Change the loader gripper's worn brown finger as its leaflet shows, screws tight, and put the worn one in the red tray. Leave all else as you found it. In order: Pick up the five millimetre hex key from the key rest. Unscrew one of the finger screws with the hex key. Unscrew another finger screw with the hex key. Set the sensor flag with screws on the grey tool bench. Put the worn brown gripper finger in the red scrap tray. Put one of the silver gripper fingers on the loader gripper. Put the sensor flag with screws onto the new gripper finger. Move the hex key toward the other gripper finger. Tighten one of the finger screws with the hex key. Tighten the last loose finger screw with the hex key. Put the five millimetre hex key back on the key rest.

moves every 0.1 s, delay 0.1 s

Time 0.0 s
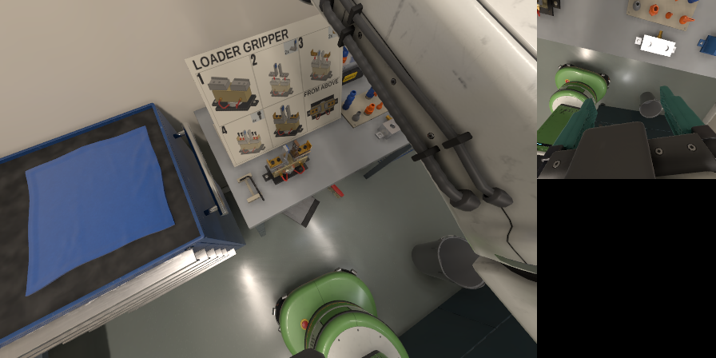C569 R594556321503600500562498578094e512511309 E478569

hold
R500500500500505500500
R500500500501513500500
R500499500501526500500
R500499499501540500500
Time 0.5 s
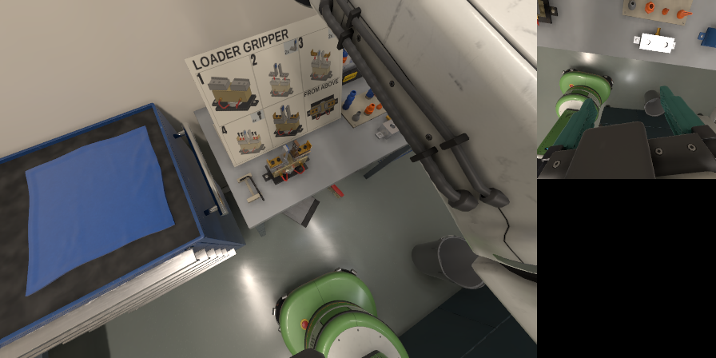C569 R594556321503600501572497569094e512511309 E478569

R500500500501549500500e501505501
R500500500502553500500e500495499
R500500500502555500500e499490498
R500500499502556501500
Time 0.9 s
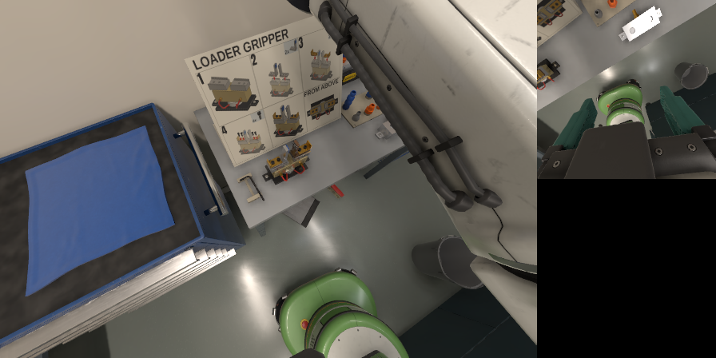C569 R594555321503600500600497505094e512513310 E478569

R500500500502556500500
R500499500502556500500e502509502
R500499500502556500500e499496499
R501500499502556500500e499489498
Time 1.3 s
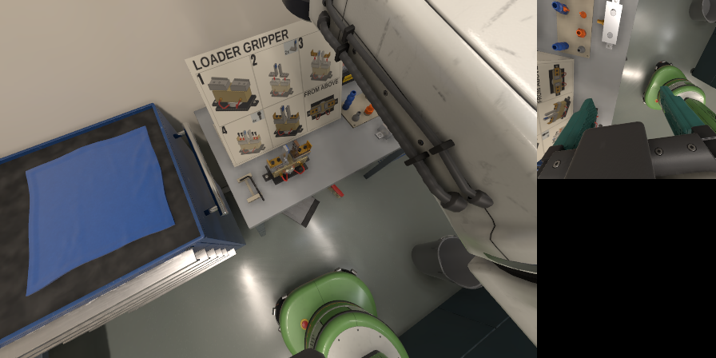C569 R594556321503600501571498430094e512514310 E478569

R500500500502555501500
R500499500502555501500e500503501
R500500500502556500500
R500500500502556500500e500501500
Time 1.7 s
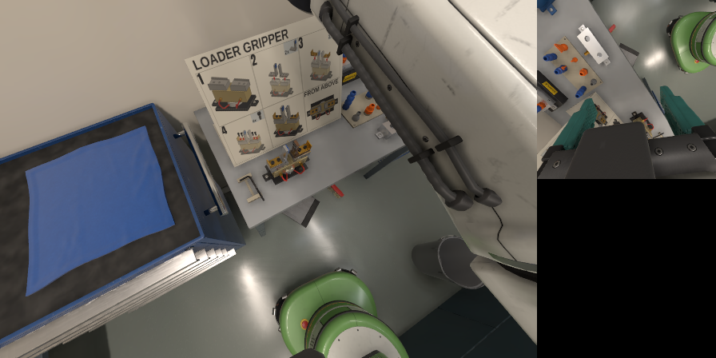C569 R594556321503600501498501400094e512513310 E478569

R500500500502554500500e498492498
R500499499502552500500
R500499499501543500500e499502500
R500500500501531500500
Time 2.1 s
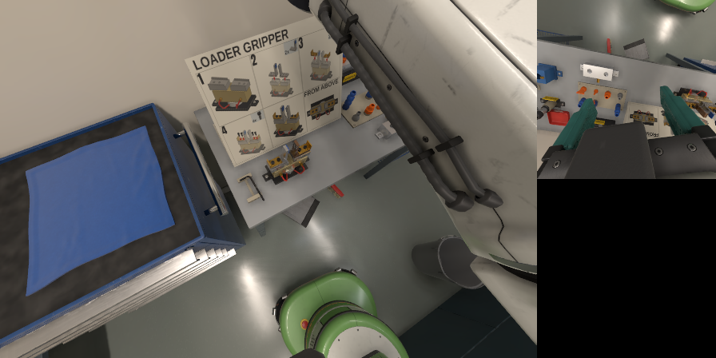C569 R594556321503600501429503430094e512512310 E478569

R500500500501518500500
R500500500
hold
hold
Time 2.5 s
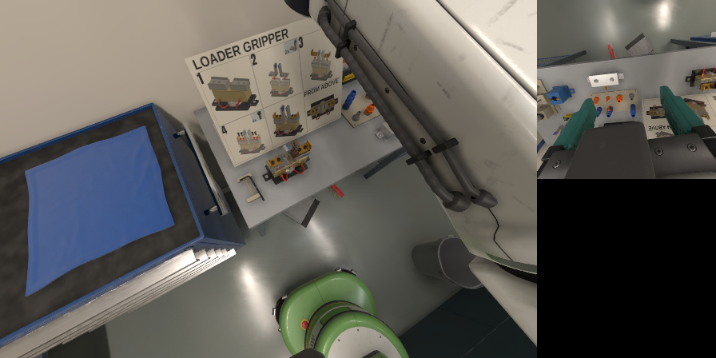C569 R594555321504600501415503448094e512513310 E478569

hold
E508500
E529500
E560500
E593500
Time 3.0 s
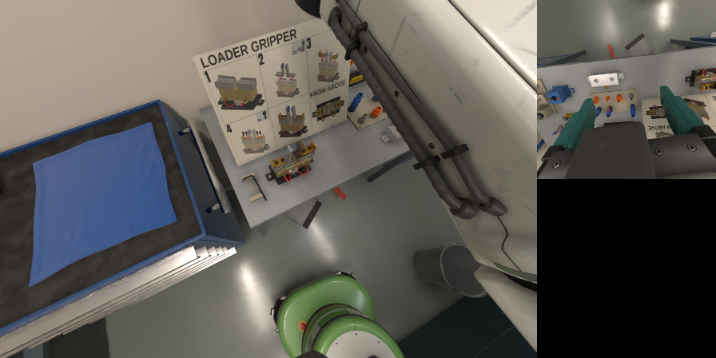C569 R600555315504600500412503453094e517513309 E481569

E621500
E640500
E649500
E646500
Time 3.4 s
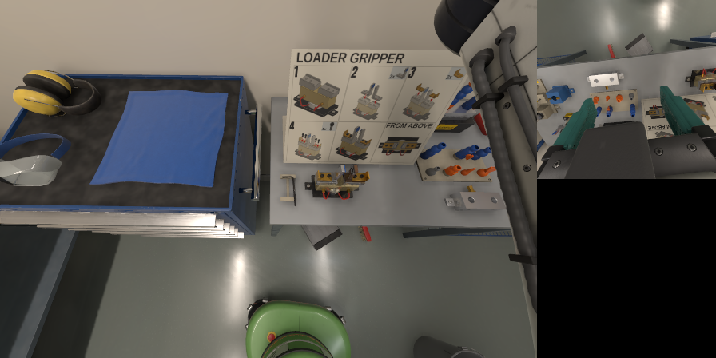C569 R626555254503600499400503503094e551513290 E511569

E632500
E608500
E576500
hold
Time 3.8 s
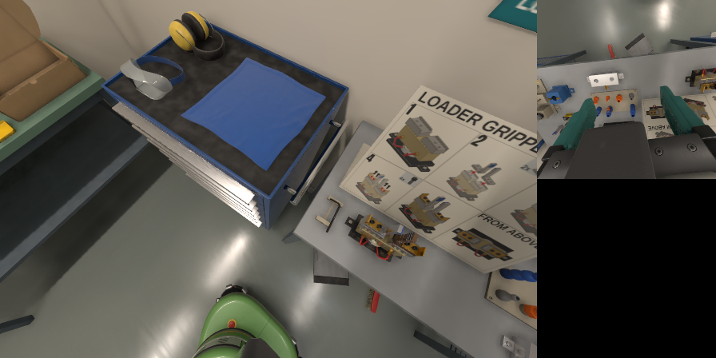C569 R617555184502600497417503555094e573513254 E543569

hold
hold
hold
hold
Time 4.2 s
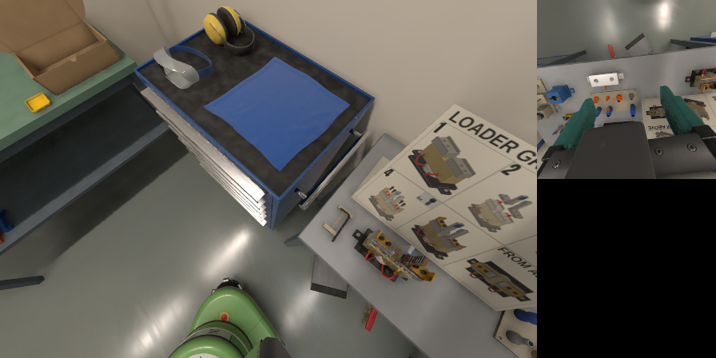C569 R612555172502600497423503563094e574513246 E549569

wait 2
B499500497
B497500486
B494499470
B490499456
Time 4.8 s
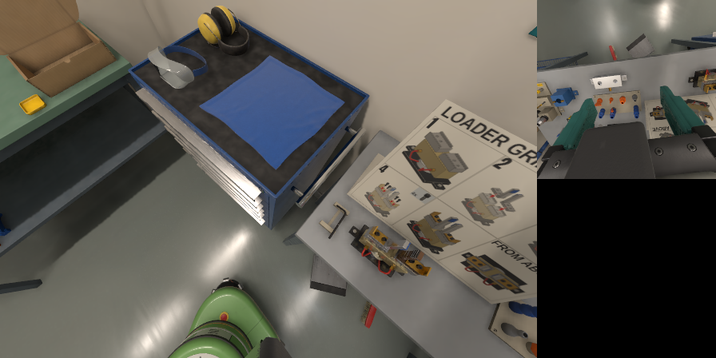C569 R612555172502600497423503563094e573513248 E549569

B488499445
B487499438
B487499437
B487499442
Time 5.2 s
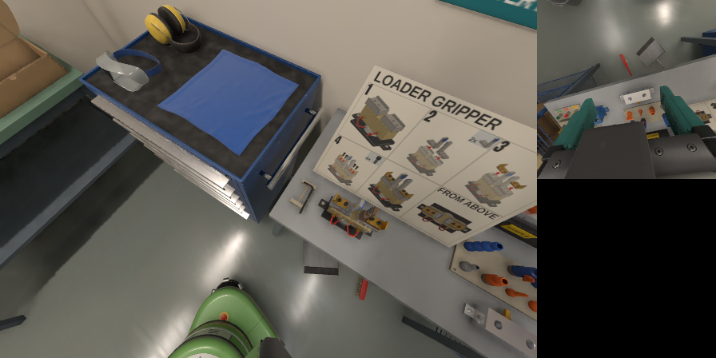C569 R612556172502600497423503563094e572513250 E549569

B489499453
B493499468
B497500485
hold
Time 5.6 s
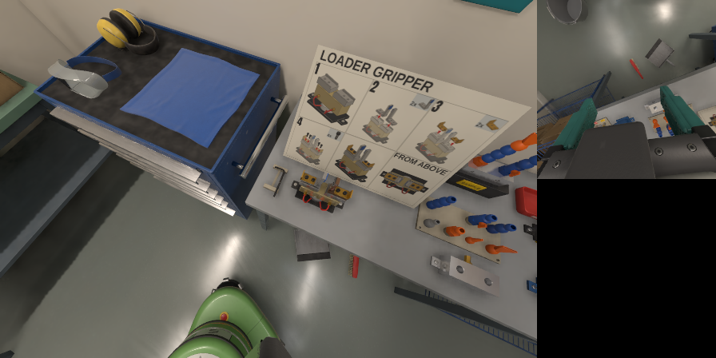C569 R612555172502600497423503563094e574513247 E549569

hold
hold
hold
hold
R500500501501499500500 B500500500
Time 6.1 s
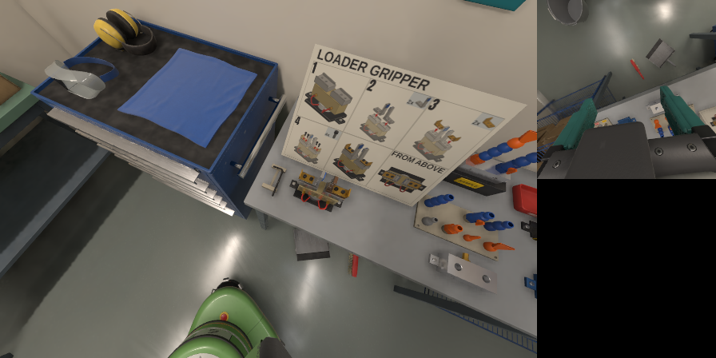C569 R612555172502600497423503563094e574513246 E549569

R502504506503496499500
R504510516506491498500
R506516529511485497500
R508521542516478494500
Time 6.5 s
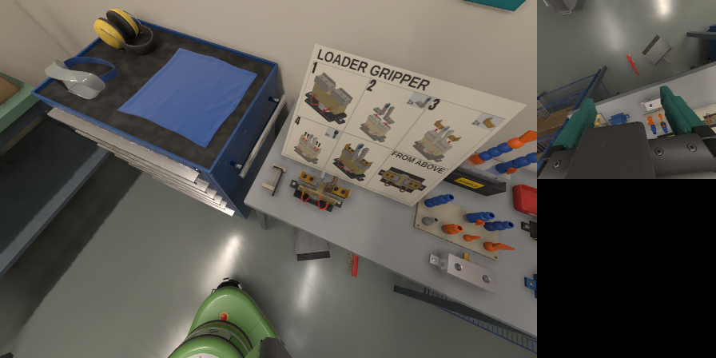C569 R613558177504600504417501556094e573513247 E549569

R508524553519473491500
R506523564522470489500
R504520571524468486500
R501516577525467482500
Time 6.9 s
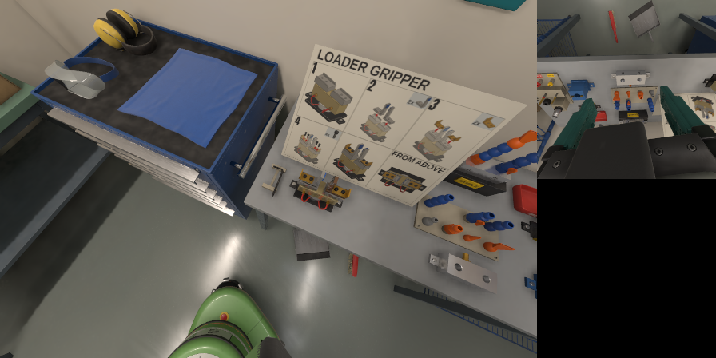C569 R616568201509593535402502519094e569510251 E549569

R497511579525468479500e482488511
R493505577525471477500e482486510
R490499572524475477500e483488509
R488495565521479478500e484491508
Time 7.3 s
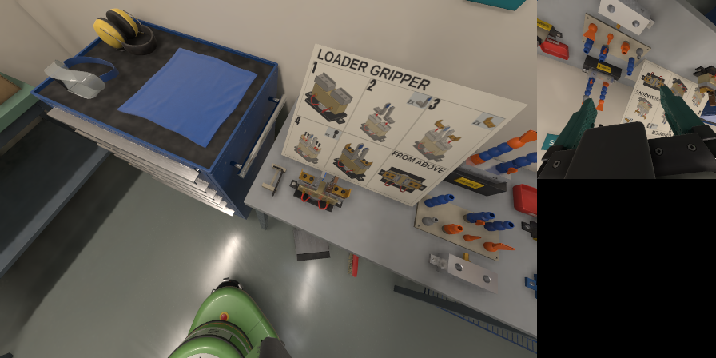C569 R614572234511571569408533481094e561505255 E549569

R487493555518483480500e485490507
R488492543515488483500e488492505
R491493531512492487500e492496504
R494495519508495492500e496498502
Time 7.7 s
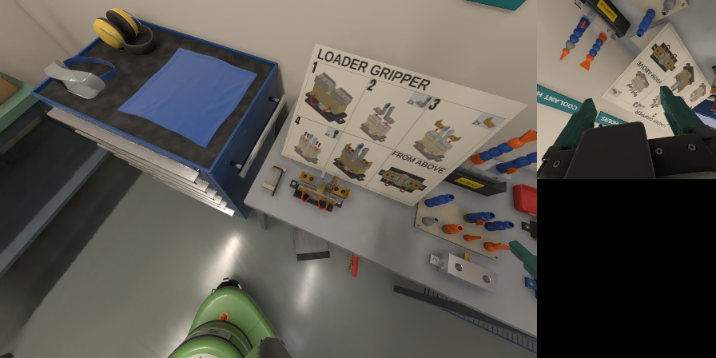C569 R609570255510549587426562474094e555501258 E549569

R497498509504498496500e498498501
hold
R500499500500500500500
hold
hold
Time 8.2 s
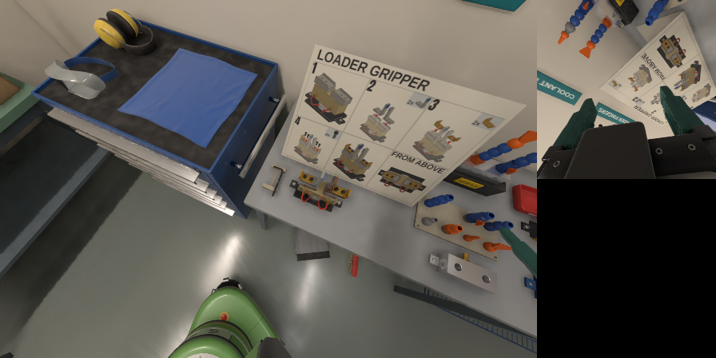C569 R608569259510544589430567475094e553501259 E549569

hold
R510499495498503499460e505494495
R522499489495507497460e508487491
R539500480491513494460e507488492
R553500473488518493500e505501497
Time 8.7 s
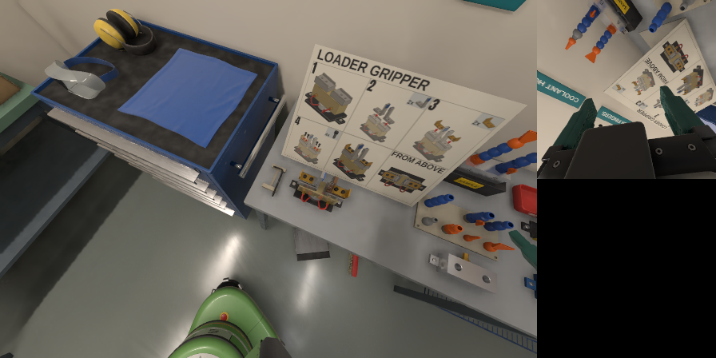C569 R612569257515547587430568476094e555498257 E549569

R562499469486521492500e502511502
R565499467485522491460e502514503
R564498467486521490460e504515502
R559497468487520491462e505515501
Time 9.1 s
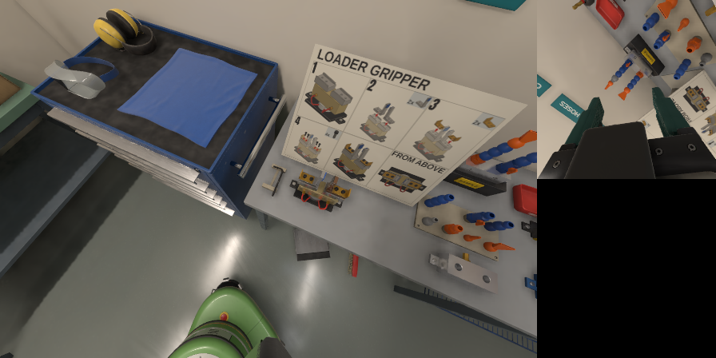C569 R637569244543558569432571482068e557501256 E549569

R545498475490516493500e503512501
R530498484493511495500
R515499492496506497500
R505499497
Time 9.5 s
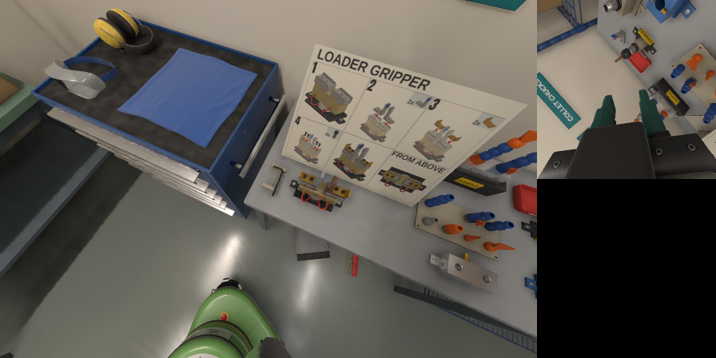C569 R656568234562562549436575486032e560506256 E549569

hold
hold
hold
Re496519506
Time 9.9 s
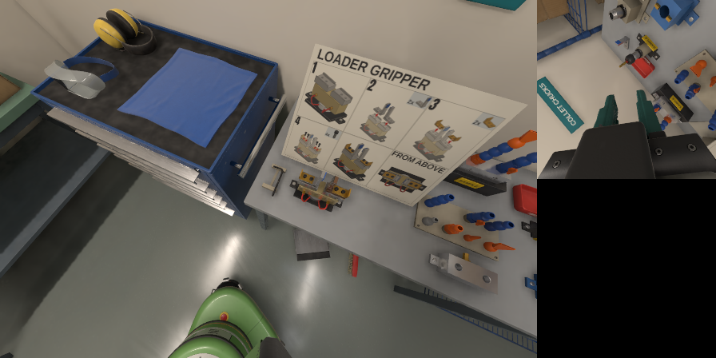C569 R658568233563562546436576486030e560506256 E549569

Re493538510
R500501500e494546508
Re495547505
Re495548502
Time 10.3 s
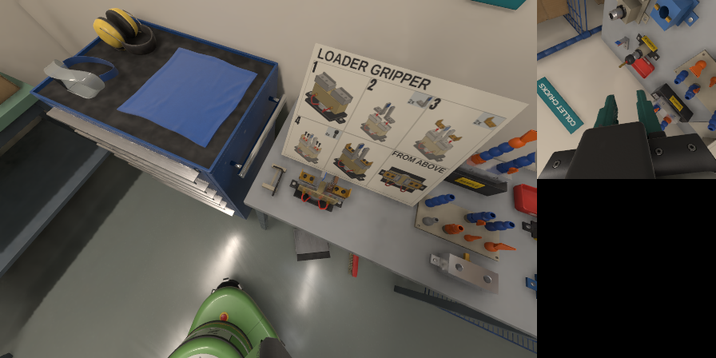C569 R658567233563562546436576486030e558518259 E549569

Re495547499
Re497547495
R500500500e497546492
Re499545488
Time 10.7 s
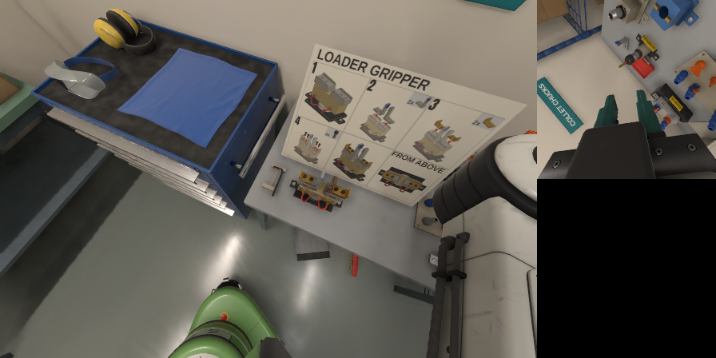C569 R658568233564562546436576486030e556539259 E549569

Re499545485
Re499543483
R500500500500500500500e500541480
Re501538478
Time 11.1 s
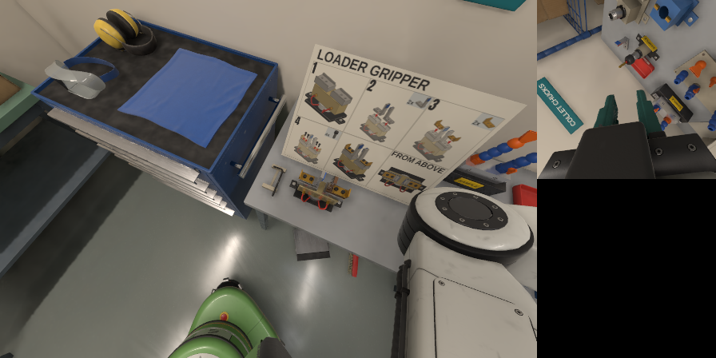C569 R658568233564562546436576486030e556557253 E549569

Re502536476
Re503534474
Re503532472
Re503529471
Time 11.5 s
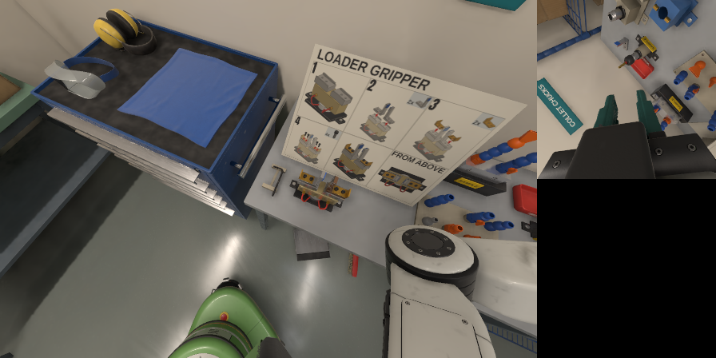C569 R658568233564562546436576486030e557573242 E549569

Re504526470
R500500499e504524470
Re505521470
Re505519470
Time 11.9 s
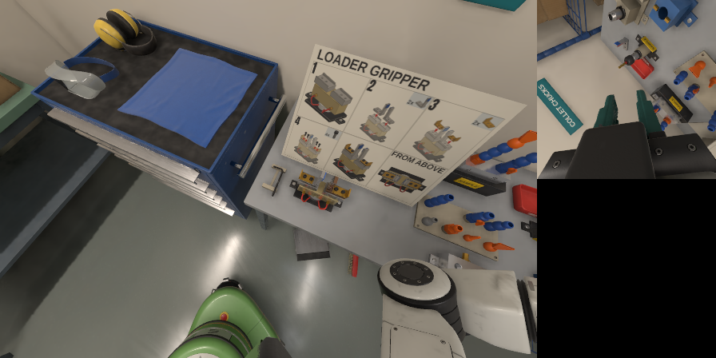C569 R658568233564562546436576486030e559584230 E549569

Re505517469
Re505514470
Re505512471
Re504510473
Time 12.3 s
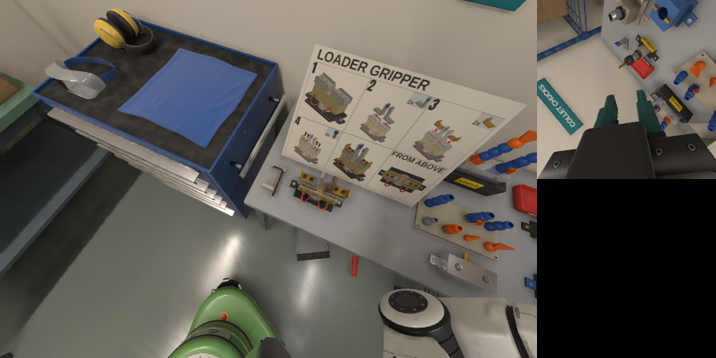C569 R658568233564562546436576486030e561591217 E549569

R500500500
hold
Re500502497
hold
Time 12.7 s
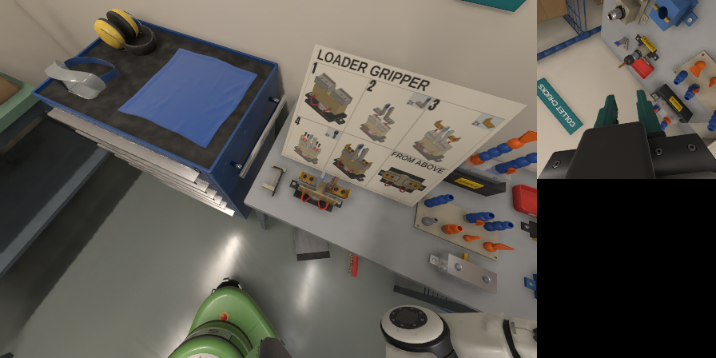C569 R658568234563562546436576486030e562593210 E549569

R500499499500501500500
R499499501500500500500
R495500503501498502500
R489500507502495505500
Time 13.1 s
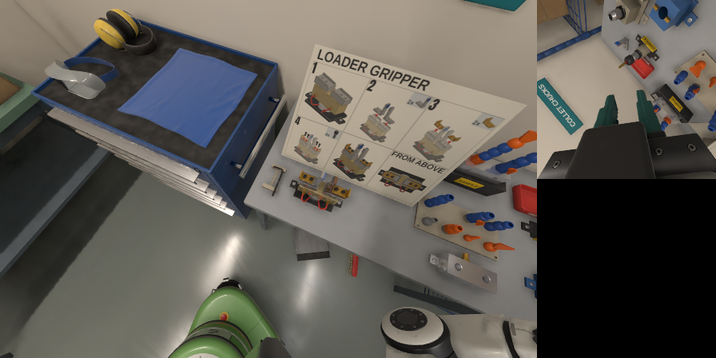C569 R658568234563562546436576486030e562593210 E549569

R481500513503491508500
R476500517504488510500
R473500518505487511500
R473500517504487512500
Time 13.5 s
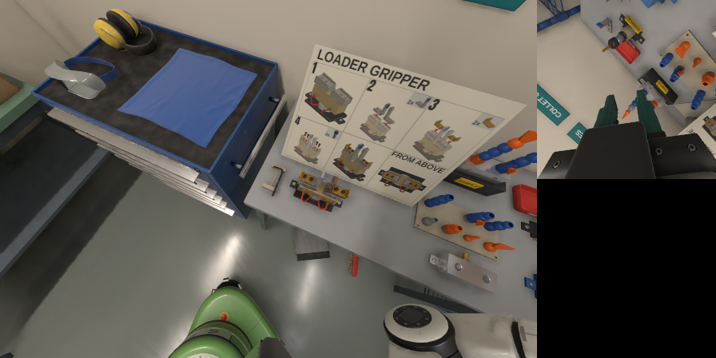C569 R649568240549566557430569480030e563592211 E549569

R474498517504487511500e509499488
R472498519505485512500e514505462
R466501519505483514500e514506452
R460502522504481515500e512502459
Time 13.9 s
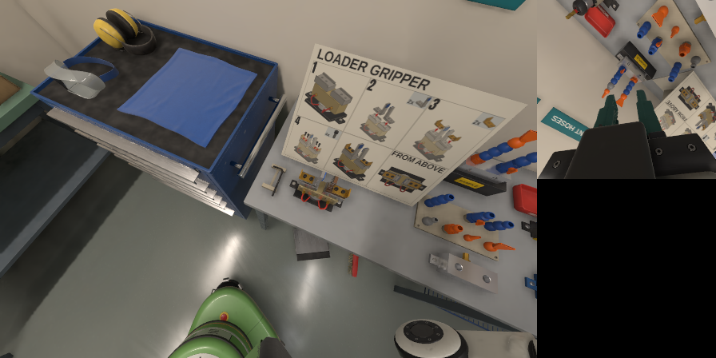C569 R637568247524568569424558469030e567592206 E549569

R453502525502477513500e509499468
R447502526501474511500e508498475
R442504526498472507500e508497480
R440506525496471503500e509495485
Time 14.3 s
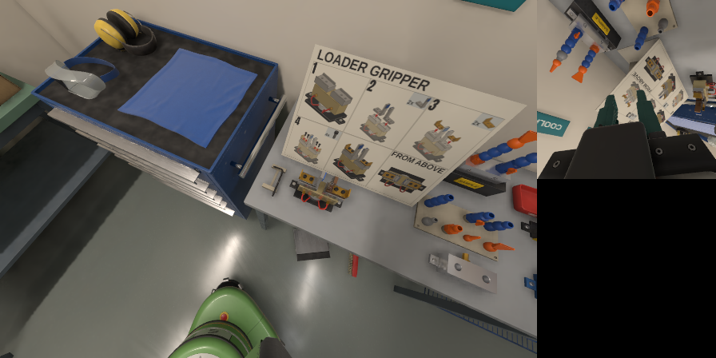C569 R617569258488569572430546445030e571592192 E549569

R439507524494470499500e511491490
R439508524493469497500e516485491
R439509523493468496500e522478492
R440509522492468496500e527470495
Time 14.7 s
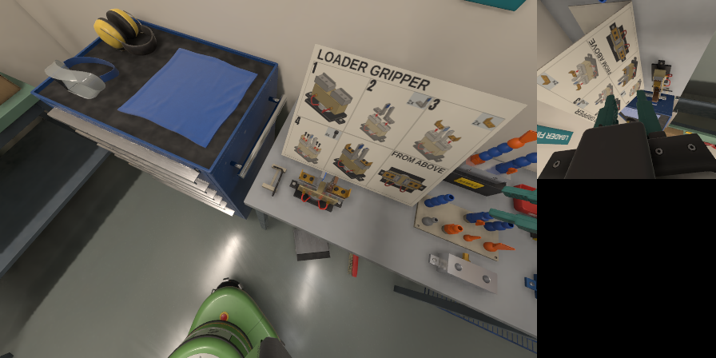C569 R591572268462576553462540416030e576588187 E549569

R440508522492469496500e531461502
R440508522493469496500e533453511
R441509521493469496500e531446523
R442509522493469496500e525443536
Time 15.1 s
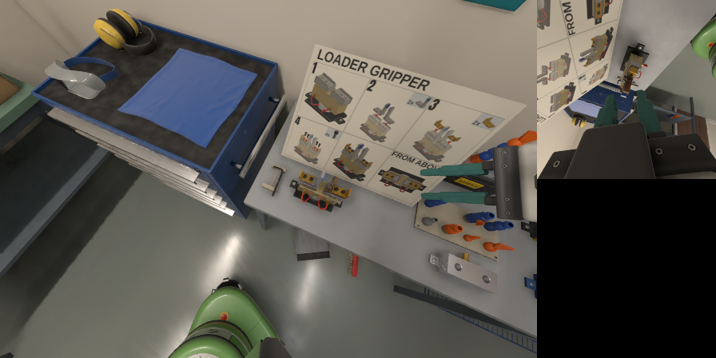C569 R566576277450583523506530405030e588573188 E549569

R443508522492469496500e513448551
R443508522492469496500e500456562
R443508522493469496500e489461568
R444508522493470496500e478464572
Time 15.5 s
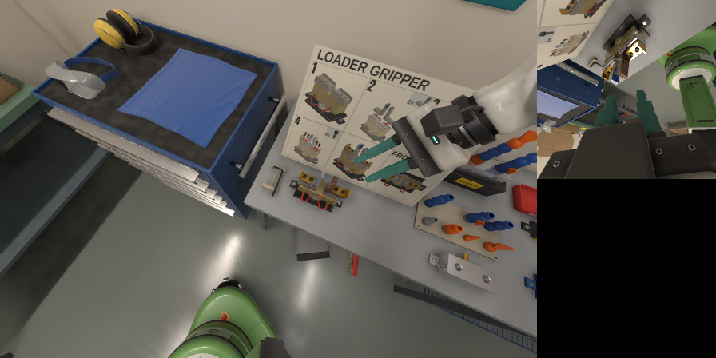C569 R542580286452587490550517415030e594551208 E549569

R446507522493470496500e468467572
R448508522493471496500e459469569
R454512519494474496500e457473558
R463516516495478496500e457482547
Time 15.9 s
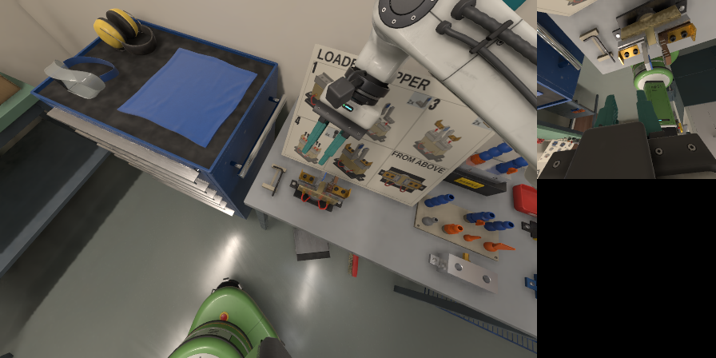C569 R520584295468587462582505443030e581537238 E549569

R473521512497484497500e464497533
R480524509498489499500e471508523
R489525505499494499500
R496522502
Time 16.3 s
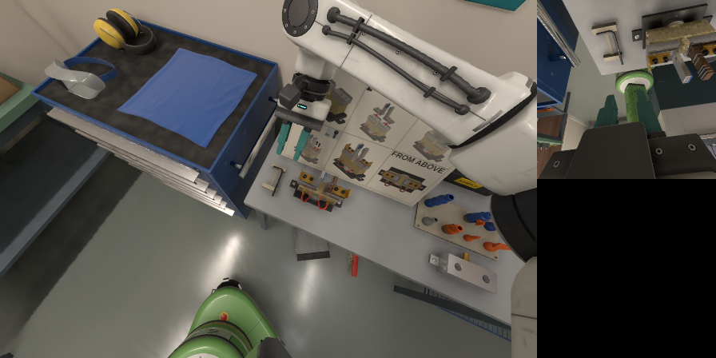C569 R509593300480586452593500462030e565534253 E549569

R499516500
R500511500
hold
R500501500500500500500
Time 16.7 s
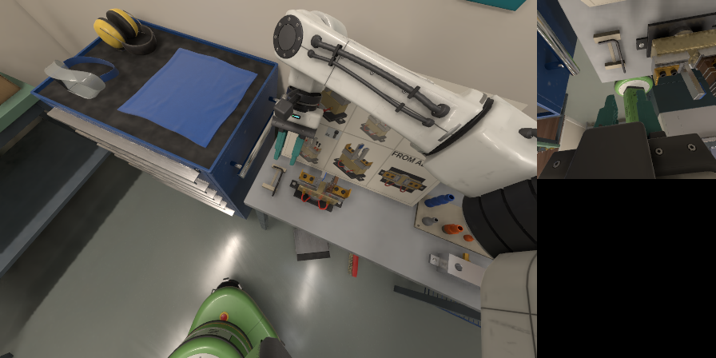C569 R508599300481586452593500463030e563538255 E549569

hold
R500500500
R500501499
R499507499
R498514498
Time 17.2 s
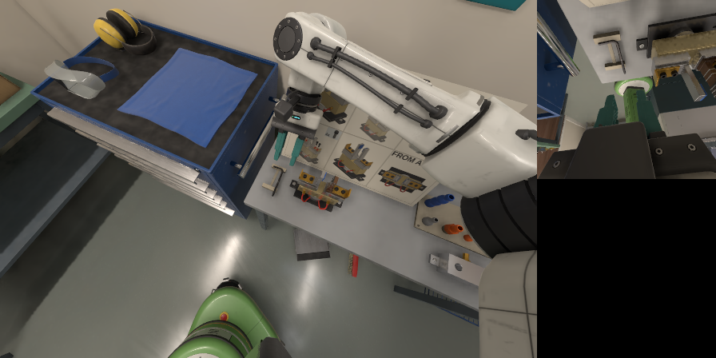C569 R508600300481586452593500463030e563539255 E549569

R497525497
R497532496
R497535496e495518498
R498534497e494515499
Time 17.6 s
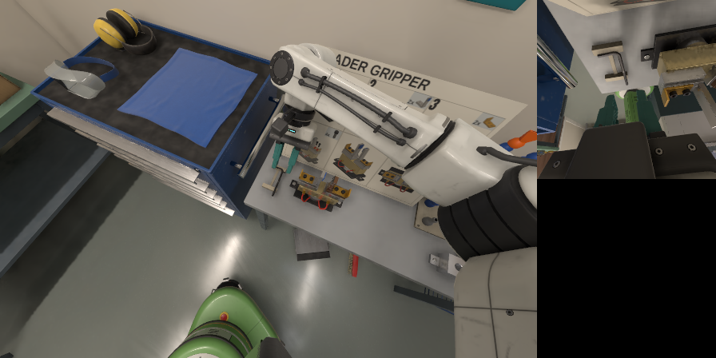C569 R507611299481586452593500463030e561544254 E549569

R499531499e493514500
R500527500e493513500
R500520500
R500514500
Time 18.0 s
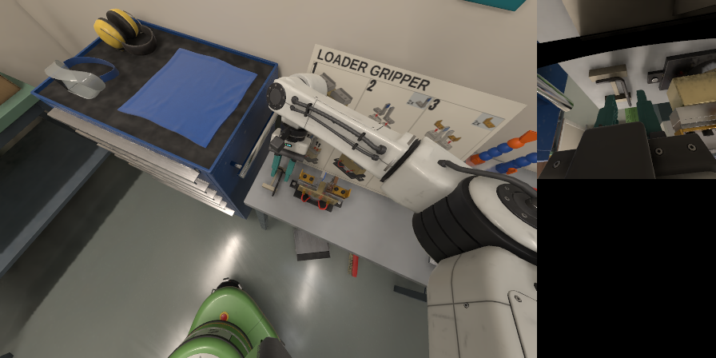C569 R507624298481585452593500463030e558551254 E549569

R500509500
R500505500
hold
hold
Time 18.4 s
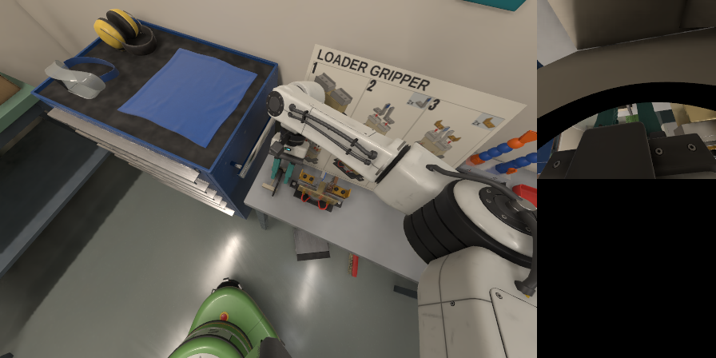C569 R507627298481586452593500463030e557553254 E549569

R500500500500500500470
hold
hold
R499499499
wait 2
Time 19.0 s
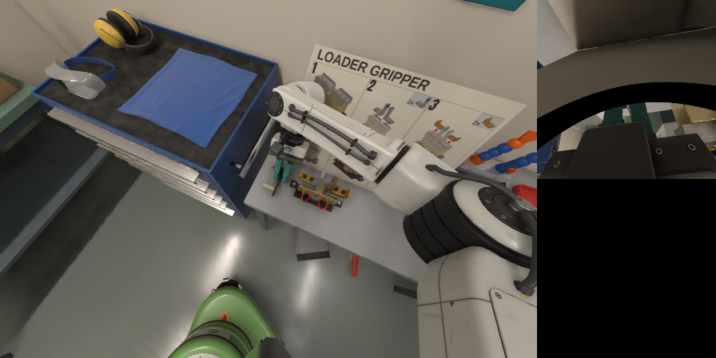C569 R507627298481586452593500463012e557553254 E549569

hold
hold
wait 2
R500495500
R500489500
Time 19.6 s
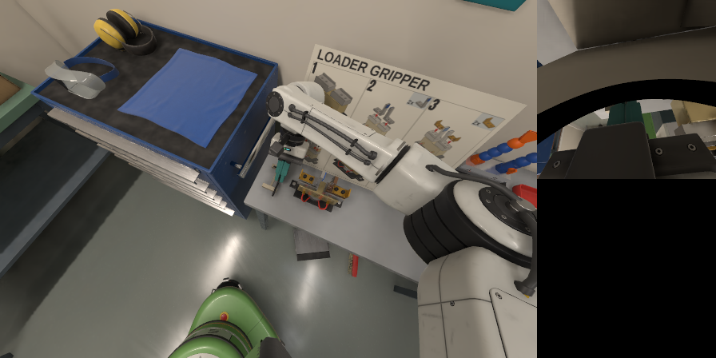C569 R507627298481586452593500463005e557553254 E549569

R500481500
R500474499500499501500
R501466498502497503500e515483495
R502459496505495507500e522481491
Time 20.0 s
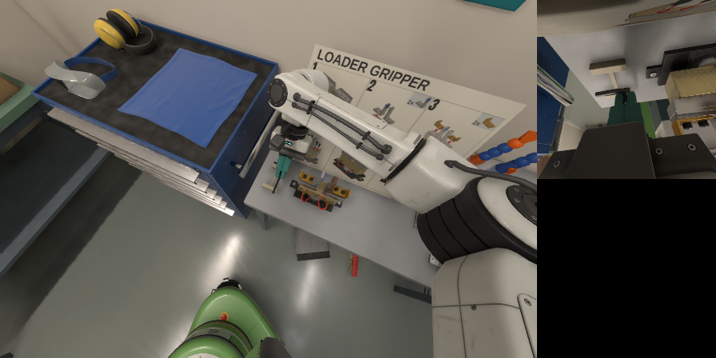C569 R507619298481586452593501464005e559550253 E549569

R503454492509492512500e531484481
R504451488513488517500e536489473
R507451486517485520500e538493466
R511455486520483521500
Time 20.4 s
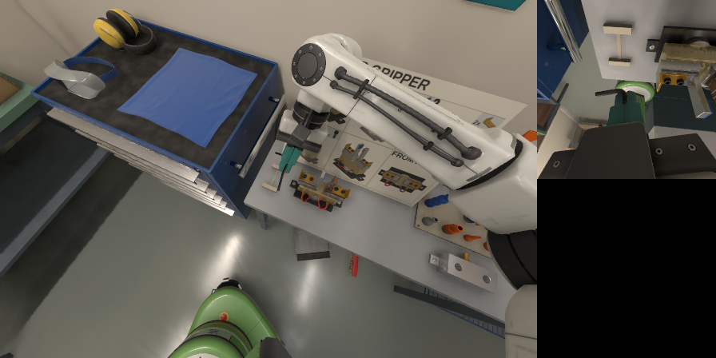C569 R508599294470588463595524479005e571543246 E549569

R516465486524482521500
R522475486526481521500
R527482486528481520500
R530487487531481518500
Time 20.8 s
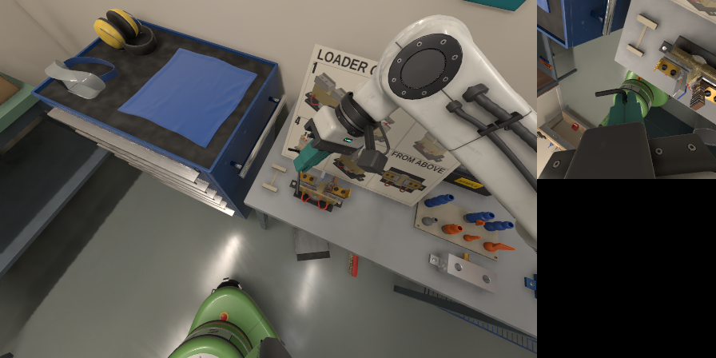C569 R516585289450585484583552518005e586547227 E549569

R531489487533482515500e512532442
R531489488534482513500e505532445
R532489489535484511500e498534448
R532492490536485509500e491536452
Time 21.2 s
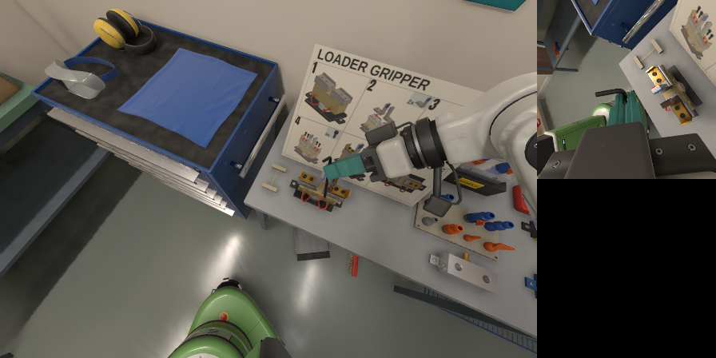C569 R529580283434574508561548563005e591561203 E549569

R531499494536487507500e484537459
R529507499535489505500e479536468
R524515502528492503500
R518520503520494501500
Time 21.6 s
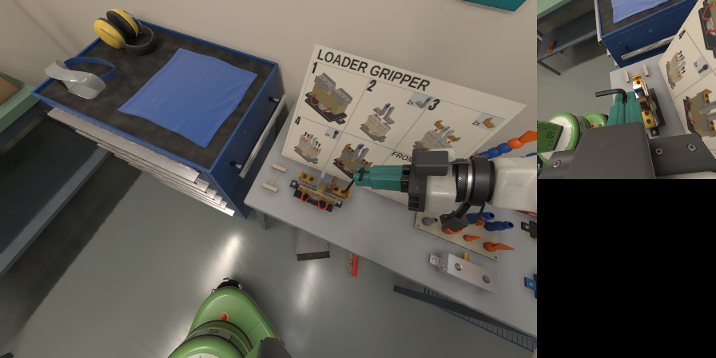C569 R542581282424557530545513589005e585577185 E549569

R509522502512497500500
R504520501505499500500
R501514500
R500509500
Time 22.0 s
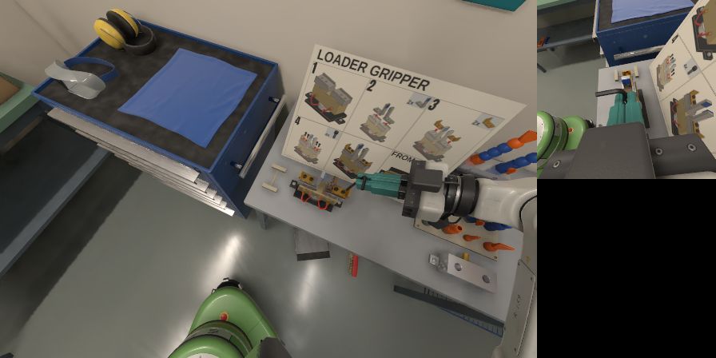C569 R546589283422551535541500591005e579585181 E549569

hold
R500501500
R500500500
hold
R499500500
R499502500
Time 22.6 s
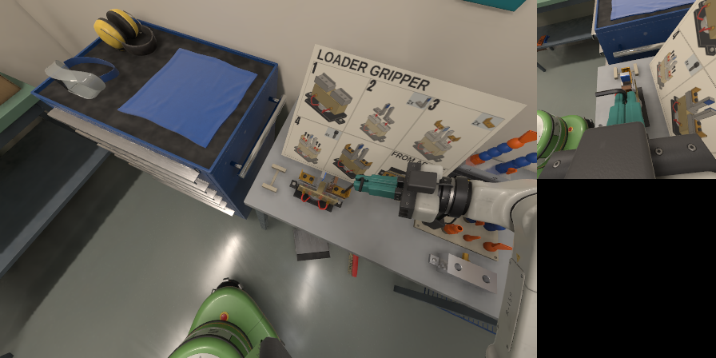C569 R546591283422552535541500591005e578586181 E549569

R499503500
R499504500
R499505500
R500505500
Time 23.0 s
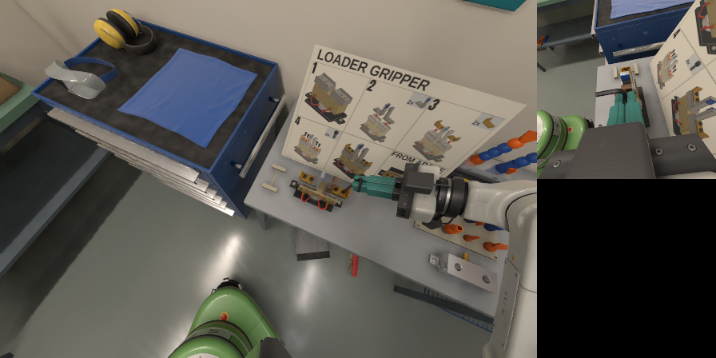C569 R546592283422552535541500591005e577587181 E549569

R500504500
hold
hold
R500500500500500500525
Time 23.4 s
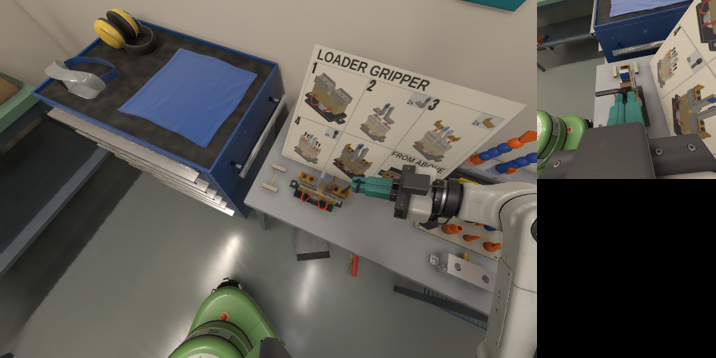C569 R546594283422551535541500591005e576588181 E549569

hold
hold
hold
R499500500
hold
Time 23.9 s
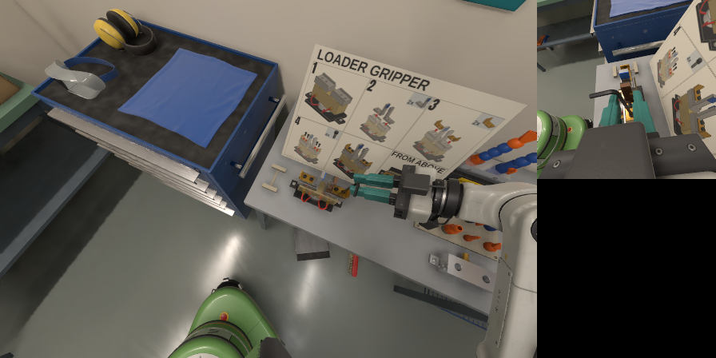C569 R546594283422551535541500591025e576588181 E549569

hold
hold
R504497498
R508494496499500499500
R512489494495503498500
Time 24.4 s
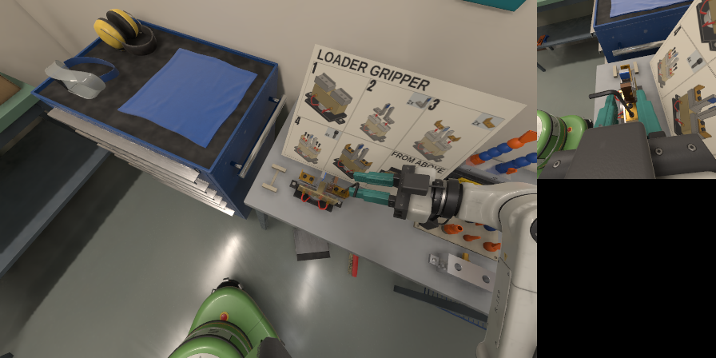C569 R546594282422551535541500591030e577588181 E549569

R513485494490507497500
R511483496482513495500e521475498
R508483497475518493500
R504483498472523491500
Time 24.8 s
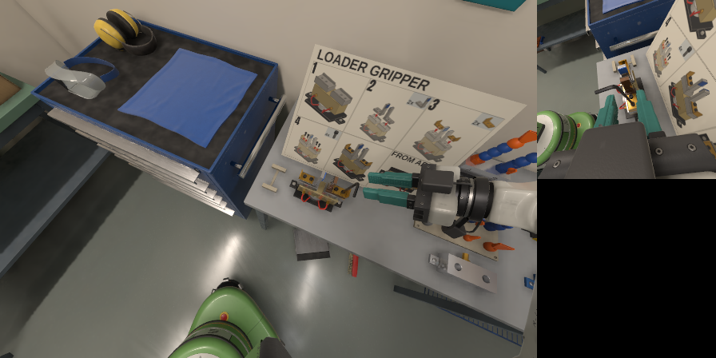C569 R551588280428560534550511586030e582581179 E549569

R502484499473526490500
R498489499474528489500
R496493499476529489500
R492497500478531488500
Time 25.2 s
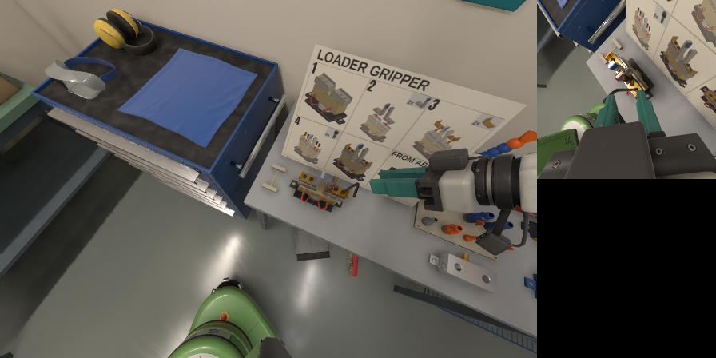C569 R552582280450582528580530553030e592566184 E549569

R490499500480532487500
R489500500483533486500e507471532
R489500499485533486500e507462533
R490501499488532486500e505459533
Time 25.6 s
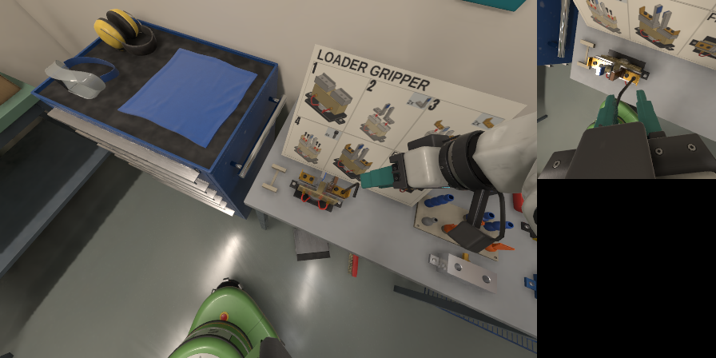C569 R548582279479596519598521503030e596554195 E549569

R492502499491528487500e502460531
R494503500495519491500e500468523
R497502500498511495500e500480512
R499501500499505498500
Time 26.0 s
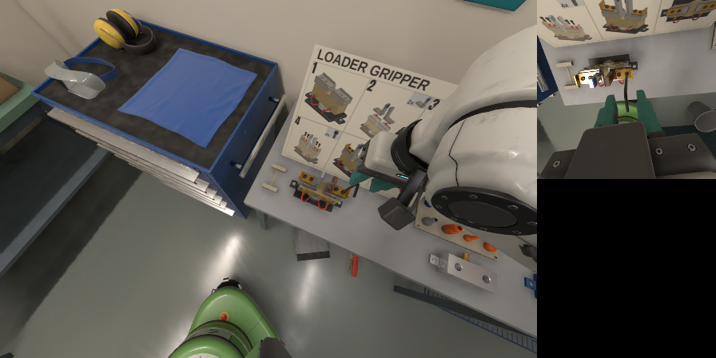C569 R545583279502600509593501463030e597538208 E549569

hold
R500500500
hold
R500501499
R499506500
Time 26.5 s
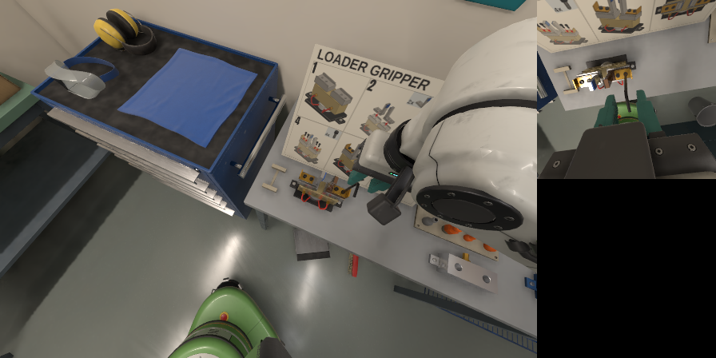C569 R545583279504600508591499459030e597536209 E549569

R499511500
R500514501
R501515501
R500512501
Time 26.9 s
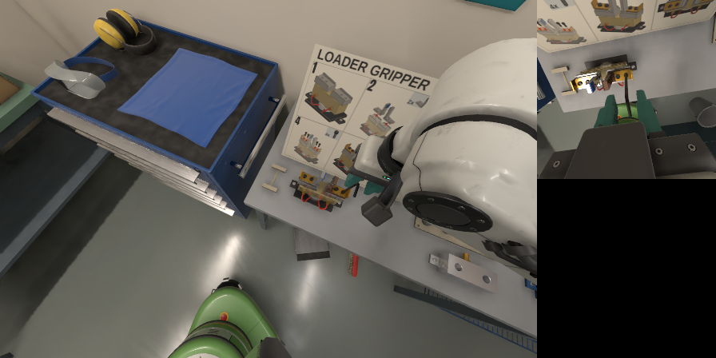C569 R544587279504600508591500459030e597539209 E549569

R500508500
R500504500
hold
hold
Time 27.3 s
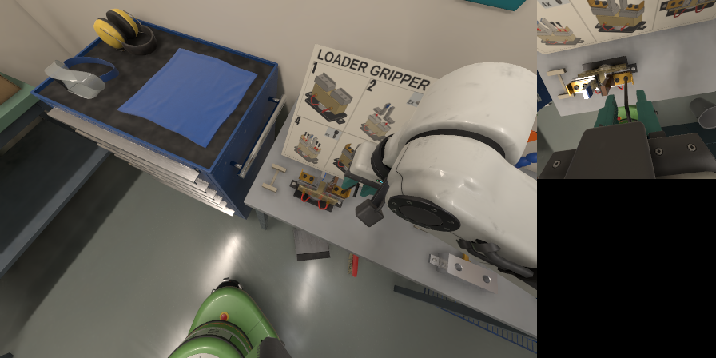C569 R545591280504600508591500459030e596541209 E549569

R500499500500500499470
hold
hold
hold
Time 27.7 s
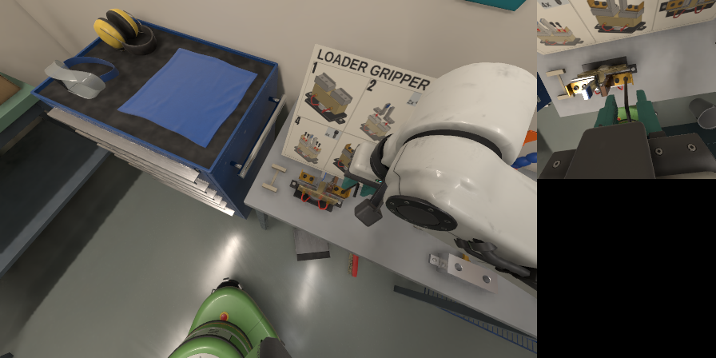C569 R545591280505600508591499459030e596541209 E549569

hold
hold
hold
hold
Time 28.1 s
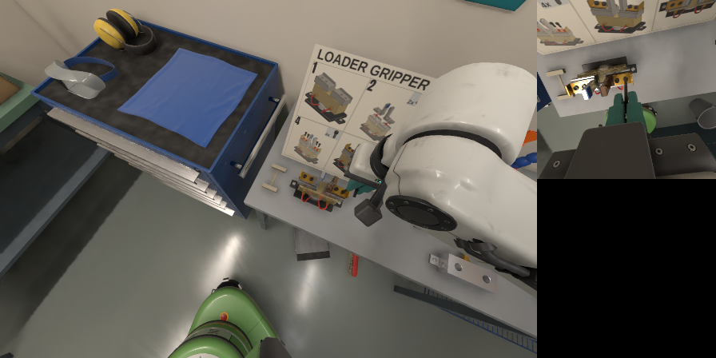C569 R545591280505600508591499459005e596541209 E549569

hold
hold
R501500502496500503500
R502499505492496505500
R503499504493475503500e499489508
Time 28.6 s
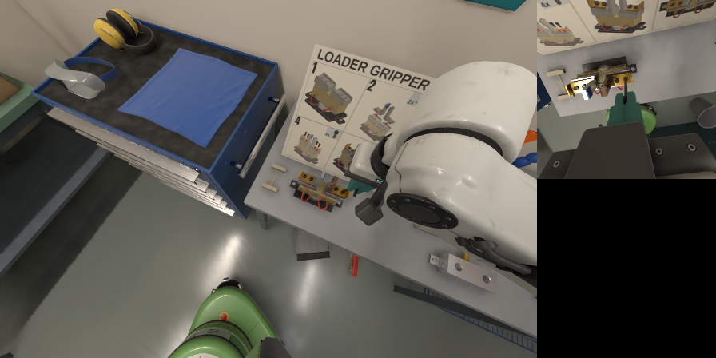C569 R545591280503600506591499459004e596541210 E549569

R502499501497453500500e501486504
R502500500500442500500
R502500500500439500500
R502499501500439500500e502491499
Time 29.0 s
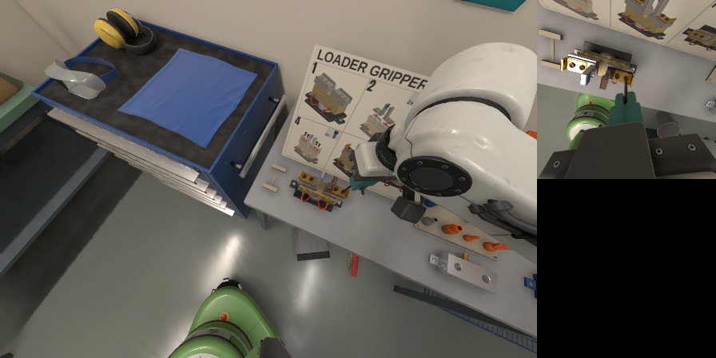C569 R546591281500600500599500515004e596537212 E549569

R502499501500439500500
R502499502500439500500
R501499502500439500500e501490501
R500499502500439500500
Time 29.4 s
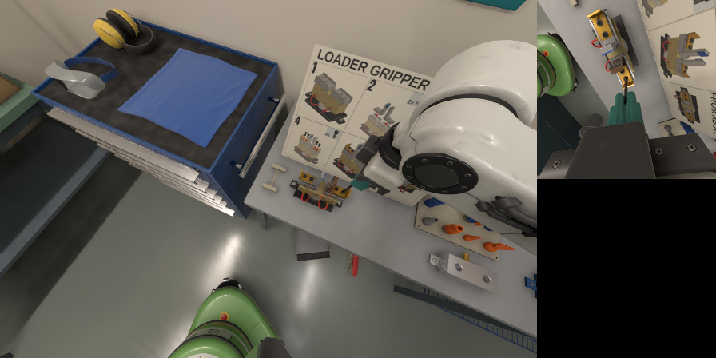C569 R547591282500600500551500586004e597534211 E549569

R500499502500439500500
R499499502500439500500e500492502
R499499502500439500500
R498499502500439500500
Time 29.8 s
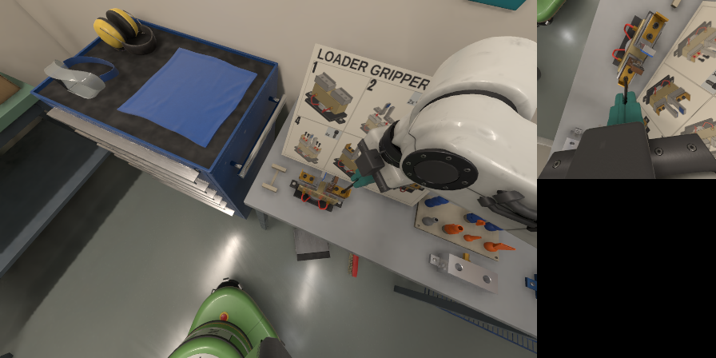C569 R547590283500600500465500594004e597530212 E549569

R498499502500440500500e499494503
R498499501500440500500
R497499501500439501500
R497499500500439501500e500494501
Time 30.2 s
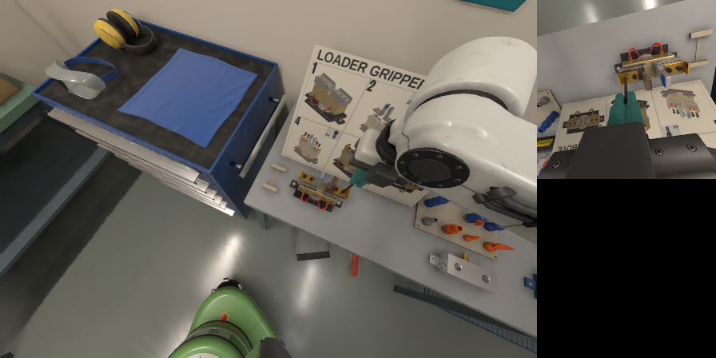C569 R546591283500600500405500532004e597528213 E549569

R497499500500443500500
R498497499500463500500
R499496500
R500495500
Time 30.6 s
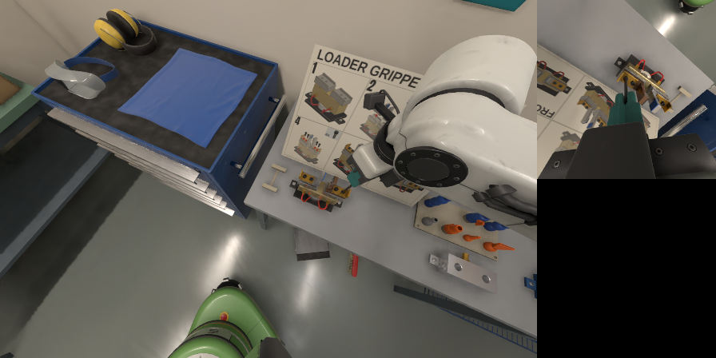C569 R545591283500600500409500458004e596526214 E549569

R501496500500504500500
R501498500500525500500
R502499500500547500500e501501498
R502500500500558500500
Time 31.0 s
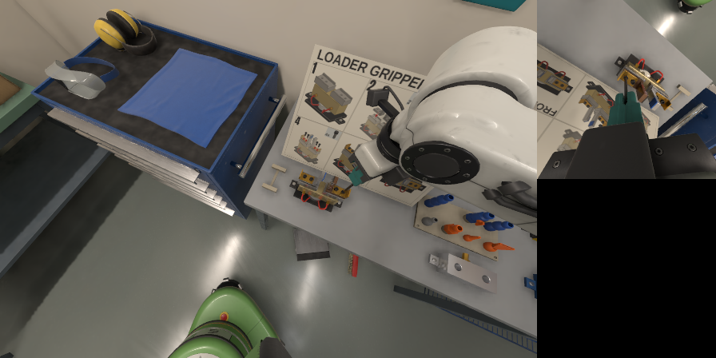C569 R546589283500600500405500470004e596526214 E549569

R502499499500560500500
R502499499500561500500e501504497
R502500498500561500500
R502500498500560499500e500504499
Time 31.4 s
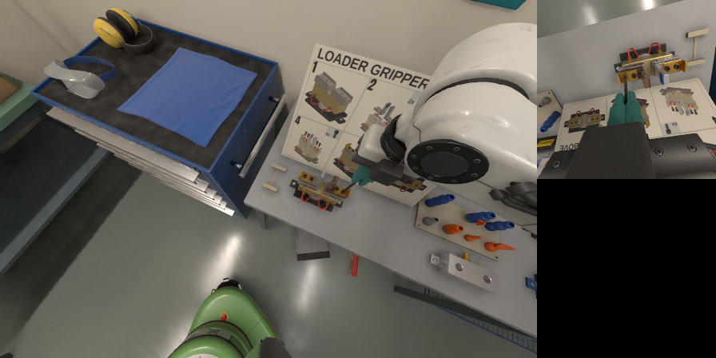C569 R546589283499600500415499553004e597527213 E549569

R501500498500560499500
R501500497500561500500e501504497
R500500497500561500500
R500500497500560500500e500504499
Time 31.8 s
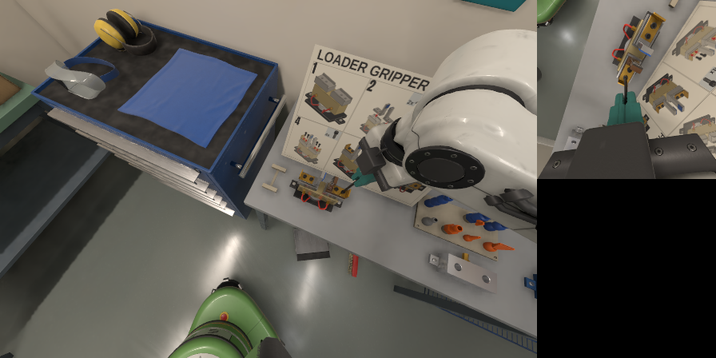C569 R547589282500600500488500599004e597529212 E549569

R498499498500560500500
R499499498500561500500e500505499
R498500498500561500500
R497500498500561500500e500506499
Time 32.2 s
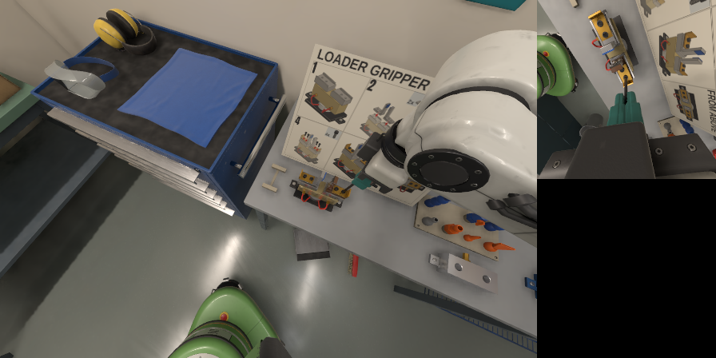C569 R547589281501600500569500572004e597531212 E549569

R497500499500560500500
R498499500500560500500
R498500500500561500500e499506501
R497500501500561500500
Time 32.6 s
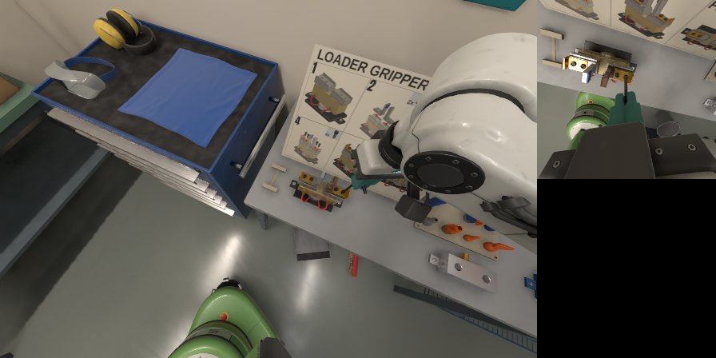C569 R546589281500600499600500492004e596535212 E549569

R497499501500561500500
R498499502501561500500e498508501
R499500502501560500500
R499500502500560500500e498507502
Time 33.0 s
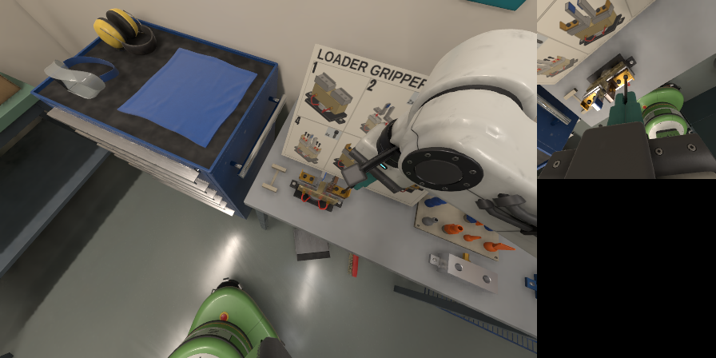C569 R545589282500600500557500418004e596538213 E549569

R500500502500557500500
R500499501500536500500
R499500500500514500500
hold
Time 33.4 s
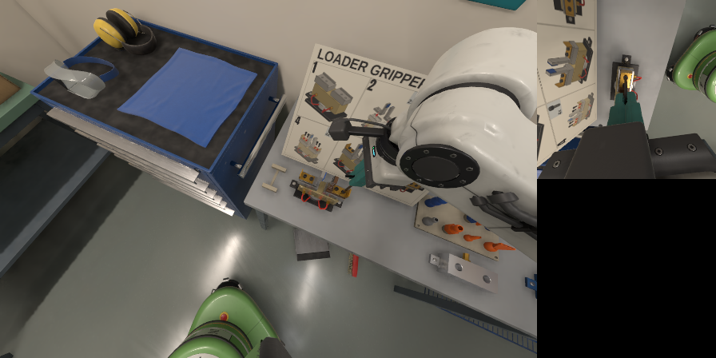C569 R545589282499600500486500401004e595541213 E549569

R500500500
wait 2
R501501500
R501502500
R500503500
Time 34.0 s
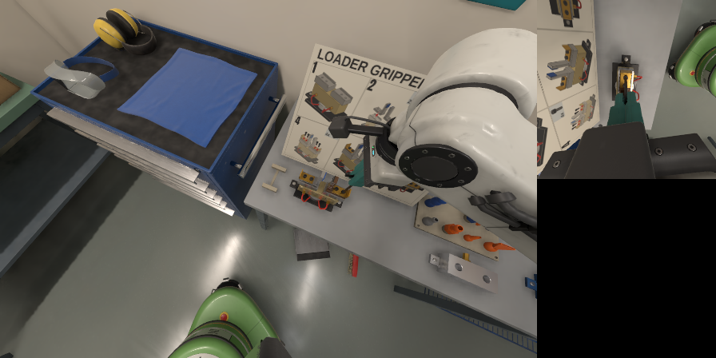C569 R545589282500600500484500401004e595541213 E549569

R500503500
R500503500
hold
hold
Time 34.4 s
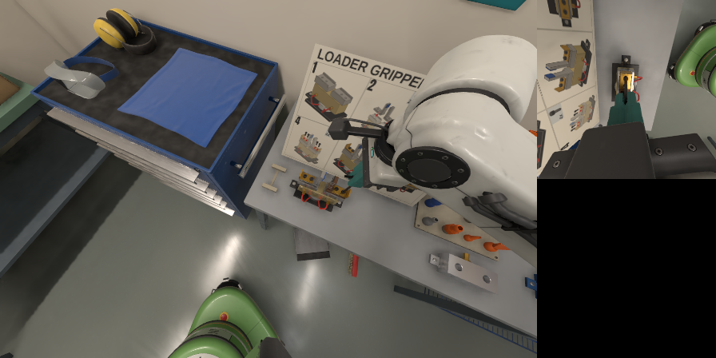C569 R545590282499600500484500401004e595542213 E549569

R500499499500476500500e502493499
R500499498500451500500
R501499498500440500500
R502499498500439500500e502490499
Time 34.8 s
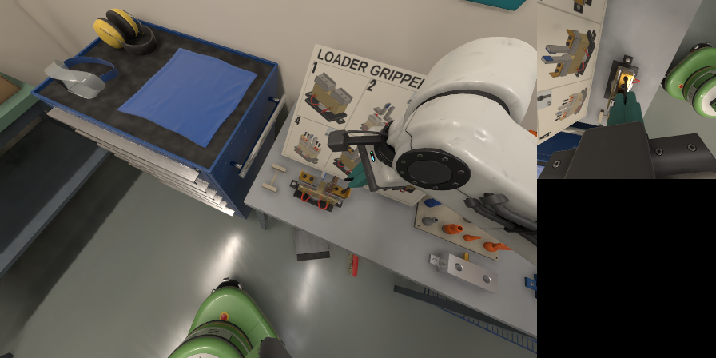C569 R545591282499600500518500402004e595540213 E549569

R502499498500439500500
R502499499500440499500e502489500
R502499499500440499500
R503499500500439499500e502491499
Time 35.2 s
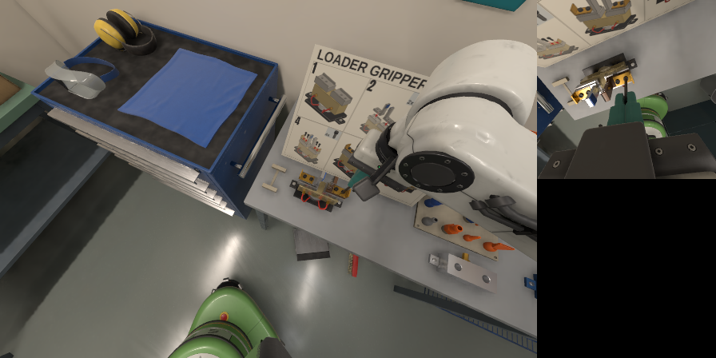C569 R545591281499600499588500452004e596536212 E549569

R503499501501439500500
R502499501500440500500e502490499
R502499502500440500500
R501499502501439499500
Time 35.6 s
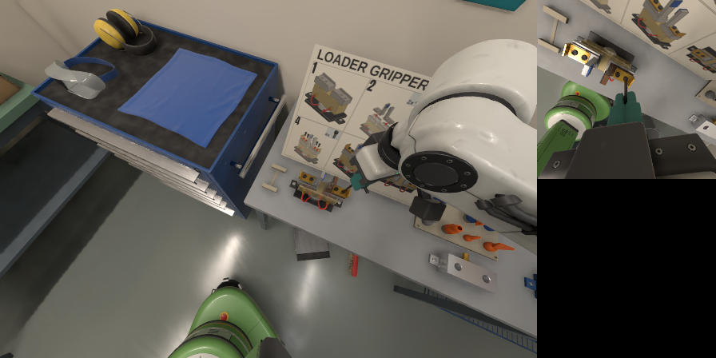C569 R547591281500600499593500537004e597533212 E549569

R501499502501439500500e501491500
R500499502501439500500
R500499502500439500500
R499499502500439500500e500494501
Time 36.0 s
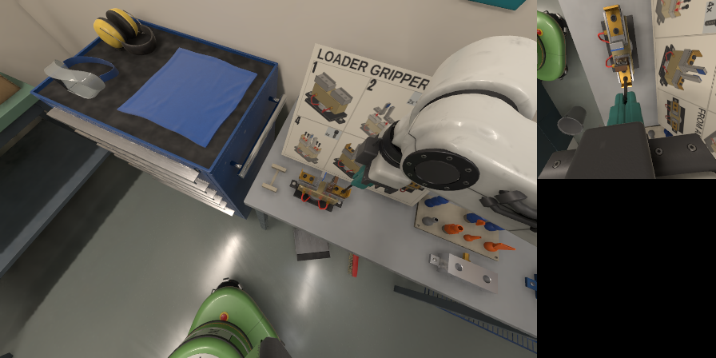C569 R547590282500600500530500595004e597529212 E549569

R499499502500440500500
R499499502500440500500
R498499502500439501500e500494501
R498499501500439501500
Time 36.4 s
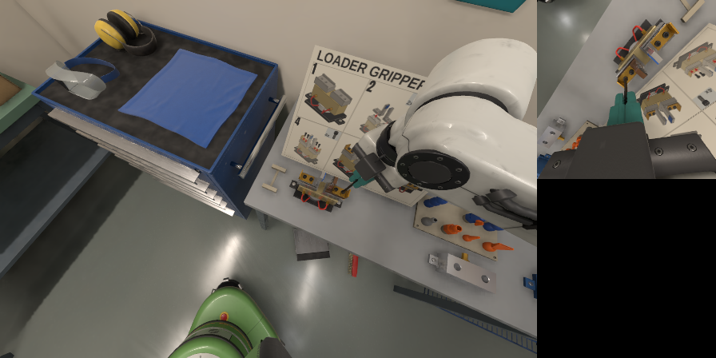C569 R547591283501600500445500583004e597528213 E549569

R498499501501440500500
R498499500501440500500e499494502
R498499500500439500500
R498499499500443500500
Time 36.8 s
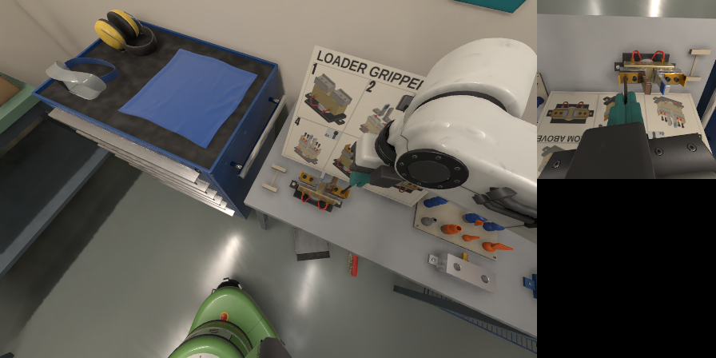C569 R546591283500600501401500510004e597526214 E549569

R499497499500464500500
R499496500
R500495500500498500500
R500497500500504500500
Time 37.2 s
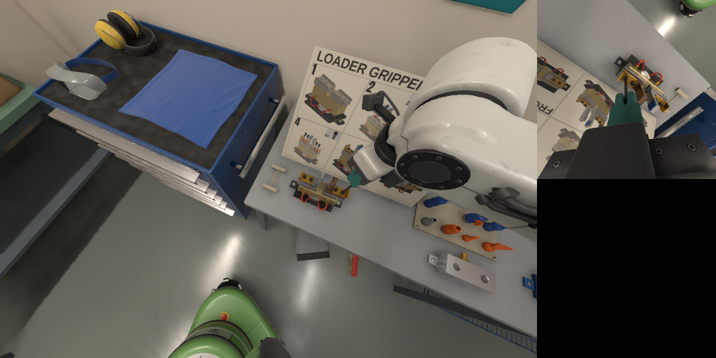C569 R545591283499600500410500457004e597525214 E549569

R501498500500524500500e501497500
R501499500500547500500
R502499500500558500500
R502499500500560500500e500502500
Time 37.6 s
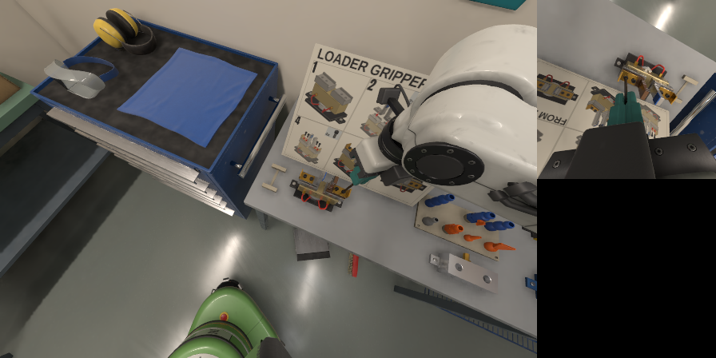C569 R546588283500600501400500490004e597523214 E549569

R502500500500560500500
R502500499500560500500
R502500498500561500500e500504499
R501500498500561500500
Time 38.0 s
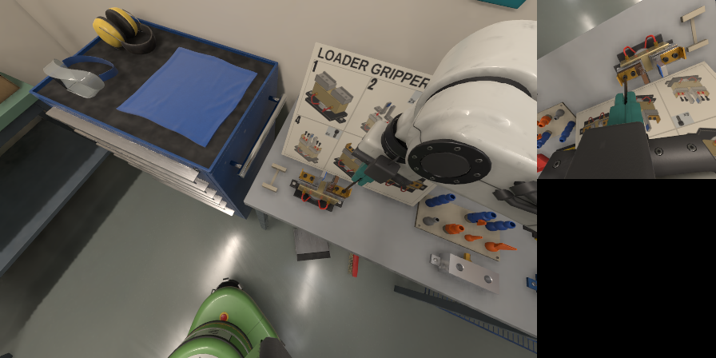C569 R547588283500600501429500570004e597525213 E549569

R501500498500561500500
R500500498500560500500e500505499
R500499498500560500500
R499499497500561500500e501502498
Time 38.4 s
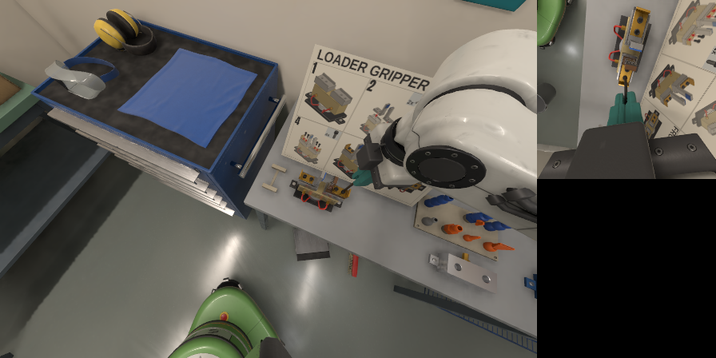C569 R547589283500600500510500600004e597528212 E549569

R499500497500561500500
R498499498500561500500
R498499499500561500500e499505501
R498500499500560500500
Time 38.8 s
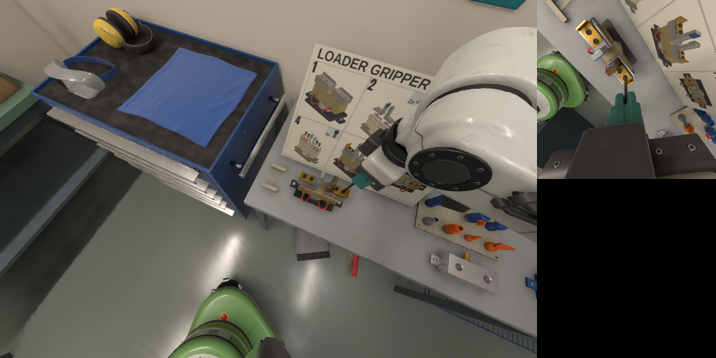C569 R547588282501600500583499555004e597529212 E549569

R498500499500560500500e499504501
R498500500500561500500
R497500500500561500500e500505500
R498500501500561500500
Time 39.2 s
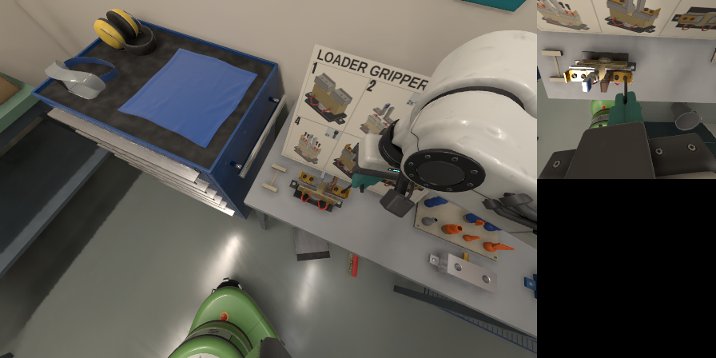C569 R546589281500600499595499470004e597532212 E549569

R498499501500560500500
R498499501500560500500e500506499
R499500502501561500500
R499500502501557500500
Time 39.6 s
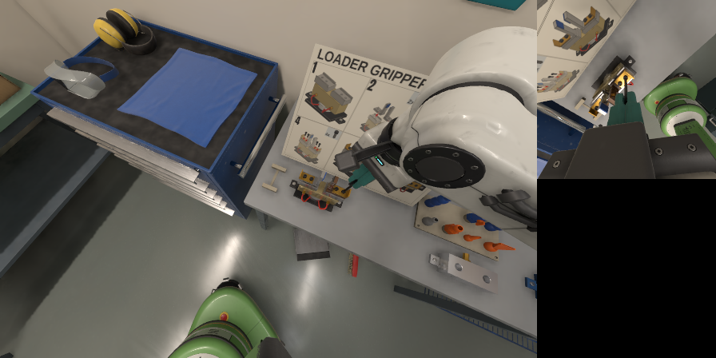C569 R545589282500600499538499407004e596534213 E549569

R500502501500536500500e499506500
R500503500500514500500
R500503500
R500503500
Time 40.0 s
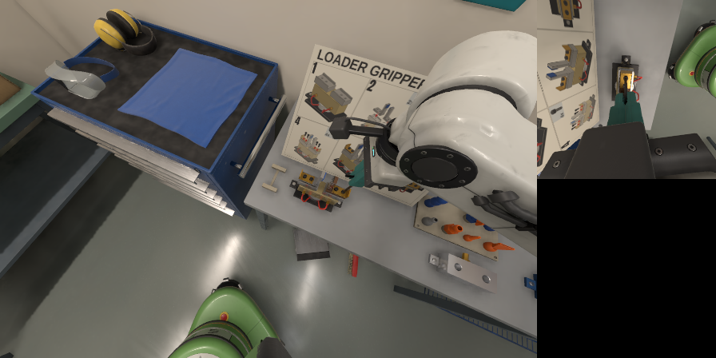C569 R545590282499600500484500401004e596537213 E549569

R500502500
hold
hold
R500499499500475500500
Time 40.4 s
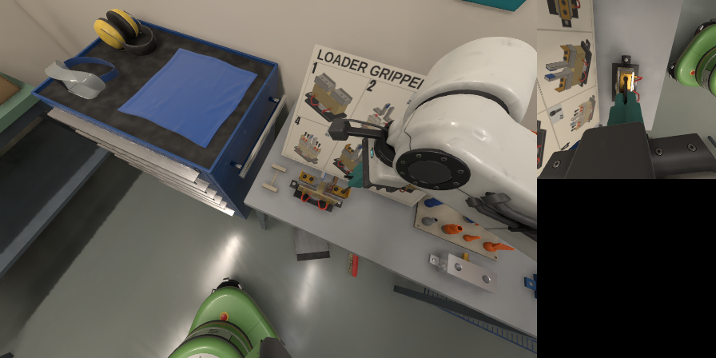C569 R545591282499600500484500401004e596538213 E549569

R500499498500451500500e502491499
R501499498500440500500
R501499498500440500500
R502499499500440499500e501489501
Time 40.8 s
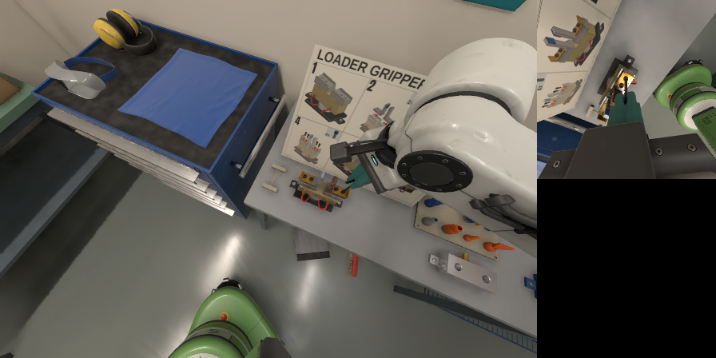C569 R545591282499600500539500408004e596535212 E549569

R502499499500439499500
R503499499500439500500
R503499500500439500500e501494499
R502499501501440499500
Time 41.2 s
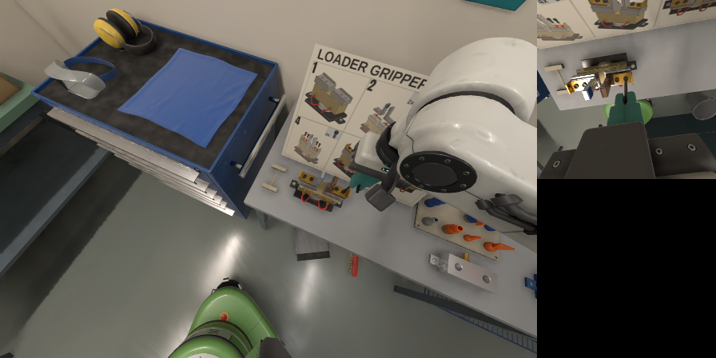C569 R546590281500600499596500472004e597532212 E549569

R502499501501440499500e500492501
R502499502500439500500
R502499502500439500500e501491500
R501499502501439500500
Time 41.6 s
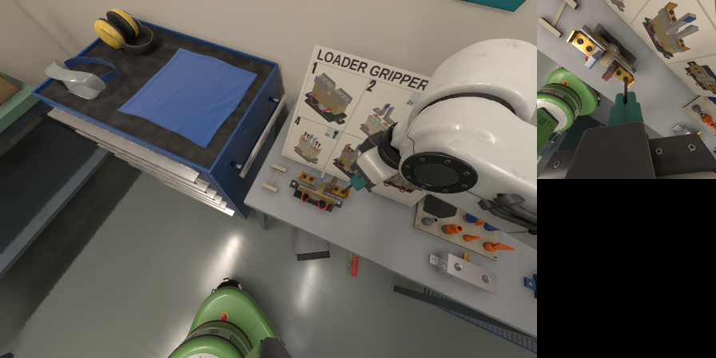C569 R547591282500600499582500557004e597530212 E549569

R500499502501439500500
R500499502501440500500e499494502
R499499502501440500500
R499499502500439500500
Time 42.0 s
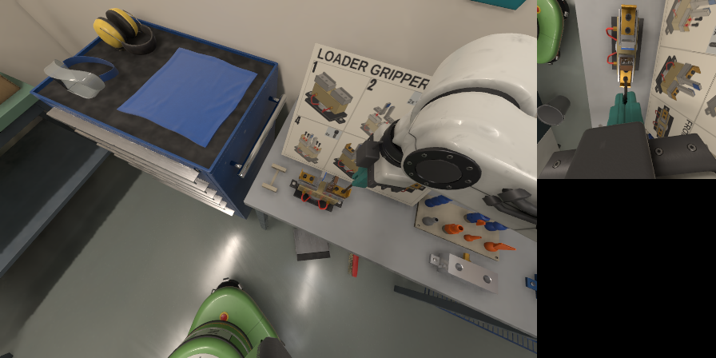C569 R547590282501600500508500600004e597527213 E549569

R499499502500439500500e499492503
R498499502500440500500
R498499501501440500500
R498499501500439500500
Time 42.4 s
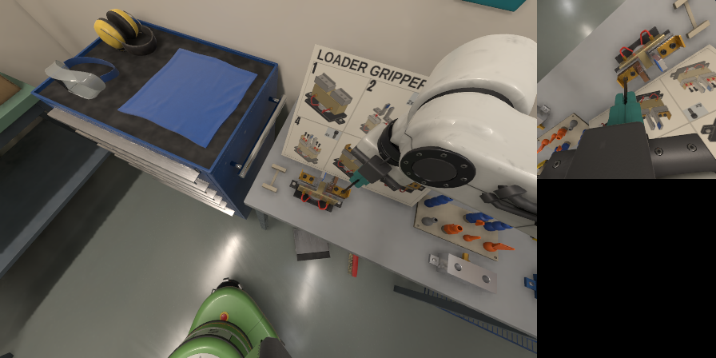C569 R547590283500600500428500569004e597524213 E549569

R498499500500439500500e500494501
R498499500500439500500
R498499500500443500500
R499498500500464500500
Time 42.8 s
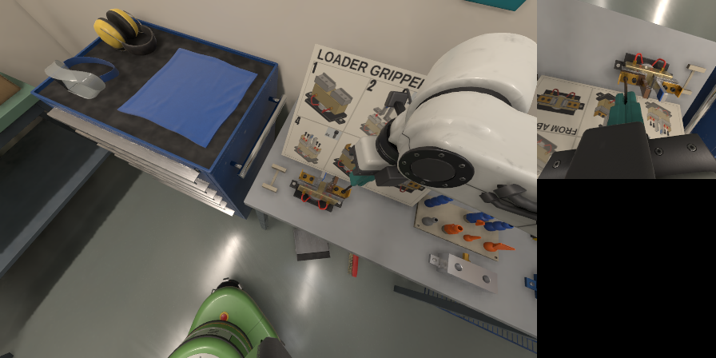C569 R546590283500600500401500488004e596523214 E549569

R499496500
R500495500501498500500
R500496500501504500500e501495498
R501498500500525500500e500496500
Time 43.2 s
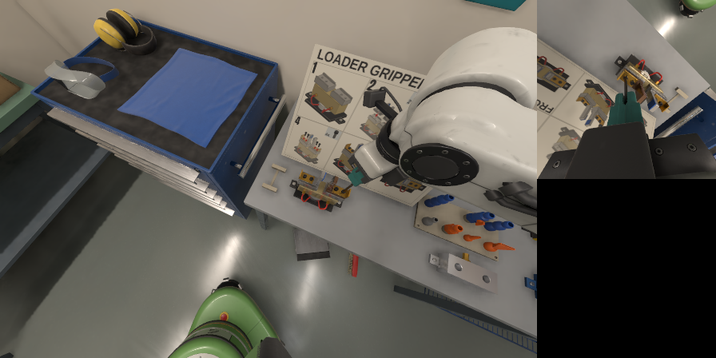C569 R545589283500600501410500457004e596522214 E549569

R501499500500547500500
R502500500500558500500e501505499
R502500500500560500500e501502499
R502499499500560500500
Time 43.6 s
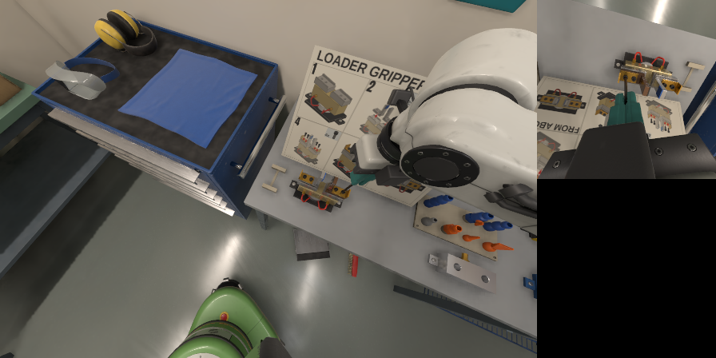C569 R546589283500600501401500512004e597523214 E549569

R502499499500560500500
R501500498500560500500e501502498
R501500498500561500500
R501500498500561500500
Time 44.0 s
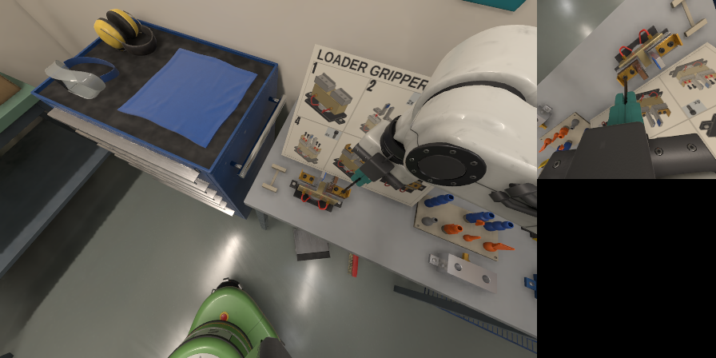C569 R547589283501600501446500584004e597523213 E549569

R501500498500561500500e501502498
R500500498500560500500
R499499497500560500500
R498499498500561500500
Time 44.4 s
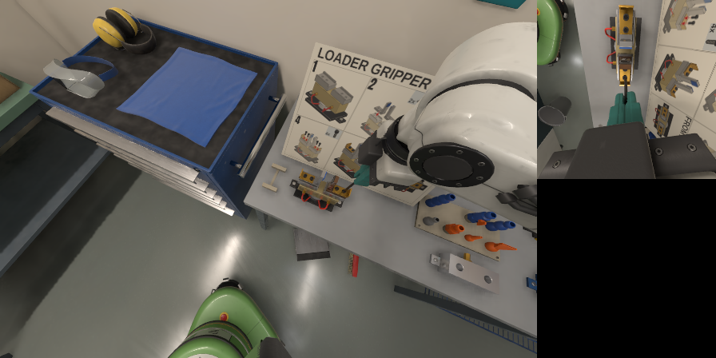C569 R547588282501600500531500595004e597524213 E549569

R499500498500561500500e500504499
R498500499500561500500
R498500499500561500500e500502500
R498500499500560500500
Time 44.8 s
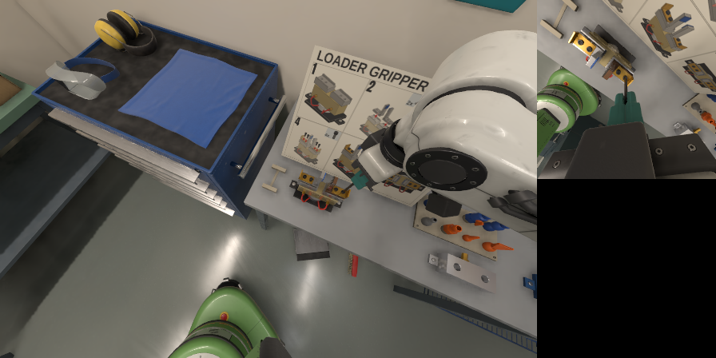C569 R547589282500600499594500535004e597528212 E549569

R498499499500560500500
R498499500500561500500e499506501
R498500501500561500500
R498499502500560500500e500504500
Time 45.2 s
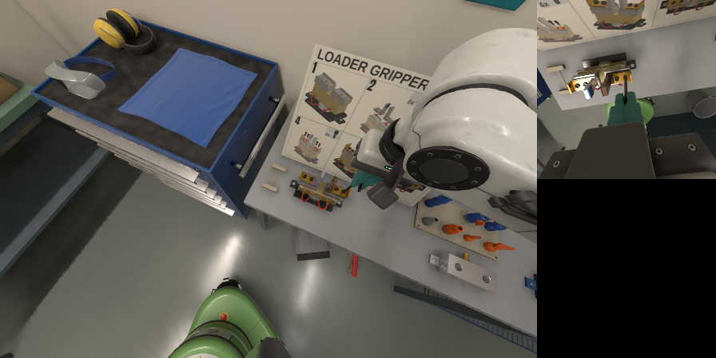C569 R546589281500600499587500450004e597529212 E549569

R498500501500560500500
R499499502500561499500e499503502
R499500502500557499500
R499501501501536500500
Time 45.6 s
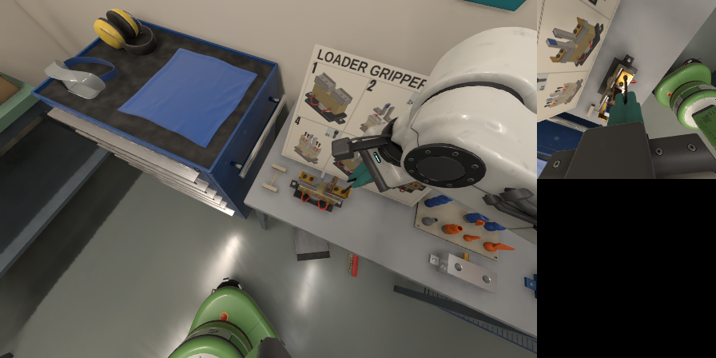C569 R545589282499600499516499401004e596531213 E549569

R499503500501514500500
R500504500
R500503500
hold
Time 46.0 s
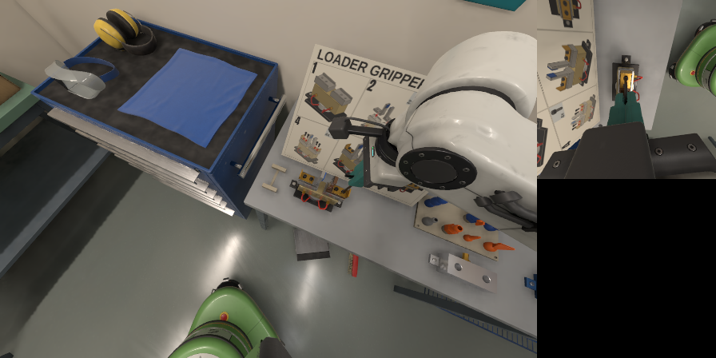C569 R545590282500600500483500401004e596533213 E549569

hold
R500500499500475500500e501496499
R500500498500451500500
R501499498500441500500e502491498
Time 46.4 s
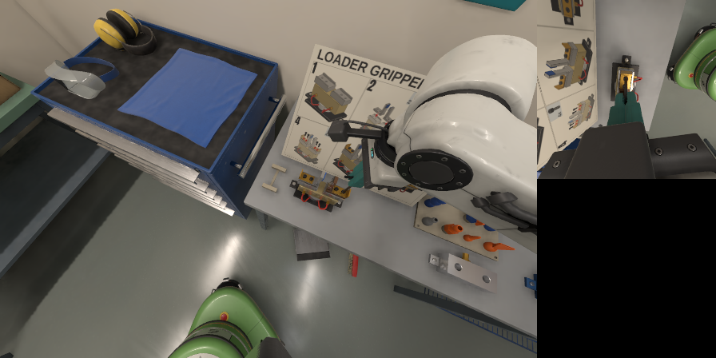C569 R545590282499600500497500400004e596533213 E549569

R502499498500440500500
R502499499500439500500
R502499499500439499500e500493501
R502499500500439499500
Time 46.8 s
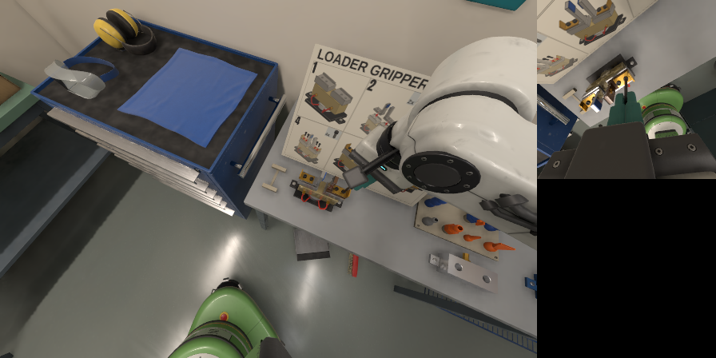C569 R545590281499600500575501434004e597530212 E549569

R502499500500440499500e501490500
R502499500500440499500
R502499501501439500500
R502499502500439500500e501494499
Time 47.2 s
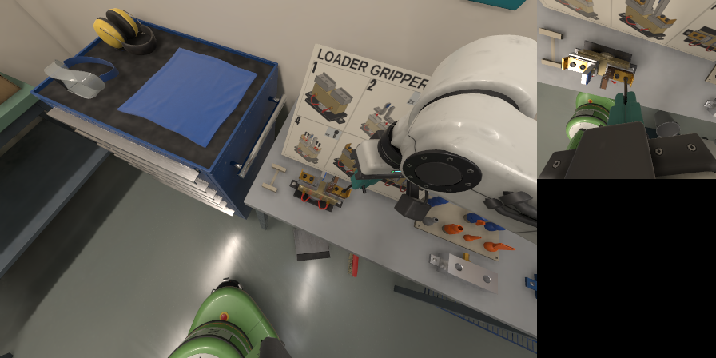C569 R546590281500600499599500516004e597527212 E549569

R502499502500439500500
R501499502501439499500e499493502
R501499502501440500500
R500499502500440500500
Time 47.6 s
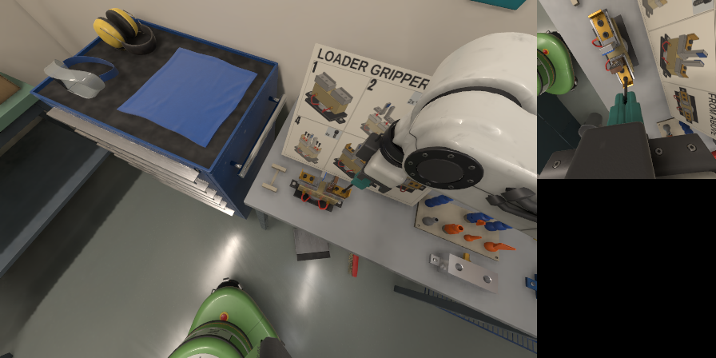C569 R547590282501600499550500587004e597525213 E549569

R500500502500439500500e500494501
R499500502501439500500
R499499502501440500500
R498499502500440500500e499497502
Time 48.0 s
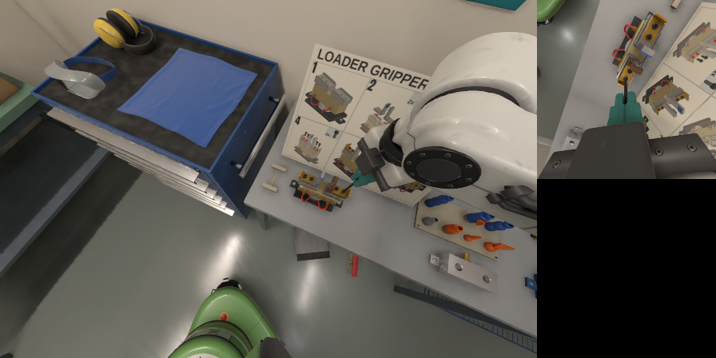C569 R547590283500600500464500593004e597523213 E549569

R498499502500439500500
R498499501500439500500e499495502
R498499500501439500500
R498499500501439500500e499495501
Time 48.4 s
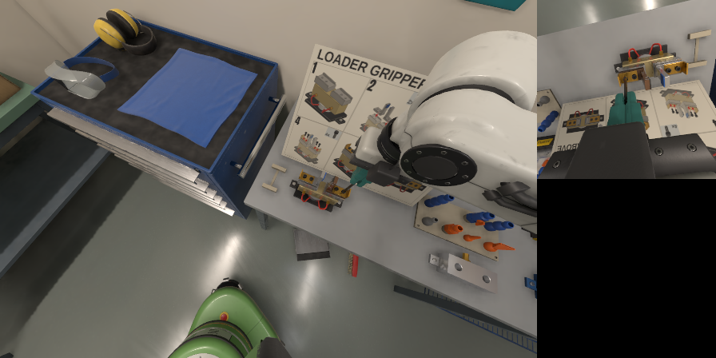C569 R546590283500600500405500532004e596522214 E549569

R498499500500444500500
R499498500500464500500
R499496500
R500495500
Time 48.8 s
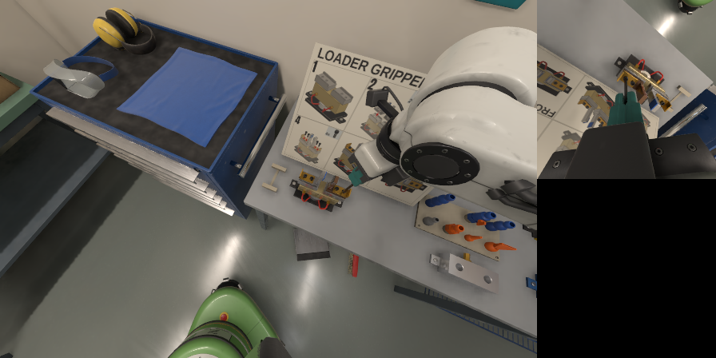C569 R545589283500600500409500459004e596520214 E549569

R500496500500504500500
R501498500500524500500e500496500
R501499500500547500500
R502500500500558500500
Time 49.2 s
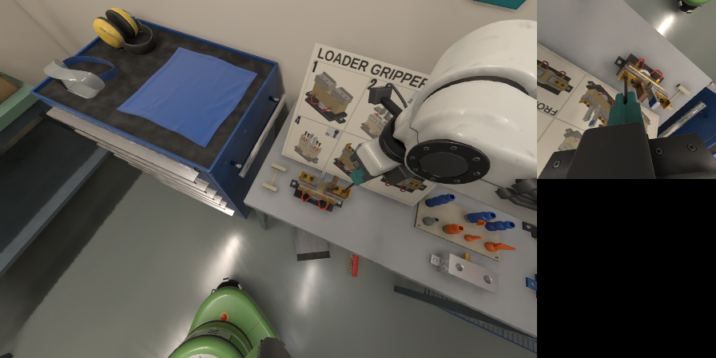C569 R546588283500600501405500470004e596519214 E549569

R502500500500560500500e500503500
R502499500500560500500
R502500499500560500500e501501498
R502501498500561500500
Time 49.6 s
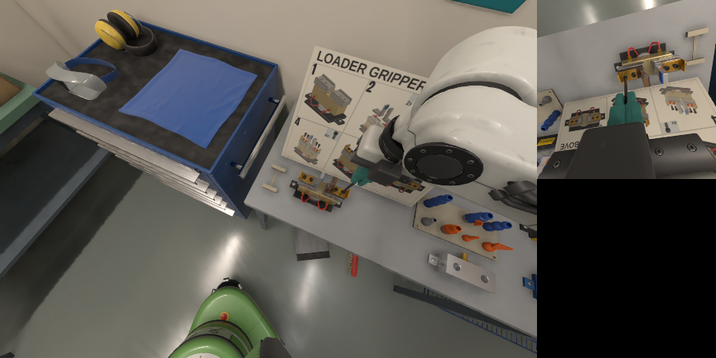C569 R546589283500600501415500553004e597522214 E549569

R501499498500561500500e500501499
R500499498500561500500
R500499497500560500500
R500500497500560500500e501502498
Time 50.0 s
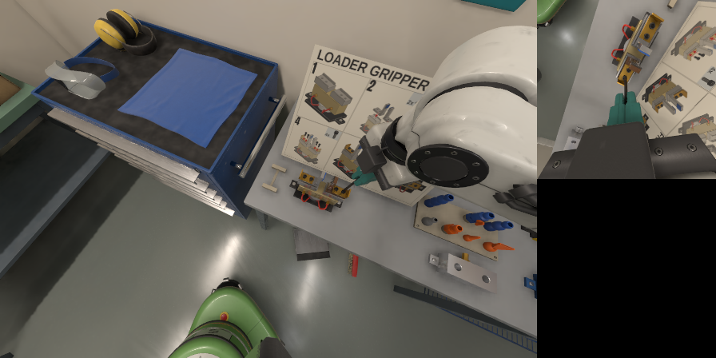C569 R547589283500600501488499599004e597522213 E549569

R500500498500561500500
R499500498499561500500e500501501
R498499498500561500500
R498499498500561500500
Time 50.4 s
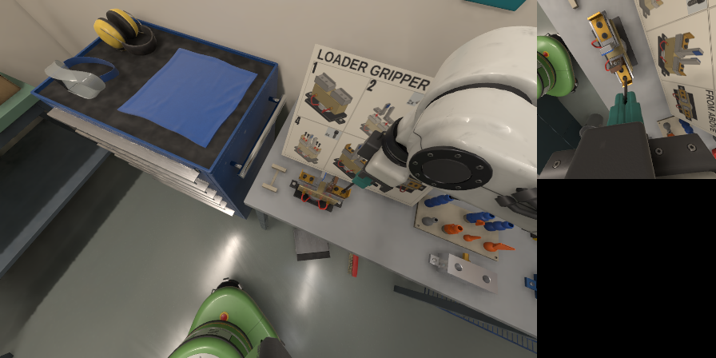C569 R547588282501600500569500572004e597523213 E549569

R498500499500560500500e500504500
R498500500500560500500
R498500500500561500500e499502502
R498500500500561500500
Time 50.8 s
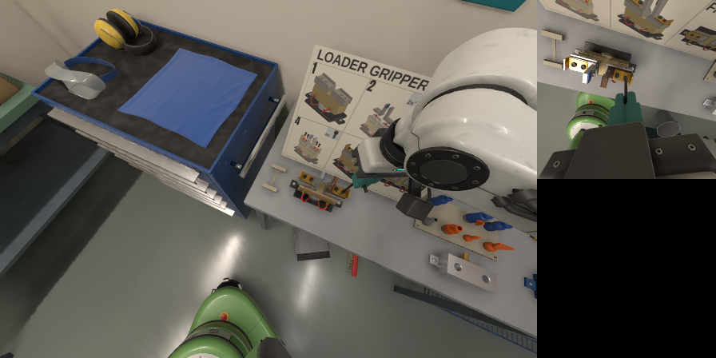C569 R546589281500600499600500492004e597525213 E549569

R498499500500560500500
R498499501500560500500e500503500
R498500502501561500500
R498500502501561500500e499505501
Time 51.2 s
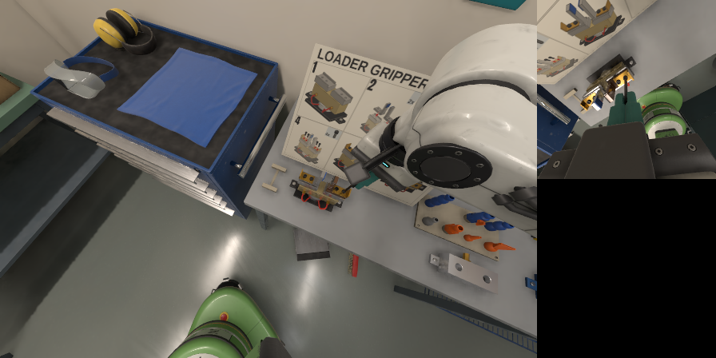C569 R545588282500600499557499418004e597526213 E549569

R499500501500557500500
R500501501500536500500
R500503500500514500500
R500503500
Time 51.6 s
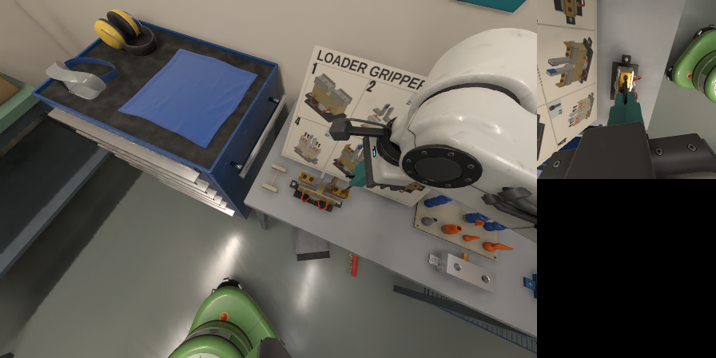C569 R545589282499600500486500401004e596529213 E549569

R500503500
hold
hold
hold
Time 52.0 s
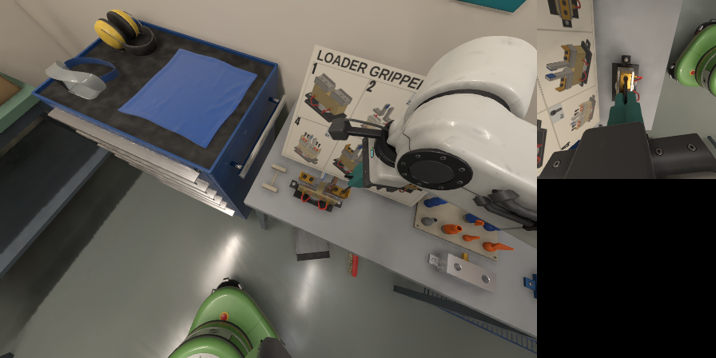C569 R545591282499600500484500401004e596530213 E549569

R500499499500475500500e500493501
R500499498500451500500
R501499498500441500500
R501499498500440500500e501492499
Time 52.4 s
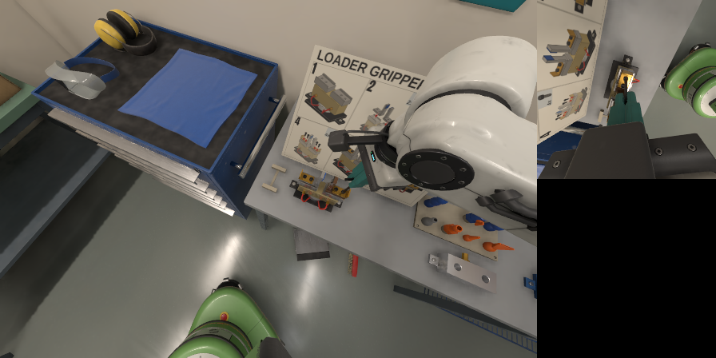C569 R545590282499600500518500402004e597528213 E549569

R502499499500439500500
R502499499500439499500
R502499499500439499500e500495500
R502499500501439500500
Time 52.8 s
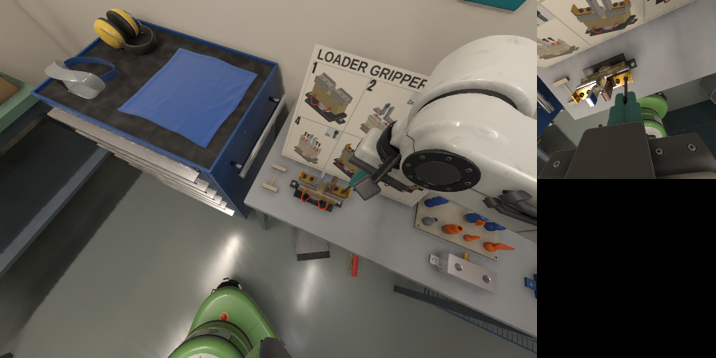C569 R546590281499600499588500452004e597526213 E549569

R503499501500440500500e501492499
R502499501500440500500
R502499501501439499500e500494501
R502499502501439500500
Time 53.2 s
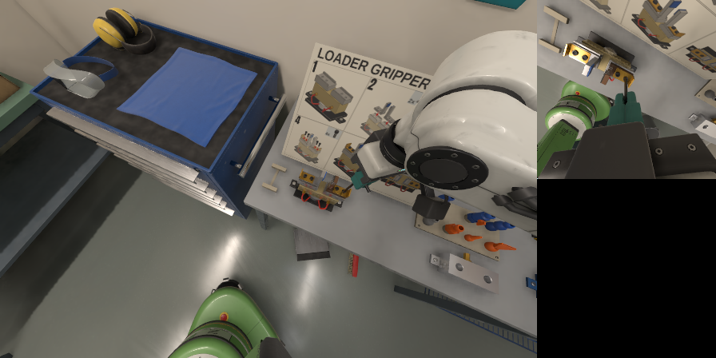C569 R546589281500600499593501537004e597523213 E549569

R501499502500439500500
R500500502500439500500e499495502
R500500502501440499500
R500500502501440500500
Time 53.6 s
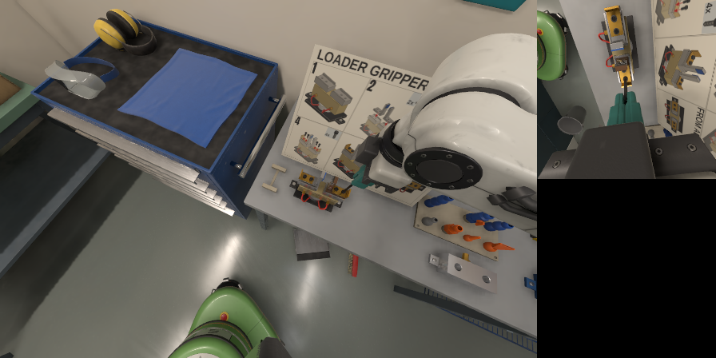C569 R547590282500600499529500596004e597522213 E549569

R499500502500439500500e499497502
R499500502500439500500
R498500502501440500500e498495503
R498499501501440500500
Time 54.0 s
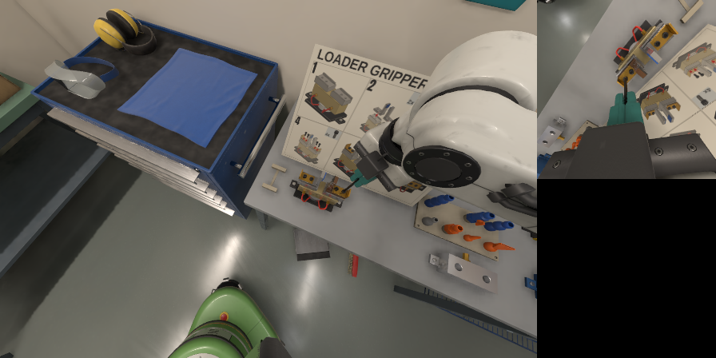C569 R547590283500600500445500583004e597521214 E549569

R498499501501439500500
R498499501500439500500e499496502
R498500500500440500500
R498499500500444500500
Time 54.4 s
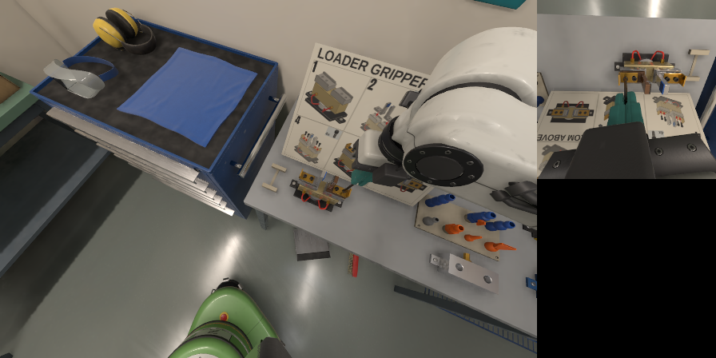C569 R546589283500600500400500510004e596519214 E549569

R499498500501464500500
R499496500501486500500
R500495500
R500496500500503500500e500495500
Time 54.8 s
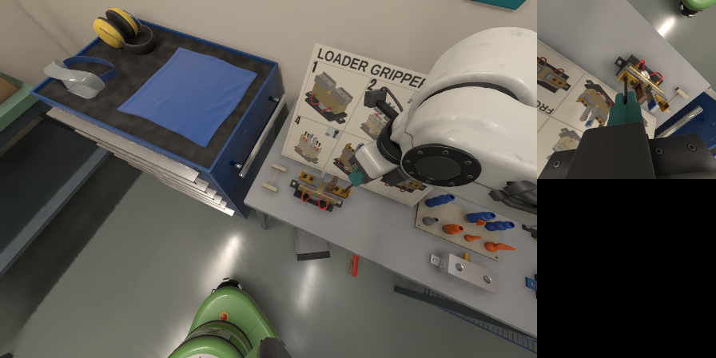C569 R545589283500600500410500457004e596518214 E549569

R500498500500521500500e500496500
R501499500500540500500
R502500500500549500500e500502500
R502499500500551500500
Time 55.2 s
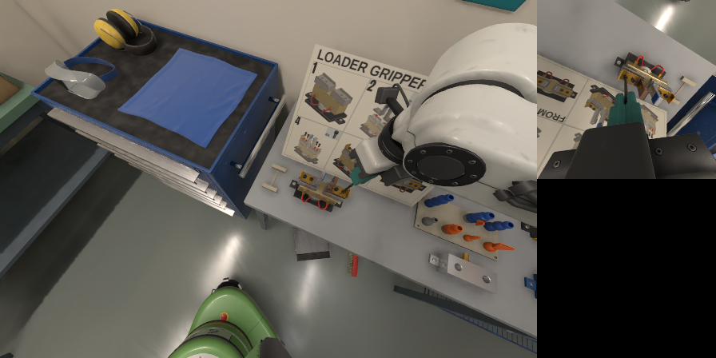C569 R546588283500600501401500485004e596518214 E549569

R501500500500552500500e500500500
R502500499500548500500
R501499499500530500500
R500499500500512500500
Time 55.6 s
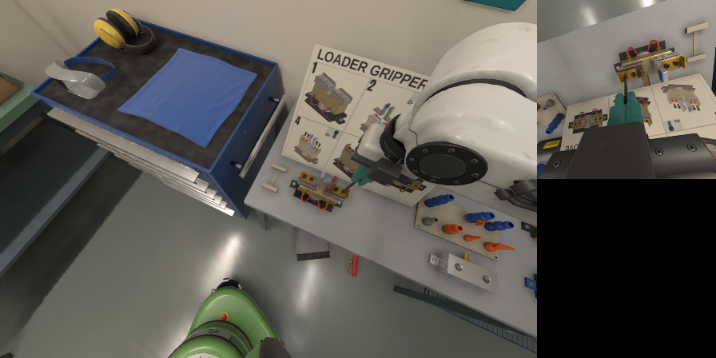C569 R546588283500600501417500555004e596518214 E549569

R500500500
R500500500
hold
R499500499
R499501499
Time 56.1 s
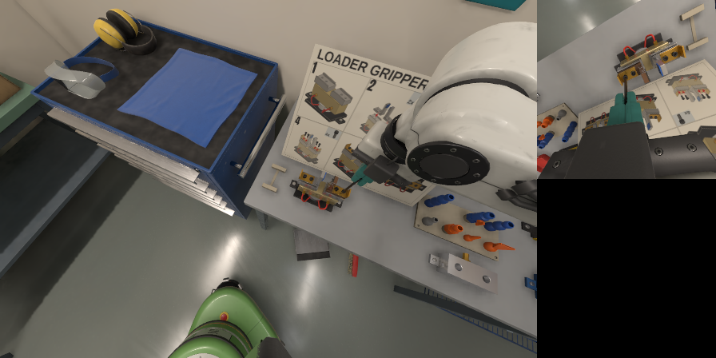C569 R547588283500600501423500564004e596519214 E549569

R500502499
R500503500
R500503500
R500502500
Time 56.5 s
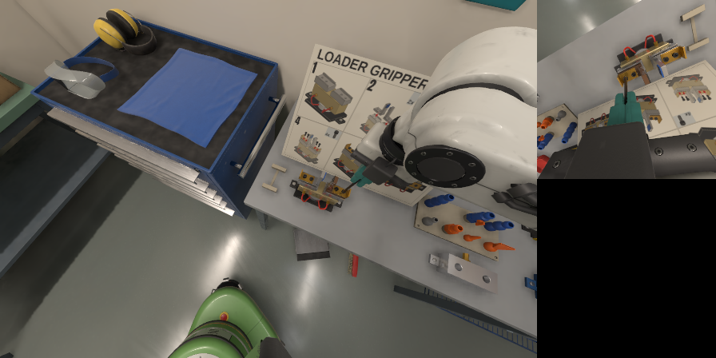C569 R546589283500600501423500564004e597519214 E549569

hold
hold
R499500500500480500500e500496500
R499499500500460500500
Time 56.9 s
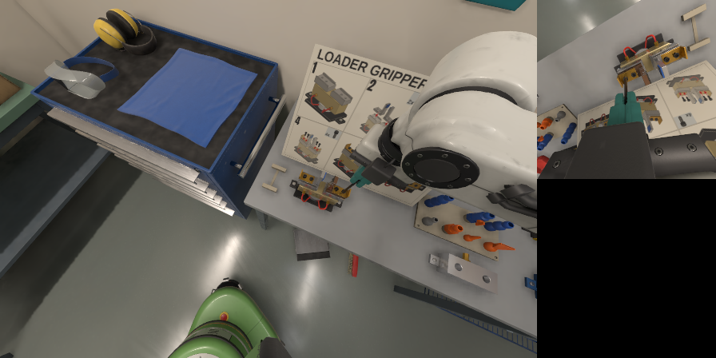C569 R546590283500600501423500564004e597520214 E549569

R498499500500452500500
R498499500500452501500e500499500
R498499500500451501500
R499500499500451500500e500497500
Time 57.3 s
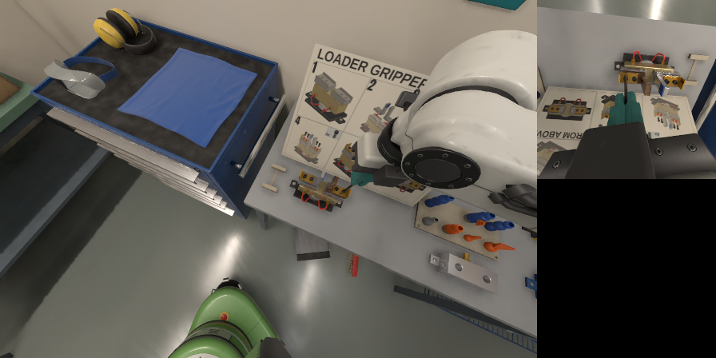C569 R546590283500600501400500506004e596519214 E549569

R499500499500452500500
R499499499500455500500
R499498499500471500500
R499496500
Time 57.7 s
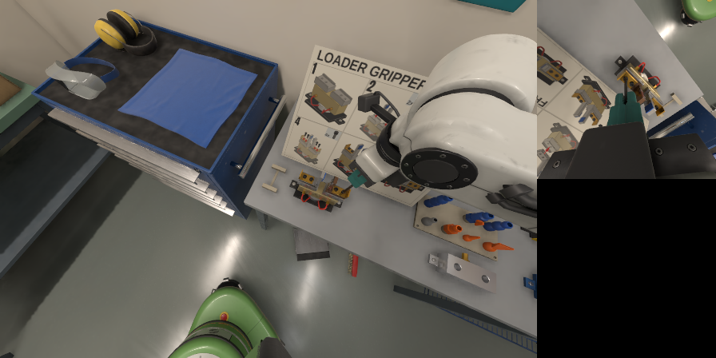C569 R545590283499600500420499440004e596519214 E549569

R500496500
R500497500500504500500e499495501
R500498500500525500500e499495501
R501498500500547500500
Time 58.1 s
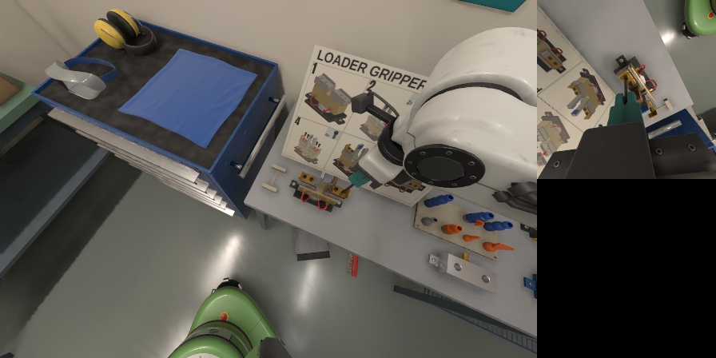C569 R545589283499600500424500434004e596517214 E549569

R501499501500558500500
R500500501500560500500e499501502
R499500501500561500500
R500499500500561500500e500499500
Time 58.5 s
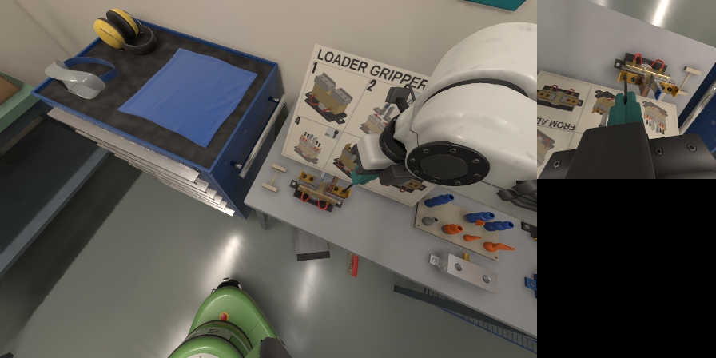C569 R546588283499600501400499505004e596517214 E549569

R500500500500561500500
R500500499500560500500
R499500499500561500500e499501502
R499499499500561500500
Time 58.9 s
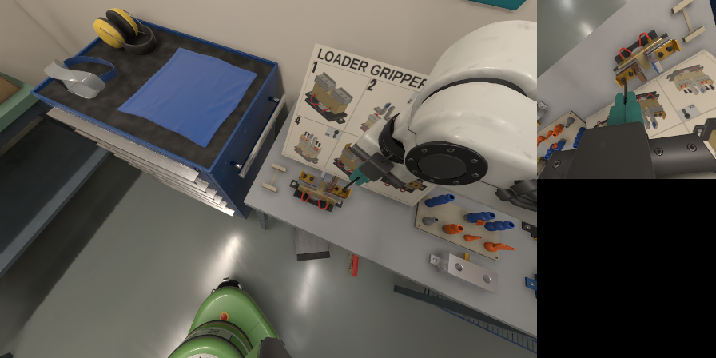C569 R546588283500600501441499581004e596518214 E549569

R498499499500561500500
R498500499500561500500e500502501
R498500499500561500500
R497499499500561500500e499499502
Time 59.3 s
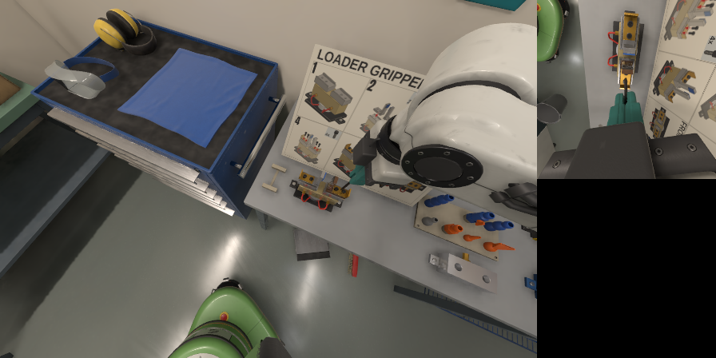C569 R545589283501600500526499597004e596519214 E549569

R497500499500561500500
R497499500500561500500
R497499500500561500500e500502501
R497500500500561500500
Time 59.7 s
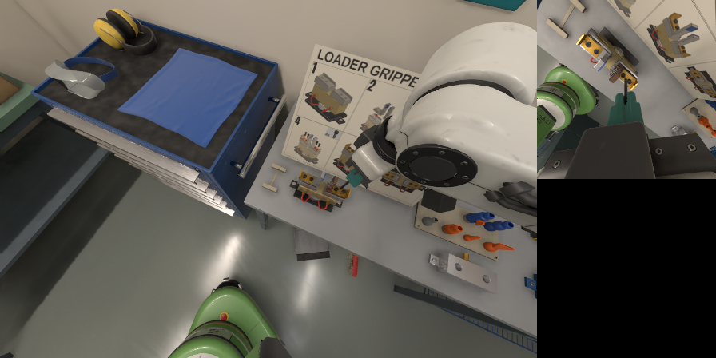C569 R544588283501600500591499540004e596520215 E549569

R496500500500561500500e498501504
R496500501500561500500e499503503
R496500502500561500500e500503502
R497500502500561500500e499502502
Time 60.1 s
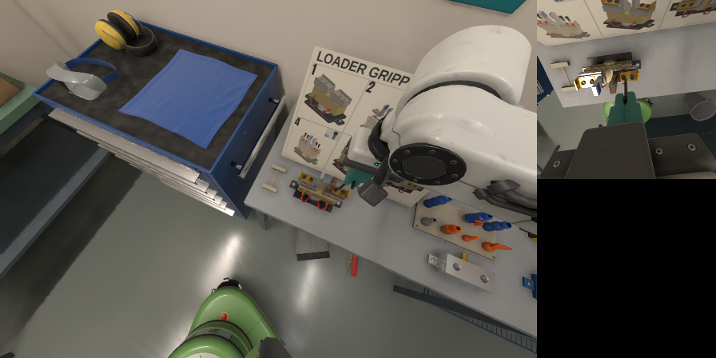C569 R542589283500600499589499454004e595522216 E549569

R497501502501560500500
R497502502501556500500
R498502501500536500500e500502502
R500501500500514500500
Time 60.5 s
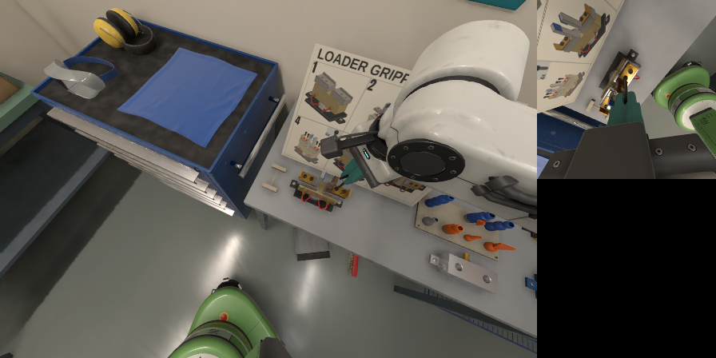C569 R541589284499600499523500403004e595523217 E549569

hold
R500500500
R499500500500500500500
hold
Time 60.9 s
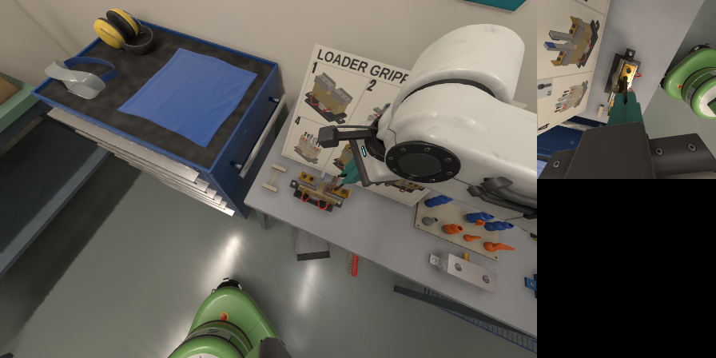C569 R541589284499600500511500401004e595523217 E549569

R499501499
R499502500
R500503500
R500503500
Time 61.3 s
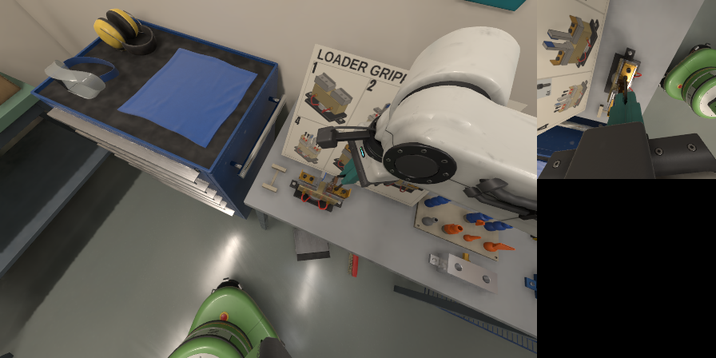C569 R541590284499600499511500401004e595523217 E549569

hold
R500501500
hold
hold
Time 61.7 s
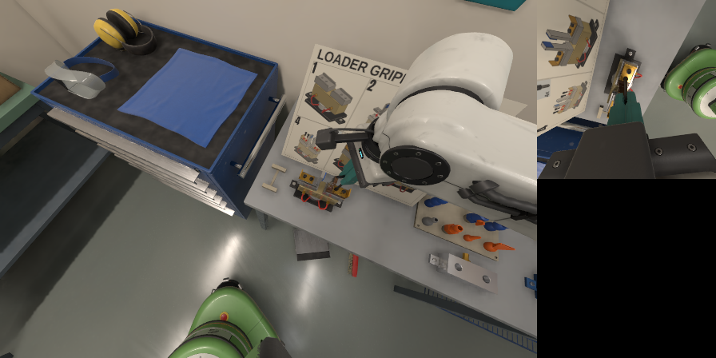C569 R541591284499600499511500401004e595524217 E549569

R500500499500477500500
R501500498500453500500e501496498
R501500498500443500500
R502500498500442499500e501494499
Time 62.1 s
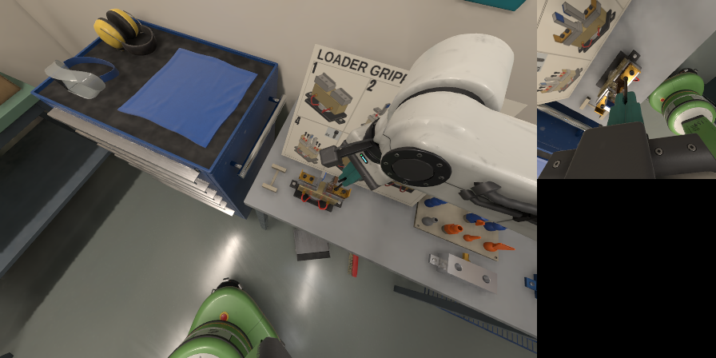C569 R541591284499600500551500414004e595523217 E549569

R502499499500442499500
R503499500500442500500
R503499500500442500500e500496499
R502499501501441499500e500493500
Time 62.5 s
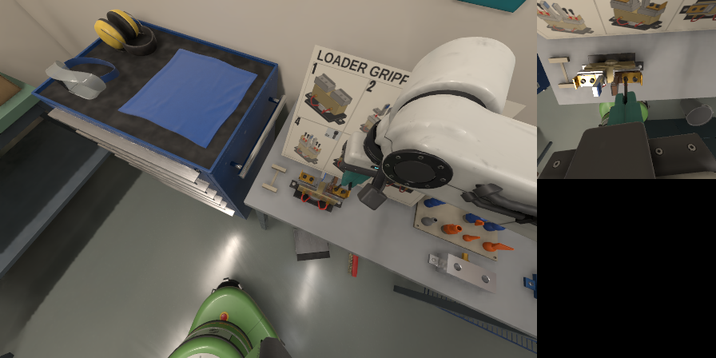C569 R542591283499600499598501482004e595522217 E549569

R502499501501441499500
R502499502500442499500e499494502
R501500502500442500500
R501500502501442500500e499496501
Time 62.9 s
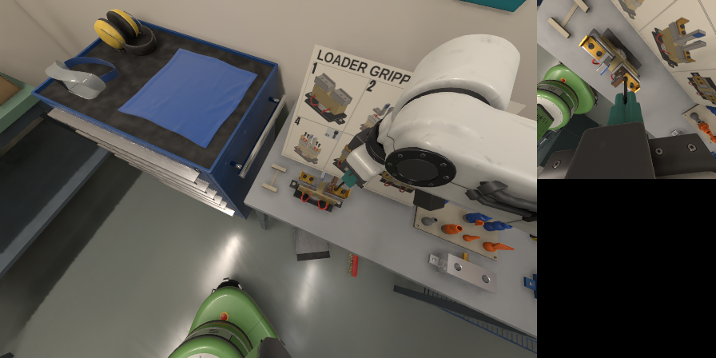C569 R543591283500600499578500562004e595520217 E549569

R500500502501442500500
R500500503501442500500
R499500503500442500500e499496502
R499500502501442500500
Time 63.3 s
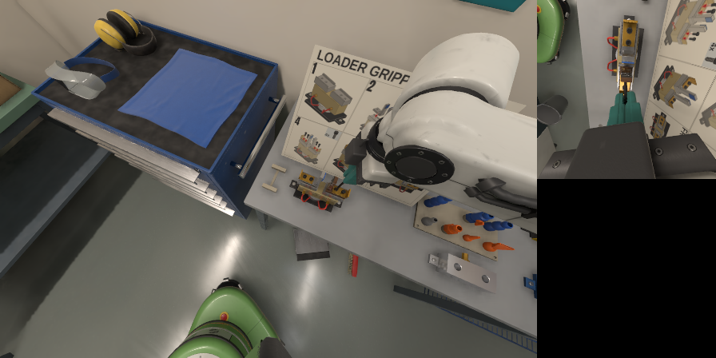C569 R543591284500600500505500600004e595519217 E549569

R498500502501441500500
R498500502501441501500e500499500
R498500502500442501500
R498500501500442500500e499498502
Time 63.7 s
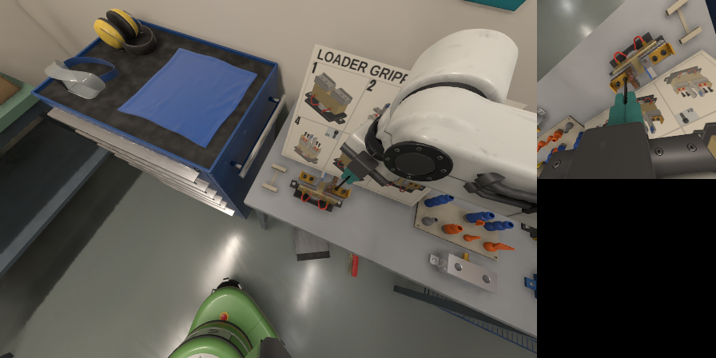C569 R542591285500600500428500569004e595518218 E549569

R498500500501442500500
R498500500501442501500e500496499
R498499500500442501500
R498499499500445500500
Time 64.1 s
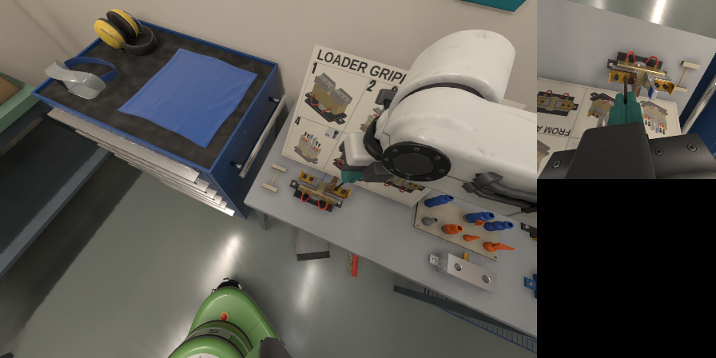C569 R542591285499600500400499492004e594516218 E549569

R498498499501465500500
R499496500501487500500
R499495500
R500496500500504500500
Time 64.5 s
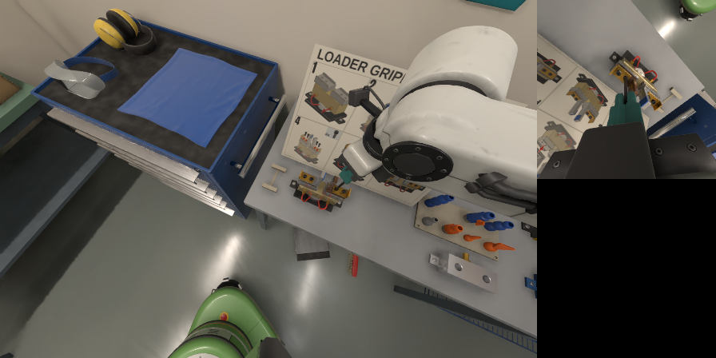C569 R541590285500600500412500452004e594516219 E549569

R501498500500525500500e499497501
R502499501500547500500
R502500501500558500500e500499500
R502500500500560500500
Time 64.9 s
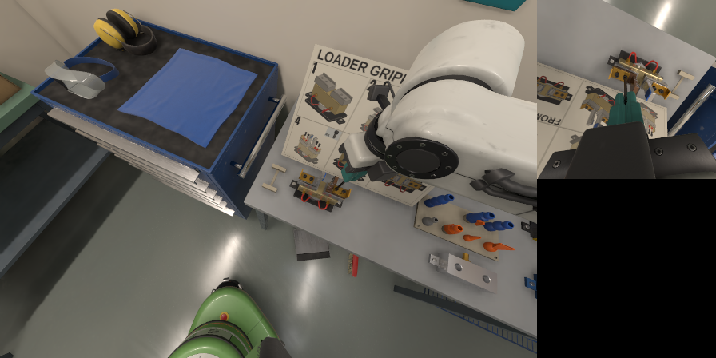C569 R541589285500600500400500495004e594515218 E549569

R502499500500561500500e501499498
R502500499500561500500
R502500499500560500500e501499498
R501499498500560500500
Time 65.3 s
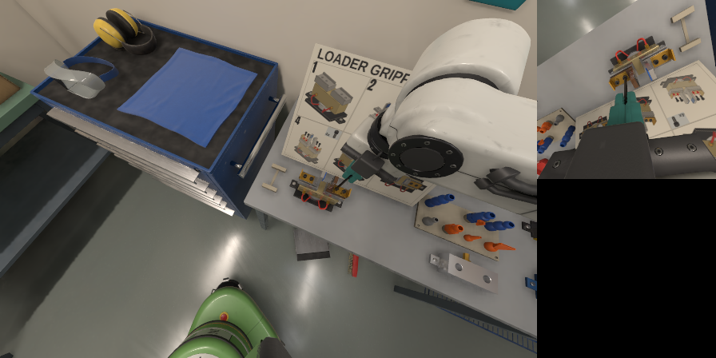C569 R542589285500600500433500574004e594515218 E549569

R501499498500561500500
R501500498500561500500e502502497
R501500498500560500500
R500499497500560500500e500498499
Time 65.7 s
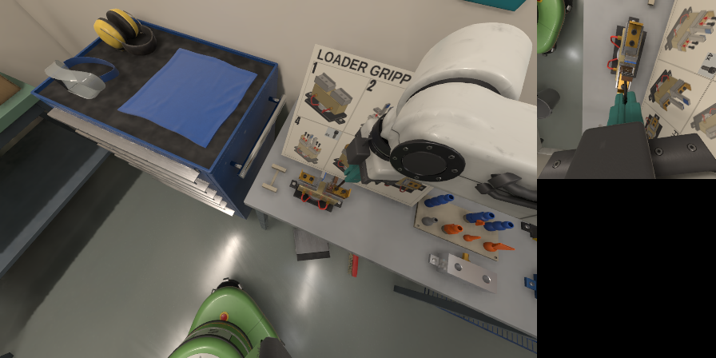C569 R543589284500600500515500599004e595516217 E549569

R499500497500561500500
R499499498500561500500
R498499498500561500500e499502502
R498500499500561500500
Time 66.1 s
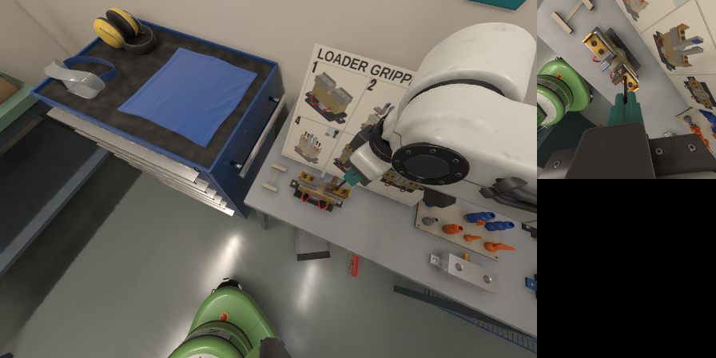C569 R543589283500600500586500551004e595517217 E549569

R497500499500560500500e499501502
R497500499500560500500
R497499500500561500500e499501502
R498500500500561500500
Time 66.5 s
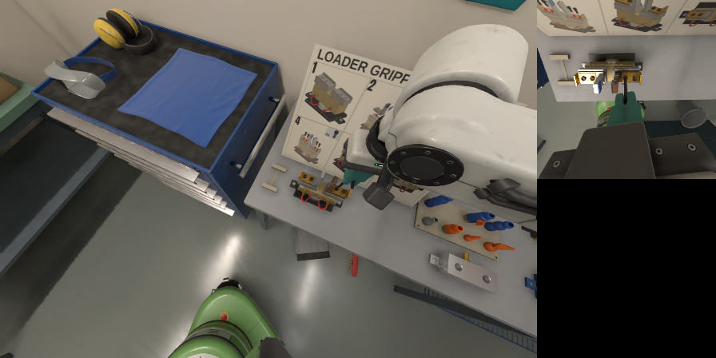C569 R542589283500600499594499465004e595517217 E549569

R498500501500561500500e499501502
R498500501501560500500
R499499502501560500500e500501500
R500500501500557500500
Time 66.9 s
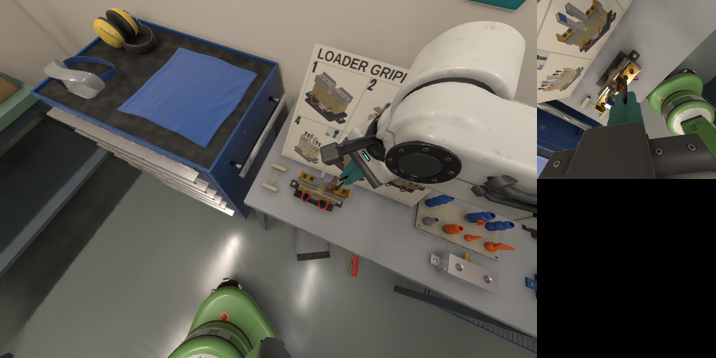C569 R541589284500600500533500405004e595518218 E549569

R500501501500536500500
R499503500500514500500
R500503500
R500503500
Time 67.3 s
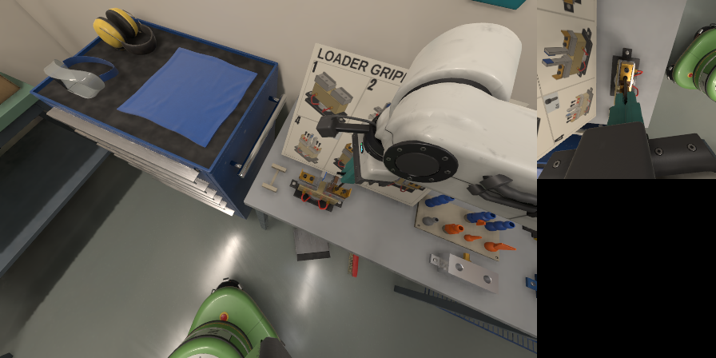C569 R541589284500600499489499401004e595519218 E549569

hold
hold
hold
R500500499500476500500e500497500
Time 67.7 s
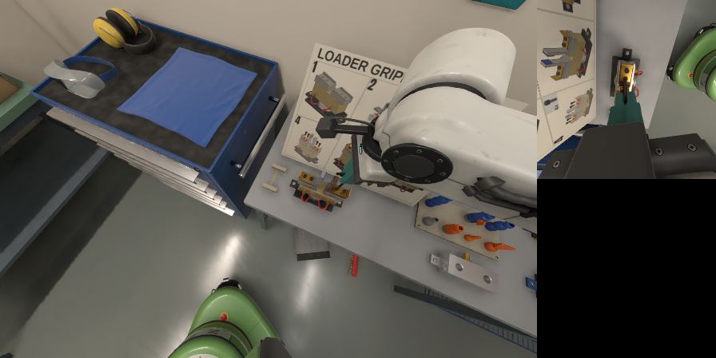C569 R541590284500600500489500401004e595520218 E549569

R501499498500451500500
R501499498500440500500e501495498
R501499498500440500500
R502499499500440500500
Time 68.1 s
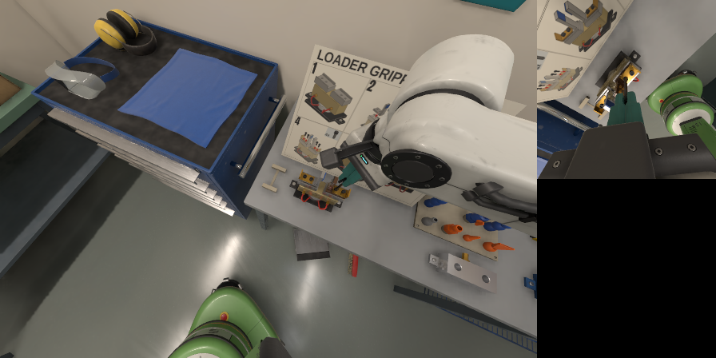C569 R541591283500600500554500416004e595520217 E549569

R502499499500439500500e500494499
R502499500500439499500
R502499500500439499500
R502499501500439499500e500497500
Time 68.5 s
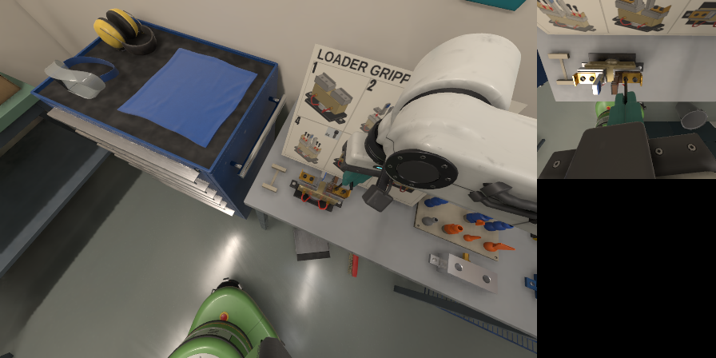C569 R542590283500600500599500488004e595517217 E549569

R502499501500440500500
R502499502500440500500e500496500
R502499502501439500500
R501499502501439500500e499496501
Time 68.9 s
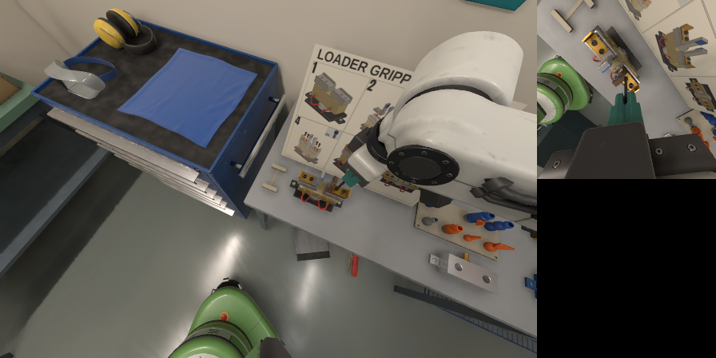C569 R543591284500600499572501569004e595517217 E549569

R500499503501439500500
R499499503501439500500e498496503
R499499503501439500500
R499499502501440500500
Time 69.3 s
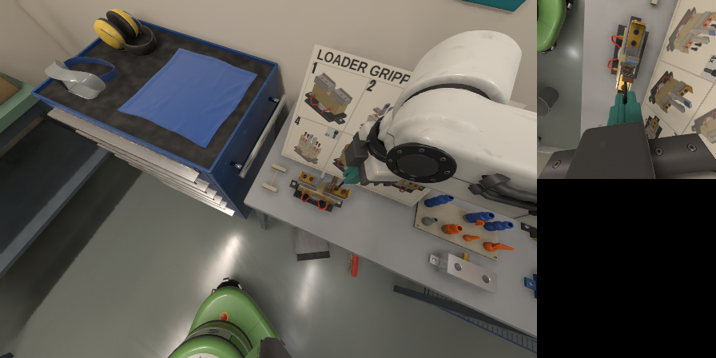C569 R543591284500600500491500600004e595516218 E549569

R498499502501440500500e500499500
R498499501501439500500
R498499501500439500500e500497500
R498499501500440501500
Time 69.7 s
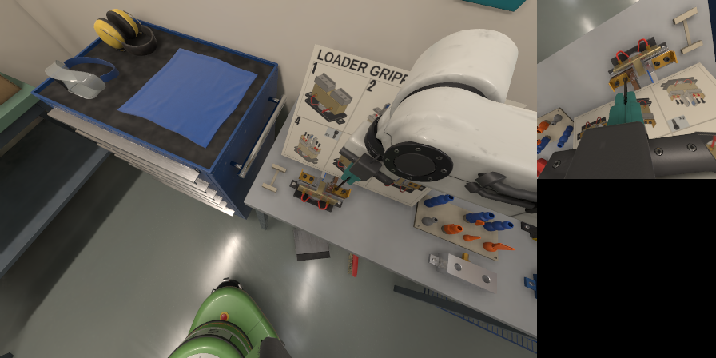C569 R542591285500600500417500556004e594515218 E549569

R497499500500440500500e500497500
R497499500501439500500
R498499499500443500500e500497500
R499497500500464501500
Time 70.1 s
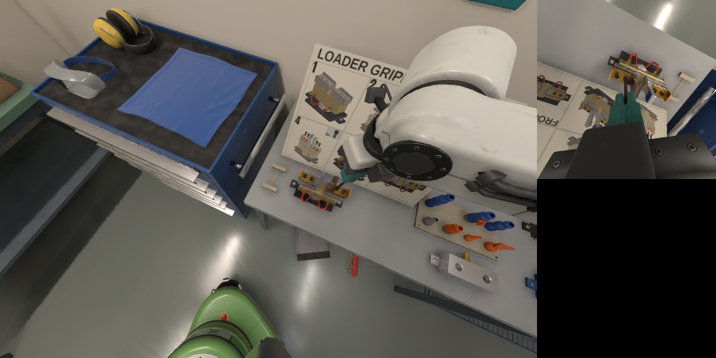C569 R541590285500600500404500472004e594514219 E549569

R499496500500486501500
R499495500
R500497500500504500500
R501498500500525500500
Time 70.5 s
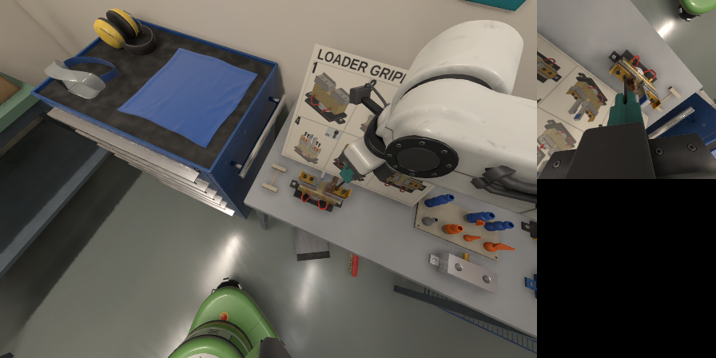C569 R541589285499600500412499452004e594513219 E549569

R502499500500547500500e501499498
R502500500500558500500
R502500500500560499500e500498500
R502500500500561500500
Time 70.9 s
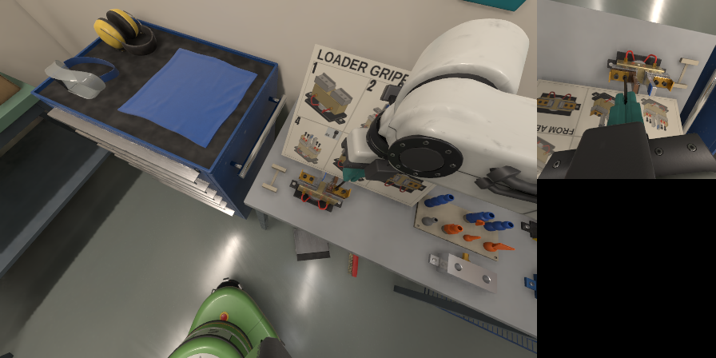C569 R542589285499600500401499517004e594514218 E549569

R502499499500561500500e500498499
R502500499500560500500
R502499498500560500500e500499499
R501500498500561500500
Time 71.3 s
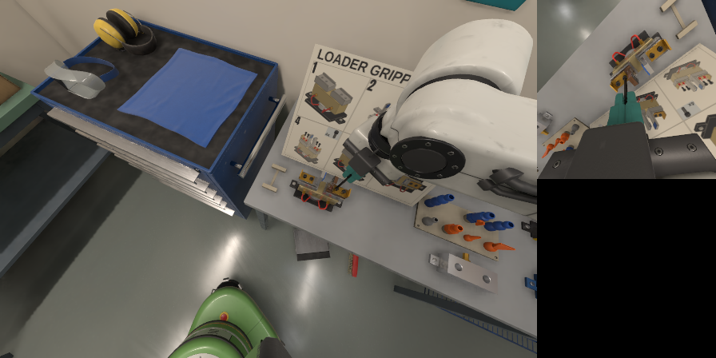C569 R542589285500600501451499587004e594513218 E549569

R501500498500561500500e501499498
R500500498500560500500
R500499497500560500500e501499498
R499499498500561500500
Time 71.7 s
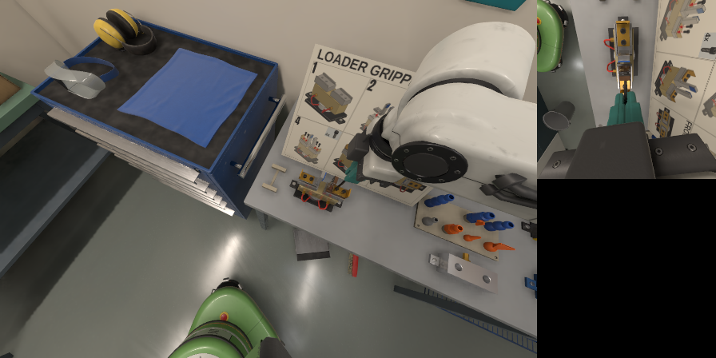C569 R543589284500600501536499593004e595513217 E549569

R499499498500561500500e500500500
R498500498500561500500
R498500498500561500500e500498500
R497500499500561500500
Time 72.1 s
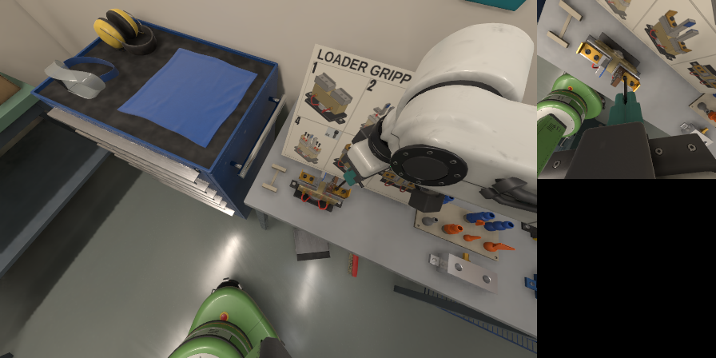C569 R542589283501600500595499530004e595514217 E549569

R497499500500560500500
R498500500500560501500e500500500
R498500500500561501500
R498499501500561500500
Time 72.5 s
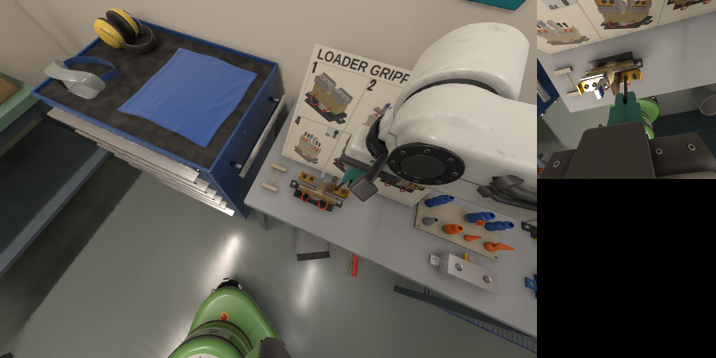C569 R541589283500600499584500445004e594514218 E549569

R498499501500561500500e499501502
R499500502500560500500
R499500502500556500500
R499501501500536500500
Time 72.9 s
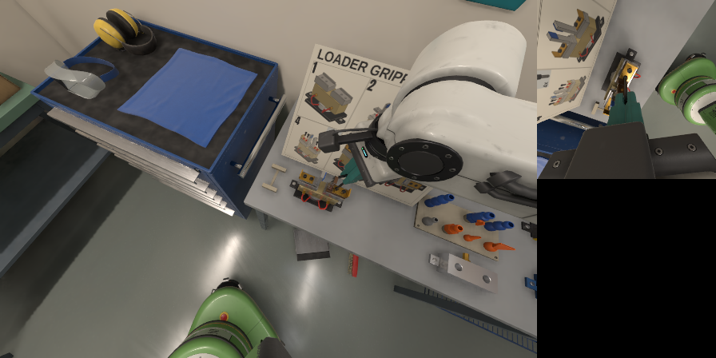C569 R541589284499600499511499401004e594514218 E549569

R500503500501514500500e499499501
R500504500
R500503500500500500500
hold
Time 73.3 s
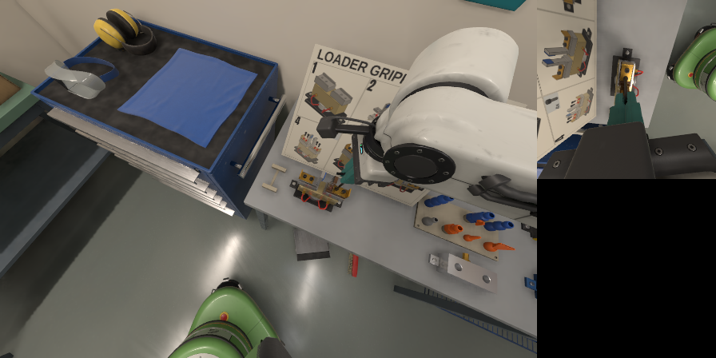C569 R541590284499600500489500401004e594515218 E549569

R500500500500500500500
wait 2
R500499499500476500500
R500499498500451500500
R501499498500440500500e501498498
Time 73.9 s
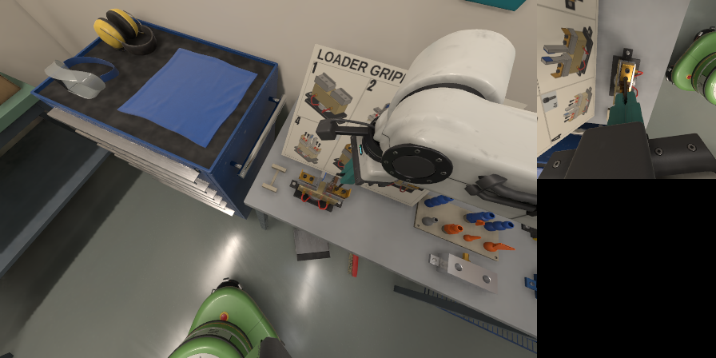C569 R541590284500600499502499400004e594515218 E549569

R501499498500440500500
R502499498500440500500e500497499
R502499499500439499500
R502499500500439499500e499496501
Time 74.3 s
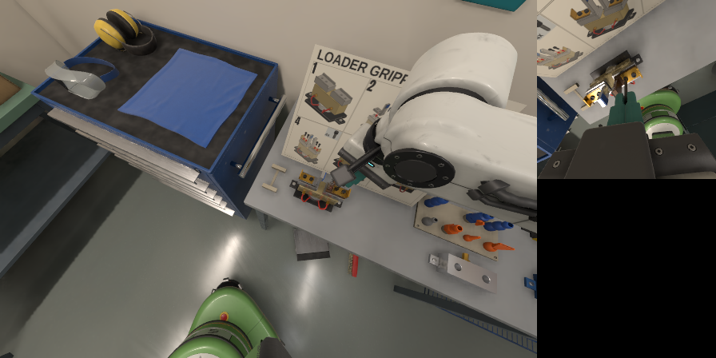C569 R541590283500600500578500438004e595515218 E549569

R502499500500439500500
R503499501500439500500e500496499
R502499501501440500500
R502499502501440499500e499497501
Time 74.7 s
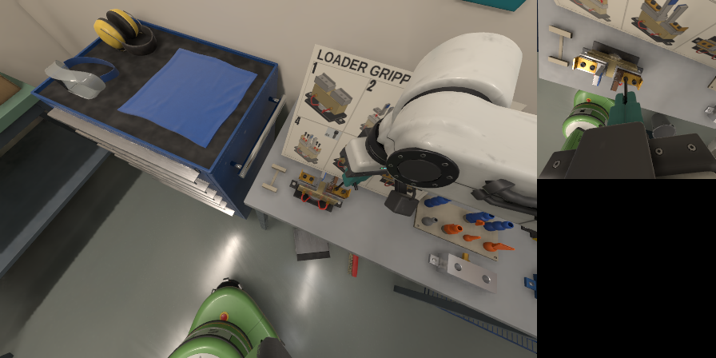C569 R542590283500600499598500522004e595514217 E549569

R501499502501439499500
R501499503500439500500e500497500
R500499503500439500500
R500499503501439500500e499497501
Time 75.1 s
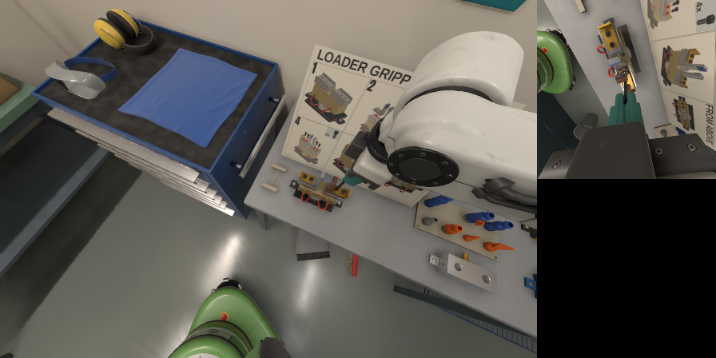C569 R543590284500600500545500589004e594513218 E549569

R499499502501439500500
R499499502501440500500e500499500
R498499502501440500500
R498499502500439500500e499498502
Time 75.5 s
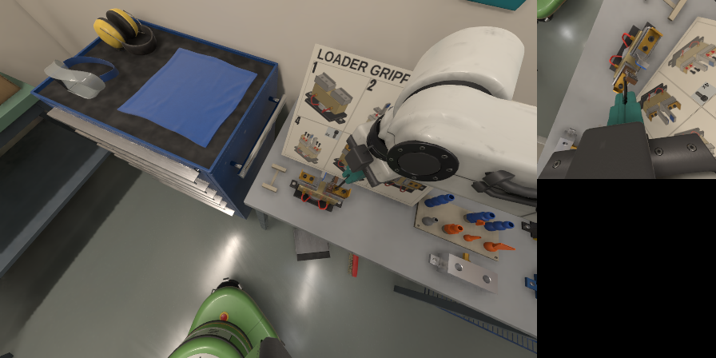C569 R543590285500600500459500591004e594513218 E549569

R498500501500439500500
R498500501501440501500e499499501
R498500500501440501500
R497500500501439500500
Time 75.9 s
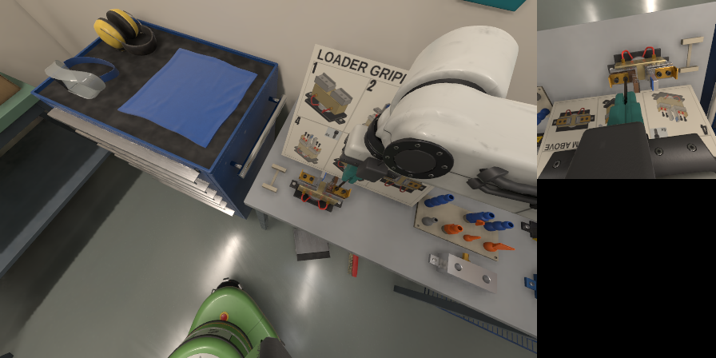C569 R542590285500600500404500526004e594513219 E549569

R497499499501443500500e499498501
R498498500500464500500
R499496500500486501500
R500495500
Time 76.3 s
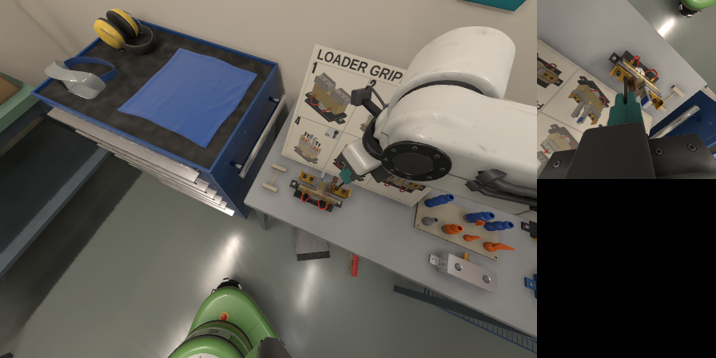C569 R541590285500600500411500454004e593512219 E549569

R500495500501504501500
R501498500500525500500
R501499501500547500500e500499500
R502500501500558500500
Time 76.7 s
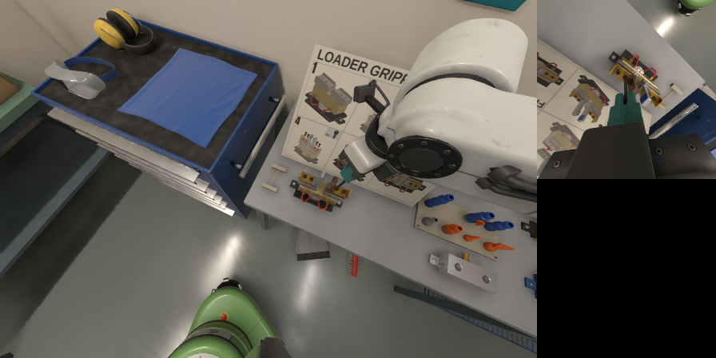C569 R541589285499600500406499465004e594512219 E549569

R502500500500560500500e500497499
R502500499500561500500
R502499499500561500500
R502499499500561500500e501499498
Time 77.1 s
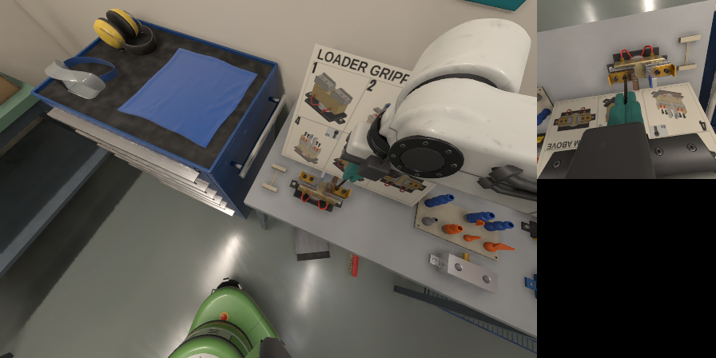C569 R542589285499600501413499548004e594511218 E549569

R502500498500560500500
R501500498500560500500e501498498
R501500498500561500500
R500499498499561500500e500498500
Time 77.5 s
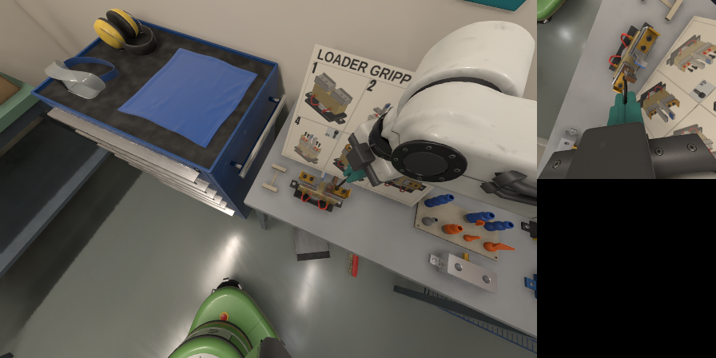C569 R543589285500600501482499598004e594511218 E549569

R500499497500560500500
R499499498500560500500e499498501
R499500498500561500500
R498500498500561500500e500499500
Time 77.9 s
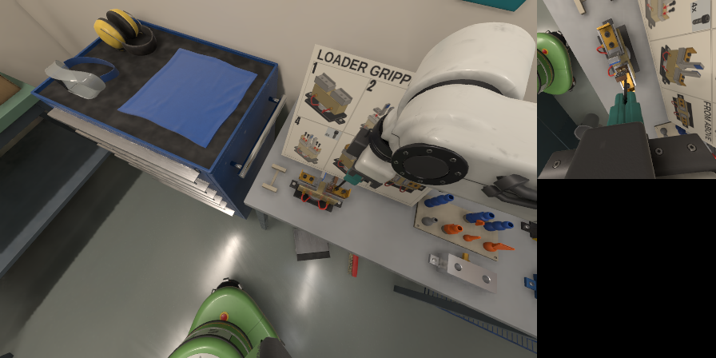C569 R543589284501600500565499576004e594511217 E549569

R498500498500561500500
R498499499500561500500e500499500
R498499500500561500500
R497499500500560500500e499498502
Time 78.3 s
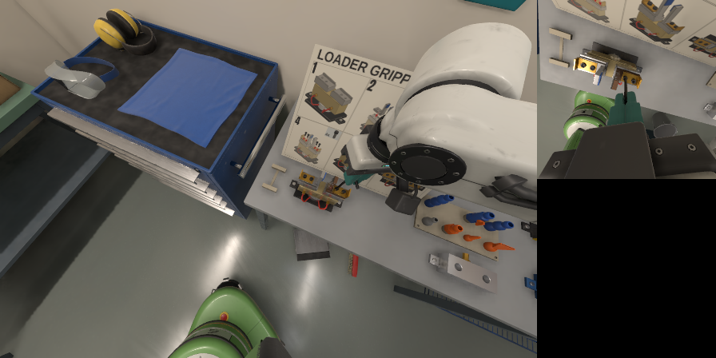C569 R542589283501600500600499497004e594511218 E549569

R497500500500560500500
R498500501501561500500e500498500
R498500501501561500500
R499499501500560500500e500499500
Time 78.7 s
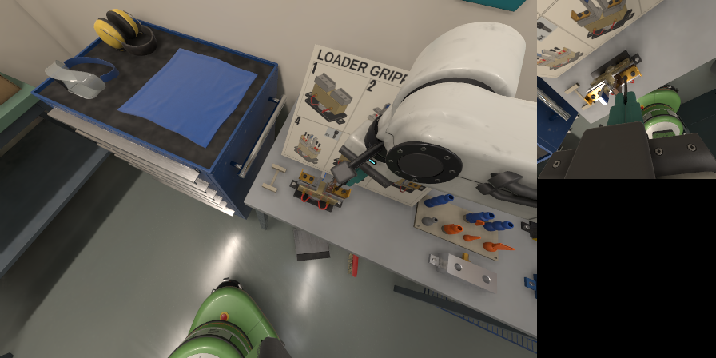C569 R541589283500600499561499421004e594511218 E549569

R499500502500556500500
R499501502500536500500
R499503500501514500500
R500503500
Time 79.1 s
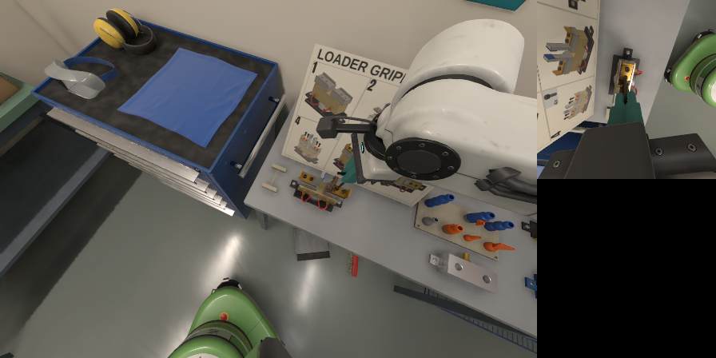C569 R541589284500600499492499400004e593511219 E549569

R500503500
R500502500
hold
hold
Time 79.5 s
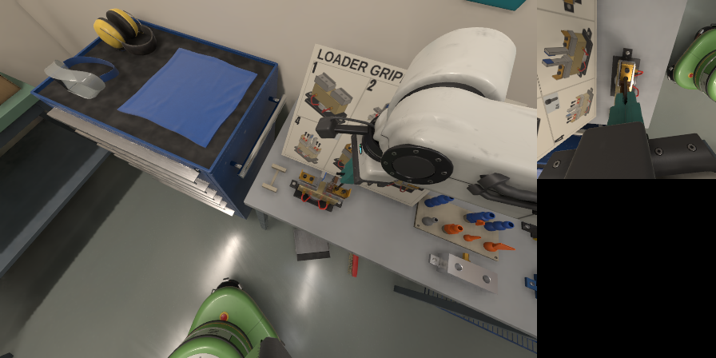C569 R541590284500600500489500401004e594512219 E549569

R500499499500476500500e499497501
R501499498500451500500
R501499498500440500500e500497499
R501499498499440500500
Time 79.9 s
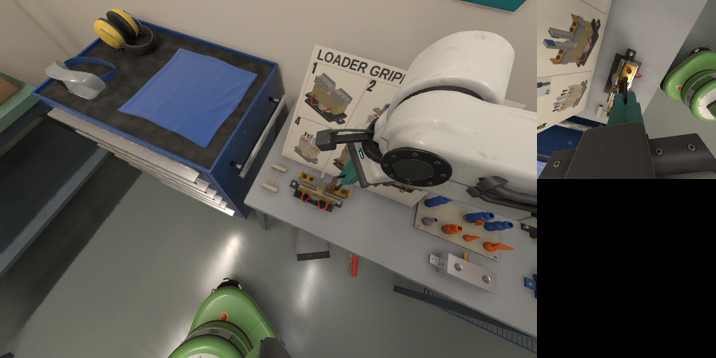C569 R541590284500600500524500403004e594512219 E549569

R502499499499440500500e499498501
R502499499500440500500
R502499499500439500500e500498499
R502499500500439499500
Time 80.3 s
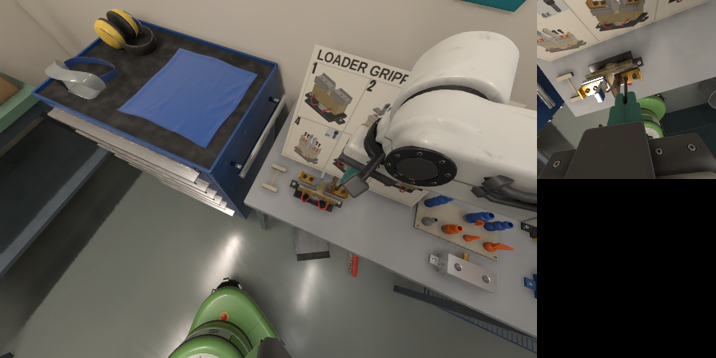C569 R542590283500600499590500456004e594512218 E549569

R502499501500440499500e500499500
R503499501500440500500e500498499
R502499502500439500500
R502499502501439500500e500497499
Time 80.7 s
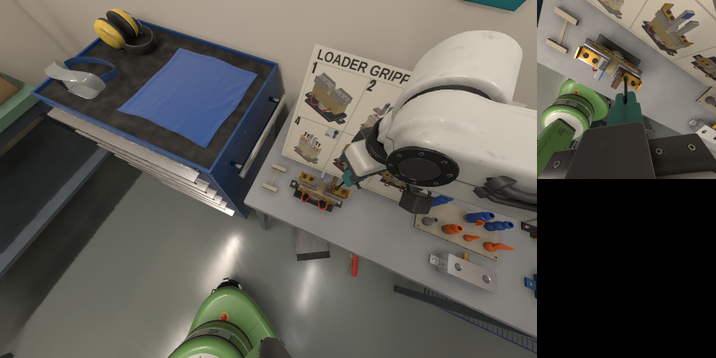C569 R542590283500600499591500542004e594511218 E549569

R501499502501439500500
R500499503501439500500
R500499503501439500500e498500503
R499499503501440500500
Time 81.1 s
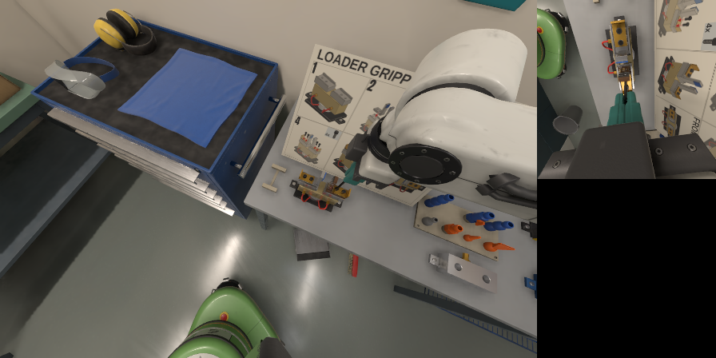C569 R543590284500600500524500597004e594511218 E549569

R499499502501440500500e499498501
R498499502501439500500
R498499502500439500500e499499502
R497499501500439500500
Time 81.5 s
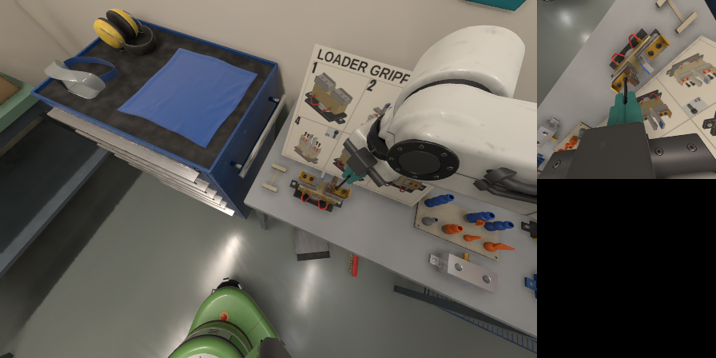C569 R543590285500600500440500580004e594510219 E549569

R497500501501440500500e501500499
R498500500501440501500
R498500500500439501500e500500500
R498499499500443500500
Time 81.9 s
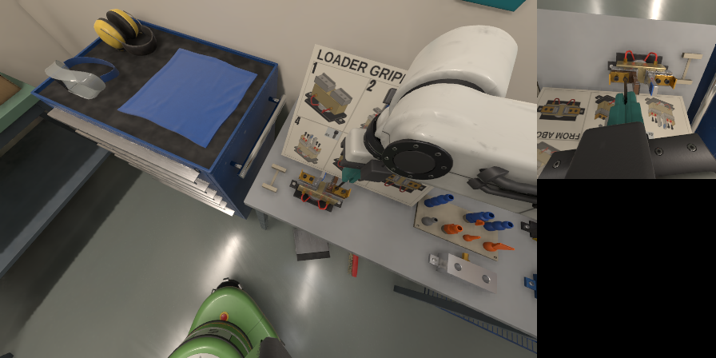C569 R542590285500600500400500505004e593511219 E549569

R498498499501464500500
R499496500501486501500
R500495500
R500496500500504500500
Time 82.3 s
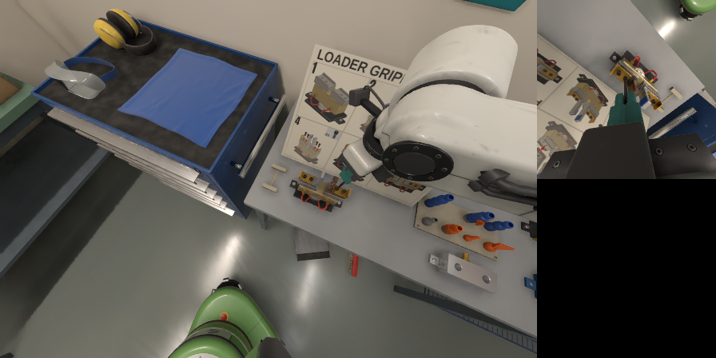C569 R541589285500600500412500452004e593511219 E549569

R501498500500525500500e499494500
R501499501500547500500
R502500501500558500500
R502500500500560500500e499499501
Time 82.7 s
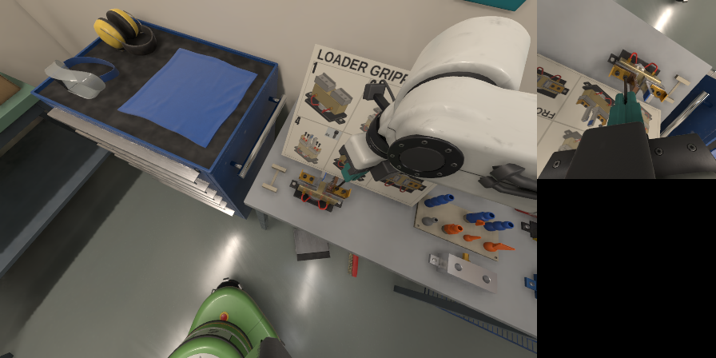C569 R541588285499600500401499485004e593509219 E549569

R502499499500561500500
R502499499500561500500e500497499
R502500499500560500500
R502500498500560500500e500498499
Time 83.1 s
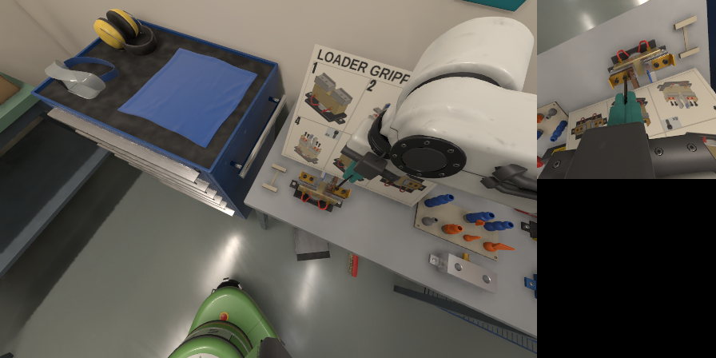C569 R542588285500600501426499567004e593509218 E549569

R501500498500561500500
R501499498500561500500e500497499
R500499498500560500500
R500500497500560500500e500497499
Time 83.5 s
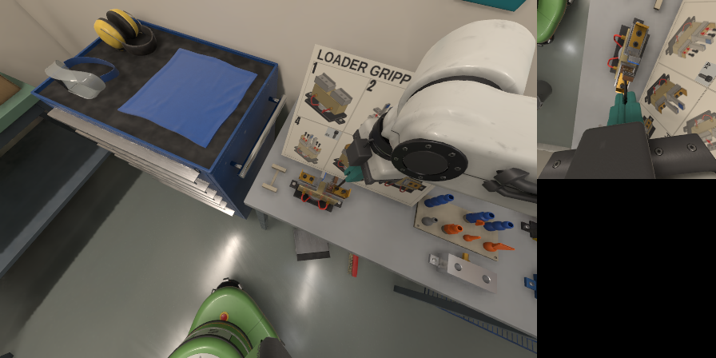C569 R543588285500600501504499600004e594509218 E549569

R499500497500561500500
R499499498500561500500e499498501
R498499499500561500500
R498500499500561500500e500498500
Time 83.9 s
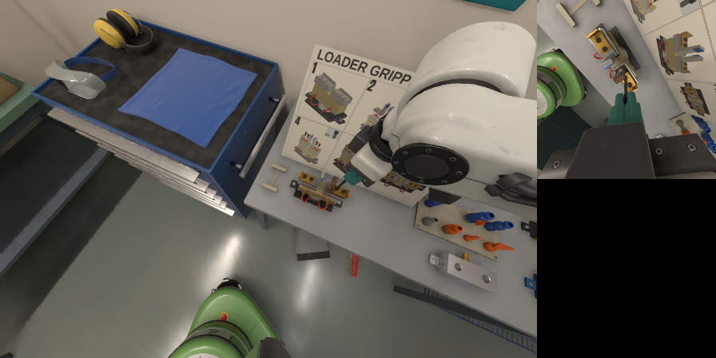C569 R543588284501600500580499560004e594508218 E549569

R498500499500560500500
R498499499500560500500e499497501
R497499500500561500500
R497500500500561500500e499499502
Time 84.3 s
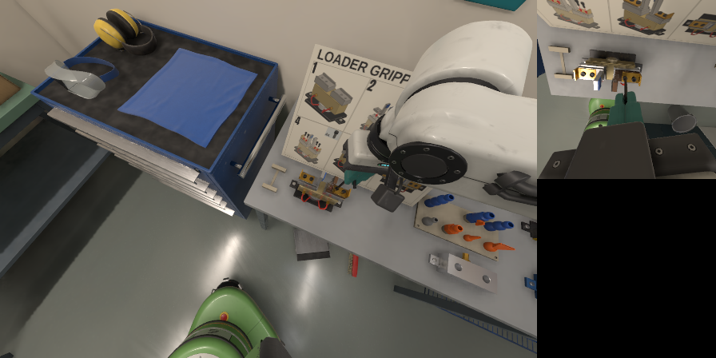C569 R542588283501600499597499476004e593507218 E549569

R498500501501561500500e499498501
R498500501501560500500
R498499501501560501500e498498502
R499500502500557501500
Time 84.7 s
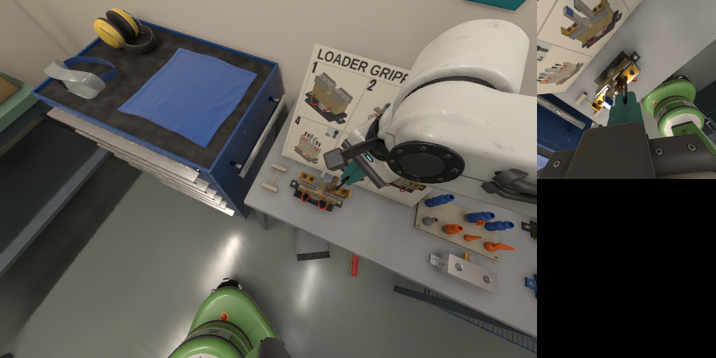C569 R541588284500600499542499409004e593507219 E549569

R500501501500536500500
R500503500500514500500
R500503500
R500503500
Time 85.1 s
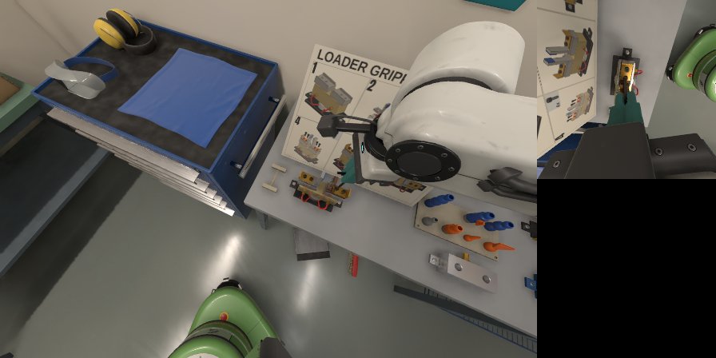C569 R541589284499600500490500401004e593507219 E549569

hold
hold
hold
R500500499500476500500e499498501
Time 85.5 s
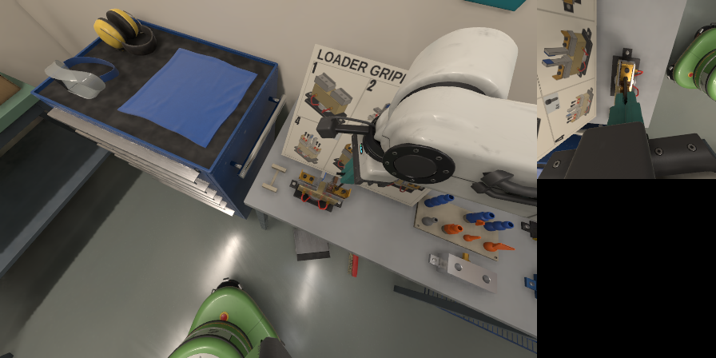C569 R541590284500600500489500401004e593508219 E549569

R500499498500452500500
R501499498500442500500
R501499498500442500500e501501498
R502499499500441500500
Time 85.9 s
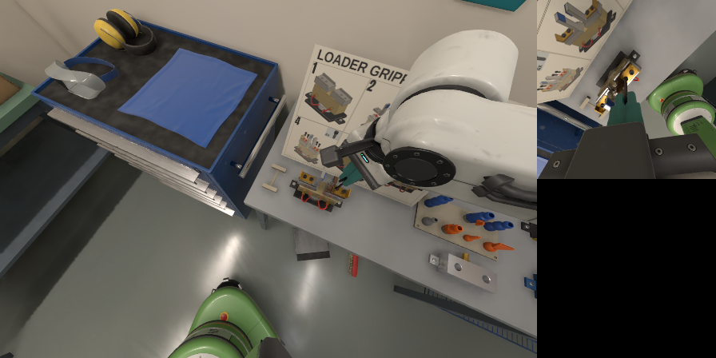C569 R541590283500600500552500415004e593508219 E549569

R502499499500441500500e499497500
R502499500500441500500
R502499500500441499500e500499500
R502499501500441499500
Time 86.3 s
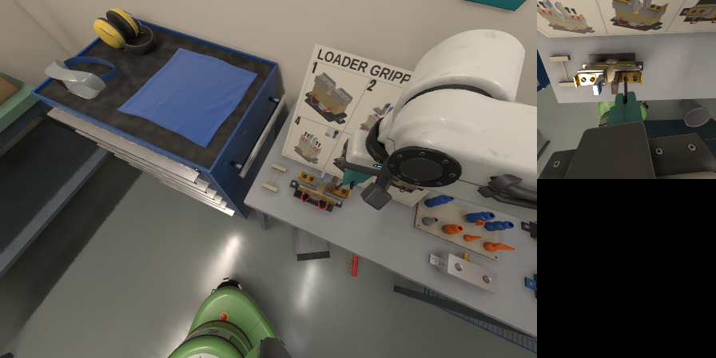C569 R542590283500600499599500484004e593508218 E549569

R502499501500441500500e500500500
R502499502501441500500e500498499
R502499502501441500500
R501499502501441500500e499500501
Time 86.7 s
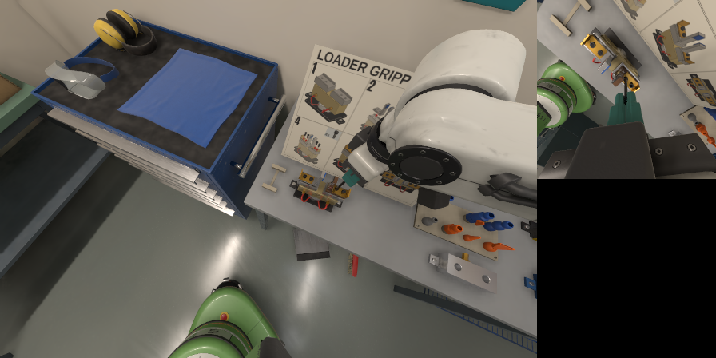C569 R543590283500600500576500565004e593508218 E549569

R500499503501441500500
R500499503501441500500e500500500
R499499503501441500500
R499499502501441500500e500500500
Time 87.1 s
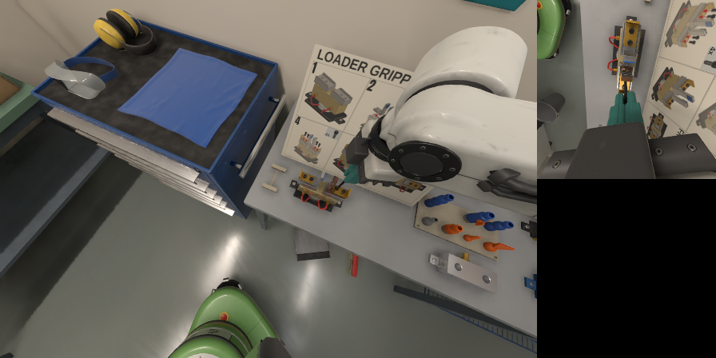C569 R543590284500600500500500600004e593508218 E549569

R498499502501441500500
R498499502501441500500e500500500
R498500502500441500500
R498500501500441500500e499500502
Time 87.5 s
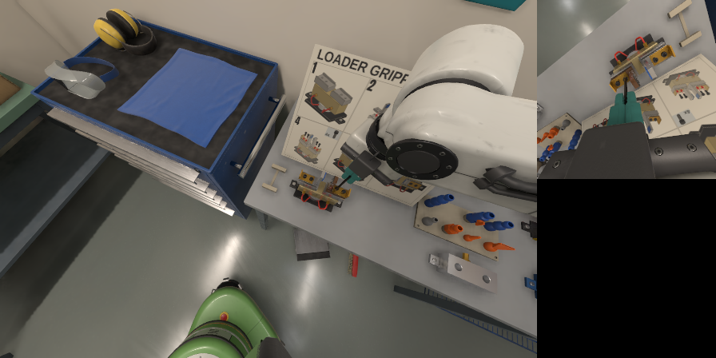C569 R542590285500600500424500565004e593509219 E549569

R498500500501441501500
R498500500501441501500e501499498
R498499499500441500500
R497499499500441500500
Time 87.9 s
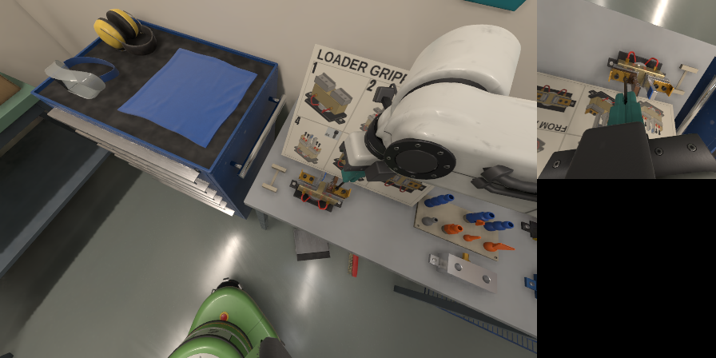C569 R541590285500600500401500485004e593509219 E549569

R498499498500445500500e500500500
R499498499500465501500
R500497500500487501500
R500496500
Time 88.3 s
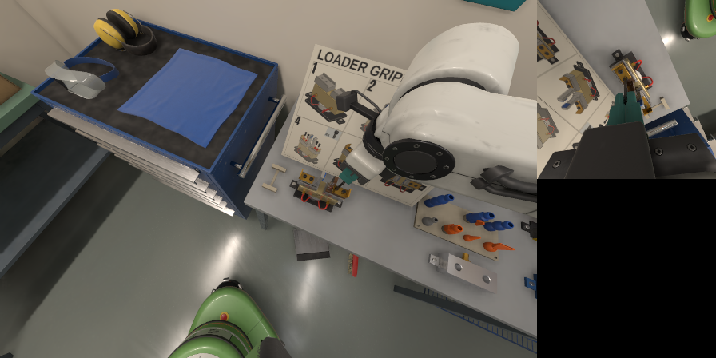C569 R541589285499600500429499429004e593509220 E549569

R499496499
R497496495
R494497491500502500500
R484496491500504500500
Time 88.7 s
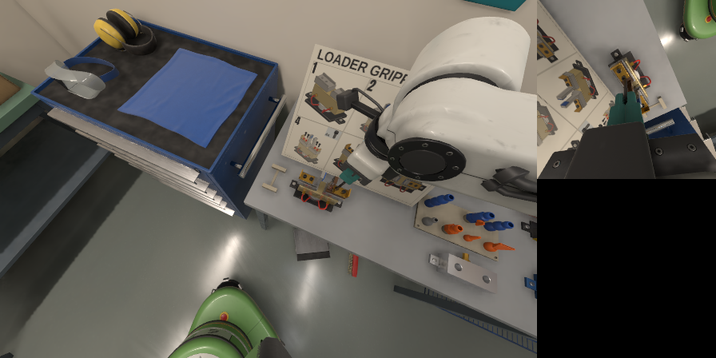C569 R540588283499600500429499429004e593508219 E549569

R473496495500506500500
R466498505500506499500e486498526
R465500516500507500500e481500533
R471503524500506500500e480503533
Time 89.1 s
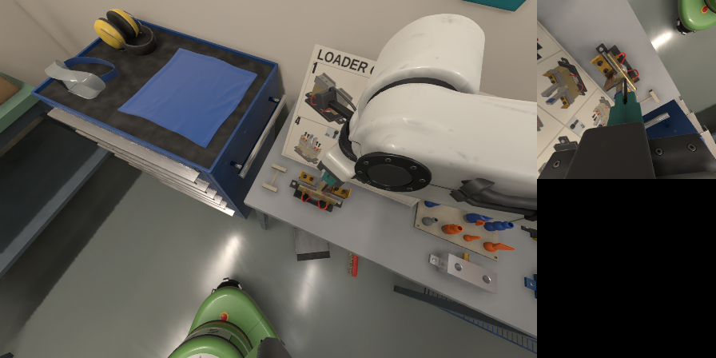C569 R529587283500600500424500435004e590507224 E549569

R480505525500505500500
R490505520500504500500
R496504512
R500502505
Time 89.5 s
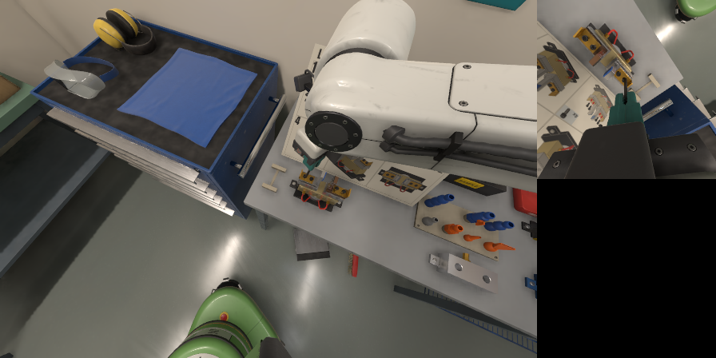C569 R521589293500600499419499441004e583509235 E549569

hold
R500500500
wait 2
R500500500
R500501500
R500502500
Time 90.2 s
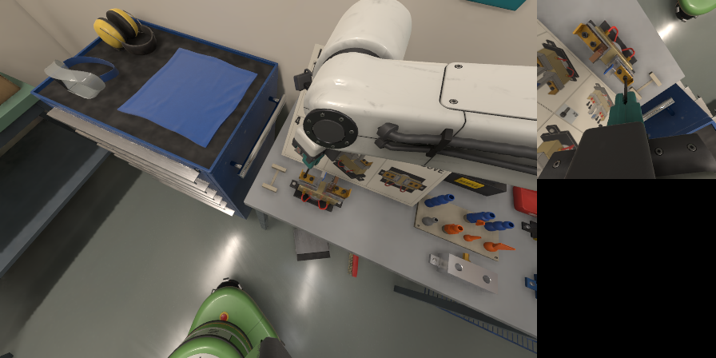C569 R521589294500600500419500441004e583510236 E549569

R500503500
R500503500
R500502500
hold
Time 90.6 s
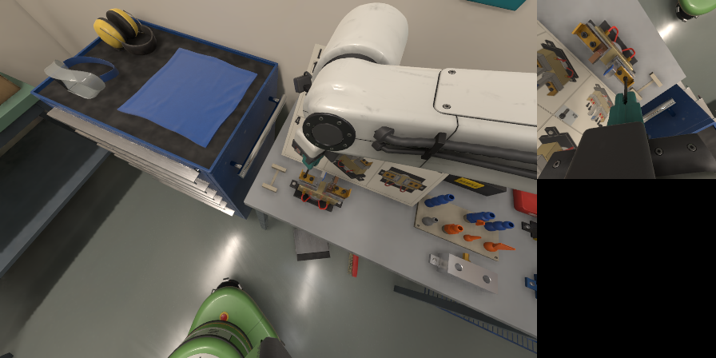C569 R522590294500600500419500441004e583511236 E549569

hold
R500500500500501500526
hold
hold
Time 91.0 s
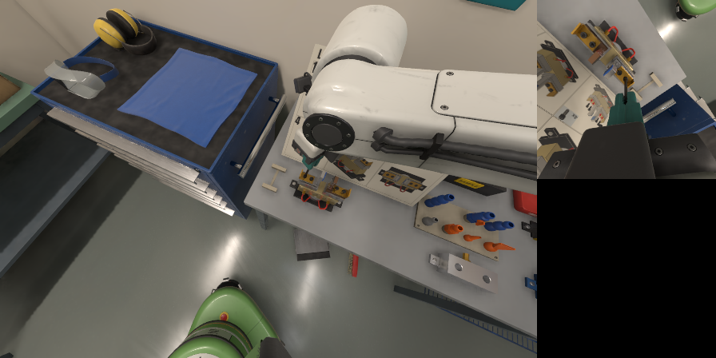C569 R522591294500600500419499442004e583511236 E549569

hold
hold
hold
hold
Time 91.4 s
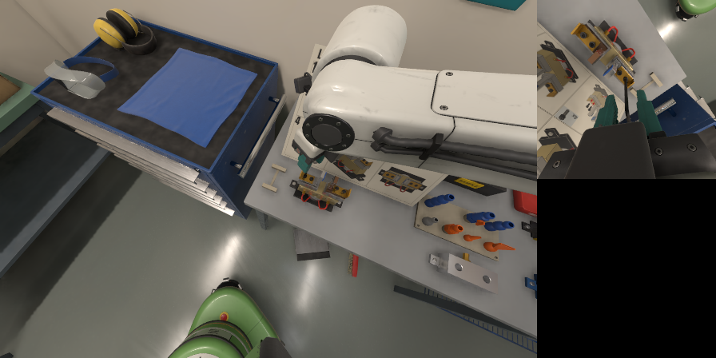C569 R522591294500600500419499442030e583511236 E549569

hold
R500495500500500500506
R500490499
R500484499500501501500
R501481498500504501500e501486495
R504480497500511501500
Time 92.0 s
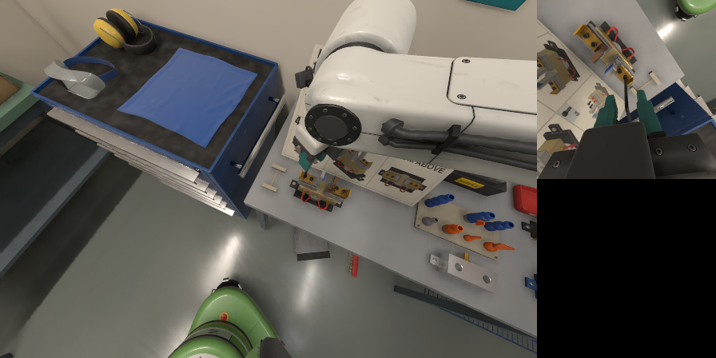C569 R522587293499600500418499442030e583509236 E549569

R508483495500519502500
R512490492500527504500
R514495490500533505500e514497478
R514498490500537505500e514497477
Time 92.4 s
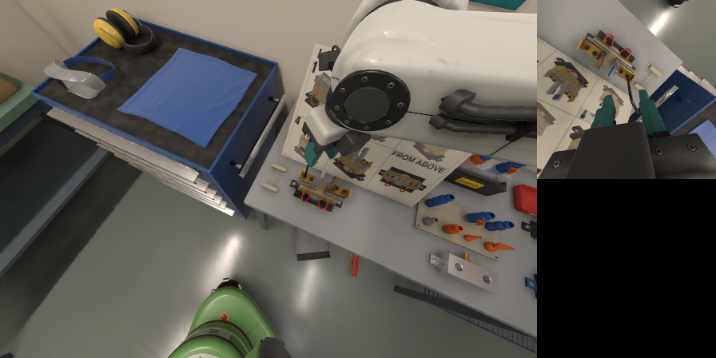C569 R525580291496600501406496465036e586505230 E549569

R515499490500538505500e513497476
R516500489499538506500e513500475
R516500489498538506500e513501474
R516502490497538506500e511504477
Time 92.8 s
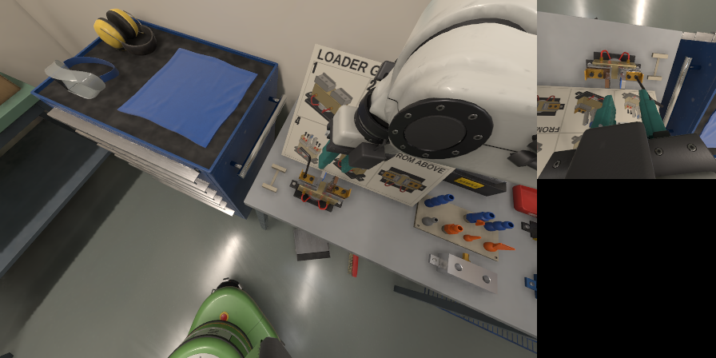C569 R531580287489599504403489519036e592504220 E549569

R516505491496538507500e510503477
R517509493496538507500
R517512494496537507500
R516513494495537508500e508509480
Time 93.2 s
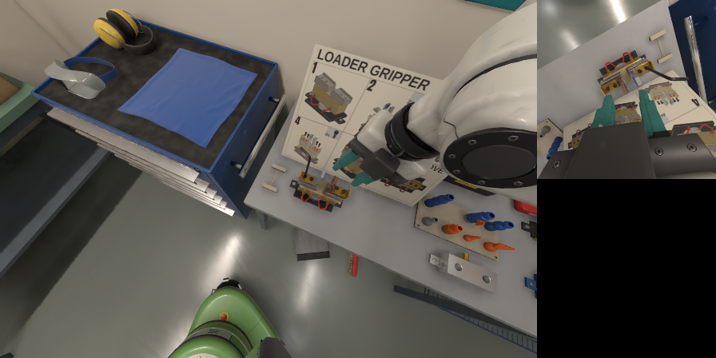C569 R538582283483598507429483569036e596506210 E549569

R517513495494537508500
R517513495493537508500
R517514495493537508500
R515514495493535508500e505509483
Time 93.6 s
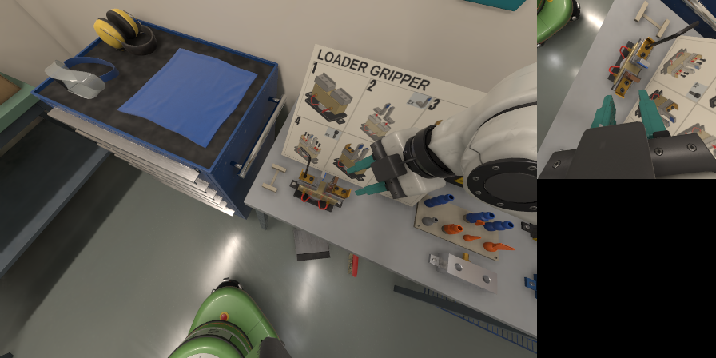C569 R545588281476597510478485596036e600511202 E549569

R512516496493532508500e504509486
R507520499494526506500e503513492
R501524501495520505500e502516498
R495526502497514503500e500518504
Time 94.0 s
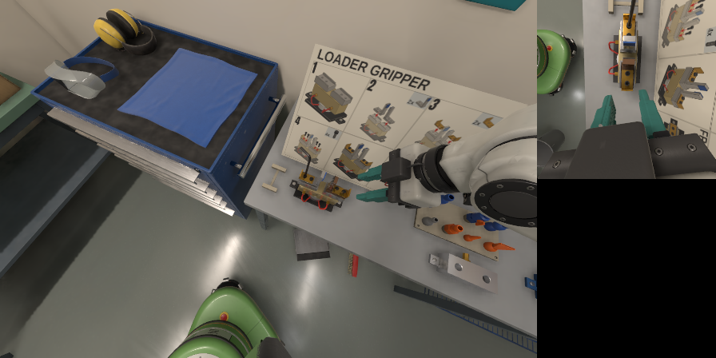C569 R550595280471595513525494597036e601516197 E549569

R492525503498509502500e500518506
R493521503499505501500e499515508
R495515503499503501500
R496512501
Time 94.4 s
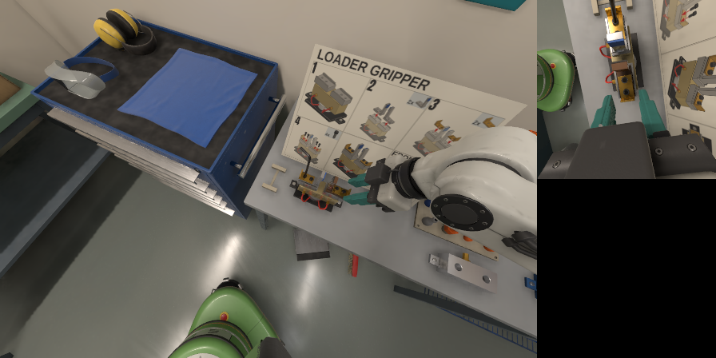C569 R548605281469594514539499592036e601523199 E549569

R498505501500501500464
R499502500
hold
hold
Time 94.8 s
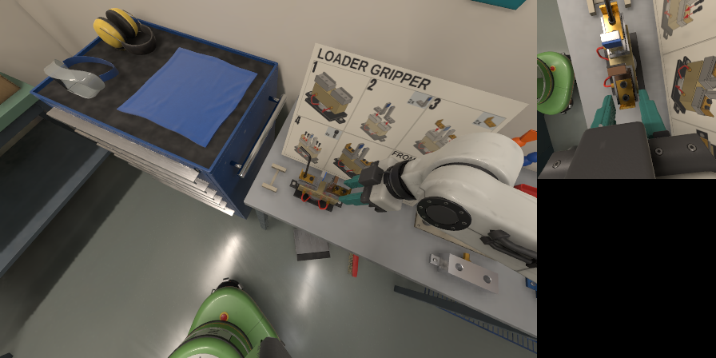C569 R547608282469594514541500591036e601525200 E549569

hold
hold
hold
hold
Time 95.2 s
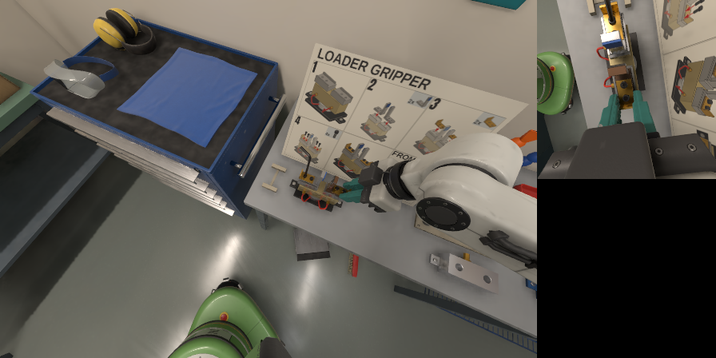C569 R547608282469594514541500591021e601525200 E549569

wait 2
R500498500
R500496500
R500494500
R500492500
R501490499
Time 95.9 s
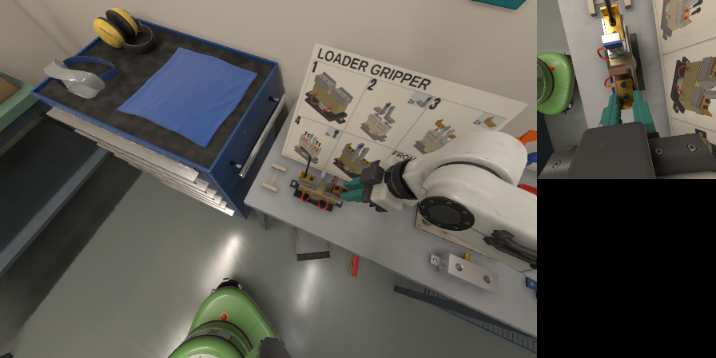C569 R547607282469594514541500591021e601524200 E549569

R503490498
R509492496
R515494493
R523496490e503492483
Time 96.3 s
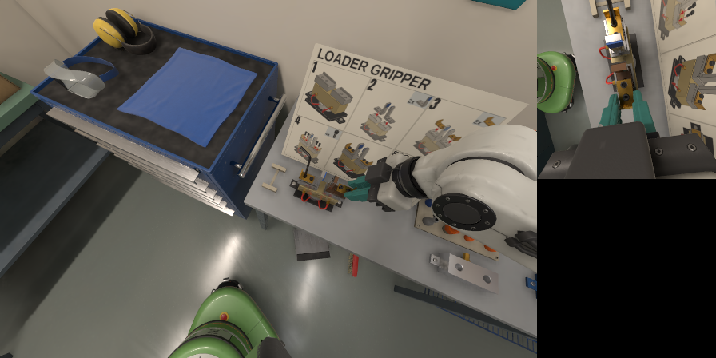C569 R549603281469594514541500591021e601522198 E549569

R528499488
R529503486
R526509486
R521516490
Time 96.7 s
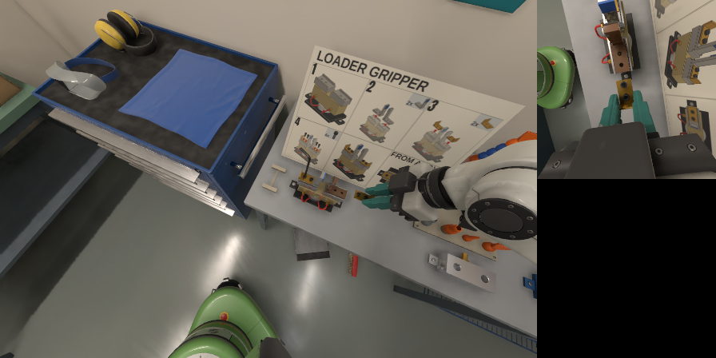C569 R560604276469594514541500591021e602521190 E549569

R515525493e500513496
R508532496e500516499
R503535498
R500532499
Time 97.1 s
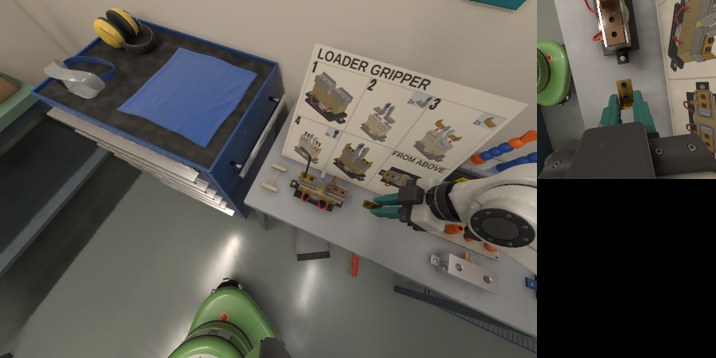C569 R566613273469594514541500591021e603525187 E549569

R499527500
R499520500
R500514500
R500509500
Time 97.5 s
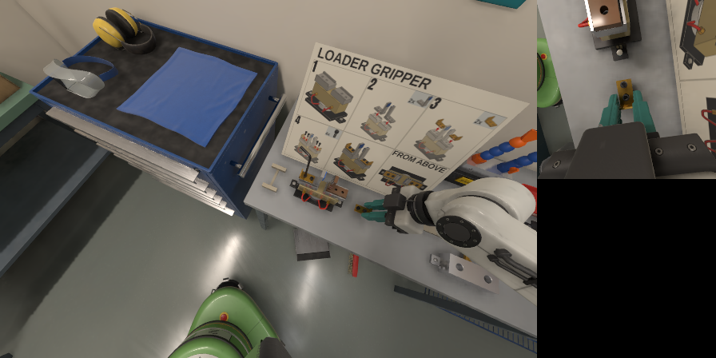C569 R566624273469594514541500591021e602534188 E549569

R500507500
R500505500
R500504500
hold
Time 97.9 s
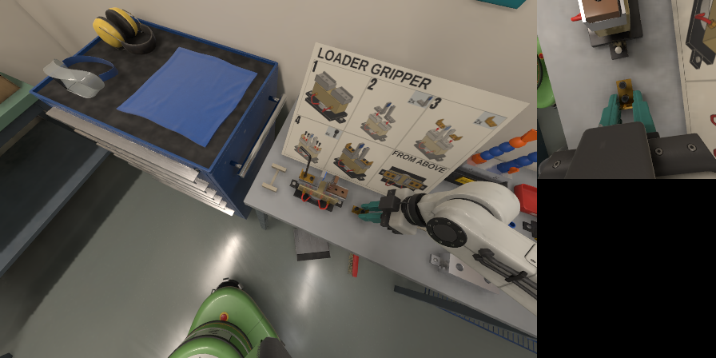C569 R566628273469594514541500591021e602536188 E549569

hold
R500500500500500500515
Re500496502
hold
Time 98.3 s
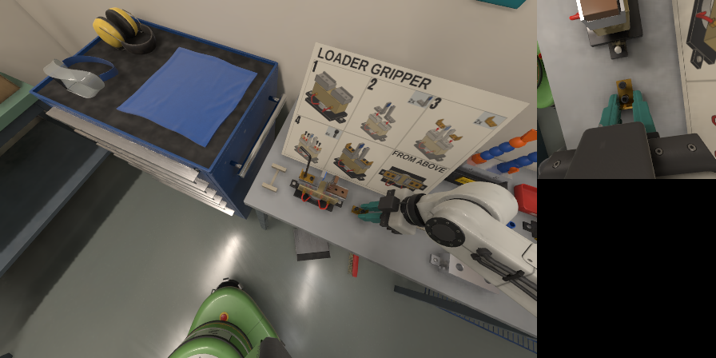C569 R566628273469594514541500591021e602536188 E549569

hold
hold
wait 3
R501496499
R502491498
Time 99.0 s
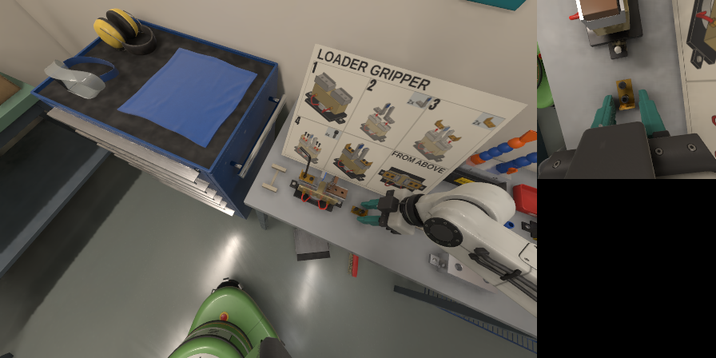C569 R566629273469594514541500591036e602536189 E549569

R504482498
R503475498
R500465500
R494458503e502473498
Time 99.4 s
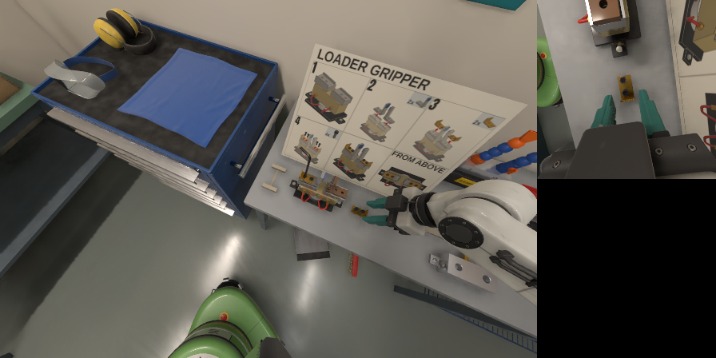C569 R568622272469594514541500591036e602532187 E549569

R486453507500500501500
R477453510
R469460514501500502500e498477515
R463469517
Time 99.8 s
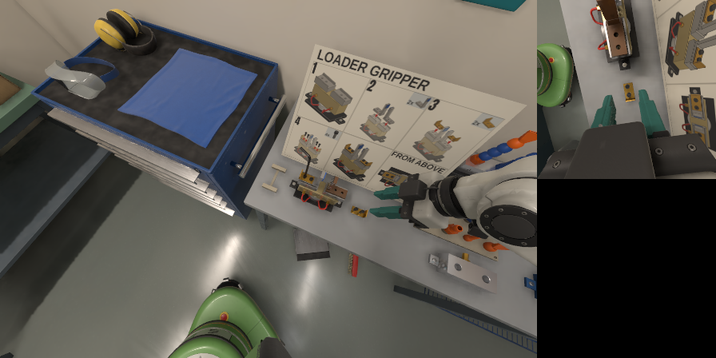C569 R562604275468594514542500591036e603521187 E549569

R460481519
R460491519501499501500
R465502516
R472509513500500501500e495506524
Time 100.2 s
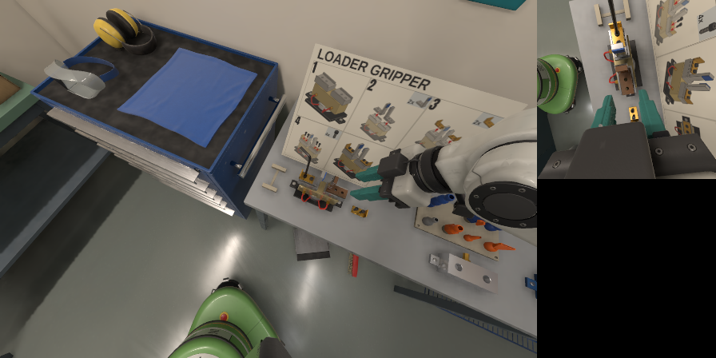C569 R546595282467593515541500591036e601517198 E549569

R481514509
R489516505
R495512502
R497506501
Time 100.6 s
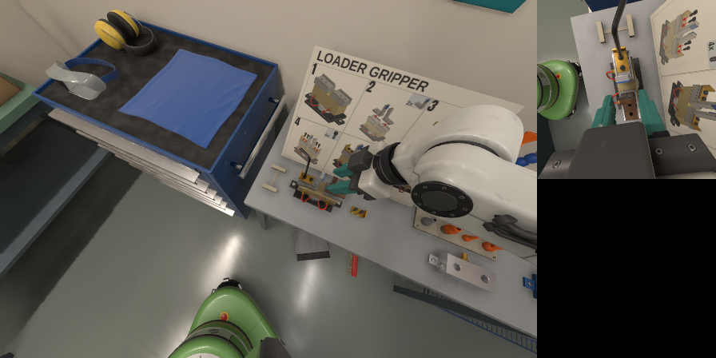C569 R537601286466593515541500591036e599522206 E549569

R499502500
hold
hold
R500500500500500500464
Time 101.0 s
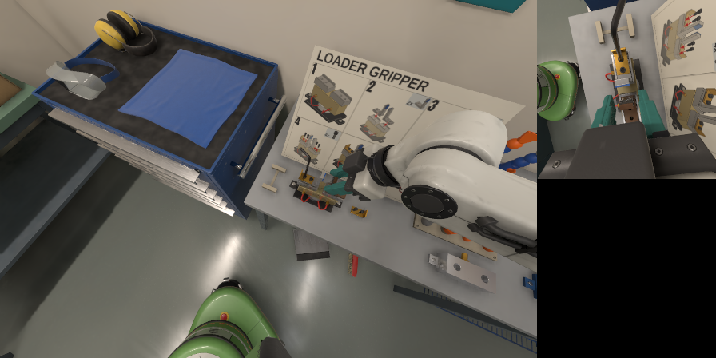C569 R537603286466593515541500591036e599523207 E549569

hold
hold
hold
hold
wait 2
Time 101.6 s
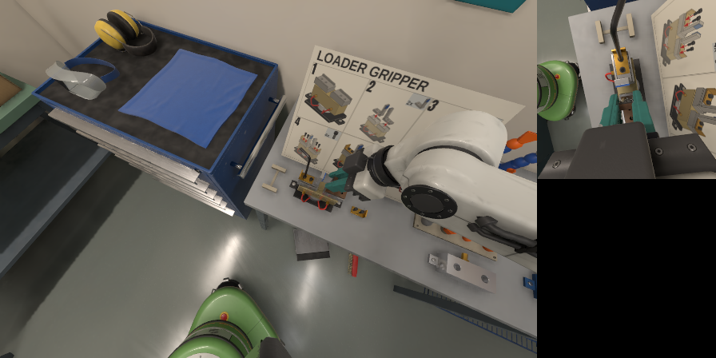C569 R537603286466593515541500591018e599523207 E549569

hold
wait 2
R500496500
R500493499
R504488498
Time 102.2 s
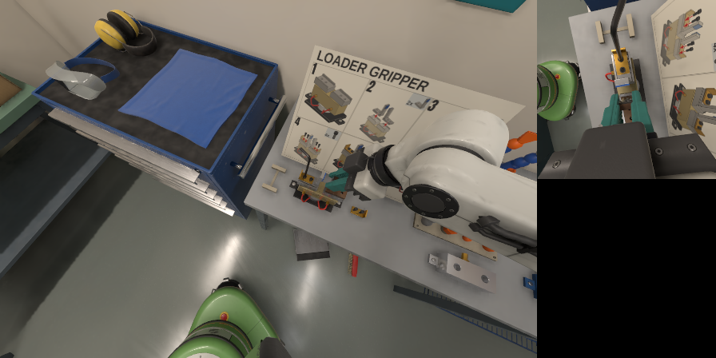C569 R537602286466593515541500591018e599523207 E549569

R511484497
R523481494
R535480491e506485473
R546481488e505485470
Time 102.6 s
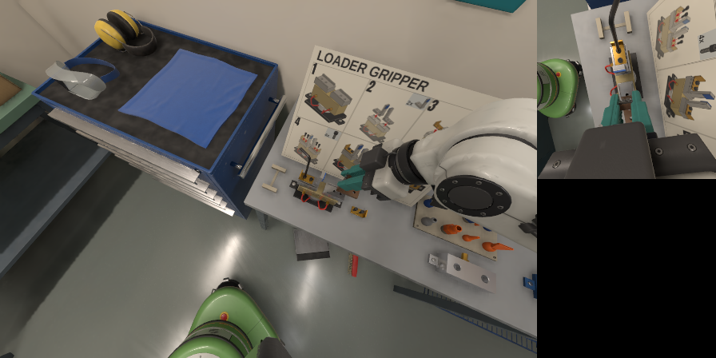C569 R544595284466593515541500591018e600519202 E549569

R551481486e505490466
R550482486e503492471
R546484488500500500500e502493476
R535489491e501496483
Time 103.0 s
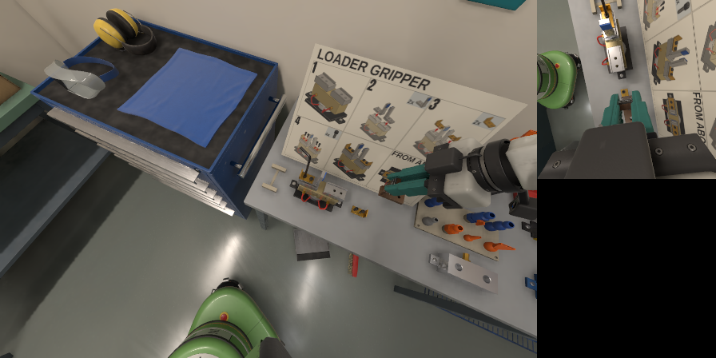C569 R564587279466593515541500591018e602513189 E549569

R522492494e500496491
R510496497
hold
hold
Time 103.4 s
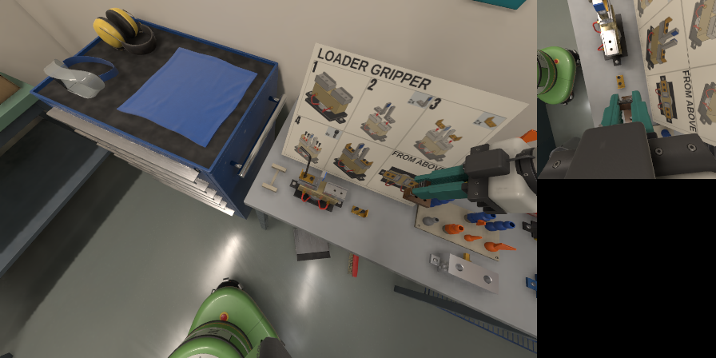C569 R573584277466593515541500591018e602511184 E549569

hold
B501499499
B505498496
B510496493
R501500500 B515494489
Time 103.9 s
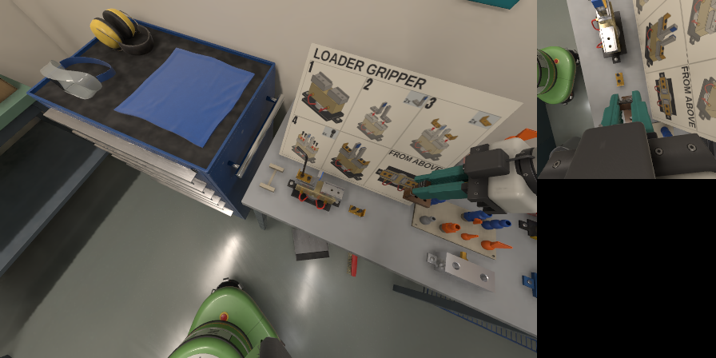C569 R573584277466593515541500591018e602511185 E549569

B519492485
B523490482
B528488480
B531487477
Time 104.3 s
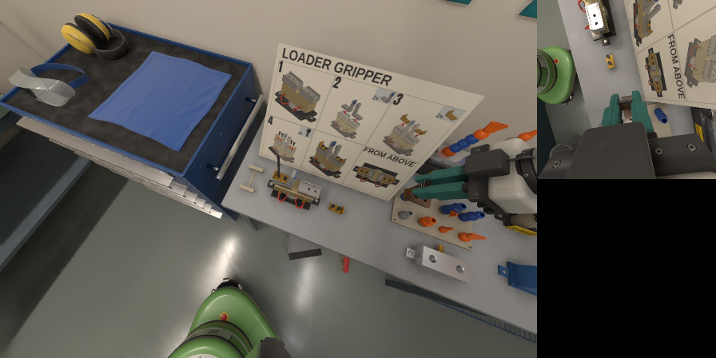C569 R573584277466593515541500591018e600512185 E549569

B533486474
B535485473
B537484473
B537484472
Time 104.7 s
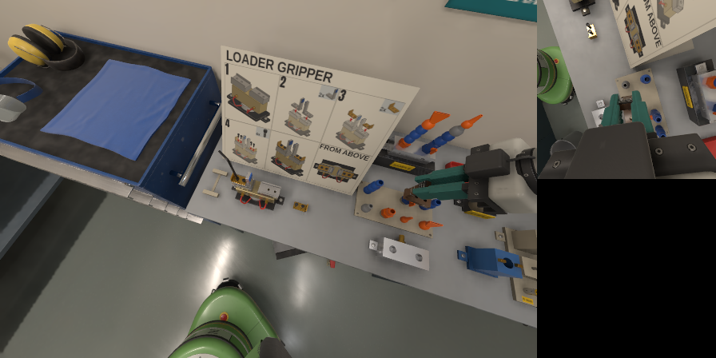C569 R573584277466593515541500591018e600511185 E549569

B536484472
B535484473
B534485475
B531487477
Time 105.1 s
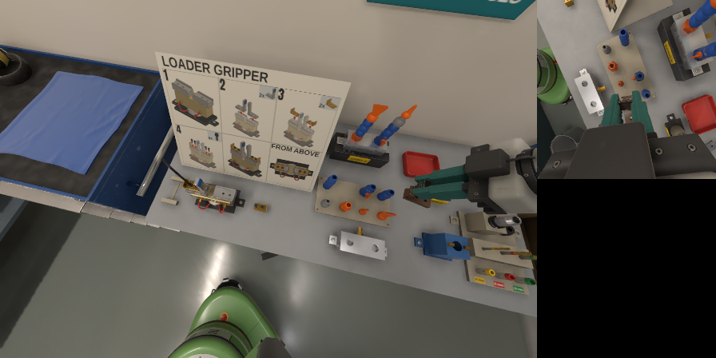C569 R573584277466593515541500591018e600511185 E549569

B527489479
B523490482
B519491486
B515494489
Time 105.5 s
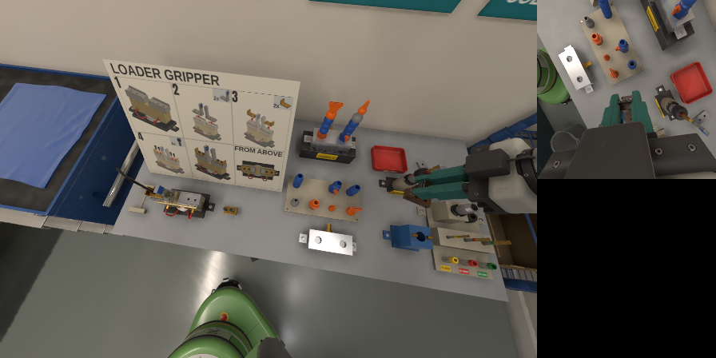C569 R573584277466593515541500591018e601511185 E549569

B510496493
hold
hold
hold
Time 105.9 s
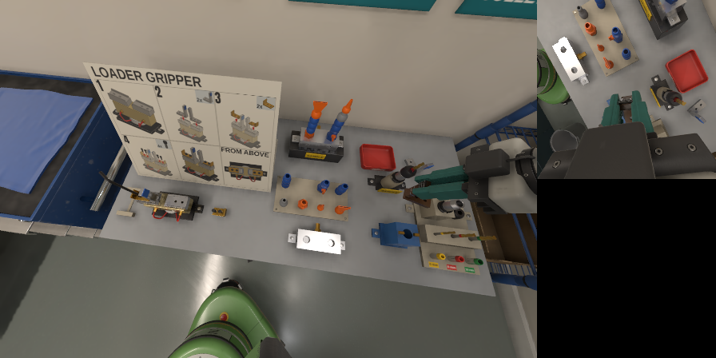C569 R573584277466593515541500591018e602512184 E549569

hold
hold
hold
R500498505499504499500
R501497511499510499500
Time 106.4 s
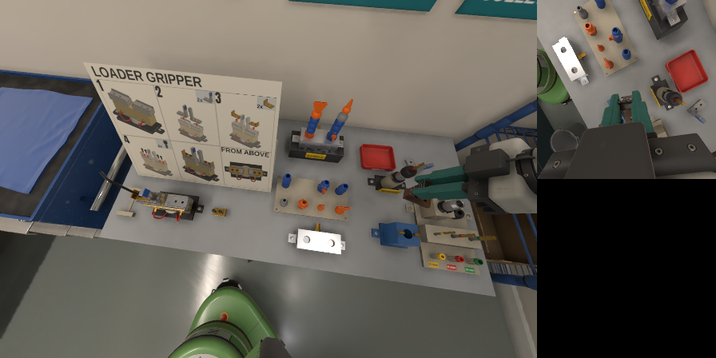C569 R573584277466593515541500591018e602511184 E549569

R502496519498517498500
R503495526497524497500e496485520
R503493534497532497500e493479528
R504491540497537497500e491479532
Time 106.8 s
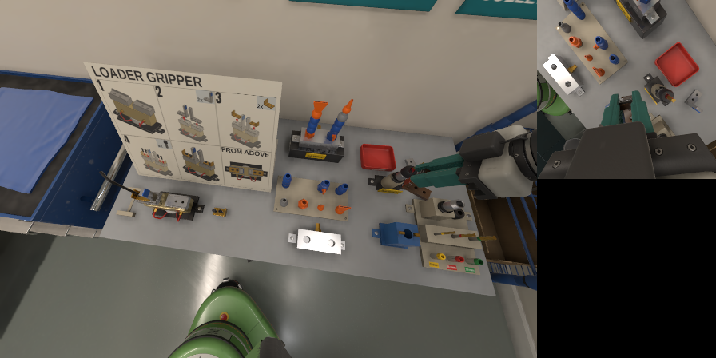C569 R574583284473594519561501579018e601508190 E549569

R504491543499540497500e489482535
R504491544500541497500e487483536
R505492542502540498500e487488534
R506495541503539499500e487494533
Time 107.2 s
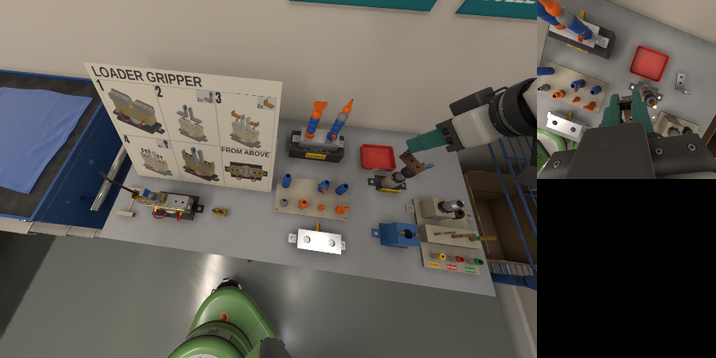C569 R575579302490596527594500534018e597500204 E549569

R508505536504534500500e489502530
R510514531505529500500
R513526523504522500500
R513535517503516500500
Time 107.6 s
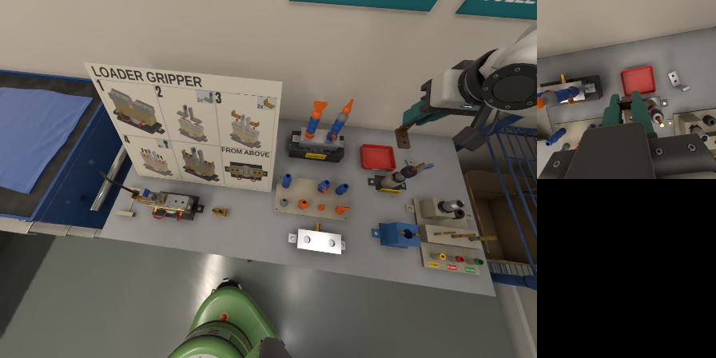C569 R578581318506594533599499484018e592501218 E549569

R512540511502511500500e498528515
R510540507502507499500e498526512
R507535504501504499500
R504528502
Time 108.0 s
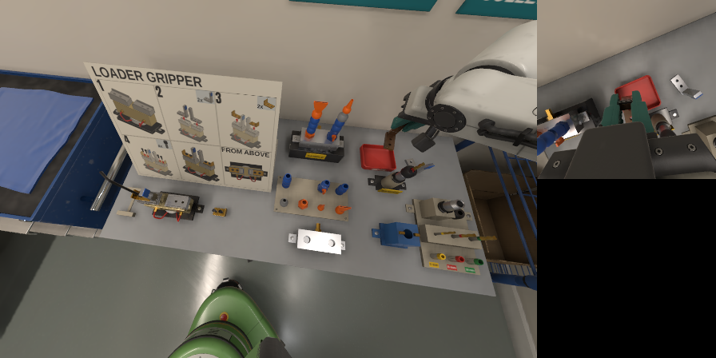C569 R583597324512593534594500467018e591512224 E549569

R501519500
R500512499
R500505499
hold
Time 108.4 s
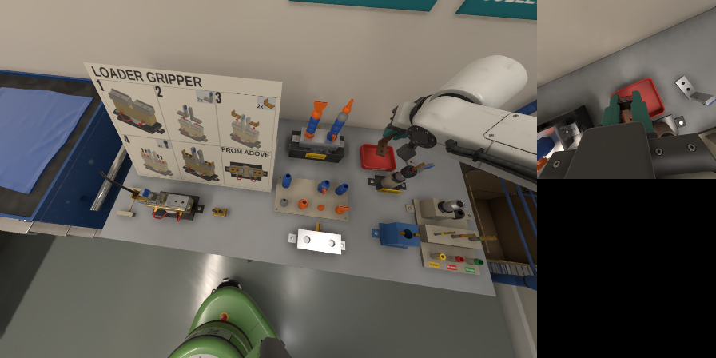C569 R584606324513593535594500465018e591519225 E549569

hold
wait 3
R501499499
hold
hold
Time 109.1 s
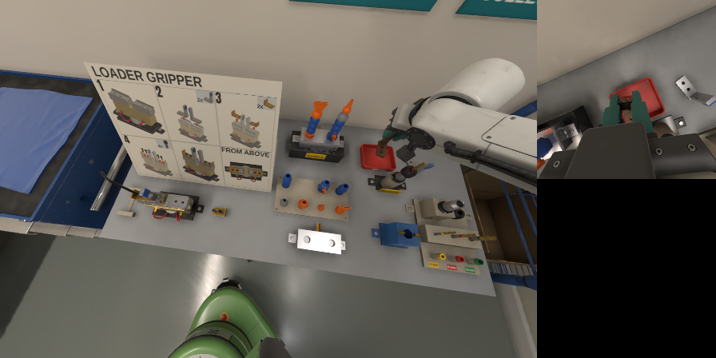C569 R585606324513593534594500465018e591519225 E549569

hold
R500504499
R500510499
R499517499e500510503
R499521499e498511504
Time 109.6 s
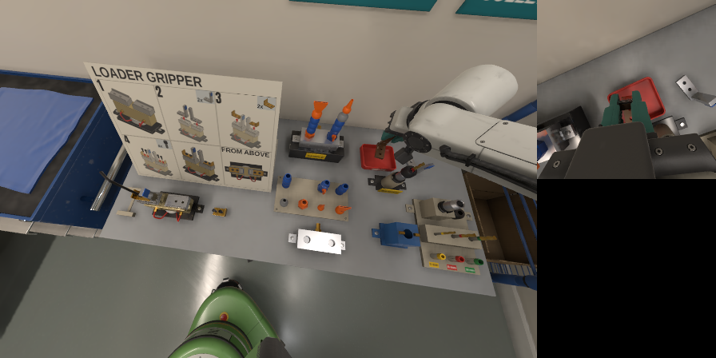C569 R585609324513593534594499465018e591521225 E549569

R499521499
R499517499
R499512500
R500507500
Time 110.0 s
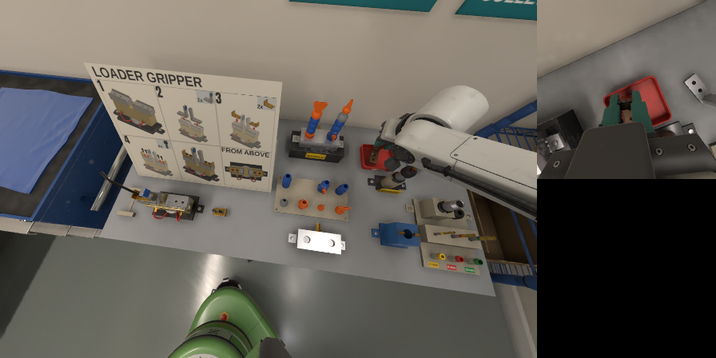C569 R584618324513593534594500465018e590526227 E549569

R500503500
hold
hold
R500500499500500500522
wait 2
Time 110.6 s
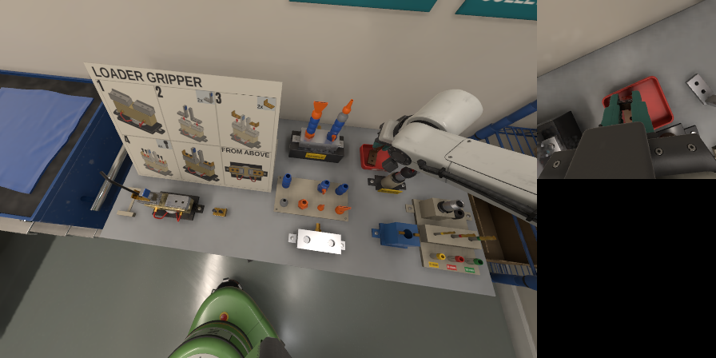C569 R584619324513593534594500465018e590528227 E549569

hold
hold
hold
hold
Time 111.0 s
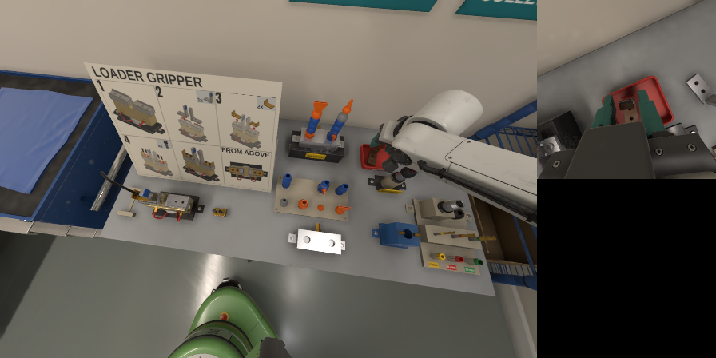C569 R585619323513593534594500465040e590528227 E549569

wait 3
R499495499500500500494
R499490497
R499480494499497499500
R500471492498493498500
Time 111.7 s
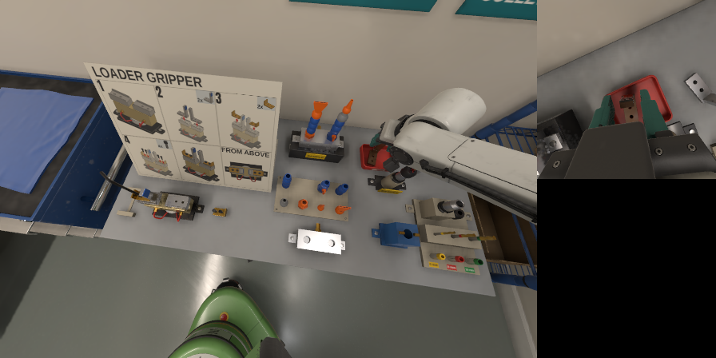C569 R584617323513593534594500466040e590526226 E549569

R504462491496485495500e502461494
R508458490493477492500
R511460491490470490500
R514468491488466489500
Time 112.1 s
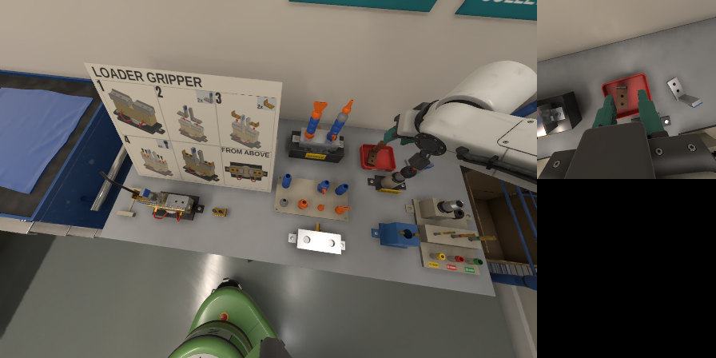C569 R586603319513594532599491486034e592512223 E549569

R517481490488464489500
R518491490488463489500e497489500
R519498489488462490500e498494501
R519499489488462491500e499498501
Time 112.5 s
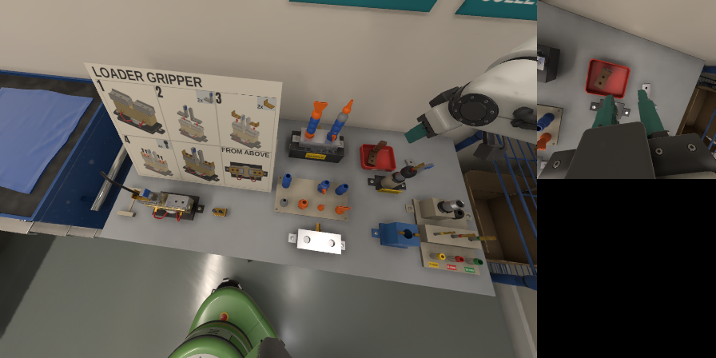C569 R593594315514596523590478539034e590504222 E549569

R519500489488462492500e500501500
R519500489487462493500e500503501
R519500489487462494500e500503501
R518503489488462495500e501506502
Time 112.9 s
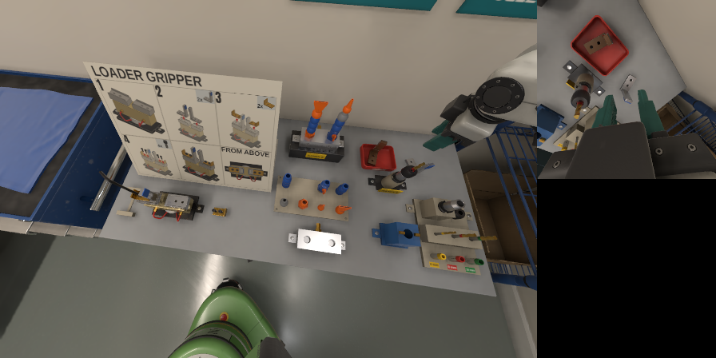C569 R601594311515598514552480583034e590503223 E549569

R518511489489464496500e501509502
R518520490489467496500
R515527492491474497500
R512530493494482498500
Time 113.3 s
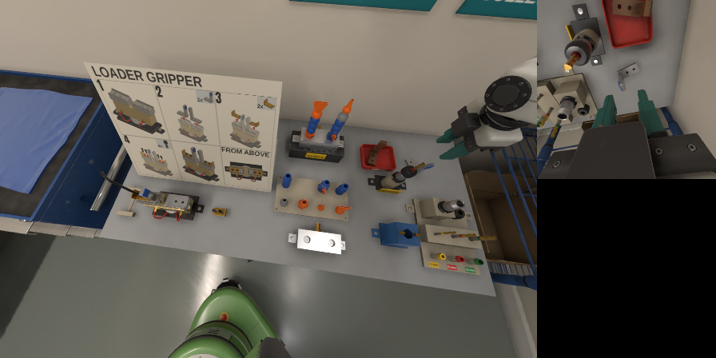C569 R609598306516598506502494600034e591508224 E549569

R508523495497489499500
R504514498
R501506500
R500502500500500500500
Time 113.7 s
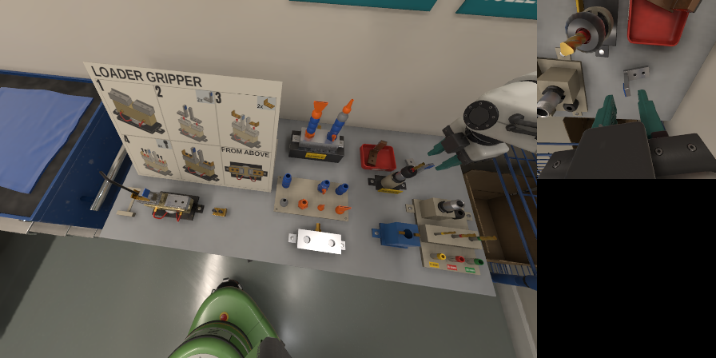C569 R612608304517599503483500599034e591515225 E549569

hold
hold
R500504500e498498502
R502509500e498502503
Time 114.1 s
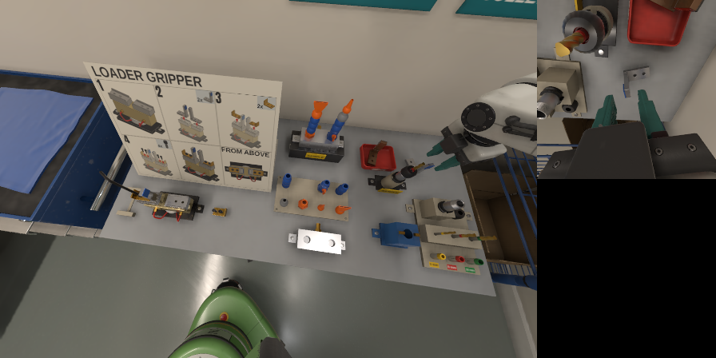C569 R612609304517599503483500599034e591516225 E549569

R503514500500499500500e499509503
R504518500
R504519501
R504515501
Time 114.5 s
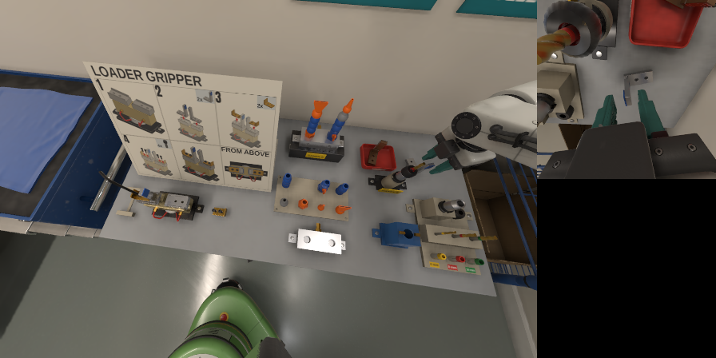C569 R614615304517599503482500598034e590519226 E549569

R502511500
R501506500
hold
R500500500
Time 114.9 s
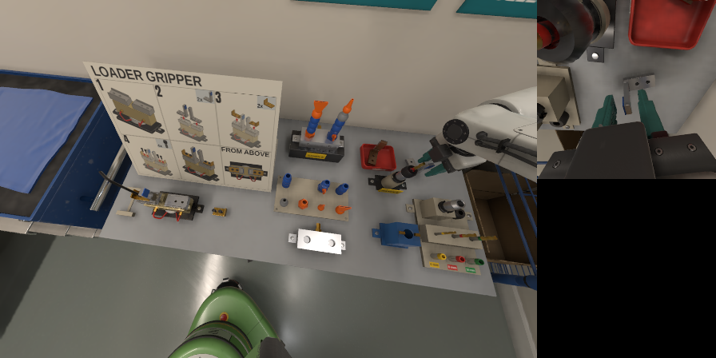C569 R615619305517599503482500598034e590523227 E549569

R500500499500500499466
hold
R500499500500500500500
hold
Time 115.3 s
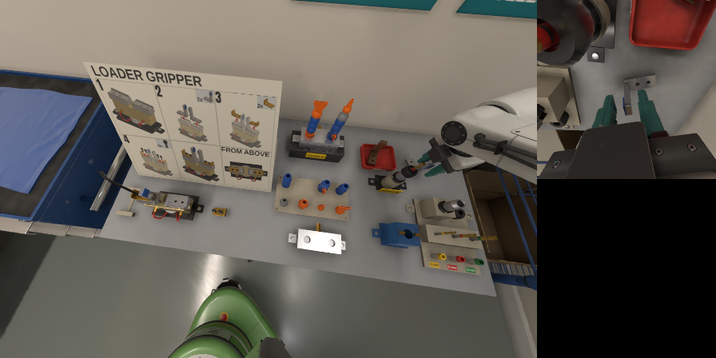C569 R615620305518598503482500598029e590523227 E549569

hold
hold
hold
hold
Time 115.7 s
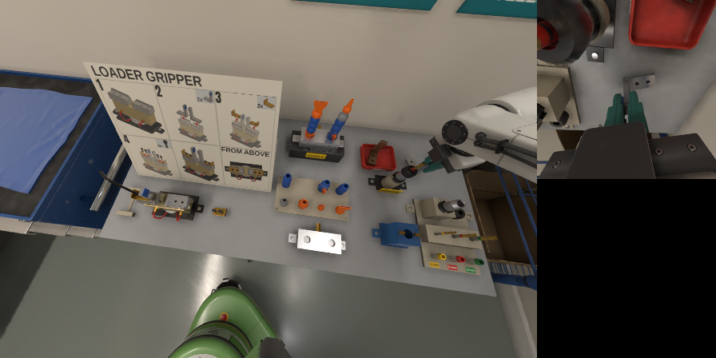C569 R615619305517598503482500598009e590523227 E549569

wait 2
R500496500
R500491500
R500483500
R500477499500501500500
R499470495500504501500e503478494
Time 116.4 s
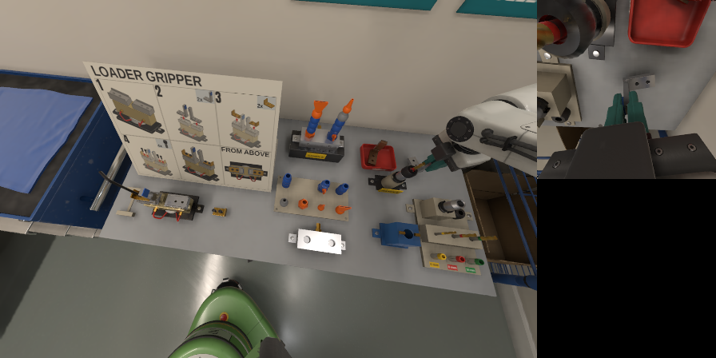C569 R615616305517598503482500598009e590521226 E549569

R497464491500507501500e503470490
R494459484501513502500e505465482
R492458477501519503500e505463477
R491456470501525503500
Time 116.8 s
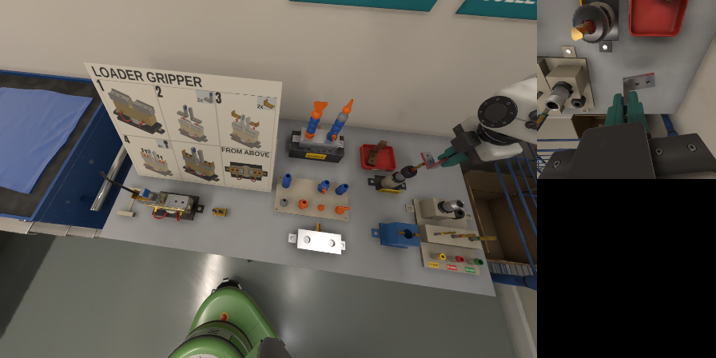C569 R613602301516599502493499600009e592510222 E549569

R488456467501529503500e506468467
R484461467501532503500e506476467
R481470471501535504500e506486470
R477480476500537504500e505494478
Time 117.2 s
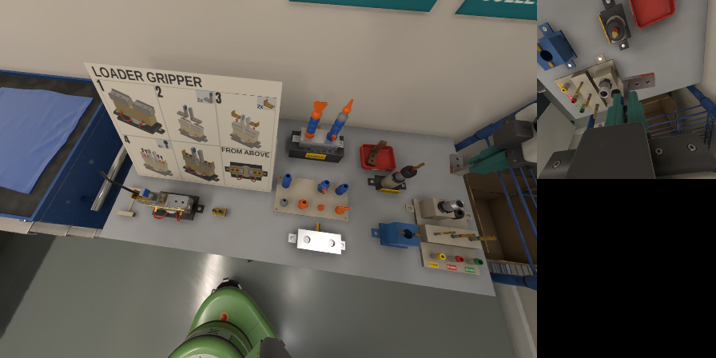C569 R608585288512599498533497594009e594496208 E549569

R473489481499538503500e506505483
R469497486499540502500
R467503489499542502500
R466505490498542502500
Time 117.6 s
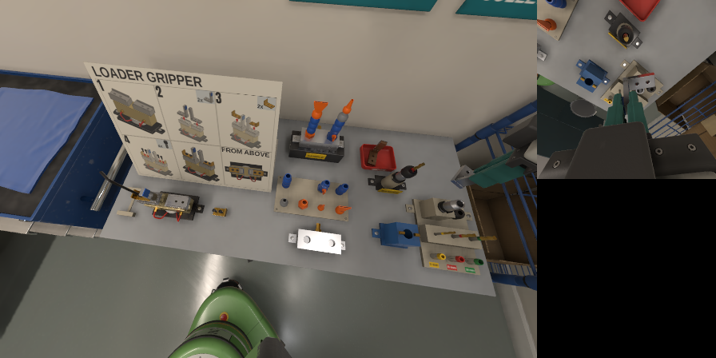C569 R598579279506600493578500563009e596495201 E549569

R466506491497541501500e501505502
R466505491496541500500
R467505491496540500500
R471504492496535500500
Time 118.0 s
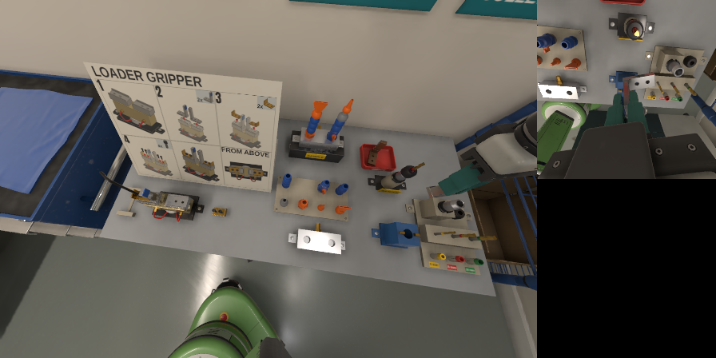C569 R583581275499599488600502507009e596496202 E549569

R476504493497529500500
R483502495498521500500
R489501496498513500500e503508498
R495500498499507500500e504510497
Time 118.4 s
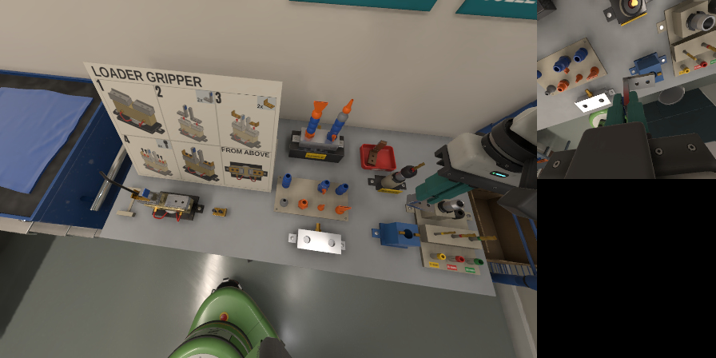C569 R573583272493599484593501464009e596495203 E549569

Re502506499
hold
hold
hold
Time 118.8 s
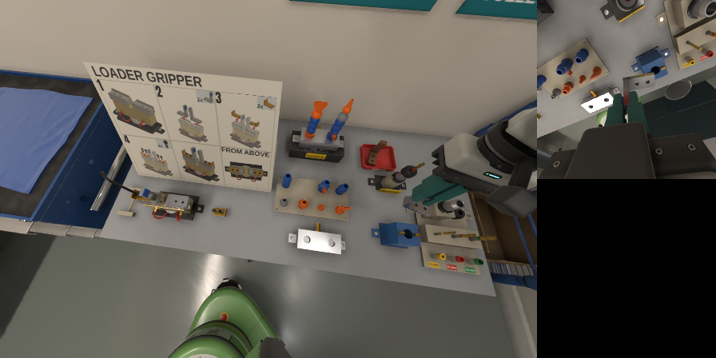C569 R572584272492598484591500459009e597497202 E549569

hold
B495502504
R500499500 B485506511
B473510519
B464514526
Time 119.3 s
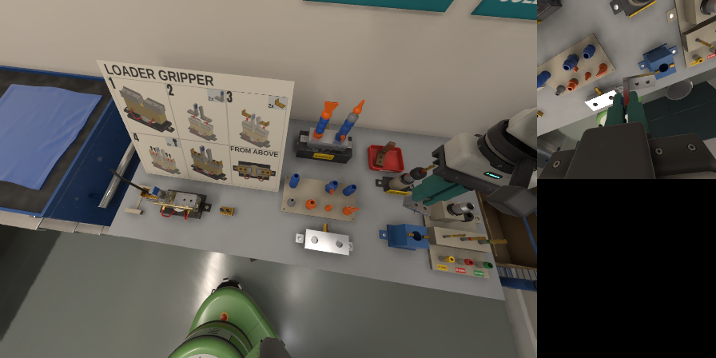C569 R572584272492598484591501459009e599497202 E549569

B456517531
B449519536
B445520539
B444521540
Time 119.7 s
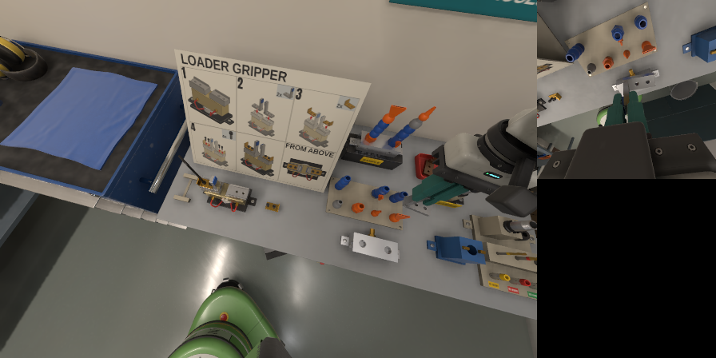C569 R572583272492598484591500459009e601497201 E549569

B444521540
B447520538
B453518534
B460515528
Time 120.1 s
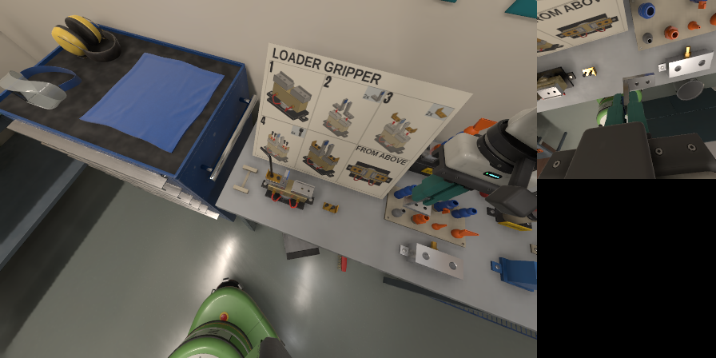C569 R572583272493598484591500459009e600497201 E549569

B470512522
B481508514
B491503506
hold
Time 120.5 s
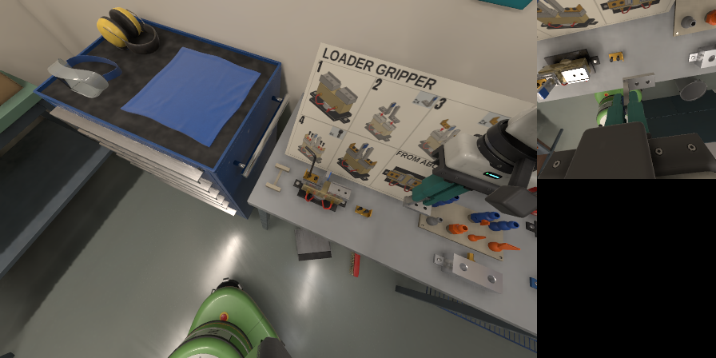C569 R572583272493598484591500459009e597497202 E549569

hold
hold
hold
hold
hold
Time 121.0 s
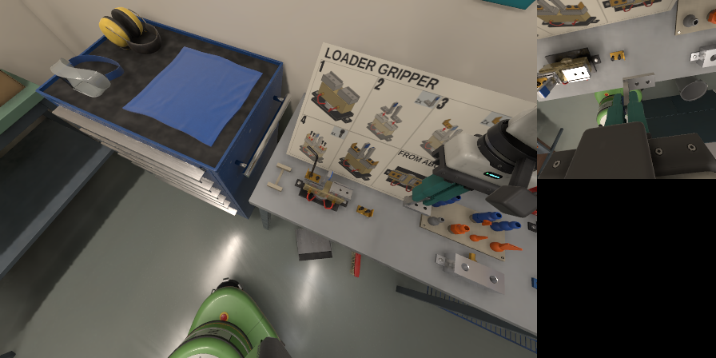C569 R572583272492598484591500459009e597497202 E549569

hold
R492500504
R482502508
R469504515
R458507520e490505533
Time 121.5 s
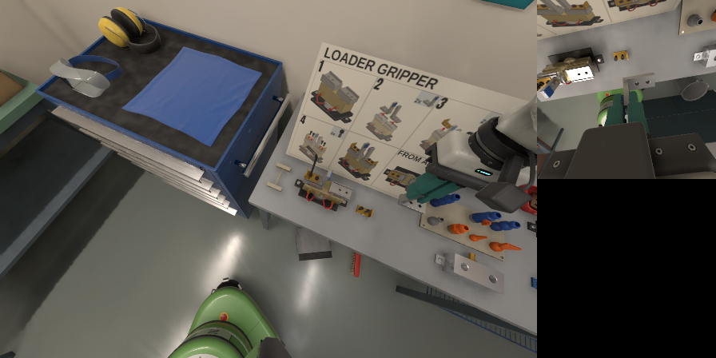C569 R568584273492598484591500459009e596498205 E549569

R452512523e487508539
R453515522e485509539
R462518517
R472520512
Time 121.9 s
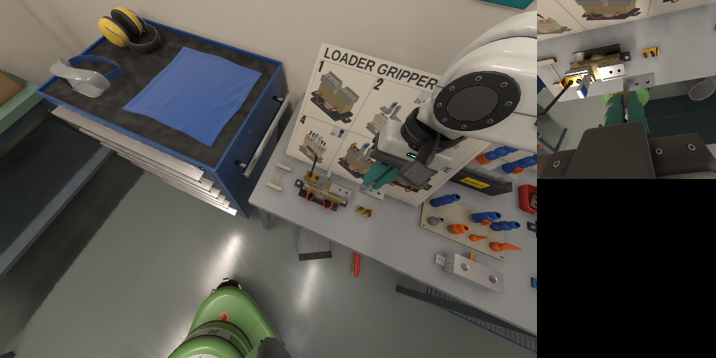C569 R550589282493598484591500459009e591501220 E549569

R483519507
R490516504
R496511502
R499507500
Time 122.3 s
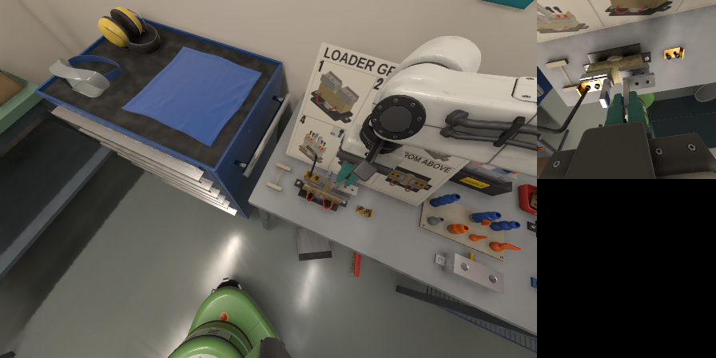C569 R541597286492598484591500459009e588507228 E549569

hold
hold
hold
hold
hold
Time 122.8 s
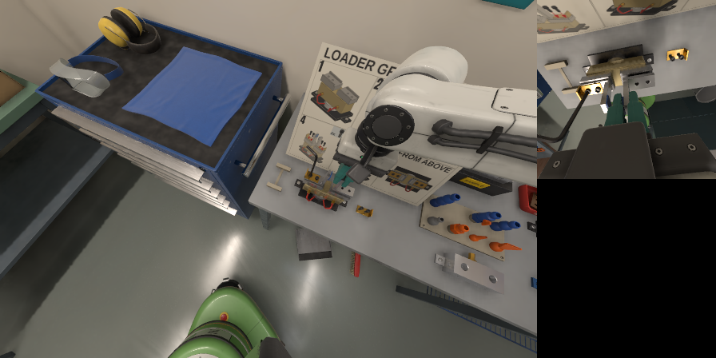C569 R541599286492598484591500459009e588508228 E549569

R499499500
hold
hold
R499499500
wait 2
R501501500
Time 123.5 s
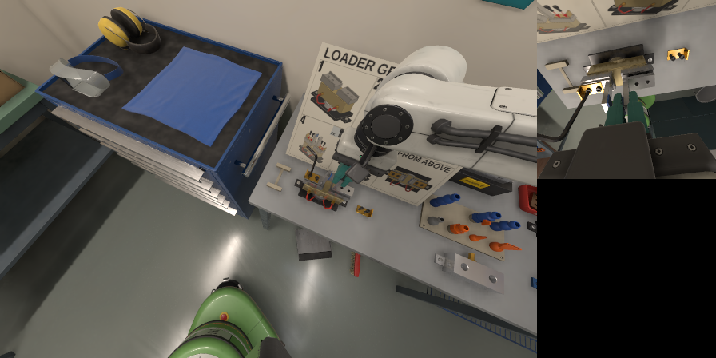C569 R540599286492598484591500459009e588508228 E549569

R501502500
R501503499
R500503499
R500502500
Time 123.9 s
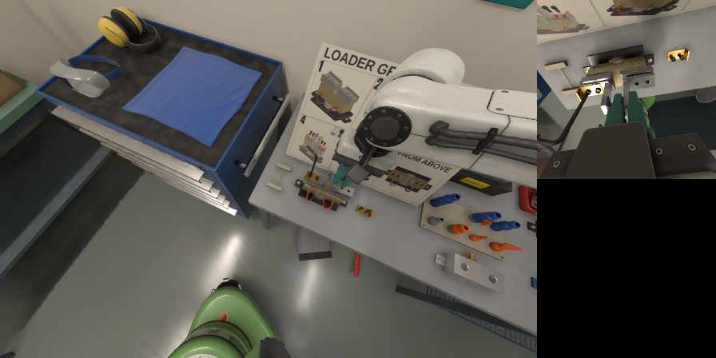C569 R541600286492598484591500459009e588509228 E549569

R500502500
R500502500
R500502500
hold
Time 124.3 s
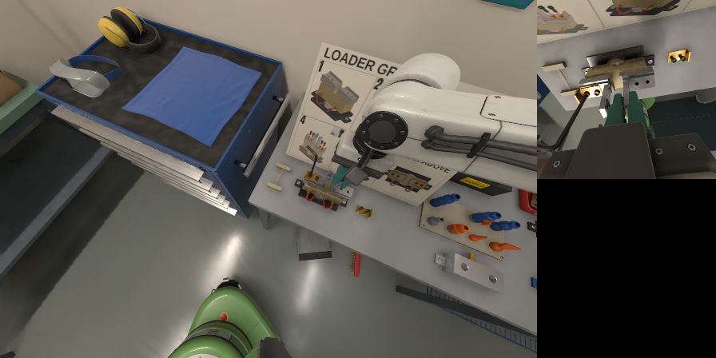C569 R541601286492598484591500459009e588510228 E549569

hold
R500501500500500499510
R500501500500500499509
R500501500501500500500
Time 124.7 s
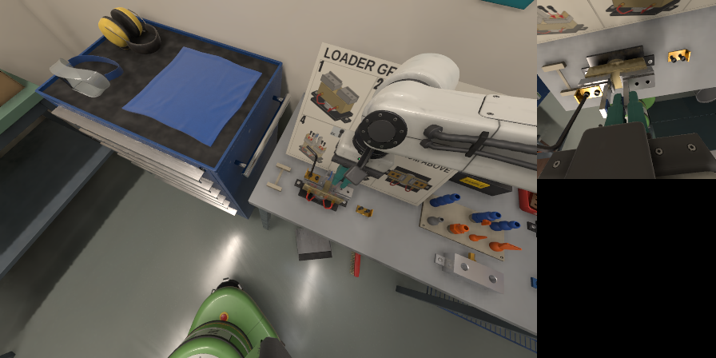C569 R541601286493598484591500459009e588510229 E549569

hold
hold
hold
hold
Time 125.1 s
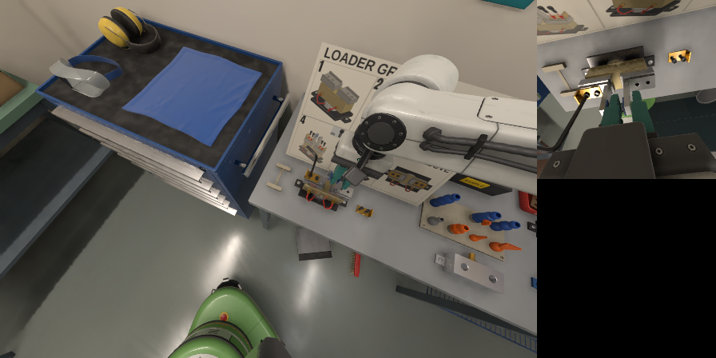C569 R541601286493598484591500459018e588510229 E549569

hold
R500496500
R500492501
R502485502500499500500e498489500
R504480502500498500518e499486497
R509479499502494502500e504488489
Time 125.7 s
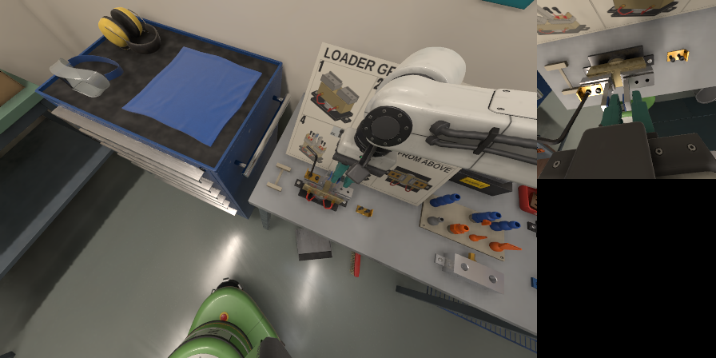C569 R541598287493598484591500459018e588508228 E549569

R514483495503488504500
R518489493506480506500
R518495492508473507500
R518500491510468508500e516510469
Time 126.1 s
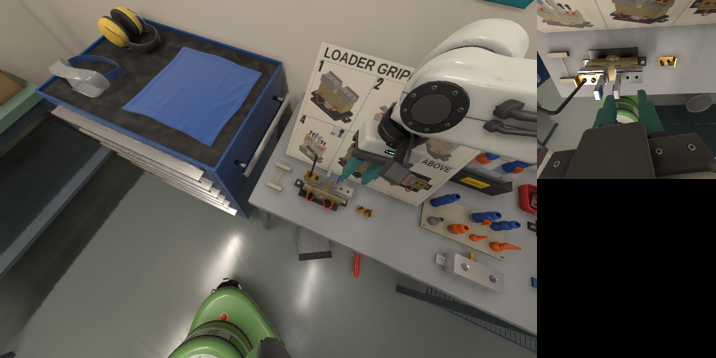C569 R547591285490599488597507476036e591505221 E549569

R517502491512466508500e515513468
R517503491513465507500e514515467
R517504491514465506500e512516467
R518508490514466505500
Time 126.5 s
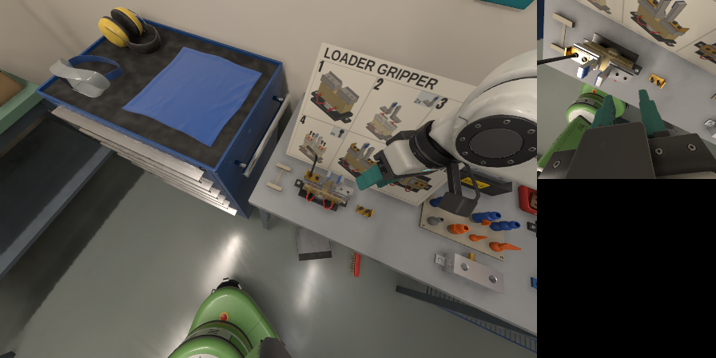C569 R554592282482598498595518526036e598510207 E549569

R521513489514467504500
R525523487513470503500
R527531486512472502500e505528468
R527537486512475502500e503528470
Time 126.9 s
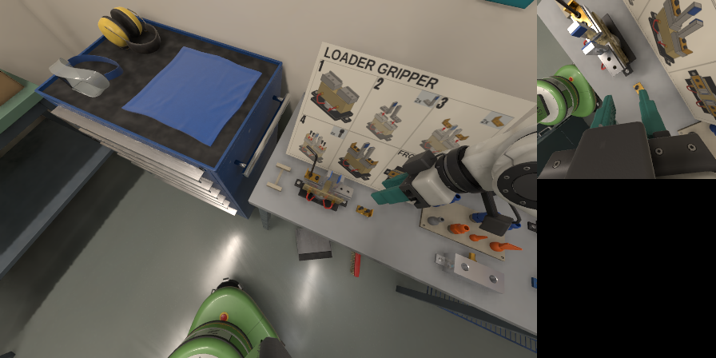C569 R563597277475596507571513569036e602520193 E549569

R524538486511478501500
R516535490508484500500
R507529496505490500500
R500522499503495500500
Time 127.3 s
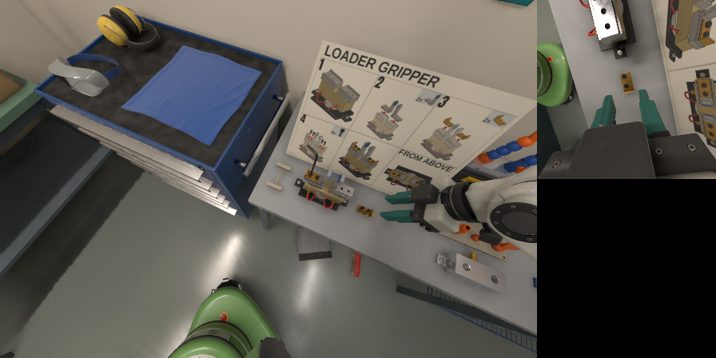C569 R573612272469594513545502589036e603531183 E549569

R498514501
R498506501
hold
hold
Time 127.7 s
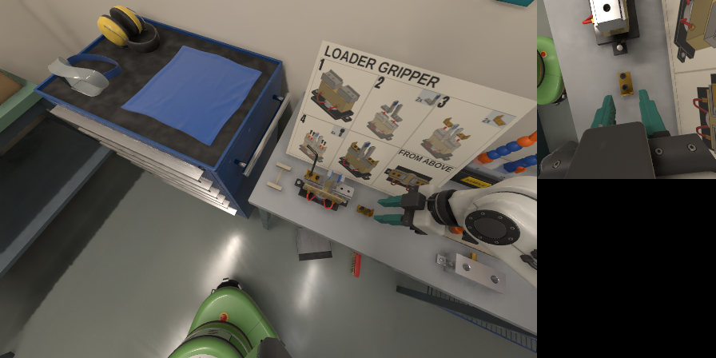C569 R572619272469594514541500591036e602537182 E549569

hold
R498505501
R495511501500501500500
R493517502e497508506
R493519502500501500500
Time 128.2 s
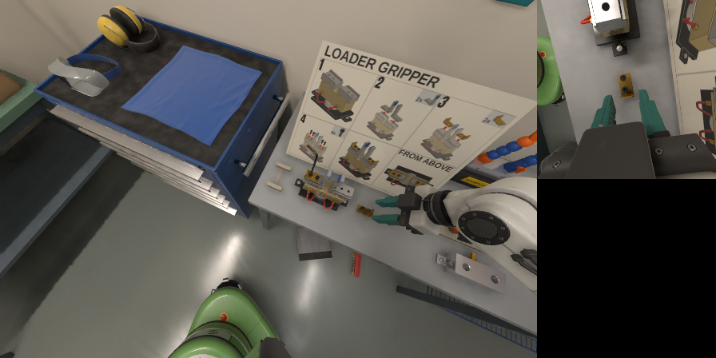C569 R572621272469594514542500591036e602538183 E549569

R495515503
R497510501
R499503501
R499501500
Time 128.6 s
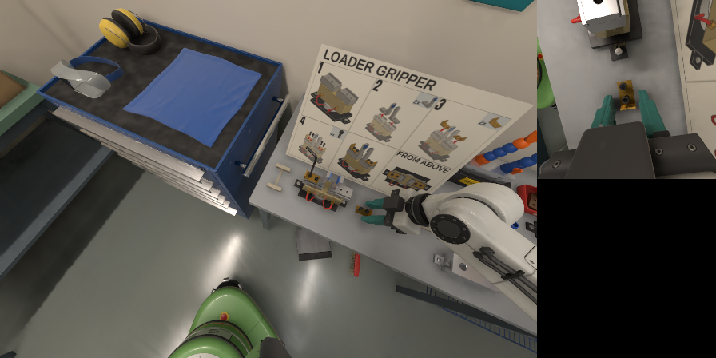C569 R569629273469594515542500591036e601543185 E549569

hold
R500500500500500500464
hold
hold
hold
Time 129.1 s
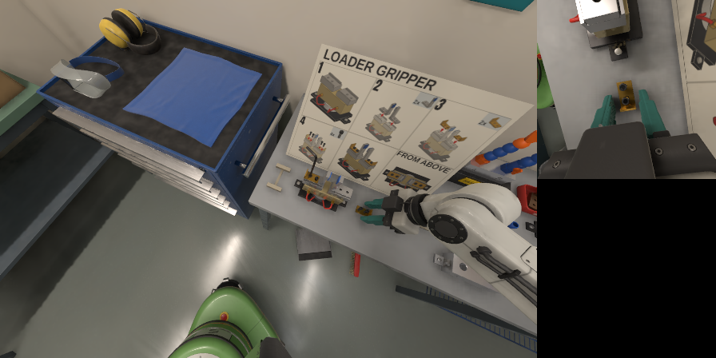C569 R569630273469594515543500591036e600544185 E549569

hold
hold
hold
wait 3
R500497500
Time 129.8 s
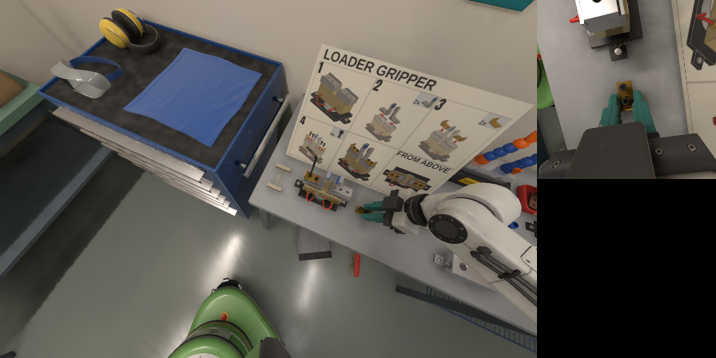C569 R569630273469594515543500591021e600544185 E549569

R500495500
R499492499
R499488499
R500481500
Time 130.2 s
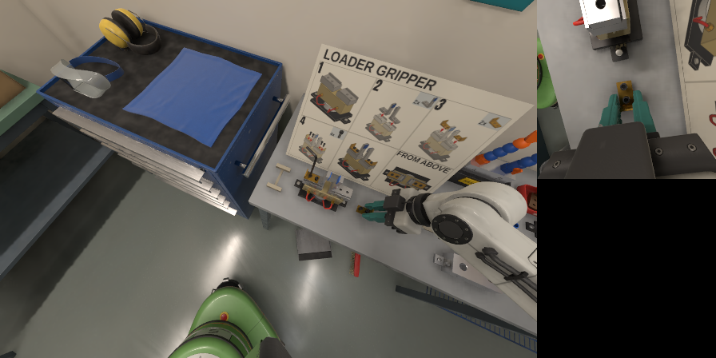C569 R569627273469594515543500590021e601543185 E549569

R501475500
R500467500e504477498
R499462501
R495462503
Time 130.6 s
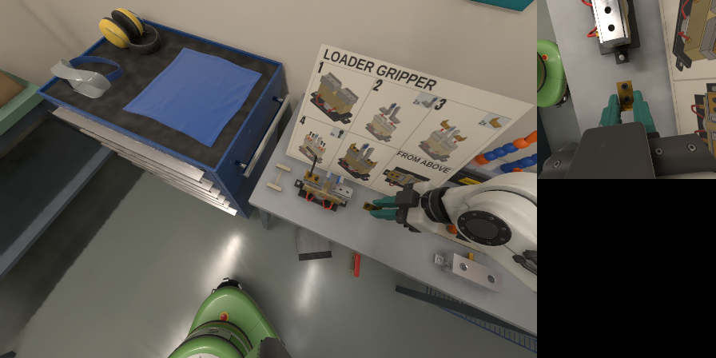C569 R569615273469594515543500590021e602536184 E549569

R489467505
R481477509500499500500
R474487512
R471494514500499501500e498498522
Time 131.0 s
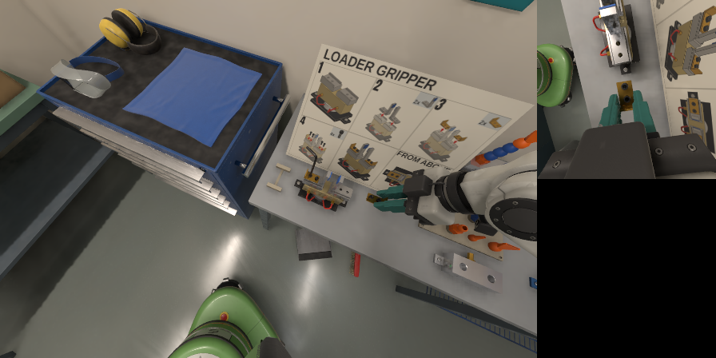C569 R563604276469594514542500591021e603529185 E549569

R471498514e498498521
R475501512
R480503509
R488504505
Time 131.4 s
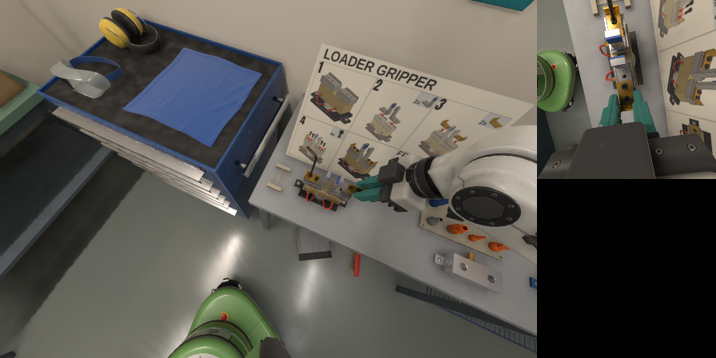C569 R552603281468594514541500591021e602529194 E549569

R495503502
hold
R500500500
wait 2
R499501500
R499503500
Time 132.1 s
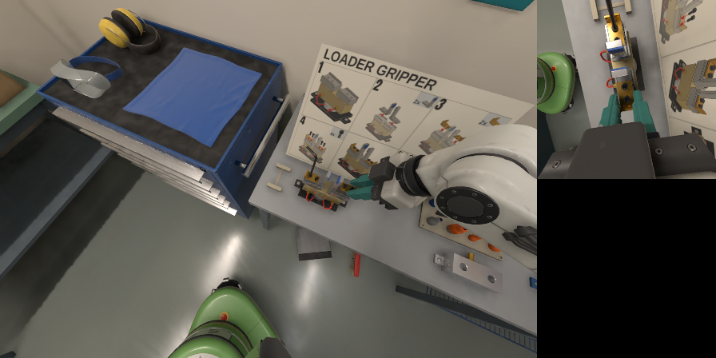C569 R550604282468594514541500591021e601530196 E549569

R499504500
R500504500
R500504500
R500505500
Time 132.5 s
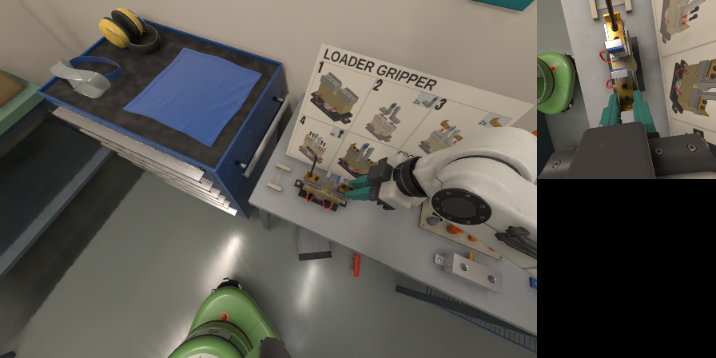C569 R550606282468594514541500591021e601531197 E549569

R500505500
R500505500
R500504500
R500503499
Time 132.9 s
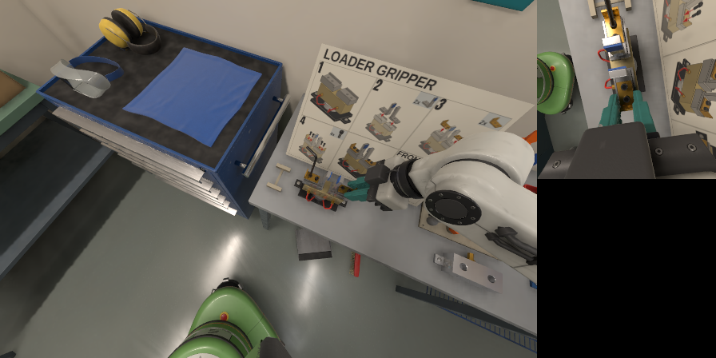C569 R550608282468594514541500591021e601533197 E549569

R499502499
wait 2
R500501500500500500510
R500501500500500500509
hold
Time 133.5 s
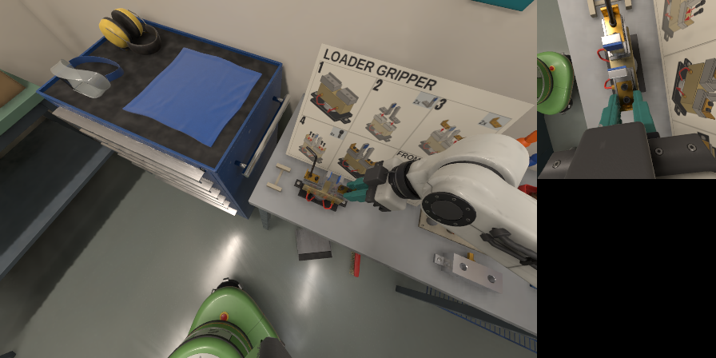C569 R550609282468594514541500591021e601534197 E549569

hold
hold
hold
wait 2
R501494499
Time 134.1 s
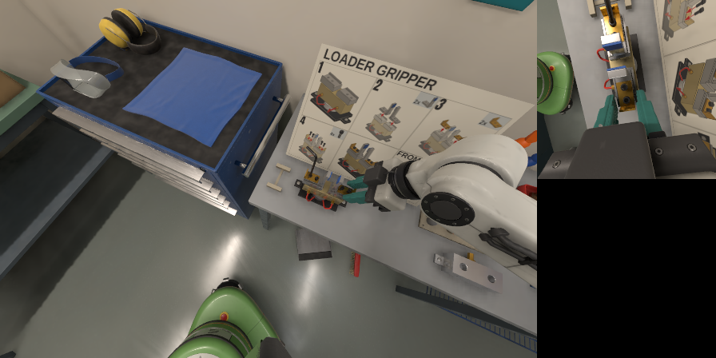C569 R550609282468594514541500591030e601534197 E549569

R503489498
R505481497501498499500
R505474498502494498500e502480497
R502470499503485495500
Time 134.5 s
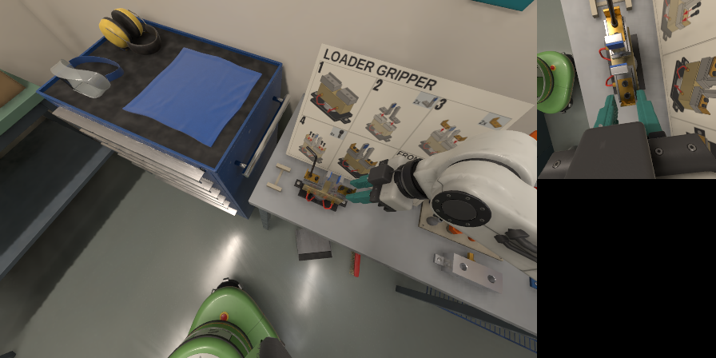C569 R551605282468594514540499591030e601531195 E549569

R497470501504476493500
R492471502506468492500
R490471503507463491500e496476516
R489472504506461491500
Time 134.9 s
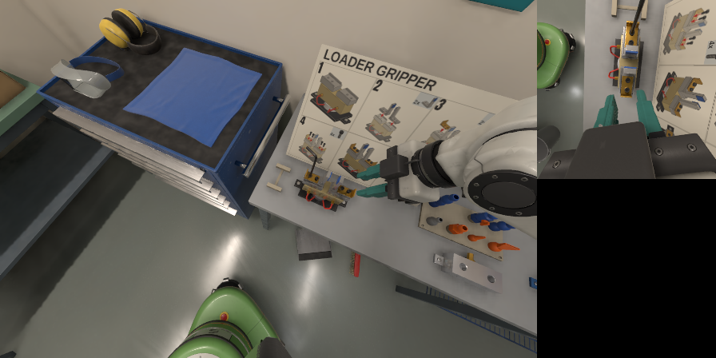C569 R550593282473596511509491599030e601522198 E549569

R487475505505461491500
R486482506505461491500e493485521
R484488507504461492500e492488523
R483494509503461493500e490493527
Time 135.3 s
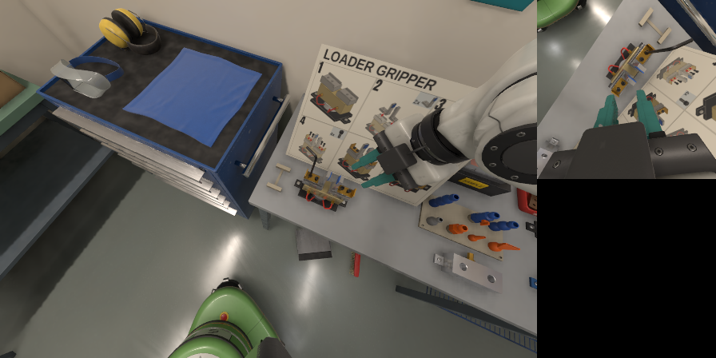C569 R545583284481598506452485587030e599513206 E549569

R482499511502461493500e489498529
R482501511502460493500e487498530
R482501511501460494500e486497529
R482500510500460494500
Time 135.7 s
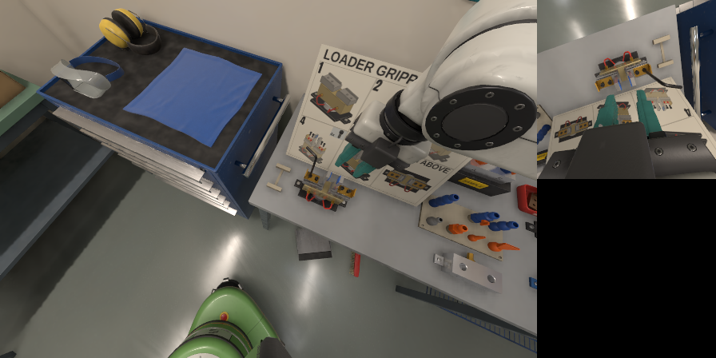C569 R538582288489599501411490545030e594511218 E549569

R481500510499460495500
R482500511498460495500e483499528
R482500511498461496500e482498527
R483501510498464497500e483500524
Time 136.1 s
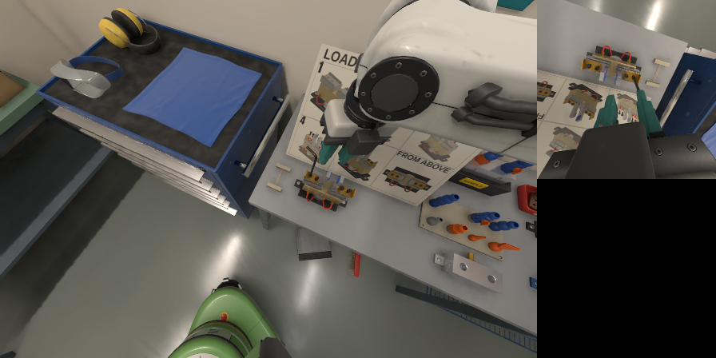C569 R530582292498600496401497488030e587511230 E549569

R486503508497469497500e484501521
R490503506498478498500
R494503503499487499500
hold
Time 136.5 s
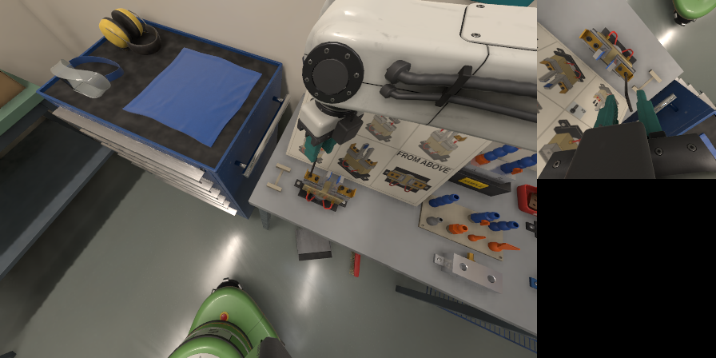C569 R524583296505600493416500446030e581511239 E549569

R499501500500498500500
hold
hold
R501505501498503500500
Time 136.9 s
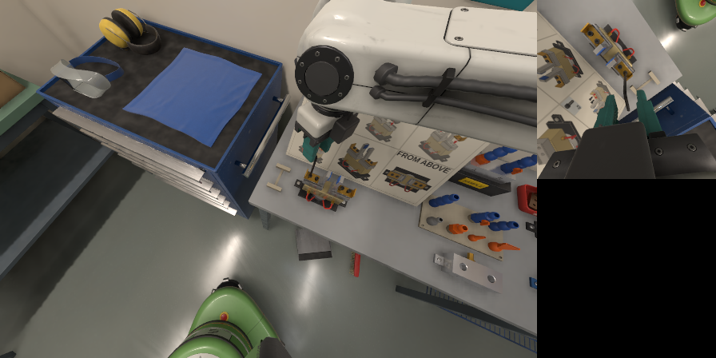C569 R523583296505600493419500442030e580512240 E549569

R501511501497505500500
R501515500
R501515499
R501512499
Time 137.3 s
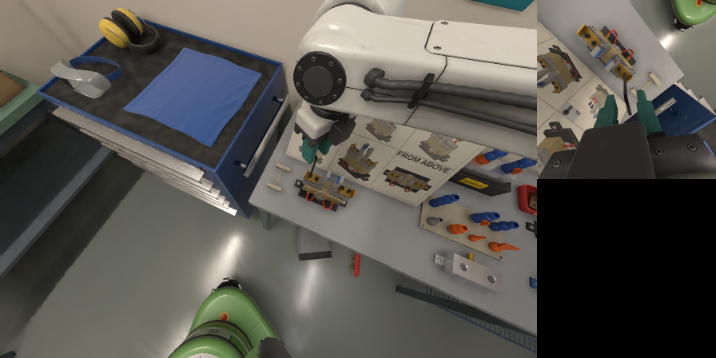C569 R524587297505599490416499445030e579514241 E549569

R500509499
hold
hold
hold
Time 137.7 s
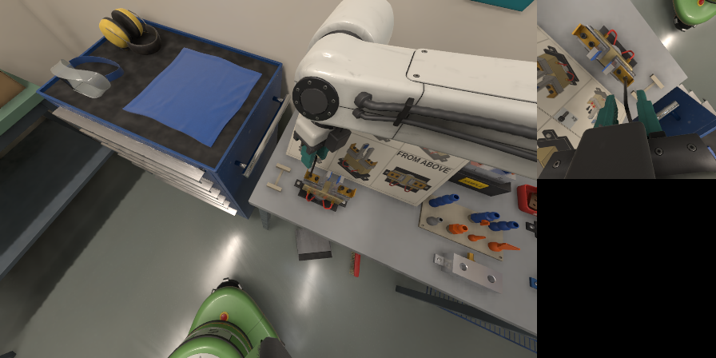C569 R524591296505599490416499445030e580517241 E549569

R500500500500500500470
hold
hold
hold
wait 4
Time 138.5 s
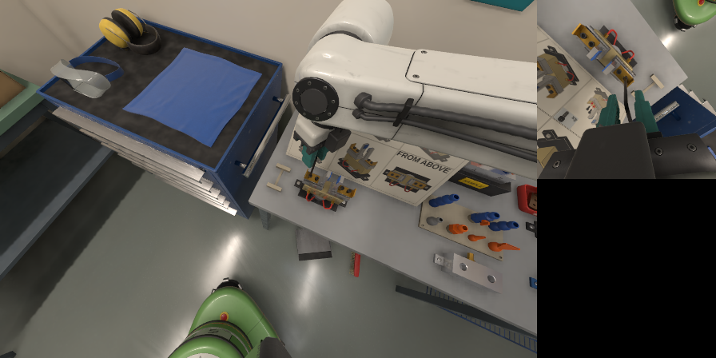C569 R524591296505599490416499445020e580517241 E549569

hold
hold
hold
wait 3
R501499497505500503500e510498488
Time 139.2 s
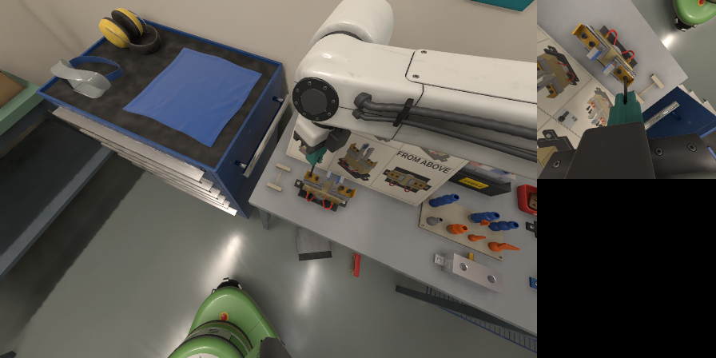C569 R524591296505599490416499445004e580517241 E549569

R502498494510500505500
R502497495508500504500
R500496498
R500496500
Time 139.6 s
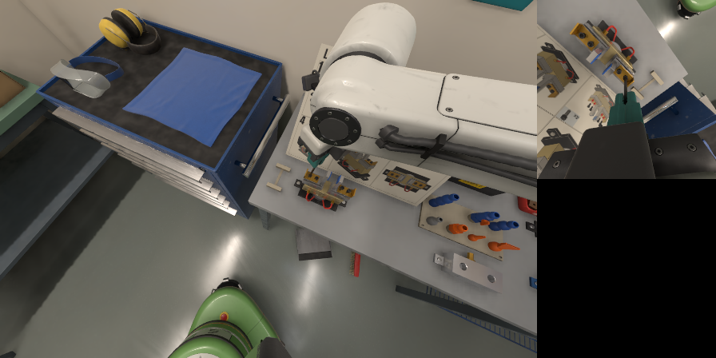C569 R525591295500600500417500445004e585517235 E549569

R500496499
R501496495
R502495489500498500500
R508494481500496500500
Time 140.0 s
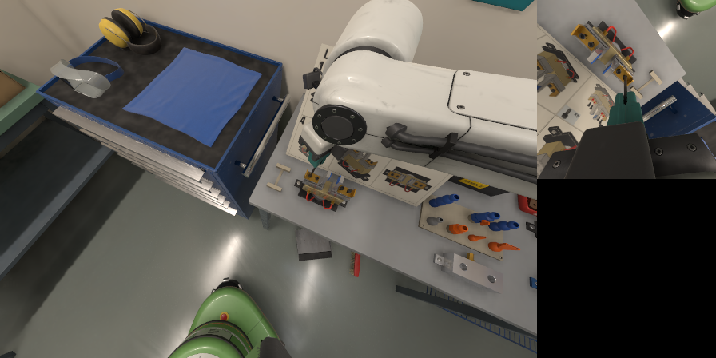C569 R525589294500600500417500445004e585516234 E549569

R516494475500495500500
R526496475500494500500e517493470
R534498480500493500500
R534500492499493500500
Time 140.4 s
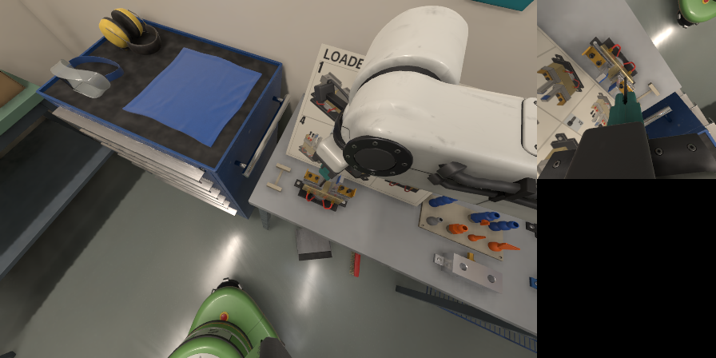C569 R531587285500600500421500439004e591514225 E549569

R529502503499494500500
R518503508500496500500
R510503507500497500500
R503502505
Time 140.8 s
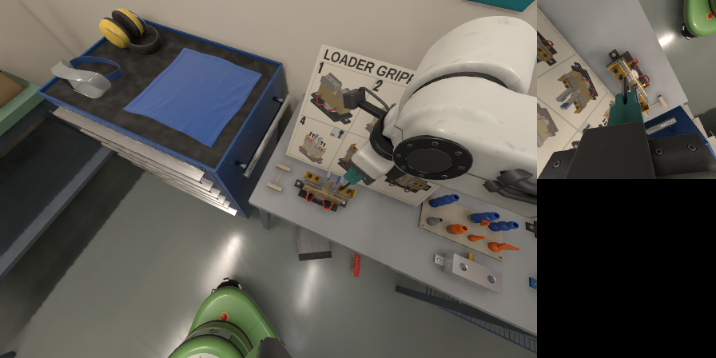C569 R543588284500600500426500433004e595515217 E549569

hold
hold
hold
R500500500
R500501500
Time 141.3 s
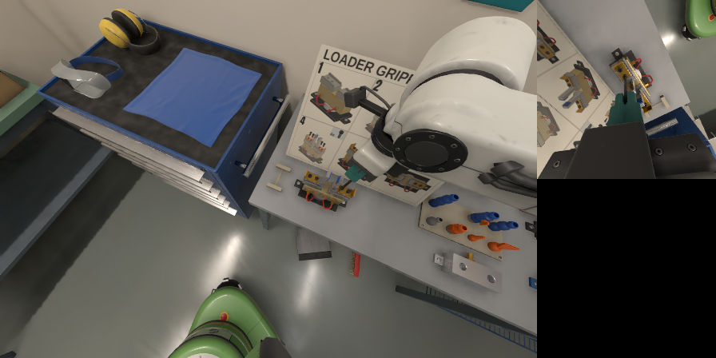C569 R544589286500600500427500431004e595515218 E549569

R500502500
R500503500
R500503500
R500502500
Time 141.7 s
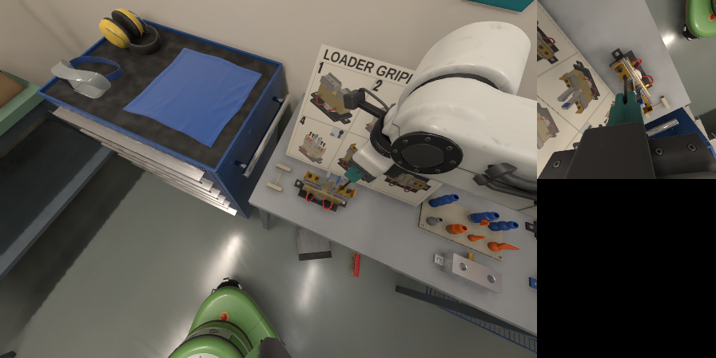C569 R544590286500600500427500431004e595516218 E549569

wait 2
R500500500
hold
R500500500501504500500
R501500501501524500500e501498498
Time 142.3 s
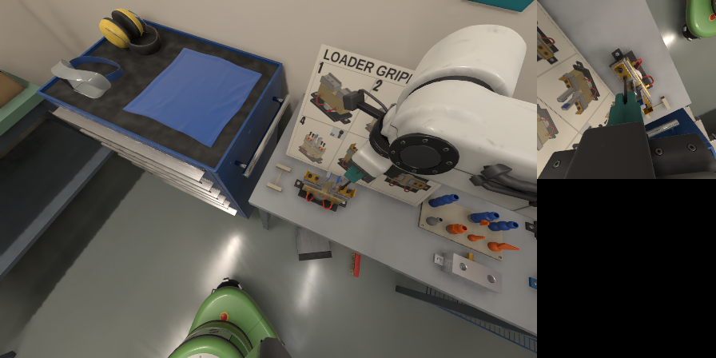C569 R544590286500600499427500431004e595516218 E549569

R502500501501546500500
R503500501500557500500e501500498
R503500500500558500500
R503500500500559500500e501500498
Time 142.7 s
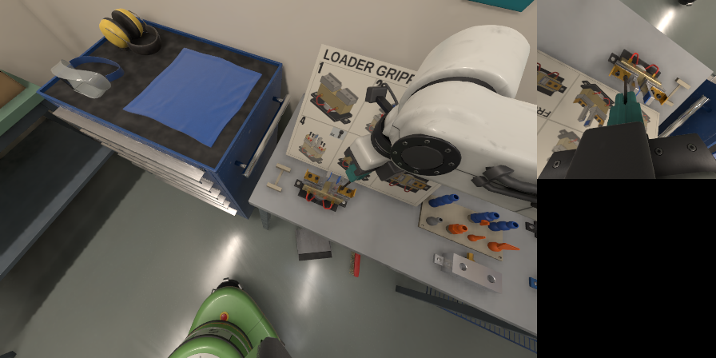C569 R545590286500600500402500480004e595516217 E549569

R502500499500559500500
R502500498500559500500
R502500498500559500500e501502498
R501500497500559501500
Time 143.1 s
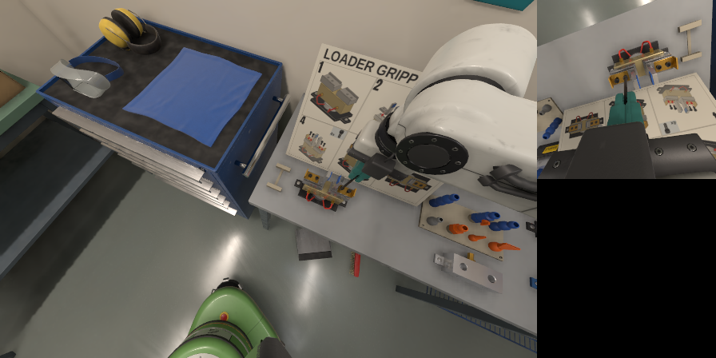C569 R546590286500600500421500561004e595517216 E549569

R501499497500559501500e501499497
R500499496500559501500
R499499496500559501500
R498499497500559501500e501501498
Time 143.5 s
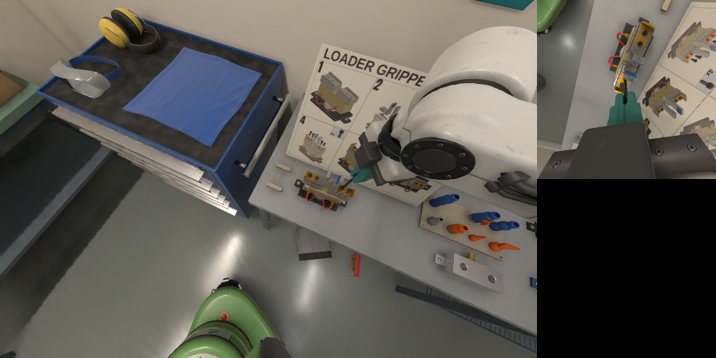C569 R547590285500600500495500600004e596517215 E549569

R497499497500559501500
R497499498500559501500
R497499498500559501500e500504500
R496499499500559501500
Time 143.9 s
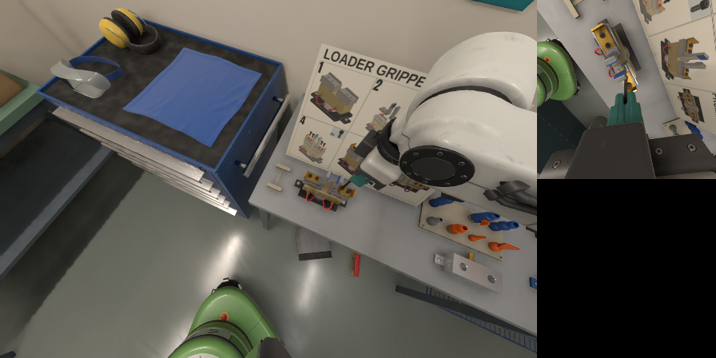C569 R546590283501600500573499568004e596518214 E549569

R496499499500559501500e500502500
R496499500501559501500e499500501
R496499501501559500500
R496499501500559500500
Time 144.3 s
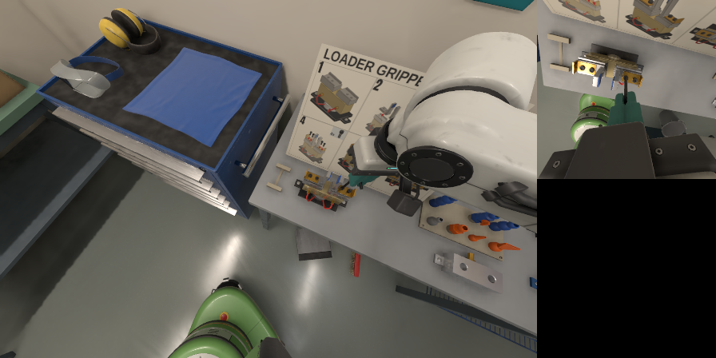C569 R545590283500600500599500489004e596518215 E549569

R497499502501559501500e499504502
R498499502501559501500
R498500503501559501500
R499500503500559500500e500505502
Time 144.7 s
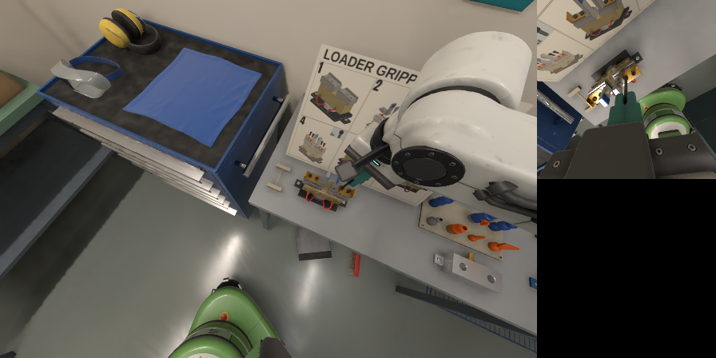C569 R544590284500600500556500417004e596521216 E549569

R499500503500555500500
R499498502500535500500e500500501
R499496500501513500500
R499495500
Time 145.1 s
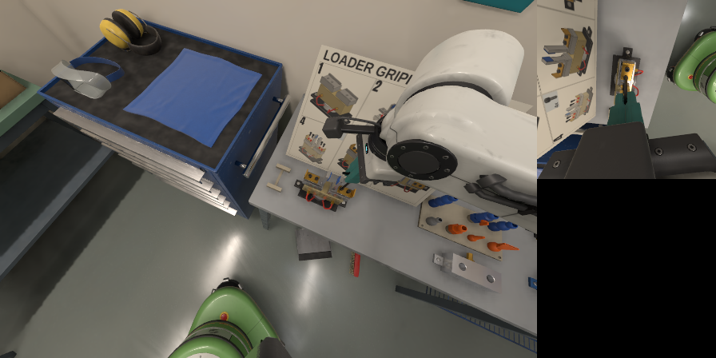C569 R544590285500600500487500401004e595523217 E549569

R500495500500496501500
R500498498500475500500
R500499497500453500500e500496499
R501500497500442500500
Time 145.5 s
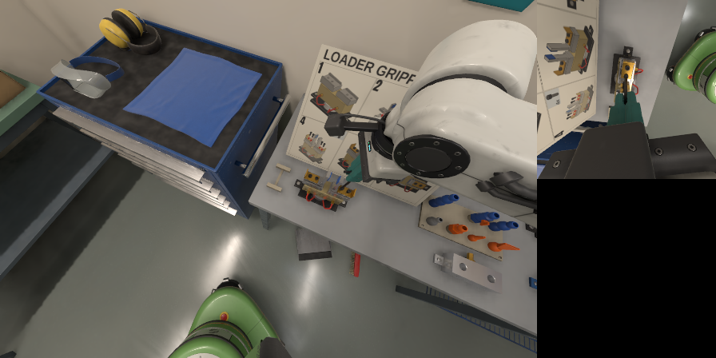C569 R543589285500600500500500400004e595522216 E549569

R502500497499440500500e501496498
R502500497500440500500
R502500498500440500500e500496499
R503500498500439500500
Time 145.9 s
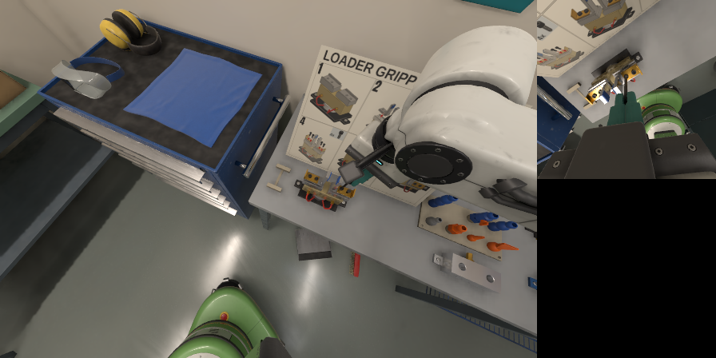C569 R544589283500600500576500435004e596521215 E549569

R503499499500439500500e500496499
R504499500500439500500
R503499501500440499500e500497500
R503500501500440499500
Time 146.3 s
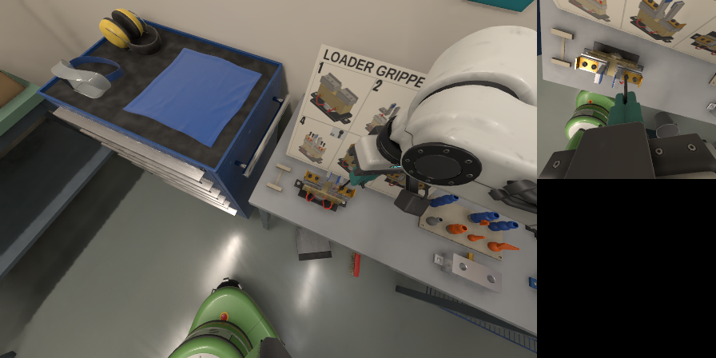C569 R545589283500600500598500518004e596519214 E549569

R502500502500439500500e500497500
R502500502500439500500
R502499502500439500500e498496503
R501499503500439500500
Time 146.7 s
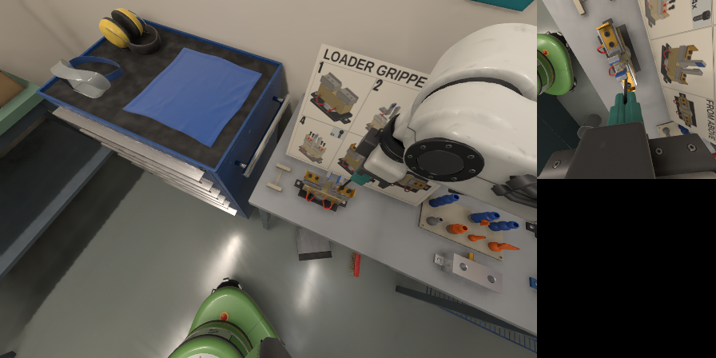C569 R546589284500600500549500587004e596518214 E549569

R500500503500439500500
R499500503500440500500e498498504
R498499503500440500500
R498499503500439500500e498496504
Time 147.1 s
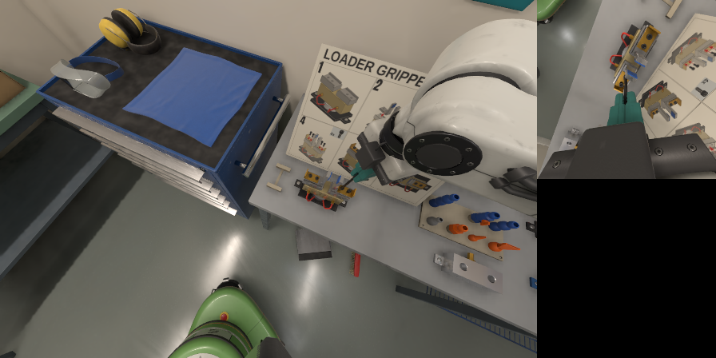C569 R547589285500600500463500593004e596518215 E549569

R497500502500439500500
R497500501500440500500
R497499501500440500500e499498502
R497499500500439500500
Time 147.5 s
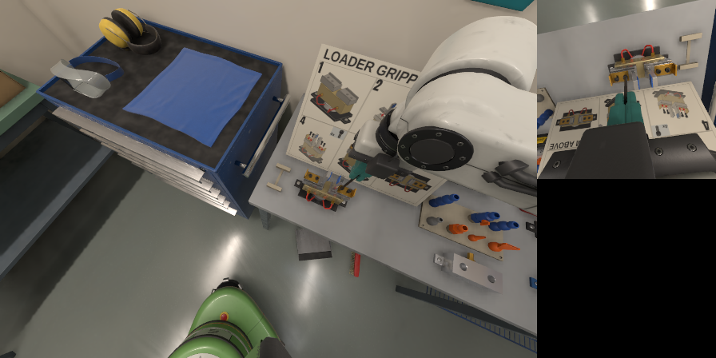C569 R546589286500600500405500530004e595517217 E549569

R496500499500443500500e499499502
R498501499500464500500
R499503500500486500500
R500504500
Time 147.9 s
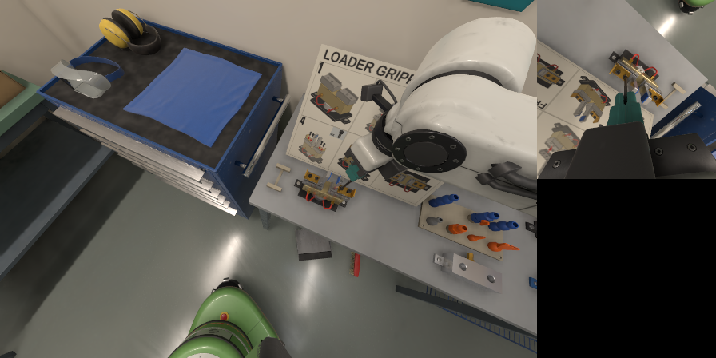C569 R544589286500600500410500457004e595517218 E549569

R500503500
hold
hold
hold
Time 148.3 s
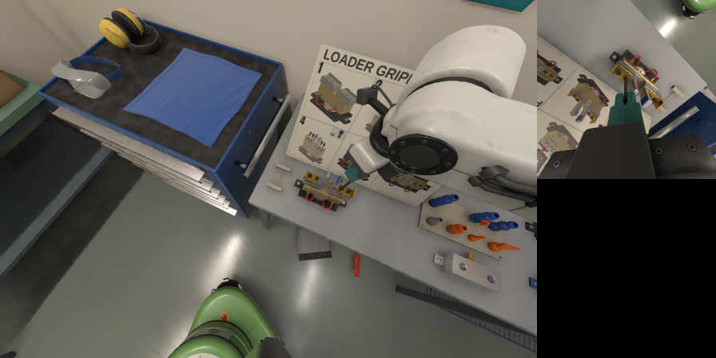C569 R544590286501600500411500455004e595518218 E549569

R501499500500525501500
R502499500501549501500e500501499
R503500500501560500500
R503500500500560500500e501501498
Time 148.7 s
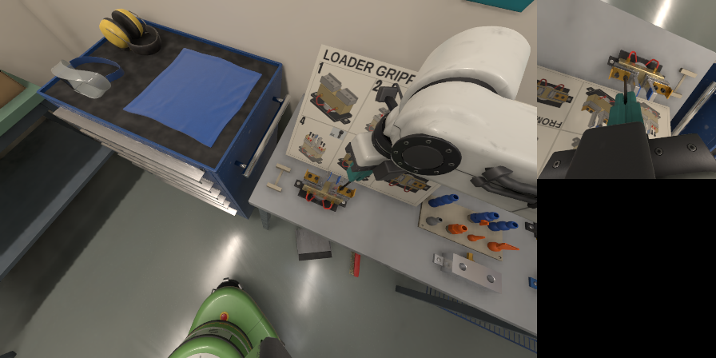C569 R545591286500600500400500499004e595519217 E549569

R503500499500560501500
R502500498500560500500e502501496
R501500497500561500500
R501500497500561500500e500501499
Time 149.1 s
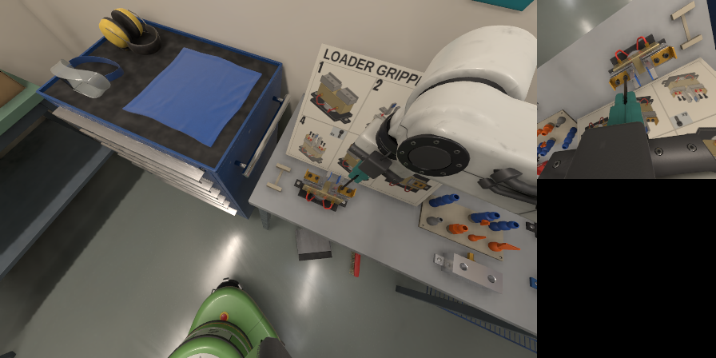C569 R546590286500600500436500577004e596519216 E549569

R500500497500561501500
R500500496500561501500e502502496
R499500496500561501500e500502499
R498500497500560501500e501503498
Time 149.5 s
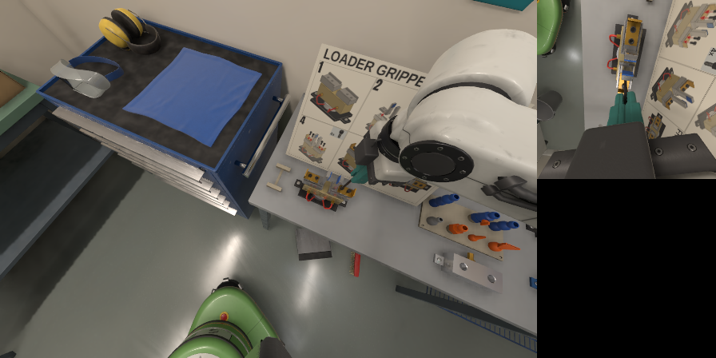C569 R547591284500600500520499598004e596520215 E549569

R497500497500560501500
R497499498500561501500e501504498
R496499498500561501500
R496499499500560501500
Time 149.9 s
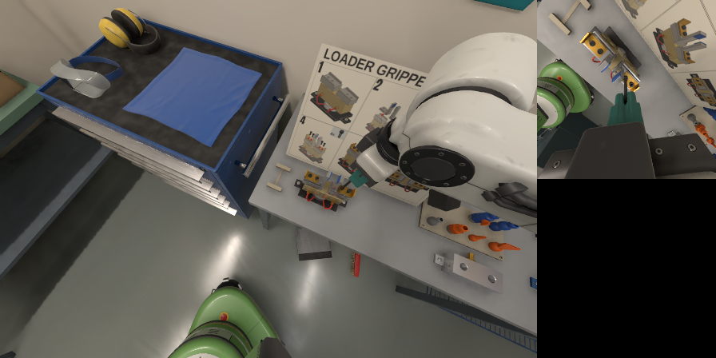C569 R546590283500600500588500547004e596520214 E549569

R496499500500560500500e501503501
R496499501500561500500e499503502
R496499501501561500500e499502503
R497499502501561501500e500503500
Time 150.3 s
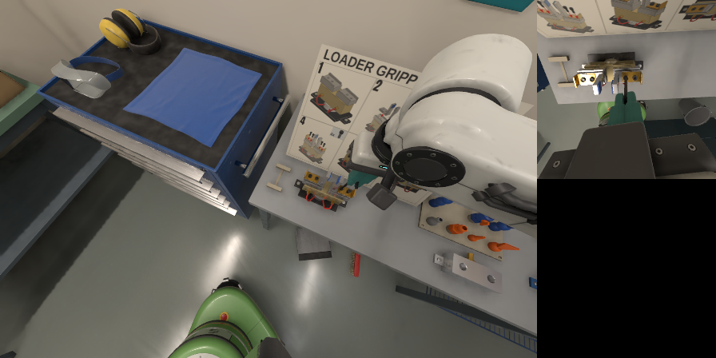C569 R545591283501600499592499461004e596523215 E549569

R497499502501561501500
R498499503501561501500
R498500503500560500500e499507502
R499499503500556501500
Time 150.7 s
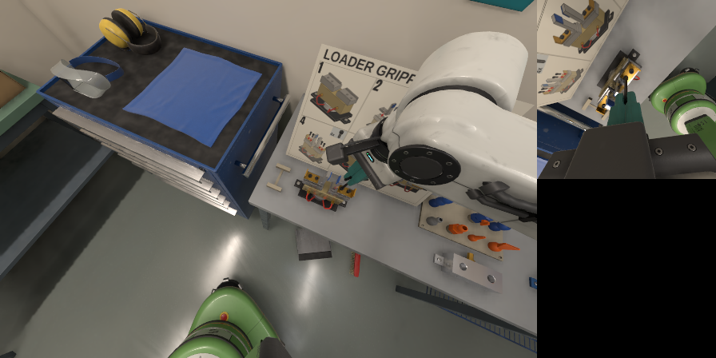C569 R544591284500600500528500404004e596525216 E549569

R499498502501536501500e500499500
R499496500501514500500
R499495500
R499495500500496501500
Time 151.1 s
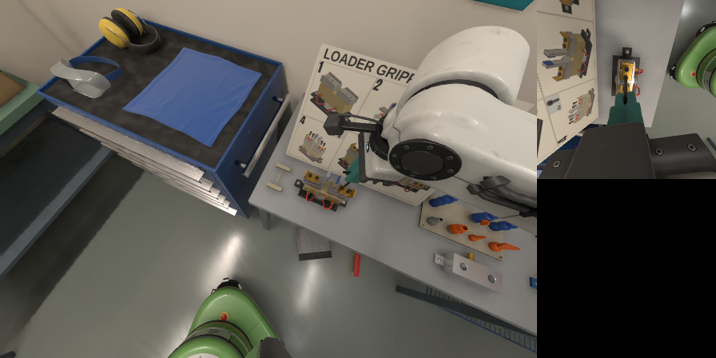C569 R543589285500600500485500401004e595525216 E549569

R501498498500475501500
R501499497500453500500
R501500497500442499500e501496498
R501500497500440499500
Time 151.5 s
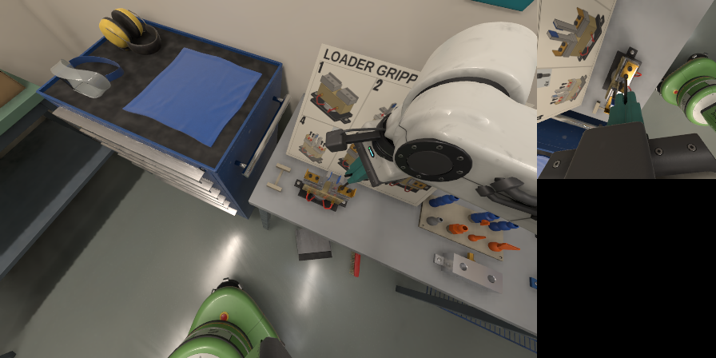C569 R544589284500600500530500405004e596525215 E549569

R502500497499440500500
R503500497499440500500e501495498
R503499498500439500500
R503499499500439500500e501496498
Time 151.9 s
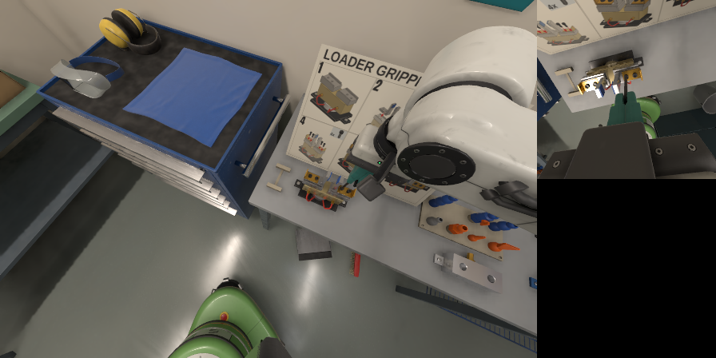C569 R545589283500600500593500463004e596523215 E549569

R503500500500439500500
R503500501500439500500e501496500
R503500501500440500500
R502499502500440499500e499494502
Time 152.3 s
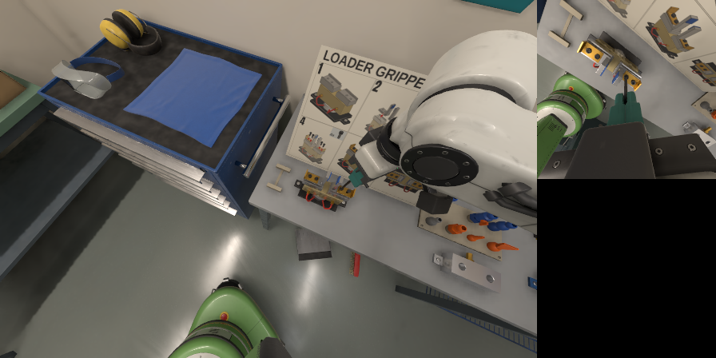C569 R546590283500600500587500549004e596523214 E549569

R502500503500439500500
R501499503500439500500e499496502
R501499503500439500500
R500499503500439500500e498497504
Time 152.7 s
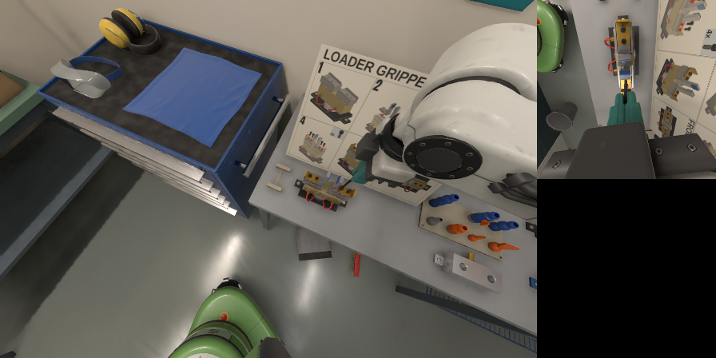C569 R547589284500600500517500598004e596520214 E549569

R499499503500440500500
R498500503500440500500e498497504
R498500502500439500500
R498499502500439500500e499496502
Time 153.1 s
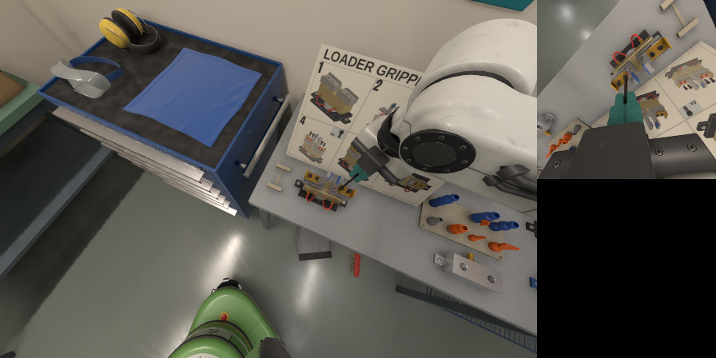C569 R546589286500600500435500576004e596519216 E549569

R497499501500439500500
R497500501500440500500
R496500500500440500500e499498502
R496500499500443500500e499497502
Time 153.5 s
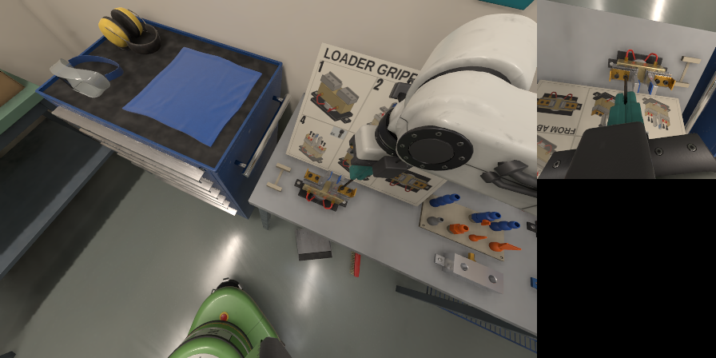C569 R545588286500600500400500498004e595518217 E549569

R498501499500464500500e500498500
R500503500500486501500
R500503500
R500503500500500500500
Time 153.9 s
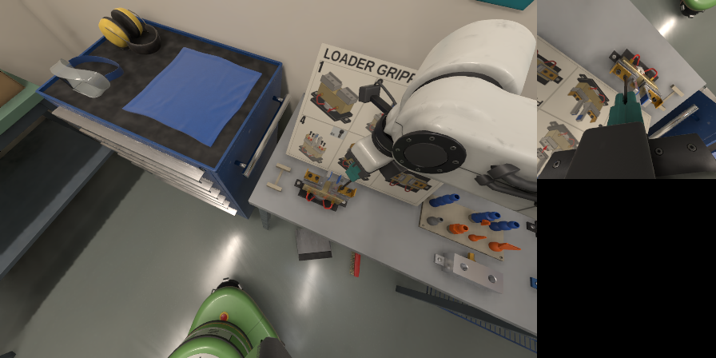C569 R544589286500600500411500455004e595518217 E549569

hold
hold
hold
R501499500500525500500
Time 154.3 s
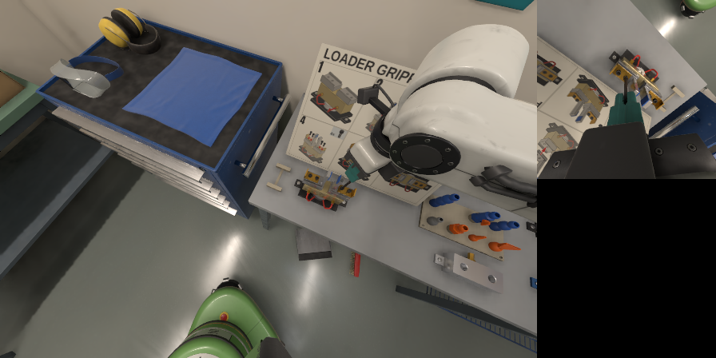C569 R545590286500600500411500455004e595518217 E549569

R502499501500549500500
R503499500501560500500e500502499
R503499499501560500500
R503499499501560500500e502501496
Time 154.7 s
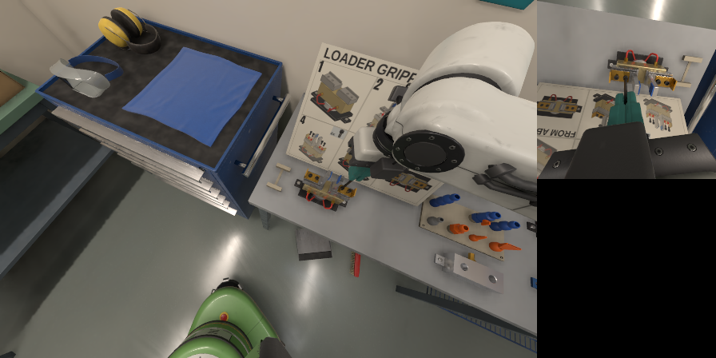C569 R545590286500600500402500521004e595519217 E549569

R502499498500561500500
R502500498500561500500e501502498
R501500497500561501500
R500500496500561501500e502504496
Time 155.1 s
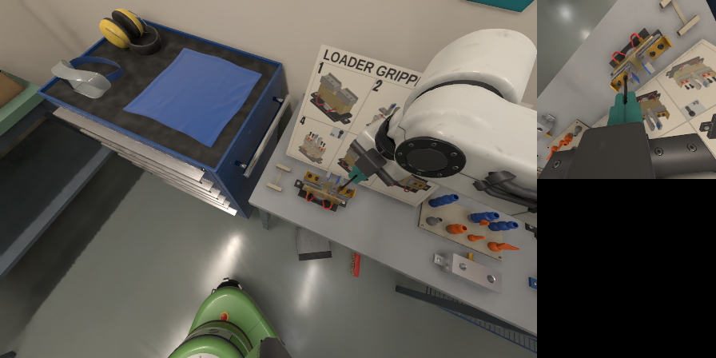C569 R547591285500600500455500589004e596521216 E549569

R500500496500560500500e502503497
R499500496500560501500e502503498
R498500497500561501500e501503499
R497500497500561501500
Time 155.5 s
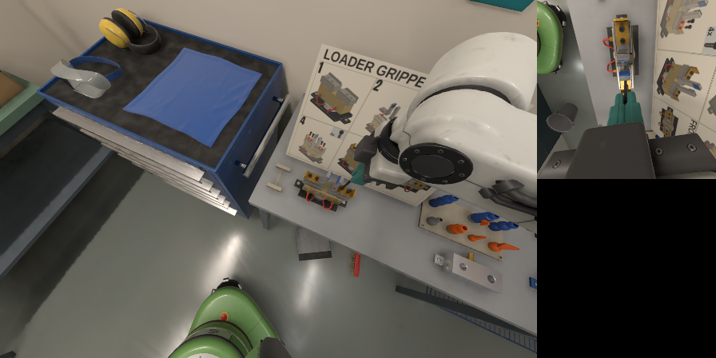C569 R547590284500600500540500591004e596522214 E549569

R496500498500560500500
R496500498500560501500e500504500
R496500499500561501500
R496500500501561501500
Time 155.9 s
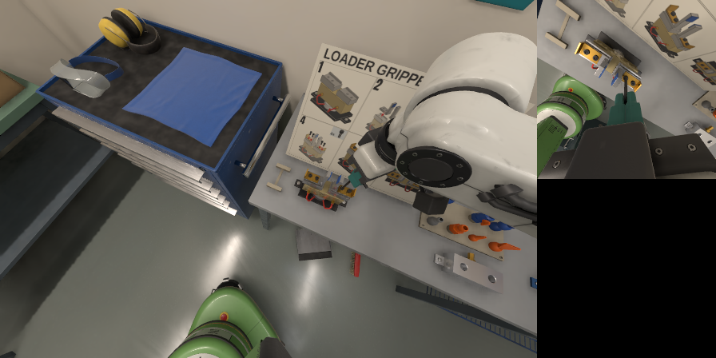C569 R546590283501600500596499527004e596523214 E549569

R496500500501561501500e499507501
R497500501500561501500e498504503
R497500502500560501500
R497500502500560501500e499505502
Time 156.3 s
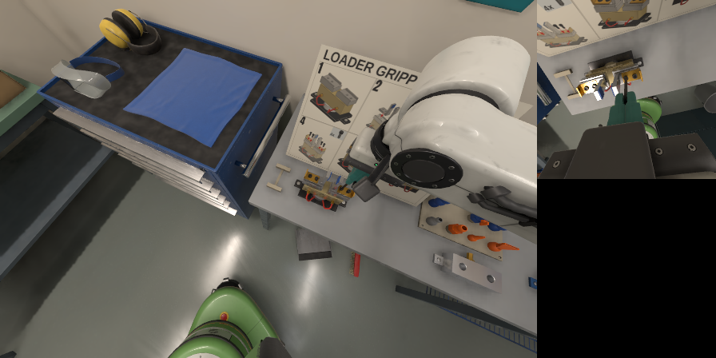C569 R544591283500600500581500442004e596527215 E549569

R498500502501561500500
R498500503500561500500
R499499503500557501500
R499498502501536501500e499502501
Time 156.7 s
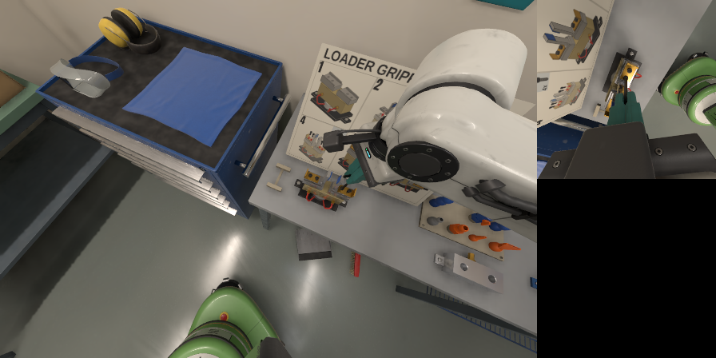C569 R544590285501600499507499400004e595528216 E549569

R499496500
R499495500500502500500
R500496500500496501500
R500498499500476500500
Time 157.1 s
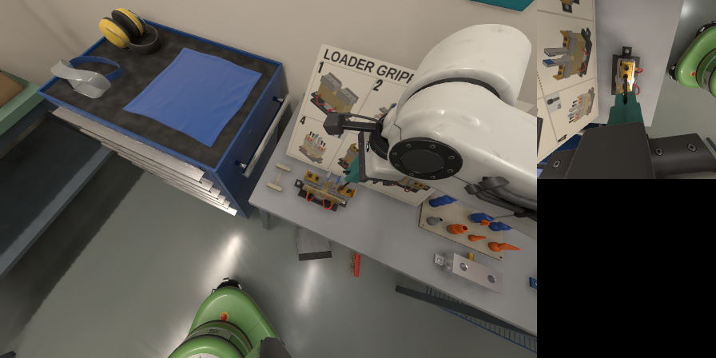C569 R543589285500600500486500401004e595529216 E549569

R500499497500453500500
R501500496500442500500e501494498
R502500496500440500500e501492498
R503499497500439500500e501492498
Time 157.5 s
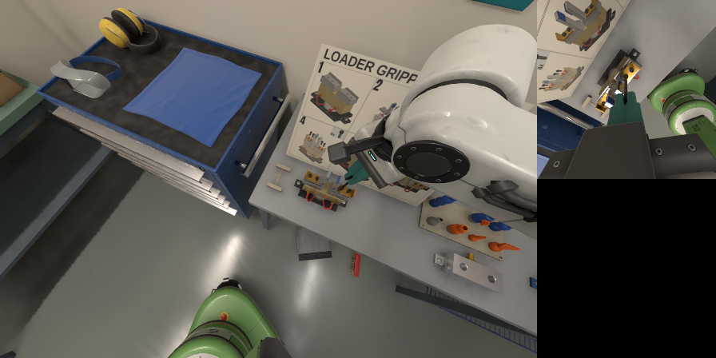C569 R544589284500600500550500414004e596528215 E549569

R503499498500439500500
R503500499500440500500
R503500499500440500500e501495498
R503500500500439499500
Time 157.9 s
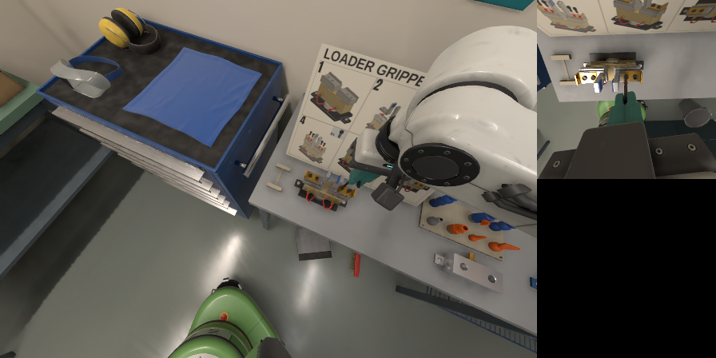C569 R545589283500600500599500484004e596526214 E549569

R503499501500439499500
R502499502500439500500e500494501
R502499502500440500500
R502500502500440500500
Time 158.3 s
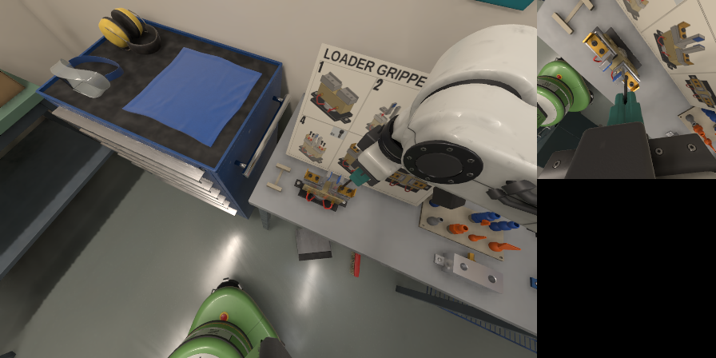C569 R546589284500600500574500567004e596523214 E549569

R502500503500439500500e500496501
R501499503500439500500
R500499503500439499500
R499500503500439499500e499497503
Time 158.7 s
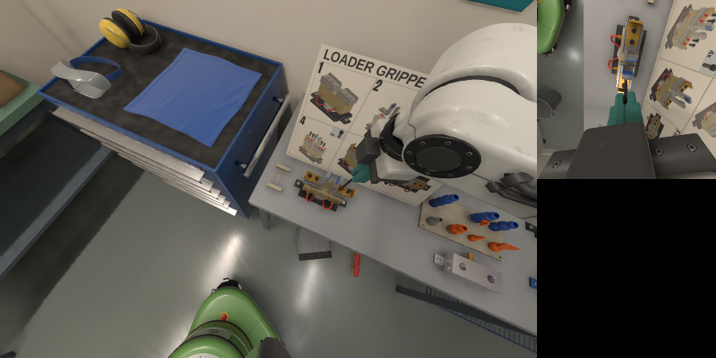C569 R547589285500600500495500600004e596522214 E549569

R498500503500439500500
R498499502500440500500e499495502
R498499502500440500500
R497499501500439500500e499497502
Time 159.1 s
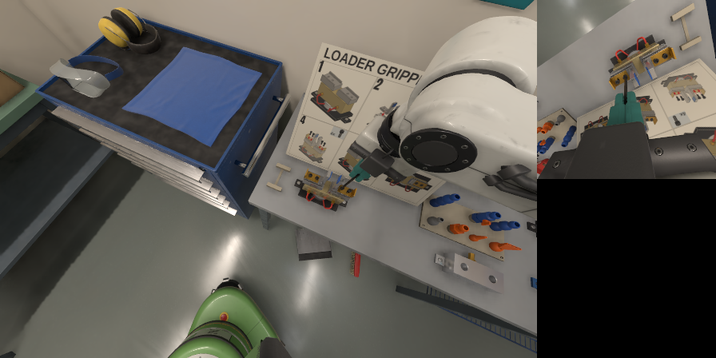C569 R546588286500600500420500560004e596520216 E549569

R496499501500439500500
R496500500500440500500e500497501
R497500499500444500500e498497503
R498501499500464500500
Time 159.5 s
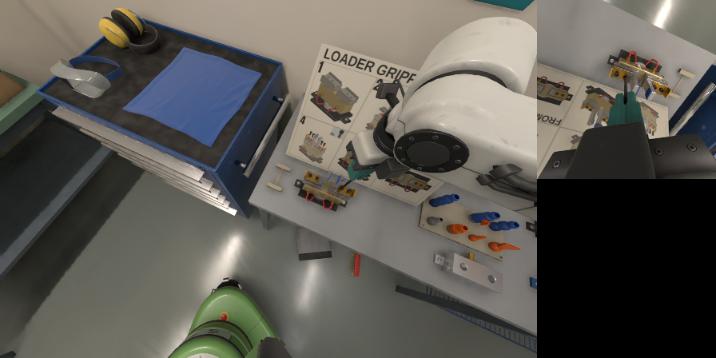C569 R545589286500600500403500476004e595520217 E549569

R499504499500486500500
R500503500
R500503500
hold
hold
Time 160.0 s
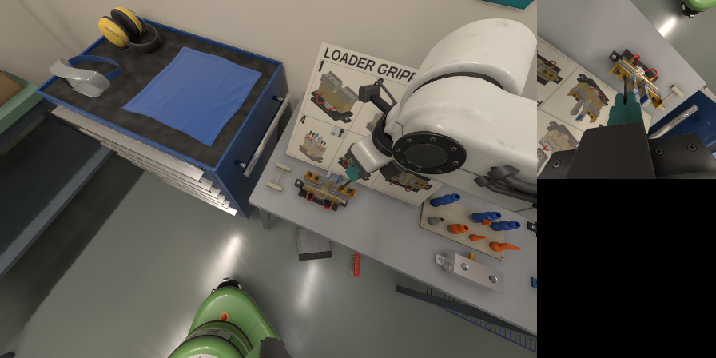C569 R544589286500600500411500455004e595519217 E549569

R500500500500500500500
R500498500
R500497500
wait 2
R500499500
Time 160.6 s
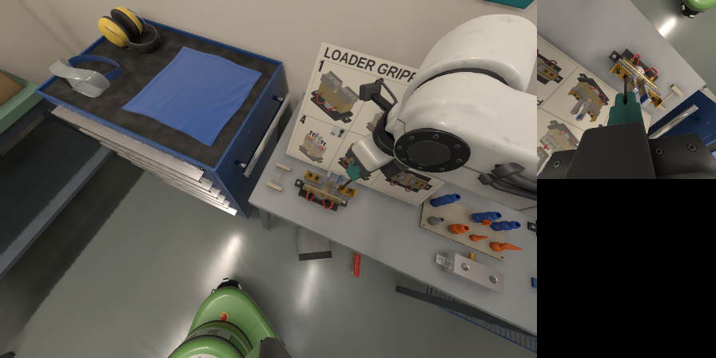C569 R544588286500600500411500455004e595519217 E549569

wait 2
R500500500
R500501500
R500502500
R500503499
R500503499
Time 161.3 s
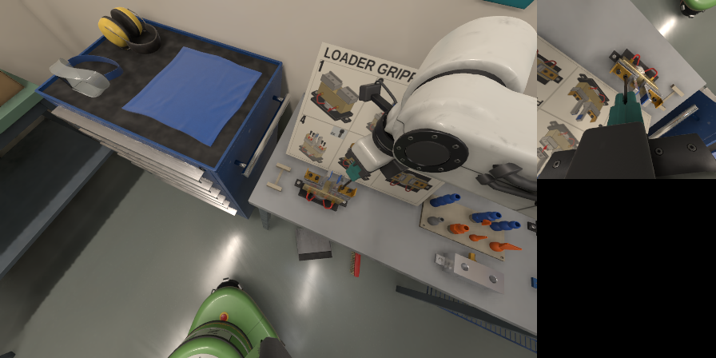C569 R544589286500600500411500455004e595519217 E549569

R500503500
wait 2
R500500500500500500500
hold
R500500500500504500500
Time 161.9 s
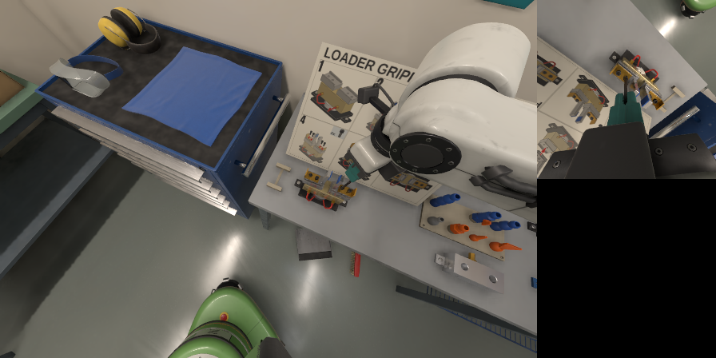C569 R544590286500600500411500455004e595520217 E549569

R501499500500524500500
R502499500500547500500e502501497
R503499500500558500500
R503499499500560500500e502502497
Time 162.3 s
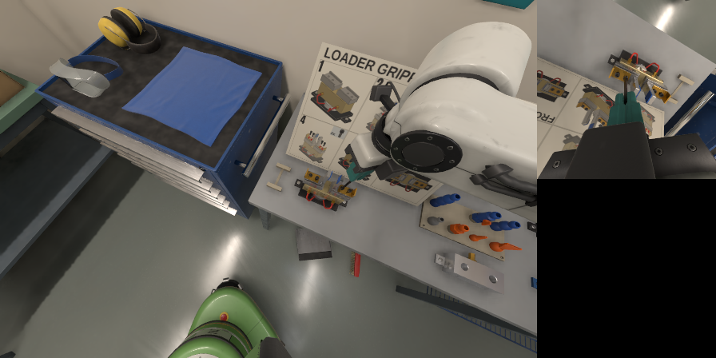C569 R545590286500600500401500488004e595521217 E549569

R503500498500561500500
R502500497500561500500e502502496
R501500497500560500500
R501500496500560500500e501501498
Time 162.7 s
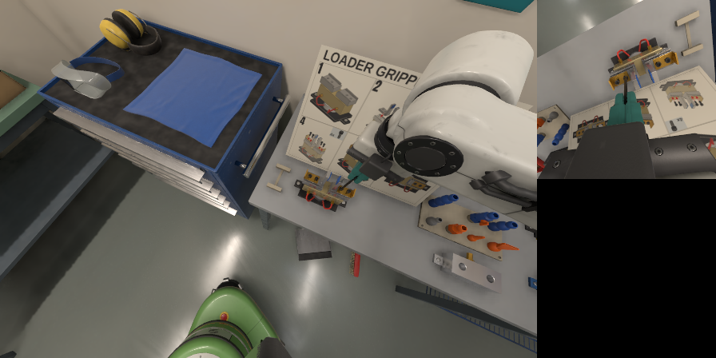C569 R546591286500600500428500570004e596523216 E549569

R500500496500561501500
R500500496499561501500
R498500496499560501500e500505499
R497500497500560501500e500504499
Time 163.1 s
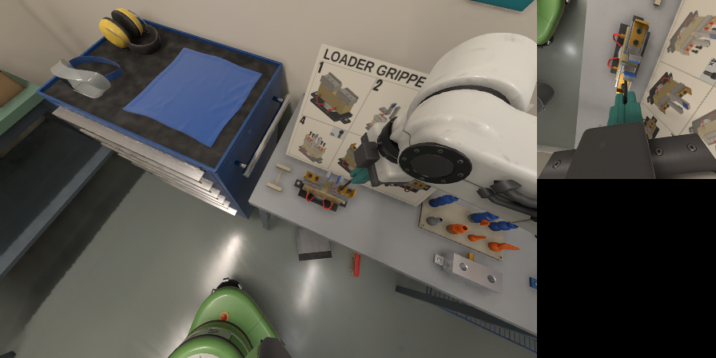C569 R547591284500600500508500600004e596524214 E549569

R497500497500561501500
R497500498500561501500e501506498
R496500498500561501500
R496499499500561501500
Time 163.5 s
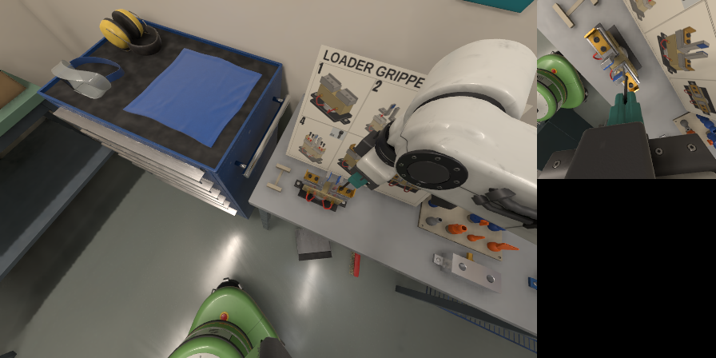C569 R546591283500600500582500557004e597526213 E549569

R496499500500560501500e498505503
R496500501500560501500e499503502
R496500501500561500500e499505502
R496500502500561500500e499508502
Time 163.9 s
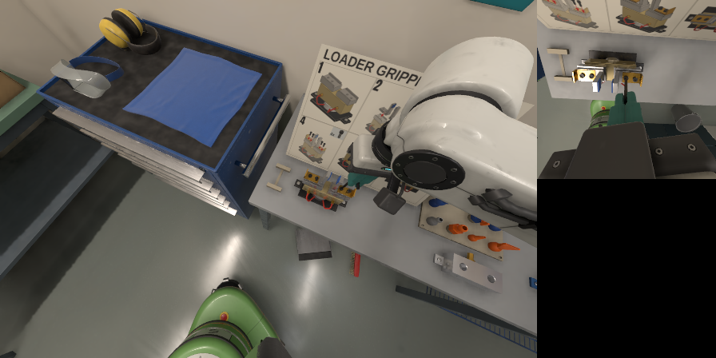C569 R545591283500600500596500472004e596528214 E549569

R497500502501560501500e499507501
R498500503501560501500
R499500503500561501500
R499499503500557501500e498508502
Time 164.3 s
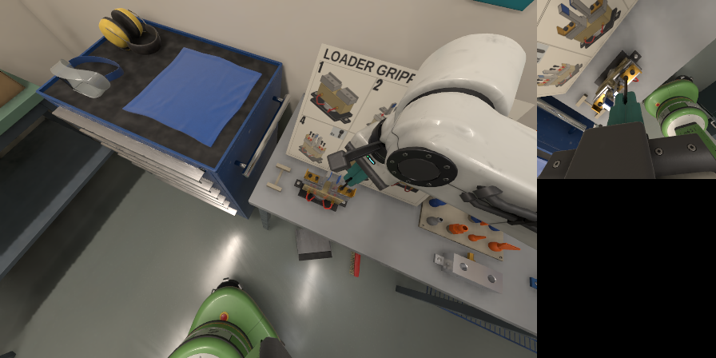C569 R544591284501600500539500408004e595531215 E549569

R499498502501536500500
R499496501501514500500
R499495500
R500495500500496501500
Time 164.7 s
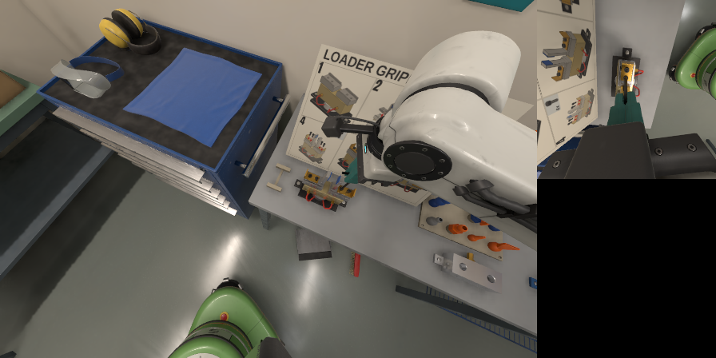C569 R544591285501600500485500401004e595533216 E549569

R500498498500475500500
R501499497500453500500e501493499
R501500496500442500500
R501500497500440500500
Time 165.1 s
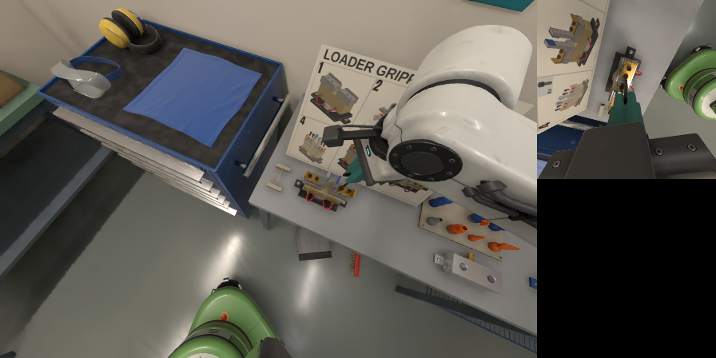C569 R543589284500600500520500402004e595532216 E549569

R502500497500440500500e501493498
R503499498500439500500
R503499498500439500500
R502500498499440500500e501493499
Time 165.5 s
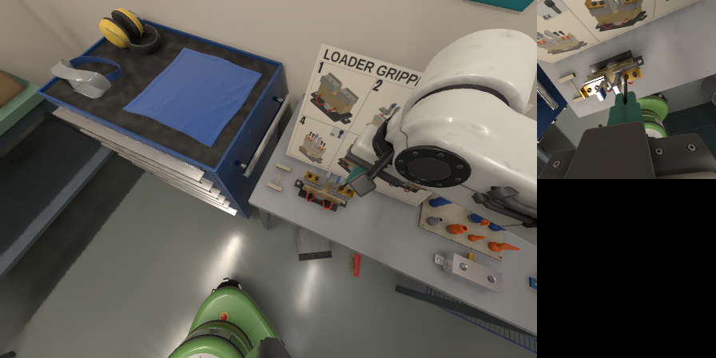C569 R544589283500600501588500453004e596529214 E549569

R503500499500440499500
R503499501500439500500
R503499501500439500500e500495500
R503499502500439500500
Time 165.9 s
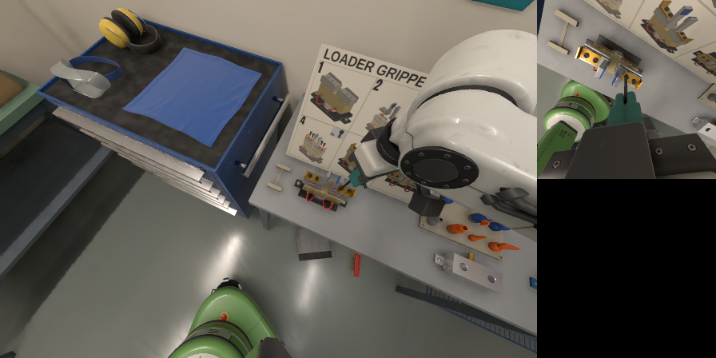C569 R546589283500600500592500539004e597527213 E549569

R503500502500439500500e500493501
R502500503500440500500
R500499503500440500500
R500499503500439500500e499494503
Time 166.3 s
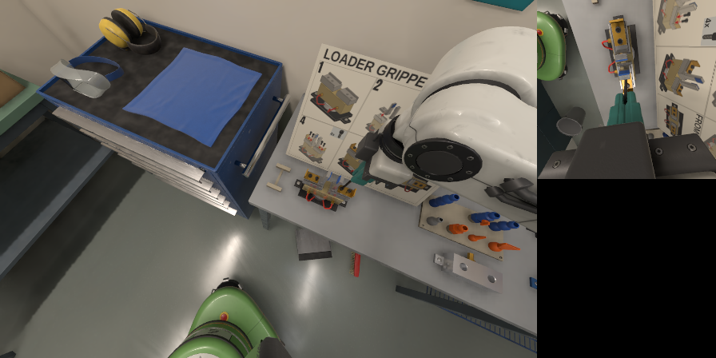C569 R547589284500600500528500596004e596525214 E549569

R499500503500439500500
R499499503500439500500
R498500503500439500500e499496504
R498500502500440500500
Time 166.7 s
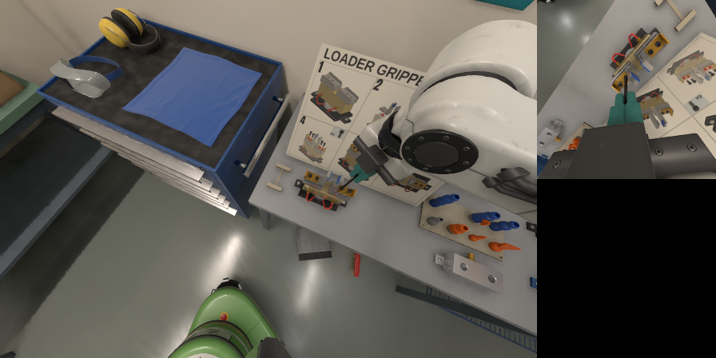C569 R546589285500600499443500582004e596523215 E549569

R497499501500440500500
R497499501500439500500e500497501
R496499501500439500500
R496500500500444500500e500496501
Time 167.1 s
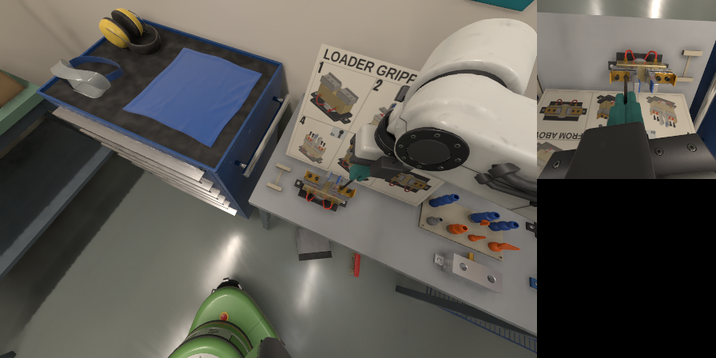C569 R545589286500600499400500508004e595522217 E549569

R498502500500464501500e500499500
R500503500
R500504499500498500500
R500502500
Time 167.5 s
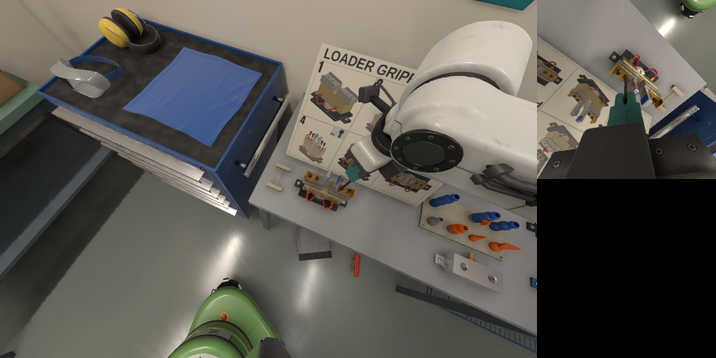C569 R545590286500600500410500456004e595521217 E549569

hold
hold
hold
R501499500501524500500
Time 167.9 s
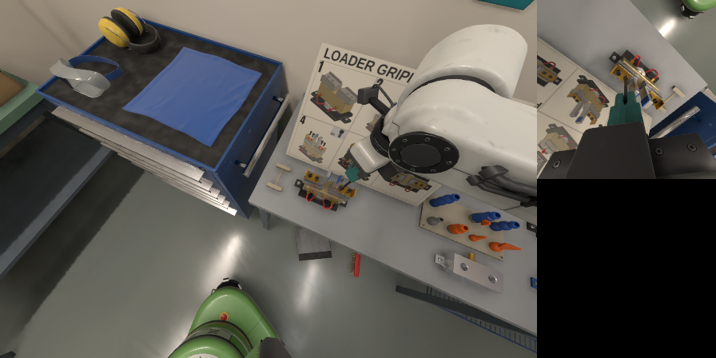C569 R545590286500600499410500456004e595522217 E549569

R502499500501549500500e501502498
R503500500500560500500
R503500499500561500500
R503500498500561500500e501502498
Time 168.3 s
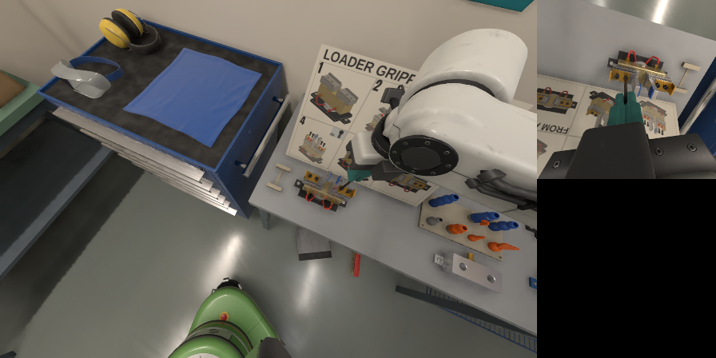C569 R545591286500600500401500510004e595523217 E549569

R502500497500561500500
R502500497500561500500
R501500496500561500500e501504497
R500500496500561501500e501503497
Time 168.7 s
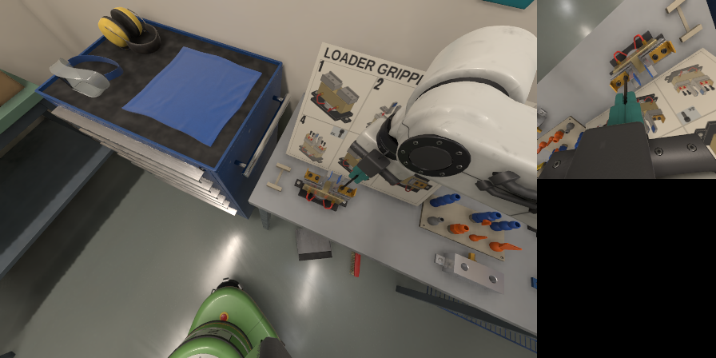C569 R547590285500600500446500584004e596524215 E549569

R499500496500561501500
R498500496500561501500
R498500497499561501500e500505499
R497500497499561501500
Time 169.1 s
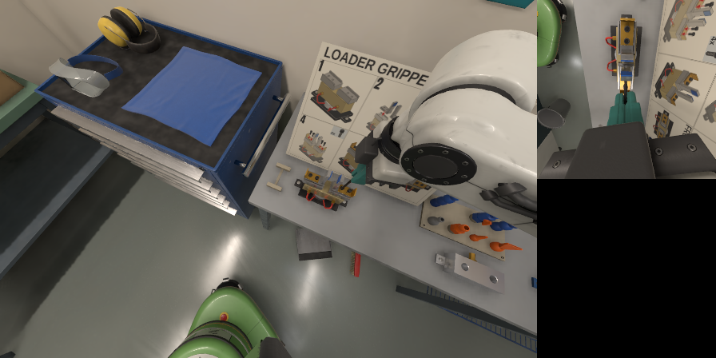C569 R547590284500600501531499595004e597526213 E549569

R496500498500561501500
R496500498500560501500e500507499
R496500499500561501500e499506501
R496500500500561501500e499507501
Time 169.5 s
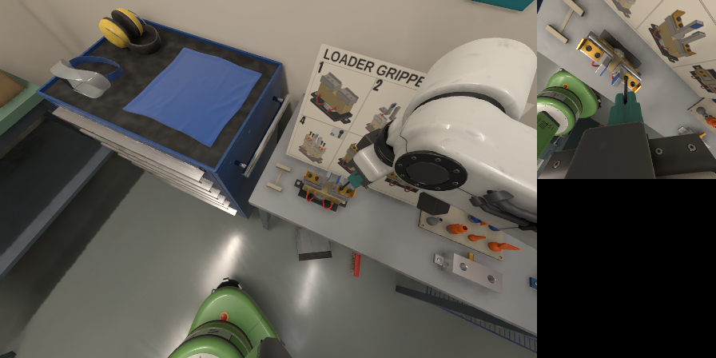C569 R546591283500600500593499535004e596530213 E549569

R496500501500561501500e499508501
R496500501501561501500e498509502
R497500502501559500500e498509502
R497500502500551501500
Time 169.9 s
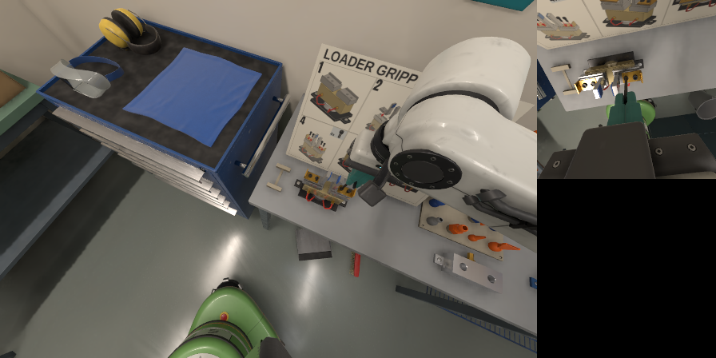C569 R544591283501600500586500450004e596532214 E549569

R498500502500541501500
R499500501500531500500e499502502
R499500501500522500500
R499500501500512500500
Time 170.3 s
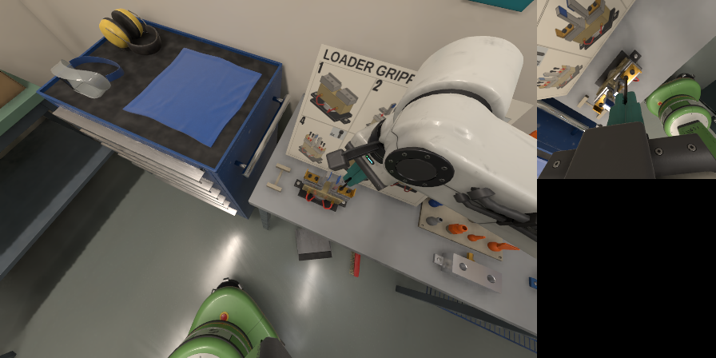C569 R544591284501600500543500410005e595535215 E549569

hold
hold
R500500499500491501500
R500500499500482501500
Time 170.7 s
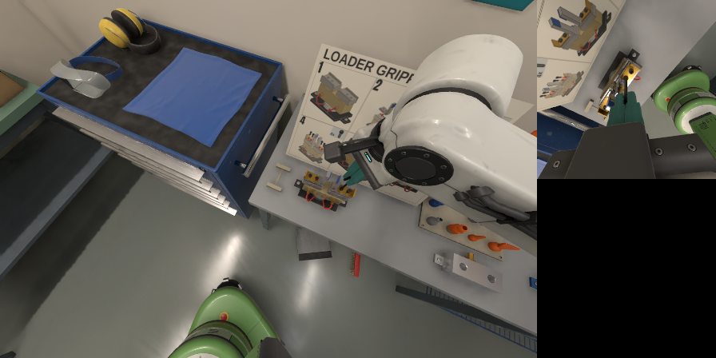C569 R544591284501600500534500406005e595535215 E549569

R500498499500485500500
R500496500
R500495500
R500496499500496501500
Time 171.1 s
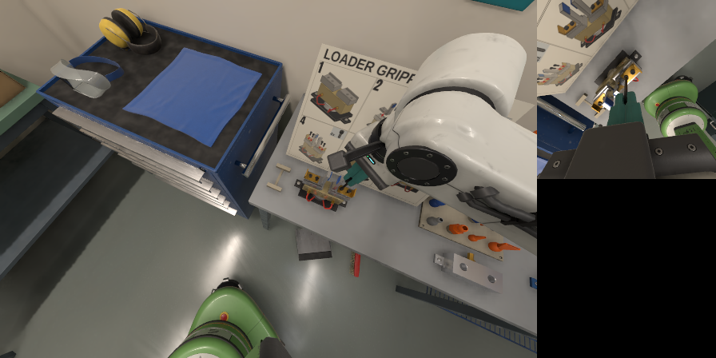C569 R544590284501600500550500413004e595534215 E549569

R501496498500476500500
R502495498500453500500e502490498
R503496498500442500500e503489496
R504498498500440500500e502490497
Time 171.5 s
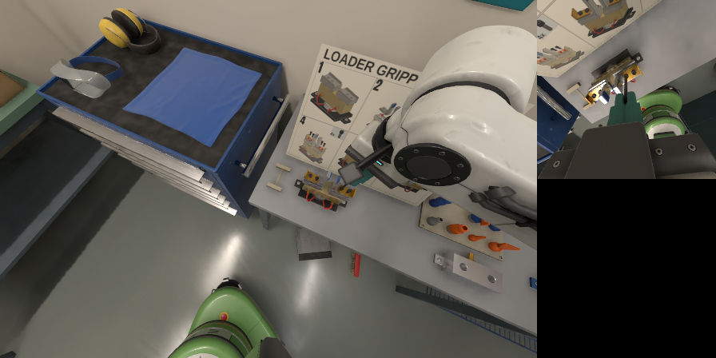C569 R544589283500600500576500435004e596532214 E549569

R505500498500440500500
R505500498500440500500
R505499499500440500500
R505499500500440499500e501491499
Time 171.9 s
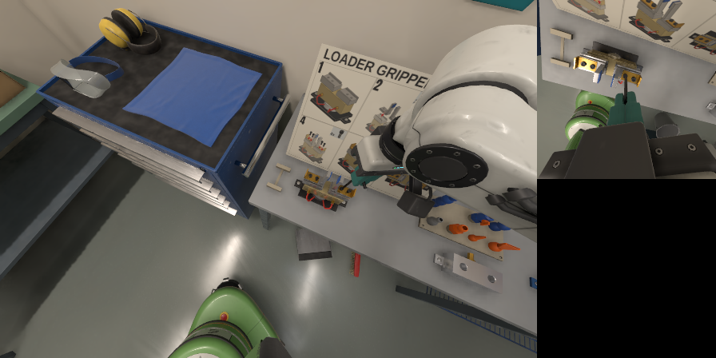C569 R546588283499600501598500517004e597530212 E549569

R505500501500440499500e501492499
R504500501500440500500e500495500
R504499502500440500500e500496500
R503499502500439500500e500494501
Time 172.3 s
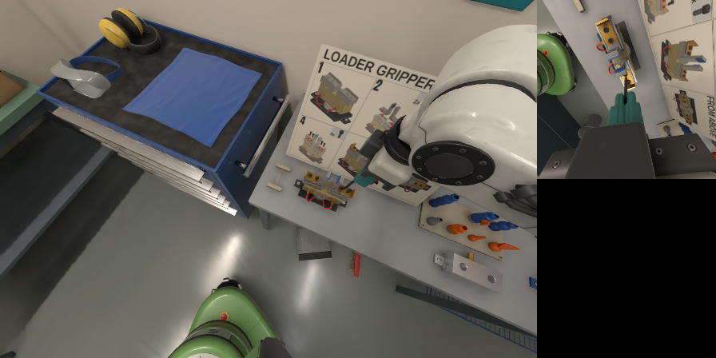C569 R548589283500600500550500587004e597528212 E549569

R502500502500439500500
R501500502500440500500
R501499502500440500500e499496502
R500499502500440500500
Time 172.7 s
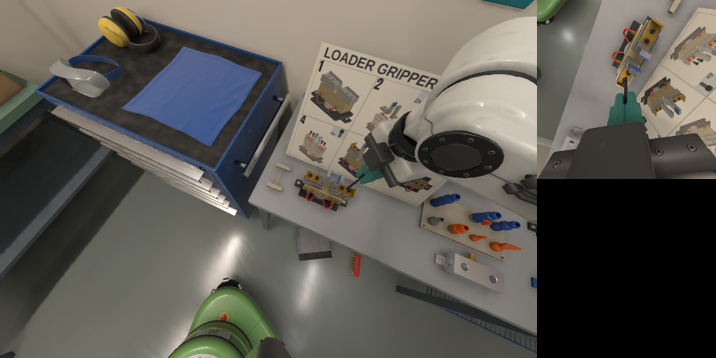C569 R549588284500600500464500593004e597525212 E549569

R500500502500439500500
R499501501500439500500e499496503
R499499500500440500500
R498499499500440500500
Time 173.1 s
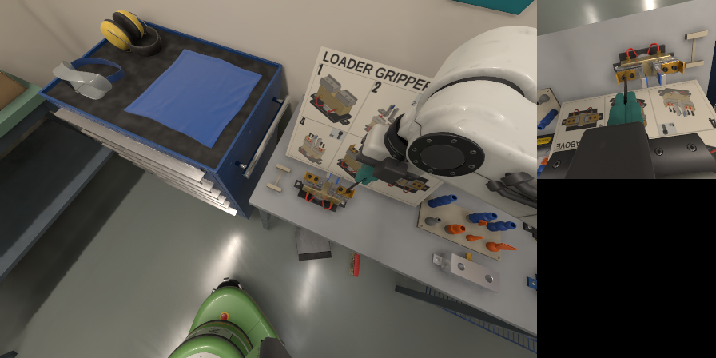C569 R549589285500600499405500531004e597525213 E549569

R498499499500440500500e500495501
R498500498500444500500
R499500498500464500500
R500500499500486501500
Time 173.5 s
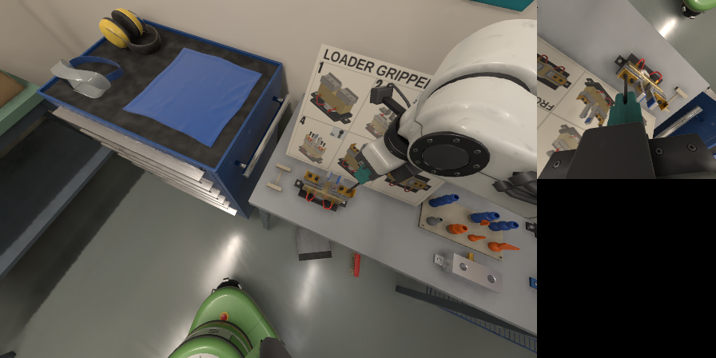C569 R548588284501600500414500449004e597523214 E549569

hold
R500499500500500500500
hold
R500500500
R500501500
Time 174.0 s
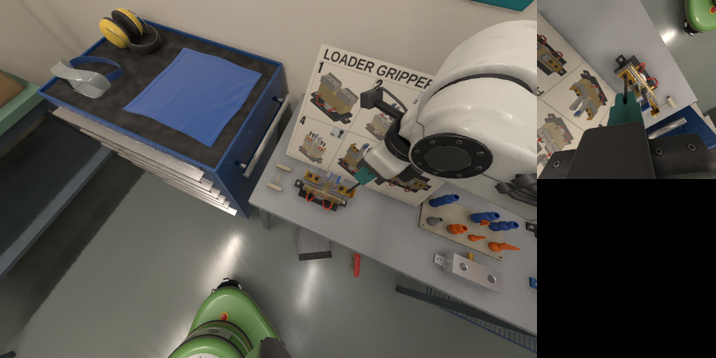C569 R548588284500600500421500438004e597523213 E549569

R500502500
R500503500
R500503500
R500503500
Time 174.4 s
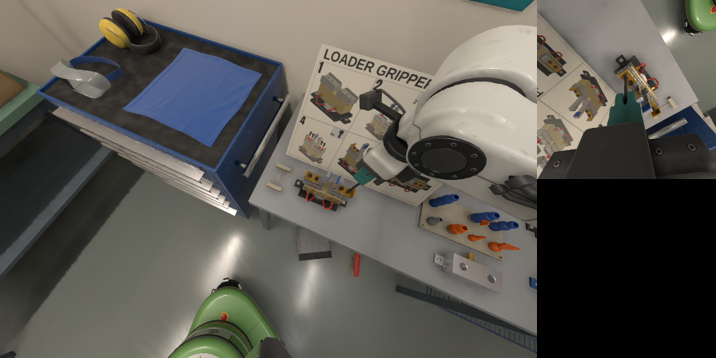C569 R548590284500600500421500439004e597524213 E549569

hold
hold
hold
R501500500501524500500
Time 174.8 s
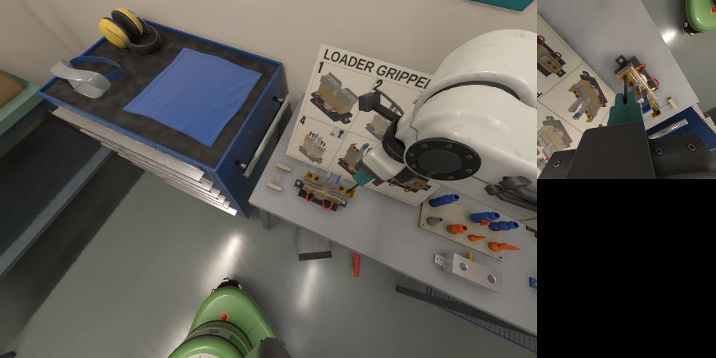C569 R548590284500600500421500439004e597524213 E549569

R502500501501547500500e500500500
R503500501500557500500
R503500500500558500500
R503500499500559499500
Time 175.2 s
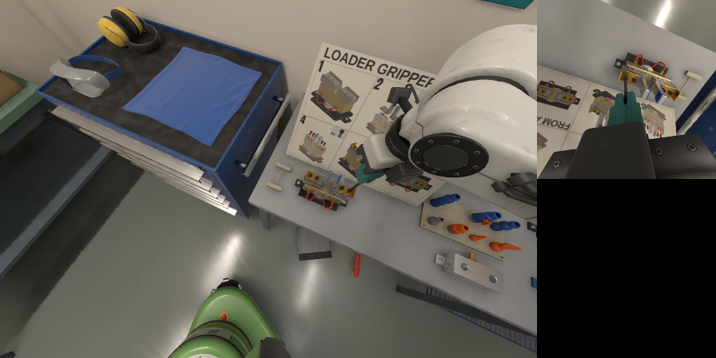C569 R549589284500600500400500499004e597524213 E549569

R503500498500559500500e501503497
R503500498500558500500
R502500497500558500500
R501500497500559500500
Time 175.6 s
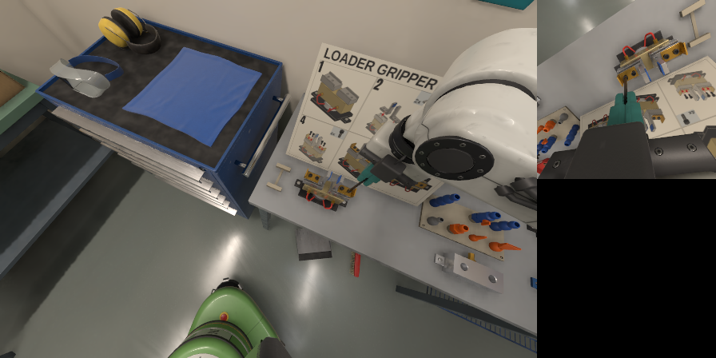C569 R551590284500600500433500575004e597526212 E549569

R501500496500559500500e501504496
R500500496499558500500e500502499
R499500496499558501500e500502499
R498500497499558501500
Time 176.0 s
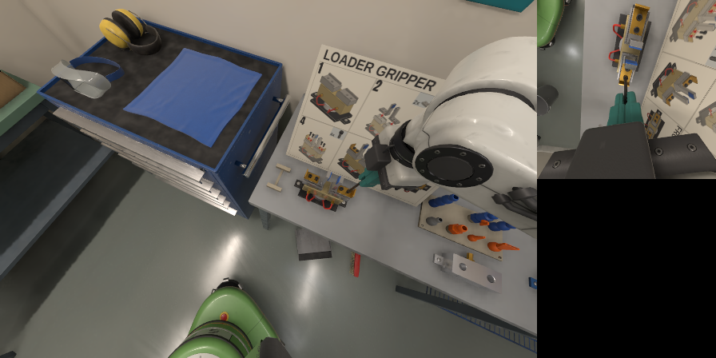C569 R551590282500600500513500599004e598529210 E549569

R498499497500558500500
R497499497500558500500
R497500498500559501500e500506498
R496500499500559501500
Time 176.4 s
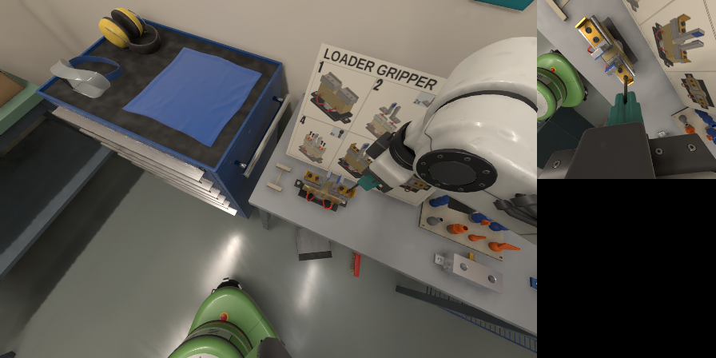C569 R550590281500600500583500556004e598531210 E549569

R496500499500559500500
R496499500500558500500e499507501
R496499501501558501500e499507500
R497499501501559501500e498509501
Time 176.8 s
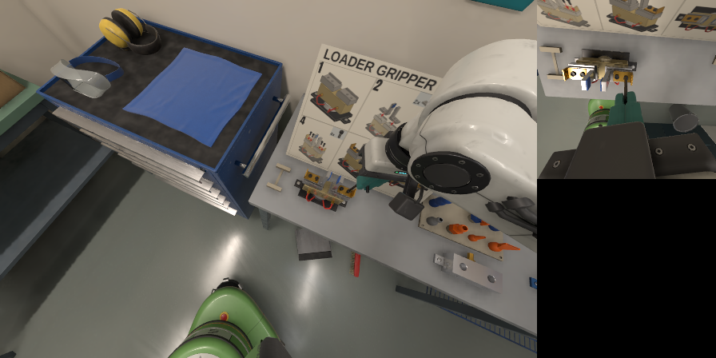C569 R549590281500600500596500474004e597534210 E549569

R497500502500559500500
R497500503500558500500e498508503
R498499503501558500500
R499499503501558500500e498509501
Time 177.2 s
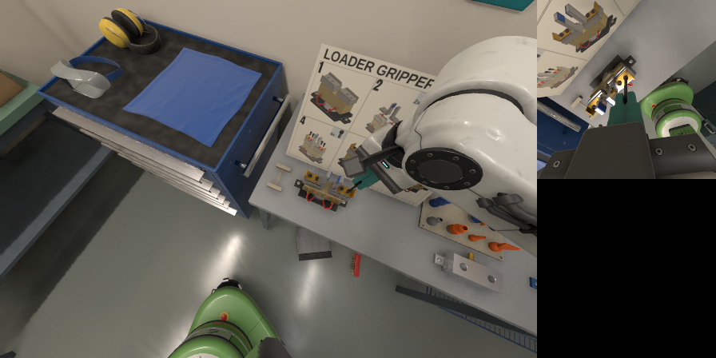C569 R548590282500600500543500410004e596537211 E549569

R499499503501555501500
R500498502501535501500
R500496501500513500500
R499495500500502500500
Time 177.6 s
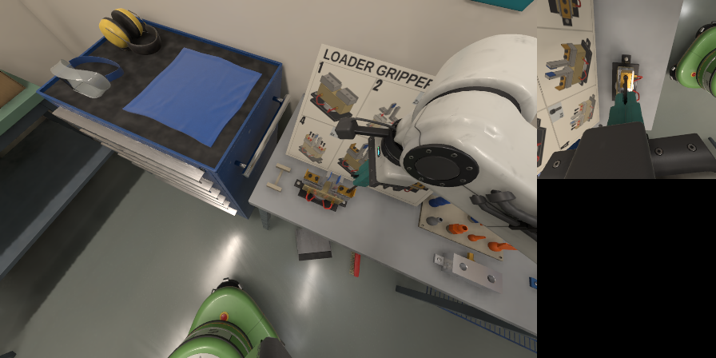C569 R548590283500600500482500402004e595541212 E549569

R499496500500496500500e501493501
R500498498500475500500e502492499
R501499497500453500500
R501500496500442500500
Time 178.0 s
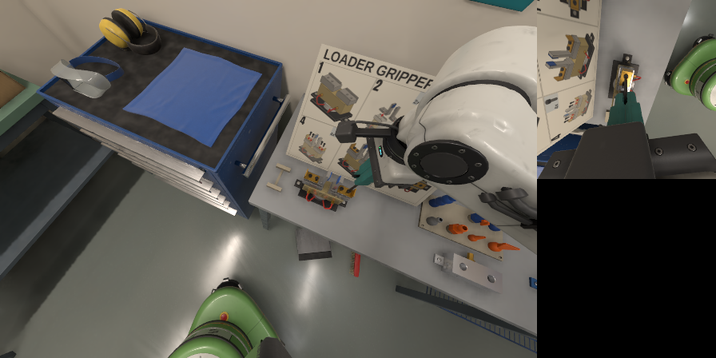C569 R548589283500600500506500400004e596539212 E549569

R501499497500440500500e503492496
R502499497500440500500
R502500497500440500500e503491496
R502500498500440500500
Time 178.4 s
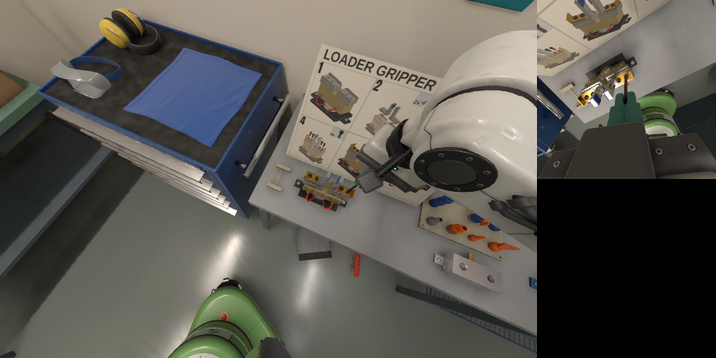C569 R548589281500600500580501440004e597536210 E549569

R503499499500439500500
R504499500500439500500e501492499
R504500500500439500500e501489500
R503500501500439500500
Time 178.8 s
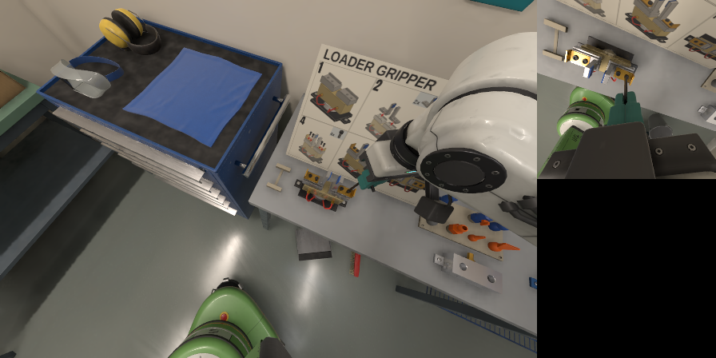C569 R550589281499600500597501524004e597534209 E549569

R503500502500440500500
R502499502500440499500
R501499503500439499500e500491503
R501500503500439500500
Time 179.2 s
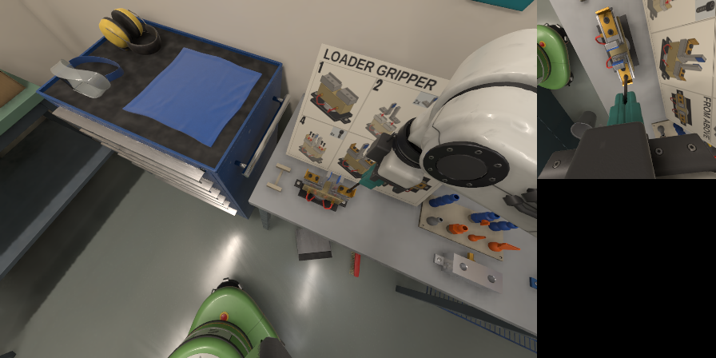C569 R551589282500600500543500591004e598531210 E549569

R501500503500439500500
R499499503500440500500e499496503
R498499504500440500500
R498499503500439500500e499492504
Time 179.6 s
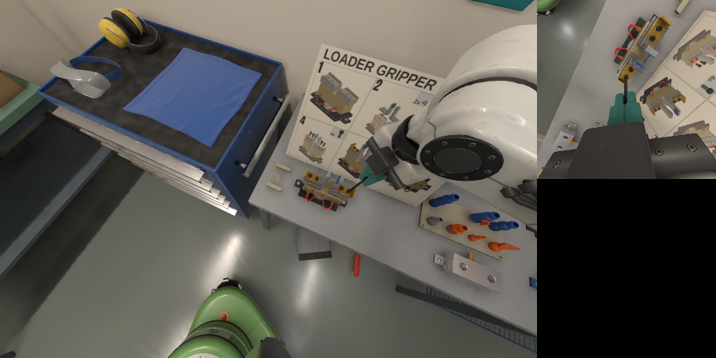C569 R551589283500600500457500590004e597529211 E549569

R498500502500439500500
R497499501500439500500
R496500501500439500500e500496501
R496500500500440500500e500494501
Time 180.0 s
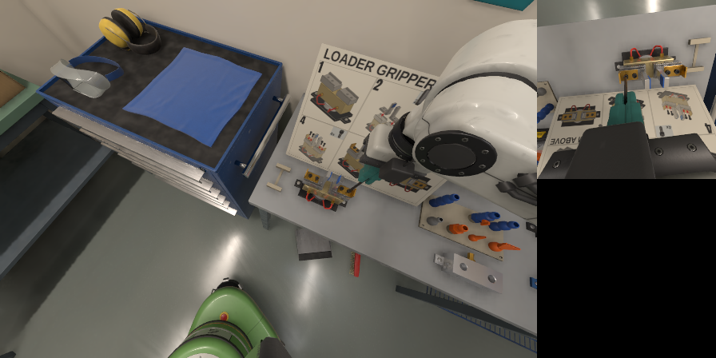C569 R550588284500600500403501523004e597526212 E549569

R497500500500444500500e500494501
R498501500500464500500
R499502500500486500500
R500503500
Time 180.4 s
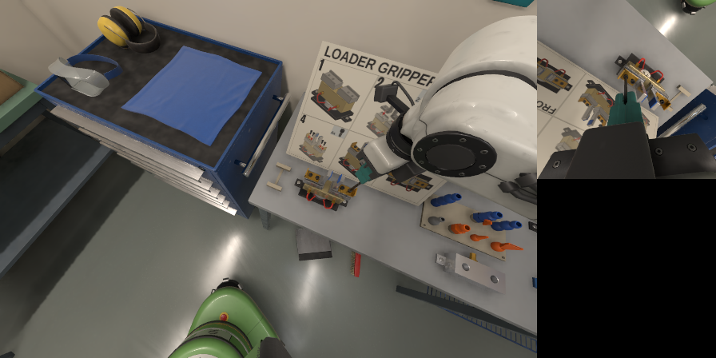C569 R549588284501600500409501460004e597523213 E549569

R500503500
R500502500
hold
hold
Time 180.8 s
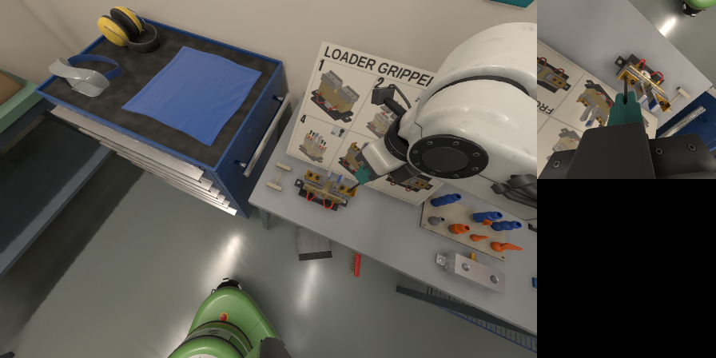C569 R549589284501600500409501459004e597524213 E549569

hold
R501499500500524500500
R503499500500549500500
R503500500500560500500e501502498
R503500499500560500500
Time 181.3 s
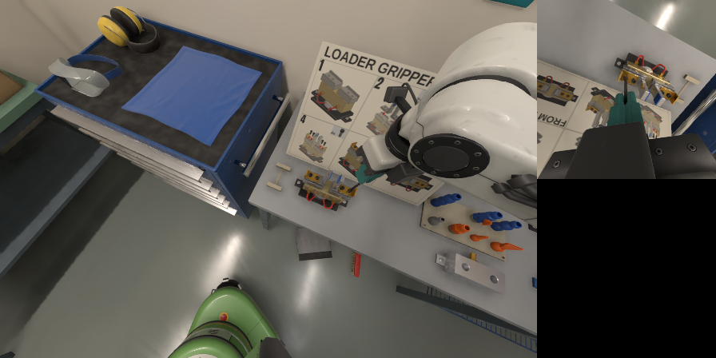C569 R549589284500600500400500492004e597525213 E549569

R503500498500560500500
R503499497500561500500e501505496
R502500497500561500500
R501500497500560500500e501502497
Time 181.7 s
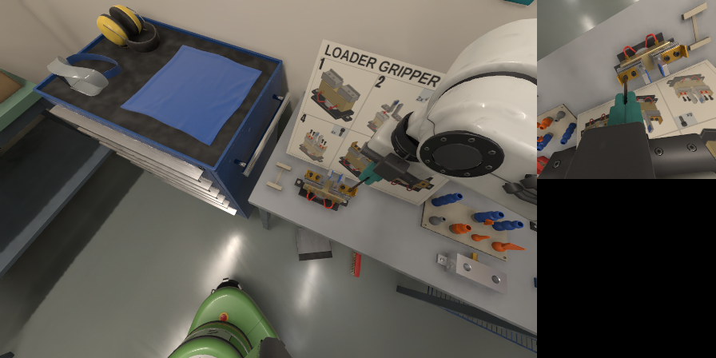C569 R551588284500600500431500572004e597526211 E549569

R500500496499560500500
R500500496499561500500
R499500496500561500500e501506496
R498500496500560501500e501504496
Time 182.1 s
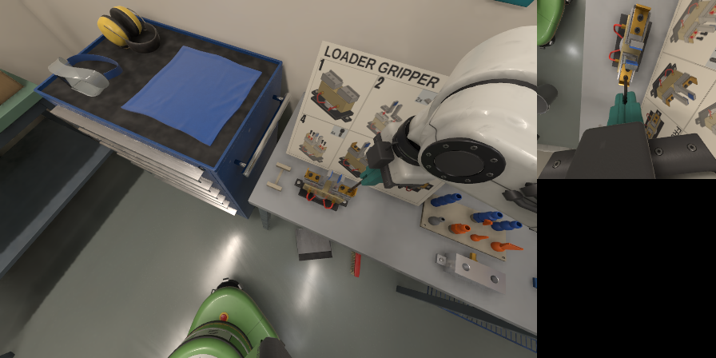C569 R551589282500600500512500599004e598528210 E549569

R497500497500560501500e500503499
R497500498499561501500
R496500498499561500500
R496500499500561500500e499506501
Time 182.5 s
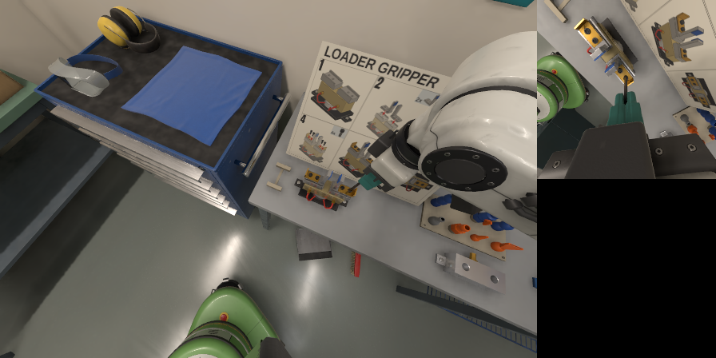C569 R550589281500600500585500553004e598530209 E549569

R496500500500561500500e499506501
R496500500500560501500e499506501
R496500501501560501500e499508500
R497500502501561501500e498510501
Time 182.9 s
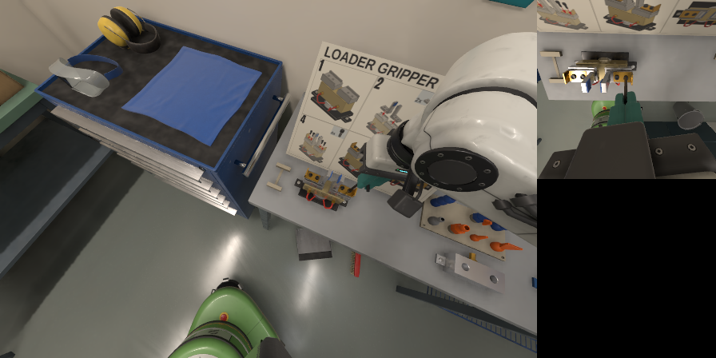C569 R549589281500600500595500468004e597533210 E549569

R497500503500561501500
R498500503500560500500e498507503
R498500503500560500500
R499500503500557500500
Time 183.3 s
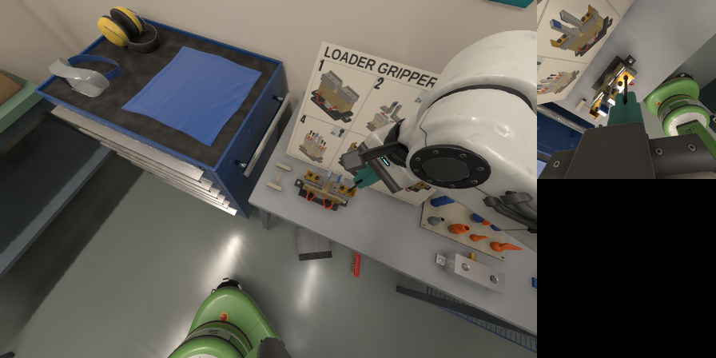C569 R548589282500600500535500406004e596537211 E549569

R499498502500536500500
R500496501501514501500
R500495500
R500496500500496500500e502493499
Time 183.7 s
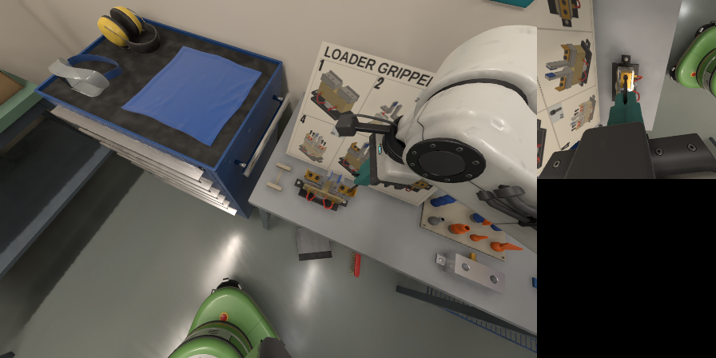C569 R548589283500600500482500402004e596539212 E549569

R500498498500475500500e501493500
R500499497500453500500
R501500496500442500500e502493497
R501500497500440500500e503492496
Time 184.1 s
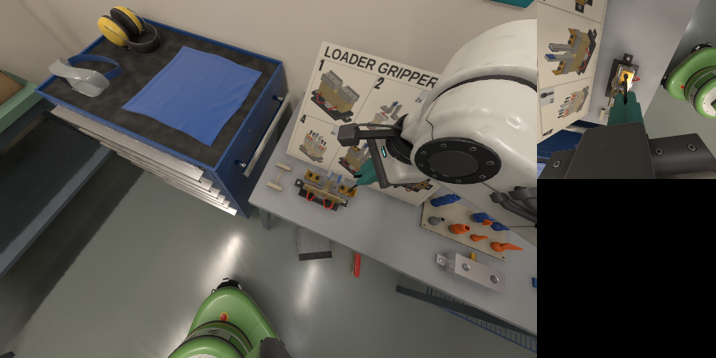C569 R548588282500600500516500401004e596537211 E549569

R502499497500440500500
R502499497500440500500e502493497
R503499498500440500500
R503500499500439500500
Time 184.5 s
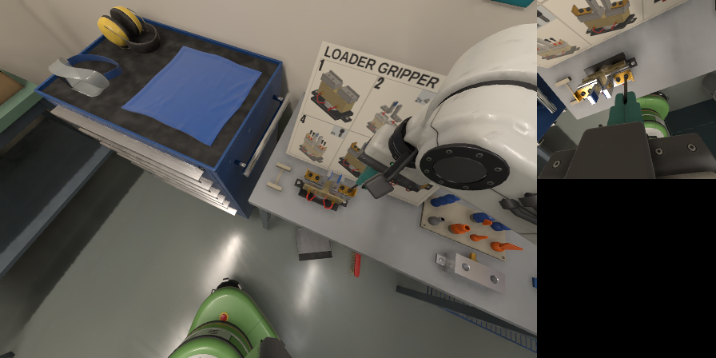C569 R548587281500600500586500449004e597534210 E549569

R503500500500439500500e501494499
R503500500500439500500
R504499501500439500500e501491500
R503500502500440500500e501492500
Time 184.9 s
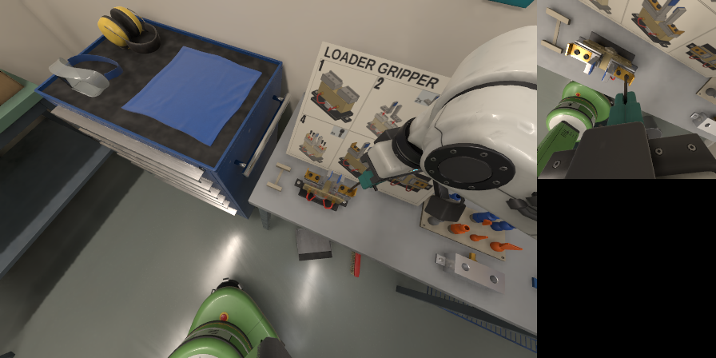C569 R550588281499600500594501535004e598532209 E549569

R502499503500440500500
R502499503500439500500
R501500503500439500500e500494502
R500500503501439500500
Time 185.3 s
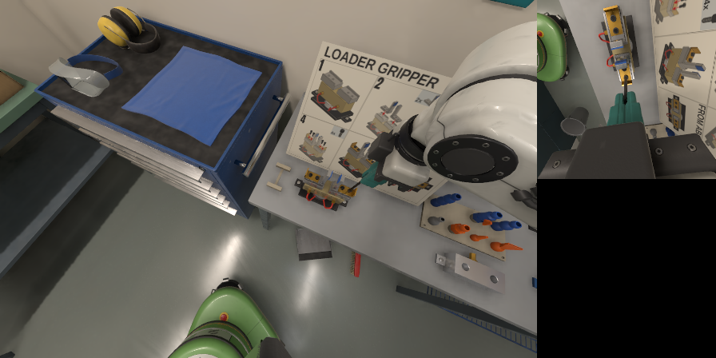C569 R551588282499600499532501595004e598529210 E549569

R499499503501440500500
R499499503500440500500e498495505
R498500503500439499500
R497500502500439500500
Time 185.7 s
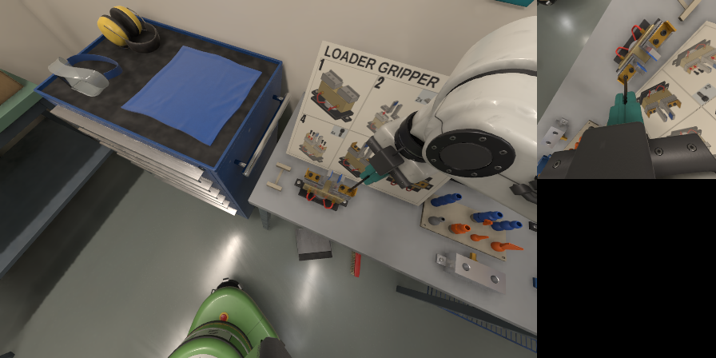C569 R551588284500600500447500585004e597527211 E549569

R497500501500439500500e499497503
R497499501500439500500
R496499500500440500500e500495501
R496499500500444500500e500494501
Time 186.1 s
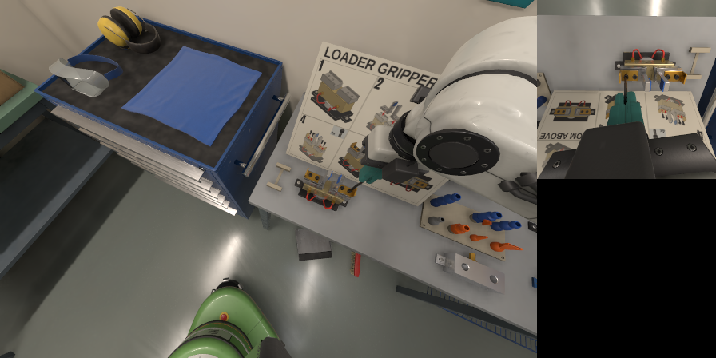C569 R550588284501600500401501512004e597526213 E549569

R498501500500464500500
R500503500500486500500
R500504500
R500503499
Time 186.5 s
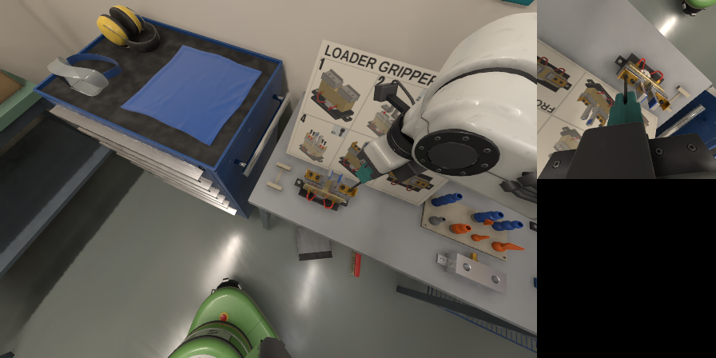C569 R549587284501600500409501459004e597524213 E549569

R500502500500500500500
hold
hold
R501499500500525500500
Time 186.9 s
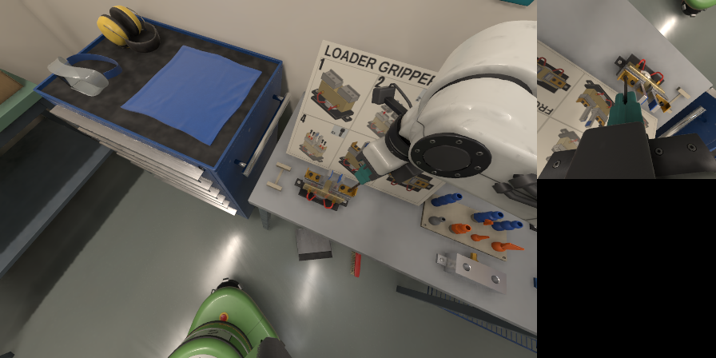C569 R549589284500600500409500459004e597525213 E549569

R503499500500549500500
R503500500500560500500e500504499
R503500499500560500500
R503500498500560500500e501502497
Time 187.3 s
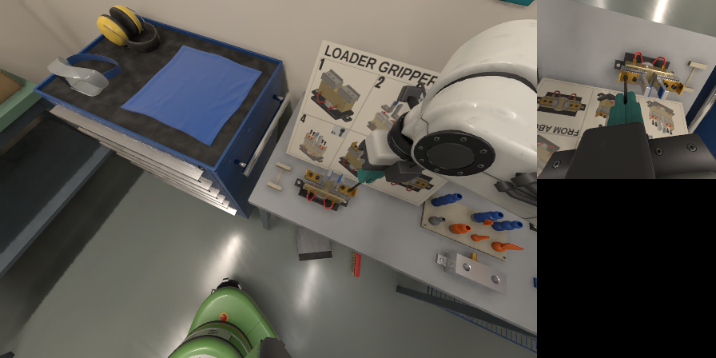C569 R550589284500600500401500514004e597527213 E549569

R503500497500561500500
R502500497500561500500
R501500497500560500500e500506498
R500500496499560500500
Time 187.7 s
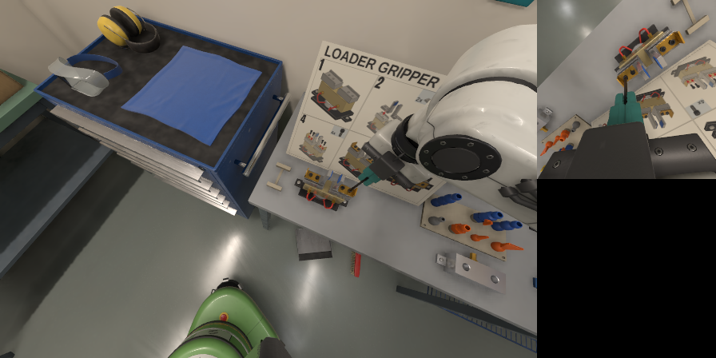C569 R551589283500600500449500586004e597529211 E549569

R499500496500561500500e500505498
R499500496500561500500e500505498
R498500497500561501500e500506498
R498500497500560501500
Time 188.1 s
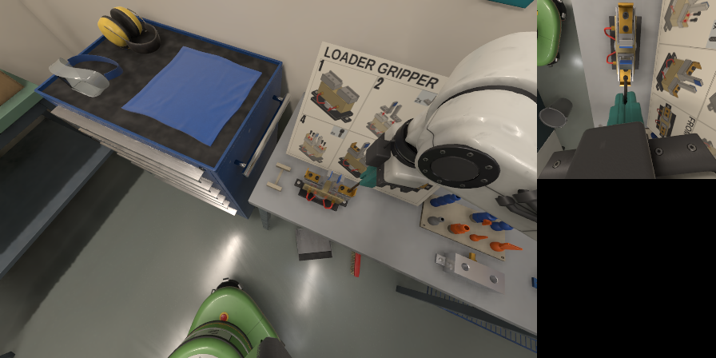C569 R551589282501600500534499594004e598531210 E549569

R497500498500560501500e500505499
R496500498500561501500
R496500499500561501500
R496500500500561500500
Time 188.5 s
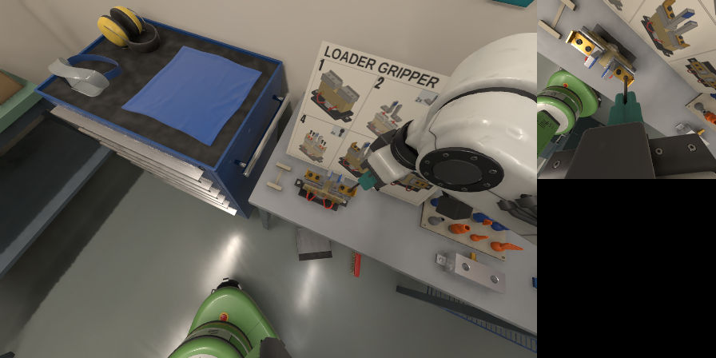C569 R550589281500600500594500533004e597534209 E549569

R496500501500561500500e498506503
R496500501501560500500e498506502
R497500502501560501500e498508501
R497500503501561501500
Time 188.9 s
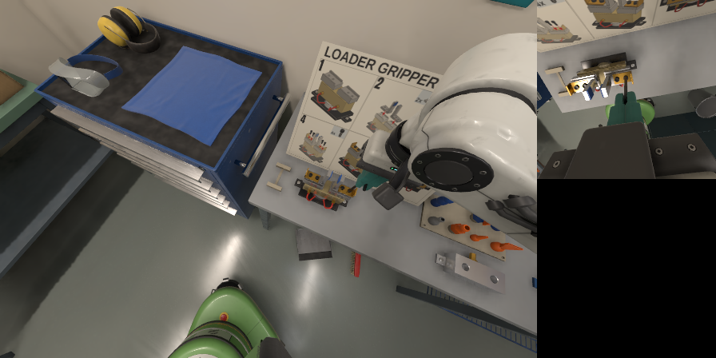C569 R548589281501600500585499448004e597537210 E549569

R498500503501561501500
R499500503501560500500e497509503
R499499503500556500500
R499498502500536500500
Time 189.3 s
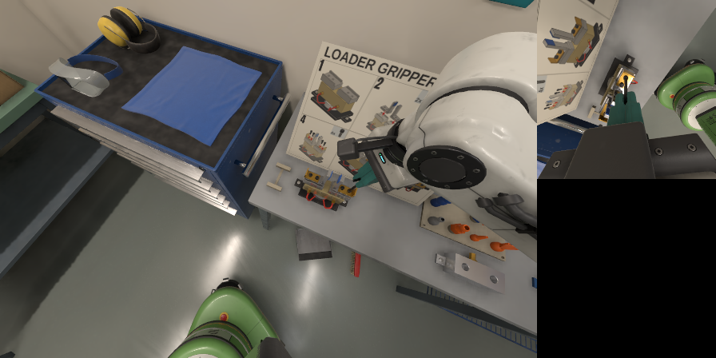C569 R548589282500600500514500401004e595541211 E549569

R500496501501514501500
R500495500
R500496500500496500500
R500498498500475500500e501493500
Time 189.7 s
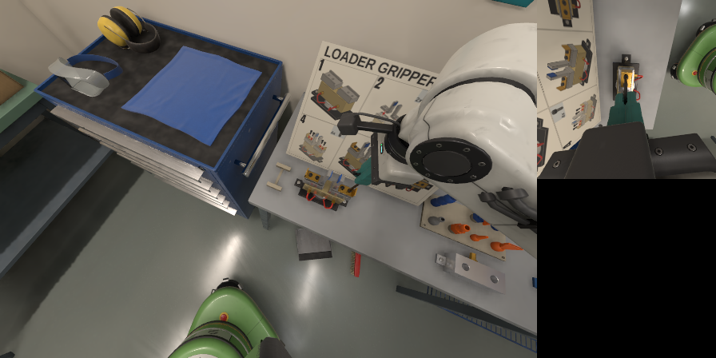C569 R548588283500600501482501402004e595542212 E549569

R500499497500453500500
R501500496500442500500
R501500497500440500500e503491497
R502499497500440500500
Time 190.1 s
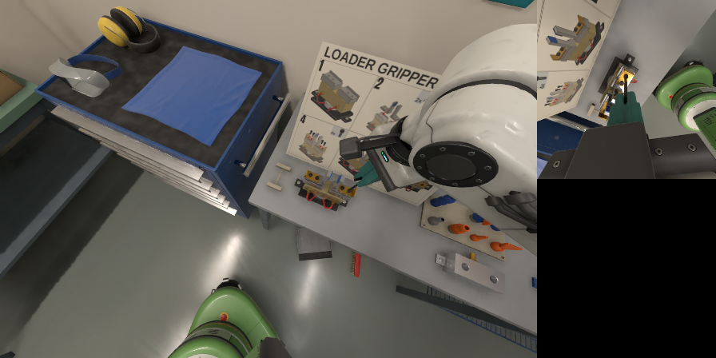C569 R548588282500600500537501407004e596540211 E549569

R502499497500440500500
R503500498500440500500e502491498
R503500499500439500500
R503499500500439500500
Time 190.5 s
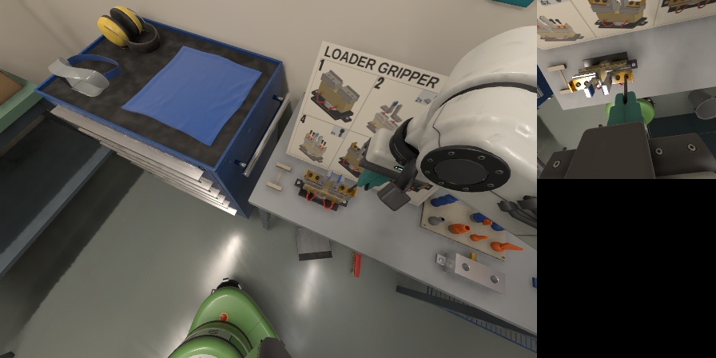C569 R549588281499600500595501470004e597536210 E549569

R503499500500440500500e501491500
R503500501500440499500
R503500502500439500500
R502500503500439500500
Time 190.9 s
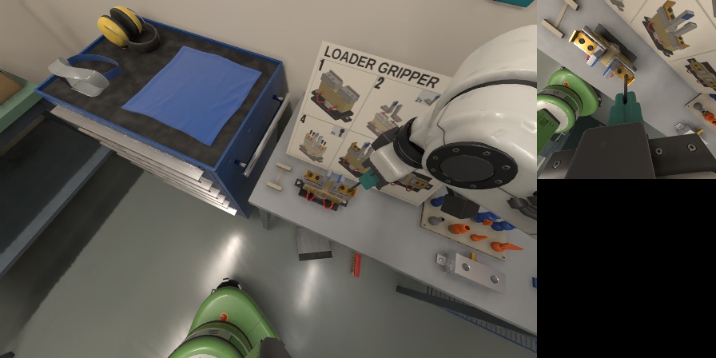C569 R550588281500600500584500554004e598533209 E549569

R502499503500439500500e500492502
R501499503500439500500
R500499503500440500500
R499500503500440500500e500496502
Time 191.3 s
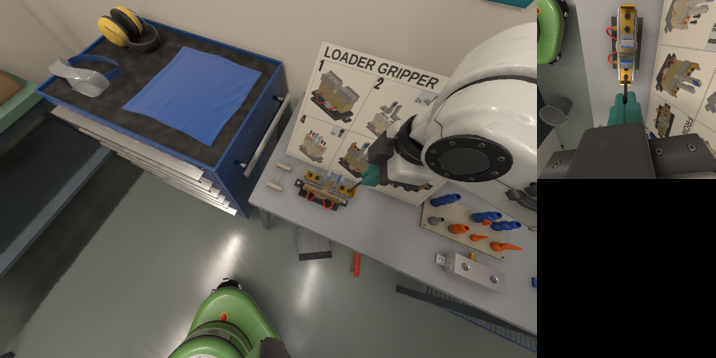C569 R551588283500600499510501599004e597531210 E549569

R499499503501439500500
R498499503500439500500e499494504
R498500502500439500500
R497500502500440500500e500494502
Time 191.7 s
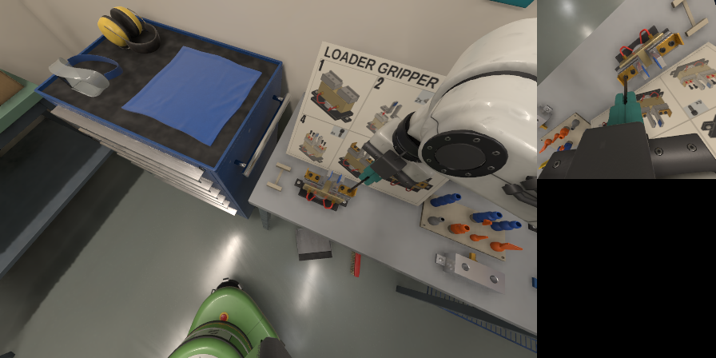C569 R550588284500600500429500571004e597529212 E549569

R497500501500440500500
R496499500500439500500
R497499499500443500500e499495502
R498501500500464500500
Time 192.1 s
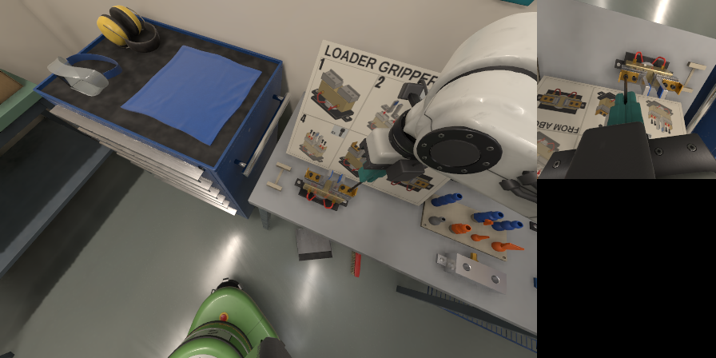C569 R549587284501600500400501490004e597527213 E549569

R499503500500486500500
R499504500
R500503500
hold
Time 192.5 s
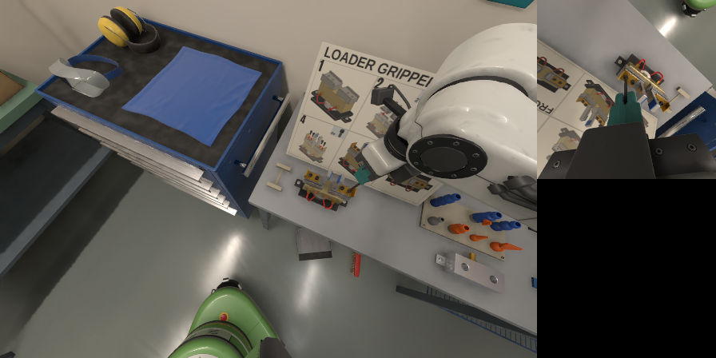C569 R549589284501600500409500459004e597527213 E549569

hold
hold
R501499500500525500500
R503499500501549500500e501504497
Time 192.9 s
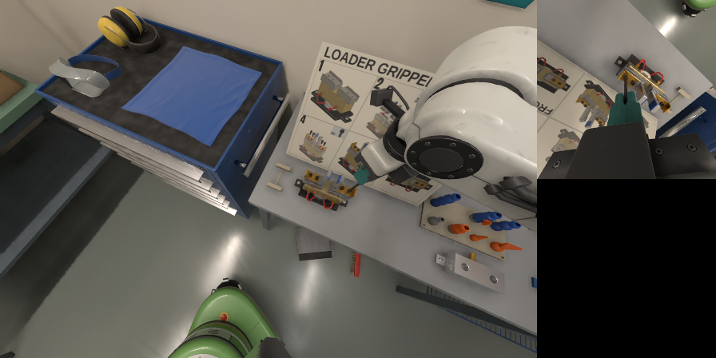C569 R549590284501600500409500459004e597527213 E549569

R503500500501559500500
R503500499500560500500e501504497
R503500498500561500500
R503500497500561500500
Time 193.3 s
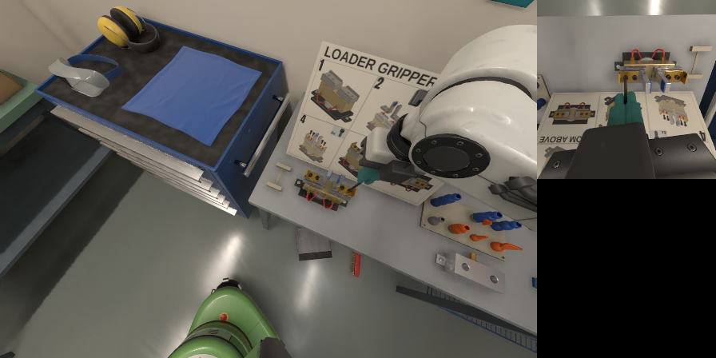C569 R550589284500600500406500535004e597529212 E549569

R502500497500561500500e501506496
R501500497499560500500
R500500496499560500500e500503499
R500500496500561500500e501505496
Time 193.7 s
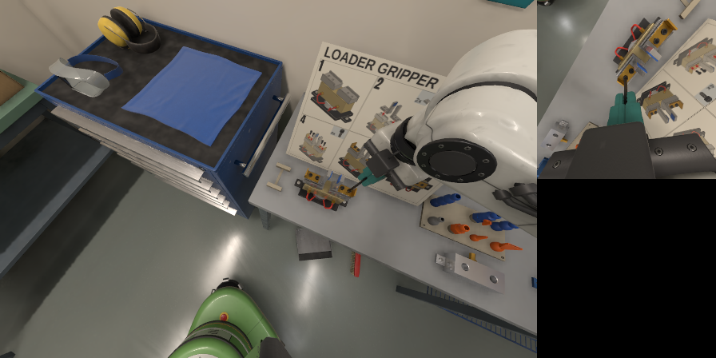C569 R551590283500600500468500595004e597532211 E549569

R499500496500561500500e501506496
R498500497500560501500e500506498
R497500497500560501500
R497500497500561500500
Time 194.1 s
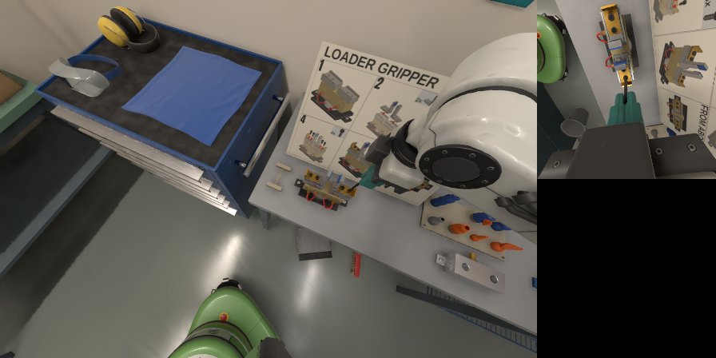C569 R551589282500600500553500585004e597534209 E549569

R496500498500561501500
R496500499500561501500e498508501
R496500500500561501500e498506502
R496500501500560501500e498509501
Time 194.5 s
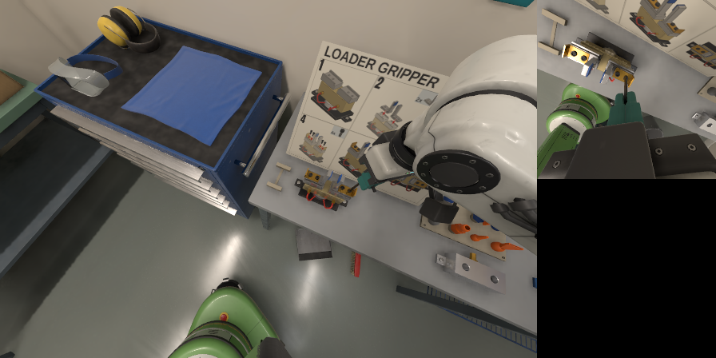C569 R550589281500600500599500512004e597538209 E549569

R496500501500560501500e497511502
R497500502500561500500e498508502
R497500502500561500500
R498500503501560500500
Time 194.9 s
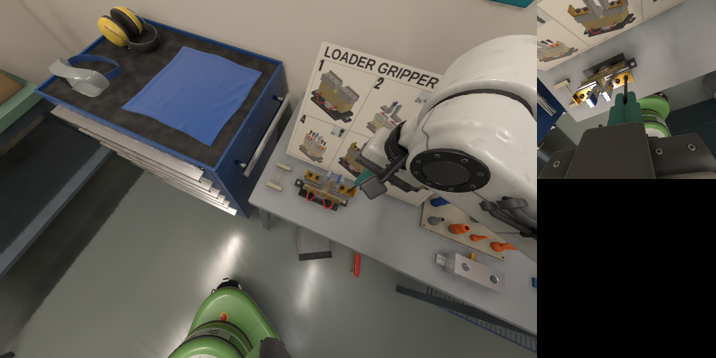C569 R548589282500600500572500430004e596541211 E549569

R498500503501560500500e496511503
R499499503501557500500
R500498502500536501500e499500502
R500496501500514501500e503491499
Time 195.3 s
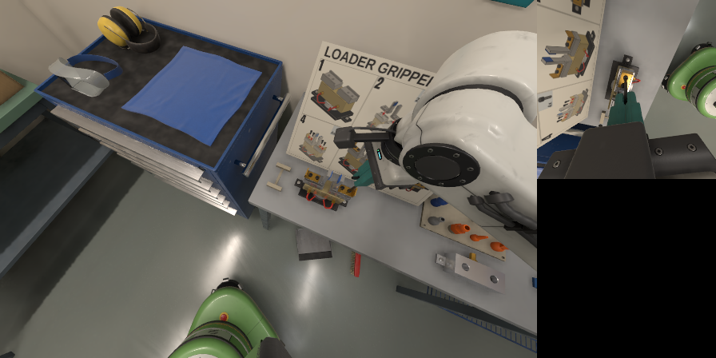C569 R548589283501600500494500400004e594545212 E549569

R500495500e504486499
R499496500501496500500e503486500
R500498498500475500500e503487499
R500499497500453500500
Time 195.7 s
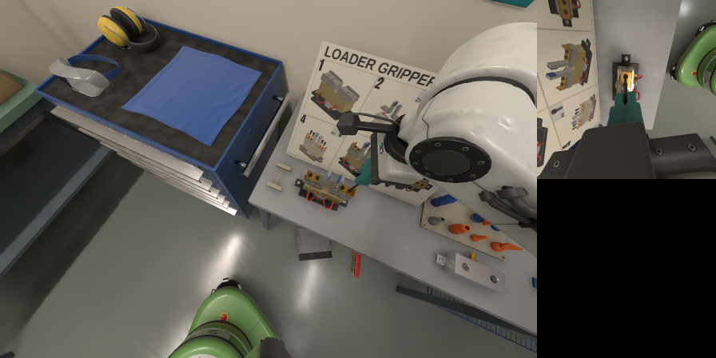C569 R548588283500600500484500401004e595541212 E549569

R501500496500442500500
R501500497500440500500e503492496
R502499497500440500500
R502499497500440500500
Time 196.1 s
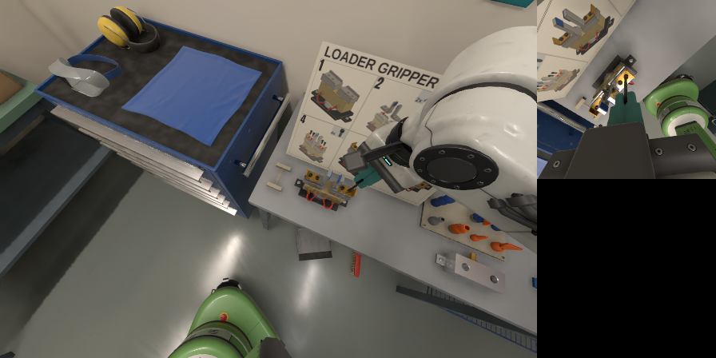C569 R548588282500600501556501417004e596538211 E549569

R503500498500439500500e502493497
R503499499500439500500
R504499500499440500500
R503500501500440500500e501492500
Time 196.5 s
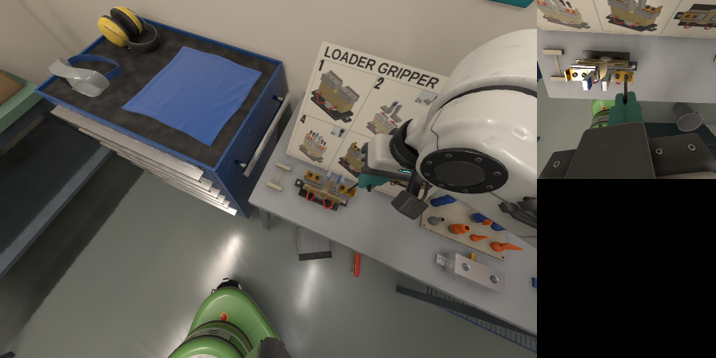C569 R549588281499600500600501492004e597535209 E549569

R503500501500439500500
R503499501500439500500
R503499502500439500500e500492502
R502499503500439500500
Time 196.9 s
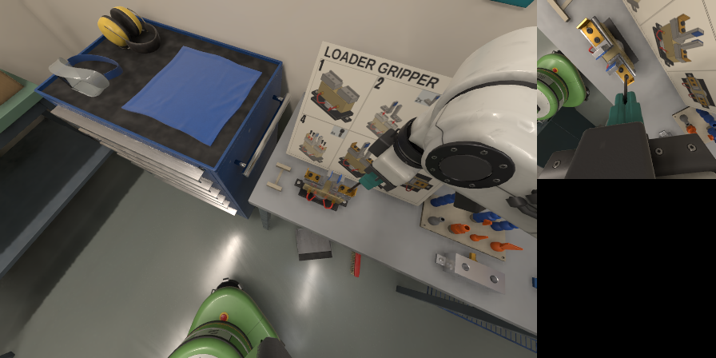C569 R550588281499600500570501572004e598532209 E549569

R501499504500440500500
R500500504501440500500e499496503
R499500503501439500500e499495503
R499500502500439500500
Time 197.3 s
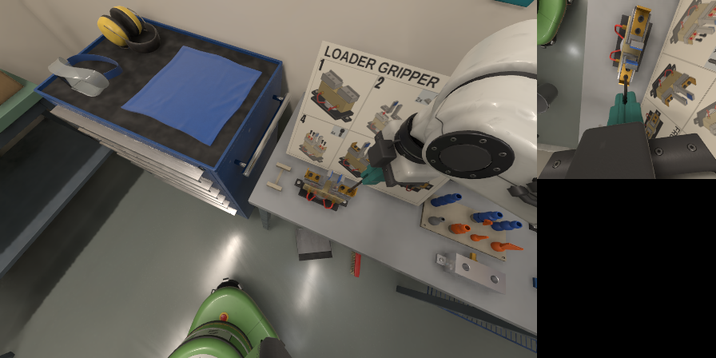C569 R551588283500600499489500599004e597529211 E549569

R498500503500439500500e499494504
R497499503500440500500
R497499502500440500500
R497499501500439500500e500496501
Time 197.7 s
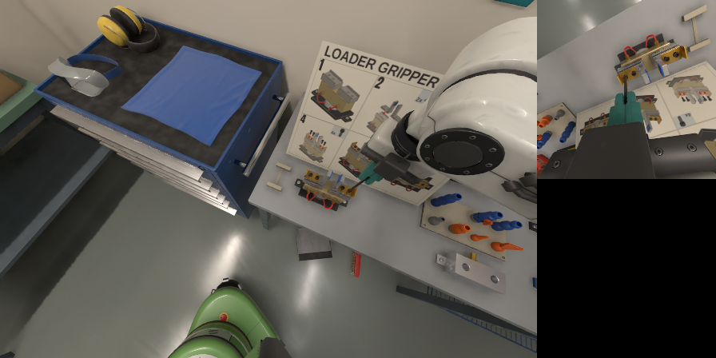C569 R550588284500600500416500554004e597527212 E549569

R497500500500439500500
R496500499500443500500
R497502499500464500500
R499503500
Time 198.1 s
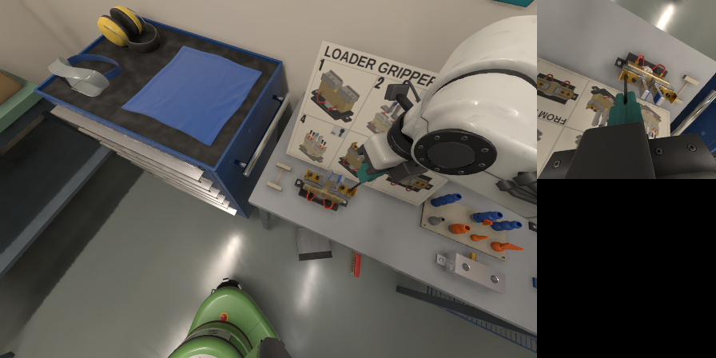C569 R549588284501600500405501470004e597526213 E549569

R500503500500498500500e500499500
R500503500e500499500
Re500500500
hold
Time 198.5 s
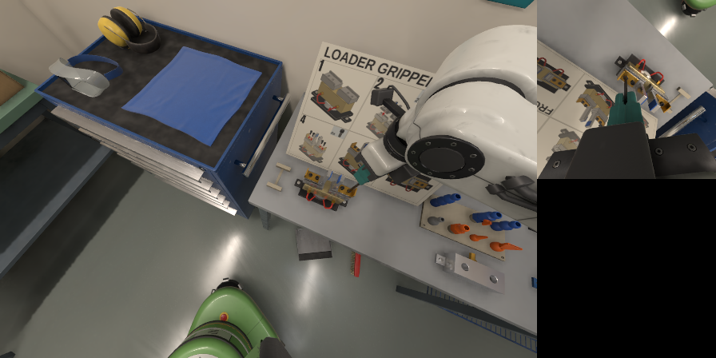C569 R549590284501600500409501459004e597527213 E549569

hold
hold
R501499500500523500500
R503499500501546500500e501504497
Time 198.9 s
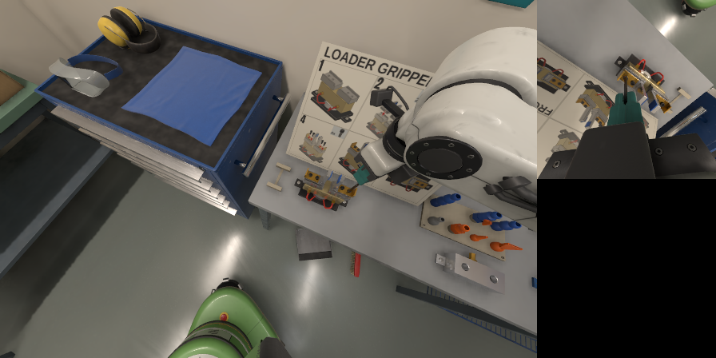C569 R549590284501600500407500462004e597527213 E549569

R503500500501555500500
R503500499500556500500e500503499
R503500499500556500500
R503500498500556500500
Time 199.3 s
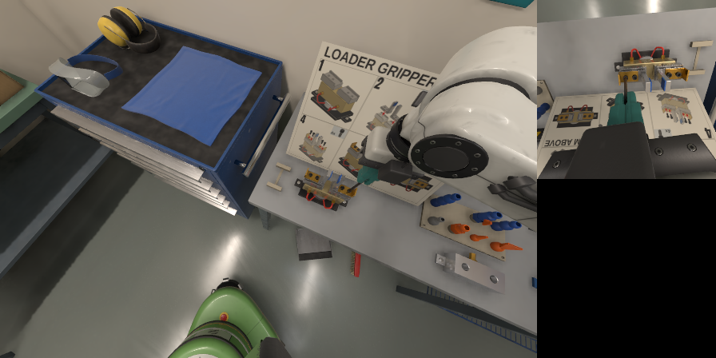C569 R550590284500600500408500540004e597528212 E549569

R502500497500557500500e501503497
R501500497500557500500
R501500497500557500500
R500500496500556500500
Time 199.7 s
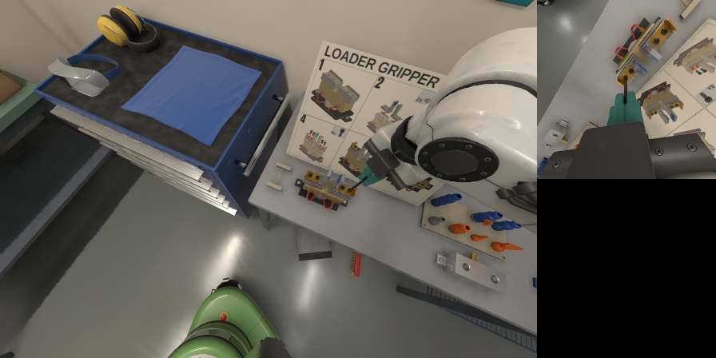C569 R551589283500600500468500595004e597530211 E549569

R499500496500556500500e500505498
R499500496500557500500e500504498
R498500497499557501500e500506498
R498500497499557501500
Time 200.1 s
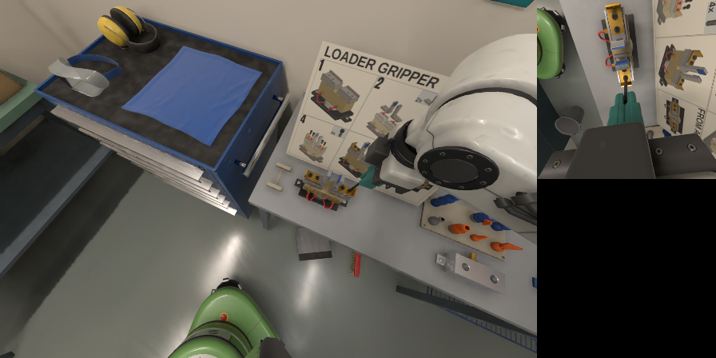C569 R551590282501600500548499588004e598533210 E549569

R497500498500556501500e499506500
R496500498500556500500
R496500499500557501500
R496500500500557501500e498509501
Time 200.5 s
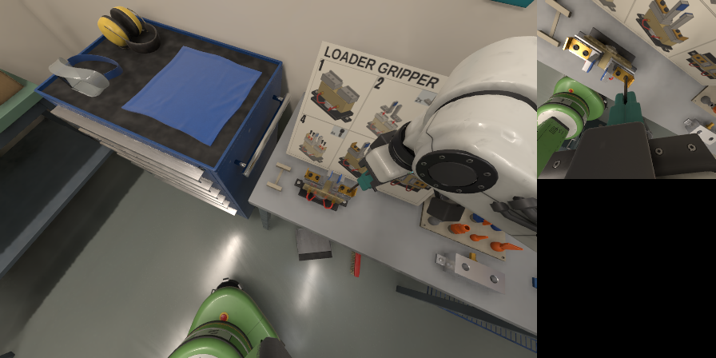C569 R550590281500600500597500524004e597536209 E549569

R496500500500557501500e498506502
R496500501500556500500
R497500501500556500500
R497500502501555500500
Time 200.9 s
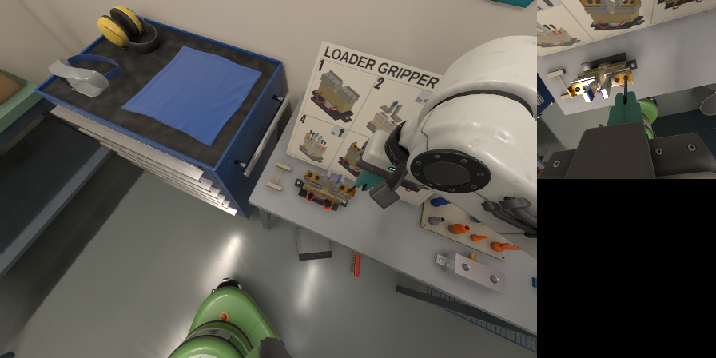C569 R548590281500600500584500445004e596539210 E549569

R498500502501549501500e498507501
R498500502500540501500e500496502
R499500502500530500500e502486502
R499500501500522500500
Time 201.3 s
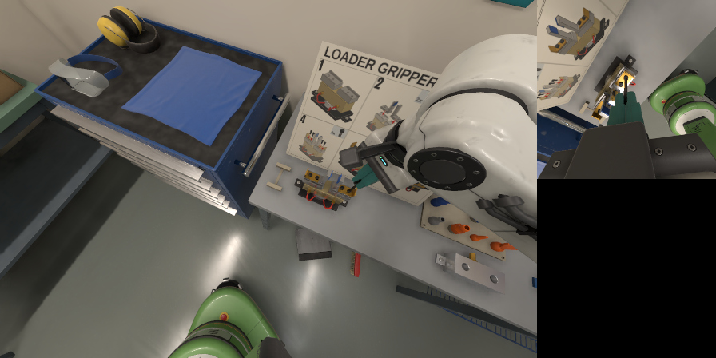C569 R548590282500600500534500406005e596541211 E549569

R500500501500513500500
R500500500
hold
hold
R500500500499491500500e501495501
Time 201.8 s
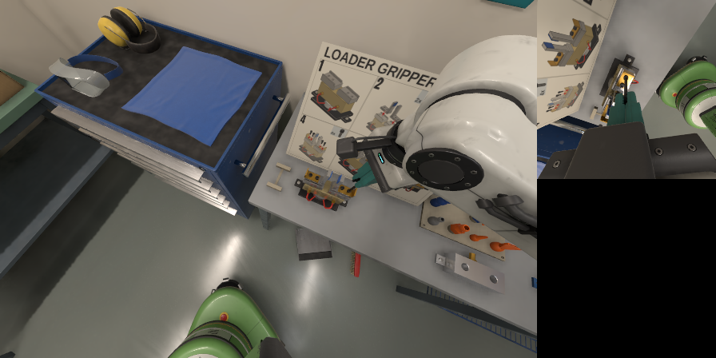C569 R548590282500600501521501402005e596539211 E549569

R500500499499482500500
R500498499500485500500
R500496499
R500495500
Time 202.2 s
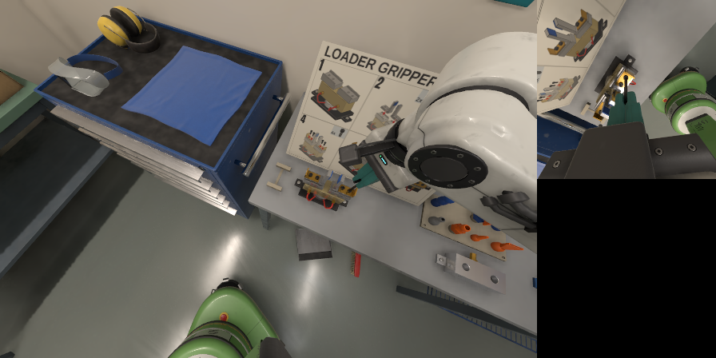C569 R548589282500600500537500407004e596537211 E549569

R500496500500497500500
R500498499500481500500
R501499498500463500500
R501499498500454500500e502494497
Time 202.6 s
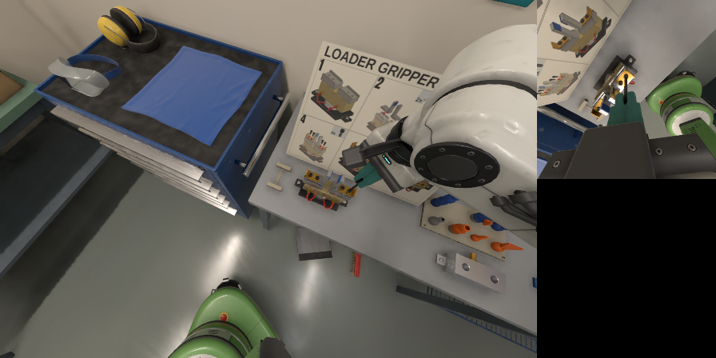C569 R548588282500600500548500412004e596536211 E549569

R502499498500453500500
R503500498500453500500e502493497
R502500498500456500500
R501500499500472500500
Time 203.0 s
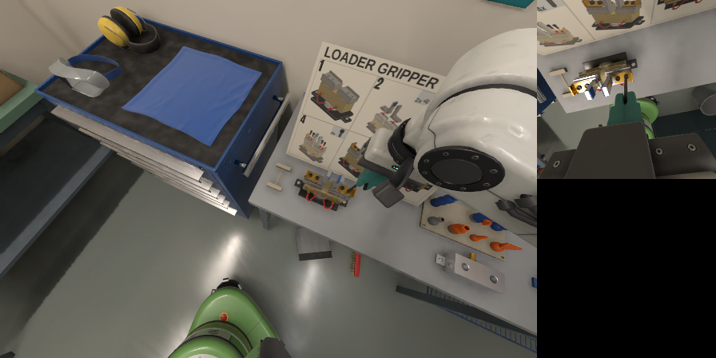C569 R549588281500600500592500462004e597534210 E549569

R500500500500489500500
hold
R500499500
hold
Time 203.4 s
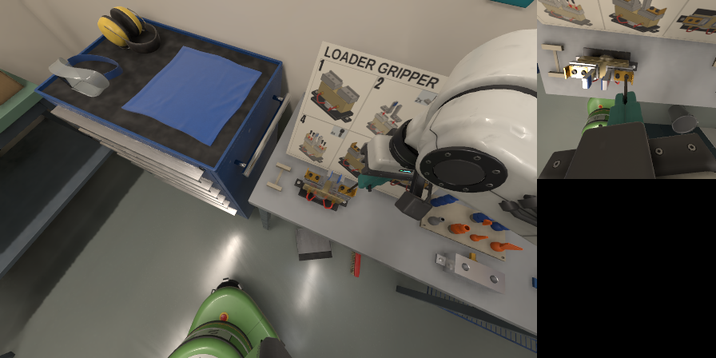C569 R549588281499600500599501486004e597533210 E549569

R501500499
R501501499501500500500
R500502499
R499503500
R499503500
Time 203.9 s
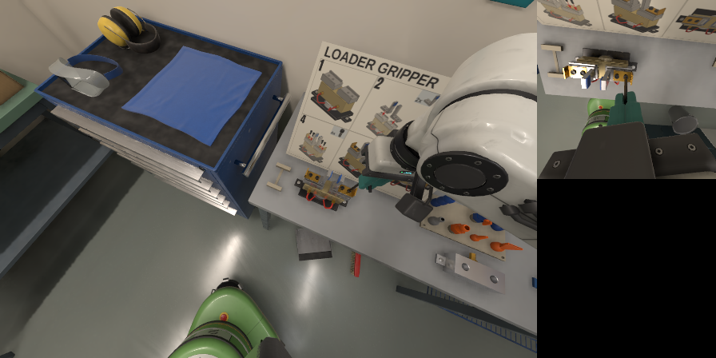C569 R549589281499600501599501486004e598534209 E549569

R500502500
hold
R500501500
hold
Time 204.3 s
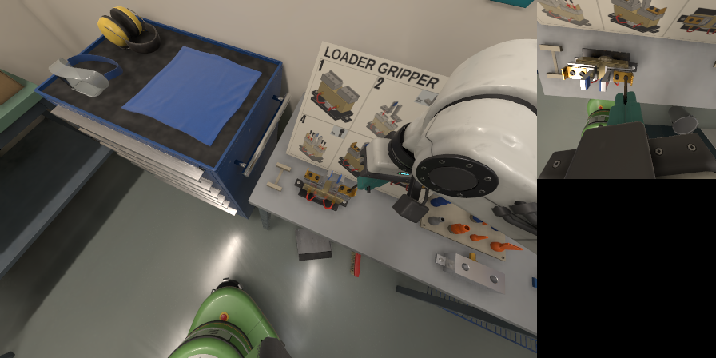C569 R549590281499600501599501486004e597535209 E549569

hold
R500500500500500500526
hold
hold
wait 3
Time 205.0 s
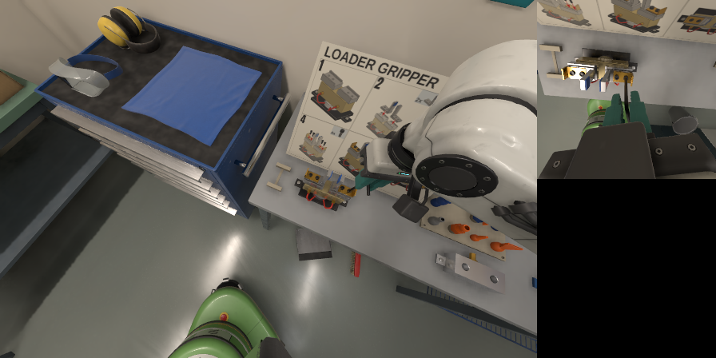C569 R549590281499600501599501486019e597535209 E549569

hold
hold
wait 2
R500494500
R500489500
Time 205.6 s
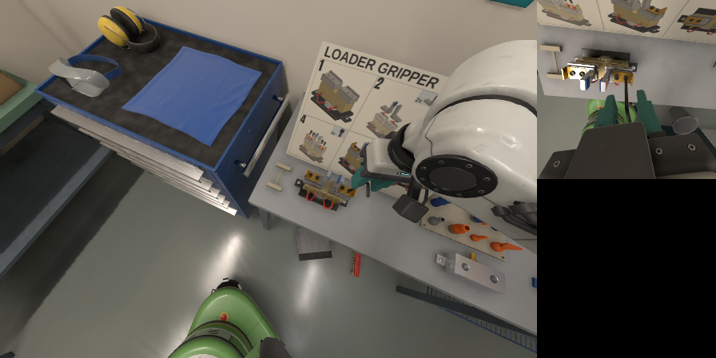C569 R549590281499600501599501486030e597535209 E549569

R501483500501496502500
R503481500502491505500e504491491
R506484501504483510500
R509490501506475515500
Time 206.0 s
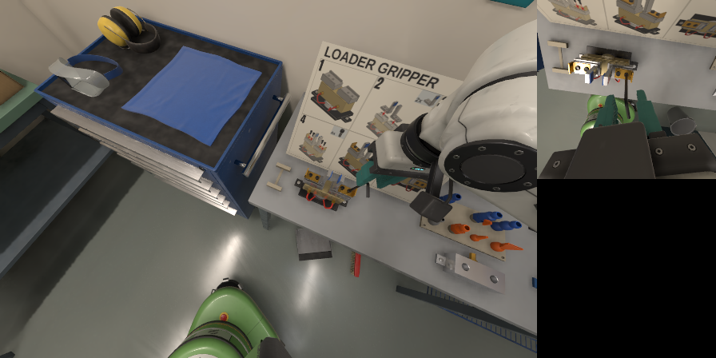C569 R550584281496600502600504492030e598532207 E549569

R511495501509470518500
R511498501512468519500
R510499501515467518500
R509500500518468518500
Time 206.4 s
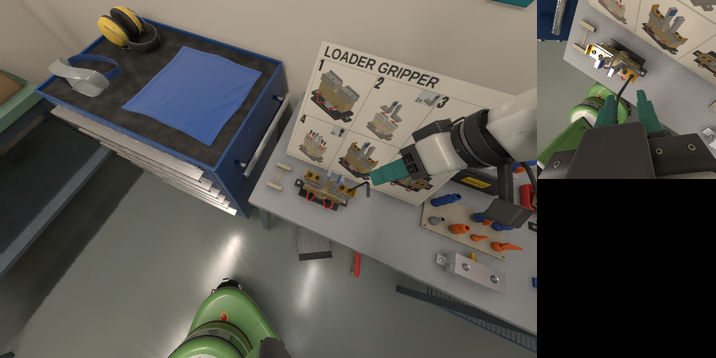C569 R554581281470595507590526534030e600540197 E549569

R506504499520469518500
R502508499522470517500e490536487
R498511498525472516500e488536489
R497511498527474516500e485537490
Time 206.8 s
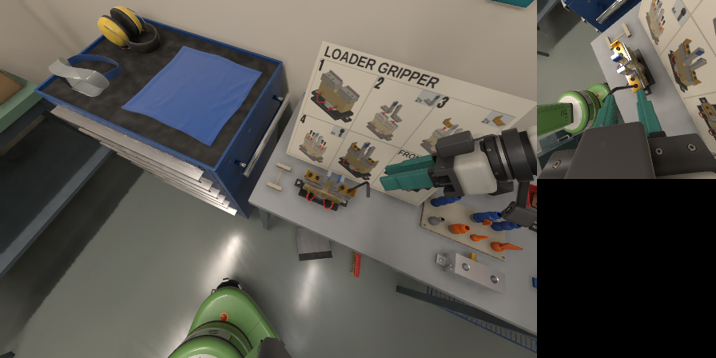C569 R557582281442580512557529577030e597554190 E549569

R497511498527477516500e483537493
R497510498526480514500e483533497
R497508498521485510500e486525499
R498505498514491507500e490515500
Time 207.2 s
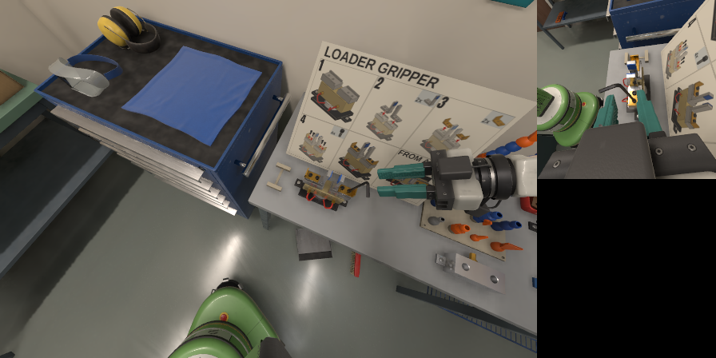C569 R555587281421559516522503597030e590569187 E549569

R499502499507496503500
hold
R500500500500499500500
hold
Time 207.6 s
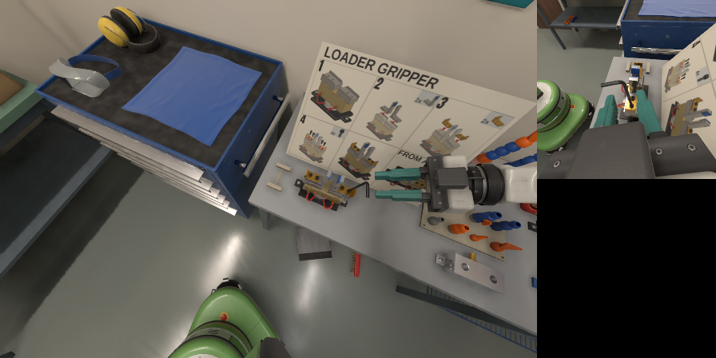C569 R555589280416551517514491599030e587574187 E549569

R500500500500500500500
R499500500
R495502500501500499500
R491504501
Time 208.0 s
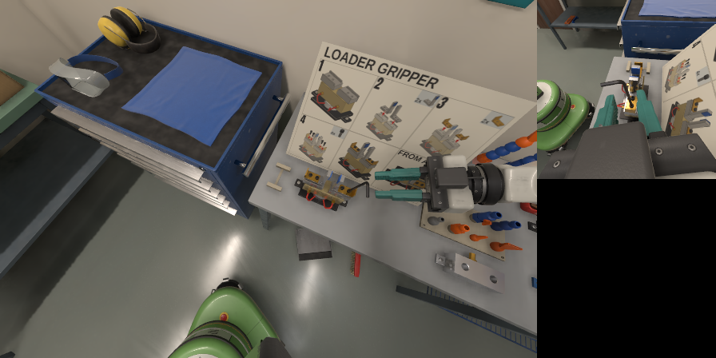C569 R555589280416551516514491599030e587574188 E549569

R489506502
R488507503
R489506502
R492504501
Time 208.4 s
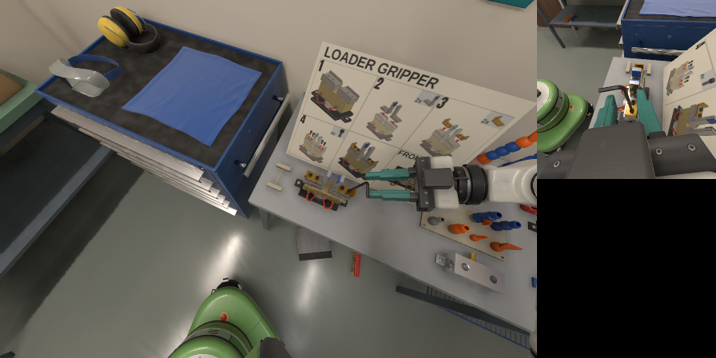C569 R551591281416552517514491599030e586576188 E549569

R496502500
hold
R500500500
R500500500500500500470
hold
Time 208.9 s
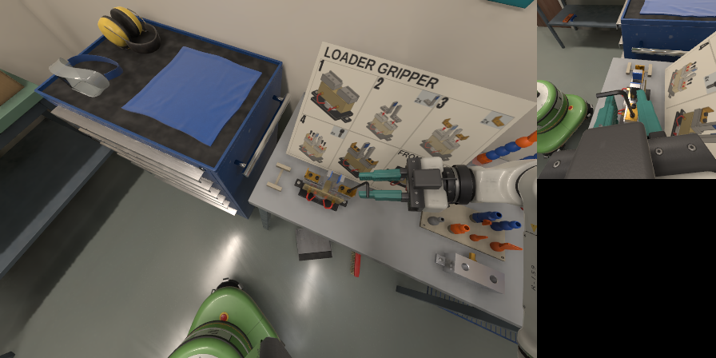C569 R549593281416552517514491599030e585577188 E549569

hold
hold
hold
hold
hold
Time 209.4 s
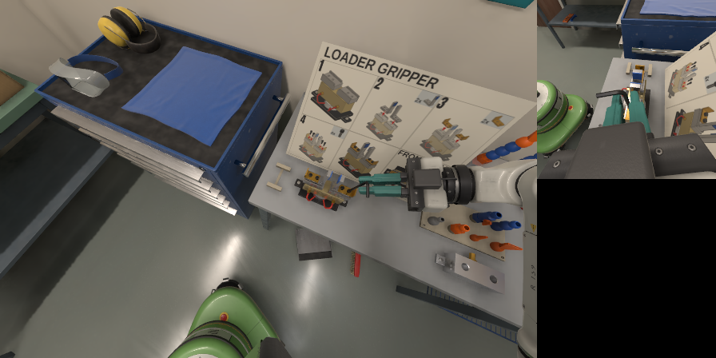C569 R549593281416552517514491599008e585577188 E549569

hold
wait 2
R500497499
R500494499
R500488499
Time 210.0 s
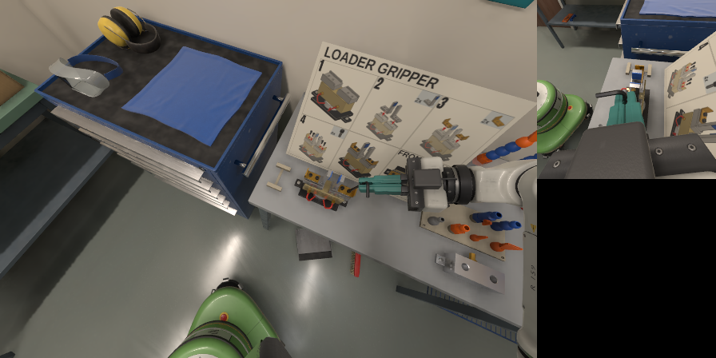C569 R549592281416552517514490599005e585577188 E549569

R499481499
R496473500497501499500e510485502
R491469501492503499500e514479505
R481472501484506497500
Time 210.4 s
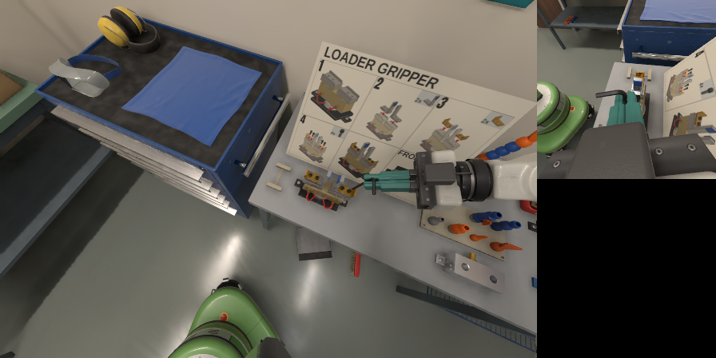C569 R548585281416553516514492599005e587573188 E549569

R472478502476508495500
R467487503470511493500
R467495505467514491500e510463530
R471503507466516490500e507463533
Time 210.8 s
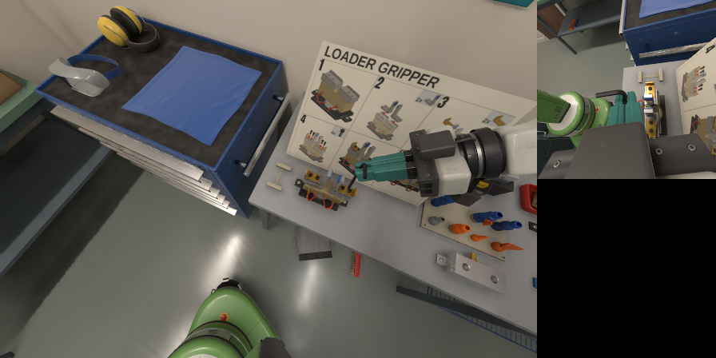C569 R538575282422562507526522594005e593561195 E549569

R474507509467517488500e502465537
R477511509468518486500e498467538
R478511510469519485500e493466542
R478512510471520484500
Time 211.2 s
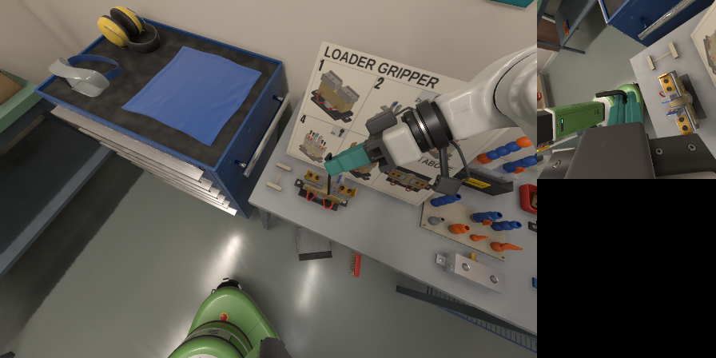C569 R526578285434575491553555565005e594546211 E549569

R478512511472521482500
R478513511474521480500
R479516511475521479500
R483524512478521479500e472481541
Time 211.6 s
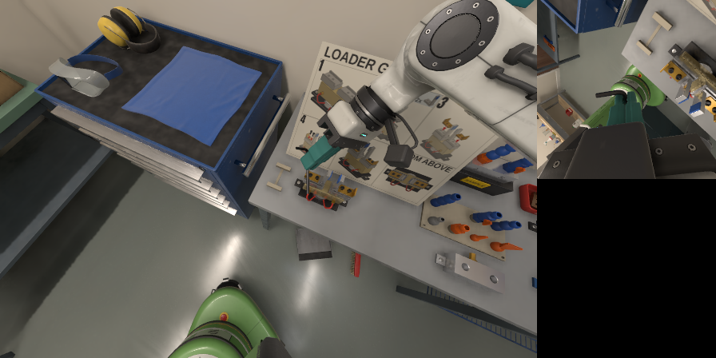C569 R517584290450583475581555520005e588534229 E549569

R487533513480521478500
R490542515482521477500
R492548515484520478500
R495547513487517481500e464513529
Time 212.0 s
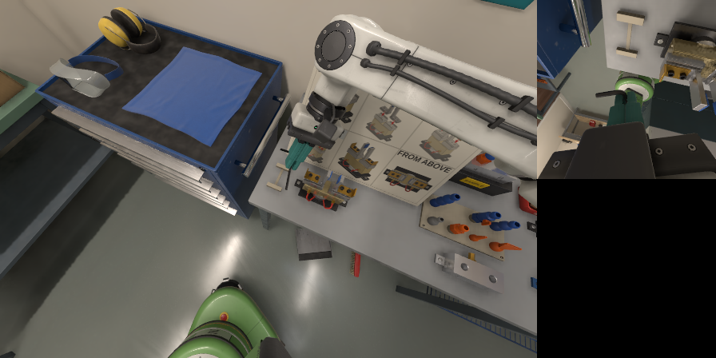C569 R511598295468586461594526480005e574530246 E549569

R497544510491512485500e467514524
R498538506495507491500
R499532502499503496500
R500522500
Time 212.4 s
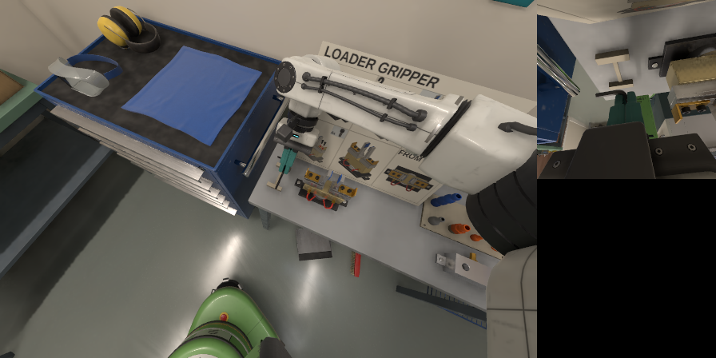C569 R509616300479586453592501460005e560536256 E549569

R500514500
R499507500500500500500
hold
hold
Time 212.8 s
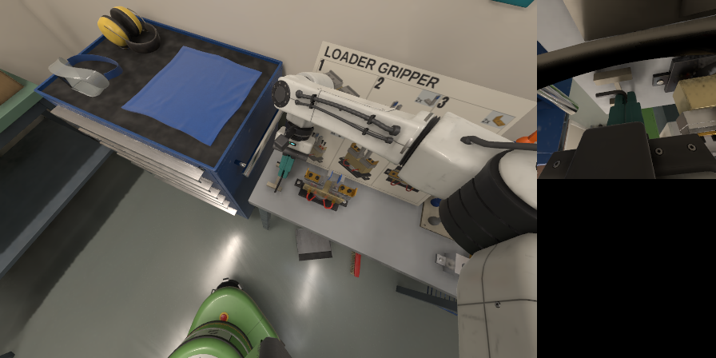C569 R509623300479586453591500459005e559541257 E549569

hold
R500502500
R500505500
R500507500
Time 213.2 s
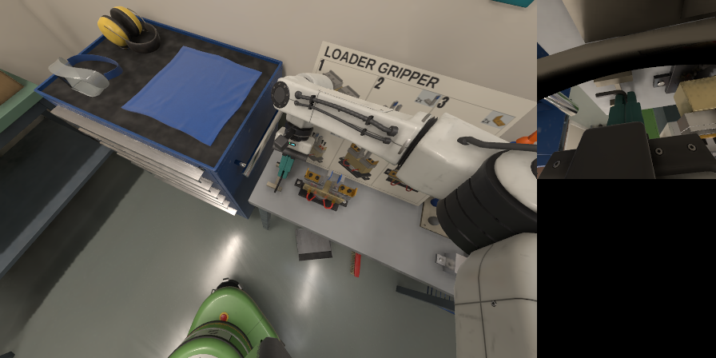C569 R509624300479586453591500459005e559541257 E549569

R500505500
R500504499
hold
R500501500
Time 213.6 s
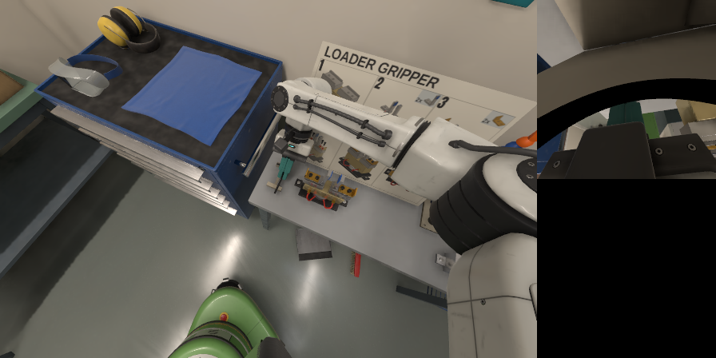C569 R509626300479586453591500459005e558543257 E549569

hold
hold
R500500499500500500525
hold
hold
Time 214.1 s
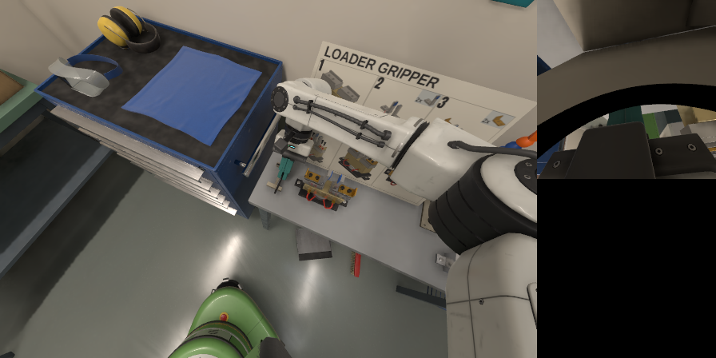C569 R509626300479586453591500459005e558543257 E549569

hold
hold
hold
R500499500
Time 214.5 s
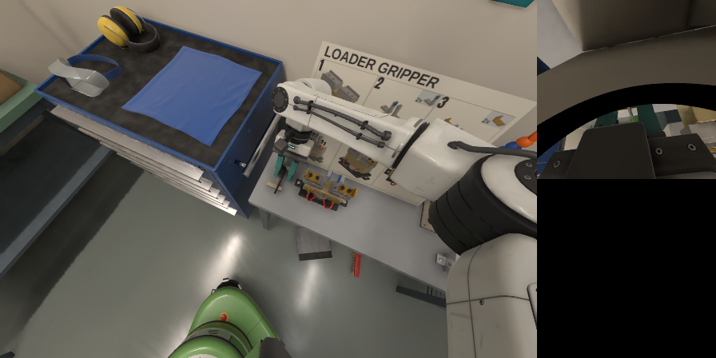C569 R509626300479586453591500459030e558543257 E549569

R500496500
R500491500
R499483499e504486501
R498474498
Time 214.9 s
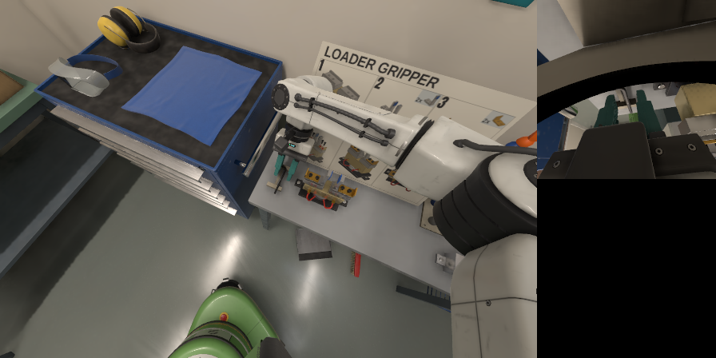C569 R509624300479586453591500459030e558542256 E549569

R498464495
R497457491
R495451488e514471494
R493448487e512468494
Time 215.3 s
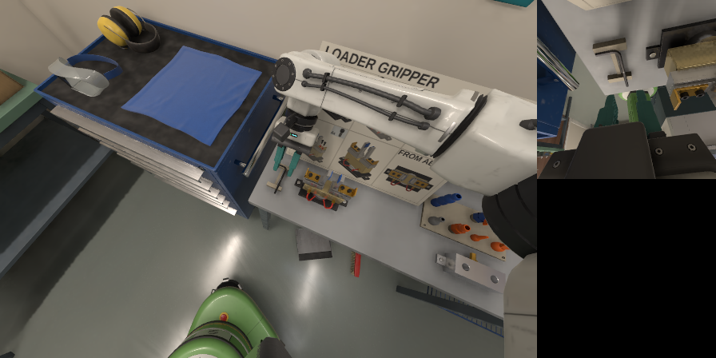C569 R508608297479586454591500459030e563533255 E549569

R493449487e510468494
R494454488e508473494
R496465491e505481496
R497477494e502487498
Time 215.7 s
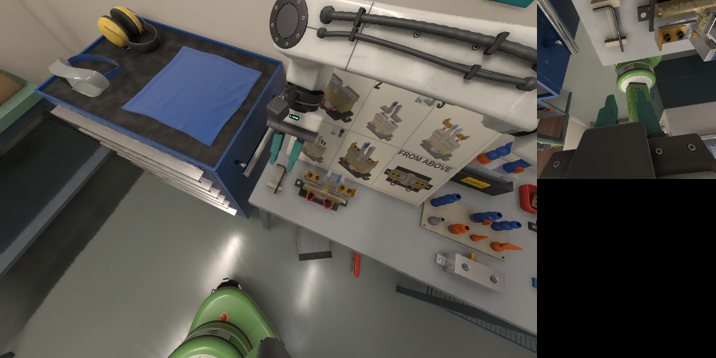C569 R505588292479586454591500459030e568520252 E549569

R499489497
R499496499
R500499500
hold
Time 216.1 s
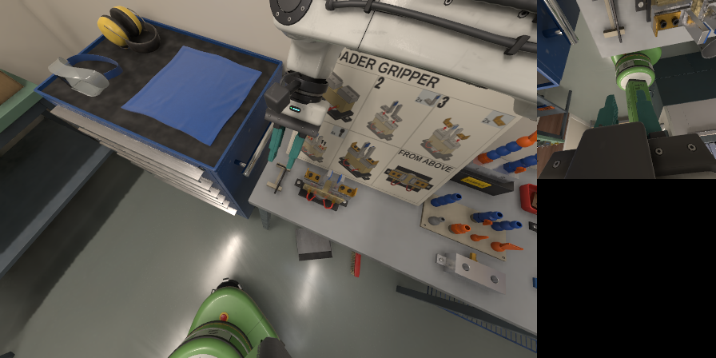C569 R505584291479586453591500459030e568516252 E549569

hold
hold
hold
hold
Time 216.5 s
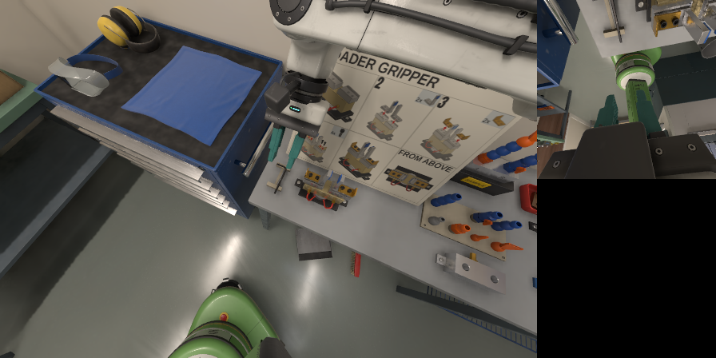C569 R505584291479586453591500459030e568516252 E549569

hold
hold
hold
hold
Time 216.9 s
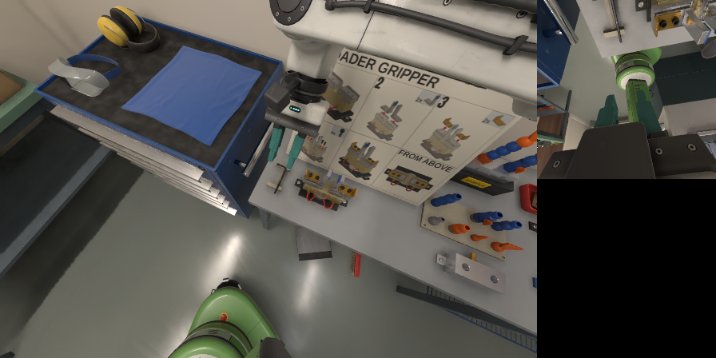C569 R505584291479586453591500459030e568516252 E549569

done
